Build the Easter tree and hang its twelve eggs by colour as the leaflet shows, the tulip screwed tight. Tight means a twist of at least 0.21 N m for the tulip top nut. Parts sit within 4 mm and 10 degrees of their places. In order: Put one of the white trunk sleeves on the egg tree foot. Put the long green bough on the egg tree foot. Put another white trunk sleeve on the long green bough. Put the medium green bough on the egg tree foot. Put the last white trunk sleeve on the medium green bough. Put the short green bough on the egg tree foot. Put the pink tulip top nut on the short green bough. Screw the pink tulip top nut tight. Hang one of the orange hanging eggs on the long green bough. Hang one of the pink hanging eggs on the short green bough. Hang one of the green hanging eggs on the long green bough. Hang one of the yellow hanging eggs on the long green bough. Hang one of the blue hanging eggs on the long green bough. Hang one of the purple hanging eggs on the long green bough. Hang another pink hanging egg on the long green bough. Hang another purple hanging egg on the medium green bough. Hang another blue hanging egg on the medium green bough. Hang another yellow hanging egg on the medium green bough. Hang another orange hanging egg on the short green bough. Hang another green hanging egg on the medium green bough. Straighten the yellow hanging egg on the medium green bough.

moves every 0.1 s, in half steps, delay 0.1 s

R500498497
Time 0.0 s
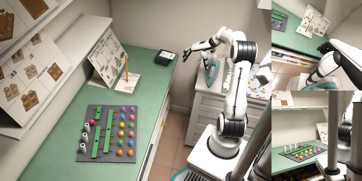C544 R596775596500600500418500557136t521485675i530648677m506649678r482650673l460647646e616673486

Ri499500500m500498500
Ri497500500m500473498r500485502l500497502
R499498498i494500500m501437479r501441491l502469509
Ri493500499m502425446r502417458l509424494
Rm503449441r503434425l510416453
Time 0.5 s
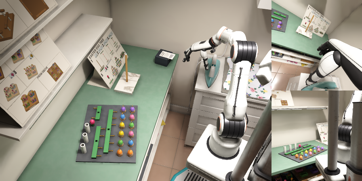C544 R596775596500600500418500557125t521485675i526649677m506613672r482622674l461636651e616673486

Rm502481460r501474440l505452435
Rm501496486r501495474l502489452
Rm500499491r501500497l500501485
Ri500501500r501500495l501501494
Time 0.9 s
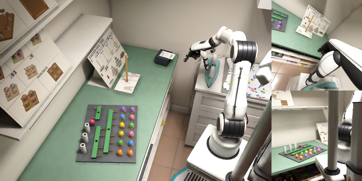C544 R596775596500600500418500557097t521484675i522643678m509562612r485557599l469555591e616673486

R489500489500498500500t500506501i500496500
R473504475498496501500t500511501i500490500
R451510457497494502500t500513501i500488500
R430514440495492504500t500513500i500489500r500500499
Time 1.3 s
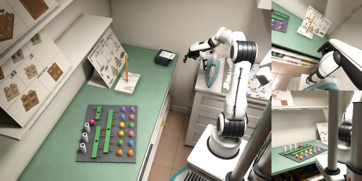C544 R593776594500600499417500556087t522491676i522637678m509562606r486557595l470556585e615673485

R414516425495490504500t500513500i500488500
R407516420494488502500t500512500i500489500
R402520417492488503500t500512500i500489500
R403520418492488506500t500511500i500488500
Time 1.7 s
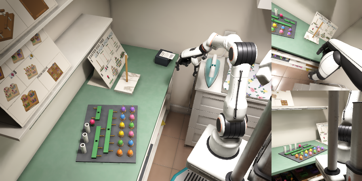C544 R576779579498600496413500549062t522508677i522621678m509562606r486557594l470556585e611669477

R406520419492488506500t500510500i500488500
R405518417491488505500t500510500i500488500
R403518418491488505500t500510500i500488500
R404518420492488506500t500510500i500495500
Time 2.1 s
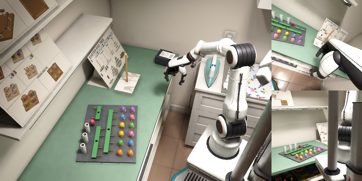C544 R551784559496599489408501540038t522523677i522604678m509562606r486557594l470556585e605667470

R404520420494488505500t500510500i499494500
R402520417492488506500t500499500i500497500
R402520417492488506500t501506499i501487498m500500498r500500498l500500498
R402520420491488505500t500502500i500498500m500501500r500500499l500499500
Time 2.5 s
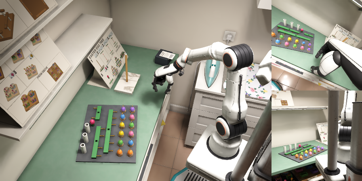C544 R530789541495598483405501531027t522531677i522597678m509562606r486557594l470556585e601667469

R403520418491490505500t500504500r500500501
R404518420492490506500t499502500i499501500m500500501r500500501l500500501
R406518421494488505500i499501500
R404518423494488505500
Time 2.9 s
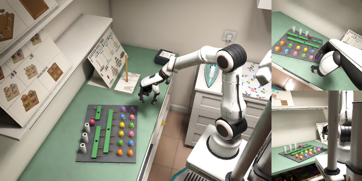C544 R511793524496597478403501524022t522535676i522595678m509562605r486557594l470555585e595668469

R402518420491490505500
R402520420491490505500
R402520420492490506500
R400518418492490506500
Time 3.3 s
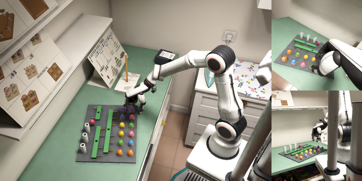C544 R487799504498596471401502514021t521536676i522595678m509562606r486557594l469555585e581673472

R403518421491488505500
R403518421491488505500
R403518421491490505500
R402518420492490503500
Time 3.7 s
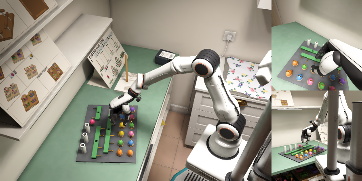C544 R465803486500594465400502504021t521536676i522595678m509562606r486557594l469555585e567680472

R400518421492490503500
R400518421491490505500
R400518421491490505500
R403518421492490503500
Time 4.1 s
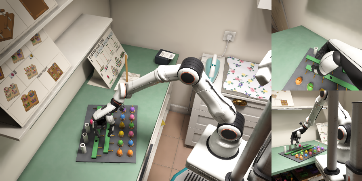C544 R443808468504591460400502495021t521536676i522595678m509562606r486557594l469555585e551692470

R405518424492492503500
R413516431492492503500
R428512444494494505500
R448508459494496505500i500501500
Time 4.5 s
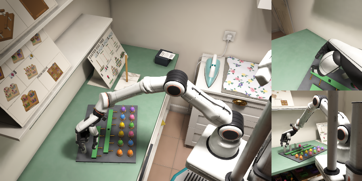C544 R424812451508589456401502486021t521536676i522595678m509562606r486557594l469555585e538707466

R470504478
R489500493m499500500
hold
hold
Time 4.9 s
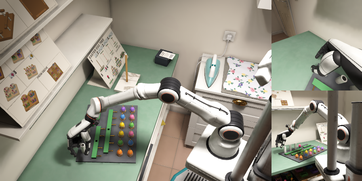C544 R418813447508588454401501485021t521536676i522596678m509562606r486557594l469555585e535711465

hold
hold
R501496502
R502494503i501500500
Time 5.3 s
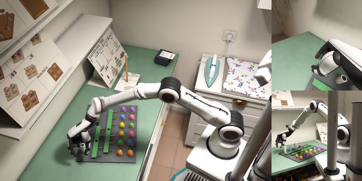C544 R418813447507588454401500485021t521536676i522596678m508562606r486557594l469555585e535710465

hold
hold
hold
B501499500
B504493500
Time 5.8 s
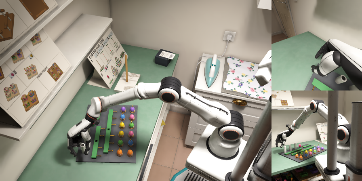C544 R418813447507588454401500485021t521536676i523596678m508562606r486557594l469555585e536710465

B511483500
Ri499500500 B518473500
B525463500
B529456500
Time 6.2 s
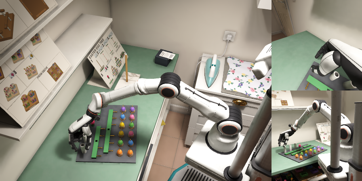C544 R418813458507589454401500485021t521536676i523596678m508562606r486557594l469555585e536710474

B533451500
B534448500
B533450500
B531453500
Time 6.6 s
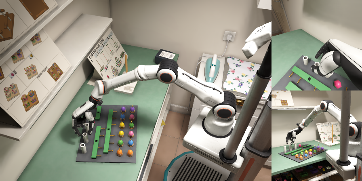C544 R419813488507588454401500485021t521536676i523596678m508562606r486557594l469555585e536710505

B529457500
Rm499500500 B524464500
B518473500
B510484500
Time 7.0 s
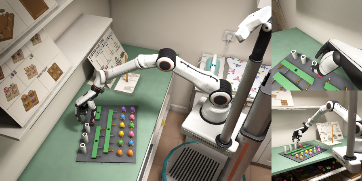C544 R419813507507588453401500485021t521536676i523596678m507562606r486557594l469555585e537710525

Ri501500500m499500500
hold
Rm499500500
Ri500501500m499500500
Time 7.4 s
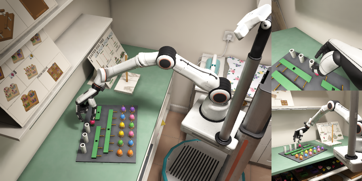C544 R419813508507588454401500485021t521536676i524595678m507562606r486557594l469555585e537710526

Ri501501500m499500500
Rm499500500
hold
Rm499500500
Ri501500500
hold
Ri498500499m499499493
Rm500499493
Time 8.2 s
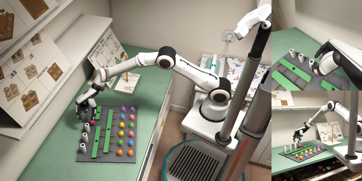C544 R419813508507588454401500485021t521536676i527596678m505562605r486557594l469555585e537710526

Ri497501500m500499493
Rm501498495
Ri498500500m501498495
Rm501498495
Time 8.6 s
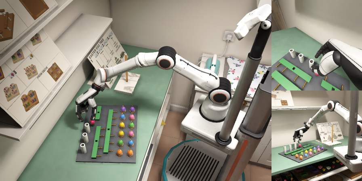C544 R419813508507588454401500485020t521536676i523597678m506560596r486557594l469555585e537710526

Rm501498496
hold
Ri499500500m501499499
hold
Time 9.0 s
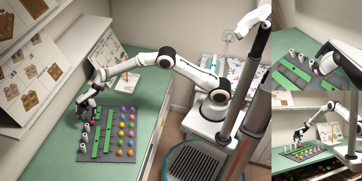C544 R419813508507588454401500485019t521536676i522596678m508557591r486557594l469555585e537710526

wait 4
R504496499
hold
hold
hold
Rt500501500i500499500m501505514
Rt501505499i501495499m501505512r500501497l501500498
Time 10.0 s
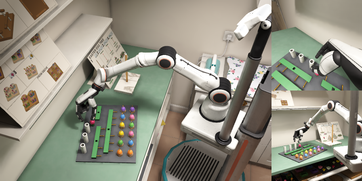C544 R420812508507588454401500485019t521536676i522596678m508557591r486557594l469555585e537710526

R503498500t500501500i500499500m501504511r500500499l501500500
Rt500503499i500496499m500501502r500500499l501500499
Rt500498501i499502501m500500502r500500502l500500501
hold
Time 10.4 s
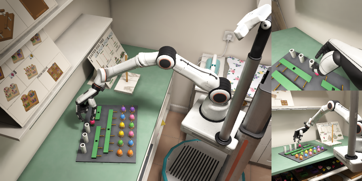C544 R420813508507588454401500485017t522539676i522594678m509561604r486557593l470555584e537710526

R502500499
R499512493t500499500
R499522486
R499528483
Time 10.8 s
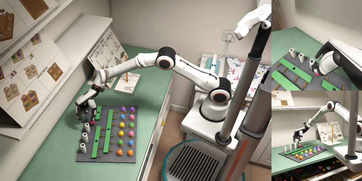C544 R419816506507588454401500485021t521537677i522596678m509561605r486557594l470555585e536712526

R501526482500500503500
R503524485
R504520489
hold
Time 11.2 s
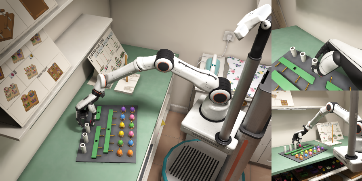C544 R419821503507588454401500485021t521537677i522596678m509561605r486557594l470555585e535714525

hold
R503498500
hold
R503498500
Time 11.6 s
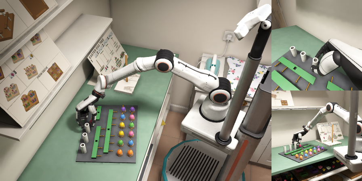C544 R419822503506588454401499485021t521537677i522596678m509561605r486557594l470555585e534714524

hold
Rt500505500i500494500
hold
Rt500505500i500493499
Rt500504500i501493499
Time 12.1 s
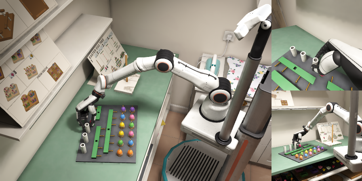C544 R419822503506588454401499485014t522541677i522591679m509561605r486557594l470555585e534714524

Rt500504500
Rt500499500i499500500
Rt500507498i500494498m500500499r500500498l500500498
Rt501516495i502485495m500500496r500500496l501500496
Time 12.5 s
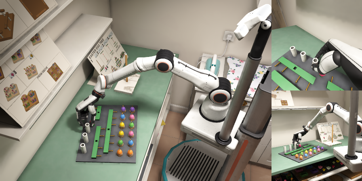C544 R419822503506588454401499485010t522543676i522588678m509561605r486557594l470555584e534714524

Rt502522493i504479493m500500495r500500496l501501496
Rm500500495r500500496l501501496
R503486500m500500495r500500496l501501496
R503466500m500500496r500500496
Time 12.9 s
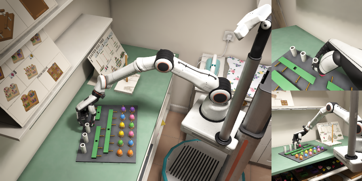C544 R419821503506588454401499485008t522545676i523586678m509562598r486557588l470557579e535714524

R509446515m500500496r500501496l500501497
R525434542500504500500m500500496r499501496l500501497
R539432569500508500500m500500496r499501496l500501497
R548434587500510500500m500500496r499501497l500501497
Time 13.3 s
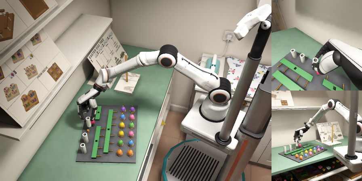C544 R423808511504589454401499489008t522545676i523587678m509562593r486558583l470558575e541704527

R553438598499510498500
R555438599500508497500m500502498r500502498l500501498
R553440598500508497500
R552438596500510497500
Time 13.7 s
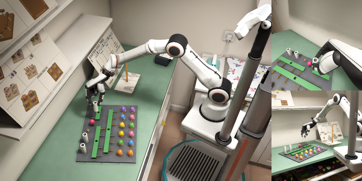C544 R433797530500589454400498496008t522545676i523587678m509563590r486559580l469559572e550695532

R553440598500510497500m500500499r500502499
R556436601499510498500
R555438599499508498500
R556438598500508497500
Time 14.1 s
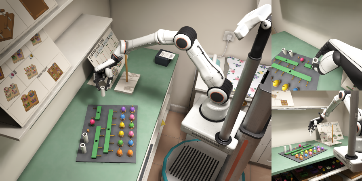C544 R446782554496588453400498505008t522545676i523587678m509564589r486561579l469559572e563686538

R554440595500510497500
R553440598500510497500
R553440598500510497500
R553438598500510500500
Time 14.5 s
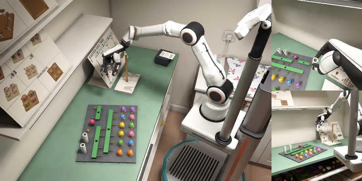C544 R457769575493588454401499514008t522545676i523587678m509564589r486561579l469559572e571682542

R553438598500510500500
R553438598500510497500
R553438598500510497500
R555438599500510500500
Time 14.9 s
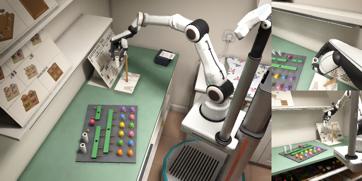C544 R468756596489588455402499522008t522545676i523587678m509564589r486561579l469559572e577682547

R552442596500510500500
R548450587499508498500
R537474567499506498500
R526502546502506499500
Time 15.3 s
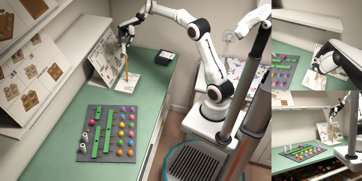C544 R478746615486588455404499529008t522545676i523587678m509564589r486561579l469559572e580685555

R512518519
R505512506t503520494
R503502500500500500500
hold
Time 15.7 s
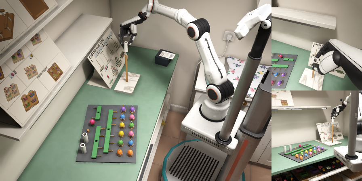C544 R479748618486588455405499530008t522545676i523587678m509564589r486561579l469559572e580686556

hold
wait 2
R499498496
hold
hold
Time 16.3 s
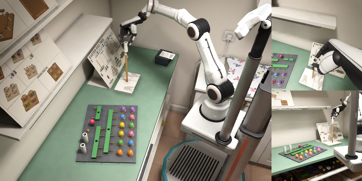C544 R479748618486588455405499530008t523545676i523586678m509564589r486561579l469559572e580686556

hold
R502510499499498498500
R500524500
R500530500500498497500
R502526499
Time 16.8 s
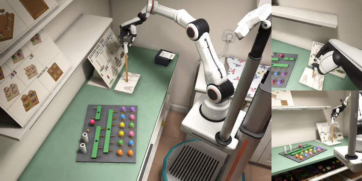C544 R479752618487588455404501529008t523545676i523586678m509564589r486561579l469559572e579687557

R502520499500500500500
R502518499
R502514499
R502512499
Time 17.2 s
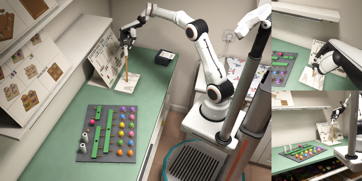C544 R479757618488588455404501528008t523545676i523586678m509564589r486561579l469559572e579688558

R502508499
hold
hold
hold
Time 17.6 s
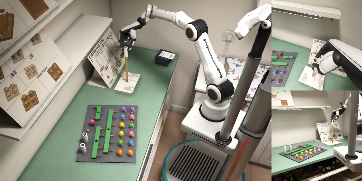C544 R479759618488588455404501529008t523545676i523586678m509564589r486561579l469559572e578688558

R503518498
R502542499
R502564499
R502572499
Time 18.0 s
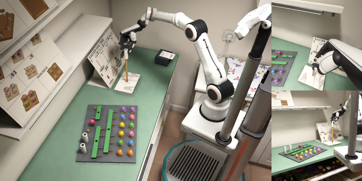C544 R479767618488588455404501528008t523545676i523586678m509564589r486561579l469559572e578689559

R502578499
R502580499
R502580499
R503578498
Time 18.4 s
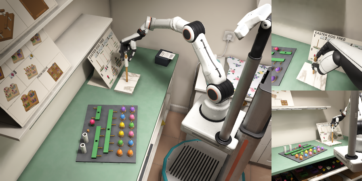C544 R479783618488588454404502528008t523545676i523586678m509564589r486561579l469559572e576693562

R503578498
R502578499
R502580499
R502578499
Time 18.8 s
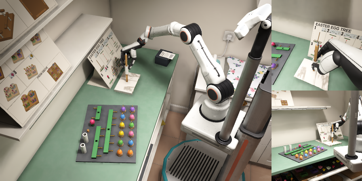C544 R479803618488588454404501528008t523545676i523586678m509564589r486561579l469559572e572700567

R502574499
R502564499
R502546499
R502530499
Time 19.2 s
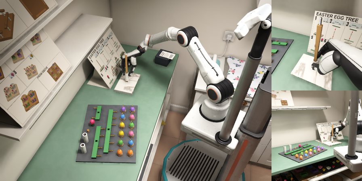C544 R479816618488588454404501528008t523545676i523586678m509564589r486561579l469559572e570706570

R502512499
hold
hold
hold
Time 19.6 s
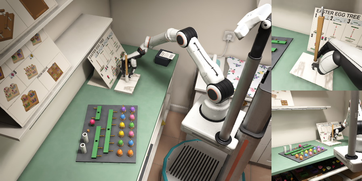C544 R479819618488588455404501529008t523545676i523586678m509564589r486561579l469559572e570707571

Rt501510498i501489497
Rt499500500i500499500
Rt500499500i500501500
Rt500499500i500502500
Rt500499500i500502500
Rt500498500i500502500
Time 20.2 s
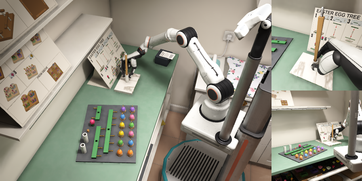C544 R479819618488588455404501529012t523543676i523589678m509564589r486561579l469559572e570707571

Rt500494500i500506500m500499506r500498505l501498505
Rt499495500i499506500l500498504
Rm500499508r500497509l501498508
Rm499501506r500499506l501499504
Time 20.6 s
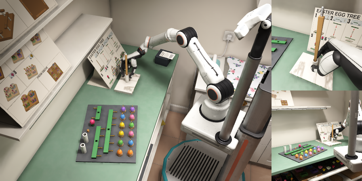C544 R479819618488588455404501529020t522537676i522596678m509562596r486559586l469557577e570707571

Ri499500500m499501506r499500505
Rm500501505r500500503l500500502
Rr500500503
Rm500500503l500500502
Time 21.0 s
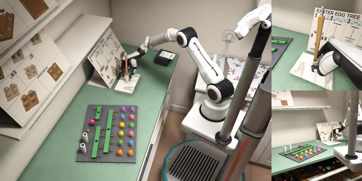C544 R479819618488588455404501529021t522537676i521596678m509563602r486558591l469556581e570707571

R504486505r500499502l500500502
R505468513m500499502l501500502
R526454520m500499502r500499501
R559454520500498500500l501499501
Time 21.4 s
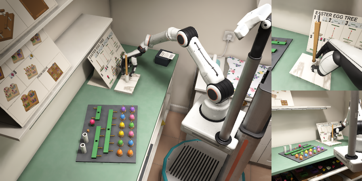C544 R480815620488588455404501529021t522537676i521596678m509562604r486557593l470556583e570707571

R589464507l500499501
R610482485500496500500
R589492445502492499500
R539492404500490497500
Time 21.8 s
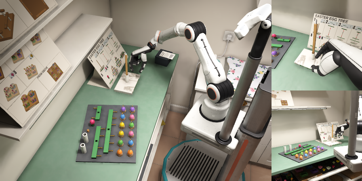C544 R501809617488589456404500526020t522537676i521596678m509562605r486557594l469555584e582694567

R491490375500488497500
R466490369500488497500
R453490372500488497500
R448490378500490500500
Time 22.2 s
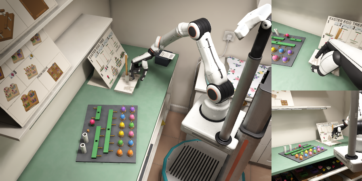C544 R496807591492590456402501519020t522537676i521596678m509562605r486557594l469555584e580684553

R444490379500490500500
R443490382500490500500
R442492383501492502500
R440496384501494502500
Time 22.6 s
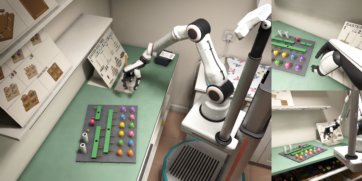C544 R483805565495590457401501512020t522537676i521596678m509562605r486557594l469555584e576679542

R441498382501492502500
R442504383500492503500
R443510385500494503500
R444516386500496503500
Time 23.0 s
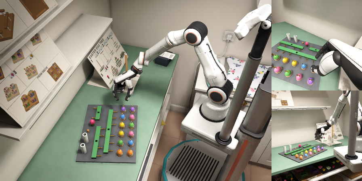C544 R470806539498591458400501506020t522537676i521596678m509562605r486557594l469555584e570679532

R444524386500496503500
R446534385500496503500
R450542394501496502500
R459548408
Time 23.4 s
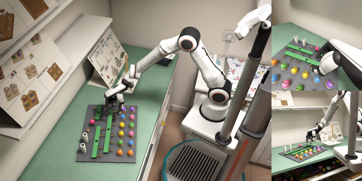C544 R458814515500591458400501502020t522537676i521596678m509562605r486557594l469555584e560683524

R467548425500500503500
R478540449
R488524471
hold
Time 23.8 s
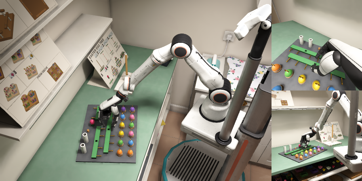C544 R452823502500591458400501502020t522537676i521596678m509562605r486557594l469555584e553689520

R500500500500500503500
hold
hold
R501518502
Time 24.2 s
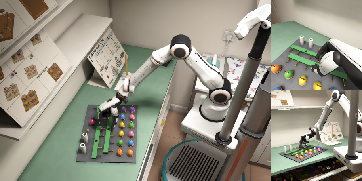C544 R452823502499591458400500502020t522537676i521596678m509562605r486557594l469555584e552689520

R501540502
R501544502
R504534502
R504518502500502503500
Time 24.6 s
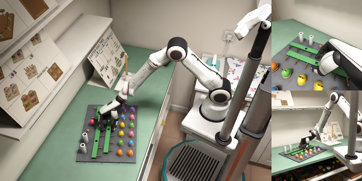C544 R451831502500591458400500502020t522537676i521596678m509562605r486557594l469555584e549693521

hold
hold
Rt499500500
Rt499502500i500497500
Rt499504500i500495500
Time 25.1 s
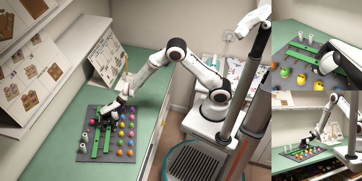C544 R451832502498591458400499503021t522536676i521596678m509562605r486557594l469555584e547694521

Ri500495500
Rt499505500i500495500
Rt499505500i500495500
Rt499506500i500494500
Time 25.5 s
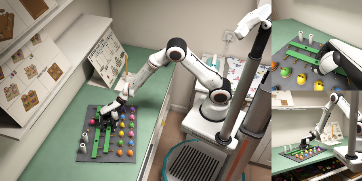C544 R452832502499591458400500503017t522538677i522590678m509562605r486557594l469555584e548694521

Rt499507500i500499500
Rt499508499
R502504499t499510499i500502500
Rt499510499
Rt499510499
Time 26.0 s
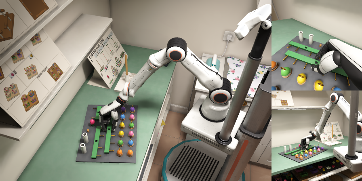C544 R452832502499591458400500502014t522540678i522588678m509562606r486557594l469555584e548694521

Rt499511497i501492498m500500499
Rt501523493i503481494m500500496r500501496l501501497
Rt502533488i505472489m500499495r500500496l501501496
R499500498t502536487i505471488m500500495r500500496
R499480498m500500495r500500496l501501496
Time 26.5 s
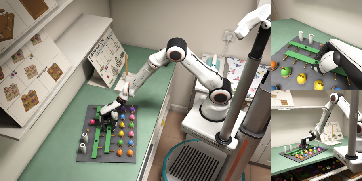C544 R452832502499591458400500502010t523543677i523586678m509562602r486557591l470556582e548694521

R502454503m500500496r500500496
R515428519t502530490i504473490m500500496r500501496l501501497
R531418539500502500500t502527491i503476491m500500496r500501496l500501497
R546420566500504500500t503530490i504473490m500500496r499501496l500501497
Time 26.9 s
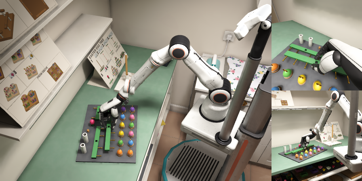C544 R453821505498591458400499503009t522544677i523586678m509562596r486558585l470558577e556685521

R561424584500504500500t503533488i505470488m500500496r499501496l500501497
R567426592499504498500m500501496l500501497
R567426595499506498500r500502498
R565426596499506498500m500502498
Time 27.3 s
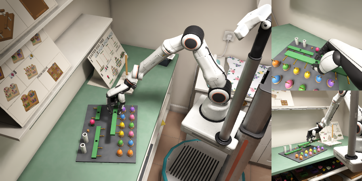C544 R466805523495591458400498508009t522544677i522586678m510563591r486559581l469559573e573675525

R565426596499504496500
R560428600499504496500r499502499
R553428603500506497500
R544430605500506497500
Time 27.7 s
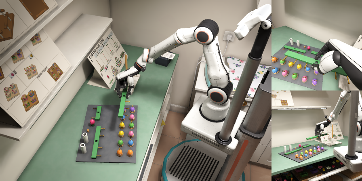C544 R479789544492591458401498513010t522544677i522586678m510564589r486561580l469559572e586670526

R536430611500504497500
R524432616500504497500
R515434620500506497500
R505438620500508497500
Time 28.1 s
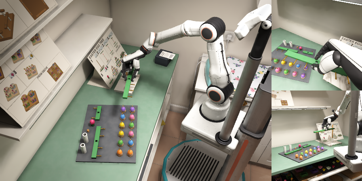C544 R485776565491591459401498517010t522544677i522586678m510564589r485561580l469559572e590670529

R495442623500508497500
R485444624499508498500
R479448623500508500500
R480454614502508499500
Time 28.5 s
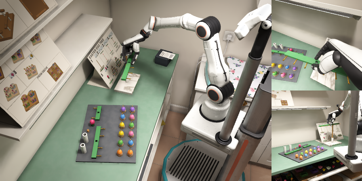C544 R483762595489590458403499523010t522544677i522586678m510564589r485561580l469559572e585677544

R482464603503508500500
R488492573501506502500
R493514543501504502500
R498516517
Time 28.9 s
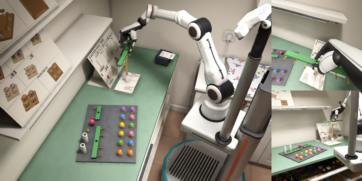C544 R479757615488590459404500527010t522544677i522586678m510564589r485561580l469559572e580685555

R500504503
Rt504532489
hold
R500500497501502502500
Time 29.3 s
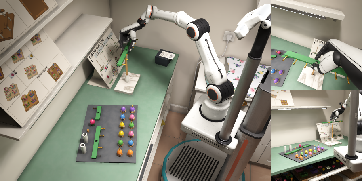C544 R479759616487590459404499528010t522544677i522586678m510564589r485561580l469559572e580685555

R499514496502504503500
R501526494505508503500
R500530497
R500526497501502502500
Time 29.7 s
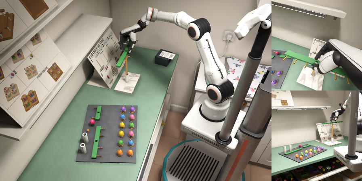C544 R478763616484591462405497532010t522544677i522586678m510564589r485561580l469559572e580683553

R502524499
R502518499
R503508498
hold
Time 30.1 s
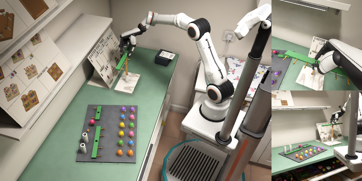C544 R478768616484591462405496532010t522544677i522586678m510564589r485561580l469559572e580684554

R502498499
hold
R502500499
R502518499
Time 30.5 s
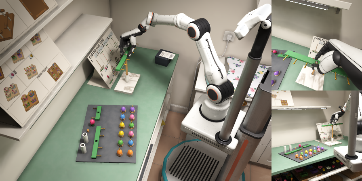C544 R478768616484591462405496532010t522544677i522586678m510564589r485561580l469559572e580684554

R502540499
R502562499
R502574499
R502578499
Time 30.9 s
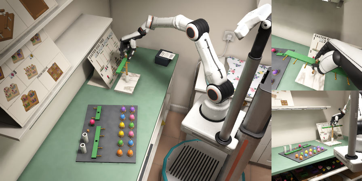C544 R478779616484591462405497532010t522544677i522586678m510564589r485561580l469559572e578687557

R502578499
R502578499
R502578499
R502572499
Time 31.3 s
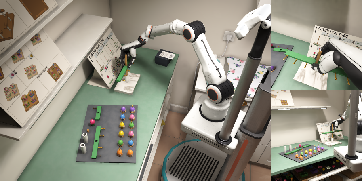C544 R478795616484591461405497531010t522544677i522586678m510564589r485561580l469559572e575692560

R502566499
R502548499
R502530499
R502510499
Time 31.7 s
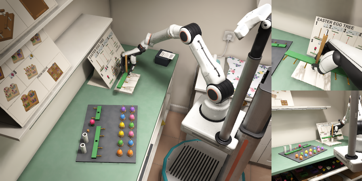C544 R478810616484591461405497531010t523544677i522586678m510564589r485561580l469559572e572698565

hold
R502498499
hold
hold
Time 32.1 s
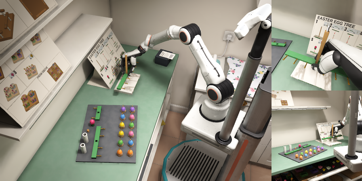C544 R478811616484591462405496532010t523544677i522586678m510564589r485561580l469559572e572698565

R502498499500498500500
hold
R502498499500496500500
hold
hold
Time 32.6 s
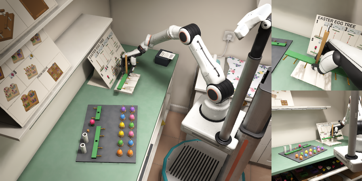C544 R478811616485591461405497530010t523544677i522586678m510564589r485561580l469559572e572699565

Rt502524493i504476492
Rt501508498i501492498
Rt500499500i500501500
Rt500499500
Rt500499500i500501500
Rt500498500i500502500
Rt500495499i500505499m500499502r500499502l500499502
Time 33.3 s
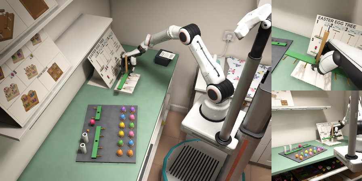C544 R478811616485591461404497529015t523541677i522590678m510564589r485561580l469559572e572699565

Rt499494499i499508499m499501505r500500505
Rt499496500i499505500m499499507r500497508l501497507
Rt499499500m500498511r500499504l501498504
Rr500496506l502497505
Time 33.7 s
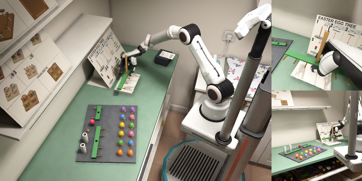C544 R478811616485591461404497529023t522536677i521597678m509562598r486559587l469556578e572699565

Ri500499500m500501505r500497505l501498504
Rt500501500m499500503
Rm499500503r500500503l500500502
R501494502r500501502l500501502
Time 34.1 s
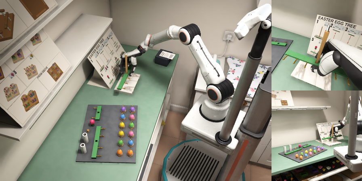C544 R478811616485591461404497529021t522537677i521597678m509562604r486556592l470554582e572699565

R505478509
R515464519m500500501r500501501l501501502
R543464535500498500500
R572474540497496500500
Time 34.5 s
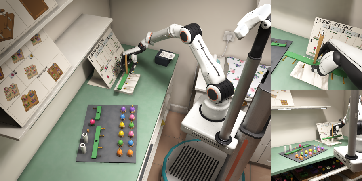C544 R482806620485591462404497529021t522537677i521597678m509562605r486557594l470555585e574697566

R588476502
R583476448497496500500
R562474404
R536472383496496498500
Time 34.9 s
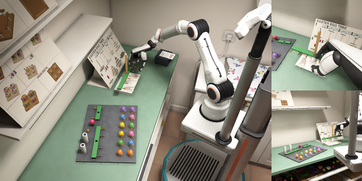C544 R497801615485591460404496527021t522537677i521597678m509562605r486557594l470555585e582691563

R504472375
R478472375498494497500
R458472378
R447472384496496498500
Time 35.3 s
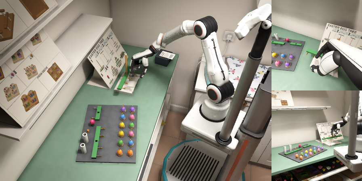C544 R497795589487590459403497525021t522537677i521597678m509562605r486557594l470555585e586678547

R441474389i500499500
R435474391497498500500
R429474393
R427476397498498501500
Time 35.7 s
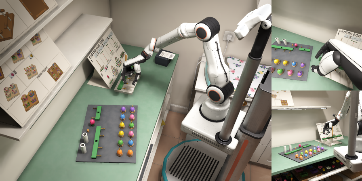C544 R483790565488590458403499524021t522537677i522597678m509562605r486557594l470555585e585673535

R427476400
R425474401497498502500
R424476402
R421476402
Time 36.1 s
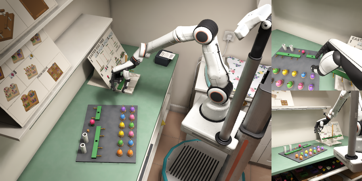C544 R466785543489589457403499522021t522537677i522597678m509562605r486557594l470555585e582672527

R421476405500498503500
R422476406
R419476406498500501500
R418474404
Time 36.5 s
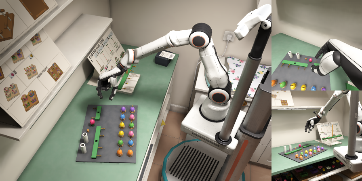C544 R446780519491589456402500521021t522537677i522597678m509562605r486557594l470555585e572675520

R419476406498500504500
R419476406498498504500
R424476412
R433478420
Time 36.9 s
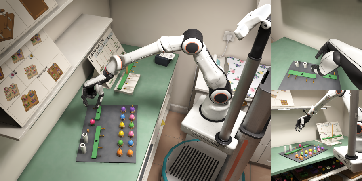C544 R428775499491589455402500520021t522537677i522597678m509562605r486557594l470555585e562680514

R452482441
R465486459
R482492481
hold
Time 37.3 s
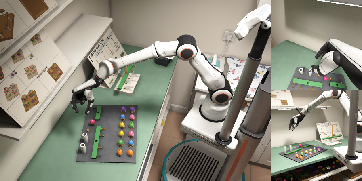C544 R419773489491589455402500520021t522537677i522597678m509562605r486557594l470555585e557684511

R502496503498500501500
hold
hold
hold
hold
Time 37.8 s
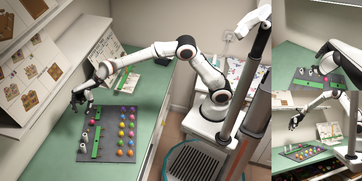C544 R419773489490589455402500520021t522537677i522597678m509562605r486557594l470555585e557684511

R504498502
R504498505
hold
hold
hold
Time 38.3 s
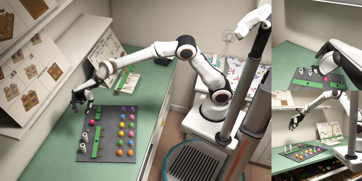C544 R419773490490589455402499520021t522537677i522597678m509562605r486557594l470555585e557684511

R503500500
R503508500e500512500
R503522500e500526500
R503534500e500538500
R503542500m499500501e500542500
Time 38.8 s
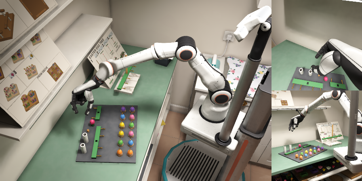C544 R419777489490589455402500520021t522537677i522597678m509562605r486557594l470555585e557689511

R503548500e497544500
R503544500i501500500e497542500
R503538500e500540500
R503536500e500540500
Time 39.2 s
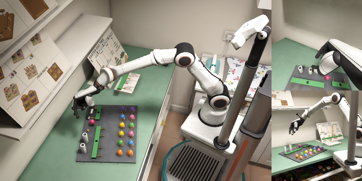C544 R419786489490589455402500520021t522537677i522597678m508561606r486557594l470555585e556696511

R503538500e500540500
R503538500e500540500
R504536502e500540500
R503534500e500540500
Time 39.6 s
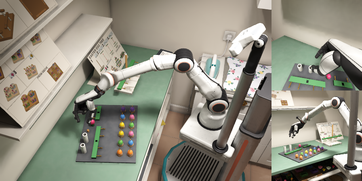C544 R419795489490589455402499520021t522537677i523597678m508561606r486557594l470555585e556705511

R503538500e500540500
R503538500e500540500
R503534500e500538500
R503534500e500540500
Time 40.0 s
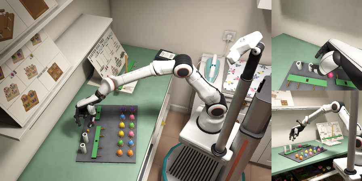C544 R420805489490589455402499520021t522537677i523597678m508561606r486557594l470555585e556715511

R503536500e500540500
R503530500e502540499
R503518500e503530500
Re503514500
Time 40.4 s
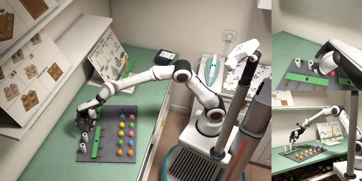C544 R420813489490589455402500520021t522537677i523597678m508561606r486557594l470555585e557723511

hold
hold
hold
hold
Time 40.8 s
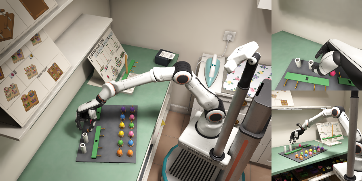C544 R420813489490589455402499520021t522537677i523597678m508561606r486557594l470555585e557724511

R501512492
R501524484
R499532483
R499528483
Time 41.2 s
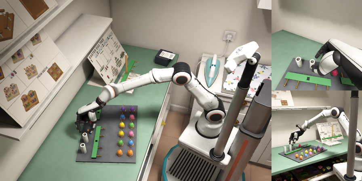C544 R419816487491589455402500520021t522537677i523597678m508561606r486557594l470555585e556724511

R501526484
R501518489
R502510496
R502502499
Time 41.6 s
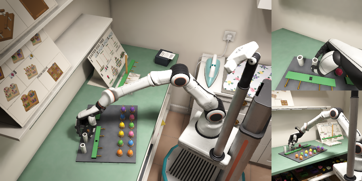C544 R419822484491589455402500520021t522537677i523597678m508561606r486557594l470555585e554726509

hold
hold
Rt500503500i500498500
Rt500505500i500495500
hold
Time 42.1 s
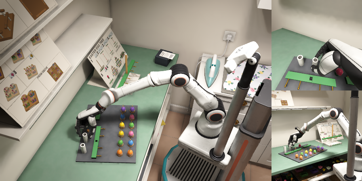C544 R419822484490589455402499520017t522540677i523595678m508561606r486557594l470555585e554726509

Rt500504500i500495500
Rt500504500i500495500
Rt499504500i500495500
Rt499504500i500494500
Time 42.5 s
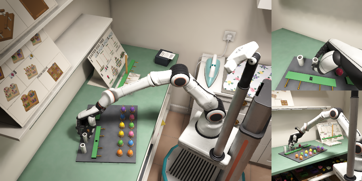C544 R419822484490589455402499520010t522544677i523589679m508561606r486557594l470555585e554726509

Rt500504499i500495498m500500499r500500499l500500499
Rt501512496i501487495m500500496r500500496l500500497
Rt503521493i503480493m500499495l501500496
R503494500t503522493i503480493m500500495r500500496l501501496
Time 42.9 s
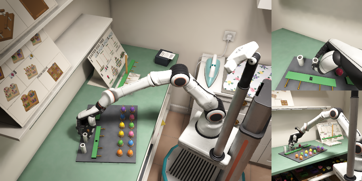C544 R419822484490589455402499520008t521545676i524587678m508561602r486557591l470555582e554726509

R503476500t503522493i502480493m501500495r500500496l501501496
R505454506i501479493m501500496r500500496l501501496
R516440533500502500500m501500496r500501496l500501497
R530436561500504500500m500500496r500501496l500501497
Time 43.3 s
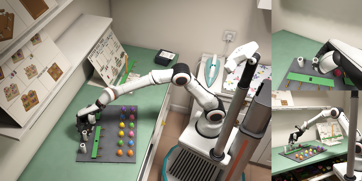C544 R420814487490589455402499521007t521546676i522587678m509562597r486557586l470557577e557724510

R541436585500504500500m500500496r500501496l500501497
R548442597500504500500m500500496r500501496l500501497
R550444603499506498500m500501496
R550444606499506498500r499502498l500501498
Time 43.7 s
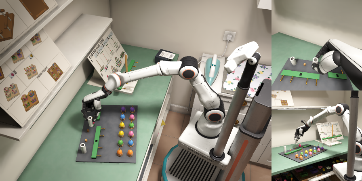C544 R428803504487588455403499524007t522546676i522587678m509562592r486558581l469558573e565718514

R550446603502504499500m500502498
R550446603502504499500
R550444603500504497500r500502499
R550444606500504497500
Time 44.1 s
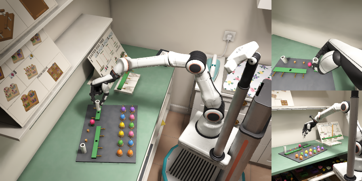C544 R439789530485588455404499529008t522546676i522587678m509564589r486560580l469559572e578712520

R550444603500506497500
R551444605502506499500
R549444601502504499500
R547446603499504498500
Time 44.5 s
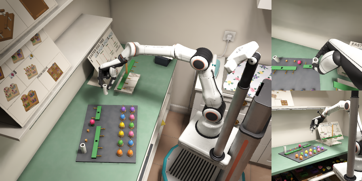C544 R450778553483588456406499534008t522546676i522587678m509564589r486561579l469559572e583710524

R548444604499506498500
R551444605502506499500
R551442605502504499500
R550444603502504499500
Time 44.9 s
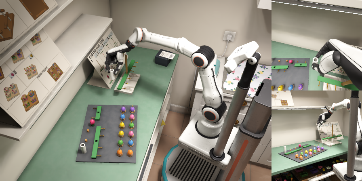C544 R460765575481588457408499538008t522546676i522587678m509564589r486561579l469559572e586711530

R548446604500506500500
R547446603499506498500t501521494
R548446604499506498500
R549446601500506500500
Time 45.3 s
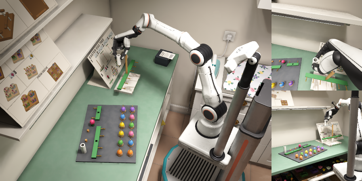C544 R470754598480588458409499543008t521546676i522587678m509564589r486561579l469559572e584715540

R547452596502504499500
R541464585502504499500
R530492561
R517516532500502500500
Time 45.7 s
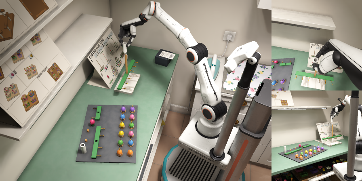C544 R479747617478589459411499545008t521546676i522587678m509564589r486561579l469559572e582721551

R506518511
R502504503
R503496500500500500500
R502498499
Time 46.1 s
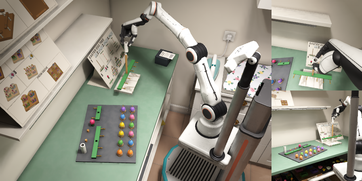C544 R480749618478588459411500546008t521546676i522587678m509564589r486561579l469559572e583722552

R500502497
R499510496
R501520494501502502500
R501524494
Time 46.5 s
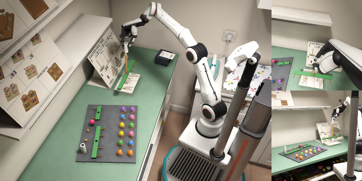C544 R479751618478588459411499546008t521546676i522587678m509564589r486561579l469559572e583721551

R502524496
R502520499
R502516499
R502512499
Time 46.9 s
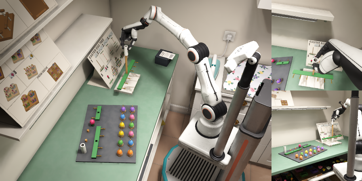C544 R479757618477588459411499547008t521546676i522587678m509564589r486561579l469559572e584719549

R502512499
R502506499
hold
R502498499
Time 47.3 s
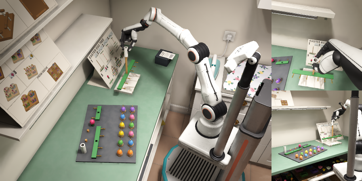C544 R479758618477588459412499547008t521546676i522587678m509564589r486561579l469559572e584719549

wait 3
R500498497
R502498496
R502498496
hold
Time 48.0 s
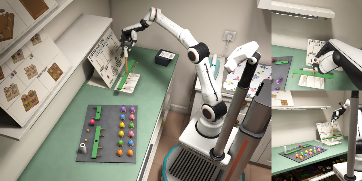C544 R479758617477588459412499547008t521546676i522587678m509564589r486561579l469559572e584719548

hold
R502518499
R502540499
R500558497
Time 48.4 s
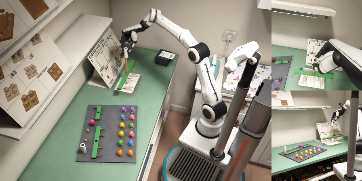C544 R479763617478589459411499546008t521546676i522587678m509564589r486561579l469559572e585719548

R502568499
R502574499500500500500
R502574499
R503574498
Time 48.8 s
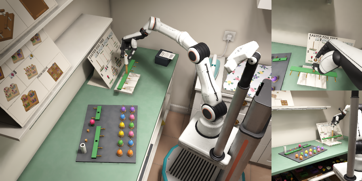C544 R479779617478588459411499546008t521546676i522587678m509564589r486561579l469559572e585719548

R503574498
R502568499
R502560499
R502544499
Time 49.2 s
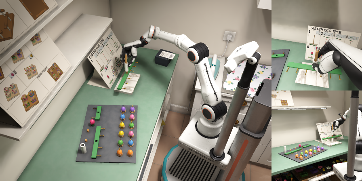C544 R479794617478588459411499546008t521546676i522587678m509564589r486561579l469559572e584720550

R500524497
R502510499
hold
hold
Rt501516495i503484495
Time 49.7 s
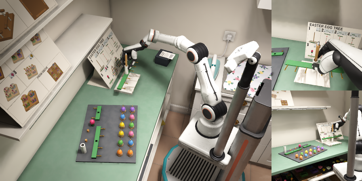C544 R479798617478588459411499546008t521546676i522587678m509564589r486561579l469559572e583720550

Rt500505499i501494499
Rt500499500i500501500
Rt500499500
Rt500498500i499502500
Rt500498500i499502500
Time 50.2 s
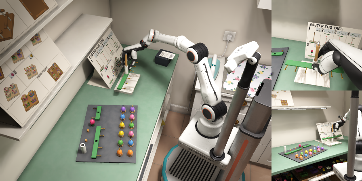C544 R479798617478588459411499546011t521544677i522589678m509564589r486561579l469559572e583720550

Rt500494500i499505500m500499502r500499502l500499502
Rt501494500i500506500m500501505r500500505
Ri500504500m500500507r500497508l500499506
Rm500499505r500498505l502496506
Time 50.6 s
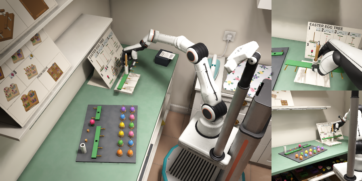C544 R479798617478588459411499546020t521538677i521595678m510564593r486561583l469558574e583720550

Rm499498509r500496506l501498507
Rr500498505l501499506
Rm499500507
Rr500500503
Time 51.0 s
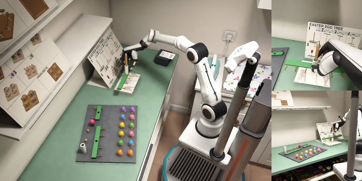C544 R479798617478588459411499546020t521537677i521596678m509562602r486556591l470555582e583720550

R503494500m500500502r500501502l500500501
R506478508
R517464515500498500500
R542464518503490498500
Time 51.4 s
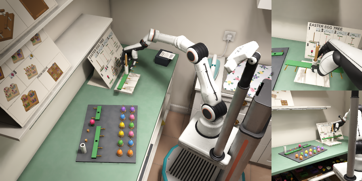C544 R480795618478588459411499546020t521537677i522596678m509562605r486557594l469555584e584720550

R570476511506482498500
R587498488508476497500
R584520458508474497500
R546522419505482496500
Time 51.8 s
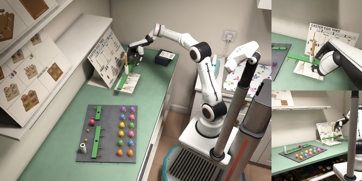C544 R495793618485591461406498534020t521537677i522596678m509562605r486557594l469555584e590717548

R505514387
R477504376499500498500
R465502377497504500500
R457500384497506500500
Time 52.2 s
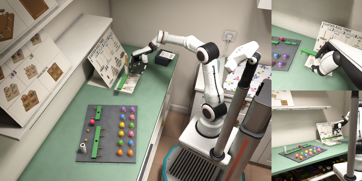C544 R496796598487591462405498530021t521537677i522596678m509562605r486557594l469555584e594710535

R451500386497506500500
R449504383
R450510387
R447514389500498500500
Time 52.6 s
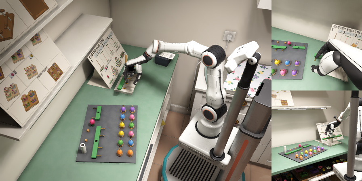C544 R484797570486591461406500533021t521537677i522596678m509562605r486557594l469555584e598706521

R444518389500496500500
R445522393501494502500
R445524393501492502500
R443524395503492500500
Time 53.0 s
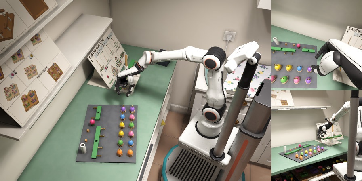C544 R472801545488591461405500530021t521537677i522596678m509562605r486557594l469555584e595706517

R442526393503492500500
R440528394504490502500
R442530396504488502500
R440534394504486502500
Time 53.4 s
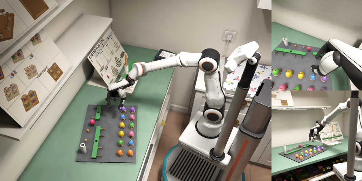C544 R460807525491593463403500524021t521537677i522596678m509562605r486557594l469555584e589707516

R440532397504488502500
R440534397504488502500
R440534397504486502500
R445534406504486502500
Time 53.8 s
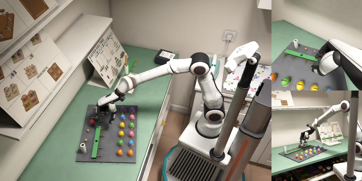C544 R445816499497594467401501512021t521537677i522596678m509562605r486557594l469555584e573714511

R450530417504488502500
R462522438502490503500
R473514455501494504500
R488504479500498503500
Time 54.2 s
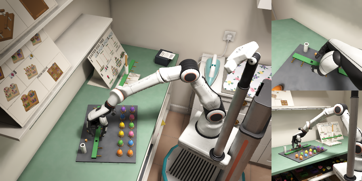C544 R436822483500595470400501503021t521537677i522596678m509562605r486557594l469555584e563719507

hold
R501498502
hold
hold
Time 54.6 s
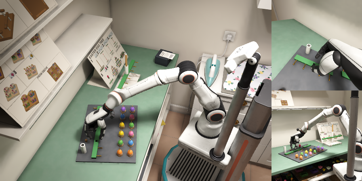C544 R434823481499595470400500503021t521537677i522596678m509562605r486557594l469555584e562720507

hold
R502498503
hold
R502496503
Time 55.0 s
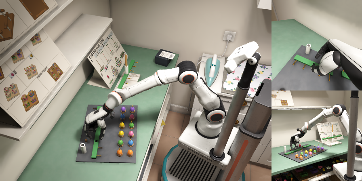C544 R434823481499595469400500503021t521537677i522596678m509562605r486557594l469555584e562720507

hold
hold
hold
R501520502
R502540503
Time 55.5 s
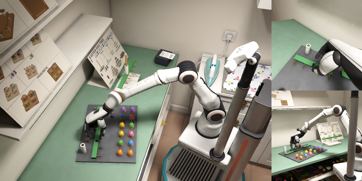C544 R434823482499595469400500503021t521537677i522596678m509562605r486557594l469555584e562720507

R504546502
R503534500
R503518500
R503504500i501500500
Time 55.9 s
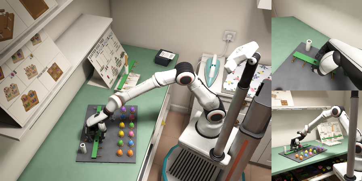C544 R434832482499595469400500503021t521537677i522596678m509562605r486557594l469555584e559722507

Rm499500501
hold
Rt499502500i499497499
Rt500504500i499495500m501500500
hold
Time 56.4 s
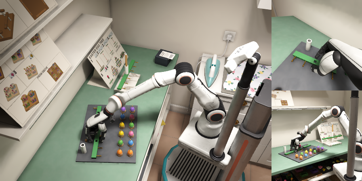C544 R435832482499595469400500503019t522538677i522594678m508561606r486557594l469555584e559722507

Rt499505500i499496500
Ri500494500
Rt499506500i500494500
Rt500507499i500499499
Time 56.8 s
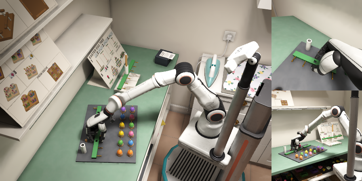C544 R435832482500595469400500503015t522539677i522588679m509561606r486557594l469555584e559722507

Rt500508499i500501499
Rt500509499
Rt500508498i501495499m500500499
Rt501519494i502484495m500500496r500500497l501501497
Rt502529490i504474491m500499495r500500496l501501496
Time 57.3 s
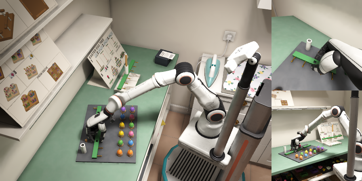C544 R435832482500595469400501503012t522541677i522588678m509562606r486557594l469555584e559722507

R500498500t502532489i504472490m500500495r500500496
R500480500i505473490m500500495r500500496l501501496
R502456503m500500495r500500496
R508430517t503527491i505475491m500500496r500501496l501501497
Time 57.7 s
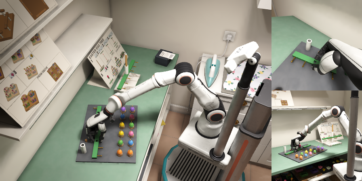C544 R434830482499595469400500503009t521544676i523586678m509562598r486557588l470557579e561721507

R515416536t503524493i503478492m500500496r500501496l500501497
R522412564500502500500t504527491i503474490m500500496r499501496l500501497
R529416586500504500500t504530490i503472489m500500496r499501496l500501497
R533416598500506500500m500501496l500501497
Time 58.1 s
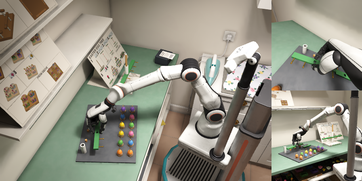C544 R437815489498595469400499504009t521544676i523587678m509562594r486558583l470558575e568716510

R536418599r500502498l500501498
R535420594500504497500m500502498r500502498
R533418598500506497500
R535418600
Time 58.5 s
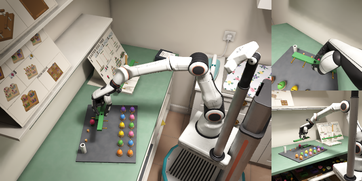C544 R445795513496595469400499509010t521544676i522586678m510564589r486560580l469560572e580710515

R535422600502504499500
R534426603502506499500
R537426606
R539432609500504497500
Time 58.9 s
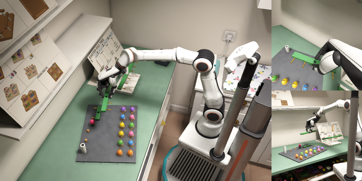C544 R452779535495595470401498513010t521544676i522586678m510564589r486560580l469560572e586709519

R539436612500506497500
R539444612500506497500
R537450613500506497500
R540458616500506500500
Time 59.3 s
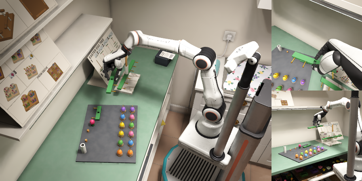C544 R460766559494595470401499517010t521544676i522586678m510564589r486560580l469560572e586710525

R541462620500506500500
R542468622499506498500
R542474619500506497500
R542478619502506499500
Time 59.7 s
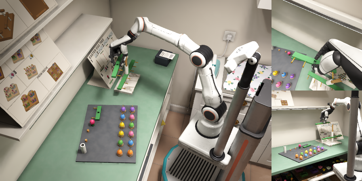C544 R468758585493595470402499522010t521544676i522586678m510564589r486560580l469560572e583714536

R541478618500506500500t505530490r499501499
R539484614500506500500
R533494598500506500500
R523512566
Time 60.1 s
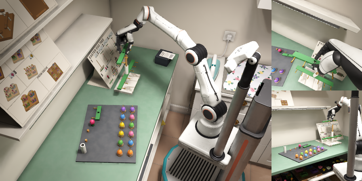C544 R476755608491595470403499525010t522544676i522586678m510564589r485561579l469560572e580720547

R514526537502502499500
R504520512
hold
hold
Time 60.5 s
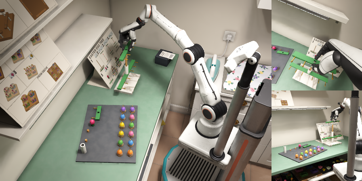C544 R479759618491595470404500527010t522544676i522586678m510564589r485561579l469560572e579724553

hold
hold
hold
R502498496
hold
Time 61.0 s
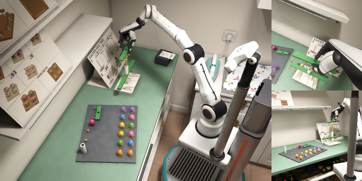C544 R479759618492595471404500527010t523544676i522586678m510564589r485561579l469560572e579724553

hold
hold
R502510499500502503500
R502522499501502504500
R502526499
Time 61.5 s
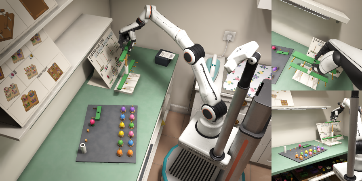C544 R479761617490595471404499528010t523544676i522586678m510564589r485561579l469560572e580722551

R502524499501500502500
R502520499
R502514499
R502512499
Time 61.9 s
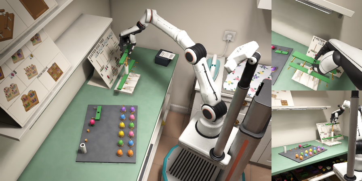C544 R478766617489595471404498528010t523544676i522586678m510564589r485561579l469560572e581721550

R502512499
Rt504529490i505471488
hold
R502498496
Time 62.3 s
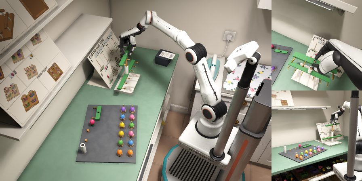C544 R478768618489595471404498528010t523544676i522586677m510564589r485561579l469560572e581721550

hold
R502502496
R502518499
R502536499
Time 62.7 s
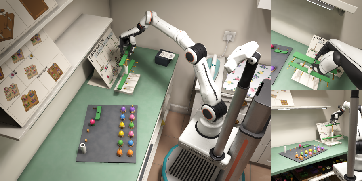C544 R478769618489595472404497528010t523544676i522586677m510564589r485561579l469560572e581721549

R502556496
R502568496
R500568497
R500562497
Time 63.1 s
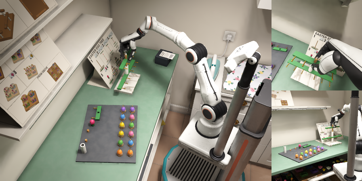C544 R478781618489595471404498528010t523544676i522586677m510564589r485561579l469560572e581721549

R502542496
R502526496
R502512496
hold
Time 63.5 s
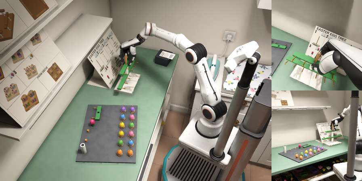C544 R478790618489595471404497528010t523544676i522586677m510564589r485561579l469560572e581721550

hold
Rt502522493i504478492
Rt500508498i501492498
Rt500499500i500501500
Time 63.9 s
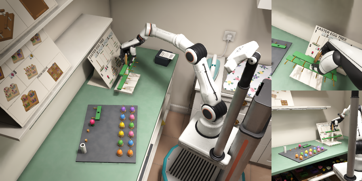C544 R478790618489595471404497528010t523543676i522586677m510564589r485561579l469560572e581721550

Rt500499500
Rt501498500i500501500
Rt501498500i500501500
Rt500495500i499505500m500499502r500499502l500499502
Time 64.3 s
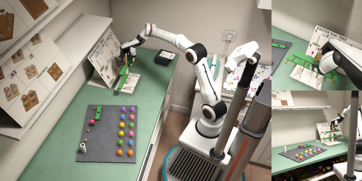C544 R478790617489595471404497528014t523541677i522589678m510564589r485561579l469560572e581721549

Rt499496500i499507500m500500503l500500504
Rm499498509r500498508l500498505
Ri500502500m499499506r500498506l501497508
Rt499500500m500499509
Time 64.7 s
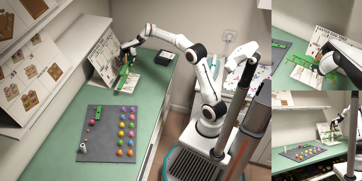C544 R478790617489595471404498528021t522537677i521596678m509562595r486558585l468558577e581721549

Rm500500508r500500503l501500502
Rm500500507r500500503l501500502
Rr500500503l501500502
R501494502r500500503
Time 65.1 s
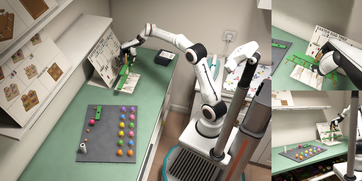C544 R478790617489595471404498528021t522537677i522597678m509562604r486558590l469556582e581721549

R502476506r500500503l501499501
R506454511l501499501
R508422514r500499502
R507400512
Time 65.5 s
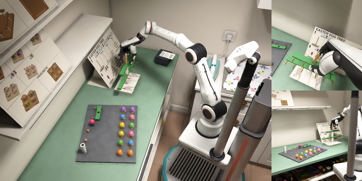C544 R479783619489595471404498528021t522537677i522596678m509562605r486558593l470555584e581721550

R502380506
R497382490
R481424449497496500500
R464472409496494501500
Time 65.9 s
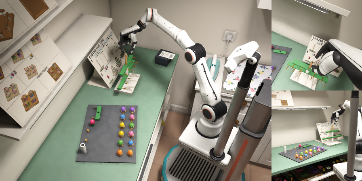C544 R479759619489595471404497528021t521537677i522596678m509562605r486557594l470555584e580722551

R455514388496494501500
R455532388496494501500
R454542386496494501500
R456544385496494501500
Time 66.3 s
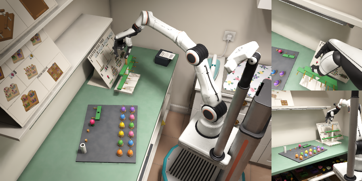C544 R470762598490594468403498524021t521537677i522596678m509562605r486557594l470555584e581717541

R459542390496494501500
R455542388
R457540389497496502500
R457542386497494502500
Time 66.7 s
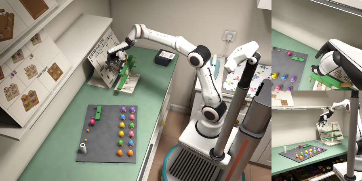C544 R460772573492593465402499520021t521537677i522596678m509562605r486557594l470555584e582713531

R458542391496494501500
R455542388496494501500
R456542392496496501500
R457544389496496501500
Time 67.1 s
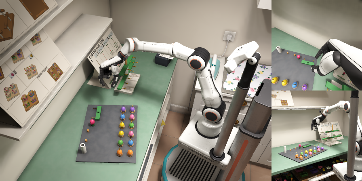C544 R450781549493592463401499516021t521537677i522596678m509562605r486557594l470555584e579712525

R457544389497494502500
R457542389495494504500
R455540390495496504500
R455542390494496502500
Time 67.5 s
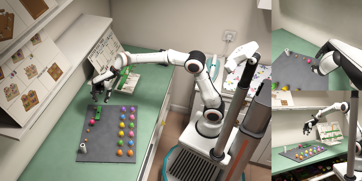C544 R439792521495591459401500511021t521537677i522596678m509562605r486557594l470555584e572715519

R456540392496496501500
R455542388497496502500
R455542388495496504500
R455542390494494502500
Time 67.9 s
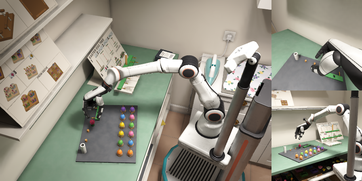C544 R430801499497590457400500507021t521537677i522596678m509562605r486557594l470555584e565718515

R460538400
R462534406497496502500
R472524428495498504500
R480516455
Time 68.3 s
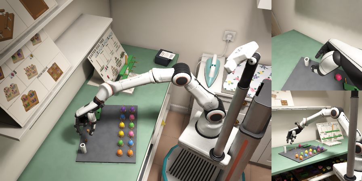C544 R421810476499589455400501503021t521537677i522596678m509562605r486557594l470555584e554726509

R491506479497500502500
hold
hold
R501496502
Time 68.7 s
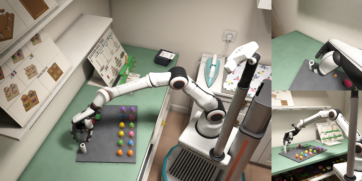C544 R418812470499588453400500502021t521537677i522596678m509562605r486557594l470555584e551728507

hold
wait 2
R502498503
hold
hold
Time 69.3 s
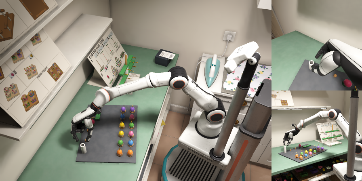C544 R418812470499588453400500503021t521537677i522596678m509562605r486557594l470555584e551728507

R503496500
hold
R503504498501500502500
R503518490
R503528485
R505530484
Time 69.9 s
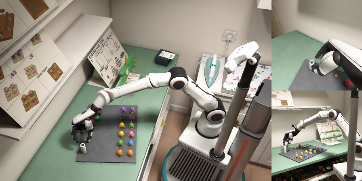C544 R418816468498589454400499502021t521537677i522596678m509562605r486557594l470555584e551729506

R505526486
R503520488
R501514492
hold
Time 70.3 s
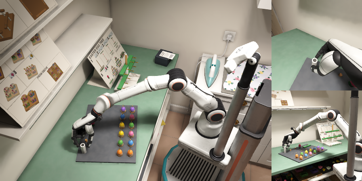C544 R418821466498589454400499502021t521537677i522596678m509562605r486557594l470555584e550730505

R503498500
hold
hold
Rt500505500i500496500
hold
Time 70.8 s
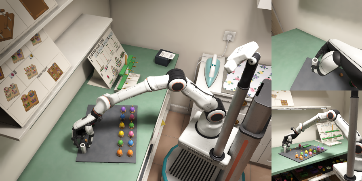C544 R418822466498589454400499503020t521537677i522596678m509562605r486557594l470555584e549730505

Rt500505500i500495500
Rt500504500i500495500
Rt500504500i500495500
Rt500504500i500495500
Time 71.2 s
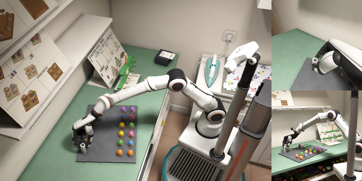C544 R418822466498589454400499503011t522543677i522590678m509562605r486557594l470555584e549730505

Rt500503499i500496499
Rt501511496i502488496m500500497r500501497l500501497
Rt501520494i503481494m500500495r500500496l501500496
Rt501522493i503480493r500500496l501501496
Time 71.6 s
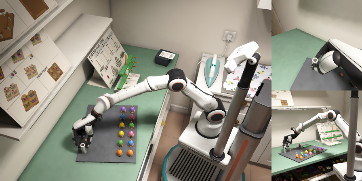C544 R418822466498589454400499503009t522545676i522587678m509562603r486557592l470556583e549730505

R503486500t502522493i503480493m500500495r500500496l501501496
R503464500i503479493m500500496r500500496
R509446518m500500496r500501496l500501497
R523438548500504500500m500500496r500501496l500501497
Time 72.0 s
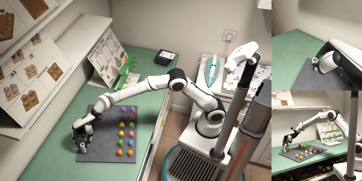C544 R418817466498588453400499503007t521546676i522587678m509562597r486557587l470557578e552728505

R534436580500508500500
R543444598500508500500m500500496r500501496l500501497
R546448608502508499500m500500496l500501497
R546448611500508497500
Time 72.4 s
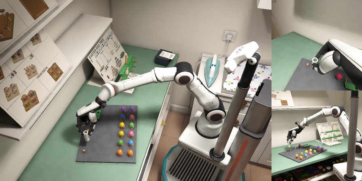C544 R425805484494588454400498509008t521546676i522587678m510562592r486558582l469558574e563719511

R546448608500508497500m500501497r499502498l500501499
R546450608500508497500
R546448608500508497500
R546450608502508499500
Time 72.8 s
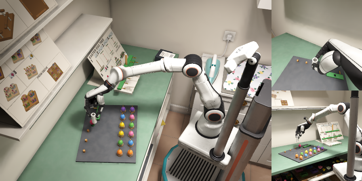C544 R434795505492588454401499515008t521546676i522587678m510563589r486560580l469560573e571715516

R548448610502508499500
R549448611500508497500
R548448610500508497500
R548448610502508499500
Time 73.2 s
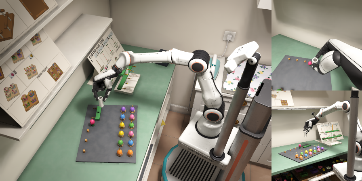C544 R444782531488588455403499523008t521546676i522587678m510563589r486560580l469560572e581711521

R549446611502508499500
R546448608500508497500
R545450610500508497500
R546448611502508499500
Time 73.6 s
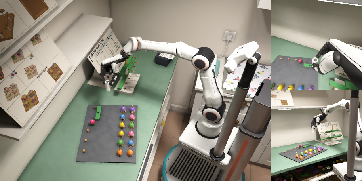C544 R453773552486588456404499528008t521546676i522587678m510563589r486560580l469560572e585710524

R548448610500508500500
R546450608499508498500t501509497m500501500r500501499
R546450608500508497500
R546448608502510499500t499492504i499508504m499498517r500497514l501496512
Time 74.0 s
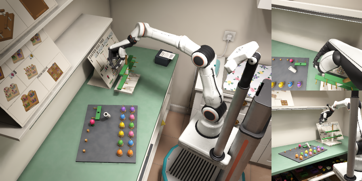C544 R464760579483588457406499535000t523558673i524575674m510564588r486560580l469560572e585712533

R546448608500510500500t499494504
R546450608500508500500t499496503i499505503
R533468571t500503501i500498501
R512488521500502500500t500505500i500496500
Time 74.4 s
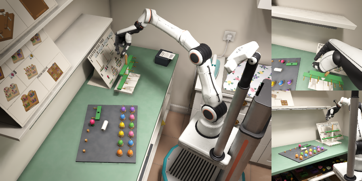C544 R472750600480588458409499541000t522552676i523582678m509561605r486557593l469556584e584715541

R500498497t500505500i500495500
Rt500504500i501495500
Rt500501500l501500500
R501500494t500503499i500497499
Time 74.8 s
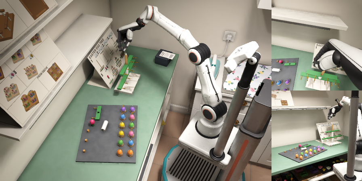C544 R473749603479588458409499542000t522558677i523577679m509562605r486557593l469556584e584716543

R496510478506498498500t500497499i499503499
R490524457513498495500t500486500i498514500
R480538432523496490500t500483500i498519501
R475552413529496488500t500484500i499515500
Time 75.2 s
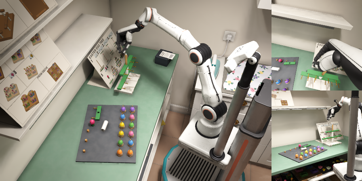C544 R472752599482591462409499541000t522553676i523581678m509562605r486557594l470556584e585714539

R471560401533496487500
R469564392536494485500
R469564392536494485500
R469568389536494487500
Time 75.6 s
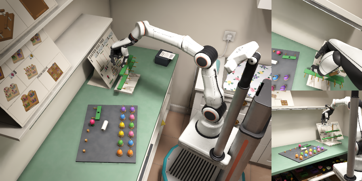C544 R465767577494599487407500537020t522537676i522595678m509562606r486557594l470556584e590708521

R471568391536492487500
R471566391536492487500
R469570389536494487500
R469572389537494489500
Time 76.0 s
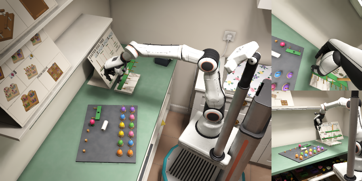C544 R459783554504599514405500533020t522537676i522595678m509562606r486557594l470556584e588708513

R469572392537492489500
R469570395535494490500
R472570395535494490500
R472574393537492489500
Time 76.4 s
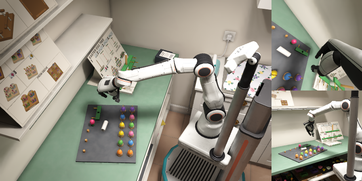C544 R452798532511591540404499528020t522537676i522595678m509562606r486557594l470556584e576712505

R472572395535494490500
R471572398535494490500
R473568404534494491500
R476562414529494492500
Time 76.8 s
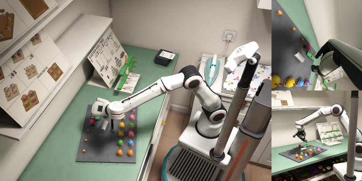C544 R445814510515575564403500524020t522537676i522595678m509562606r486557594l470556584e559724491

R483546440522496496500
R492530461515498496500
R498514481
hold
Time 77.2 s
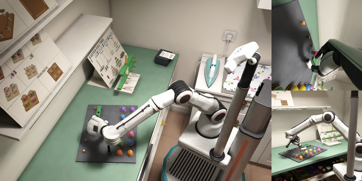C544 R442822498517564575402500522020t522537676i522595678m509562606r486557594l470556584e552733483

hold
hold
R505512509500496500500
R508528519500494500500
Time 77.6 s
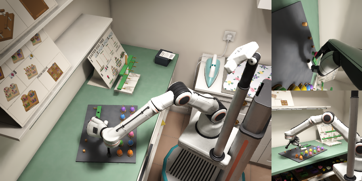C544 R442823498516564575402500521020t522537676i522595678m509562606r486557594l470556584e551733483

R508532524
R506528521
R505526516
R505520513
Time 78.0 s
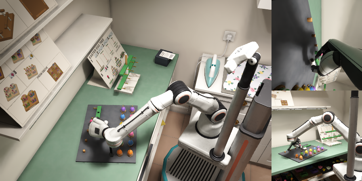C544 R443830503515564575402500519020t522537676i522595678m509562606r486557594l470556584e551734484

R505512509500498500500
hold
hold
hold
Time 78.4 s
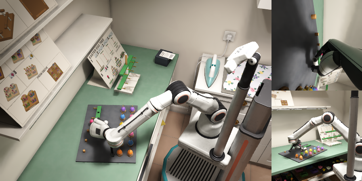C544 R443832504514564576402500518020t522537676i522595678m509562606r486557594l470556584e550734485

Rt500503500i500498500
Rt500505500i500496500
Ri500496500
Rt500504500i500495500
Rt500503500i500495500
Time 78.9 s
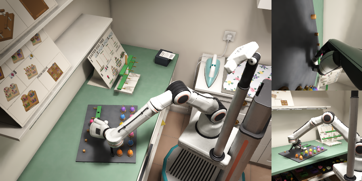C544 R443832504514564575402500518013t522542676i522591678m509562605r486557594l470556584e550734485

Rt500503500i500495500
Rt499499500i499499500
Rt500505499i500494498m500500499r500500499l500500499
Rt501512497i502488496m500500495r500500496l500500496
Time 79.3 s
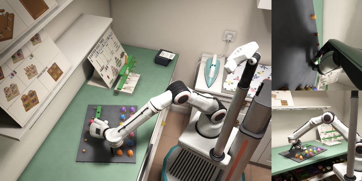C544 R443832504514564575402500518011t521543677i522589678m509562605r486557594l470556584e550734485

Rt502517495i503484495l501501496
R501494502m500500495r500500496l501501496
R501474502t501517495i502485495m500500496r500500496l501501496
R503450508498502501500m500500496r500501496
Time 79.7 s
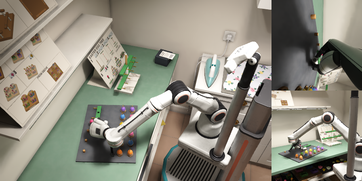C544 R443832504514564576402501518008t522545676i523587678m509562599r486557588l470557579e550734485

R514430535487502503500i502484495m500500496r500501496l500501497
R523422568474504505500m500500496r500501496l500501497
R531414595463506508500m500500496r500501496l500501497
R535416607459508509500m500500496r500501497l500501497
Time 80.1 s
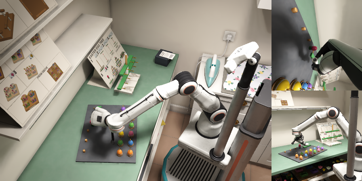C544 R446817514514573566402500520008t522545676i522586678m509562594r486558583l470558575e559724492

R536418611459508509500
R536418611460508511500m500501497r499502498
R536420609460508511500
R536420611460510511500
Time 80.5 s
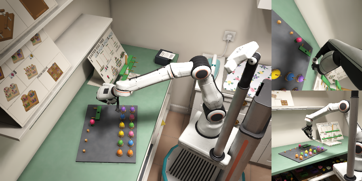C544 R454799539510592537403500526009t522545676i522586678m509563590r486560580l469559573e581710509

R536422611461510512500
R535424607461508512500
R538424607460508514500
R539422612461508515500
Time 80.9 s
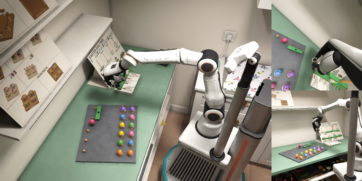C544 R460785559504599512405500531009t522545676i522586678m509563589r485560580l469559573e589707514

R539426612461508515500
R539424614461508515500
R538428610461508515500
R536430609461508515500
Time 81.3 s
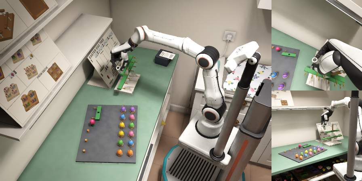C544 R468768583491598482407499537009t522545676i522586678m509563589r485560580l469559573e590708523

R536430609462508517500
R539432609462510517500
R537438603462508517500
R534448595464506515500
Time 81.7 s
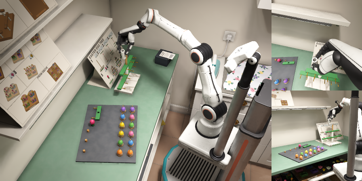C544 R476752605477588457410498543009t522545676i522586678m509563589r485560580l469559573e586714540

R526480569473506511500
R515510539483504508500
R504516515
R500510503497500500500
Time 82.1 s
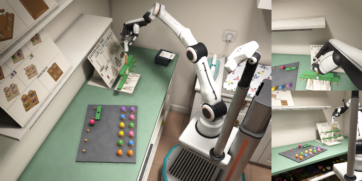C544 R480748618469577444411498546009t522545676i522586678m509563589r485560580l469559573e584723555

hold
hold
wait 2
R502498496
R501500494
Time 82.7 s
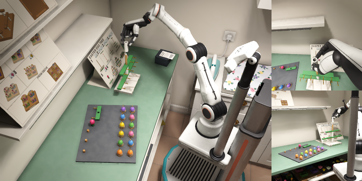C544 R480749618469577444411499546009t522545676i522586678m509563589r485560580l469559573e584724556

hold
hold
hold
R500510497
R499524496503500500500
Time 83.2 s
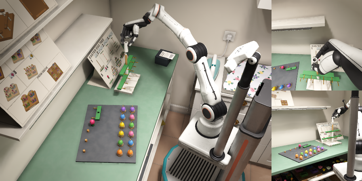C544 R480749618469577444411499546009t522545676i522586678m509563589r485560580l469559573e584724556

R498528497
R500524497
R502522499
R502518499
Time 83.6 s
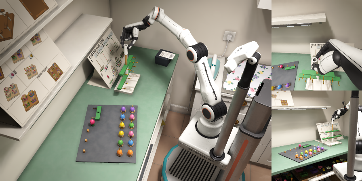C544 R479755618469577445411498546009t522545676i522586678m509563589r485560580l469559573e584723554

R502514499
R502512499
R502508499
hold
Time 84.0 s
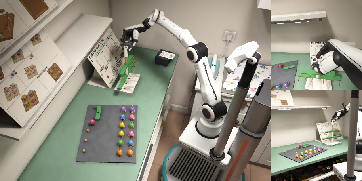C544 R479759618469577445411498546009t522545676i522586678m509563589r485560580l469559573e585722554

hold
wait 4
R502496499
hold
hold
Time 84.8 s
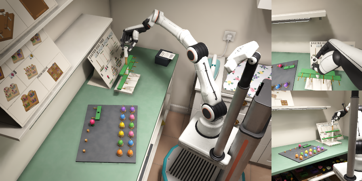C544 R479759618469577445411498546009t522545676i522586678m509563589r485560580l469559573e585722554

hold
R502522499
R502548499
R502568499
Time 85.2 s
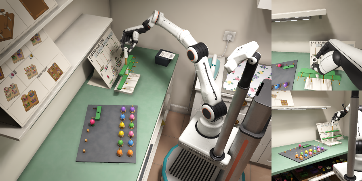C544 R479764618469578445411498546009t522545676i522586678m509563589r485560580l469559573e585722554

R503572498
R503556498
R502534499
R502516499
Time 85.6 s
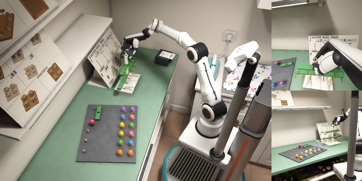C544 R479776618469577444411498546009t522545676i522587678m509563589r485560580l469559573e585722554

hold
hold
Rt501513497i501489497m500501500r500501499
Rt500504499i500496499m500501500
Rt500499500i500501500m500499500r500499500
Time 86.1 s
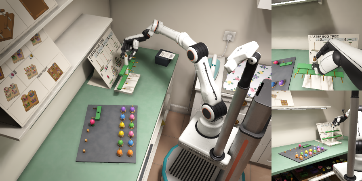C544 R479777618469577445411498546009t522545676i522587678m509564589r486560580l469559573e585722554

Rt500499500m500499500r500499500
Rt500498500i500501500
Rt500498500i500502500
Rt500494500i500506500m500500503r500500502l500499502
Rt500495500i500506500m500497505r500497504l501497504
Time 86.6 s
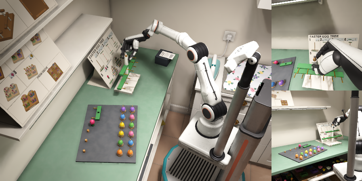C544 R479777618469577445411498546015t521540676i522591678m509563590r486559580l469559573e585722554

Ri499504500m500499509r500498508l501498507
Ri499502500m500500506r500499506
Rm500500504r500500504l500500503
Rm499500503r500500503l500500502
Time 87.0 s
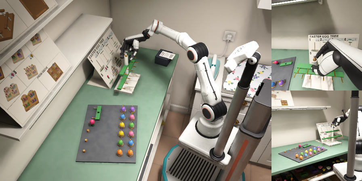C544 R479777618469577445411498546020t521537676i521596678m509561598r486557589l469556580e585722554

R502496499m499500503r500500503l500500502
Rm500500503r500500503l501500502
R503494500m500500503r500500503l501500502
R507484509m500500503l501500502
R511468517m500501503l500499502
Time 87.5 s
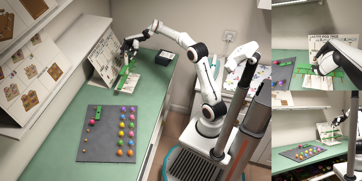C544 R479777618469577445411498546020t521537676i521597678m509560602r486557592l470556583e585722554

R500448500506496498500r500500501
R484440470511492494500m500501502
R461452431517488492500l501500500
R445482406521486491500
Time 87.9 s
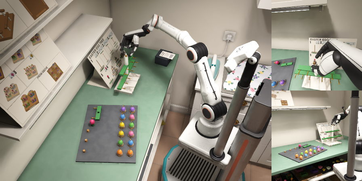C544 R478766616474581448410498543021t521537676i521597678m509561605r486557594l469555584e583721551

R438514398523484490500
R443540400521484491500
R445556403519486492500
R447560407521488494500
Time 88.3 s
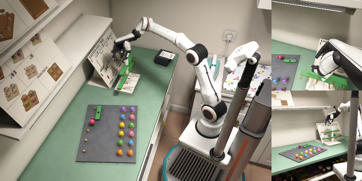C544 R467770598484589458406499533021t521537676i521597678m509561605r486557594l470555584e581718543

R449564408519488495500
R451568411519486495500
R451570414519488498500
R451572411519488498500
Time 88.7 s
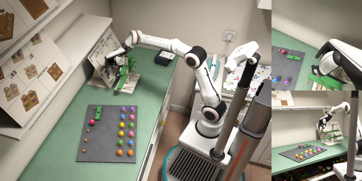C544 R455785578493595470403500523021t521537676i521597678m509561605r486557594l470555584e577716534

R454572414519488498500
R452576413519488498500
R452576416519488498500
R452576416520488500500
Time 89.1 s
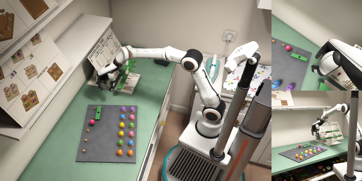C544 R443804557499599485401500512021t521537676i521597678m509561605r486557594l470555584e569718526

R458570424518490501500
R463564430516490501500
R472546448511492501500
R484530467507496502500
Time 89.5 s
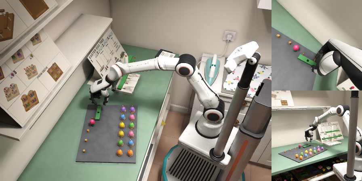C544 R434819542501600498400501504021t521537676i521597678m509561605r486557594l470555584e561722521

R493514485
hold
hold
R503496500
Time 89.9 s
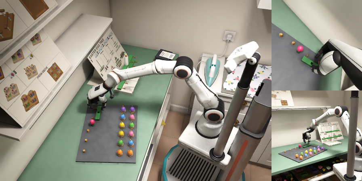C544 R432822539500600501400500503021t521537676i521597678m509561605r486557594l470555584e560722521

hold
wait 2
R502498503
hold
hold
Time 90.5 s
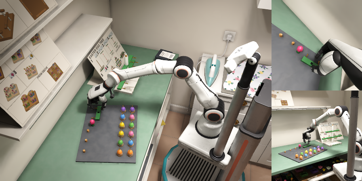C544 R432822539500600500400500503021t521537676i521597678m509561605r486557594l470555584e560722521

hold
R503512500
R503528500
R503536500
R503530500
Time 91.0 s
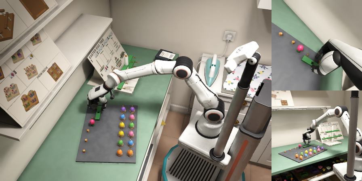C544 R432826539500600500400500503021t521537676i521597678m509561605r486557594l470555584e558724521

R502526503
R503522500
R503512500
hold
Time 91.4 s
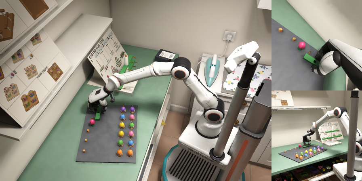C544 R432832539500600500400500503021t521537676i521596678m509561605r486557594l470555584e557725522

hold
Rt500504500i500495500
hold
Ri500495500
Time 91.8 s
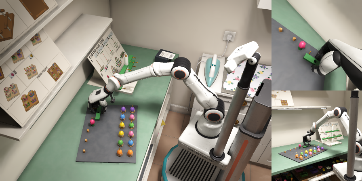C544 R432832539500600500400500503018t522539676i521595678m509561605r486557594l470555584e557725522

Rt500503501i501494500
Ri501494500
Rt500504500i501493499
Rt499506499i500492499
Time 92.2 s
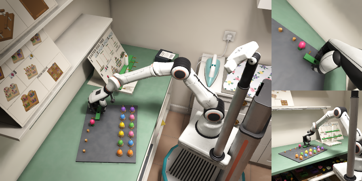C544 R432832539499600500400499503012t522542677i522591679m509561605r486557594l470555584e557725522

Rt500502499i500497499
Rt501512497i502487497m500500498r500500498l500500499
Rt503523493i504477492m500500495r500500496l500500496
Rt503531489i505468488r500500496l501501496
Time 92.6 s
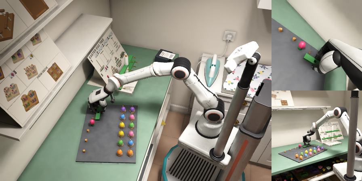C544 R432832539499600500400499503009t521544677i522589679m509562604r486557593l470555584e557725522

Rm500500495r500500496l501501496
R503488500t503531489m500500496r500500496l501501496
R503468500m500500496r500500496
R501444502m500500496r500501496l500501497
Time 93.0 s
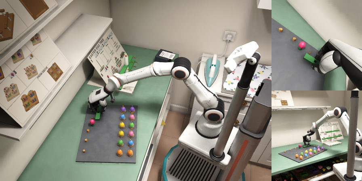C544 R432830539500600500400500503008t521545676i522588678m509562597r486557586l470557577e558724521

R503430500m500500496r500501496l500501497
R521428504500496500500m500500496r500501496l500501497
R556438510500490500500m500500496r499501497l500501497
R588448518500484500500
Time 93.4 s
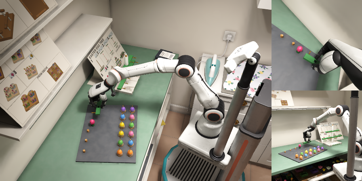C544 R435817540499600501400499501008t521545676i522588678m510562593r486558582l470558574e562721521

R610462521499480498500m500501497r499502498l500501499
R621474525499476498500
R626482531499472498500
R622490539498466497500m499501500r500502499
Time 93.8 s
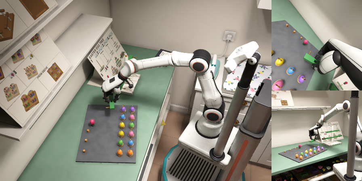C544 R462809546498600501402498482009t521545676i522588678m510563589r486560580l469559573e585709519

R613500547499460496500
R605510553499454496500
R595520560498448494500
R589528568498442494500
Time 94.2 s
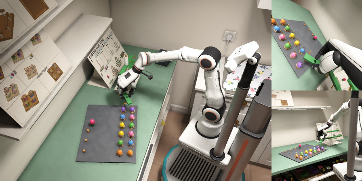C544 R483810555497600502411498454009t521545676i522588678m509564589r486561580l469559572e592707521

R581532568499442496500
R574538566499446496500
R563548558498454494500
R547556544498464494500
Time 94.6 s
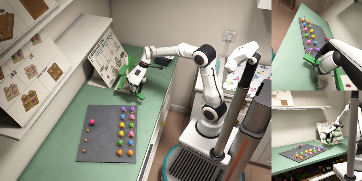C544 R501819571497600501441499420009t521545676i522588678m509564589r486561580l469559572e586712534

R524554522499480496500
R511544507
R503522500
hold
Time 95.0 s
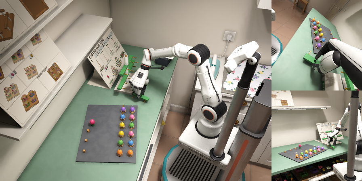C544 R504828573499600500448499415009t521545676i522588678m509564589r486561580l469559572e582715539

hold
hold
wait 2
R502500499
hold
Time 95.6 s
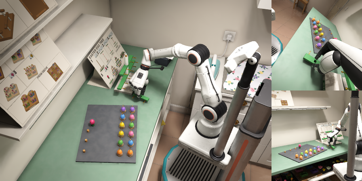C544 R504828574499600500448500415009t521545676i522588678m509564589r486561580l469559572e582716540

hold
hold
R500512500497502500500
R500528503496502501500
R501530502
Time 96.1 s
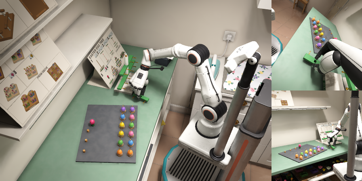C544 R504830574499600499447499415009t521545676i522588678m509564589r486561580l469559572e581717541

R503520500
R503508500
hold
hold
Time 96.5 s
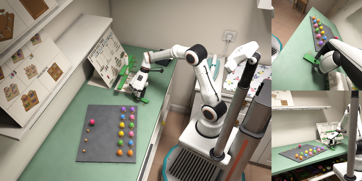C544 R504834574499600498447498415009t521546676i522588678m509564589r486561580l469559572e580718542

R502500499t502523493i504476492
Rt501508498i502492498
Rt500499500i500501500
Rt500499500
Rt500498500i499501500
Rt500497500i499501500
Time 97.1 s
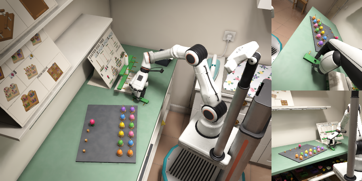C544 R504834574499600498447498415012t521544676i522591679m509564589r486561580l469559572e580718542

Rt500494500i499505499m500499502r500499502l500499502
Rt500491500i500507499m500501505r500500505l500500504
Rt500491500i500505499m500500507r500498505l500499505
Rt500492501i500501500m500496508r500495506l502496505
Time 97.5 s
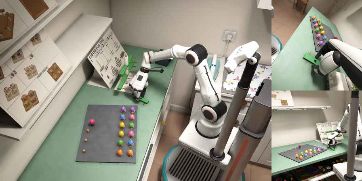C544 R504834574499600498447498415022t521537676i521598678m509564594r486560584l469559576e580718542

Rm500498509r500497506l501497505
Rm500500507r500498505l501499505
Rm500502505l500501504
Rm500501503r500500503l501500503
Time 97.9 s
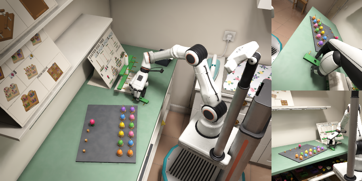C544 R504834574499600498447498415023t521535676i521597678m509562603r486556591l470556582e580718542

R503496500t500498501
R503478500i500499500r500501502
R500456500t501502500
R500428500t500504499
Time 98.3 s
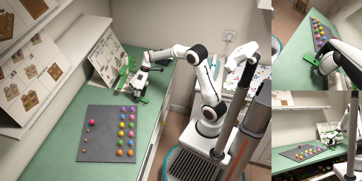C544 R504830574499600498447498415025t521533677i521597678m509562605r486557593l470555585e581717541

R502404499500502500500
R502388499499510498500t500502500
R502390499499520498500
R503424500498536497500
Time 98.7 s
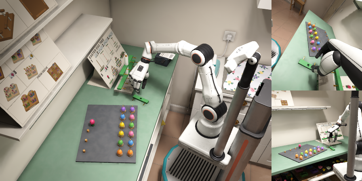C544 R504810574498600498443498418022t521536677i521597678m509562605r486557593l470555585e586713536

R503464500498550497500
R503490500496558498500
R502500499496558498500
R502504499496558498500
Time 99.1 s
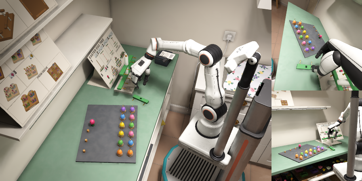C544 R504803574500600496416498445021t521537677i522597678m509562605r486557593l470555585e595708528

R503504500499558498500
R504504499500558500500
R503504498498558501500
R503504498498558501500
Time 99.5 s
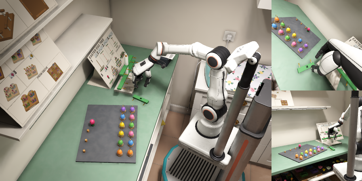C544 R504804574499600493400499492021t521537677i522597678m509562605r486557593l470555585e604705517

R504504499498556501500
R503504500500554500500
R503504500500552500500
R503502500500546500500
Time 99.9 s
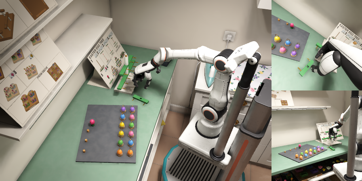C544 R505805574497600491404499529021t521537677i522597678m509562605r486557593l470555585e610704511

R503502500501542502500
R502502499501540502500
R503502498498536501500
R502502499498534501500
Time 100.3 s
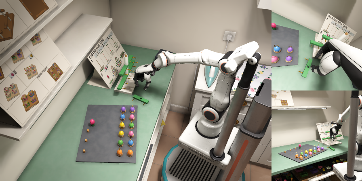C544 R505806574492599491420499560021t521537677i522597678m509562605r486557593l470555585e615704506

R502504499500534500500
R502504499500534500500
R503502500500534500500
R503502500500536500500
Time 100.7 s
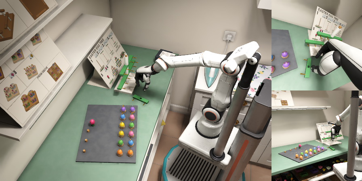C544 R505807574489599492439500579021t521537677i522597678m509562605r486557593l470555585e617704505

R502502499501538502500
R502504499500542503500
R502506499498548501500
R503506500498554501500
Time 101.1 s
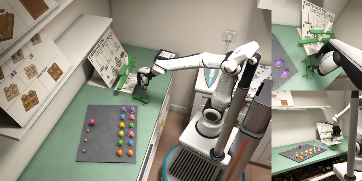C544 R505807574485599495468500595021t521537677i522597678m509562605r486557593l470555585e616704506

R502504499501556502500
R502506499501556502500
R502510499498556501500
R500518497498556501500
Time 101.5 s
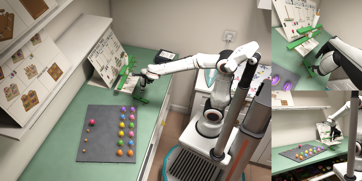C544 R505809574481598502510500599021t521537677i522597678m509562605r486557593l470555585e608704509

R502528496501556502500
R502546496501552502500
R500562497500546500500
R502562499500530500500
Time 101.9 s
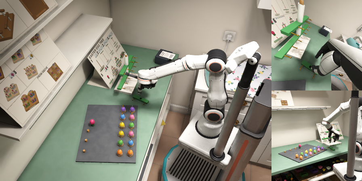C544 R505816574481598509545500590021t521537677i522597678m509562605r486557593l470555585e598705512

R502548499500512500500
R504526499
R503508500
hold
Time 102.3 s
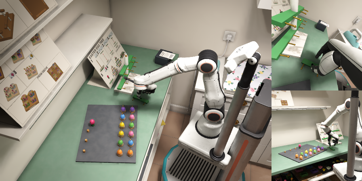C544 R505825574482598511553500585021t521537677i522597678m509562605r486557593l470555585e588708514

hold
R500512497
R499526496500498500500
R499532496
R498528497
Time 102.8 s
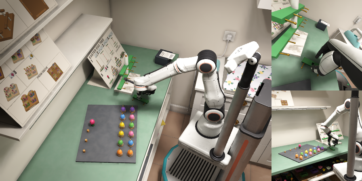C544 R505829573483598511552500585021t521537677i522597678m509562605r486557593l470555585e585709515

R500526497
R502522499
R503512500
hold
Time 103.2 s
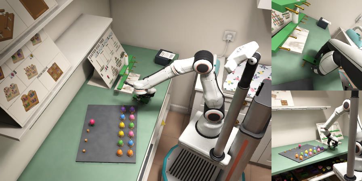C544 R504834573482598511552500585021t521537677i522597678m509562605r486557593l470555585e583709515

hold
Rt500503500i500497500
Rt500505500i500495500
Ri500495500
Rt500506500i500495500
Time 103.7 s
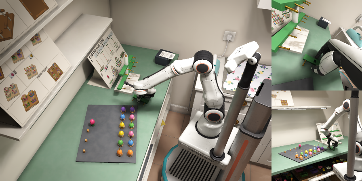C544 R504834573482598511552500585018t522539677i522593678m509562605r486557593l470555585e583709515

Rt500506500i500495500
Rt500506500i500495500
Rt499507499i500494500
Rt500508498i501494498
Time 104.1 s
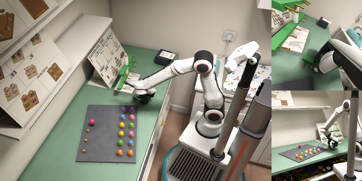C544 R504834573482598511552500585012t522542678i522589678m509562605r486557593l470555585e583709515

Rt501519494i503483494m500500497r500501497l500501497
Rt503530490i505473490m500499495r500500496l501500496
R504498502t503533488i505471488m500500495r500500496l501501496
R504480502i505470488m500500495r500500496l501501496
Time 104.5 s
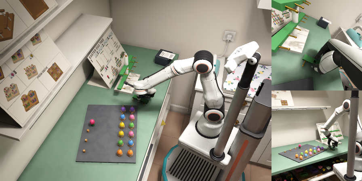C544 R505834573482598511552500585009t522544677i523587678m509562601r486557590l470556581e583709515

R501458502t503529491i504473490m500500496r500500496
R501438502500498500500t502521494i502479493m500500496r500501496l500501497
R501426504500494500500t502516496i500484495m500500496r500501496l500501497
R501416514500484500500t502515496i501486496m500500496r499501496l500501497
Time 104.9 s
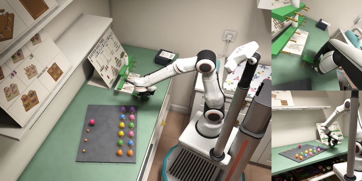C544 R505824573482598511551500586009t521544677i522587678m509562596r486558585l470558577e590707514

R502410526500470500500t503518495i503483495m500500496r499501496l500501497
R502410539498456501500t503522493i504480493m500500496l500501497
R503410546500448503500t503525492i504477492m500501497r500502498l500501498
R501412547501446502500t503527491i504474490
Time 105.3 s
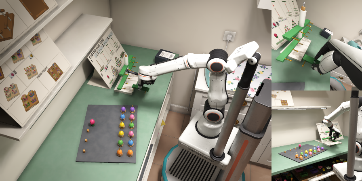C544 R504805580480598504526501596009t522544677i523588678m509563590r486558581l469559573e606704510

R498416547501446502500t503530490i504471489m500501499r500502499
R494422545501450502500t504531489i504470488r499502499
R492428542501452502500
R488436540501454502500
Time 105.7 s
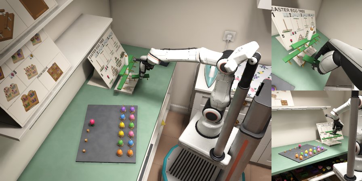C544 R504789588480598497491501600009t522545677i523587678m509564589r486561580l469560572e613704508

R484444538500458503500
R480446539500458503500
R475450537501456504500
R472448539501454504500
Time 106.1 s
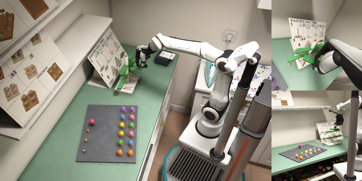C544 R501776596482598490458502591009t522545677i523587678m509564589r485561579l469560572e611704509

R466452541500454503500
R458452543500452503500
R450456544500450503500
R451458541500450503500
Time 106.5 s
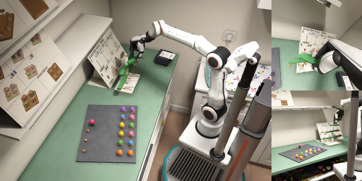C544 R493765605487598485428501570009t522545677i523587678m509564589r485561579l469560572e601706520

R451460541498450501500
R457470536497458502500
R462478530497464502500
R472492522498470504500
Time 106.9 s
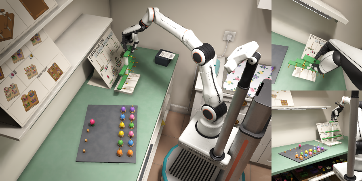C544 R483757614493598482408501539009t522545677i523587678m509564589r485561579l469560572e586714539

R480514516498480501500
R489522506498490501500
R496512501
hold
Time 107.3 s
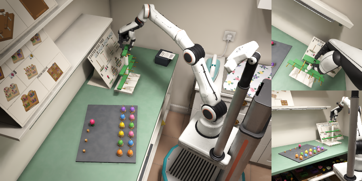C544 R478759617496598480403500523009t522545677i523587678m509564589r485561579l469560572e579722550

Rt504528491i504472490
R500500497t503521494i502479493m500501499r500501499l500500499
R502506499498502501500t502514496i501486496m500501498
R503518498500504503500t502514496m500500499
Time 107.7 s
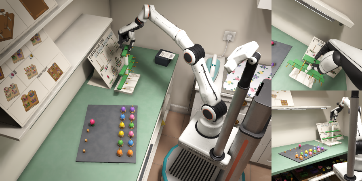C544 R478759617495598480403500523010t522545677i522587678m510564589r485561579l469560572e579722550

R504526499501504504500
R503526498t502516496i503484495m500500501
R503524500500502500500t501515496i502485495
R502518499t501514496
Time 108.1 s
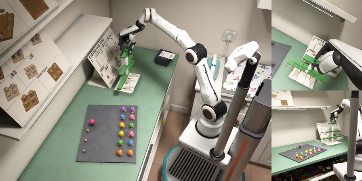C544 R479765617493598480403498526010t523544677i522588678m510564588r486562579l468560571e581720547

R502514499l501500501
R502512499t501515496
R502510499
hold
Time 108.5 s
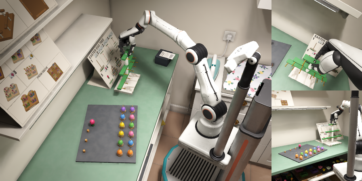C544 R479768618493598480403499526011t523544677i522588678m510565588r486562579l468560572e581719547

hold
hold
R502504499
R502506499
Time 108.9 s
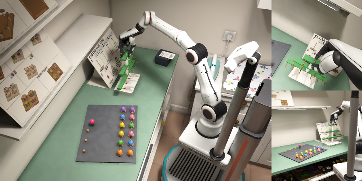C544 R479769618493598480403499526011t523544677i522588678m510565588r486562579l468560572e581719547

R502504499
hold
hold
R502500499500498500500t501519494i503481494
R502500499500496500500t501523493i503478492
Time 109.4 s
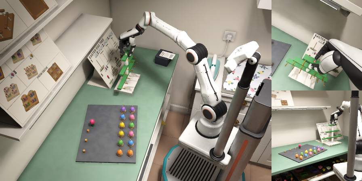C544 R479769618493598480403499526010t523544677i522588678m510565588r486562579l468560572e581719547

Rt501525492i504475491
R502500499500496500500t502528491i505472490
Rt502531489i505469488
R502500499500496500500
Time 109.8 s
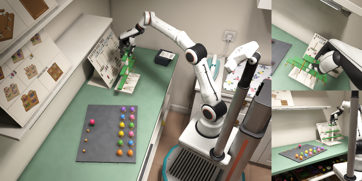C544 R479769618494598480403499523010t522545677i522587678m510565588r486562579l468560572e581720548

R503500498501496502500
R502500499500496500500
R502500499500496500500
hold
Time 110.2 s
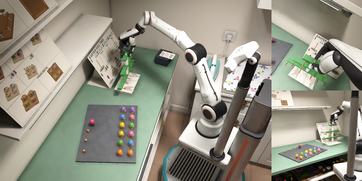C544 R479769618494598480402498520010t522545676i522587678m510565588r486562579l468560572e580721549

R503500498500498500500
hold
R502500499
hold
Rt502523493i504477492
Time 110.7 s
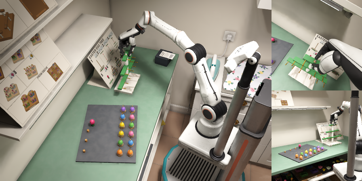C544 R479769618494598480402498519011t522544677i522588678m510565588r486562579l468560572e580721549

Rt500508498i501492498
Rt500499500i500501500
Rt500499500i500501500
Rt500498500i500501500
Rt500498500i500501500
Rt500495500i500505500m500499502r500499502l500499502
Rt500495500i500506500m500498509l500500504
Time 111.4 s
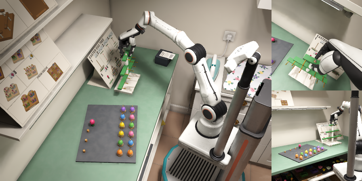C544 R479770617495598480402498519014t522542677i522590678m510565588r486562579l468560572e580721549

Rm500499506r500497508l501498505
Rm499499509r500498505l502497508
Rm499501506r500498508l501498505
Rt499500500m499502505r500499507
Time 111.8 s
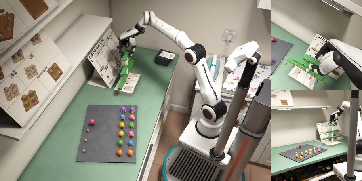C544 R479770617495598480402498519021t522537677i522597678m509562599r486559586l469557580e580721549

Rm500500503r500498505l500500502
Rm500500503r500500503l501500502
R502494499l501500502
R503476500m500500502r500500501l501499502
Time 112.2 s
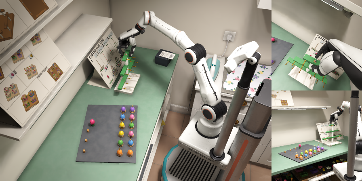C544 R479770618494598480402498519021t521537677i522597678m509563603r486557593l469556582e580721549

R505460494m500499502
R503468455502498496500
R495488410505494494500
R479514382507492492500
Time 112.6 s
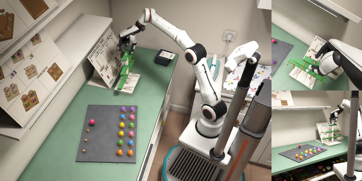C544 R479764611496598481402500518021t521537677i522597678m509562605r486557594l470555584e582717543

R467534379505494491500
R453550382505494491500
R447552389505494494500
R443554395505494494500
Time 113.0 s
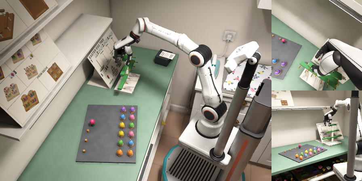C544 R471772586504599485401506513021t521537677i522597678m509562605r486557594l470555584e583712531

R442556396505494494500
R441556399503494495500
R438558398503494495500
R438558401505494496500
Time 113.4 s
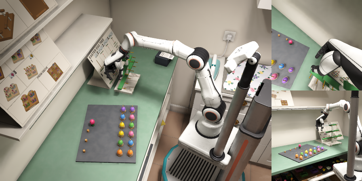C544 R457785563510599489401511509021t521537677i522597678m509562605r486557594l470555584e576714526

R438560404505496496500
R435560401505496496500
R435560404505496496500
R436560405505496496500
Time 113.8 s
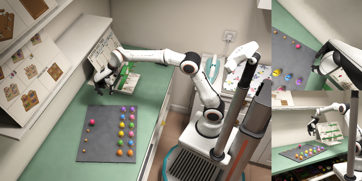C544 R443799542515599494401516506021t521537677i522597678m509562605r486557594l470555584e564720521

R436558408505496496500
R439556408505496496500
R443552417503496498500
R456540438503496500500
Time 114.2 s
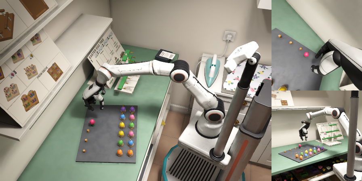C544 R431810524520598498402520504021t521537677i522597678m509562605r486557594l470555584e553727516

R472526461503498500500
R488510481
hold
R501496502
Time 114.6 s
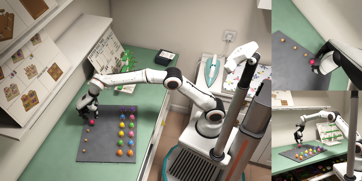C544 R424817514522598500402522503021t521537677i522597678m509562605r486557594l470555584e546734512

hold
hold
hold
R503498500
R503506500498502501500
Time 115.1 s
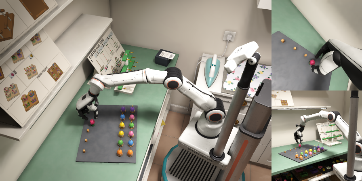C544 R424817514521598500402521503021t521537677i522597678m509562605r486557594l470555584e546734512

R502520503498504501500
R504530505500504500500
R502534503
R503530500500502500500
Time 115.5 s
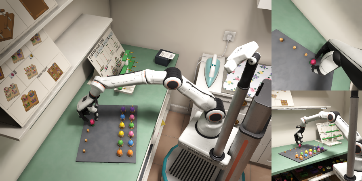C544 R424823515521598499402521505021t521537677i522597678m509562605r486557594l470555584e546735513

R503524500
R503514500
R503506500
hold
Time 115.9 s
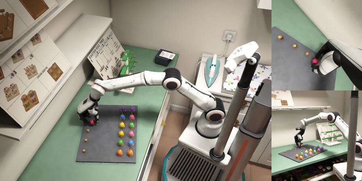C544 R424828515521598499402521506021t521537677i522597678m509562605r486557594l470555584e545736513

hold
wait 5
Rt500505500i499494500
hold
Rt500505500i500494500
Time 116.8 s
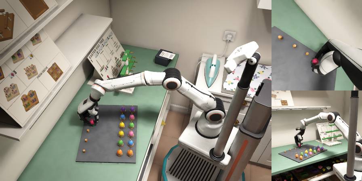C544 R424828515521598499402521506015t521541677i521593679m509562605r486557594l470555584e545736513

Rt500504500i501493500
Rt500504500i501493500
Rt501505499i501494498r500500499
Rt502515496i502486495m500500496r500500496l500501497
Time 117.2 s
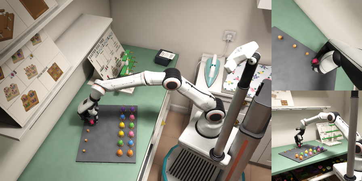C544 R424828515521598499402521506012t521542677i522589679m509562605r486557594l470555584e545736513

Rt502524492i503478492l501501496
Rt503525492i504477492m500500495r500500496
Rt503526492i504475492m500500495r500500496l501501497
Rt503525492i504475491r500500496l501501497
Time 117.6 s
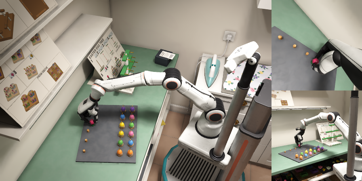C544 R424828515521598499402521506010t521544676i523588678m509562599r486557589l470557580e545736513

Rm500500496r500501496l500501497
Rt504525492m500500496r500501496l500501497
R503494500
R503486500m500500496r500501496l500501497e500490500
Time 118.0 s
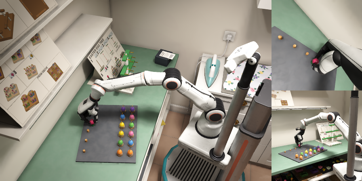C544 R424828515521598499402521506010t521544676i522588678m509563594r486558584l470558576e545736513

R501476502e500478500
R501464502m500501496r499501497l500501497e500468500
R503458500e500462500
R503448500m500501498r499502499e502456499
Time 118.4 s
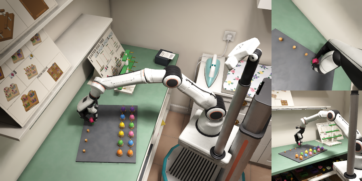C544 R424822515521598499402521506010t521544676i522588678m509563590r486559580l469559573e545731513

R503444500e502456499
R503446500e500456500
R503454500e500458500
R503458500e500460500
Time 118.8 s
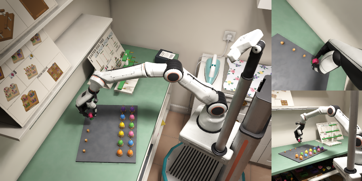C544 R424809515521598499402521506010t521544676i522588678m509564589r485560580l469560572e545719513

R503456500e500460500
R503454500e500460500
R501454502e500460500
R501454502e500458500
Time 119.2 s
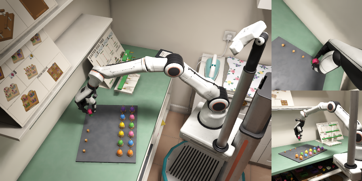C544 R424800515521598499402521506010t521544676i522588678m509564589r485560580l469560572e545710513

R503456500e500458500
R503458500e500460500
R503456500t505525492r500501499e500460500
R503456500e500460500
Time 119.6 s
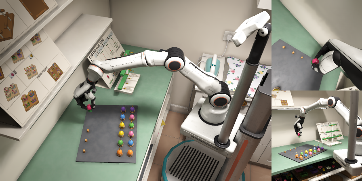C544 R424791515521598499402521506010t521544676i522588678m509564589r486560580l469560572e545700513

R503456500e500460500
R503458500e500460500
R503458500e500460500
R503460500e499460498
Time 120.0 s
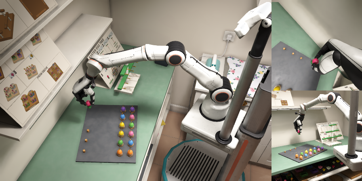C544 R424783515521598499402521506010t521544676i522588678m509564589r486561579l469560572e545693513

R503470500e497464500
R503480500e497476500
hold
R503496500
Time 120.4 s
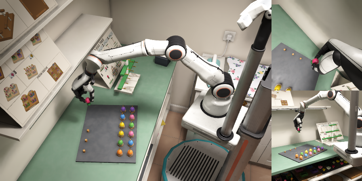C544 R424778515521598499402521506010t521544676i522588678m509564589r486561579l469560572e545686513

hold
hold
hold
R513492520500496500500
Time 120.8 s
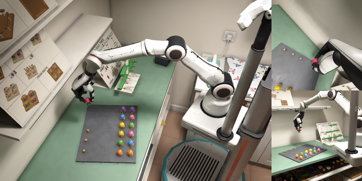C544 R424778515521598499402521506010t521544676i522588678m509564589r486561579l469560572e545686513

R525486542500492500500
R539476569498486501500
R550472587498482501500
R557470603500480500500
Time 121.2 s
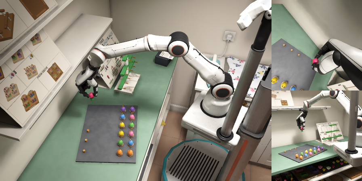C544 R430775526520598500402520497010t521544676i522588678m509564589r486561579l469560572e548682516

R561470607500478500500
R562468612499478498500
R563468610499478498500
R562468612500476497500
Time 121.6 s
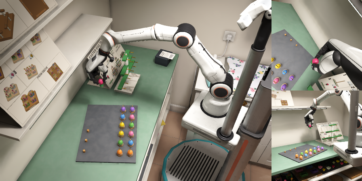C544 R443768550519598504404520481010t521544676i522588678m509564589r486561579l469560572e556676525

R562470609500478497500
R562468612499478498500
R562468609499478498500
R563468613500476497500
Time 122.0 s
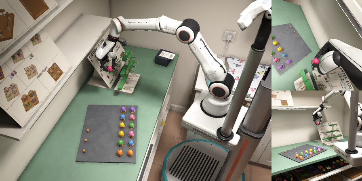C544 R457761577518598508409519463010t521544676i522588678m509564589r486561579l469560572e563676537

R562470612500476497500
R562470612500478497500
R562470609500478497500
R560472603500480497500
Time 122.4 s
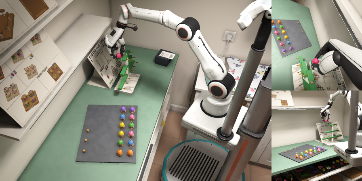C544 R468755598516598511416519449010t522544676i522588678m509564589r486561579l469560572e564679546

R553480591500482497500
R538500564499486496500
R520518535
R509518515502498496500
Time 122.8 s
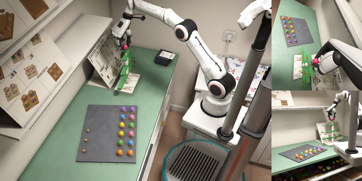C544 R478754616515598512423519439010t522544676i522588678m509564589r486561579l469560572e563689559

hold
hold
hold
hold
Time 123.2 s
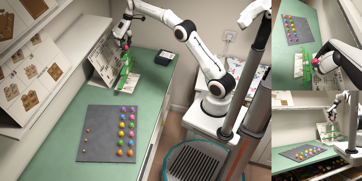C544 R478755617516598513424521439010t522544676i522588678m509564589r486561579l469560572e563690559

hold
R502498496
hold
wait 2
R500512500498500504500t505525492
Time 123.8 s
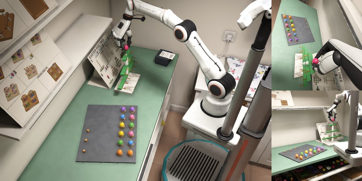C544 R478755616516598513424521439010t522544676i522588678m509564589r486561579l469560572e563689559

R501524502496500505500
R501526502
R502520499
hold
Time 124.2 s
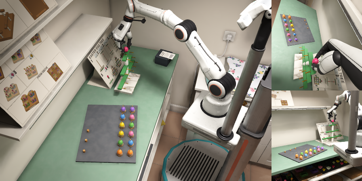C544 R478760616514598512423518439010t523544677i522588678m509564589r486561579l469560572e563690559

hold
R503500498
hold
R503500498500502500500
R503500500500510500500
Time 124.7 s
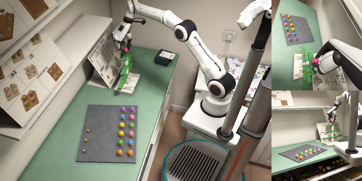C544 R478761616514598512423518439010t522544677i522587678m509564589r486561579l469560572e564689559

R503500500500522500500
R503500500500536500500
R503500500500548500500
R501500502500560500500
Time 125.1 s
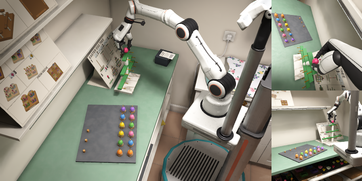C544 R478761617516598509414518452010t522544677i522587678m509564589r486561579l469560572e566686557

R502500503501566502500
R504500502503568500500
R504500502503566500500
R504500502503560500500
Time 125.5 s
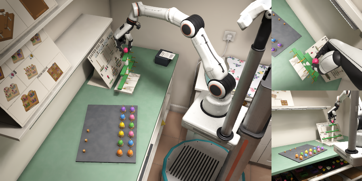C544 R478761617519598499402519503010t522544677i522587678m509564589r486561579l469560572e572675549

R504500502503554500500
R504500502503544500500
R503500500502530499500
R503500500502514499500
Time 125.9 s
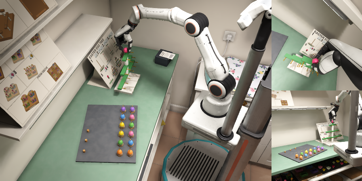C544 R478761617516598492409518538010t523544677i522587678m509564589r486561579l469560572e574672545

hold
hold
R503500500502512499500
R503500500500524500500
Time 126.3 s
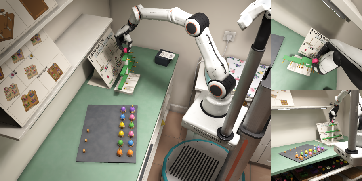C544 R478761617516598492412518543010t523544677i522587678m509564589r486561579l469560572e574671544

R506498501500536500500
R506498501500548500500
R506498501502556499500t502526492i504476492
R506498501500564497500
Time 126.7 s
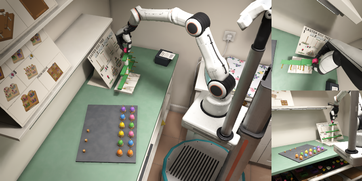C544 R478761617512598487429518568010t523544677i522587678m509564589r486561579l469560572e574670541

R506498501500568497500
R506500501502566499500
R506500501502560499500
R506500501500554497500
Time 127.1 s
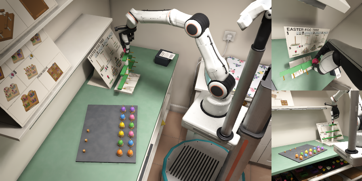C544 R478761617505598482465519592010t522544677i523587678m509564589r486561579l469560572e573670539

R506500501499542496500
R504500502500528497500
R504500502500514497500
hold
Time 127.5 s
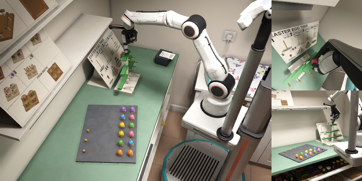C544 R479761617499598481497518598011t522543677i523587678m509564589r486561579l469560572e569672539

R503500500499500498500
hold
Rt503520494i502483494
Rt501507498i501494498
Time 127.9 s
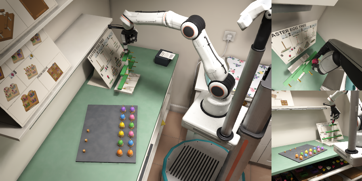C544 R479761617500598481499519598011t522543677i523587678m509564589r486561579l469560572e568672539

Rt500499500i500501500
Rt500499500i500501500
Rt500499500i500502500
Rt500499500i500502500
Rt500496500i500506500m500499502r500499502l500499502
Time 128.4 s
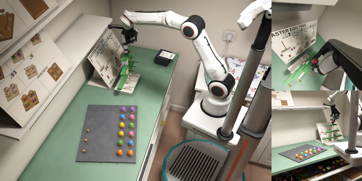C544 R479761617500598481499519598015t522540677i523589678m509564589r486561579l469560572e568672539

Rt499494500i499506500m500500503r500496504
Rt499497500m500497510r500498508l501497507
Ri499502500m500497511r500499506l501498504
Rt500501500m500497507r500500504l501498507
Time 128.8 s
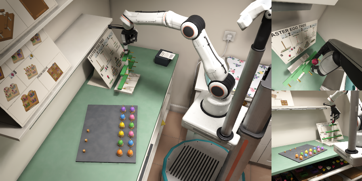C544 R479761618500598481499519598022t521535677i522596678m510561597r486558586l469557577e568672539

Rm499500503r500500503l501499506
Rm499501503r500500503
Rm499502504r500500503
Rm500501503r500500503l500500501
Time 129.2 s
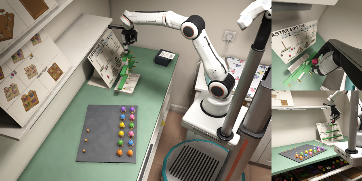C544 R479761617500598481499519598021t521536677i522597678m509560602r486558590l470555583e568672539

Rm500501502r500500503
R503498500500498500500
R503498500500494500500
R502498499500484500500
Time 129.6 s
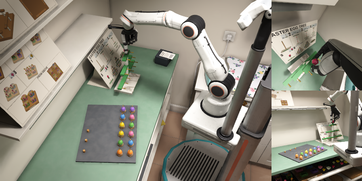C544 R479761618500598481498519598021t521536677i522597678m509561605r486557593l469555584e568672539

R499496498500472500500
R500496500500454500500
R500496500498442501500
R500496500500434503500
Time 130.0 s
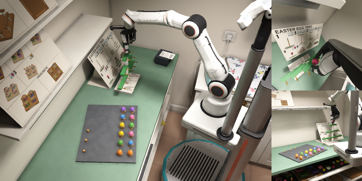C544 R479761617507598482471519594021t521536677i522597678m509561605r486557594l469555584e571671539

R499496498500432503500
R499498498498434501500
R498496497498436501500
R499498496500434503500
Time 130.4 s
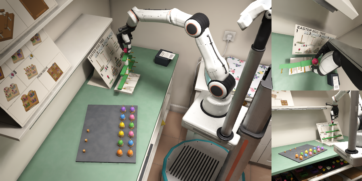C544 R478760617515598486433520572021t521536677i522597678m509561605r486557594l469555584e573670541

R499498496498434504500
R500498497497436502500
R501498494498432501500
R501498494498428501500
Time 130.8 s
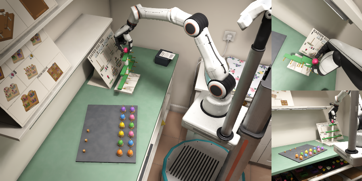C544 R478760617520598496405520525021t521536677i522597678m509561605r486557594l469555584e572674547

R501498494497428500500
R502498493497432500500
R502498493497442500500
R504498495497456500500
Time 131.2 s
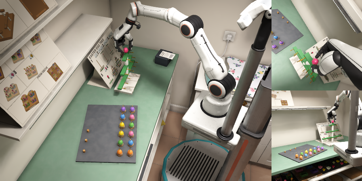C544 R478760617519598506405520478021t521536677i522597678m509561605r486557594l469555584e569680552

R503500498497470500500
R503500498
hold
R503498498499500498500
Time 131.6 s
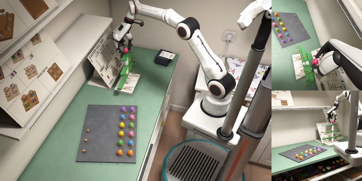C544 R478760616517598510412520457021t521536677i522597678m509561605r486557594l469555584e566684556

hold
hold
Rt500506500i500495500
R502498499500502500500
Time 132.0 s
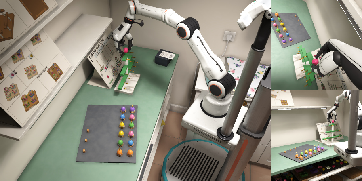C544 R478760616518598510412520456021t521536677i522597678m509561605r486557594l469555584e566685556

R502498499500504500500t500506500i500495500
R502498499500506500500t500505500i500494500
R502498499500516500500t500503499i500497499l501500500
R500498500500528500500t501509497i501492497m500500497r500500498l501500498
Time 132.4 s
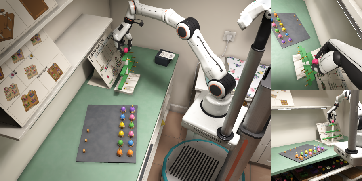C544 R478760616519598509411521460012t521542677i522590678m509562605r486557594l469555584e567683555

R501498502500544500500t501510497i501492497m500500495r500500496l501501496
R501496502501558502500t502514496i501489497r500500496
R502496503501566502500t503521493i503482494m500500495r500500496l501501496
R502496503503570500500t503524492i503479493m500500496r500500496l501501497
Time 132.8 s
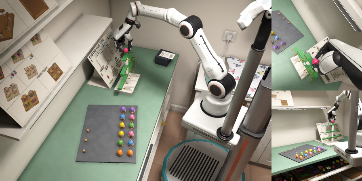C544 R478760617521598501402521495010t521544676i522588677m509562600r486557589l470556580e570677550

R501496504503572500500m500500496r500501496l501501497
R502494503503570500500m500500496r500501496l500501497
R502494503503568500500i503479493m500500496r500501496l500501497
R504494505504570499500m500500496r499501496l500501497
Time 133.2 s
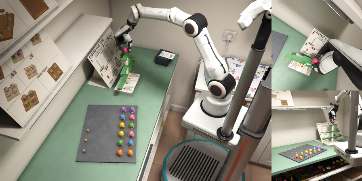C544 R478760617518598489414521546009t521544676i522588677m509562595r486558584l470558576e573672544

R504494505503568498500t504524493m500501496r499501497l500501497
R505494504503568498500
R505494504503572498500t503523493m500502498r500502498
R505496504503570498500i503480494
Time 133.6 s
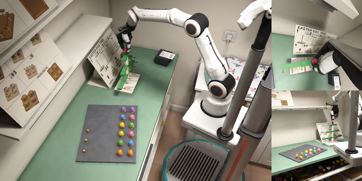C544 R478760617511598481449521584010t521544676i522588677m509563590r486559581l469559573e572671540

R505496504503564498500
R505496504500554497500t503521494i503482494
R504496502500540497500
R504496502500526497500t503519495i502484495
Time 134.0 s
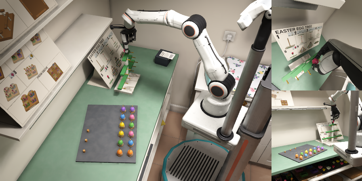C544 R478760617502598479491521597011t521544676i523588677m509564589r486561580l469559572e568673540

Ri502485495
hold
Rt503518495i502486496
Ri501487496
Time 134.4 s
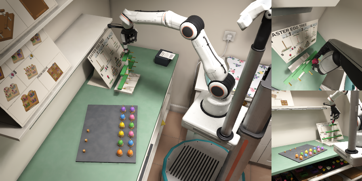C544 R479760617501598479499521598011t521543677i523588677m509564589r486561580l469559572e567673540

Rt501508498i500494498
R501496502500498500500t499500500i501500500
R501496502500488500500t500499500i501501500
R501496502500476500500t500499500i500501500
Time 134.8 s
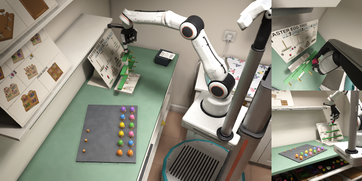C544 R478760617502598479497521598013t521542677i523589678m509564589r486561580l469559572e567673540

R501496502500464500500t500499500i499502500
R500496500501450502500t500498500i500503500
R499498498500438503500t500495499i500505500m500501504r500498505l501497503
R500498497498430501500i499504500m500498509l501497508
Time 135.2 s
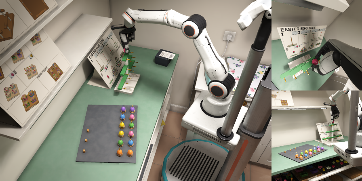C544 R478760618509598481467521592018t521539677i523592678m509564590r486560580l469559573e570672540

R499498498500428503500t500498500m500495509r500496506l500499506
R499498496500430503500i499501500m500498508r500499508l500499503
R500498497498432504500t500501500m499502505l500500502
R499498496498432504500t500501500m499502505r500501505l501500502
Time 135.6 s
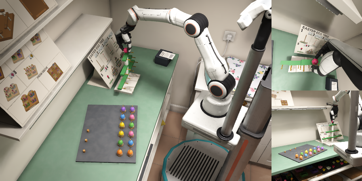C544 R478760617518598489420522556021t521536677i521596678m509562601r486557591l469556580e573672543

R502498496498432504500r500500503l501500502
R501498494497430502500l500500502
R502500496497428502500m500500502l500500503
R501500494497426502500
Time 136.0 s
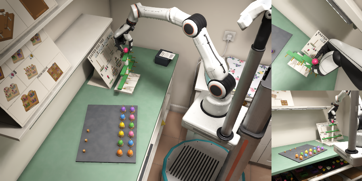C544 R478760617521598500402521507021t521537677i522596678m509562604r486557594l469556583e571676549

R502500493497424500500
R502500493497428500500
R504500495497436500500
R505500494497448500500
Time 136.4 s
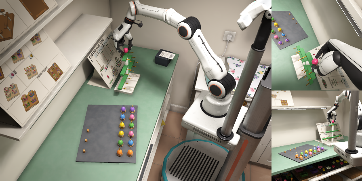C544 R477760617518598510410521461021t521537677i522596678m509562605r486557594l469556584e567682554

R504500495496462498500
R502500496496478498500
R503500498
R503498498499498498500
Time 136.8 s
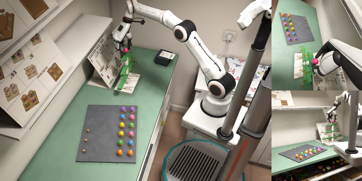C544 R478760616516598513423520440021t521537677i522596678m509562605r486557594l469556584e563690559

R503498498
hold
Rt500501500i500501500
Rt500505500i500495500
R502498499500502500500i500491500
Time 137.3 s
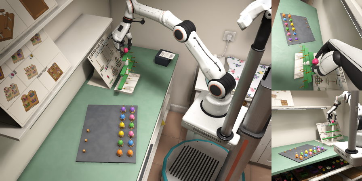C544 R478760616516598513423521439020t521537677i522597678m509562605r486557594l469556584e563690559

Rt500504500i500495500
R502498499500504500500t500504500i501496500
R502498499500512500500t500501500i500499500
R502498499500524500500t501510497i501489497m500500497r500500497l501500498
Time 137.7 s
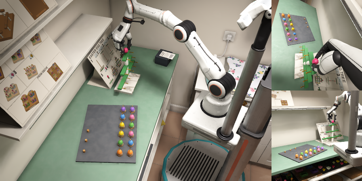C544 R478760616517598512422521441013t521542677i522590678m509562606r486557594l469556584e563690559

R501498502501538502500t502519494i502481494m500499495r500500496l501501496
R501496502501552502500t502522493i503479493r500500496
R502496503501564502500t502523493i503479493m500500495r500500496l501501496
R501494504501572502500m500500495r500500496l501501497
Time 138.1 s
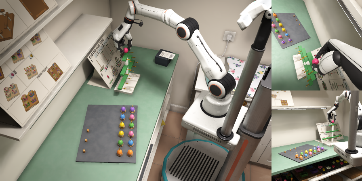C544 R478761616520598507409521465010t521543676i522587677m509561601r486557590l470557581e566684555

R502494506503576500500t503521493m500500496r500500496l500501497
R504494505503574500500t503521494i503480494m500500496r499501496l500500497
R504494505504574502500t503520494i503481494m500500496r499501496l500501497
R505494504504572499500m500500496r500501496l500501497
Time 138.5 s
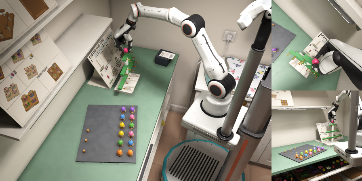C544 R478761617520598493406521525010t521544676i522587678m509562595r486557584l470558576e572674547

R505494504504568499500t503518495i503482494m500500496r500501497l500501497
R505494504504568499500i503483494m500501497r500502498
R505494504503568498500t502517495i502484495m500502498r499502498
R507494502502570499500i502484495m500502498r499502499
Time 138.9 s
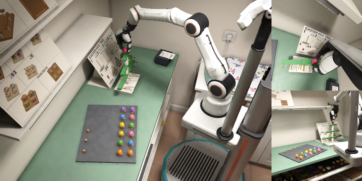C544 R478761617515598485427521565010t522543676i522587678m509562591r486559581l469559573e573671542

R507494502502572499500t502518495i503483495r499502499
R507494502503568498500
R507494502502564496500
R506494501502550496500
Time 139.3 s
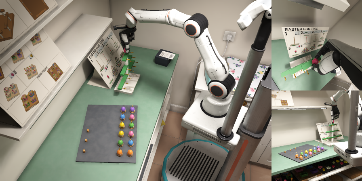C544 R478761617504598479476521595011t521543676i523588678m509564589r485561580l469559572e570671539

R506496501500538497500t502517496i502484495
R504494502500520497500
R504494502500508497500t502516495i501485495
R503496500t502515496i501487496
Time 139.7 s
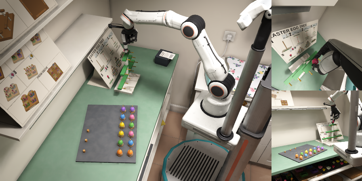C544 R479761617500598479499521598011t521543677i523587678m509564589r485561580l469559572e568673540

Rt501514496
R504494502500498500500t501512497i501489497
Rt500505499i500495499
R503496500500496500500t500499500i500501500
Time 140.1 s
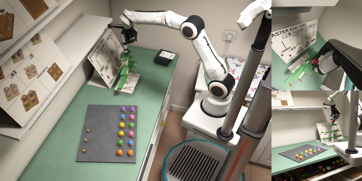C544 R479761617500598479500521598012t522543676i522587678m509564589r485561580l469559572e568673540

R503496500500486500500
R503496500500476500500t500499500i500502500
R500498500500462500500t500499500i500502500
R499500498498448501500t500496500i500505500m500500501r500500501l500500501
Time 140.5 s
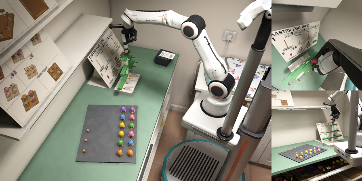C544 R479760618503598480486521597015t522540677i522590678m509564589r485561580l469559572e570672540

R499498498498438501500t500495500i500505500m500500503r500500504l500500504
R499496498500430503500m500498510r500499506l500499505
R499498498500428503500t500499500i499502500m500496509r501495507l501498505
R499498496500430503500t500501500m500499509r500497507l501499504
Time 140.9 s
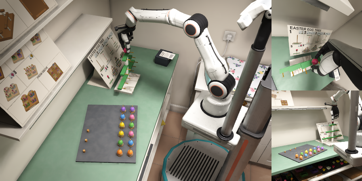C544 R478760618513598483442521579022t522535677i522595678m509562596r485560585l468558577e573671541

R499498496500432503500m499502505r500499506l502497505
R499498496500432503500m499502505r500501504l501498504
R499500496497432502500r500500503l501499504
R501500494497432502500m500500502
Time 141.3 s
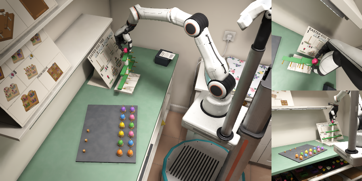C544 R478760617520598493410521539022t522536677i521596678m509563603r486557592l470555583e572673546

R501500494497428502500m500499502
R501498494498426501500
R502500493497426500500m500500501
R502500493497432500500
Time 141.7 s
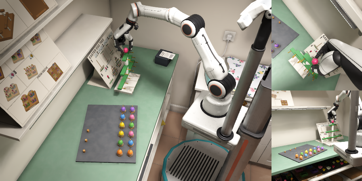C544 R478760617521598505403521485021t522536677i521596678m509561605r486557594l470556585e568680553

R504500495497442500500
R504500495497456500500
R504500495496470498500
R502500496496486498500
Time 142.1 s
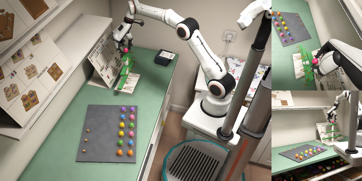C544 R478760617517598512417521448021t522536677i521596678m509562605r486557594l470556585e564687557

hold
hold
R503498498500500500500t500501500
Rt500506500i500495500
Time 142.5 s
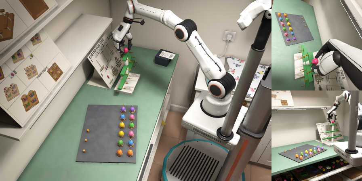C544 R478760617517598512419521445021t522536677i521596678m509562605r486557594l470556585e564688558

hold
R502498499500502500500t500505500i500495500
R502498499500506500500t499505500i500495500
R502498499500516500500t500503499i500497499
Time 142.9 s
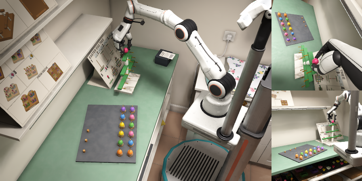C544 R478761617517598512419521445013t522542677i522592678m509562605r486557594l470556585e564688558

R500498500500526500500t501509497i501491497m500500497r500500497l500500497
R501498502500540500500t502516495i502485495m500499495r500500496l501500496
R501496502501554502500t502519495i502483495m500500495r500500496
R502494503501566502500t502522493i503480493m500500495r500500496l501501496
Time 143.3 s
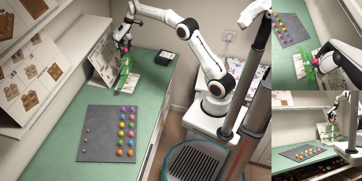C544 R478761617520598508410521462010t521544676i522589677m509562603r486557591l470556582e566684556

R502494503501574502500t503522493m500500496r500500496
R502496503503574500500t503522493i503479493m500500496r500501496l501501497
R504494505503572500500m500500496r500501496l500501497
R505494504503570500500i503480494m500500496r500501496l500501497
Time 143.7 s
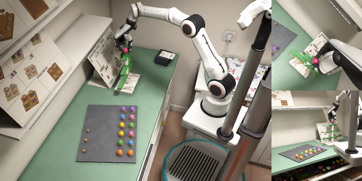C544 R478761617521598494404522520009t521545676i522588677m509562596r486557586l470557577e572674547

R505494504504570499500t503521494m500500496r500501496l500501497
R505494504504568499500t502520494i503481494m500500496l500501497
R505494504503570498500t502519494m500501497r499502498
R507494502503572498500i503483495m500502498r499502498l500501499
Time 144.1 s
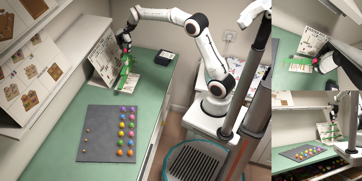C544 R478761617516598486424521561009t521545676i522588677m509562591r486558581l469558574e573671543

R507494502503572498500t502518495
R507494502503570498500m500501499r500502499
R507496502500564497500t502517495i502484495
R506496501500552497500
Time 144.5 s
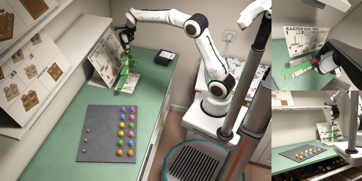C544 R479761617505598479473521594011t522544676i522589678m509564589r486561580l469559572e571671539

R506496501500540497500
R506494501500524497500t502517495
R504494502500510497500
Ri502485495
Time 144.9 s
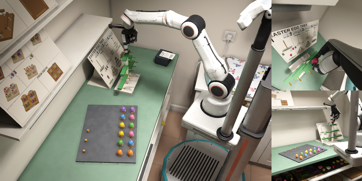C544 R479761617500598479498521598011t522544676i522588678m509564589r486561580l469559572e569672539

hold
hold
R503496500499498498500t501509498i501493498
R503496500500494500500t499500500i500500501
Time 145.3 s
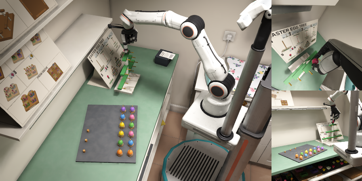C544 R479761617500598479499521598011t522544676i522588677m509564589r486561580l469559572e568673540

R503494500500484500500t500499500i500501500
R503496500500472500500t500499500i500501500
R500500500500458500500t500498499i500501499
R500500500498446501500t500498500i500502500
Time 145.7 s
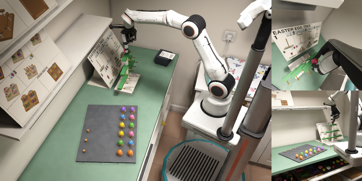C544 R479760617504598480483521596014t522541677i522590678m509564589r486561580l469559572e569672540

R499496498498436501500t500495500i500505500m500498506r500497504l501497503
R499496498500428503500t499495500m500499506r500496505l500498504
R498498497500430503500t499497500i499503500m499499511r500498509l501498508
R499500496500432503500m499500506r500499507l501499506
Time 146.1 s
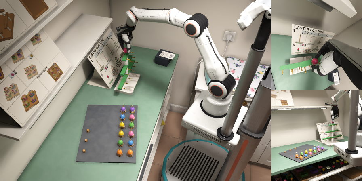C544 R478760617516598485434522572022t521536677i522596678m509562596r486557586l469557578e573671542

R499500496500434503500t500501500m500501505r500500503l500500502
R500498497498432504500m500500503r500500503l500500502
R500498497497434502500m500500503r500500503l500500502
R501498494497432502500m500500503
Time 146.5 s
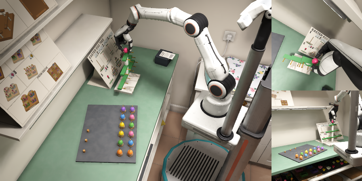C544 R478760617521598495407521531021t521537677i521597678m509562602r486557592l469556582e572673546

R499500493497430502500m500500503r500500502l501500502
R501500494497428502500
R501500494497428500500m500500502l501499502
R502500493497432500500
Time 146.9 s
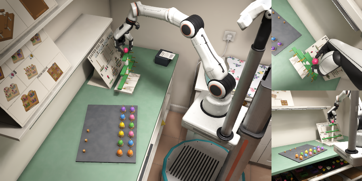C544 R478760617521598505403521485021t521537677i521597678m509562605r486557593l470556584e570678551

R502500493497440500500
R504500495497454500500
R502500496497468500500
R502500496497482500500
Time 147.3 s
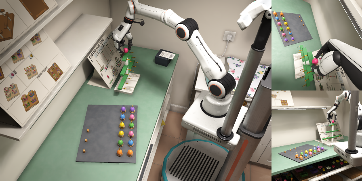C544 R478760617517598512418521447021t521537677i521597678m509562605r486557594l470555585e565686557

hold
hold
hold
R502498499499502498500t500503500i500497500
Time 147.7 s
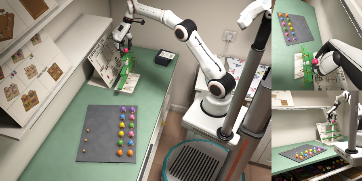C544 R478760616516598512420521443021t521537677i521597678m509562605r486557594l470555585e564688558

Rt500505500i500492500
R502498499500502500500i500496500
R502498499500506500500t500504500i500495500
R502498499500516500500t500504500i500496500
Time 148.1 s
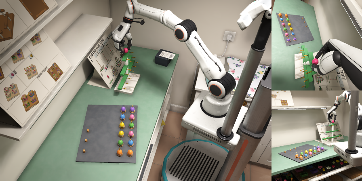C544 R478760616518598511419521445014t521541677i522591678m509562606r486557594l470555585e564688558

R503498500500526500500t500500499i500499500
R501498502501540502500t501508497i501492497m500500498r500500498l500501498
R502498503501554502500t502517495i503484494m500499495r500500496l501500496
R502496503503566500500t502522494i503479493r500500496l501500496
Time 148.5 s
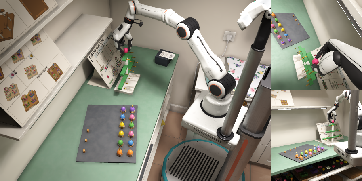C544 R478761617521598505406521472010t521543676i522588677m509562603r486557591l470556583e567682555

R502494503503574500500t503522494i504479493m500500495r500500496l501501496
R502494503503576500500m500500495r500500496l501501496
R502494503503572500500i503478493m500500496r500500496
R504494502503568500500m500500496r499501496l500501497
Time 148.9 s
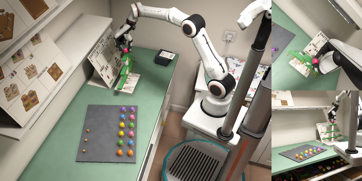C544 R478761617521598493406522526009t521544676i523588677m509562597r486557586l471557578e572675547

R504494502504566499500m500500496r499501496l500500497
R505494504504566499500m500500496r500501496l500501497
R505494504504568499500i504479493m500500496r500501497l500501497
R505494504503570498500t502519494i503480493m500501497r500502498
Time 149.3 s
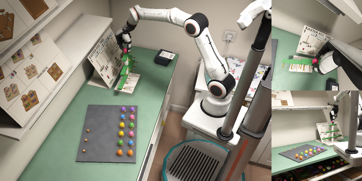C544 R478761617515598484432522570009t522544676i522588678m510562592r486558581l470558574e573671542

R505494504503570498500m500502498r499502498l500501499
R506494501503568498500
R506494501503564498500t502520494m499501499r499502499l500501499
R506494501502556496500
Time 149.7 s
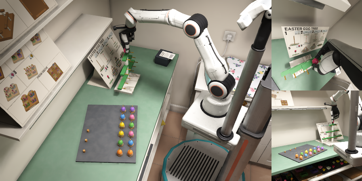C544 R478761617505598479476521595010t522544676i522588677m509564589r486560580l469559572e571671540

R506494501500544497500
R504494502500530497500
hold
hold
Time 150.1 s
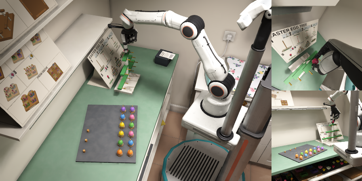C544 R479761617501598479500521598011t522544676i522588677m509564589r485561580l469560572e568673540

Rt502518494i503482494
R503494500500494500500t500508498i501492498
R503494500500484500500t500499500i500501500
R501494502500472500500
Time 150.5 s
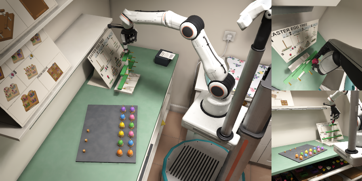C544 R479760617502598479494521598012t522543676i522589678m509564589r485561580l469560572e568673540

R500496500500456500500t499499500i500501500
R500500500500444500500t500499500i500502500
R499500498498436501500t500497500i500504500
R499498498500430503500
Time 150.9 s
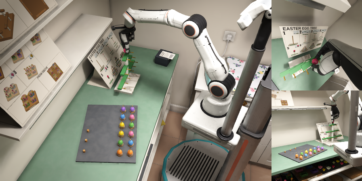C544 R478760617511598481456522587017t522540676i522592678m509564589r485561580l469560572e571671541

R500498497500430503500t500498500i500501500
R499500496498432504500
R499500496498432504500t500499500i500501500m500500503r501499502l499499502
R500500497497432502500t499499500m500498510r501499506l500497508
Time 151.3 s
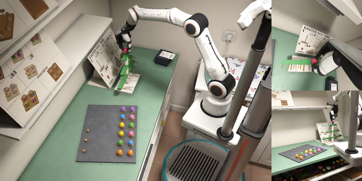C544 R478760617519598490418522553019t522538676i522594678m509564590r486561580l468559572e573672543

R502500496497432502500i499502500m500499507r501495507l500498505
R501502494497428502500m500497507r500498508l501498507
R502500493497428502500m500498506r499500505l502499505
R502500493497424502500r499501505l502498504
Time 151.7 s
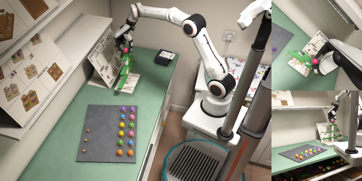C544 R478760617522598500402522503019t521537676i521597678m509560600r486558590l469556582e571677549

R502500493496422501500m500500503l501500502
R502502493496428501500m500501502r500500502l500500502
R504502495497438500500m500501502r500499502
R504500495497452500500
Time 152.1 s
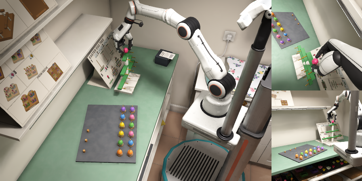C544 R478760617518598510412521457020t521537676i521597678m509560603r486558593l469555584e567683555

R504500495496466498500m500501502
R502502496496482498500m500502502
hold
R503500498
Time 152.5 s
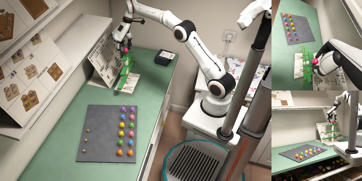C544 R478760616516598513424520439020t521537676i521597678m509561605r486557594l469555585e563690559

hold
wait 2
Rt500504500i500495500
Ri501490500
R502498499500504500500t500504500i500495500
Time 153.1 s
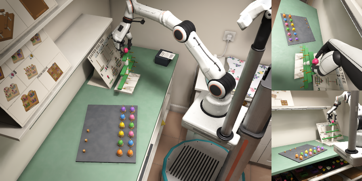C544 R478761616516598512424520439017t521539676i521594678m509562605r486557594l469555585e563691559

R502498499500506500500t500503500i500495500
R502498499500516500500t500503500i499500500
R502498499501528502500t500503499i500495499r500500499
R501498502501542502500t501512497i502487496m500500496r500501496l501501497
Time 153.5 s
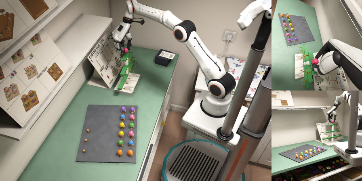C544 R478761616518598510418521447013t521542677i522590678m509562606r486557594l469555585e564687558

R501496502501554502500t503520494i504479493m500499495r500500496l501501496
R502496503501566502500t503520494m500500495r500500496l501501496
R502494503501576502500t503521494i503480493m500500495r500500496l501501496
R502494503503576500500t503520494m500500496r500500496
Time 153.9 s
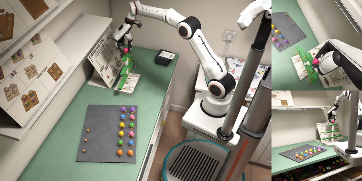C544 R478761617521598503404521480010t521543676i523588678m509562601r486557590l470556581e568681553

R502494503503572500500i502480494m500500496r500501496l500501497
R505494504503570500500t503519495m500500496r500501496l500501497
R505494504503572500500i503481494m500500496r500501496l500501497
R505494504504570499500t502518495i503482494m500500496r500501496l500501497
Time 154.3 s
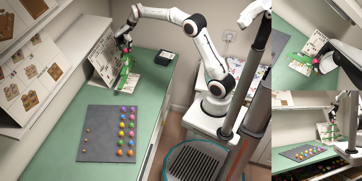C544 R478761617519598491408521534010t521544676i522588678m510562595r486558584l470558576e572674546

R507494502504568499500t502516496i503483495m500501496l500501497
R506494501504568499500t502514496i502485495r499502498
R506494501502568499500t502513497i502486496m500501498
R507494502502570499500t502512497i502487496r499502499
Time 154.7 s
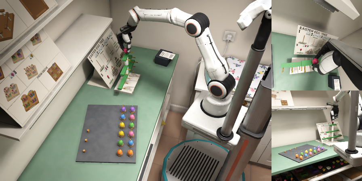C544 R478761617511598483438520576011t521544676i522588678m510563590r486559580l469559573e574670541

R507496502502568496500
R506496501502560496500t501512497
R506496501500548497500
R504494499502532499500
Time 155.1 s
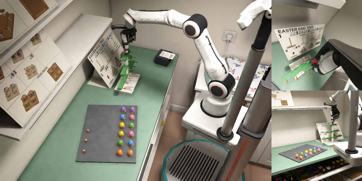C544 R479761617501598479487521597011t522543676i522588678m510564589r485560580l469559572e570672539

R503494500502518499500
R503496500500506497500
hold
hold
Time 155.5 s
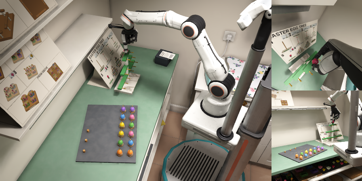C544 R479761617499598480499520598011t522543676i522588678m510564589r485560580l469559572e569672539

R503496500500498500500t501509498i501491498
R503496500500494500500t500503499i500497499
R503496500500484500500t500499500i500501500
R500496500500472500500t500499500i500501500
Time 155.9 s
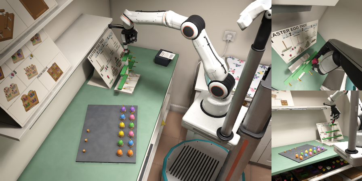C544 R479761617500598480495520598013t522542677i522588678m510564589r485560580l469559572e569672539

R500496500500458500500t500499500i500502500
R499498498500444500500t500498500i500502500
R499498498498434501500t500495500i500506500m500499502r500499502l500499502
R499498498498430501500t499495500m500500503r501496504l500500504
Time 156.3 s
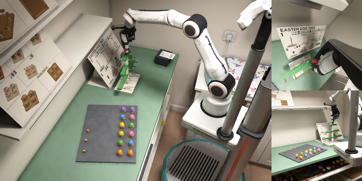C544 R478760617509598481461521590017t522539677i522591678m510564589r485560580l469559572e572671540

R500498497500432503500t499498500i499503500m499499510r500498508l501497507
R499498496500432503500i499501500m499498511r500499506l501499504
R499498496500432503500t500501500m499499509r500500504l501498506
R499500496497432502500m500499505r500500503l501498504
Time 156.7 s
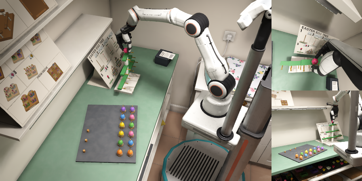C544 R478760617518598489421521557021t521536677i522596678m509561600r486557588l469557579e573672543

R501500494497432502500m500500503r500500503l501498504
R501500494498430501500m500501503r500500503l501500502
R502500493498428501500r500500503
R502500493497426502500r500500503l500500501
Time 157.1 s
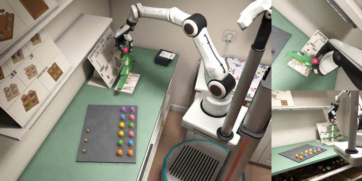C544 R478760617521598500403521509021t521537677i521596678m509561605r486557592l470555584e571676549

R502500493496426501500
R502500493497430500500
R502502493497438500500
R504500495497452500500
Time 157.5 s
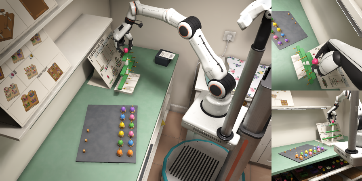C544 R478760617518598511412521457021t521537677i521596678m509562605r486557594l470555585e566685556

R505500496498466497500
R502500496498482497500
hold
R503500498
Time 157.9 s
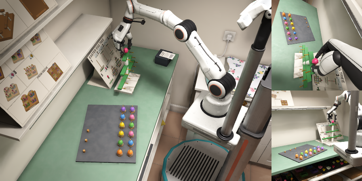C544 R478761617515598514424521439021t521537677i521596678m509562605r486557594l470555585e563689559

hold
Rt500503500i500496500
Rt500506500i500494500
R502498499500502500500i500494500
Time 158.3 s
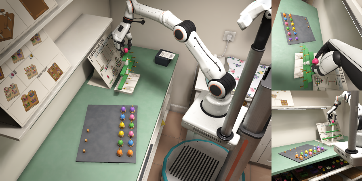C544 R478761616516598513424521439018t521538677i522594678m509562605r486557594l470555585e563690559

Rt500505500i500494500
R502498499500506500500t500501499i500498499
R502498499500516500500t501508497i501491497m500500498r500500498l501501498
R501498502500528500500t501516495i502484495m500499495r500500496l501501496
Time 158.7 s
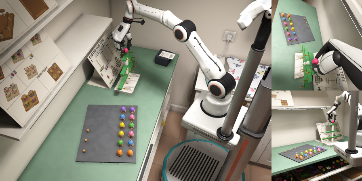C544 R478761616517598512420521444011t521542676i522589678m509562605r486557593l470555584e563689558

R501496502501542502500t502522494i503479493r500500496
R502494503501556502500t503523494i504478493m500500495r500500496l501501496
R502494503501568502500t503523493m500500495r500500496l501501496
R504496505503574500500t503521494m500500496r500500496
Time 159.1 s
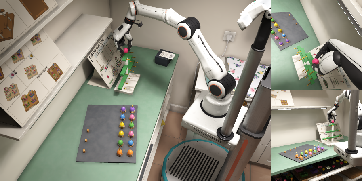C544 R478761617521598503404521480009t521545676i523588678m509562598r486557588l470557579e568681553

R504496505503574500500t503519494i502480493m500500496r500501496l500501497
R504496505503572500500t503517495i501482494m500500496r500501496l500501497
R505494504503570500500t503516496i502483495m500500496r499501496l500501497
R505494504504570499500m500500496r499501497l500501497
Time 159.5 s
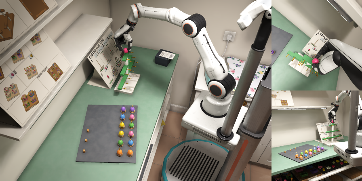C544 R478761617520598493406522528009t521544676i522588678m509562594r486558583l470558575e572675548

R505494504504570499500t502515496i502484495m500501497r499502497
R506496505504568499500t502514496m500502498
R506496505503570498500t502513496i502486495m500502498r500502499l500500499
R508496504502572499500i502486496r500502499
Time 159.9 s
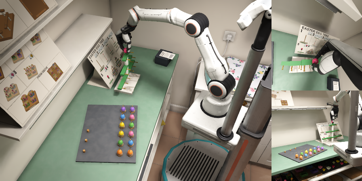C544 R478761617514598484434521572010t522544676i522588678m509563590r486559580l469559573e573671542

R507496502502572499500t500513496i502487496
R508494501502568496500t500516495i502484495
R506496501502560496500t500517495i502483495
R506496501500546497500t501518495i503482495
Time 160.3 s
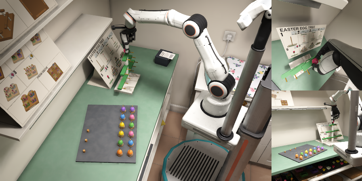C544 R479761617504598479480522596011t523544676i522588678m509564589r486561579l469559572e571671540

R506494501500532497500t501519495
R506496501500516497500
Rt501517495i502484495
Rt500516496i501486496
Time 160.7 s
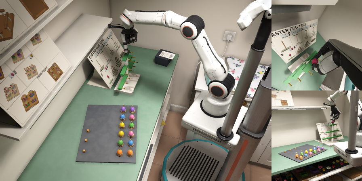C544 R479761617501598479500521598011t523543676i523587678m509564589r486561579l469559572e568673540

Rt500514496i501487496
Rt500510497i501491497
R504496502498498501500t500503499i501497499
R503496500498494501500t500499500i501500500
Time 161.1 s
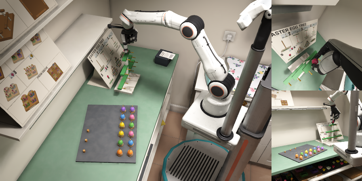C544 R479761617501598479499521598012t523542677i522588678m509564589r486561579l469559572e568673540

R503496500500482500500i500501500
R502496499500470500500t500499500i500502500
R499498498498458501500t500499500i500503500
R499500498498444501500t499495500i499507500m500500503r500499502l500499502
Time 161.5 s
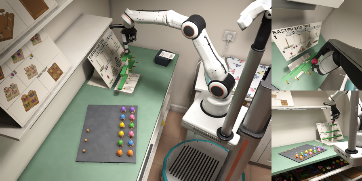C544 R479760618505598479483521596015t523540677i523590678m509564589r486561579l469559572e569672540

R499498498500434503500m500498507r500498506l501498505
R498498497500430503500i499503500m500499508r500498504
R498498497500430503500t499500500r500498508l501498507
R498500497500428503500m500497506r500499507l500500505
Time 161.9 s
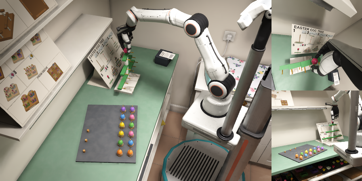C544 R479760617515598484439522576022t522536677i522596678m509562596r486559585l469557577e572671541

R499500496498432504500m499498506r500499506l500500504
R501500494498434504500r500500503l501500502
R501498494498430504500m500501503r500500503l501499503
R499498493497428502500m500501503r500500502
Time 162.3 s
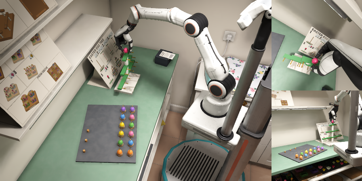C544 R478760617521598495407521529021t522536677i522596678m509560602r486557593l470556583e573673546

R499500496497428502500
R499500493497424502500m500501502
R502500493497428502500
R502500493497434500500
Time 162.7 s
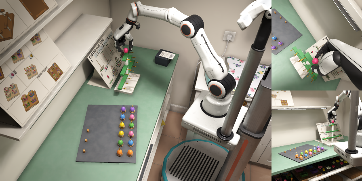C544 R478760617520598507405521475021t522536677i522596678m509561605r486557594l470556584e569680553

R501500494497444500500
R501500494497458500500
R502500496497472500500
hold
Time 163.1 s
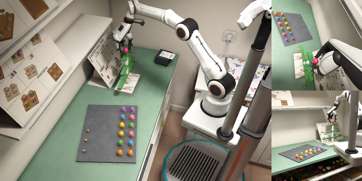C544 R478760617516598512419521446021t522536677i522596678m509561605r486557594l470556584e565687557

hold
hold
Rt500503500i500498500
Rt500506500i500495500
R502498499500502500500
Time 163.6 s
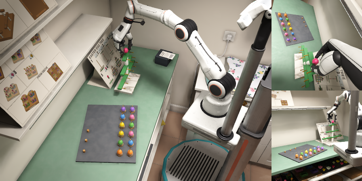C544 R478761616517598512419520445019t522538677i522595678m509561605r486557594l470556584e564688558

R502498499500506500500t500505500i500495500
R502498499500516500500t500505500i500495500
R503498500500526500500t500506498i500494498m500500499r500500499l500500499
R503498500500540500500t501513496i502487496m500500496r500500496l501501497
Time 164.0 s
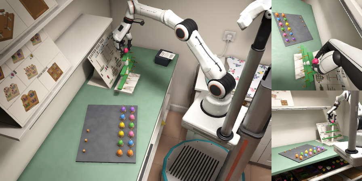C544 R478761616518598510416521450012t521543677i522590678m509561605r486557594l470556584e565687557

R501498502500554500500t502517494i502483494m500499495l501501496
R502496503501566502500t503518495i503483495m500500495r500500496l501501496
R502494503503572500500t503519494i503481494m500500495r500500496l501501497
R502494503503572500500t503521493i503479493m500500496r500500496l501501497
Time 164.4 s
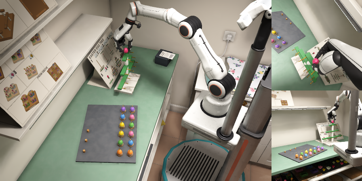C544 R478761617521598500403521493009t521545676i522589678m509562599r486557589l470557580e570678551

R502494503503570500500t503520494i503480493m500500496r500501496l500501497
R502494503504570499500t503519494m500500496r500501496l500500497
R504494502504566499500m500500496r499501496l500501497
R504494502504568499500m500500496r499501496l500501497
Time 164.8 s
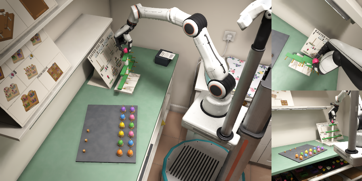C544 R478761617519598489413522544009t521545676i523589677m510562594r486558584l470558576e573672544

R505494504503568498500
R504494502503568498500t503521493i503479493m500502498r500502498l500501498
R507494502503570498500m500502498
R507494502503572498500r500502499
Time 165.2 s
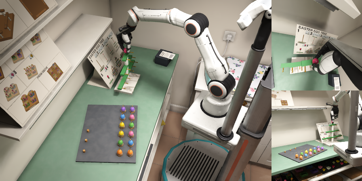C544 R478761617511598481447522582009t522545676i523589677m510563590r486560580l469559573e572671540

R506494501503568498500
R506494501500556497500
R506494501500542497500
R504494502500526497500
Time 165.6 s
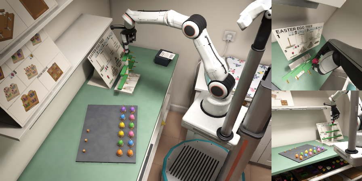C544 R479761617502598479487522597010t522545676i523589677m510564589r486561580l469560572e570672540

R503494500500512497500
hold
hold
R503494500500498500500t501513496i501487496
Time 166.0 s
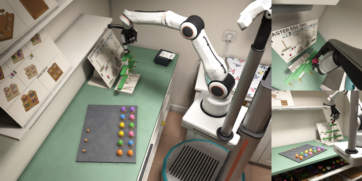C544 R479761617501598479499521598010t522545676i523588677m510564589r486561580l469560572e568673540

R503494500500494500500t500502499i500498499
R503494500500484500500t500499500i500501500
R503494500500474500500t500499500i500501500
R500496500498458501500t500499500i501502500
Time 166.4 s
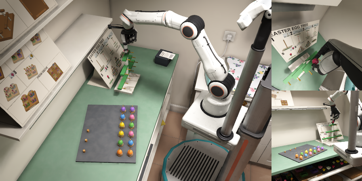C544 R478761617502598479493521598013t522543676i522590677m510564589r486561580l469560572e568673540

R499500498498444501500t500498500i501502500
R499500498498436501500t500497500i501503500
R500500497500430503500i500502500
R500500497500428503500
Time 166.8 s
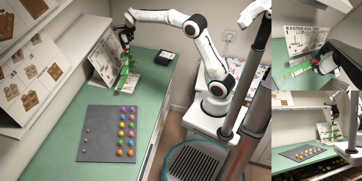C544 R478760617512598482451522584018t522539676i523594678m510564589r486561580l469560572e572671541

R499498496500430503500t500499500i499500500m500499503r500499502l500499502
R499500496498434504500i499501500m500499508r500498506
R501500494498434504500t500498500m499498510r500498505l501497507
R502500496497434502500t499498500i499501500m499499510r500498509l501498504
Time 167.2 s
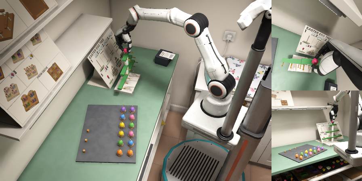C544 R478761617519598491414522547019t522538676i522595678m510562595r486559584l469558574e573672544

R501500494497430502500i499501500m500500503l501498507
R501502494497430502500m500500503r500499506l501499506
R501500494497426502500m500500503
R502500493497426500500r500500502
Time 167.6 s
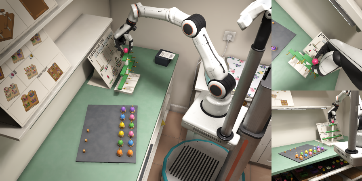C544 R478760617521598500402521503020t521537676i522596678m509561601r486557592l470556582e571676549

R504502495497430500500m500501503l500500501
R504502495497440500500
R504500495496454498500
R504500495496470498500
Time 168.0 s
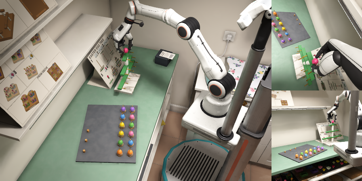C544 R478761617517598511414521454021t521537676i522596678m509562605r486557594l470556584e566685556

R502502496497484500500
hold
hold
hold
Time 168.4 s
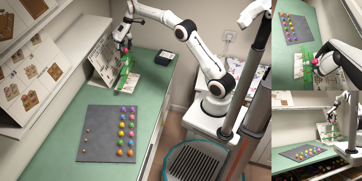C544 R478761616516598513422520441021t521537676i522596678m509562605r486557594l470556584e563689559

Rt500502500i500498500
R502498499499502498500t500508500i500493500
R502498499500504500500t500501500i500499500
R502498499500506500500t501509498i501491498m500500497r500500498l501500498
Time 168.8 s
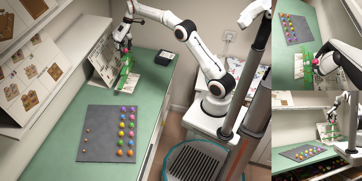C544 R478761616517598512421520442017t521540676i522594678m509562605r486557594l470556584e563689559

R502496499500514500500t500498500i500497500m499500500r499500500l501500500
R501498502500526500500t500497501r500500501l500500501
R503498500500542500500t500504499i500498499m500500501r499500500l500500501
R502498503503556500500t502517496i502486496m500500496r500500496l500501497
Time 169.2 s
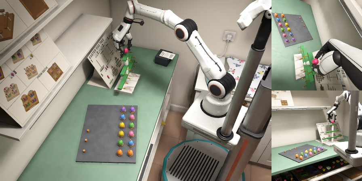C544 R478761617519598509413521455015t521540676i522590678m509562605r486557594l470555585e566685556

R502496503503566500500t502525493i503478493l501501496
R502494503503572500500m500500495r500500496l501501496
R502494503503574500500i503478493m500500496r500500496l501501497
R504494505504572502500m500500496r500501496l501501497
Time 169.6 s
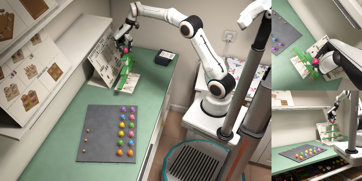C544 R478761617522598499402522497010t521544676i522589677m509562600r486557589l470557581e570678551

R504494505504570502500m500500496r500501496l500501497
R505494504504568499500m500500496r500501496l500501497
R505494504504568499500m500500496r500501496l500501497
R505494504503566498500m500500496r500501496l500501497
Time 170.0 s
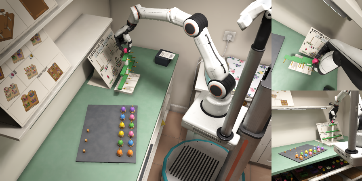C544 R478761617518598488415522549010t522544676i522588677m509562595r486558584l470558576e573672544

R505494504503568498500m500501496l500501497
R507496502503570498500i503479493r499502498
R507494502503568498500
R507496502500566497500
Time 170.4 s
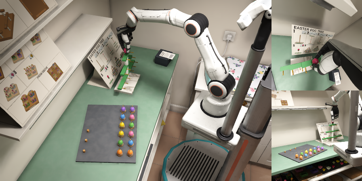C544 R478761617509598481457521588010t522544676i522588677m509563590r486560580l469560573e572671540

R507496502500558497500
R506494501500546497500t500521494i503480493m500501499r500501499
R506494501500532497500
R506496501500514497500
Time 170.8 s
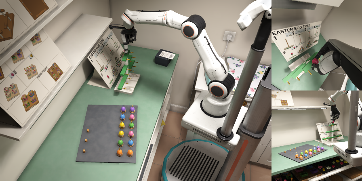C544 R478761617501598479496521598011t522544676i522588677m509564589r486561580l469560572e568673540

hold
Rt500520494i503481494
R504496502500500500500
hold
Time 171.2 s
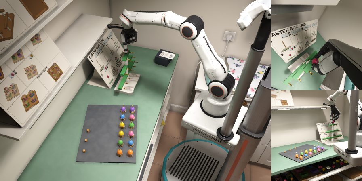C544 R479761617501598479500521598011t522544676i522588677m509564589r486561579l469560572e567673540

Ri503482494
Rt500514496i502487496
R504496502500496500500t500504499i501496499
R503496500500492500500t500499500i500501500
R503496500500482500500t500499500
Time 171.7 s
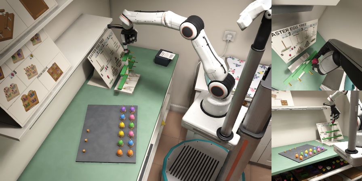C544 R479761617501598479499521598012t522543676i522588678m509564589r486561579l469560572e568673540

R502496499500470500500t499499500i499502500
R500498500498456501500t500499500i500502500
R499500498498442501500t500497500i500504500
R499500498498434501500
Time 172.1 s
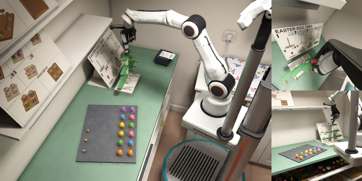C544 R479761618507598480473521594016t522540677i522591678m509564589r486561579l469560572e571671540

R499498496498430501500
R499500496500430503500i500501500m500498506r500500504l501498504
R498498497498430504500t499499500i499502500m500497510r500498505l500498504
R499498496497432502500m500496507r500497510l501497508
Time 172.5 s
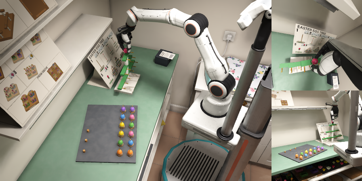C544 R478761617517598487429522567019t522538677i522594678m509562593r486560582l469558575e573671543

R499500496497430502500m500500507l500499505
R499500496498430504500m499501506r500501505l500500504
R501500494497428502500r500500503l501500502
R502500493497430502500m500500503r500500503l501500502
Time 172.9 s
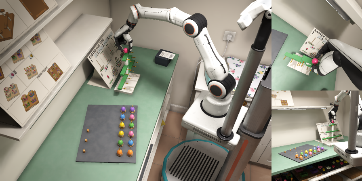C544 R478761617522598497405522521020t521537677i521596678m509561602r486558591l469557581e571675548

R499500493496424501500m500501503l501500502
R501500494496424501500r500499502l500499502
R502502493496432501500r500499501
R502500493496440501500
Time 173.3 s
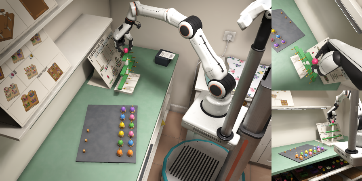C544 R478761617520598508408522467021t521537677i521597678m509561605r486557594l469556584e566684555

R502500493497454500500
R502500496496468498500
R502500496496484498500
R500500497497494500500
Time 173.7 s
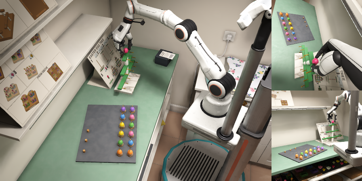C544 R478761617517598513423521440021t521537677i521597678m509562605r486557594l469555584e563690559

R502500496
hold
hold
Rt500503500i500498500
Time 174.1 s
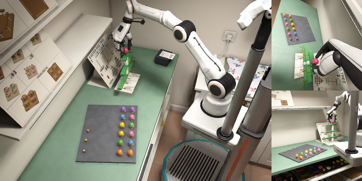C544 R478761616516598512424521439021t521537677i521597678m509562605r486557594l469555584e563691559

R502498499500502500500t500505500i500492500
Rt500505500i501491500
R502498499500506500500t500504500i500495500
R502498499500516500500t500504500i499500500
R503498500500528500500t500504499i500495499r500500499l501500500
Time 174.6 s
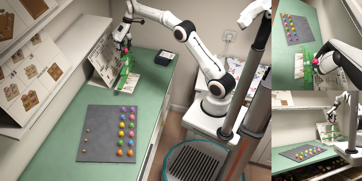C544 R478761616517598512421521442013t521542677i522590678m509562605r486557594l469555584e563689559

R501498502501542502500t501513496i502486496m500500496r500500496l501501497
R500496503501556502500t503520494i504478493l501501496
R502496503501568502500t502519494i503481493m500500495r500500496l501501496
R502496503503574500500i503481494m500500495r500500496l501501497
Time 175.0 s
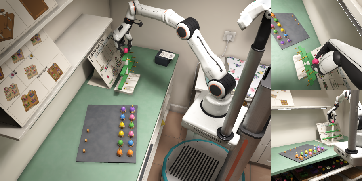C544 R478761617521598504406521474010t521544676i522588678m509562602r486557590l470556581e568681554

R502494503503574500500t502518495r500500496l501501497
R502494503504574502500t503519495i503480494m500500496r500501496l500501497
R505494504504570502500m500500496r500501496l500501497
R505494504503568500500t502518495i502482494m500500496r500501496l500501497
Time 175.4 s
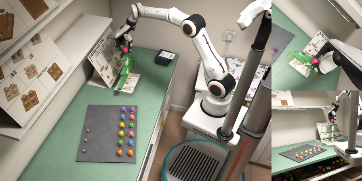C544 R478761617520598492407521528010t521544676i522588678m509562596r486558585l470558577e573673546

R504494502502570499500t502516496i502483495m500500496r500501496l500501497
R505494504503570498500t501515496i502484495m500500496l500501497
R505494504503570498500t501514496i502485496m500501497r499502498
R507494502503570498500t501513496i502486496m500502498
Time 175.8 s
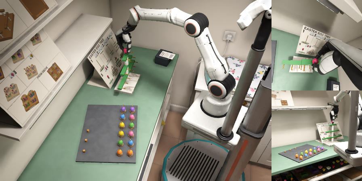C544 R478761617513598483434522572010t521544676i522588678m509562591r486559581l469559573e573671542

R507494502503568498500i502487496r499502499
R507496502503566498500t501512497
R506496501503558498500i502488496
R506494501500548497500i502487496r500501499
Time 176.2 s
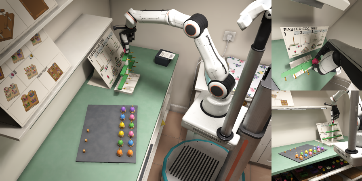C544 R478761617503598479478521595012t521543676i522588678m509564589r486561580l469559572e570671539

R506494501500534497500t502514496
R503494500500518497500i502486496
R503494500t502515496
hold
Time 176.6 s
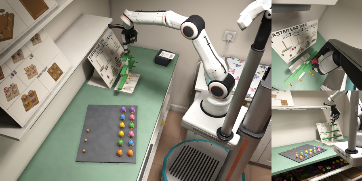C544 R479761617499598479500521598012t522543676i522588678m509564589r486561579l469559572e568673540

hold
R503496500500498500500t501507498i501493498
R503496500500494500500t499500500i500499500
R503494500500484500500t500499500i500501500
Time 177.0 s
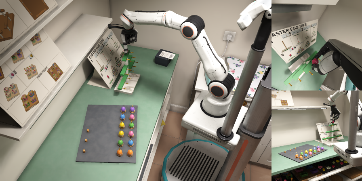C544 R479761617500598479498521598012t522542676i522588678m509564589r486561579l469559572e568673540

R500496500500472500500t500499500i500502500
R500498500500458500500t500499500i500502500
R499500498500444500500t500498500i500503500
R499498498498436501500t500495500i500505500m500497504r500498505l501498505
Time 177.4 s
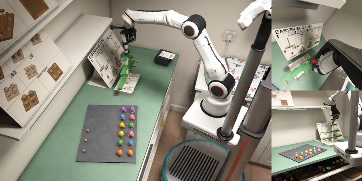C544 R478761618506598480473521594016t522540677i522591678m509564589r486561579l469559572e571671540

R499498498500430503500i499504500m500499505l500498505
R500498497500430503500t500498500i499503500m500499510r500498509l501498508
R499498496500430503500r500498507
R499500496498430504500t500501500m499500504r500499507l501499506
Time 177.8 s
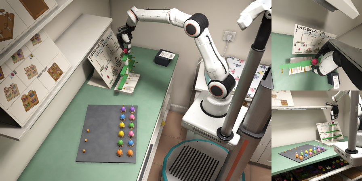C544 R478761617515598485434521572022t522536677i521596678m509562596r486559586l469557578e573671542

R501500494497432502500m499500503r500500503
R501500494498432501500m500500503r500500503
R499500493498430501500m500500503l500500501
R501500494497428502500m500500503
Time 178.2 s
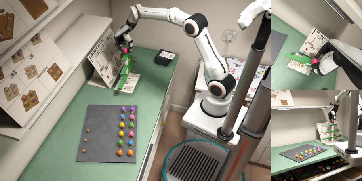C544 R478761617521598495407521529021t522537677i521597678m509562601r486558593l470556584e572674546

R501500494496426501500m500500503
R502500493497424500500
R502500493497430500500
R505500494497440500500
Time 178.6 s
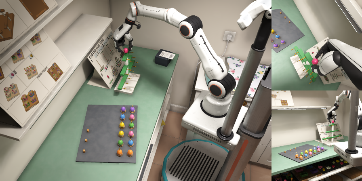C544 R478761617520598509408521468021t522537677i521597678m509561605r486557594l469556584e567683555

R504502495497452500500
R504500495496466498500
R502500496496482498500
hold
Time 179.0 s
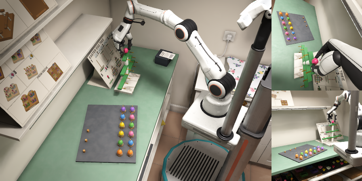C544 R478761617516598514423521439021t522537677i521597678m509562605r486557594l469556584e563690559

R503500498
hold
Rt500503500i500497500
Rt500505500i500495500
R502498499500502500500t500505500i500494500
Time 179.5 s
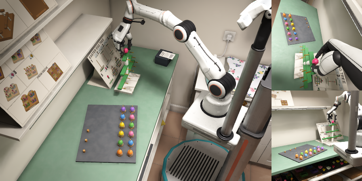C544 R478761616516598513424521439020t522538677i521596678m509562605r486557594l469556584e563690559

Rt499505500i500494500
R502498499500506500500t499504500i500495500
R502498499500516500500t500505498i500495498r500500499
R503498500500528500500t501511497i501490497m500500496r500500496l501500496
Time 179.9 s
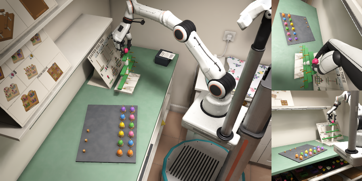C544 R478761616517598512421521442012t521542677i522589679m509562605r486557594l469556584e563689558

R501498502501542502500t502513496i502488496
R501496502503556500500t503516495i503485495m500500495r500500496l501501496
R502496503503568500500t503517495i503483495m500500495r500500496l501501496
R502496503501574502500t503518495i502482494r500500496
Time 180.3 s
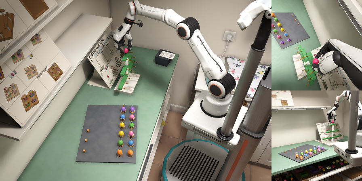C544 R478761617521598505406522474010t521544676i522588678m509562600r486557589l470557580e568681553

R504494505501574502500t503520494i502480493m500500496r500501496l500501497
R504494505503574500500m500500496r500501496l500501497
R504494505506572501500t503519494i503481494m500500496r500501496l500501497
R505494504506570501500m500500496r499501496l500501497
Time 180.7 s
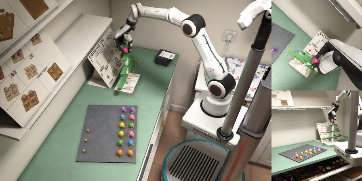C544 R478761617521598492407522529010t521544676i522588677m510562594r486558583l470558575e572674546

R505494504504568499500m500501496r499501497
R505494504503568498500
R507494502503570498500m500501498r500502499l500501499
R508494504502572499500
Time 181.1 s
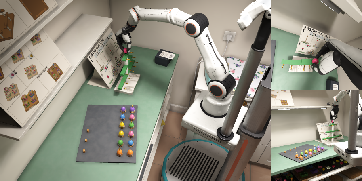C544 R478761617515598485429522567010t522544676i522588678m510563590r486559580l469559573e573671542

R507494502503570498500
R507494502503568498500
R507494502502560496500
R507494502500546497500
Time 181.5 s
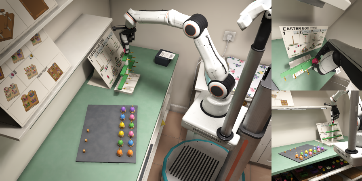C544 R479761617505598480474521594010t522544676i522588678m510564589r486560580l469560572e571671539

R506494501500532497500
R506494501500516497500
hold
hold
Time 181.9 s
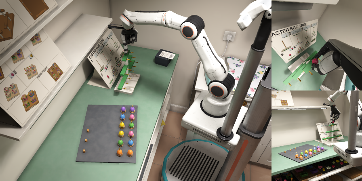C544 R479761617501598479500521598010t523544676i522588677m510564589r486560580l469560572e568673540

R504494502500496500500t501513496i502488496
R504494502500494500500t500504499i500496499
R504494502500484500500t500499500i500501500
R501496502498472501500t499499500i500502500
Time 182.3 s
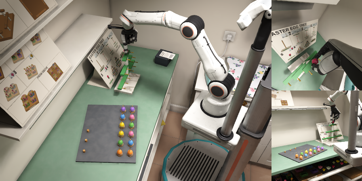C544 R479761617502598480497520598012t523542676i522588678m510564589r486560580l469560572e568673539

R500496500498458501500t499499500i500502500
R499500498498446501500t499499500i500502500
R499500498498434501500t500497499i500504500
R499500498498426501500t499498499i500503500
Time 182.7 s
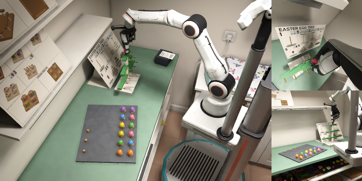C544 R479761617509598481464521591016t523539677i522591678m510564589r486560580l469560572e571671540

R498498497500426503500
R498498497498430504500t499499500i499501500m500499506r500500504l501497503
R498498497498430504500t499499501i499502500m499498510r500498505l500498504
R499500496497430502500m499499510r500496506l501497508
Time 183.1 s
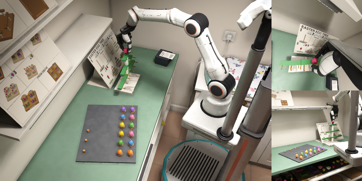C544 R479761617518598488422522558019t522537676i521594678m510562593r486560582l469558574e573672543

R499500496497430502500m500500504r500498508l500499505
R499500496498428504500m500500503
R501500494497426502500m500500503r500501505l501500502
R499500493497424502500r500500503l501500502
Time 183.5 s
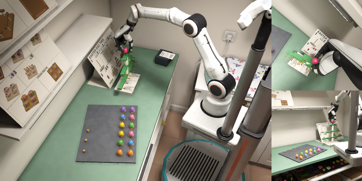C544 R478761617522598498404522517021t522537677i521596678m509561600r486557590l469556580e572675548

R501500494497428502500m500500503l501500502
R501500494496436501500m500500503l500500502
R501500494496446501500l500500502
R502500496497460500500m499501502
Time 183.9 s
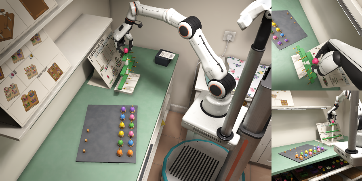C544 R478761617519598510411521460020t522537677i521596678m509561604r486557593l469556583e566685556

R502498496497474500500l501499501
hold
R502500499
hold
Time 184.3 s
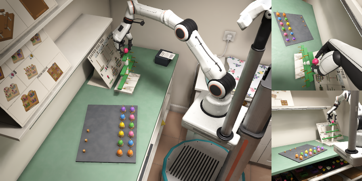C544 R478761616518598511418521447021t522537677i521596678m509561605r486557593l470555584e564688558

hold
Rt500505500i500495500
Ri501491500
R502498499500502500500t500505500i501496500
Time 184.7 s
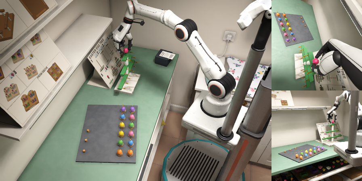C544 R478761616518598511418521447015t522541677i522592678m509562605r486557593l470555584e564688558

R502498499500506500500t500504500i501495500
R502498499500514500500t500504500i500501500
R502498499501526502500t500507498i500492498m500500498r500500499l500500499
R501498502501540502500t502516495i502483495m500500495r500500496l500500496
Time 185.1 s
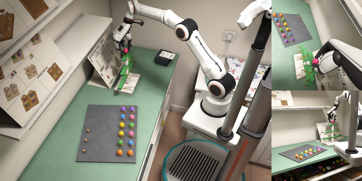C544 R478761616519598509414521454012t521543677i523590678m509562605r486557593l470555584e565687557

R501498502500554500500t502520493i502479493l501501496
R502496503500566500500t503519494i503481494m500500495r500500496l501501496
R502496503501572502500i503481494m500500496r500500496l501501496
R502496503504574502500t503519494i503480494m500500496r500500496
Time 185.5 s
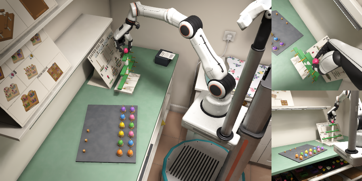C544 R478761617521598499402521494009t521544676i522588678m509562599r486557588l470556579e569680553

R502496503503572500500m500500496r500501496l500501497
R502496503503572500500m500500496r499501496l500501497
R502496503504570499500t503518495i503482494m500500496r499501496l500501497
R504494502503568498500t502518495m500500496l500501497
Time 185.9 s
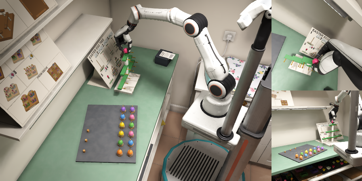C544 R478761617517598487418521553010t521544676i522588678m509562593r486558582l470558575e573672544

R505494504502566499500i502483495m500501496r500502498l500501498
R505496504502568499500i502484495r500502498l500501499
R507496502503572498500t502517495m500501498l500501499
R506496501503570498500r499502499
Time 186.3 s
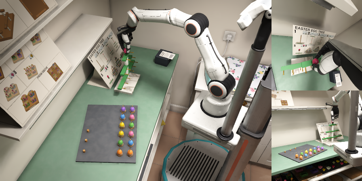C544 R478761617509598480450522584010t521544676i522588678m509563589r486559580l469559573e573671541

R506496501502564496500t502516496i502485496
R506496501500554497500
R504496502500540497500
R503496500500524497500t503516496i502486496
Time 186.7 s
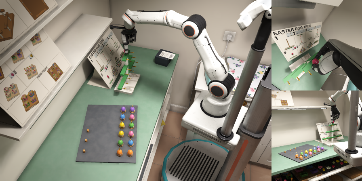C544 R478761617500598479494521598011t521543676i522588678m509564588r485561580l469560572e569672540

R503496500500510497500t503514496i502487496
Rt503513497i501489497
hold
Rt503512497i501490497
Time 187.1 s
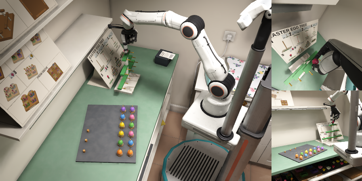C544 R478761617500598479498521598011t521543677i522588678m509564588r485561580l469560572e568673540

hold
Rt503511497i501491497
R504494502
Rt503512497
Rt502514497i501489497
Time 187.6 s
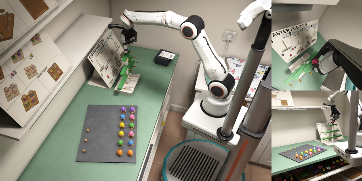C544 R478761617500598479498521598012t521543677i522588678m509564588r485561580l469560572e568673540

Rt503516496i502488497
hold
Rt502512497i501491497
R503494500500498500500t500504499i500497499
R503494500500494500500t500499500i500501500
R503496500500486500500t500499500i500501500
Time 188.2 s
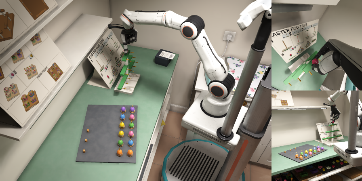C544 R478761617500598479497521598012t522542677i522588678m509564588r485561580l469560572e568673540

R501498502500474500500t500498500i500502500
R500500500498458501500t500498500i500502500
R499498498498444501500t499495500i499505500m500499502r500499502l500499502
R498498497501436502500i499505500m500500503r500498506
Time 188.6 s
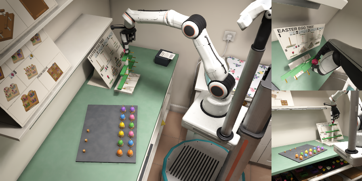C544 R478761618508598480467522592018t522538677i522592678m509563589r485560580l468559573e571672540

R499498496501432502500t500498500m500500508r500499505l501497507
R499498496500432503500i500502500m500496509r500498509l502496506
R500498497500430503500t500501500m500499510l501498507
R500500497500432503500m500500507r500499506l501500505
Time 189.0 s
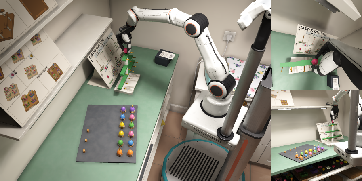C544 R478761618517598488425521563021t521536677i522596678m509560600r486557590l469555581e573671542

R501500494497432502500m500502505l501500503
R501500494497432502500r500500502l501500502
R501500494497432502500m499500502
R501500494498430501500
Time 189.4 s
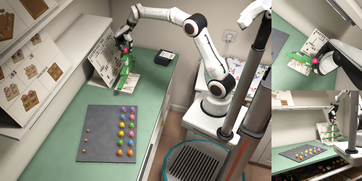C544 R478761617521598496405521523021t521537677i522597678m509562604r486557593l470555584e572674546

R501500494498426501500m500500501
R502500493496426501500
R502500493496430501500
R502502493497438500500
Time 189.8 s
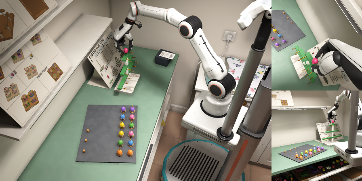C544 R478761617519598508407521469021t521537677i522597678m509562605r486557594l470555584e568681553

R504500495497452500500
R504500495497466500500
R502500496499482498500
hold
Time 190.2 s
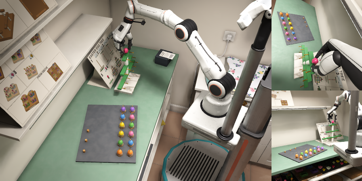C544 R478761617515598514422521440021t521537677i522597678m509562605r486557594l470555584e564689558

hold
hold
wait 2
R503500498
hold
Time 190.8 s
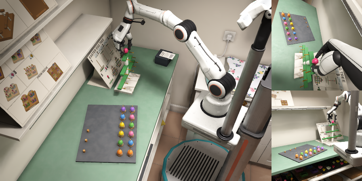C544 R478761617516598513423521440021t521537677i522597678m509562605r486557594l470555584e563689559

hold
hold
Rt500506500i500495500
hold
Rt500506500i500495500
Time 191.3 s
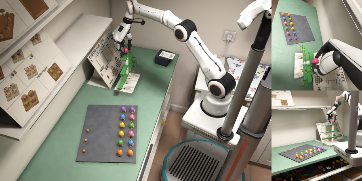C544 R478761617516598513423521440015t521541677i522593678m509562605r486557594l470555584e563689559

Rt500505500i500495500
Rt500502500i500495500
Rt500502499i500498499
Rt501513496i501488496m500500498r500500498l500500499
Rt502525492i503478492m500499495r500500496l501500496
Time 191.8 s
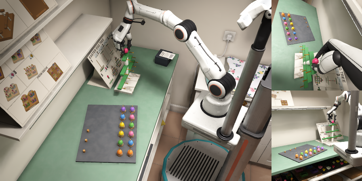C544 R478761617516598513423521440011t521543677i522590678m509562605r486557594l470555584e563689559

Rt503532489i505471489r500500496
Rm500500495r500500496l501501496
R500496497500504500500m500500495r500500496l501501496
R500496497500514500500i505471489m500500496r500501496
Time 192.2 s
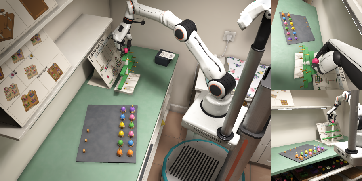C544 R478761617516598513422521441008t522545676i522589678m509561599r486557588l470556579e564689558

R500496500500524500500m500500496r500501496l500501497
R500496500500534500500m500500496r500501496l500501497
R500496500500542500500m500500496r500501496l500501497
R501496502501550502500m500501496r500501497l500501497
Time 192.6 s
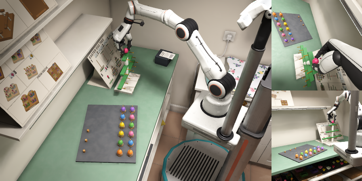C544 R478761617519598509412521458008t520545676i523588678m510561593r486558583l470557575e566684556

R501496502501556502500t506531489r499501497l500501498
R501496502503556500500m500502498r499502498l500502499
R501496502503556500500
R501496502503558500500
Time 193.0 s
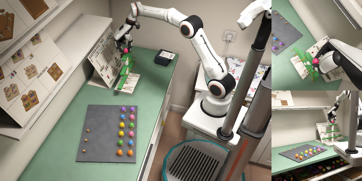C544 R478761617521598500402521498009t519545676i523588678m510563590r486560580l469559572e571677550

R502496503503558500500
R502494503503556500500
R502494503503556500500
R502494503502556499500
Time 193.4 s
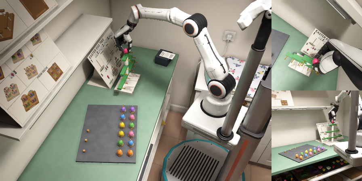C544 R478761617519598490411521540009t519545676i523588678m510564589r485560580l469560572e573672545

R504494502503556498500t509531489i504472490r500501499
R504494502503558498500
R504494502503558498500
R504494502500558497500
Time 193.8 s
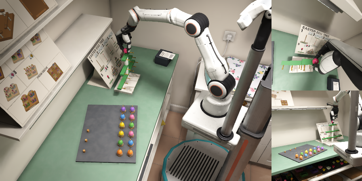C544 R478761617513598483437521574009t518545676i523588678m510564589r486561580l469560572e573671541

R504494502500554497500
R504496502502548496500t511531489
R506494501502544496500
R506494501500540497500
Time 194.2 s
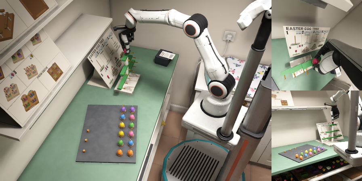C544 R478761617506598480470521593009t517545676i524588678m510564589r486561580l469560572e570671540

R506496501500536497500t513531489
R506496501500536497500
R506496501500528497500
Rt515532489
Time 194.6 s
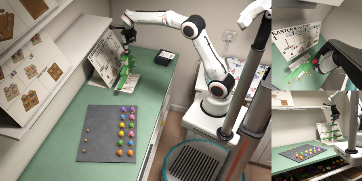C544 R478761617501598479493521598009t517545676i524588678m510564589r486561580l469560572e568673540

hold
R503496500499502498500
hold
Rt508516496i500486496
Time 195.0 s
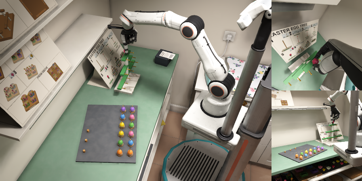C544 R478761617501598479498521598009t517545676i524588678m510564589r486561580l469560572e568673540

R503496500500500500500t501500500i500499500
R503496500500492500500t500499500i500501500
R502496499499480498500t501499500i501501500
R502496499499466498500t500499500i500502500
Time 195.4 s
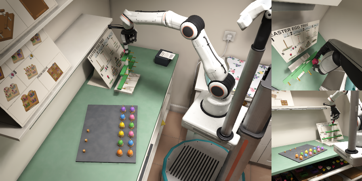C544 R478761617502598479493521598013t517543677i524590678m510564589r486561580l469560572e568673540

R500498500498450501500t500498500i500502500
R499500498500438503500t502493500i499507500m500499506r500497504l501497503
R499498498500432503500t503494500i498506500m500498510r501495505l500498504
R500498497500430503500t503497500i498502500m499498510r500498508l501497508
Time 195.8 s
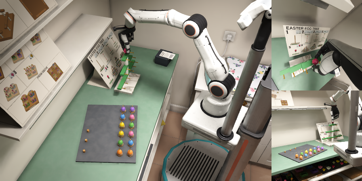C544 R478761617512598482450522584021t519537677i523596678m510562596r486558583l469558575e572671541

R500498497500432503500t502500500m499500508r500499505l500499505
R499500496500430503500i499499500m500499504r500499504
R499498496498430504500m500500503r500500503l501500502
R502500496497432502500t501500500m500501503r500500503l501500502
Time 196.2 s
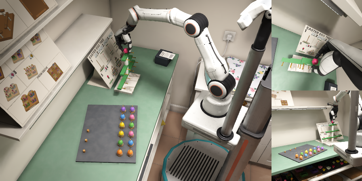C544 R478761617520598491414522547021t520536677i521596678m509561603r486556590l469556581e573672544

R502498496497430502500r500500503l501500502
R501500494497430502500r500500503l500500502
R501500494497428502500l500500502
R501500494497424502500l500499502
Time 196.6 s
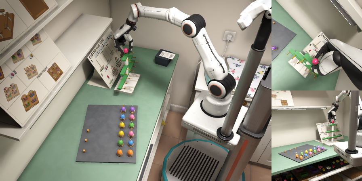C544 R478761617521598501402521502021t521536677i521596678m509562605r486556593l469556583e571676549

R502500496496428501500
R504500495497434500500
R502502493497446500500
R504502495497458500500
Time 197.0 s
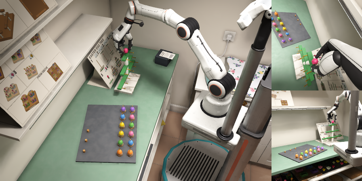C544 R478761617517598512417520448021t521536677i521596678m509562605r486557594l469555585e565687557

R502500496498474497500
R503500498498490497500
hold
hold
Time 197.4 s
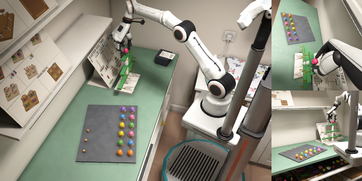C544 R478761617516598513424521439021t521536677i521596678m509562605r486557594l469555585e563690559

hold
Rt500506500i500494500
hold
Rt500506500i500493500
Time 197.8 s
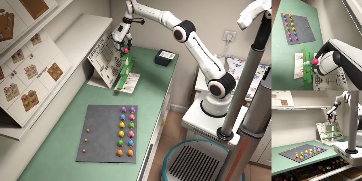C544 R478761616516598513424521439015t521541677i522592679m509562605r486557594l469555585e562691559

Rt500505500i501493500
Rt500500499i501493500
Rt501511497i502488496m500500498r500501499l501500499
Rt502523493i503478492m500499495r500500496l501501496
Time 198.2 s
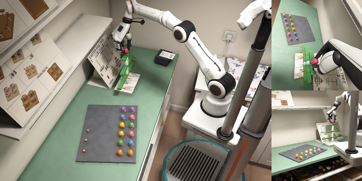C544 R478761616516598512424521439012t521542677i522588679m509562605r486557593l470555584e562691559

Rt503533489i505470488r500500496
R502496499501504502500m500500495r500500496l501501496
R502496499501512502500i505470488m500500495r500500496l501501497
R503496500500522500500m500500496r500500496l501501497
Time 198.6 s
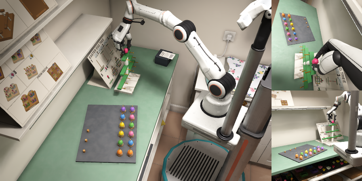C544 R478761616517598512421520442010t520543676i522587678m509562598r486557588l470557579e563689559

R501496502500532500500t505532489m500500496r500501496l500501497
R500496503500540500500m500500496r499501496l500501497
R501496504501548502500t508532489m500500496r499501496l500501497
R501496507503552500500t511532489m500500496r499501497l500501497
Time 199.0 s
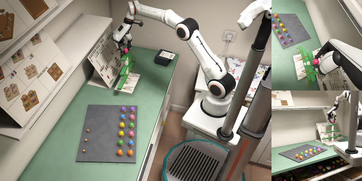C544 R478761616520598505408521466009t515544676i522587678m509562593r486558583l470558575e566684555

R501496507504554502500
R503496508504554502500t514532489m500501497r500502498l500501498
R503494508504550502500
R503494508503542500500
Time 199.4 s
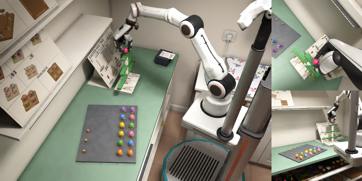C544 R477761616520598497402520503010t513544676i523587678m509563589r486559580l469560572e570677550

R506494508504538499500t517532489m500501500r499502499
R506494508504536499500
R506494505503536500500t519532489
R508496504503528500500t521532489
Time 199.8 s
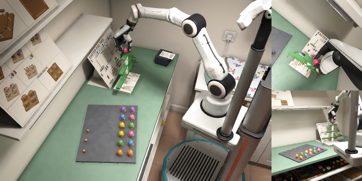C544 R477761617519598492406520528010t511544675i523587678m510564589r485561579l469560572e572674547

R507496502503516498500
R507496502503506498500
Rt523533489i504471489
hold
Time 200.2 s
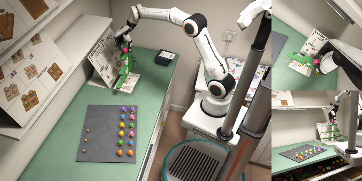C544 R477761617518598492408520533010t511544676i523587678m510564589r485561579l469560572e572673546

Rt512517496i501485495
Rt499500500i499500500
Rt500499500i500501500
R507496502t500498500i499500500
Rt500497500i499499499
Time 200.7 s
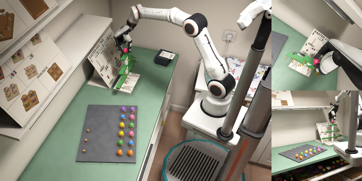C544 R477761617518598492408520534013t511543676i523591679m510564589r485561579l469560572e573673546

Rt500497500i499499499
Rt504494500i499504498m500498504r500498505l501498504
Rt507495501m500499505l500498504
Rt507497501i499503499m499499508r501496506l501497508
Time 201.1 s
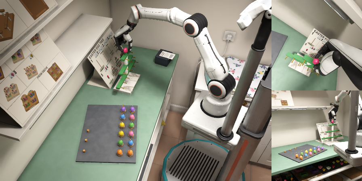C544 R478761617519598492408520535018t512539676i522595678m510563590r485560581l469559573e573673546

Rt505500501i499501500m499500509r500498507l500499505
Ri500499500m500501506r500499506l500501504
Rt502501500m500501505r500501505l501500502
Rr500500503l501500502
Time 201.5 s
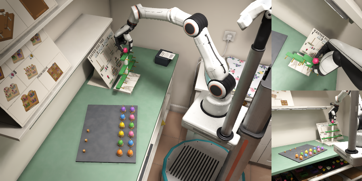C544 R478761617519598492408520535022t520537677i521598678m509562600r486557590l469557581e573673546

Rt501500500m500500503r500500503
R503486498l500499502
R502466496m500499502
R498454474497506502500
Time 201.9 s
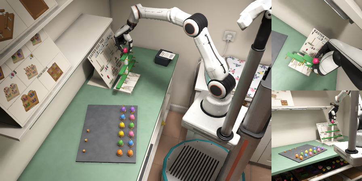C544 R478759617519598492408520535021t521537677i522597678m509562604r486557594l469556584e573673545

R495454438493516508500i500499501
R491462408489522511500l501500501
R488464390488526514500i500499500
R486468381487528515500
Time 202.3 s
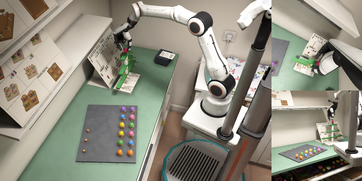C544 R476751605513598486411517543021t521537677i522597679m509562605r486557594l469556584e578667538

R487468383488528517500
R489468385488528517500
R490468383491530517500
R490470383491530517500
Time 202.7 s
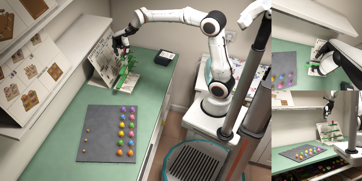C544 R471743576493597476423510563020t521537677i522596678m509562605r486557594l470556585e593657519

R490470386491528517500
R490472393492526516500
R492474402494524515500
R491476408494524515500
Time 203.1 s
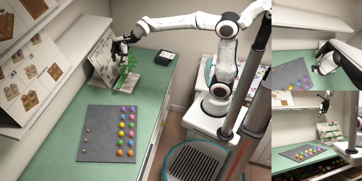C544 R468737551475593475437504578020t521537677i522596678m509562605r486557594l470556585e605654510

R491478408494524515500
R491478411495522514500
R490478409495522514500
R491476403497524515500
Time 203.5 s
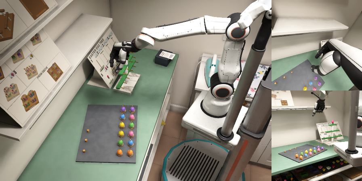C544 R465732531460589479452499588020t521537677i522596678m509562605r486557594l470556585e611654508

R490476399498526517500
R488474390498528520500
R486474384498530520500
R485474377499532518500
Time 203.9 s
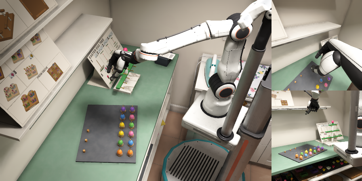C544 R462726511446583487469495595020t521537677i522596678m509562605r486557594l470556585e610654507

R484474378499532518500
R485476383501530517500
R485478390501528517500
R488484416500522513500
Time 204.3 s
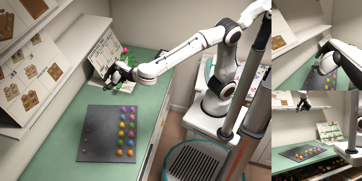C544 R457719482432573505497491600020t521537677i522596678m509562605r486557594l470556585e592657495

R490490439500516510500
R495494471
R498498491498502501500
hold
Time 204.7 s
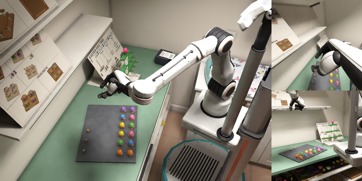C544 R455716470428568512508490599020t521537677i522596678m509562605r486557594l470556585e586660489

R502502503
hold
hold
R501500504
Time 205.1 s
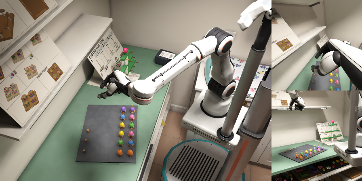C544 R455717470428568512508491599020t521537677i522596678m509562605r486557594l470556585e586660489

R501500507
hold
hold
R501498502
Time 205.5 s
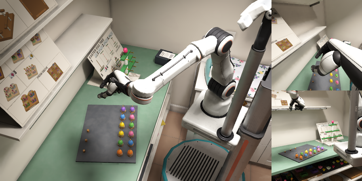C544 R455717471428569512508491599020t521537677i522596678m509562605r486557594l470556585e586660489

B496499500
B484495500
B469490500
R512494499501500502500 B457487500
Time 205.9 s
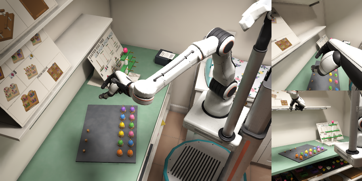C544 R461717469429569512508491599020t521537677i522596678m509562605r486557594l470556585e593660487

B450485500
B448484499
B452485499
B460488500
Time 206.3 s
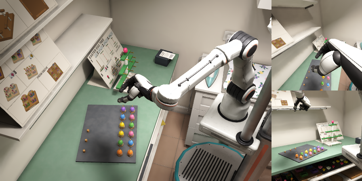C544 R484716462428568512508490599020t521537677i522596678m509562605r486557594l470556585e614660480

B470491500
B485495500
hold
hold
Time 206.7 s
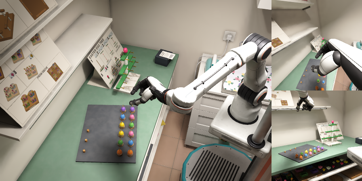C544 R492717460428568512508490599020t521537677i522596678m509562605r486557594l470556585e622660477

hold
hold
hold
R501502502
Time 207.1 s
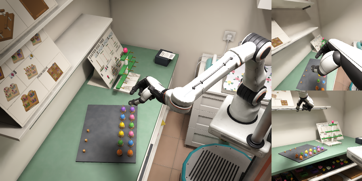C544 R492717460428568512508490599020t521537677i522596678m509562605r486557594l470556585e622660477

R501506502e499508498
R501512502e499516498
R502518503e499522498
R502524503e499528498
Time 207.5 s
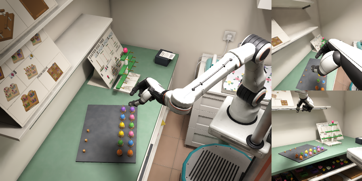C544 R492719460428568512508490599020t521537677i522596678m509562605r486557594l470556585e622662477

R501530502e499534498
R503538500e499540498
R503542500e499542498
R501546502e499542498
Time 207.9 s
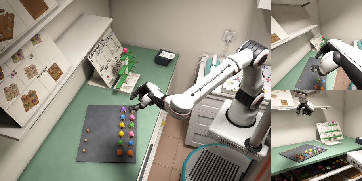C544 R492728460428568512508490599020t521537677i522596678m509562605r486557594l470556585e622671477

R501546502e496542498
R502544503e499542498
R502542503e499542498
R501540502e499540498
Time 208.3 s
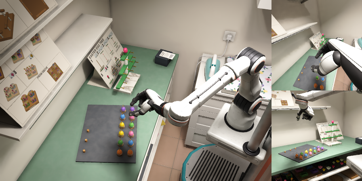C544 R492739460428568512508490599020t521537677i522596678m509562605r486557594l470556585e622680477

R503536500e499540498
R503536500e499542498
R501536502e499542498
R501540502e499542498
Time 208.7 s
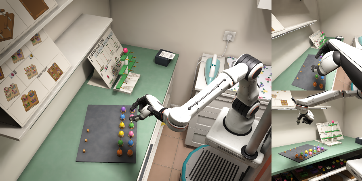C544 R492746460428568512508490599020t521537677i522596678m509562605r486557594l470556585e622687477

R502540503e499542498
R502542503e499542498
R501538502e499542498
R501536502e499542498
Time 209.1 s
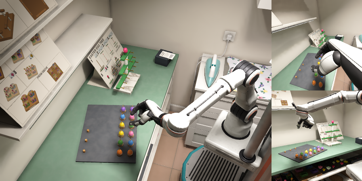C544 R492756460428568512508490599020t521537677i522596678m509562605r486557594l470556585e622696477

R503540500e499542498
R503540500e499542498
R501540502e499542498
R501540502e499542498
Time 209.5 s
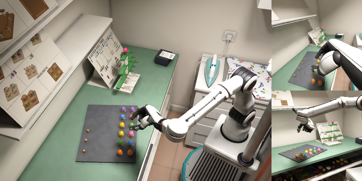C544 R492765460428568512508490599020t521537677i522596678m509562605r486557594l470556585e622705477

R501542502e499542498
R501538502e499542498
R502536503e500540500
R502538503e500542500
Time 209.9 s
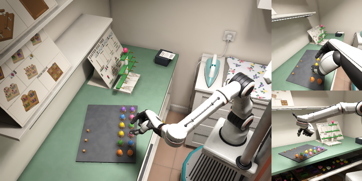C544 R492775460428568512508490599020t521537677i522596678m509562605r486557594l470556585e622717477

R501540502e499542498
R503538500e499542498
R503540500e499542498
R501542502e499542498
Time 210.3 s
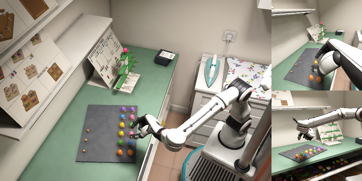C544 R492784460428568512508490599020t521537677i522596678m509562605r486557594l470556585e622726477

R501538502e499540498
R501538502e499542498
R501538502e499542498
R501538502e499542498
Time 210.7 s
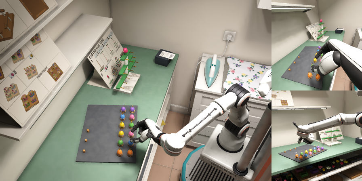C544 R492793460428568512508490599020t521537677i522596678m509562605r486557594l470556585e622735477

R501538502e499542498
R503540500e499542498
R503540500e499542498
R501540502e499542498
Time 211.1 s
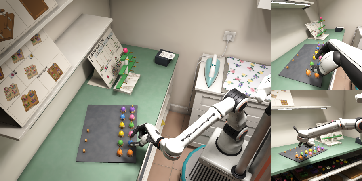C544 R492802460428568512508490599020t521537677i522596678m509562605r486557594l470556585e622744477

R501540502e499542498
R501540502e499542498
R501538502e499542498
R501534502e500542500
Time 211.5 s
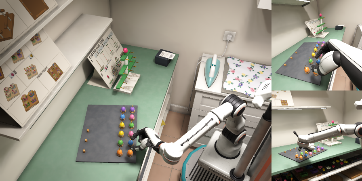C544 R492811460428568512508490599020t521537677i522596678m509562605r486557594l470556585e622753477

R501528502e500542500
R501520502e500532500
R501516502e499520498
R503510500e499510498
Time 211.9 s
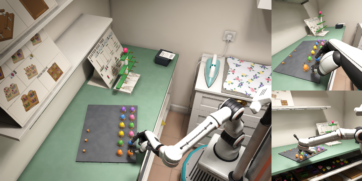C544 R492816460428568512508490599020t521537677i522596678m509562605r486557594l470556585e622759477

hold
hold
hold
E500490
E500466
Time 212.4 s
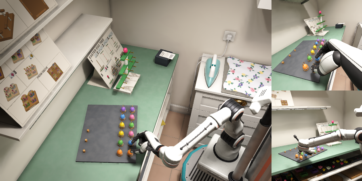C544 R492817460428568512508490599020t521537677i522596678m509562605r486557594l470556585e622760477

E500439
E500425
E500433
hold
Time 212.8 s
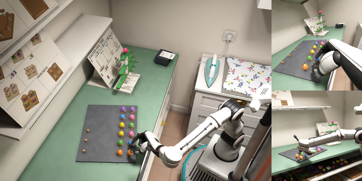C544 R492817460428568512508490599020t521537677i522596678m509562605r486557594l470556585e622760477

hold
hold
hold
hold
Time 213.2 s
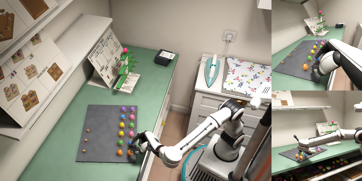C544 R492817460428568512508490599020t521537677i522596678m509562605r486557594l470556585e622760477

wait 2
R508514494498498501500
R516526488498496501500
R514520492
hold
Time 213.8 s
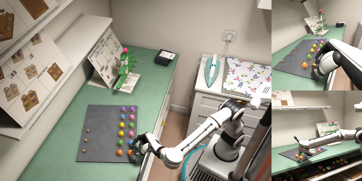C544 R494821458428568511506491599020t521537677i522596678m509562605r486557594l470556585e623760477

hold
hold
R488512501
R477524503
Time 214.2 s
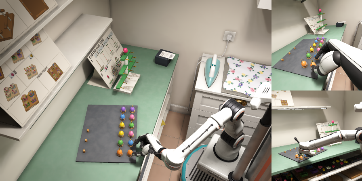C544 R493822458428568511506491599020t521537677i522596678m509562605r486557594l470556585e623760477

R475534504
R481534505
R490534503
R498526504
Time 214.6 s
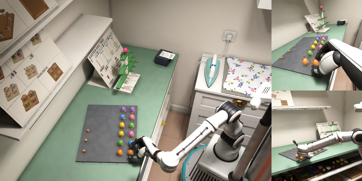C544 R488830459428568511506491599020t521537677i522596678m509562605r486557594l470556585e618762475

R501512502
hold
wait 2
Rt500505500i499496500
hold
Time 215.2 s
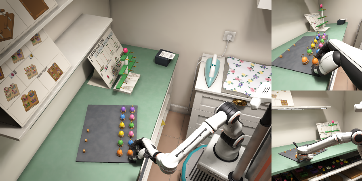C544 R488831459428568511506491599020t521537677i522596678m509562605r486557594l470556585e618763475

Rt500505500i500495500
Rt500505500i500495500
Rt500505500i500495500
Rt500503499i500496499r500500499l500500499
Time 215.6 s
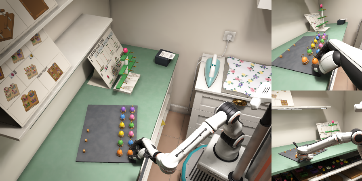C544 R488831459428568511506491599012t521543677i521592679m509562605r486557594l470556585e618763475

R501500502t501508497i502491497m500500497r500500496l500500497
Rt501514495i502485495m500499495l501500496
R501486502t501515496m500500495r500500496l501501496
R501464502m500500495r500500496l501501496
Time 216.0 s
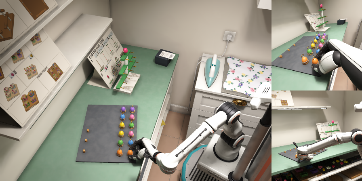C544 R488832459428568511506491599011t521543676i522590678m509561602r486557591l470556582e618763475

R508448517t502515496m500500495r500500496l501501497
R519442544500502500500m500500496r500501496l500501497
R531446575500504500500m500500496r500501496l500501497
R542460602500506500500m500500496r500501496l500501497
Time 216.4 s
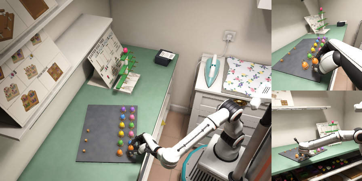C544 R491820465428568511507491599011t521543676i522590678m510562595r486557585l470558577e625759481

R546472617500506500500m500500496r500501496l500501497
R543476624500508500500m500501497l500501497
R537482626500508500500m500501498r499502498
R529488627501508502500m500502498
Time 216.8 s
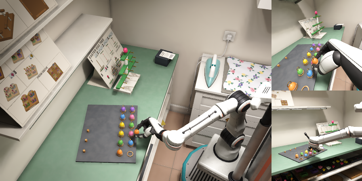C544 R500814491428568514511491599011t521544676i522590678m510562591r486558581l469559573e640755492

R523492630501508502500
R519496628502508499500r500502499
R517500629502508499500
R513502630500510500500
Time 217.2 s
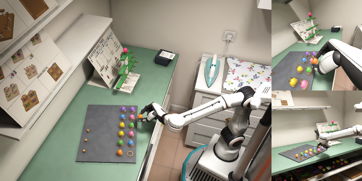C544 R504813519429568516515492599012t521544676i522590678m510564589r486560580l469559572e649754496

R510502632501510502500
R510504629503508500500
R507504629503508500500
R507506632503510500500
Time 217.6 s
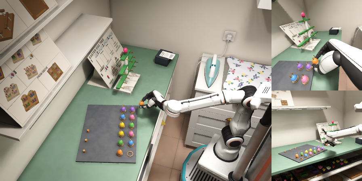C544 R507814547430568520519492598012t521544676i522590678m510564589r486561580l469559572e649754496

R505508633501510502500
R504506632501508502500
R504508629503508500500
R504508629503508500500
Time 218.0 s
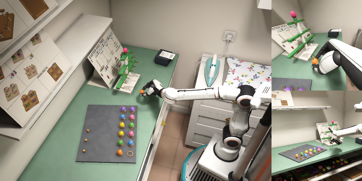C544 R507816576431568523524492597012t521544676i522590678m510564589r486561580l469559572e642754499

R502508633503508500500
R502508633501510502500
R503508630501510502500
R503506627503508500500
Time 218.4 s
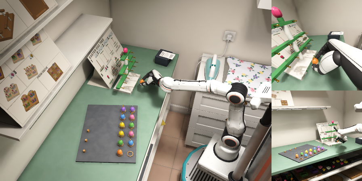C544 R508819605432569526528492596012t521544676i522590678m510564589r486561580l469559572e631757507

R496506625503508500500
R485508614502508503500
R471508583
R461506551503504500500
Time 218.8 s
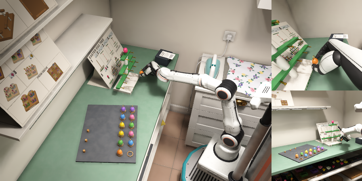C544 R507820629433569528532492594012t521544676i522590678m510564589r486561580l469559572e623760517

R466502522
R482500506
hold
hold
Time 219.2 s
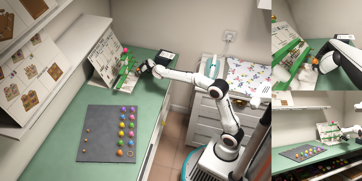C544 R501821636434569530533492594012t521544676i522590678m510564589r486561580l469559572e616765522

hold
hold
hold
R500498497t503515496
hold
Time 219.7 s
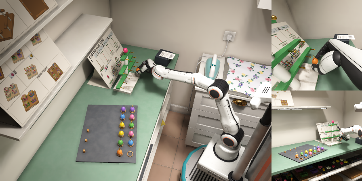C544 R500821636433568530533491594012t521544676i522590678m510564589r486561580l469559572e616765522

hold
hold
R496498501500506503500
R488498501498510504500
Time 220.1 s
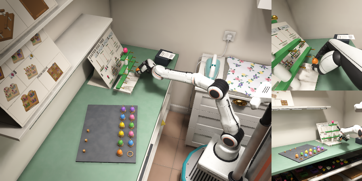C544 R500821636433568531534491594012t521544676i522590678m510564589r486561580l469559572e615765522

R480498503497508502500
R475498507
R478498507
R482498506
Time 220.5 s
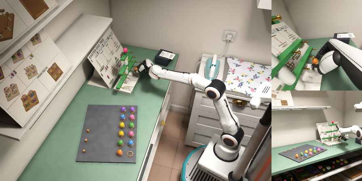C544 R496821637434568533539493592012t521544676i522590678m510564589r486561580l469559572e612767524

R491498505
R498502501
R502504499
R502504499
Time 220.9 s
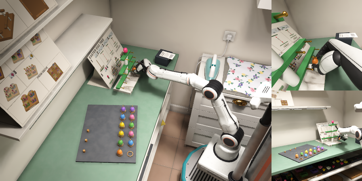C544 R493822638434568533539493592012t521544676i522590678m510564589r486561580l469559572e610769525

R502502499
hold
hold
hold
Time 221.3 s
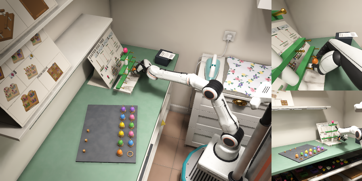C544 R493823638434567533539493592012t522544676i522590678m510564589r486561580l469559572e610769525

hold
Rt501511497i501490497
Rt500504499i500497499
Rt500499500i500501500
Ri500501500
Rt500498500i500501500
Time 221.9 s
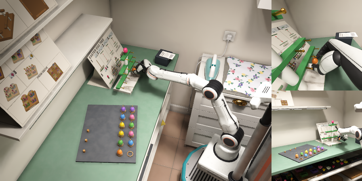C544 R493823638434567533539493592014t522543676i521591678m510564589r486561580l469559572e610769525

Rt500497500i500502500
Rt500496500i500503500
Rt500496500m500500503r500499502l500499502
Ri500502500m499498509r500499505l501496504
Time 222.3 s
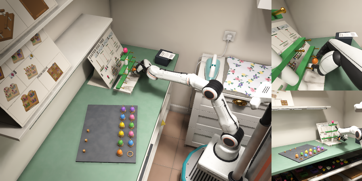C544 R493823638434567533539493592020t522538676i521595678m510564590r486561580l469559573e609769525

Rm499497511r500498505l501497507
Rm499500506r500498509l501499504
Rm500502505l501500503
R503496500m500500503r500499507l500500502
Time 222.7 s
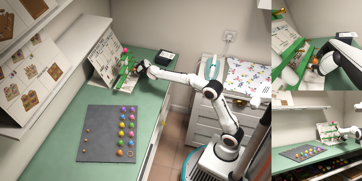C544 R493823638434567533539493592021t522537676i522596678m509562600r486558590l470556579e609769525

Rm500499505r500500503l500500502
R506494498m500500503r500500502l500500502
R514486492m500500503l501500502
R529474485l501500503
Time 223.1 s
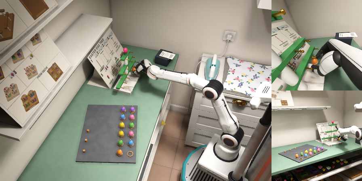C544 R494822637434567533539493592020t522537676i522596678m509562604r486558593l469556581e610769525

R551466478m500500501
R567466465l500500502
R551478432500496500500
R527492395499492498500
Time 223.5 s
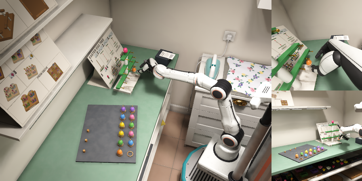C544 R506815628433567532538493592020t522537676i522596678m509561605r486558594l470556584e622760516

R504502375498492497500
R493504374496492498500
R487506373497490500500
R490506373497490500500
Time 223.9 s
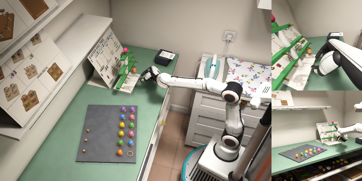C544 R505816601431567528532493594020t522537676i522596678m509561605r486558594l470556585e632756505

R491506375496490498500
R490506373494488499500
R489506372494488499500
R488506375496490498500
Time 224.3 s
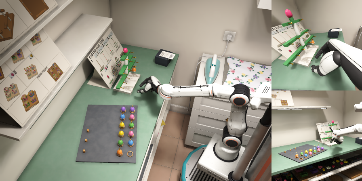C544 R503817573429567522526495596020t522537676i522596678m509561605r486558594l470556585e640755499

R488506375496490498500
R488506375497488500500
R488506375497488500500
R489506376494490499500
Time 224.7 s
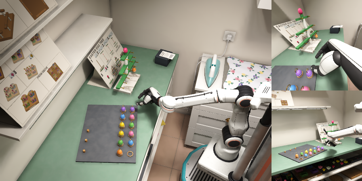C544 R501818549428567518520495598020t522537676i522596678m509561605r486558594l470556585e643754497

R488506375494488499500
R487506373496488498500
R487506376496488498500
R487506376497488500500
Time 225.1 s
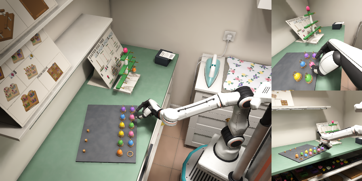C544 R498820521428568512514497599020t522537676i522596678m509561605r486558594l470556585e643754495

R490506381497490500500
R490504396497490500500
R492502422
R495502445497494500500
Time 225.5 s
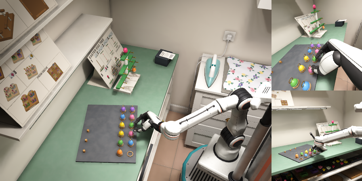C544 R496821495427568507508498600020t522537676i522596678m509561605r486558594l470556585e637755492

R498500471
R500500490497496500500
hold
hold
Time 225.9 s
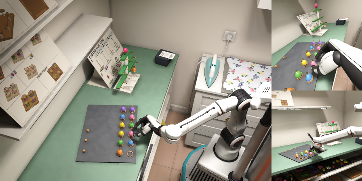C544 R495821491427568505506499600020t522537676i522596678m509561605r486558594l470556585e637755491

R488512504
R476524508
R473534508
R479534506498500501500
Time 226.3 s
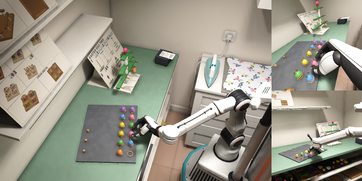C544 R491826492427569505506499600020t522537676i522596678m509561605r486558594l470556585e632756490

R488532504
R497528502
R501514502
hold
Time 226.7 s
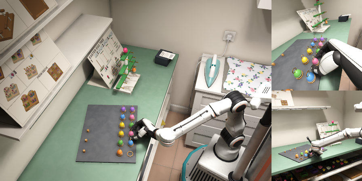C544 R489832493427568504506500600020t522537676i522596678m509561605r486558594l470556585e629757489

hold
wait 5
Rt500504500i500496500
R504498502
Rt500504500i500496500
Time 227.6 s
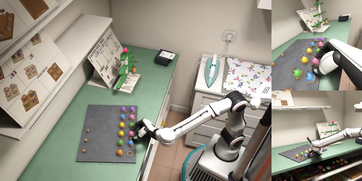C544 R489832493427568504506500600016t522540676i522594678m509561605r486558594l470556585e630756489

R501498502t500503500i500496500
Rt500503500i500496500
Rt499499500i499500500
Rt500504499i500495499m500500499r500500499l500500499
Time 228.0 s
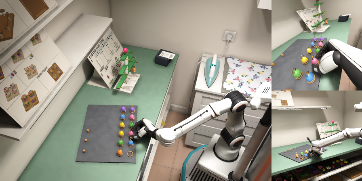C544 R489832493427568504506500600013t522542677i522591678m509561605r486558594l470556585e630756489

Rt500510498i501490497m500500496r500500496l501500496
Rt501514497i502486496m500499495
Rt501513496m500500495r500500496l501501496
R501486502t501514496i502486496m500500495r500500496l501501496
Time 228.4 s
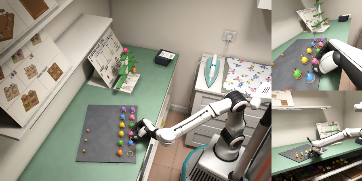C544 R489832493427568504506500600010t521544676i522589678m509561601r486557590l470556581e630756489

R501466502m500500495r499500496
R504444515m500500496r499501496l500501497
R506430541500502500500m500500496r500501496l500501497
R508428572500504500500m500500496r500501496l500501497
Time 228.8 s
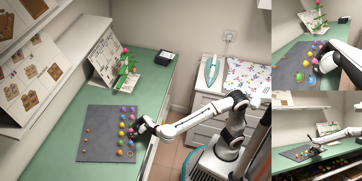C544 R490821497427568505506500600010t521544676i522589678m510562594r486558584l470558576e634755491

R512434600500506500500m500500496r500501496l500501497
R515440613500508500500
R516442614501510502500m500502498r499502498l500501498
R516440617501510502500
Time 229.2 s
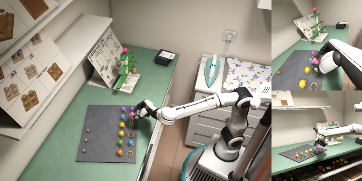C544 R492809517428569507510500599010t521544676i522589678m510562591r486559580l469559573e639755494

R514442616501510502500
R514446619501510502500
R515450620501510502500
R515452623501510502500
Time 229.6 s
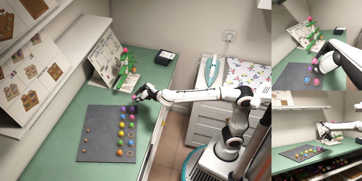C544 R495796547428568512517500599011t521544676i522589678m510563590r485560580l469559572e643754497

R515454623501512502500
R516458624501512502500
R516464624503510500500
R516470627503510500500
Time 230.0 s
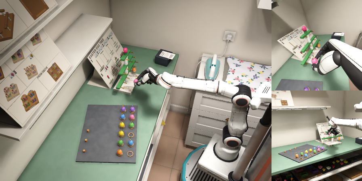C544 R499787574429568517523500597011t521544676i522589678m510563590r485560580l469559572e638755500

R515474626501512502500
R515474626501512502500
R516474627503512500500
R509478622503510500500
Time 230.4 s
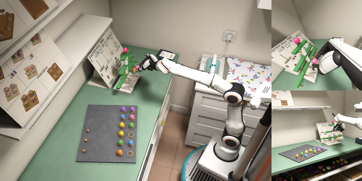C544 R501782599430568521529501596011t521544676i522589678m510563590r485560580l469559572e632756505

R495482613501510502500
R479490587
R467500551
R467502523
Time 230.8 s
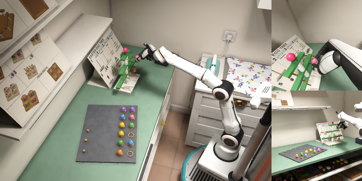C544 R499779620431569524534501594011t521544676i522589678m510563590r485560580l469559572e621761515

hold
R497498500502502503500
hold
hold
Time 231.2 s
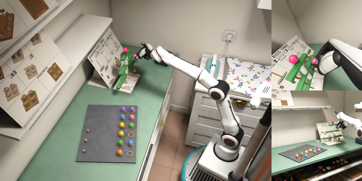C544 R496779622431568525535500594011t521544676i522589678m510563590r485560580l469559572e616763518

R499500498500506500500
R497498500500512500500
R494500499500514500500
R494498499500514500500
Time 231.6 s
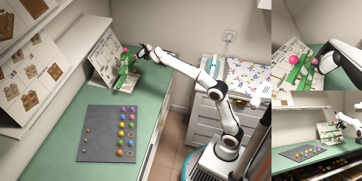C544 R495780622433568530541500591011t521544676i522589678m510563590r485560580l469559572e613765519

R488498504
R478498507
R476500508
R481500508
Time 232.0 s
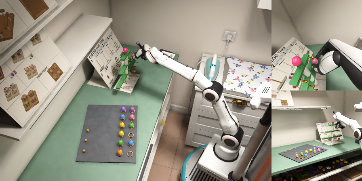C544 R491780624434568532544500590011t521544676i522589678m510563590r485560580l469559572e607769522

R489500506
R498502501
R502502499
R502504499
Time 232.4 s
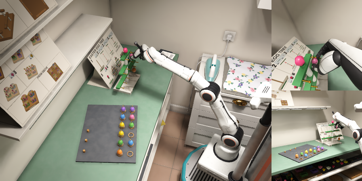C544 R489781625434568532544500590011t521544676i522589678m510563590r485560580l469559572e606770522

hold
hold
R503500500t501507498i501493498
Rt499500500i500499500
Rt500499500i500501500
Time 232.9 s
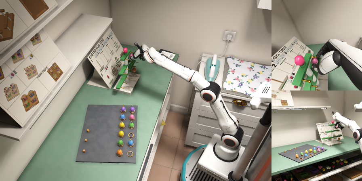C544 R489781625434568532544500590011t522544676i522589678m510563590r485560580l469559572e606770522

Rt500499500i500502500
Rt500498500i500502500
Rt500497500i500503500
Rt500497500i500503500m500500502r500499501l500499501
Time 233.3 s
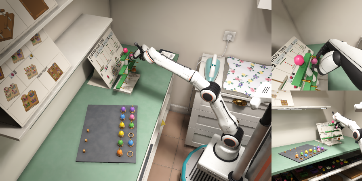C544 R489781625434568532544500590015t521541676i522592678m510563590r485560580l469559572e606770522

Rt500497500i500503500m500500503r500500505l501498505
Rm499498510r500499505l501498504
Rm499499506r500498510l501498507
Rt500499500r500498507l500499505
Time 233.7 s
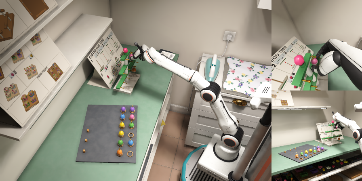C544 R489781625434568532544500590019t521538676i522595678m509562594r486559584l469557576e606770522

Rm500500503r500499506l500500504
Rm500500503r500500503l501500502
R504496499m500500503l501500502
R511490494i499500500m500500503r500500501l501500502
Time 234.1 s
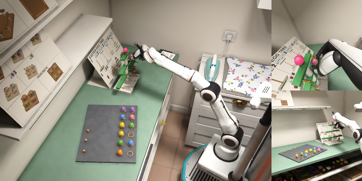C544 R489781625434568532544500590020t521537676i522596678m509562600r486557593l469556582e606770522

R523478490m500500503r500500501
R542468480m500500503l501499502
R567466468499500498500m500500503
R563480441499498496500m500501503
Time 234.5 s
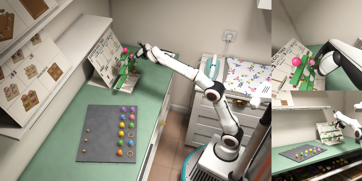C544 R496776621434568532544500590020t521537676i521596678m509561603r486557594l470556584e611766519

R534508404498496491500
R506530378497494487500
R493536374499492486500
R490536373499492486500
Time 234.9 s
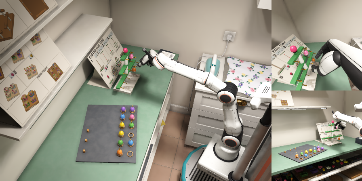C544 R502779600437572530541498591021t521537676i521597678m509562606r486557594l470555585e624758508

R489538369498492484500
R489540372498492484500
R488540375499490486500
R488544375499490486500
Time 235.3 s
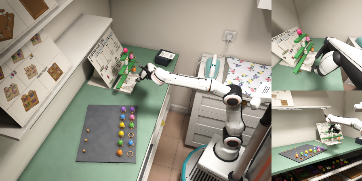C544 R500788572443578527536493593021t521537676i521597678m509562606r486557594l470555585e629756501

R488546377499490486500
R488550377500490487500
R489554379502490486500
R489558382502490486500
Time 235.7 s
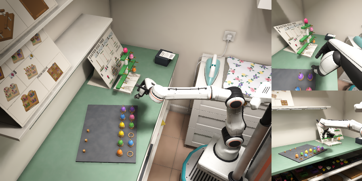C544 R498800542450583525528488595021t521537676i521597678m509562606r486557594l470555585e629756496

R488564380500492487500
R488566387500492487500
R491564398501492489500
R493556417501492492500
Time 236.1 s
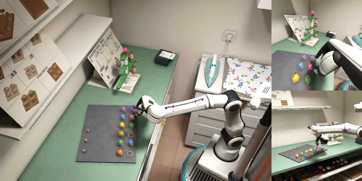C544 R496812520456586525522484596021t521537676i521597678m509562606r486557594l470555585e624758492

R496542440499494493500
R496528462
R498512484499498498500
R500500497
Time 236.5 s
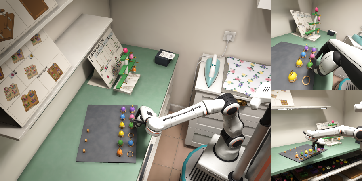C544 R495821508458587525519482597021t521537676i521597678m509562606r486557594l470555585e619760488

hold
R503498500
R496506501
R484518505499498498500
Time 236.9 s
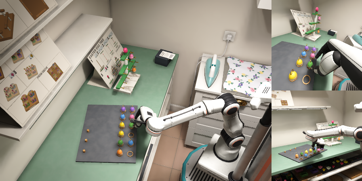C544 R494821508458588524518482597021t521537676i521597678m509562606r486557594l470555585e619760488

R476528508
R476534508
R485532507
R494530502
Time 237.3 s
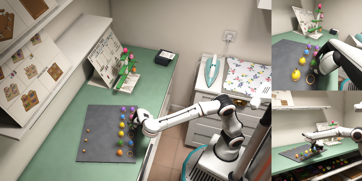C544 R490827509459588523517483597021t521537676i521597678m509562606r486557594l470555585e615762487

R500518500
R503508500
Rt500499501
hold
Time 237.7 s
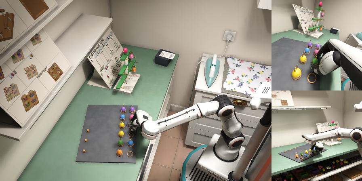C544 R489831509458588523517483597020t522538676i521597678m509562606r486557594l470555585e613762487

hold
Rt499504500i500495500
Rt499505500
Rt500505500i501495500
Rt500505500i501494500
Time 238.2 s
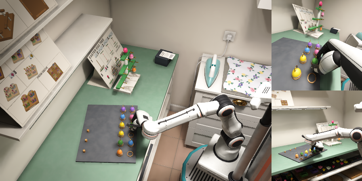C544 R489831509458588523517483597014t522541677i522592678m509562606r486557594l470555585e613762487

R501500502t499505500
Rt500503499i500497499
Rt500508497i500492497m500500497r500500497l500501498
Rt501514496i502487496m500499495r500500496l501500496
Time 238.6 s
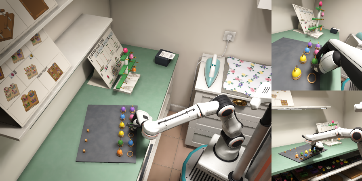C544 R489831509459588523517483597012t522542677i522590678m509562606r486557594l470555585e613762487

R501488502500498500500i502489497r500500496l501501496
R501468502t500508498i501494498m500500495r500500496l501501496
R503446513t500506499i500495499m500500495r500500496l501501496
R507436535500504500500m500500496r500501496
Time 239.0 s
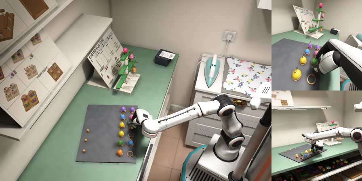C544 R489827510459588523516483597011t522543676i522589678m509562599r486557588l470557579e614762487

R511438565500506500500m500500496r500501496l500501497
R511450595500506500500t501507498i501493498m500500496r500501496l500501497
R514464616501508502500i501494498m500500496r500501496l500501497
R517478619501510502500m500501496
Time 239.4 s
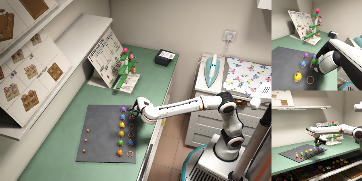C544 R492814530460588524521483596011t522543677i522589678m510562593r486558582l470558574e618760493

R517490619501510502500t501509498i501492498r499502498l500501498
R516496622501510502500t501510498i501490498m499502498
R516502622501510502500t501512497i501489497r499502498l500501499
R516504622501510502500t501513497i502488497m500501499
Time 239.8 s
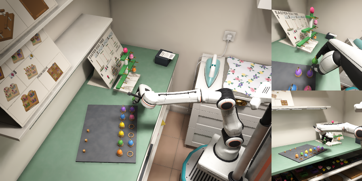C544 R494813553461588526527484595012t522543677i522589678m509564590r486560581l469559573e618760497

R516508624503510500500t501514496i502486496r500502499
R516510622503510500500
R518514623501510502500
R518512623502510503500
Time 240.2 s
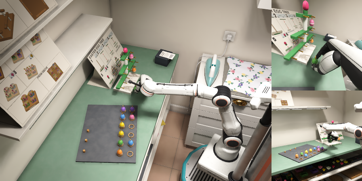C544 R498815580463588529533484593012t521544676i522589678m509564589r486561580l469560572e616761504

R517514622504510502500
R517514622503510500500
R508512613503508500500
R492512603504508502500
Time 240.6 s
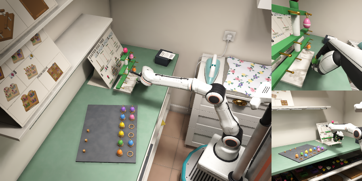C544 R501819610465588531540483590012t521544676i522589678m509564589r486561580l469560572e608766515

R476512577
R466510544501504502500
R471502518
R485500504
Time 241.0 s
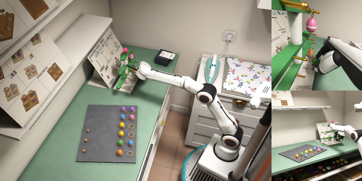C544 R496821622466588532543484589012t521544676i522589678m509564589r486561580l469560572e601773522

R497500500
Rt501509498i501491498
Rt501505499i501495499
hold
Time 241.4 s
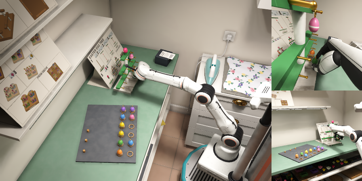C544 R495821622466588533543483589012t521544676i522590678m509564589r486561580l469560572e599775522

R500496500501500502500i501494498
R498496501502498503500m500499501r500499500
R495494504504498505500
R486496508
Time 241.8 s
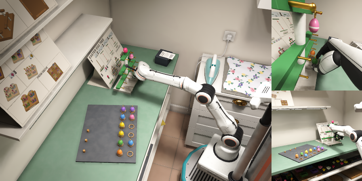C544 R494821623464587535543483589012t522543677i522590678m510563590r486561580l469560572e599774522

R479498509
R478500507
R482498506
R488500504
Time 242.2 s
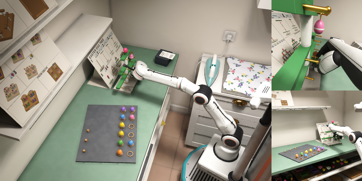C544 R489821624464587535543482589012t522543677i522590678m510563590r486560580l469560572e595779524

R497502502l501499501
R503502500
R503504500
hold
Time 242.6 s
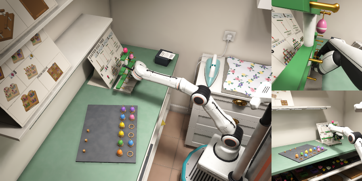C544 R488822625464586535543482589012t522543677i522590678m510563590r486560580l469559573e594779525

R502500499
hold
hold
Rt500505499i500496499
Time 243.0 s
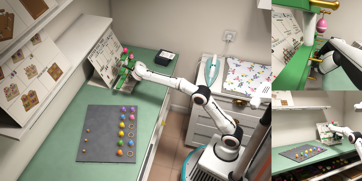C544 R488822624463586535543482589012t522543677i522590678m510563590r486560580l469559573e594779525

Rt500502500i500499500
Rt500499500i500501500
Rt500498500i500501500
Rt500498500i500501500
Rt500497500i500502500
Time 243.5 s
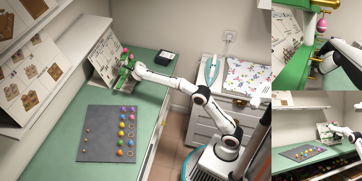C544 R488822624464586535543482589015t522541677i522591678m510563590r486560580l469559573e594779525

Rt500496500i500503500m500500501r500500501l500500501
Rt500496500i500503500m500499507r500498506l500498505
Rm500499506r500498505
Ri500501500m500496507r500496506l502496505
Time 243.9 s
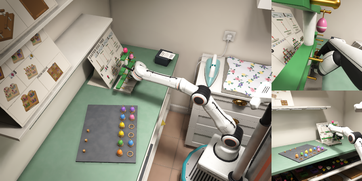C544 R488822624464586535543482589020t522537677i522595678m510562595r486559584l469557576e594779525

Rm499497506r500499507l501498504
Rl501499504
Rm500500503r500501505
R503496500m500501502l500500502
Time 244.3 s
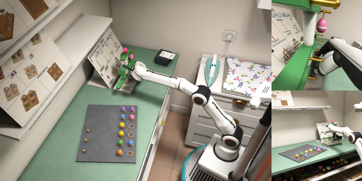C544 R488822625463586535543482589019t522537677i522596678m509559601r486557592l470555582e594779525

R504494499m500501502l500501502
R509480493m500501502
R519468485m500501502
R545462480m500502502
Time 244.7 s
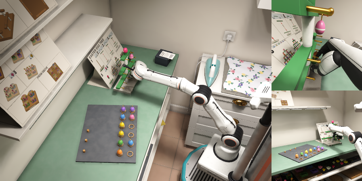C544 R490818623463586535543482589020t522537677i522596678m509560604r486557594l470555584e596777523

R566468471498498501500
R555474437500494503500
R528482399501490507500
R501484378502488509500
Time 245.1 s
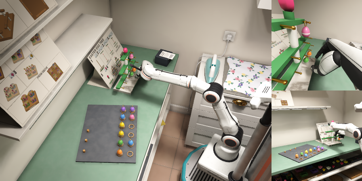C544 R500813609458584534539483591021t522537677i522596678m509561605r486557594l470555584e612764513

R485486377499488508500
R477490376499488508500
R477492376499486508500
R478498375497484510500
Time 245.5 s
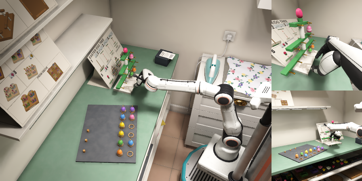C544 R496810585450581531533484593021t522537677i522596678m509561605r486557594l470555584e619760506

R478504378497484510500
R477510376497484510500
R478514375497486510500
R478518378497486510500
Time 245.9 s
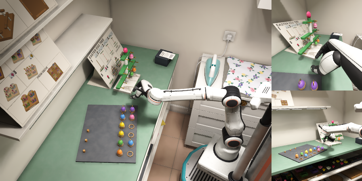C544 R490812555440576525523486596021t522537677i522596678m509561605r486557594l470555584e627757498

R475520374496484511500
R478522380497484510500
R478524378497484510500
R478524388497484510500
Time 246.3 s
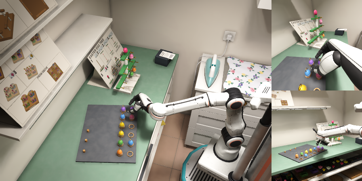C544 R485816531433572518515488598021t522537677i522596678m509561605r486557594l470555584e628756495

R481522401496486508500
R486518424495490507500
R491512449498492504500
R495506474498494501500
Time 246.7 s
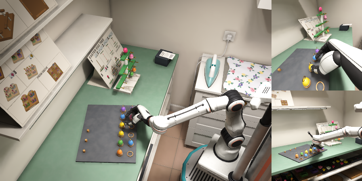C544 R481820511428568512507490599021t522537677i522596678m509561605r486557594l470555584e627757492

hold
hold
hold
R488510504
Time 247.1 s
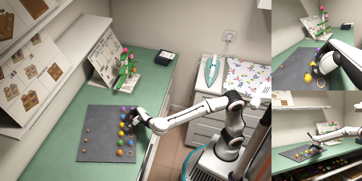C544 R481821509428568510505491599021t522537677i522596678m509561605r486557594l470555584e626757491

R475524507
R472534509
R478534507
R488532504
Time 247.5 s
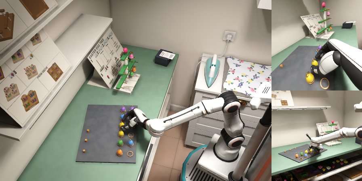C544 R476827510428569510505491599021t522537677i522596678m509561605r486557594l470555584e621759491

R497526502
R501514502
hold
hold
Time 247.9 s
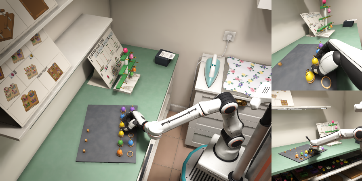C544 R474832510428568510505491599021t522537677i522596678m509561605r486557594l470555584e618760490

Rt499503500i499498500
Rt499506500i499496500
Ri500495500
Rt500505500i500495500
Rt500505500i500495500
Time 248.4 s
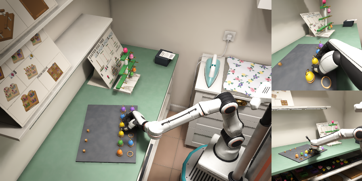C544 R474832510428568510505491599013t521542677i521592678m509561605r486557594l470555584e618760490

Rt500503499i500497499
Rt501508497i501492497m500500497r500500497l500500498
Rt501513496i502486496m500499495r500500496l501501496
R503494500t501514496i502486496m500500495r500500496
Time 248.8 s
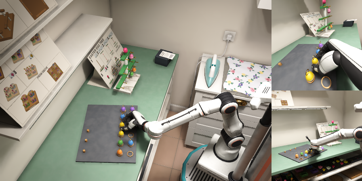C544 R474832510428568510505491599011t521543676i522590678m509561602r486557591l470556582e618760490

R503474500m500500495r500500496l501501496
R504452505t502514496m500500495r499500496l501501497
R508434529500504500500m500500496r499500496l501501497
R514430557500506500500m500500496r500501496l500501497
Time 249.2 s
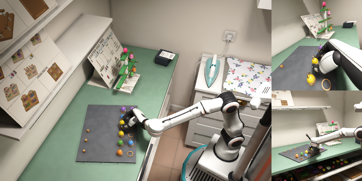C544 R475823513428568511507491599011t521544676i522590678m510562596r486557586l470557577e621759491

R522440590498510501500m500500496r500501496l500501497
R529458615498514501500m500500496r500501496l500501497
R531482623501514502500m500501497r500501497l500501497
R531498623501514502500
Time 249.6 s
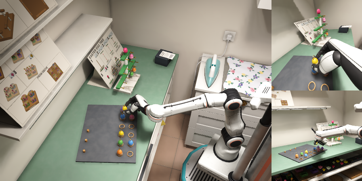C544 R480814536429568517515492599011t521544676i522590678m510562591r486558581l469559573e626757496

R531510628501516502500m499502498r499502498
R531514631500516500500
R530518626502516499500
R529520627503518500500
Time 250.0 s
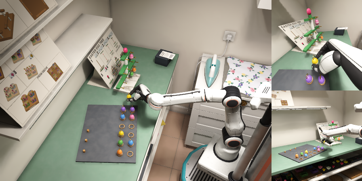C544 R486816561431568523524492597012t521544676i522590678m509564589r486560580l469559572e627757499

R517520619501516502500
R501520606501514502500
R480514572
R468510537
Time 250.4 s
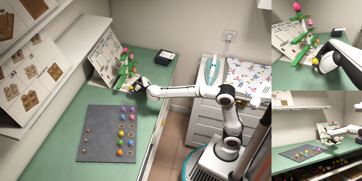C544 R487821587433568529533492594012t521544676i522590678m509564589r486560580l469559572e619760506

R476504511
hold
hold
R502498499
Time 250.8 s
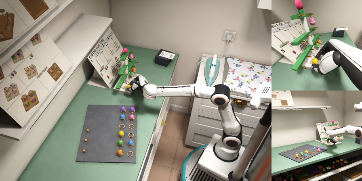C544 R484821589433568530534492594012t521544676i522590678m509564589r486560580l469559572e615762507

R500498500500502500500
R496498501497504500500
R491500502496504501500
R484498505
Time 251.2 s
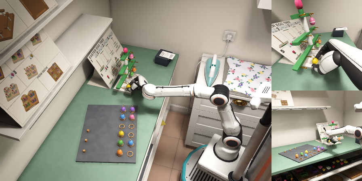C544 R482821589434568531536493593012t521544676i522590678m509564589r486560580l469559572e613762507

R477498510
R477496510
R481498508
R491498505
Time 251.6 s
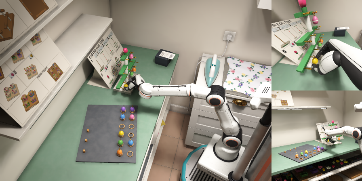C544 R477821591434569531536493593012t521544676i522590678m509564589r486560580l469559572e609765509

R498502501500500500500
R503504500
R503504500
R503502500
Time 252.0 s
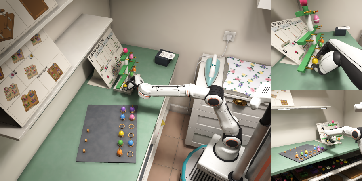C544 R477823591434569531536493593012t521544676i522590678m509564589r486560580l469559572e608765509

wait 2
Rt501507498i501493498
Rt499500500i500499500
Rt500499500i500501500
Rt500499500i500502500
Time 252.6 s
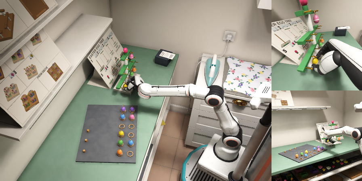C544 R477823591434569531536493593013t521543676i522591678m509564589r486560580l469559572e608765509

Rt500498500i500502500
Rt500497500i500503500
Rt500497500m500500503r500499502l500499502
Rt501497500i500502500m500498507r500499505l500498505
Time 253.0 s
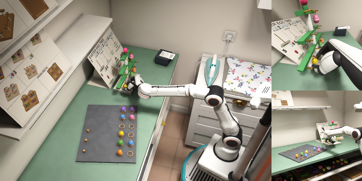C544 R477823591434569531536493593017t521540676i522593678m509564589r486560580l469559572e608765509

Rm500496508r500499505l500498504
Rm500500507r500498509l501498507
Rt500499500m500501506r500499507l501500505
Rm500501506r500499506l501501504
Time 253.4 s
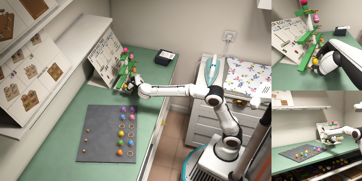C544 R477823591434569531536493593019t522538676i522596678m509561597r486558587l469556578e608765509

Rm500499505r500500503l501500502
R503496500m500500503r500500502l501499503
R510490497m500501503l500499502
R521478491l500499501
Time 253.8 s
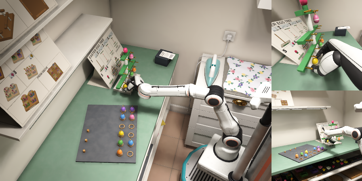C544 R477823591434569531536493593020t521537676i522596678m509561604r486557593l470556583e608765509

R541468481
R563464473
R569468451
R556478416497498500500
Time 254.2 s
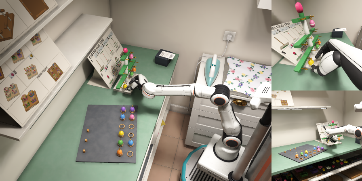C544 R486817587434568531536493593020t521537676i522596678m509562606r486557594l469555584e617761506

R542486386
R531490374497498500500
R524492375
R523492373497498500500
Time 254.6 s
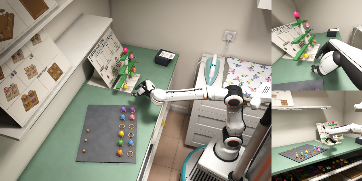C544 R495813565433568530535494593020t521537676i522596678m509562606r486557594l469555584e631756499

R521492374496496498500
R520494373494496499500
R517496372
R513500371497496500500
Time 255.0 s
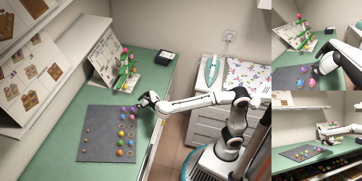C544 R501812534432568528534496594020t521537676i522596678m509562606r486557594l469555584e637755494

R507504373497496500500
R501510372494496499500
R494514375
R487520373497496500500
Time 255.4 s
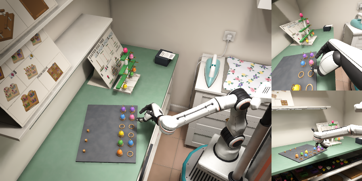C544 R502812509431568526533497594020t521537676i522596678m509562606r486557594l469555584e635755492

R479526382496494501500
R473530391
R475526410
R479522435
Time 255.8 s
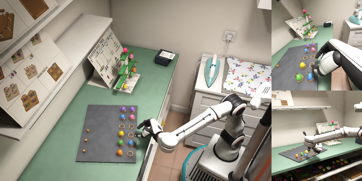C544 R497818481431568524531499595021t521537676i522596678m509562606r486557594l469555584e622760481

R486514463
hold
hold
hold
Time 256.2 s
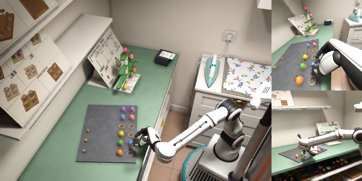C544 R495821474431568523531499595021t521537676i522596678m509562606r486557594l469555584e620761479

R488510504
R475524507
R472534507
R479534506498498501500
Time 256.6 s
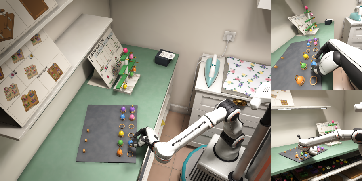C544 R492824475431569523531499595021t521537676i522596678m509562606r486557594l469555584e617762478

R490532503
R497526502
R501514502
hold
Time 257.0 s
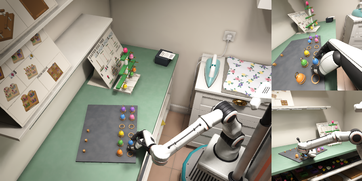C544 R488831475430568522530500595021t521537676i522596678m509562606r486557594l469555584e614764477

R503498500
hold
Rt500502500i500498500
Rt500504500i500496500
Ri500496500
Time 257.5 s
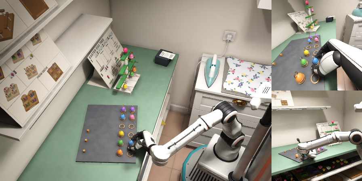C544 R489832475430568522530500595019t522538676i522595678m509562606r486557594l469555584e614764477

Rt500503500i500496500
Rt500503500i500495500
Ri500495500
Rt500499500i500499499
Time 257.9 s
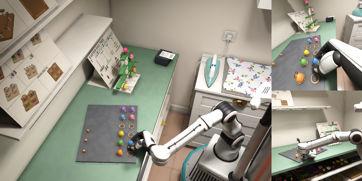C544 R489832475430568522530500595013t522542676i522591678m509562606r486557594l469555584e614764477

Rt500505499i500494498m500500498r500500498l501500499
Rt500511497i501489496m500499495r500500496l501501496
Rt501515496i502486496r500500496
R501494502m500500495r500500496l501501496
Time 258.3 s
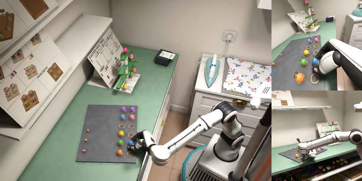C544 R489832475430568522530500595011t522542676i522589677m509562602r486557591l470556581e614764477

R501476502m500500495r500500496l501501497
R502456506m500500496r500501496l501501497
R506446531500504500500m500500496r500501496l500501497
R510446561500506500500m500500496r500501496l500501497
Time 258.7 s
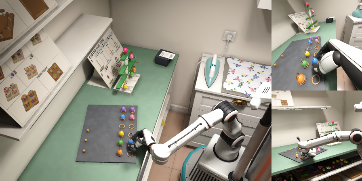C544 R489827476430568522530500595011t522543676i522589677m509562597r486557586l470557578e615763478

R514460593500508500500m500500496r500501496l500501497
R519474615500510500500m500500496r500501497l500501497
R519480622500510500500m500501496r499501497
R520480626501510502500
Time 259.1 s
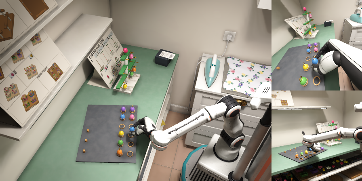C544 R492818498432569526536500593011t522543676i522589677m510562591r486559581l469559573e623759487

R521482624501512502500m500502498r499502499
R518482623500512500500
R515484626500512500500
R510488627501514502500
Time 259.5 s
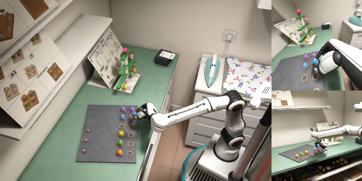C544 R495815522434569530541501591012t522543676i522589677m510564589r485560580l469559573e627757492

R502496623503514500500
R491502624503512500500
R475516621503510500500
R462526614501510502500
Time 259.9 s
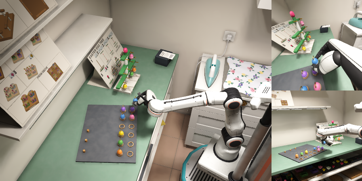C544 R495814550436569535549500587012t522543676i522589677m510564589r485560580l469559573e625757496

R447532595501510502500
R439528578503508500500
R444520552
R457508526
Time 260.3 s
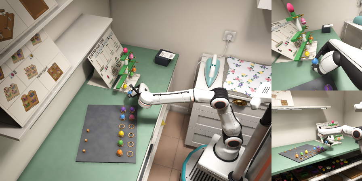C544 R485820572439569539555500584012t522543676i522589677m510564589r485560580l469559573e610764502

R477500510
hold
hold
R500498497
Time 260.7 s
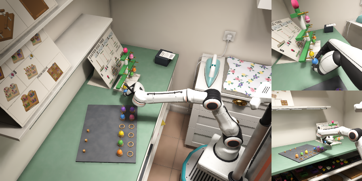C544 R479821576439569540555500584012t522543676i522589677m510564589r485560580l469559573e604767504

R500498500500500503500
R497498502498500504500
R494498505497498505500
R487498505497498502500
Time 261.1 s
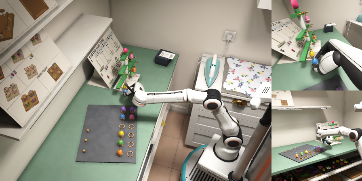C544 R478821576438568540555501584012t522543676i522589677m510564589r485560580l469559573e604767504

R481498508
R477498510
R482498509
R491500505
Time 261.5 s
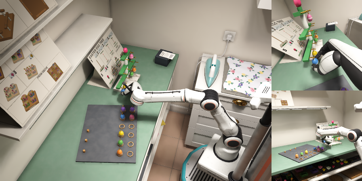C544 R473822577438568538554502584012t522543676i522589677m510564589r485560580l469559573e599770505

R498502501
R501504502
R503504500
R503502500
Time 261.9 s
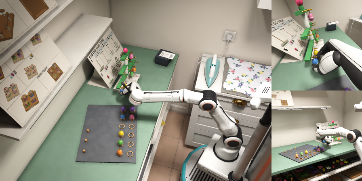C544 R472823578437568539554503584012t522543676i522589677m510564589r485560580l469559573e598771505

hold
hold
Rt500507499i501494499
Rt499500500i500499500
Rt500499500i500501500
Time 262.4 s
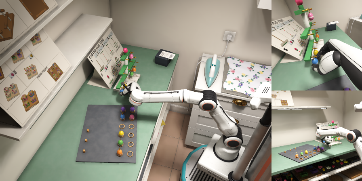C544 R472823578437568539554503584013t522542676i522590678m510564589r485560580l469559573e599771505

Rt500498500i500501500
Rt500498500i500502500
Rt500498500i500503500
Rt500498500m500499502r500499501l500499501
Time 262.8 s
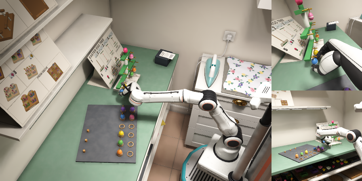C544 R472823578437568538554503584017t521540676i522592678m510564589r485560580l469559573e598771505

Rt500498500i500503500m500498507r500499502l500499502
Rt500498500m499499508r500498509l501497507
Ri499502500m499501507r500500507l501499505
Rm499501506r500499504l501499503
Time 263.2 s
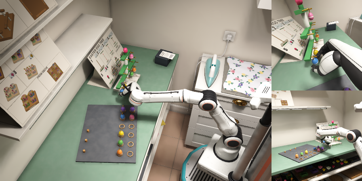C544 R472823578437568539554502584020t521538676i522596678m509563597r486558587l469556579e598771505

Rm500501505r500500503l500500502
Rm500500503l500500502
R504496499m500500503r500500503l501500502
R511490494r500500503l501500502
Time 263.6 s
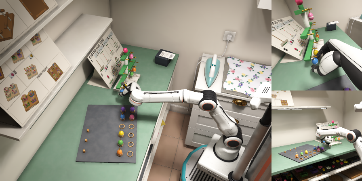C544 R472823578437568539554503584021t521537676i521597678m509563601r486558590l469556581e599771505

R523476487m500500502l501500502
R545464480500498500500m500499502r500499502l500500502
R572460472500496500500
R576460461500484500500m500499502l501499501
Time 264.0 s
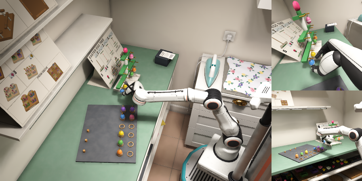C544 R482816573436567538553502585021t521537676i521597678m509562604r486557594l469556583e609764503

R559462446500464497500l501499501
R546472436500450497500
R537494430500444497500
R530518431500442497500
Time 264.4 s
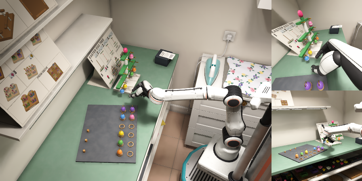C544 R491812559428568516522501598020t521537676i521597678m509561605r486557594l470555584e634755499

R527534433500444500500
R524538443500452500500
R520534457500462500500
R512522473500476500500
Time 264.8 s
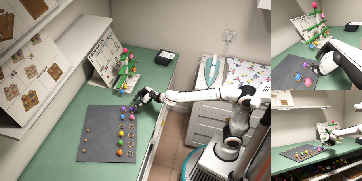C544 R496819544427568490486499599020t521537676i521597678m509561605r486557594l470555584e649754496

hold
R502502499
hold
hold
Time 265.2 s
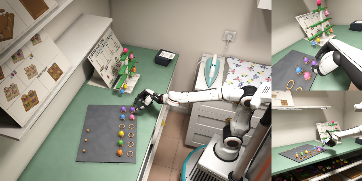C544 R497821543428568487482499598020t521537676i521597678m509561605r486557594l470555584e650754496

hold
R488512504
R477526506
R475536507
R479536506500500500500
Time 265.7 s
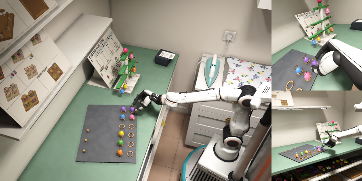C544 R494824544428568487482500598020t521537676i521597678m509561605r486557594l470555584e646754497

R488532504500500500500
R497524502
R501514502
hold
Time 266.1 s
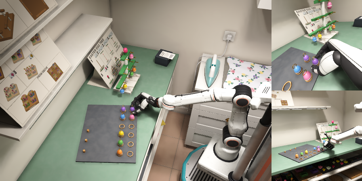C544 R491832544428568487482500598020t521537676i521597678m509561605r486557594l470555584e640754498

hold
hold
Rt500504500i500495500
hold
Rt500504500i500495500
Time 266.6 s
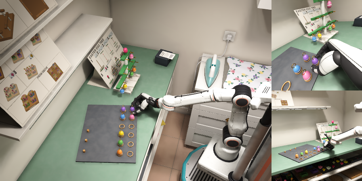C544 R491832545428568487482500598016t521540676i521593678m509561605r486557594l470555584e640754498

Rt500503500i500495500
Rt500503500i500495500
Rt500501500i500497499
R502498499t500507498i501493497m500500497r500501497l500501498
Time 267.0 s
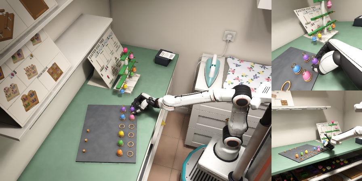C544 R491832545428568487482500598013t521542677i521591679m509561605r486557594l470555584e640754498

Rt501513496i502488496m500499495r500500496l501500496
R503486500t501515496i502487497m500500495r500500496l501501496
R503466500i502487497m500500495r500500496l501501496
R505452516m500500495r500500496l501501496
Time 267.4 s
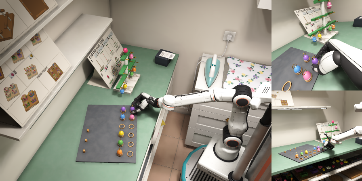C544 R491829544428568487482500598011t521543676i522589678m509562599r486557589l470557580e641754498

R511450547500504500500m500500496r500501496
R518464582500508500500m500500496r500501496l500501497
R524482606500508500500m500500496r500501496l500501497
R528494620500510500500m500500496r500501496l500501497
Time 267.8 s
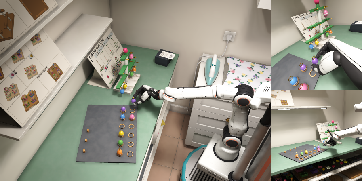C544 R494821560428568490486500599011t521543676i522589678m510562594r486558583l470558575e642754499

R529498625500512500500m500501496l500501497
R529498625501512502500r499502498
R530496626501512502500t502513497m500502498l500501499
R530496626501512502500
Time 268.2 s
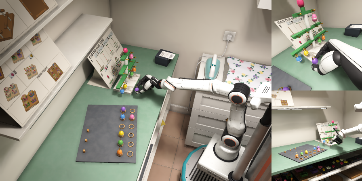C544 R499821584427568494492500600012t521543676i522589678m510563590r486559580l469559572e638755503

R530496629501514502500r500502499
R530498626501514502500
R531496623501512502500
R531496628502512499500
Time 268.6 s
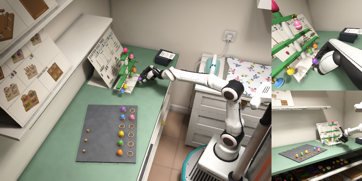C544 R506821616426568501501501600012t522543676i522589678m510564589r486561580l469559572e630758514

R529496625502512499500
R521498618501512502500
R507500609501512502500
R490502584503510500500
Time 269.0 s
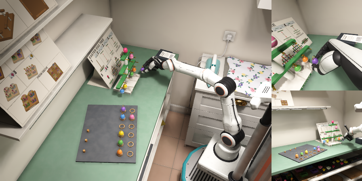C544 R509821642427568505508501600012t522543676i522589678m510564589r486561580l469559572e623764527

R471504548
R472502522
R484502505
hold
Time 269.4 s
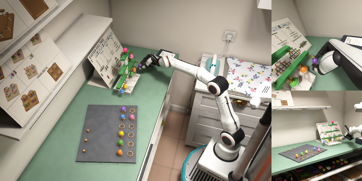C544 R505822649427568508510500599012t522543676i522589678m510564589r486561580l469559572e618768533

R500498497501502502500
hold
hold
R496498501500504500500
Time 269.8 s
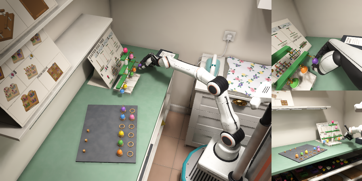C544 R505822649427568508511500599012t522543676i522589678m510564589r486561580l469559572e619768532

R488498501500508500500
R481498505
R476498508
R476498508
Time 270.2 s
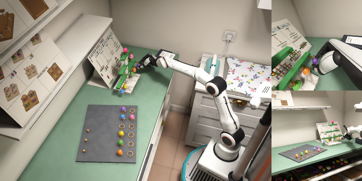C544 R501822650427568511515500599012t522543676i522589678m510564589r486561580l469559572e615770534

R481498505
R490498503
R497502500
R502504499
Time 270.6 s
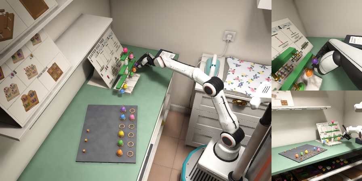C544 R498822651427568511515500599012t522543676i522589678m510564589r486561580l469559572e613772536

R502504499
hold
R502500499
hold
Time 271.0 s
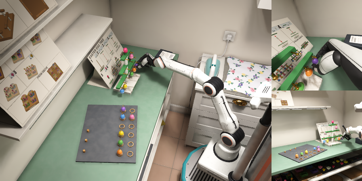C544 R498823651427568511515500599012t522543676i522589678m510564589r486561580l469559572e613772536

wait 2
Rt501510497i501490497
Rt500503499i500497499
Rt500499500i500501500
Rt500499500i500501500
Rt500498500i500502500
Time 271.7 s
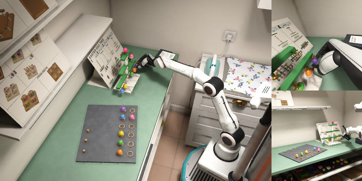C544 R498823651427568511515500599014t522542676i522591678m510564589r486561580l469559572e613772536

Rt500498500i500502500
Rt500496500i500503500
R502496499t500497500i500503500m500500503r500499502l500499502
Rm499498510r500500505l501497507
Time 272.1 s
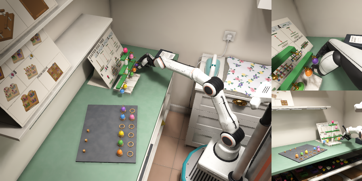C544 R498823651427568511515500599019t522538676i522594678m510564589r486561580l469559572e613772536

Ri500502500m499497511r500499507l500498505
Rm500497507r500499504l501497505
Rt499499500m500499505r500496506l501498504
Rr500497505l501498504
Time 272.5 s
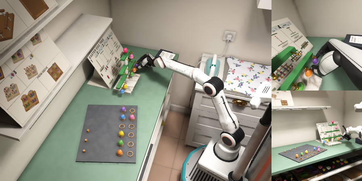C544 R498823651427568511515500599019t522537676i522597678m509560601r486558588l470555580e613772536

Rm500501503r500498505l501500503
R506494498m500501502r500500503l501500502
R518484496m500501502l500501502
R532470493m500501502
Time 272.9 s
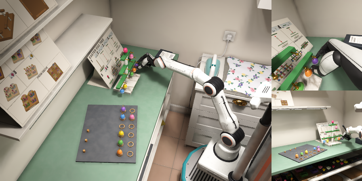C544 R499822651427568511515500599020t521537676i522597678m509561604r486557593l470555584e614771535

R556464477r500500501
R567468455
R546480419499496498500
R516494384497494500500
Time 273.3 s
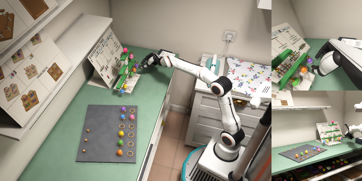C544 R510815641427567511514500599021t521537676i522597678m509561605r486557594l470555584e625762524

R494504365496492498500
R483506368496492498500
R481508365496492498500
R482508364496492498500
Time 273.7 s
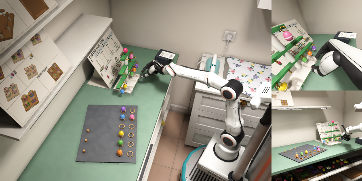C544 R508816612426567506510501600021t521537676i522597678m509561605r486557594l470555585e634756509

R482508367496490498500
R480508364494490499500
R481508365493492498500
R481508365495490497500
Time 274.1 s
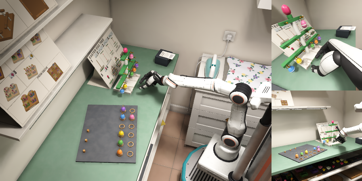C544 R504818583426568501505503600021t521537676i522597678m509561605r486557594l470555585e642754500

R482508367496490498500
R483508368494490499500
R482508364494490499500
R482508370494492499500
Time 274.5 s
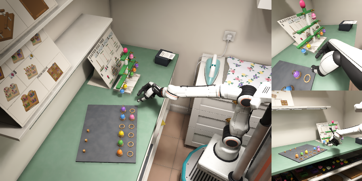C544 R500819554427568496500505600021t521537676i522597678m509561605r486557594l470555585e648754496

R483508374494490499500
R484506388
R488506413496492498500
R490504439
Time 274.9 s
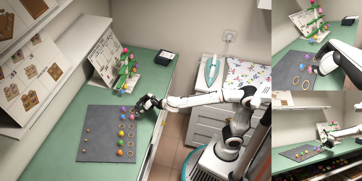C544 R497820531427568493496507600021t521537676i522597678m509561605r486557594l470555585e649754496

R495502468
hold
hold
hold
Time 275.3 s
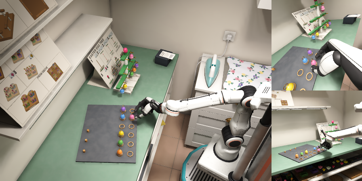C544 R496821525428568491494508600021t521537676i522597678m509561605r486557594l470555585e649754496

R488510504
R476524508
R473534508
R481534508
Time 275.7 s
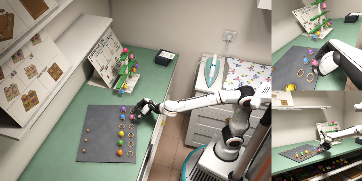C544 R492826527428568490494508599021t521537676i522597678m509561605r486557594l470555585e643754496

R488534504
R497528502
R500514500
hold
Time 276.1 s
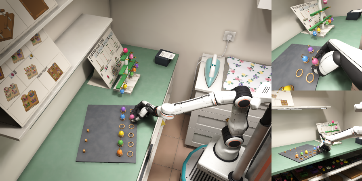C544 R490832527428568490494508599021t521537676i522597678m509561605r486557594l470555585e640754497

hold
R503498500
Rt500501501i499498500
Rt500504501i499495500
Rt500504500
Rt500506500i500494500
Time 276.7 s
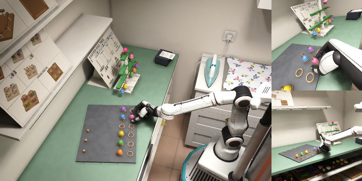C544 R490832527428568490494508599016t521540677i521593678m509561605r486557594l470555585e640754497

Rt500505500i501494500
Rt500501500i500499500
Rt501505498i501494498m499500499r500500499l501500499
Rt501511497i502489497m500500496r500500496l501501496
R501496502t501515496i502485496m500499495
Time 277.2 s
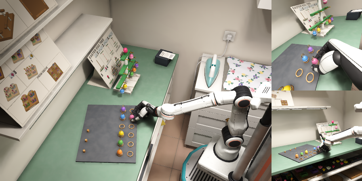C544 R490832527428568490494508599013t521542677i522590678m509562605r486557593l470555584e640754497

R501478502m500500495r500500496l501501496
R502458506t501515496i502485496m500500495r500500496l501501497
R505448529498502501500m500500496r500500496l501501497
R507454558500506500500m500500496r500501496l500501497
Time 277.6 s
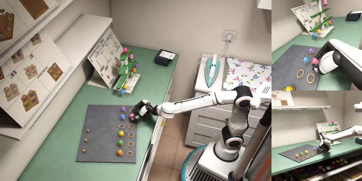C544 R490826528427568490494508599011t521543676i522589678m509562598r486557587l470557579e642754497

R509470592500510500500m500500496r500501496l500500497
R512490613500512500500m500500496r499501496l500501497
R512498625501514502500m500500496r499501496l500501497
R512498625501516502500
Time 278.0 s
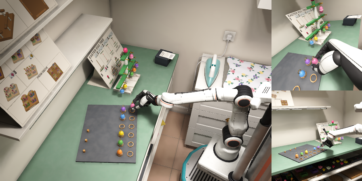C544 R492821546427568494500509600011t521543676i522589678m509562593r486558583l470558575e641754498

R511496621501516502500m500501497r500502498l500501498
R512496623501516502500
R512496620501516502500t502515496m500502498r500502499
R511498621502516499500
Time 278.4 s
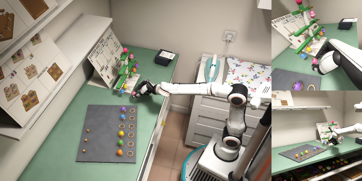C544 R494821577427568502512509599012t521543676i522589678m509563589r486560580l469559572e633756503

R498500611503514500500
R482502593501512502500
R470502562
R465502530503504500500
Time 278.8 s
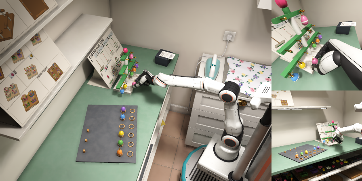C544 R492821600427568508520509598012t522543676i522589678m509564588r486560580l469559572e623759511

R477500510
hold
hold
hold
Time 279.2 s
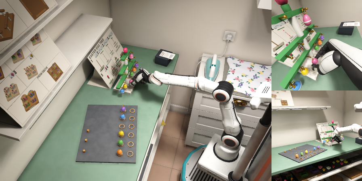C544 R488822602428568510521508597012t522543676i522589678m509564588r486560580l469559572e620761513

hold
hold
R496498501503500500500
R490496503506500501500
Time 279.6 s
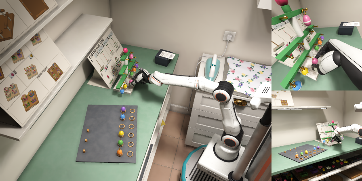C544 R488822602427568510521507598012t522543676i522589678m509564588r486560580l469559572e620761513

R484496505
R479498509
R479500509
R481498508
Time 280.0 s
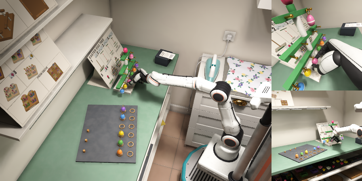C544 R483822604427568511521506598012t522543676i522589678m509564588r486560580l469559572e616763515

R491498505
R498502501
R503504500
R502506499
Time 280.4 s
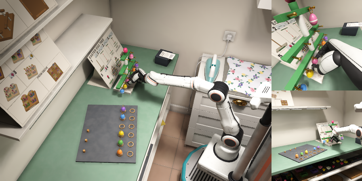C544 R481822605427568511521506598012t522543676i522589678m509564588r486560580l469559572e615763515

hold
hold
R503498500
hold
Rt501511498i501489497
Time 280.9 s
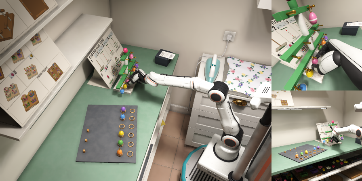C544 R481823605427568512521506598012t522543676i522589678m509564588r486560580l469559572e614763515

Rt500504499i500496499
Rt500499500i500501500
Ri500501500
Rt500499500i500502500
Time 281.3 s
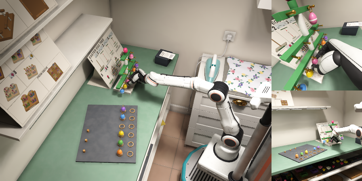C544 R482823605427568512521506598015t522541677i522591678m510564588r486560580l469559572e614763515

Rt500498500i500502500
Rt500495500i500505500m500499502r500499502l500499502
Rm500500503r500496504
Rt500498500i500502500m499498512r500498508l501497507
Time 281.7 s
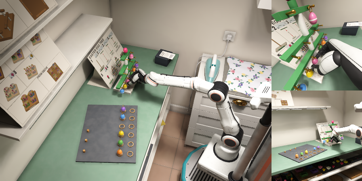C544 R481823605427568512521506598020t522538677i522595678m510563590r486559581l469559573e614763515

Rm499498512r500499506l501498504
Rm500497507r500500504l501498507
Rm500500503r500500503l501499506
R501498502m500500503r500500503
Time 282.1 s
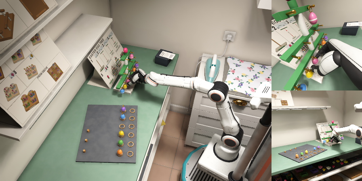C544 R481823605427568511521506598020t522537677i522596678m509560601r486557588l470556581e614763515

Rr500500503
R503498500m500501503r500500503l500500501
R504496499
R507492499
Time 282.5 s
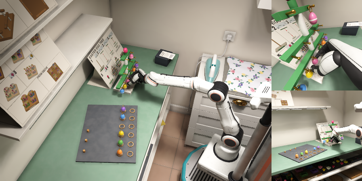C544 R482823605427568511521506598021t522537677i522596678m509561605r486557593l470555584e615763515

R520482497
R537470492
R556464477
R564468455500498497500
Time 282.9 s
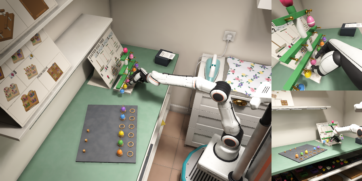C544 R487819603427567512521506598021t522537677i522596678m509561605r486557593l470555584e622760512

R535484422502492499500t499500500
R500500393502486499500
R478512380503482498500
R470512381503482498500
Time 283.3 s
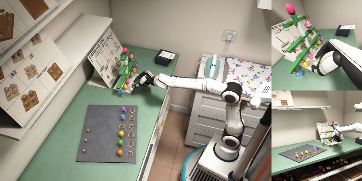C544 R492816584427568508514504599021t521537677i522596678m509561605r486557593l470555584e632756504

R468512381502482499500
R469512382502482499500
R471510385502482499500
R475510397502484499500
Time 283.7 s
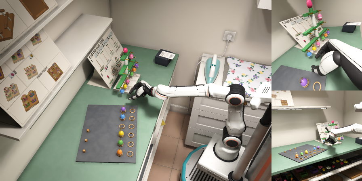C544 R485819559427568501502501600021t521537677i522596678m509561605r486557593l470555584e633756500

R480508422501486502500
R487506447500490500500
R493502472
hold
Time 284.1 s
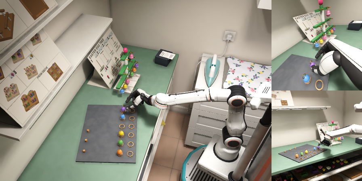C544 R481821543427569497494499600021t521537677i522596678m509561605r486557593l470555584e633756499

hold
hold
R488512504
R476526508
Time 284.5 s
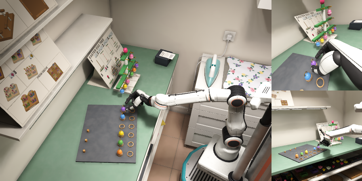C544 R481821543427569496494500600021t521537677i522596678m509561605r486557593l470555584e633756499

R475536510
R481534508500498503500
R490532503
R498526501
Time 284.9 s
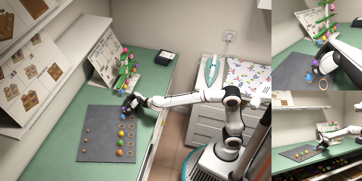C544 R475829545427568495493500600021t521537677i522596678m509561605r486557593l470555584e625757500

R503512500
R503504500
hold
hold
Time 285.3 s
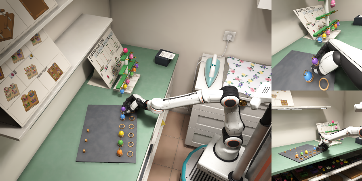C544 R475832545427568495493500600021t521537677i522596678m509561605r486557593l470555584e625758500

Rt500505500i499494500
hold
Rt500505500i500493500
Rt500504500i501493500
Rt500502500i500495499
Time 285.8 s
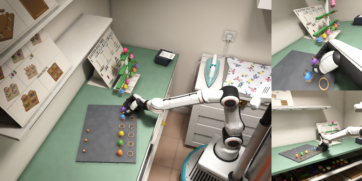C544 R475832545427568495493500600014t521541677i521591679m509561605r486557593l470555584e625758500

Rt501507498i501491497m500500498r499500498l500500498
Rt501513496i502486495m500499495r500500496l501501496
Rt501515495i502485495r500500496
R503486500t501516496i502485496m500500495r500500496l501501496
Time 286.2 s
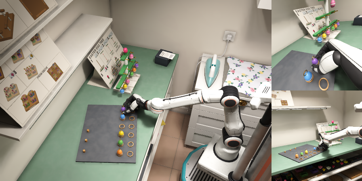C544 R475832545427568495493500600011t521542676i522588678m509561602r486557590l470556581e625758500

R503464500m500500495r500500496l501501497
R507442515500502500500r500501496l501501497
R516432540500506500500m500500496r500501496l500501497
R530434571500510500500m500500496r499501496l500501497
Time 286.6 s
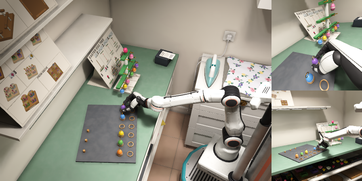C544 R476825546427568496494500600011t521542676i522588678m509561597r486557586l470557578e627757500

R540444593500514500500m500500496r499501496l500501497
R547452608500516500500m500501496l500501497
R546454611501516502500
R546454611501516502500m500502498r500502499
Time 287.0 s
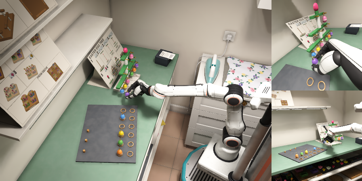C544 R485812569427568503505500600012t521542676i522588678m510562591r486558581l469559573e631756502

R545452610500518500500
R537456606500518500500
R522462602501516502500t502515496m500501499r499502499
R500474581503512500500
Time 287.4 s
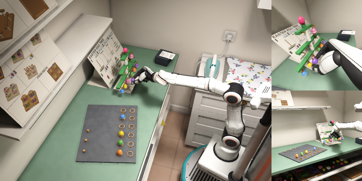C544 R493803590427568510515501599012t521542676i522589678m510564590r486560580l469559573e631756505

R476490547
R470498521
R484500505
R498496497501502502500
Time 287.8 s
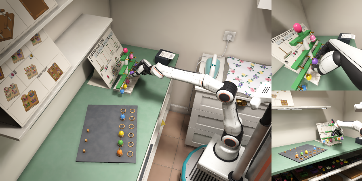C544 R489800603428568514520500598013t522542676i522588678m510565589r485561580l469559573e623759511

hold
hold
hold
R498498504499498498500
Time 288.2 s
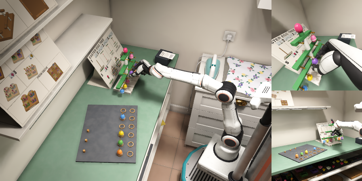C544 R489800602428568515520500598013t522542676i522588678m510565589r485561580l469559573e623759510

R492498506498496497500
R483498508498498497500
R476496508
R475498507
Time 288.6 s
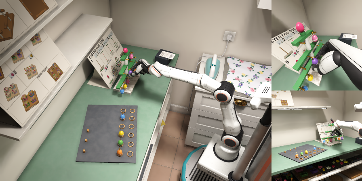C544 R486800604429570513519501598013t522542676i522588678m510565589r485561580l469559573e619761513

R479498506
R488500504
R497502502
R502504499
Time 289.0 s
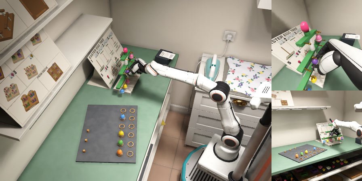C544 R482801605430570513519501598013t522542676i522588678m510565589r485561580l469559573e616763514

R502504499
hold
hold
hold
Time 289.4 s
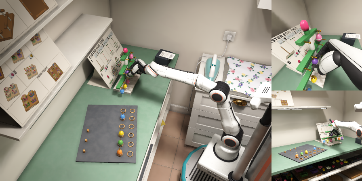C544 R482802605429570513519501598013t522542676i522588678m510565589r485561580l469559573e616763514

Rt500508498i501492498
Rt499500500i500499500l500500501
R504498499t500499500i500501500l500500501
Rt500499500i500502500l501500500
R503498500t500498500l501500500
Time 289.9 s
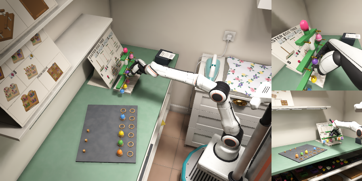C544 R482802605429570513519501598016t521540677i522591679m510565589r485561580l468559573e616763514

Rt500497500i499502500
Rt500495500i499506500m500497504r501497504l501498503
Rt500497500i500505499m500499505r500498504l500499505
Rt500499500m499499511r500497509l500499504
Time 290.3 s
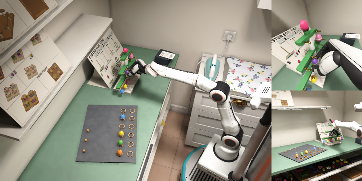C544 R482802605429570513519501598021t521536677i521595679m510562591r486559582l469558575e616763514

Rt500501500m499501507r500499506l502497505
Rm499500503l502497505
Ri500499500m500500503r500500503l501498504
Rm500500503r500500503
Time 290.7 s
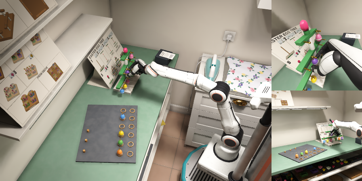C544 R482802605429570513519501598022t521537677i522597678m509562599r486558590l470555582e616763514

Rm500500503r500500503l500501502
R509490498m500500503r500500503
R522478496m500500503r500499502l500501502
R541468491m500500503
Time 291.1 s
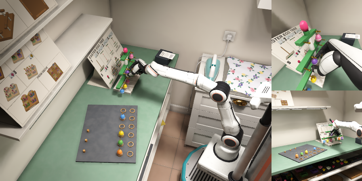C544 R484800604429569513519501598021t521537677i522597678m509562604r486557594l469555584e618762514

R559466482
R555478457502498499500
R535502422502496499500
R508526397502496499500
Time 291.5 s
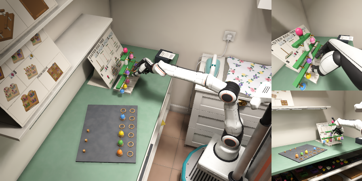C544 R494796595429569513518500598021t521537677i522597678m509562605r486557594l469556585e630757506

R490538386504494499500
R480540384504494499500
R477542386503494498500
R475542387503494498500
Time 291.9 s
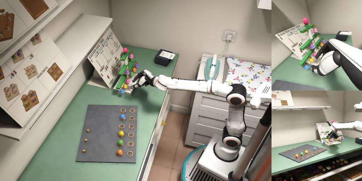C544 R491803573429569513515496599021t521537677i522597678m509562605r486557594l469556585e634755501

R475542387503492500500
R477540386503492500500
R477542386503492500500
R477540393503492500500
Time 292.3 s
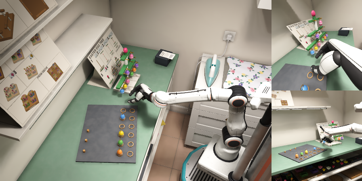C544 R485813545428568513510492599021t521537677i522597678m509562605r486557594l469556585e633755497

R479536402
R484530418500494500500
R488520443500494500500
R493512465
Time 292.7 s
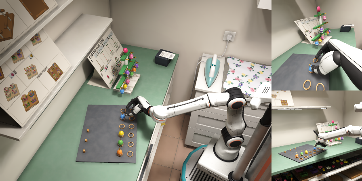C544 R482820527428568511507491599021t521537677i522597678m509562605r486557594l469556585e629756495

R497502487500498500500
hold
R503498500
hold
R494506502
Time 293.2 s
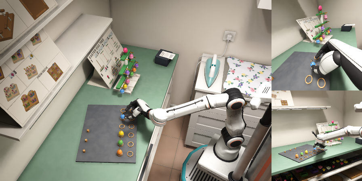C544 R481821526428568511506490599021t521537677i522597678m509562605r486557594l469556585e629756494

R482518506
R475528507
R476536508
R485534507
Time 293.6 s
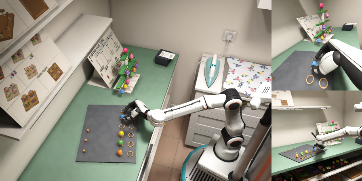C544 R477825526428568511506491599021t521537677i522597678m509562605r486557594l469556585e624758494

R494528502
R500520500
R501508502
hold
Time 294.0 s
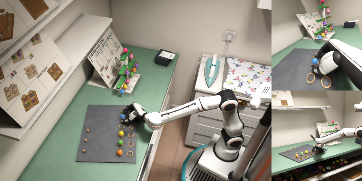C544 R475831527427568511506491599021t521537677i522597678m509562605r486557594l469556585e620759494

hold
hold
Rt500505500i500496500
hold
Rt500505500i500496500
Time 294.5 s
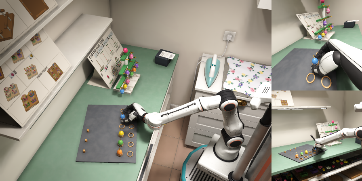C544 R475832527427568511506491599017t522539677i522595678m509562605r486557594l469556585e620759494

Rt500504500i500496500
Rt500504500i500496500
Rt500501499i500498499
Rt500507498i500493498m500500498r500501497l501500498
Rt501512496i502488496m500499495r500500496l501501496
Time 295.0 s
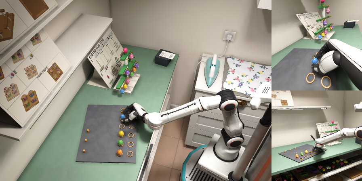C544 R475832527427568511506491599013t522542677i522592678m509562605r486557594l469556585e620759494

R503486500t501514496i502487496r500500496
R503466500m500500495r500500496l501501496
R505448513t501514497m500500495r500500496l501501497
R512440539499502498500m500500496r500501496l501501497
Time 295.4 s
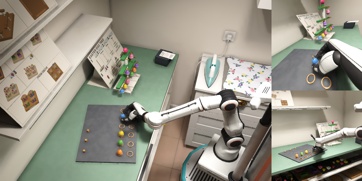C544 R475829527427568511506491599010t521544676i522590677m509561600r486557589l470557580e621759494

R523446568499506498500m500500496r500501496l500501497
R531458595500508500500t502514496i501487497m500500496r500501496l500501497
R535468610501510502500m500500496r499501496l500501497
R536472614501510502500t502513496m500501496r499501497l500501497
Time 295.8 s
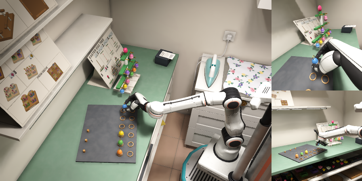C544 R480817545429569514510491599010t521544676i522591678m510562593r486558583l470558576e628757498

R538472613501510502500
R538470617501512502500m500502498r500502498l500500498
R539470614501512502500
R538470613500512500500
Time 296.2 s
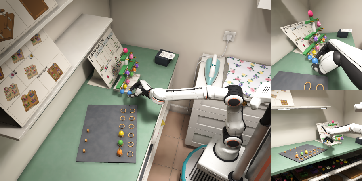C544 R488811570429568519518491598011t521544676i521591678m510563589r486560580l469559573e630756501

R536470614500512500500
R536472614501512502500
R538472613503510500500
R537470616503512500500
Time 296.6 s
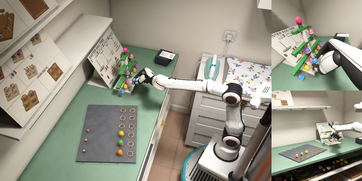C544 R496805596431568524525492597011t521544676i521591678m510564589r486560580l469559572e629757506

R527474609501512502500
R511478598501510502500
R492486577
R472496545503504500500
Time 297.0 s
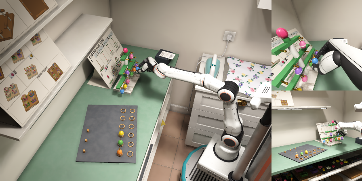C544 R500801617432568528530492595011t521544676i521591678m510564589r486560580l469559572e625759512

R470502516
R484500502
R497498500501502502500
hold
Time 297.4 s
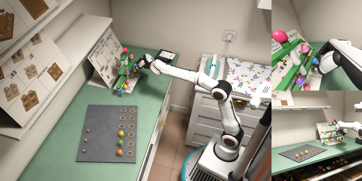C544 R495800623433568529532491594011t521544676i521591678m510564589r486560580l469559572e619762516

hold
R500498497
hold
R496498498501506502500
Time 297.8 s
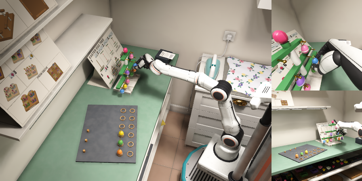C544 R495800623433568530532491594011t521544676i521591678m510564589r486560580l469559572e618762516

R490498500501510502500
R481498502
R478498507
R478498507
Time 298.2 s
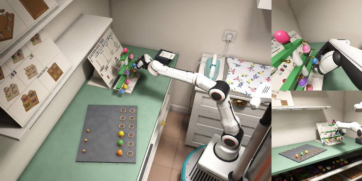C544 R492800624434567533537490593011t521544676i521591678m510564589r486560580l469559572e614764518

R482500506
R491500502
R498502501
R503502500
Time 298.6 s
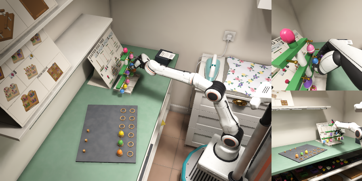C544 R489801625434568533537491593011t521544676i521591678m510564589r486560580l469559572e611766519

R503504500
R502502499498500501500
hold
hold
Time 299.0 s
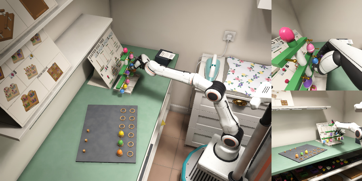C544 R489802625434567533537491593011t521544676i521591678m510564589r486560580l469559572e612766519

hold
hold
Rt501506498i501493498
Rt499500500i500499500
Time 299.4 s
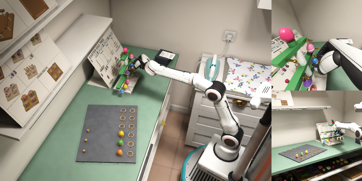C544 R489802625434567533537491593011t522545676i521591678m510564589r486560580l469559572e612766519

R503498500t500499500i500501500
Rt500499500i500502500
Rt500498500i500502500
Rt500497500i500503500
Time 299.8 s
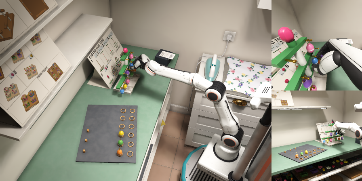C544 R489802625434567532537491593015t522542676i521593678m510564589r486560580l469559572e612766519

Rt500496500m500499502r500499501l500499501
Rm500497505r500500505l501498505
Rt500497500m499498510r500499505l501498504
Rm500497507r500498509l501498508
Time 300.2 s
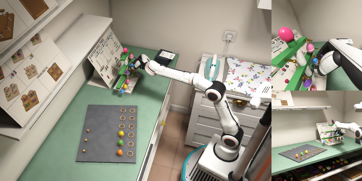C544 R489802625434567533537491593019t521538676i521596678m509561595r486559584l469557576e612766519

Rm500501508r500498507
Rm500502505r500499507l501499505
Rm499502505r500500503
R502496499m499500503r500500502l500500502
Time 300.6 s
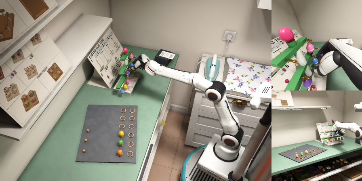C544 R489802625434567533537491593020t521537676i522596678m509562603r486557593l470555583e612766519

R509490495
R521478488t500500501m500500501
R544468481
R566466474
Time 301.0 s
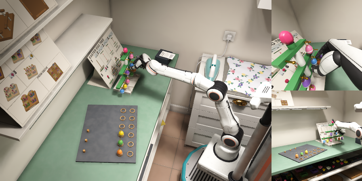C544 R493798622434567533537491593020t521537677i522596678m509561605r486557593l469555584e616763516

R561476448499496498500
R531498410497490500500
R500518383497486500500
R485526377496484498500
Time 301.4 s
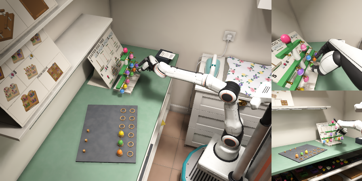C544 R501796608431567529532492594020t521537677i522596678m509561605r486557593l469555584e627758509

R480528374496482498500
R478528375496482498500
R478528378496484498500
R478528375496482498500
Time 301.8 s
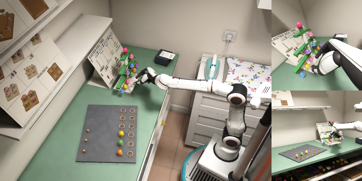C544 R496803577429568519520493598020t521537677i522596678m509561605r486557593l469555584e636755500

R477526376494482499500
R477526376494482499500
R478526378496482498500
R478528378496482498500
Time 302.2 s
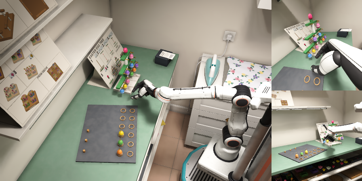C544 R491809550427568509508495600020t521537677i522596678m509561605r486557593l469555584e640754497

R477526376496482501500
R477528373494482499500
R477526376496480498500
R477528376496480498500
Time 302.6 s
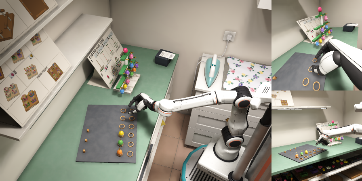C544 R485814522427568499496497600020t521537677i522596678m509561605r486557593l469555584e639755496

R478526380494482499500
R479524389496484501500
R483520407497486500500
R488514433497488500500
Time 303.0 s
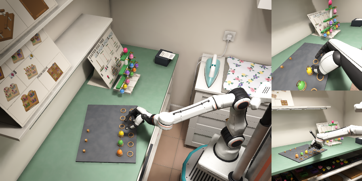C544 R481820498428568491485498599020t521537677i522596678m509561605r486557593l469555584e634755493

R494506459497492500500
R498502484
hold
R500500500
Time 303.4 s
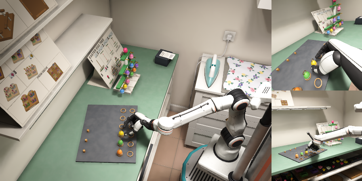C544 R480821492428569488482499598020t521537677i522596678m509561605r486557593l469555584e633756492

hold
R494506502
R482516506500498500500
R476528508
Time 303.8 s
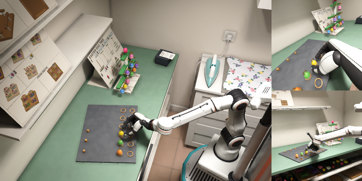C544 R478823493429569487481499598020t521537677i522596678m509561605r486557593l469555584e631756492

R478534507
R484534505
R492530503
R500520503
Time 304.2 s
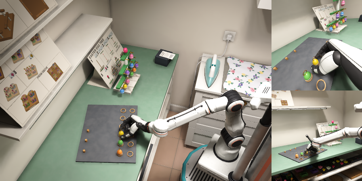C544 R474831494429569487481500598020t521537677i522596678m509561605r486557593l469555584e625757491

hold
hold
hold
Rt500506500i500495500
hold
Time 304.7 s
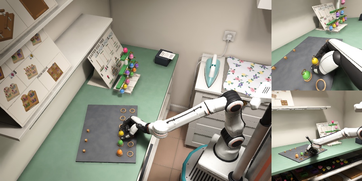C544 R474832494428569487481499598018t521539677i522595678m509561605r486557593l469555584e625757491

Rt500506500i500495500
Rt500505500i500495500
Rt500504499i500496499l501500500
Rt501509497i501491497m500500497r500500497l501500498
Rt501514495i502486495m500500495r500500496l501501496
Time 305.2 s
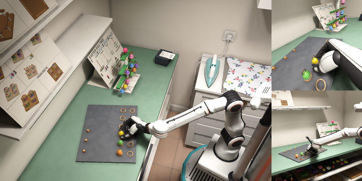C544 R474832494428569487481499598012t521543677i522591678m509561605r486557593l470555584e625757491

Rt501515496i502486496r500500496
R503486500t501515496m500500495r500500496l501501496
R503466500m500500496r500500496l501501497
R505448516m500500496r500501496l500501497
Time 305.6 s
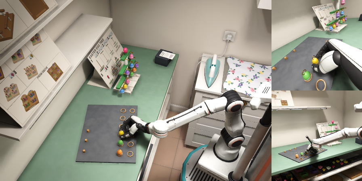C544 R474829494428569487481499598011t521544676i522590678m509562598r486557587l470557578e626757491

R512444544m500500496r500501496l500501497
R520450578498504501500m500500496r499501496l500501497
R527468603500506500500m500500496r499501496l500501497
R528476617500508500500m500501496l500501497
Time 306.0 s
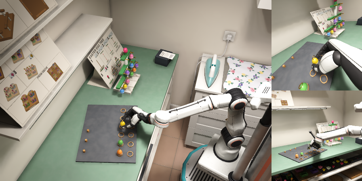C544 R478819509428569488483500599011t521544676i522590678m509562592r486559582l469558574e633755495

R529478622500508500500r500502498l500501498
R532480622501508502500m500502498r500502498
R532480622501508502500
R532478622500508500500
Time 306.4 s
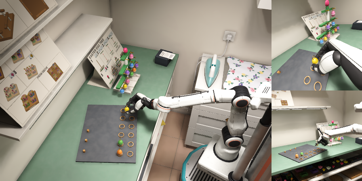C544 R483815533427568491488500599012t521544676i522590678m509564589r486560580l469560572e638755497

R531478621500510500500
R531478623501510502500
R531478623503510500500
R532480622502510499500
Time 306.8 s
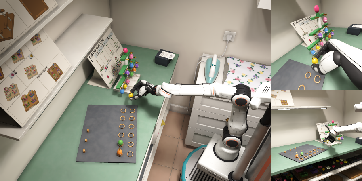C544 R490811564427568495494500600012t521544676i522590678m509564589r486560580l469560572e639755500

R531478621500508500500
R532480622501508502500
R531480621503510500500
R531478623503510500500
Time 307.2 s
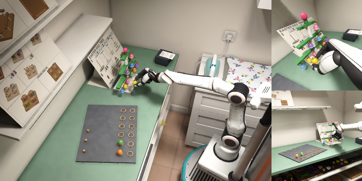C544 R497806591427568499499500600012t521544676i522590678m509564589r486560580l469560572e636755505

R529478622501510502500
R532480625501510502500
R531480623501508502500
R523480617501508502500
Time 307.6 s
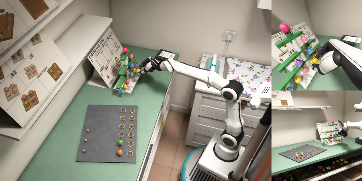C544 R503802618427568503504500600012t521544676i522590678m509564589r486560580l469560572e630758514

R508484608502508499500
R487492581503508500500
R470498546
R469500519
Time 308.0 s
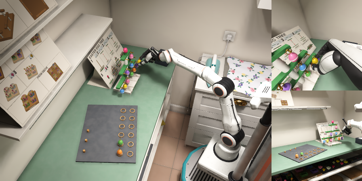C544 R501800636427568505508500600012t521544676i522590678m509564589r486560580l469560572e622764525

R482500504
hold
hold
hold
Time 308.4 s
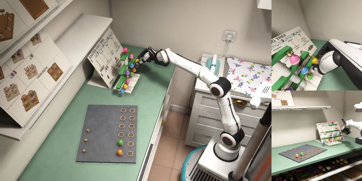C544 R499801637427568507509499600012t521544676i522590678m509564589r486560580l469560572e620764526

hold
hold
R500498497
hold
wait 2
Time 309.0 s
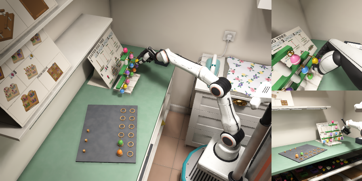C544 R499801637427568507509499600012t521544676i522590678m509564589r486560580l469560572e620764526

R498496501499502498500
R492496503499506498500
R484498505499504498500
R479500506
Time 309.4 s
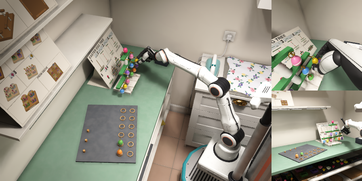C544 R498800637428569508511500599012t521544676i522590678m509564589r486560580l469560572e619765526

R479498506
R482498504t503515496r499501499
R493500501
R500502500
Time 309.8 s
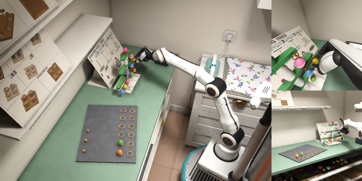C544 R493801638428569508511500599012t522544676i522590678m509564589r485561579l469560572e615768529

R502504499
R502504499
R502502499
hold
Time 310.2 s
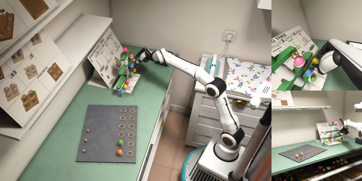C544 R493802638428569508511500599012t522544676i522590678m509564589r485561579l469560572e615768529

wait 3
R503500500
hold
hold
Rt501515496
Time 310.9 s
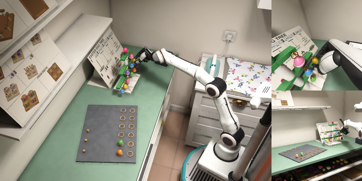C544 R493802639428569508511500599012t522544676i522590678m509564589r485561579l469560572e615768529

hold
Rt500511497i501490497
Rt500504499i500496499
Rt500499500i500501500
Rt500499500i500501500
Rt500498500i500502500
Rt500498500i500502500
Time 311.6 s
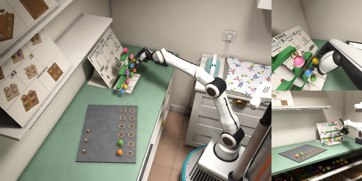C544 R493802639428569508511500599014t522542677i522592678m509564589r485561579l469560572e615768529

Rt500497500i500503500
Rt500496500m500500503r500499502l500499502
Rm500499508r500497509l501497507
Rm500499508r501499507l500498505
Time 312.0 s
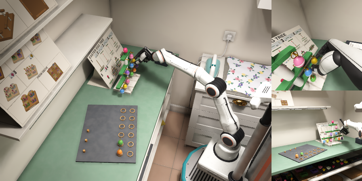C544 R493802639428569508511500599019t522539677i522595678m509564590r485560580l469559573e615768529

Rt499499500m500498510r501499503l501498507
Rr500498505l501499506
Ri499500500m499499505l501498504
Rm499500503l501500502
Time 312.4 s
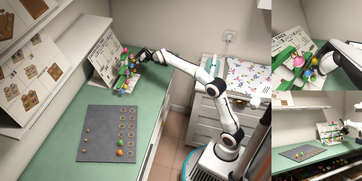C544 R493802639428569508511500599020t521537677i522596678m509561602r486557588l469556582e615768529

R504494499r500500503l501500501
R518482496m500501502
R535470493r500501502l500500501
R555464480
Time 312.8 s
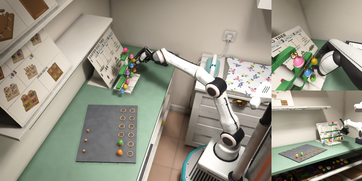C544 R495801638428569508511500599020t521537677i521596678m509561605r486556593l470555584e616767529

R566470458
R544486420
R513504383
R490516371499498498500
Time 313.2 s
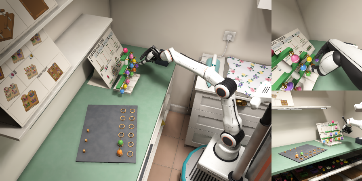C544 R506795625427568508511500599021t521537677i521596678m509562605r486557594l470556585e630758514

R482520370
R479520369
R478520368
R478520368499496498500
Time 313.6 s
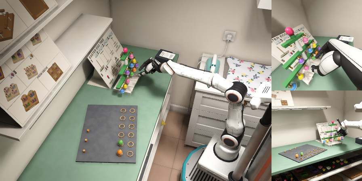C544 R502800597427568508511500599021t521537677i521596678m509562605r486557594l470556585e638755503

R478520368
R478520368
R479520369
R478520368
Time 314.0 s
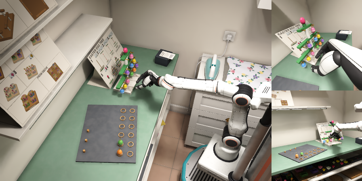C544 R498803572427568508510499599021t521537677i521596678m509562605r486557594l470556585e642754499

R478520368499496498500
R479520369
R478522365497496500500
R476520369497496500500
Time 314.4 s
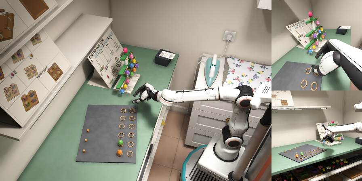C544 R493808543428568508510499600021t521537677i521596678m509562605r486557594l470556585e643754497

R477520370
R479520369
R478518368498496501500
R476520366
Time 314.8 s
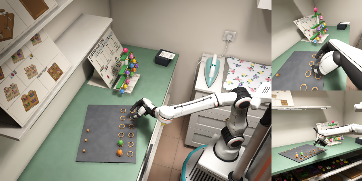C544 R489812514428569507509499600021t521537677i521596678m509562605r486557594l470556585e636755494

R478520368
R479520369499496498500
R479518369
R479518376498496501500
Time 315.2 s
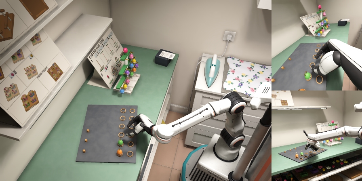C544 R484817485428569507508499600021t521537677i521596678m509562605r486557594l470556585e626758486

R480516386i501500500m499500500
R487512411498496501500
R490508439
R495504468
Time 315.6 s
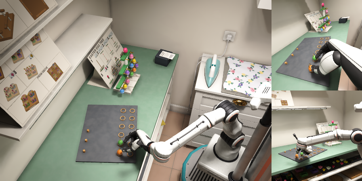C544 R480820462427569506507499600021t521537677i522596678m508562605r486557594l470556585e616763477

hold
Ri499500500
hold
hold
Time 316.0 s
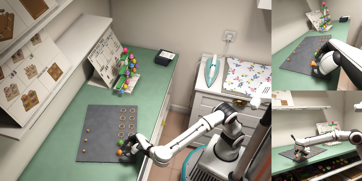C544 R479821458427568505506499600021t521537677i522596678m508562605r486557594l470556585e614764475

hold
hold
R500496503
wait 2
Ri500499500
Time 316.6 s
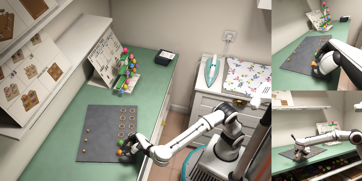C544 R479821458427568504506499600021t521537677i522596678m508562605r486557594l470556585e615764475

hold
R494506502
R484518505
R476530508
R476536508500502500500m499500500
R484536505
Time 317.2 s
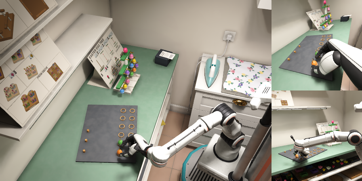C544 R476825459427568505506499600021t521537677i522596678m508562605r486557594l470556585e612765474

R492530503i501500500
R500518503m499500500
R503508500
hold
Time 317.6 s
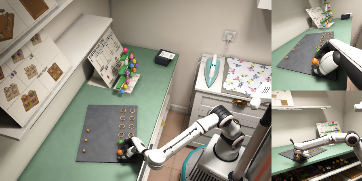C544 R473831459427568505507499600020t521537677i524596678m507562605r486557594l470556585e608767473

hold
Ri501500500
Rt500505500i500497500
hold
Rt500505500i499497500
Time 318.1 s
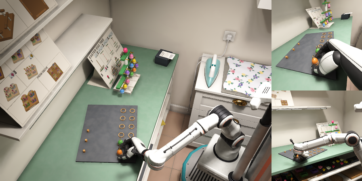C544 R473832459427569505506499600017t521539677i524595678m507562605r486557594l470556585e608767473

Rt500504500i500496500
Rt500504500
Rt500501500i499500500
Rt500504498i499495498r500500499l501500499
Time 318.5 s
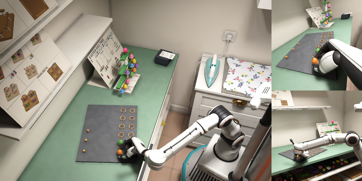C544 R473832459427569505506499600012t521543677i524593679m507561605r486557594l470556585e608767473

Rt501510497i500489497m501500496r500500496l501500496
Rt501514496i501485496r500500496
Ri501487496m501500495r500500496l501501496
R501486502m501500496r500500496l501501496
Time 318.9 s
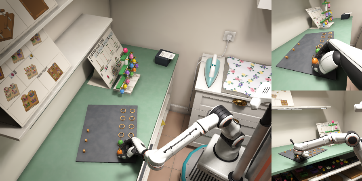C544 R473832459427569505507499600010t521544676i524591678m508562601r486557590l470556581e608767473

R501464502m501500496r500500496
R504442515i500488497m501500496r500501496l500501497
R508432542500502500500m500500496r500501496l500501497
R514432573500504500500m500500496r500501496l500501497
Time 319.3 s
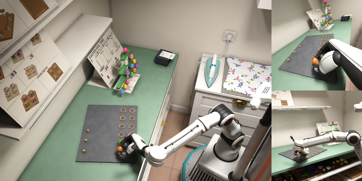C544 R474821463427569506507499600009t521545676i522590678m509562595r486558584l470558576e611765476

R516440599498506501500t502513497i501488497m500500496r499501497l500501497
R520444614498508501500
R521446618500508500500m500501497r499502498l500501498
R522446615502508499500
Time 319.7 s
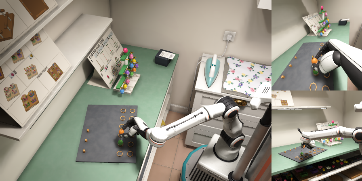C544 R478809487428568508511500599009t521546676i522590678m509562590r486559581l469559573e620760485

R521446618502508499500i502487496m500502498r500502499
R522450615501508502500
R521452618501510502500
R521454621500510500500
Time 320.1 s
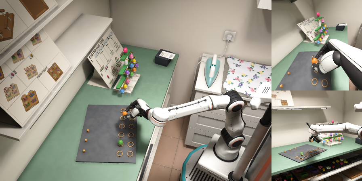C544 R481799510428568512516500599010t521546676i522590677m509564589r486560580l469559572e626757491

R521456618500510500500t500513496r500501499
R522460620503510500500
R522462622503508500500
R521468624501508502500
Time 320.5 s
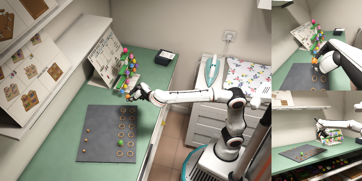C544 R486790537429569516522500598010t520546676i522590677m509564588r486561579l469559572e631756495

R522468625501510502500
R523472624501510502500
R523474627503510500500
R521476628503510500500
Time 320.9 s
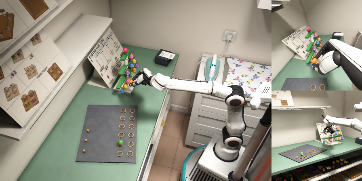C544 R491783568430569520528500596010t520546676i522590677m509564588r486561579l469559572e630756500

R521478628501510502500
R514482619501510502500
R502484613503508500500
R484490584503506500500
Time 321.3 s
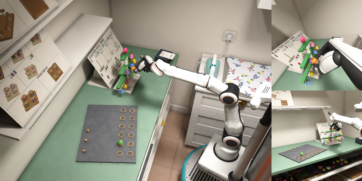C544 R494780594432569524533500594010t520546676i522590677m509564588r486561579l469559572e624758507

R469498552
R469502522
R482502506
Rt501510497i502489497
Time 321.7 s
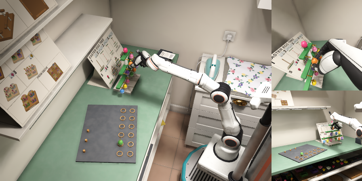C544 R488780602432569525535500594010t520546676i522590677m509564588r486561579l469559572e616762512

Rt500509498i501491498
Rt500504499i501495499
Rm500500501
Rr499500500l500500501
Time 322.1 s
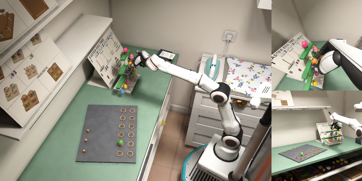C544 R488780602432568526535499594011t519545676i522590678m509564589r486561579l469559572e616762511

R498496501499504498500r499500501
R492496503499506496500
R484498505t500506499m500500501
R478500507t501507498i501492498r500500499
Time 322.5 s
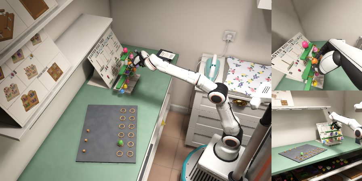C544 R486780602434570527537499593011t519545676i522590678m509564589r485561580l468559573e612764513

R479498509t501506499i501494499
R481498508t500505499i500495499
R491500505
R498502501t501506499i501493499l501500500
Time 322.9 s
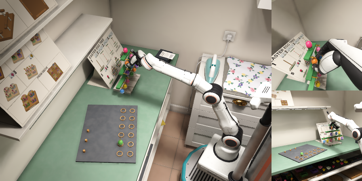C544 R482780604434570527537499593011t519545676i522591678m509564590r485561580l468559573e607767515

R503502500
R503506500i501493498
Rt500507498
Rt500509498i501492498
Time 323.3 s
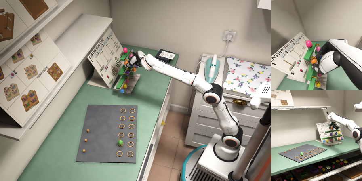C544 R482781604434570527537499593010t520545676i523590678m509564590r485561580l469559573e607767515

Rt500506499i500495499
Rt500507498i500493498m500500499
Rt500510497i501490497
R503502500t500511497i501489497
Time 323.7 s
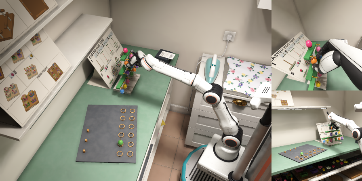C544 R482781604434570527537499593010t520545676i522589678m509564589r485561580l469559573e607767515

Rt501513497i502488497r500501499
R504502499t501514496i502487496
hold
hold
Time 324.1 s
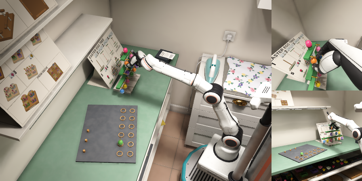C544 R482781604434570528537499593009t520546676i523589678m509564589r486561580l469559573e608766514

hold
Rt500507498i501493498
Rt500499500i500499500
Ri500501500
Rt500499500i500502500
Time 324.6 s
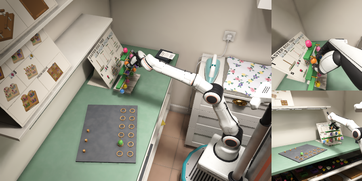C544 R482781604434570527537499593011t520545676i523590678m509564589r486561580l469559573e608766514

Rt500498500i500502500
Rt500493500i499505500m500500503r500499502l500499502
Rt501493500m500498510r500500505l500500505
Rm500497511r500498506l501498505
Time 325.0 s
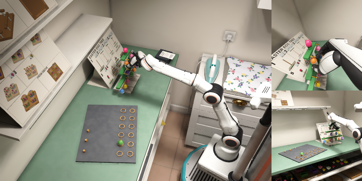C544 R482782604434570527537499593019t520539676i522595678m509563594r486561582l468559575e608766514

Rm500497507r500495506l502497508
Rm500499505r500497506l501497505
Rr500498505l501498504
Rl500500503
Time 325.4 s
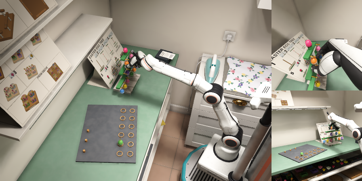C544 R482781604434570527537499593019t521537676i522596678m509560602r486557590l469555582e608766514

Rm499501502r500500503
R503496500r500501502
R510490497m500501502r500501502
R524478492i499500500l501500500
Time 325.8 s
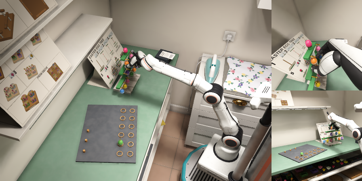C544 R483781604434570527537499593020t521537676i522596678m509561604r486557593l469556585e608766514

R544466481m500501501
R565464469
R561478442
R533500403498498501500
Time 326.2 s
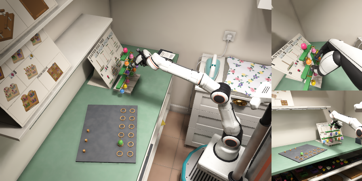C544 R494775596433569528537499593021t521537676i521597678m509562605r486557594l470556585e621759508

R504520378
R489528369499498498500
R483530371
R481532372499496498500
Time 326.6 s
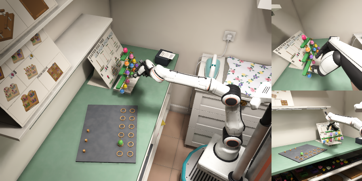C544 R493780569432569527536499593021t521537676i521597678m509562605r486557594l470556585e628757500

R481536372
R483540374
R482546377497496500500
R482550377
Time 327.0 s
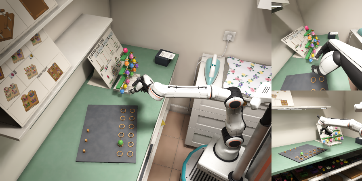C544 R490787545432569526535499594021t521537676i521597678m509562605r486557594l470556585e628757497

R483552378497496500500
R483552381
R483554381497496500500
R483556381
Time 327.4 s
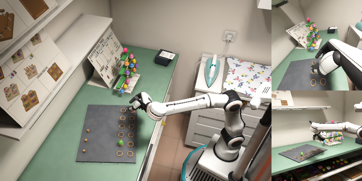C544 R486798518431569525533499594021t521537676i521597678m509562605r486557594l470556585e624758492

R484558383500496500500
R484558383500496500500
R484558386497496500500
R485554397
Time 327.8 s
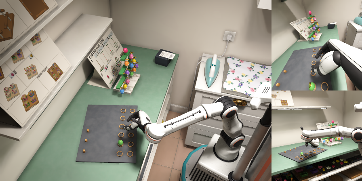C544 R482813489431568524531499595021t521537676i521597678m509562605r486557594l470556585e614763481

R488546413498496501500
R491534436
R495520461
hold
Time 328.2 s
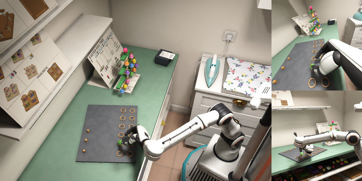C544 R480820475430568523531499595021t521537676i521597678m509562605r486557594l470556585e609766476

hold
hold
hold
R488512504
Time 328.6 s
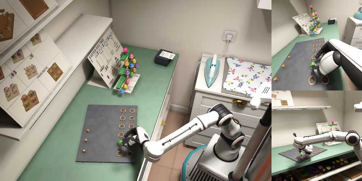C544 R479821474430568522530500595021t521537676i521597678m509562605r486557594l470556585e608767475

R476524508
R473536508
R479536506
R488532504
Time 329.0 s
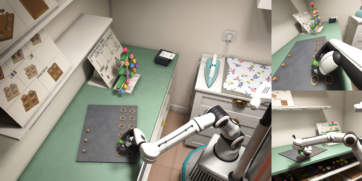C544 R474828476431568522530500595021t521537676i521597678m509562605r486557594l470556585e603770474

R497526502
R503514500
hold
hold
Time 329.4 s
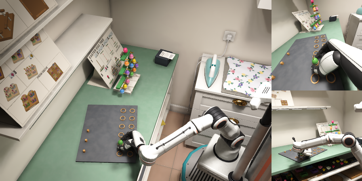C544 R473832476430568522530500595021t521537676i521597678m509562605r486557594l470556585e603771474

hold
R501498502t500502500i500498500
Rt500504500i500496500
Ri500495500
Rt500503500i500495500
Rt500503500i500495500
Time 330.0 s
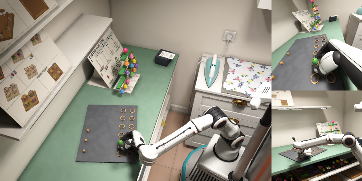C544 R473832476430568522530500595016t521540676i522594678m509562605r486557594l470556585e603771474

Rt500503500i500495500
Rt500499500i500499500
Rt501504499i501494498m500500499r500500498l500500499
Rt501511497i501489496m500500495r500500496l500500496
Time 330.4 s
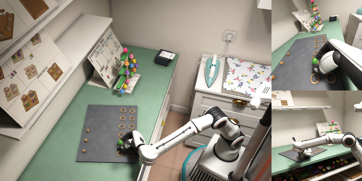C544 R473832476430568522530500595013t521541677i522590679m509562605r486557594l470556585e603771474

Rt501515496i502486496r500500496l501500496
R501494502m500500495r500500496l501501496
R501476502m500500496r500500496l501501496
R504456505m500500496r500501496
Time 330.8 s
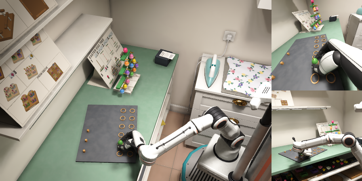C544 R473831476430568522530500595011t521542676i522588678m509562599r486557588l470556580e603771474

R507444525500502500500m500500496r500501496l500501497
R510444555500504500500m500500496r500501496l500501497
R515456587500506500500m500500496r500501496l500501497
R519468609500508500500m500500496r499501497l500501497
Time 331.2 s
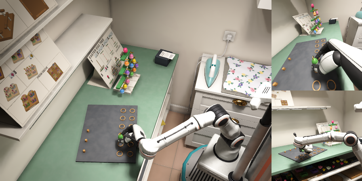C544 R475820484431568523532500595011t521543676i522588678m509562594r486558583l470558575e607767479

R521474618500510500500
R522474622500510500500m500501497r499502498l500501498
R524474621500510500500
R524474618501510502500
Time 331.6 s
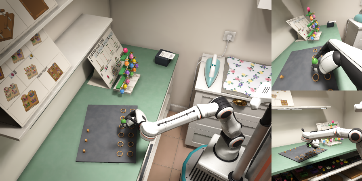C544 R478815507432569527537500593011t521543676i522588678m509563590r486559581l469559573e612763486

R524474621501510502500
R522474620500510500500
R522474620502510499500
R522472620503510500500
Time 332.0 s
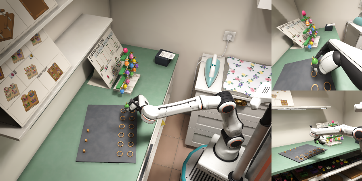C544 R484809537434569531543501590012t521543676i522588678m510563589r485560580l469559572e618760495

R524472621501510502500
R522472620501510502500
R524474621501510502500
R520476619500510500500
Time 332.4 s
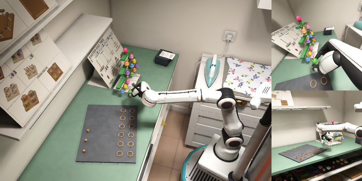C544 R488804564436568535549500587012t521543676i522588678m510563589r485560580l469559572e619759500

R505478608503510500500
R490484594503508500500
R474494558
R468498530501504502500
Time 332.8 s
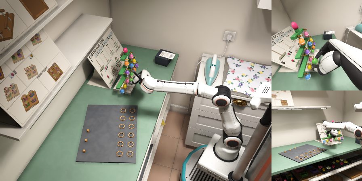C544 R489800584438569539553500585012t521543676i522588678m510563589r485560580l469559572e614762505

R477500510
hold
hold
hold
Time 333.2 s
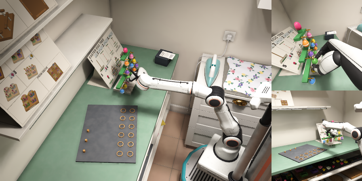C544 R484800589439569540555500584012t521543676i522588678m510563589r485560580l469559572e608765507

hold
R500498500
R498498501500498500500
R497498505497498500500
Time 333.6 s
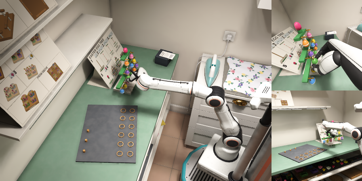C544 R484800589439568540555500584012t521543676i522588678m510563589r485560580l469559572e608765507

R491498507496498501500
R483498508
R476498508
R475498510
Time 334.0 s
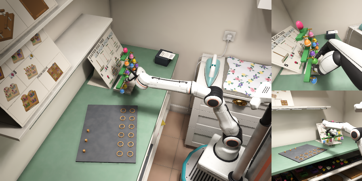C544 R481801590438569538554502584012t521543676i522588678m510563589r485560580l469559572e606766508

R481498508
R492500503
R500502500
R502504499
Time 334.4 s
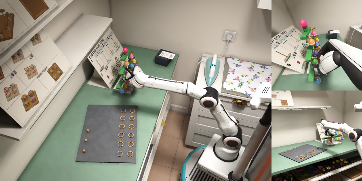C544 R477801591438569538554502584012t521543676i522588678m510563589r485560580l469559572e601769510

R503502500
R503500500
hold
hold
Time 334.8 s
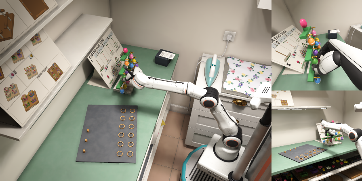C544 R477802591438569538553502584012t521543676i522588678m510563589r485560580l469559572e602769510

Rt502514496m500501500r500501499
hold
R503500500
hold
hold
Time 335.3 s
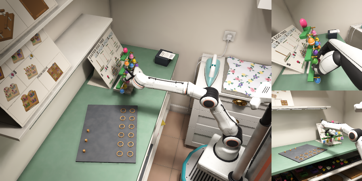C544 R477802591438569538553502584012t522543676i522589678m510564589r486561579l469559572e602769510

Rt501510498i501490498
Rt500503499i500497499
Rt500499500i500501500
Rt500499500i500501500
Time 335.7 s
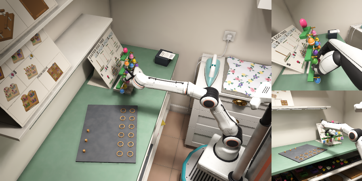C544 R477802591438569538553502584014t522542676i522590678m510564589r486561579l469559572e602769510

Rt500499500i500502500
Rt500498500i500502500
Rt500497500i500503500
Ri500504500m500500503r500499502l500499502
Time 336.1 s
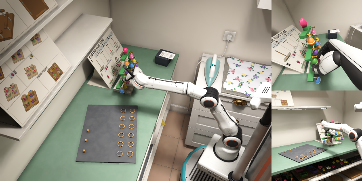C544 R477802591438569538554502584017t522539676i522592678m510564589r486561579l469559572e602769510

Rm500497506r500499505l501498505
Rt500499500m499498511r500498505l501497508
Rm499500507r500498509l500499505
Ri499500500m500500504r500500506l500499503
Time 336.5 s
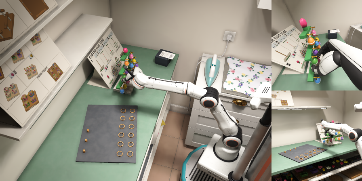C544 R477802591438569538553502584020t522538676i522596678m509562599r486558587l469556579e602769510

R502498499i499500500m500500503r500501505l501500502
Rm500500503r500500503l501500502
Rt500499501m500500503l501500502
R504494499m500500503r500499502l500500502
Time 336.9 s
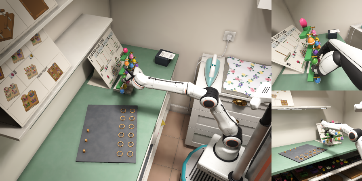C544 R477802591438569538554502584020t522537676i521596678m509562602r486558592l469556582e601769510

R509490495m500500503l500500502
R520480490l501500502
R535470483
R562466485500500497500l501499501
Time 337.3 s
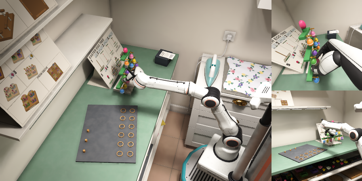C544 R481798589438569538553502584021t522537677i521596678m509561605r486557593l470556584e606766508

R583476496501502492500
R581500523503508478500
R570524547503512462500
R560540560504512456500
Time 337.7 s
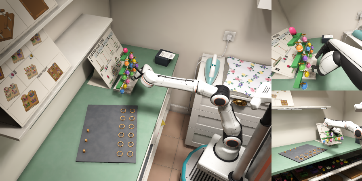C544 R498798592451577542556491582021t522537677i521596678m509561605r486557594l470555585e613762507

R556542562508510455500
R552544561511508456500
R551542559513508455500
R551542559514506456500
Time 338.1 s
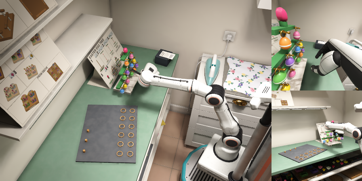C544 R510807604477584548555470578021t522537677i521596678m509561605r486557594l470555585e609765510

R548542554515504460500
R539534543513502467500
R528522529510500477500
R515510513506500488500
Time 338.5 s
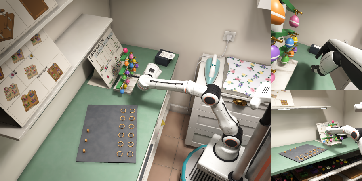C544 R520815616501582557544449573021t522537677i521596678m509561605r486557594l470555585e605768514

hold
hold
hold
R520498515499502496500
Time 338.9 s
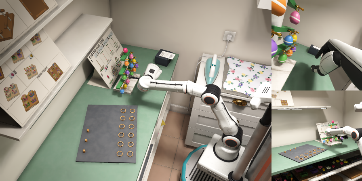C544 R521816616503582558543447573021t522537677i521596678m509561605r486557594l470555585e605768515

R540498535497504487500
R561496552495504481500
R570496560494504479500
R562496550495504481500
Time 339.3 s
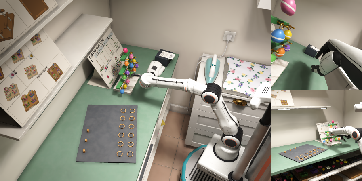C544 R533815626515582555538444574021t522537677i521596678m509561605r486557594l470555585e607768518

R544498534496502485500
R524498517499502493500
hold
hold
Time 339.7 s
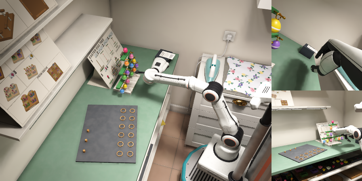C544 R540815631522582553535443574021t522537677i521596678m509561605r486557594l470555585e608768520

hold
hold
R494482499
R484464500
R473444498
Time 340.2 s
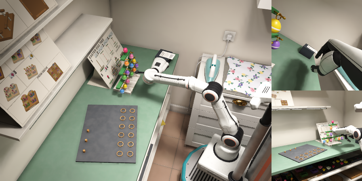C544 R538813631522582553536443574021t522537677i521596678m509561605r486557594l470555585e607769520

R468432497
R465424497
R466428496
R473444498
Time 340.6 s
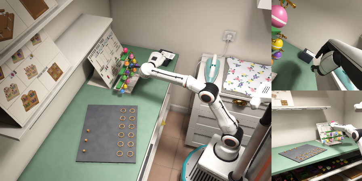C544 R531798630522582553536443574021t522537677i521596678m509561605r486557594l470555585e600774522

R482462499
R491478502
R500492500
hold
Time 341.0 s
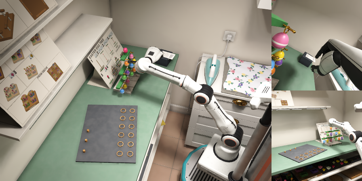C544 R527791630522582553536443574021t522537677i521596678m509561605r486557594l470555585e597777523

hold
R495506481500502503500
R491516459497506505500
R485526435496508508500
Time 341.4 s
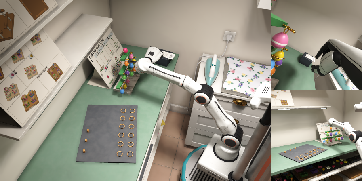C544 R526793627521582552537444574021t522537677i521596678m509561605r486557594l470555585e597776522

R481534421496512511500
R479538412494514512500
R479542408493514513500
R481540411494514512500
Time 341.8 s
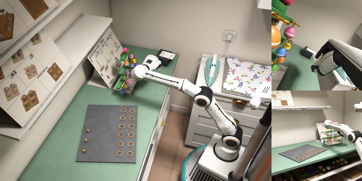C544 R522801610518586548548449572021t522537677i521596678m509561605r486557594l470555585e595775516

R481538414494512512500
R485530433495510509500
R490520452495508507500
R497510477
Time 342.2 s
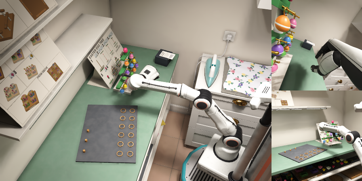C544 R518808594514588546557455569021t522537677i521596678m509561605r486557594l470555585e593776512

hold
hold
hold
R503494513498494507500
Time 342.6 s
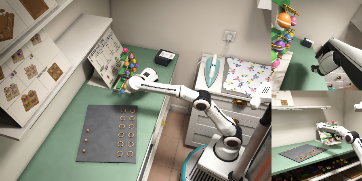C544 R517809591514589544559456568021t522537677i521596678m509561605r486557594l470555585e592776511

R502486532500488516500
R502478552500480526500
R501474563499472534500
R500470568497468538500
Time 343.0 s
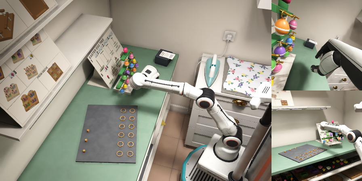C544 R516807599498590544556464575021t522537677i521596678m509561605r486557594l470555585e603768512

R500470568495466539500
R499472570495464539500
R500470571494464541500
R500472571494464538500
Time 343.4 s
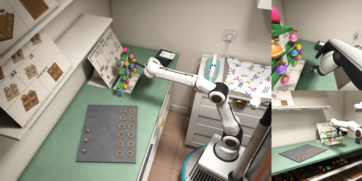C544 R513802613468587537545479587021t522537677i521596678m509561605r486557594l470555585e616762513

R499474564494468535500
R500476556493470531500
R498476555494472528500
R483482559495474527500
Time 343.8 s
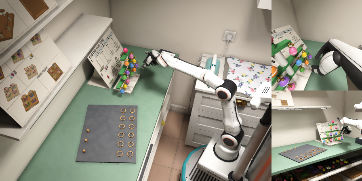C544 R510797626441578520525494597021t522537677i521596678m509561605r486557594l470555585e625760516

R464492561496476524500
R459502548498486517500
R464504526
R476500508
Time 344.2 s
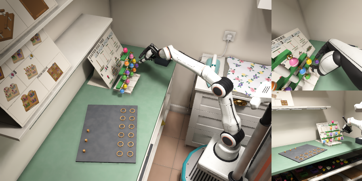C544 R502796637428569506508500600021t522537677i521596678m509561605r486557594l470555585e620765527

hold
R502498499
hold
R500500500
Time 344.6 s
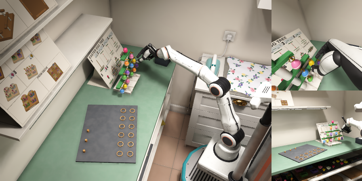C544 R500796638427568507509500600021t522537677i521596678m509561605r486557594l470555585e620765527

R493504501
R484512500
R482516499
R483516501
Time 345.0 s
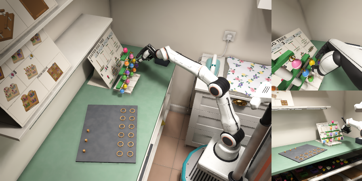C544 R497798638427568507509500600021t522537677i521596678m509561605r486557594l470555585e618766528

R483516501
R483516501
R490506500
R497500500
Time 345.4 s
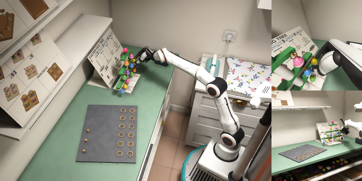C544 R493802639427568507509500600021t522537677i521596678m509561605r486557594l470555585e615768529

hold
hold
Rt500504500i500497500
Rt500506500i500495500
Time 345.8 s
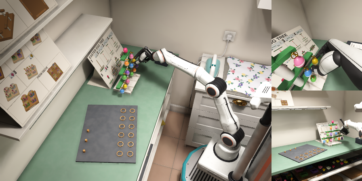C544 R493802639427568507509500600021t522537677i521596678m509561605r486557594l470555585e615768529

Rt499506500i500494500
Rt499505500i500494500
Rt500501500i500498500
Rt501506498i501494498m500500499r500500499l500500499
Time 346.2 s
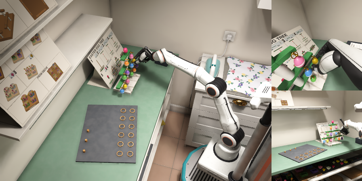C544 R493802639427568507509500600013t521542677i521592679m509561605r486557594l470555585e615768529

Rt501512496i501489496m500500496r500500496l500500497
Rt501516495i502485495m500500495l501501496
Ri502486496m500500495r500500496l501501496
R502496499m500500495r500500496l501501496
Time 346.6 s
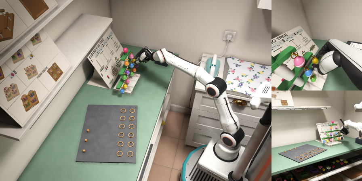C544 R493802639427568507509500600010t521544676i522590678m509562601r486557590l470556581e615768529

R502494499m500500496r500500496l501501497
R502494499m500500496r500501496l500501497
Rm500500496r500501496l500501497
Rm500500496r499501496l500501497
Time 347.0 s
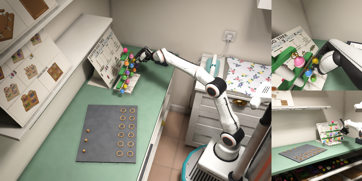C544 R493801639427568507509500600010t521544676i522590678m510562595r486558585l470557576e615768529

Rm500500496r499501496l500501497
hold
R504500499m499502498r500502498l500501498
R504502499
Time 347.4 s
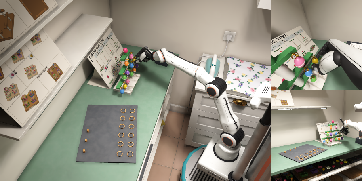C544 R493801639427568507509500600010t521544676i522590678m510562590r486559580l469559573e615768529

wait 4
Rt501511497i501489497r500501499
Rt501504499i501496499r500501500
R503498498t500499500i500501500r500499500
Rt500499500i500501500r500499500
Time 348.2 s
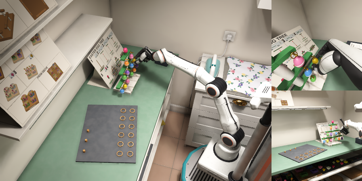C544 R493802639427568507509500600012t521544676i522591678m509564589r486561579l469559572e615768529

Rt500498500i500501500
Rt500498500i500502500
Rt500497500i500503500
Rt500497500m500500503r500499502l500499502
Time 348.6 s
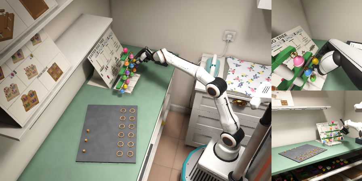C544 R494802639427568507509500600016t521541676i522594678m509564589r486560579l469559572e616768529

Rt500497500m500497506r500496504l501498505
Rm500496508r500498508l501498508
Rm500499508l500499505
Rt500499500m500501506r500499505l500499503
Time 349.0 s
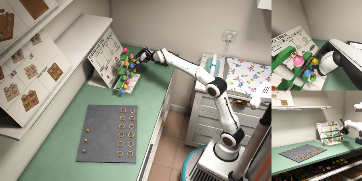C544 R494802639427568507509500600019t521538676i522596678m509560597r486557586l469557579e616768529

Rm500500504r500500503l500500502
R503496500m500500503r500500503l501500502
R504494499m500500503r500500503l501500502
R516486498m500501503r500500503l500500502
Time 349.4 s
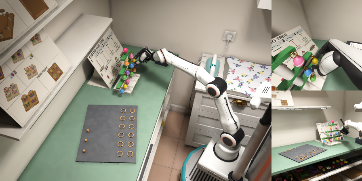C544 R494802639427568507509500600020t521537676i522596678m509560602r486556591l469556582e616767529

R529474495l500500502
R553464487502500499500m500501502l500499502
R572468479502502496500r499501501l501499501
R565488489510510487500
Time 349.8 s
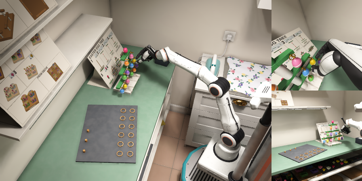C544 R502796637427568508509499600020t521537676i522596678m509561605r486556593l469556584e623762523

R548512506517516476500
R529526518521520471500
R526528523525520467500
R521530527528520468500
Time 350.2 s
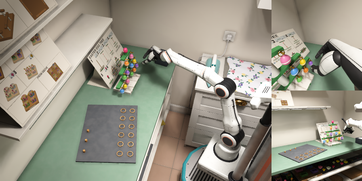C544 R513799640442577525520483597020t521537676i522596678m509561605r486557594l470556584e623761520

R519534528530520467500
R519536528534518466500
R521536530535516467500
R521538530535514467500
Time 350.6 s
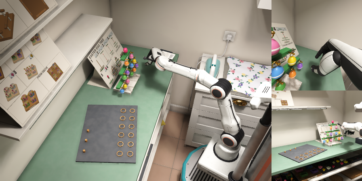C544 R518806646464581547524460588020t521537676i522596678m509561605r486557594l470556584e619763521

R519540528535510467500
R517534525533508471500
R515526519527506479500
R510518513517502486500
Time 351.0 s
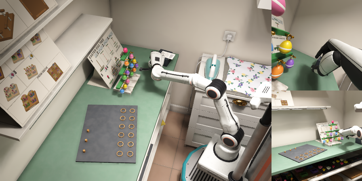C544 R525814654488571570517432572020t521537676i522596678m509561605r486557594l470556584e612768525

R505508506509500493500
hold
R500498500
hold
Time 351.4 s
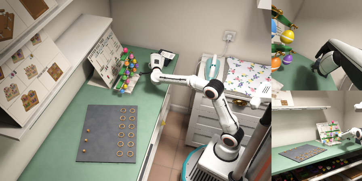C544 R526816655491567574514427567020t521537676i522596678m509561605r486557594l470556584e611768526

R505492496t500495500i499505500
R514480489t500489500i499511500
R524462479
R535444467
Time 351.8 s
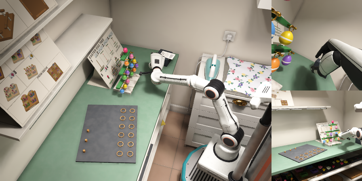C544 R527813654491567574514427567032t521529676i521604678m509562606r486557594l470556584e614766523

R543430461
R545428460
R540438464
R529452472
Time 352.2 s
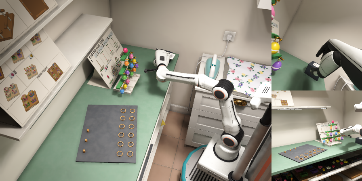C544 R536799646491566574514427567037t521526676i521607678m509562606r486557594l470556584e625759514

R519468482
hold
R503496498
hold
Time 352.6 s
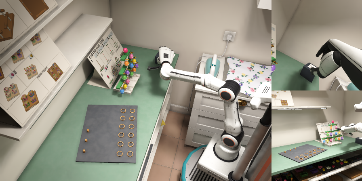C544 R539793643491567574514427567037t521526676i521607678m509562606r486557594l470556584e628758512

R502498499
hold
hold
hold
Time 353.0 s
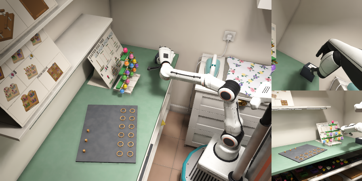C544 R539793643491567574514427567037t521526676i521607678m509562606r486557594l470556584e628758512

hold
hold
hold
hold
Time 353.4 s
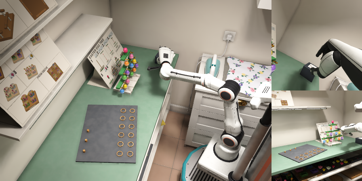C544 R539793643491567574514427567037t521526676i521607678m509562606r486557594l470556584e628758512

done
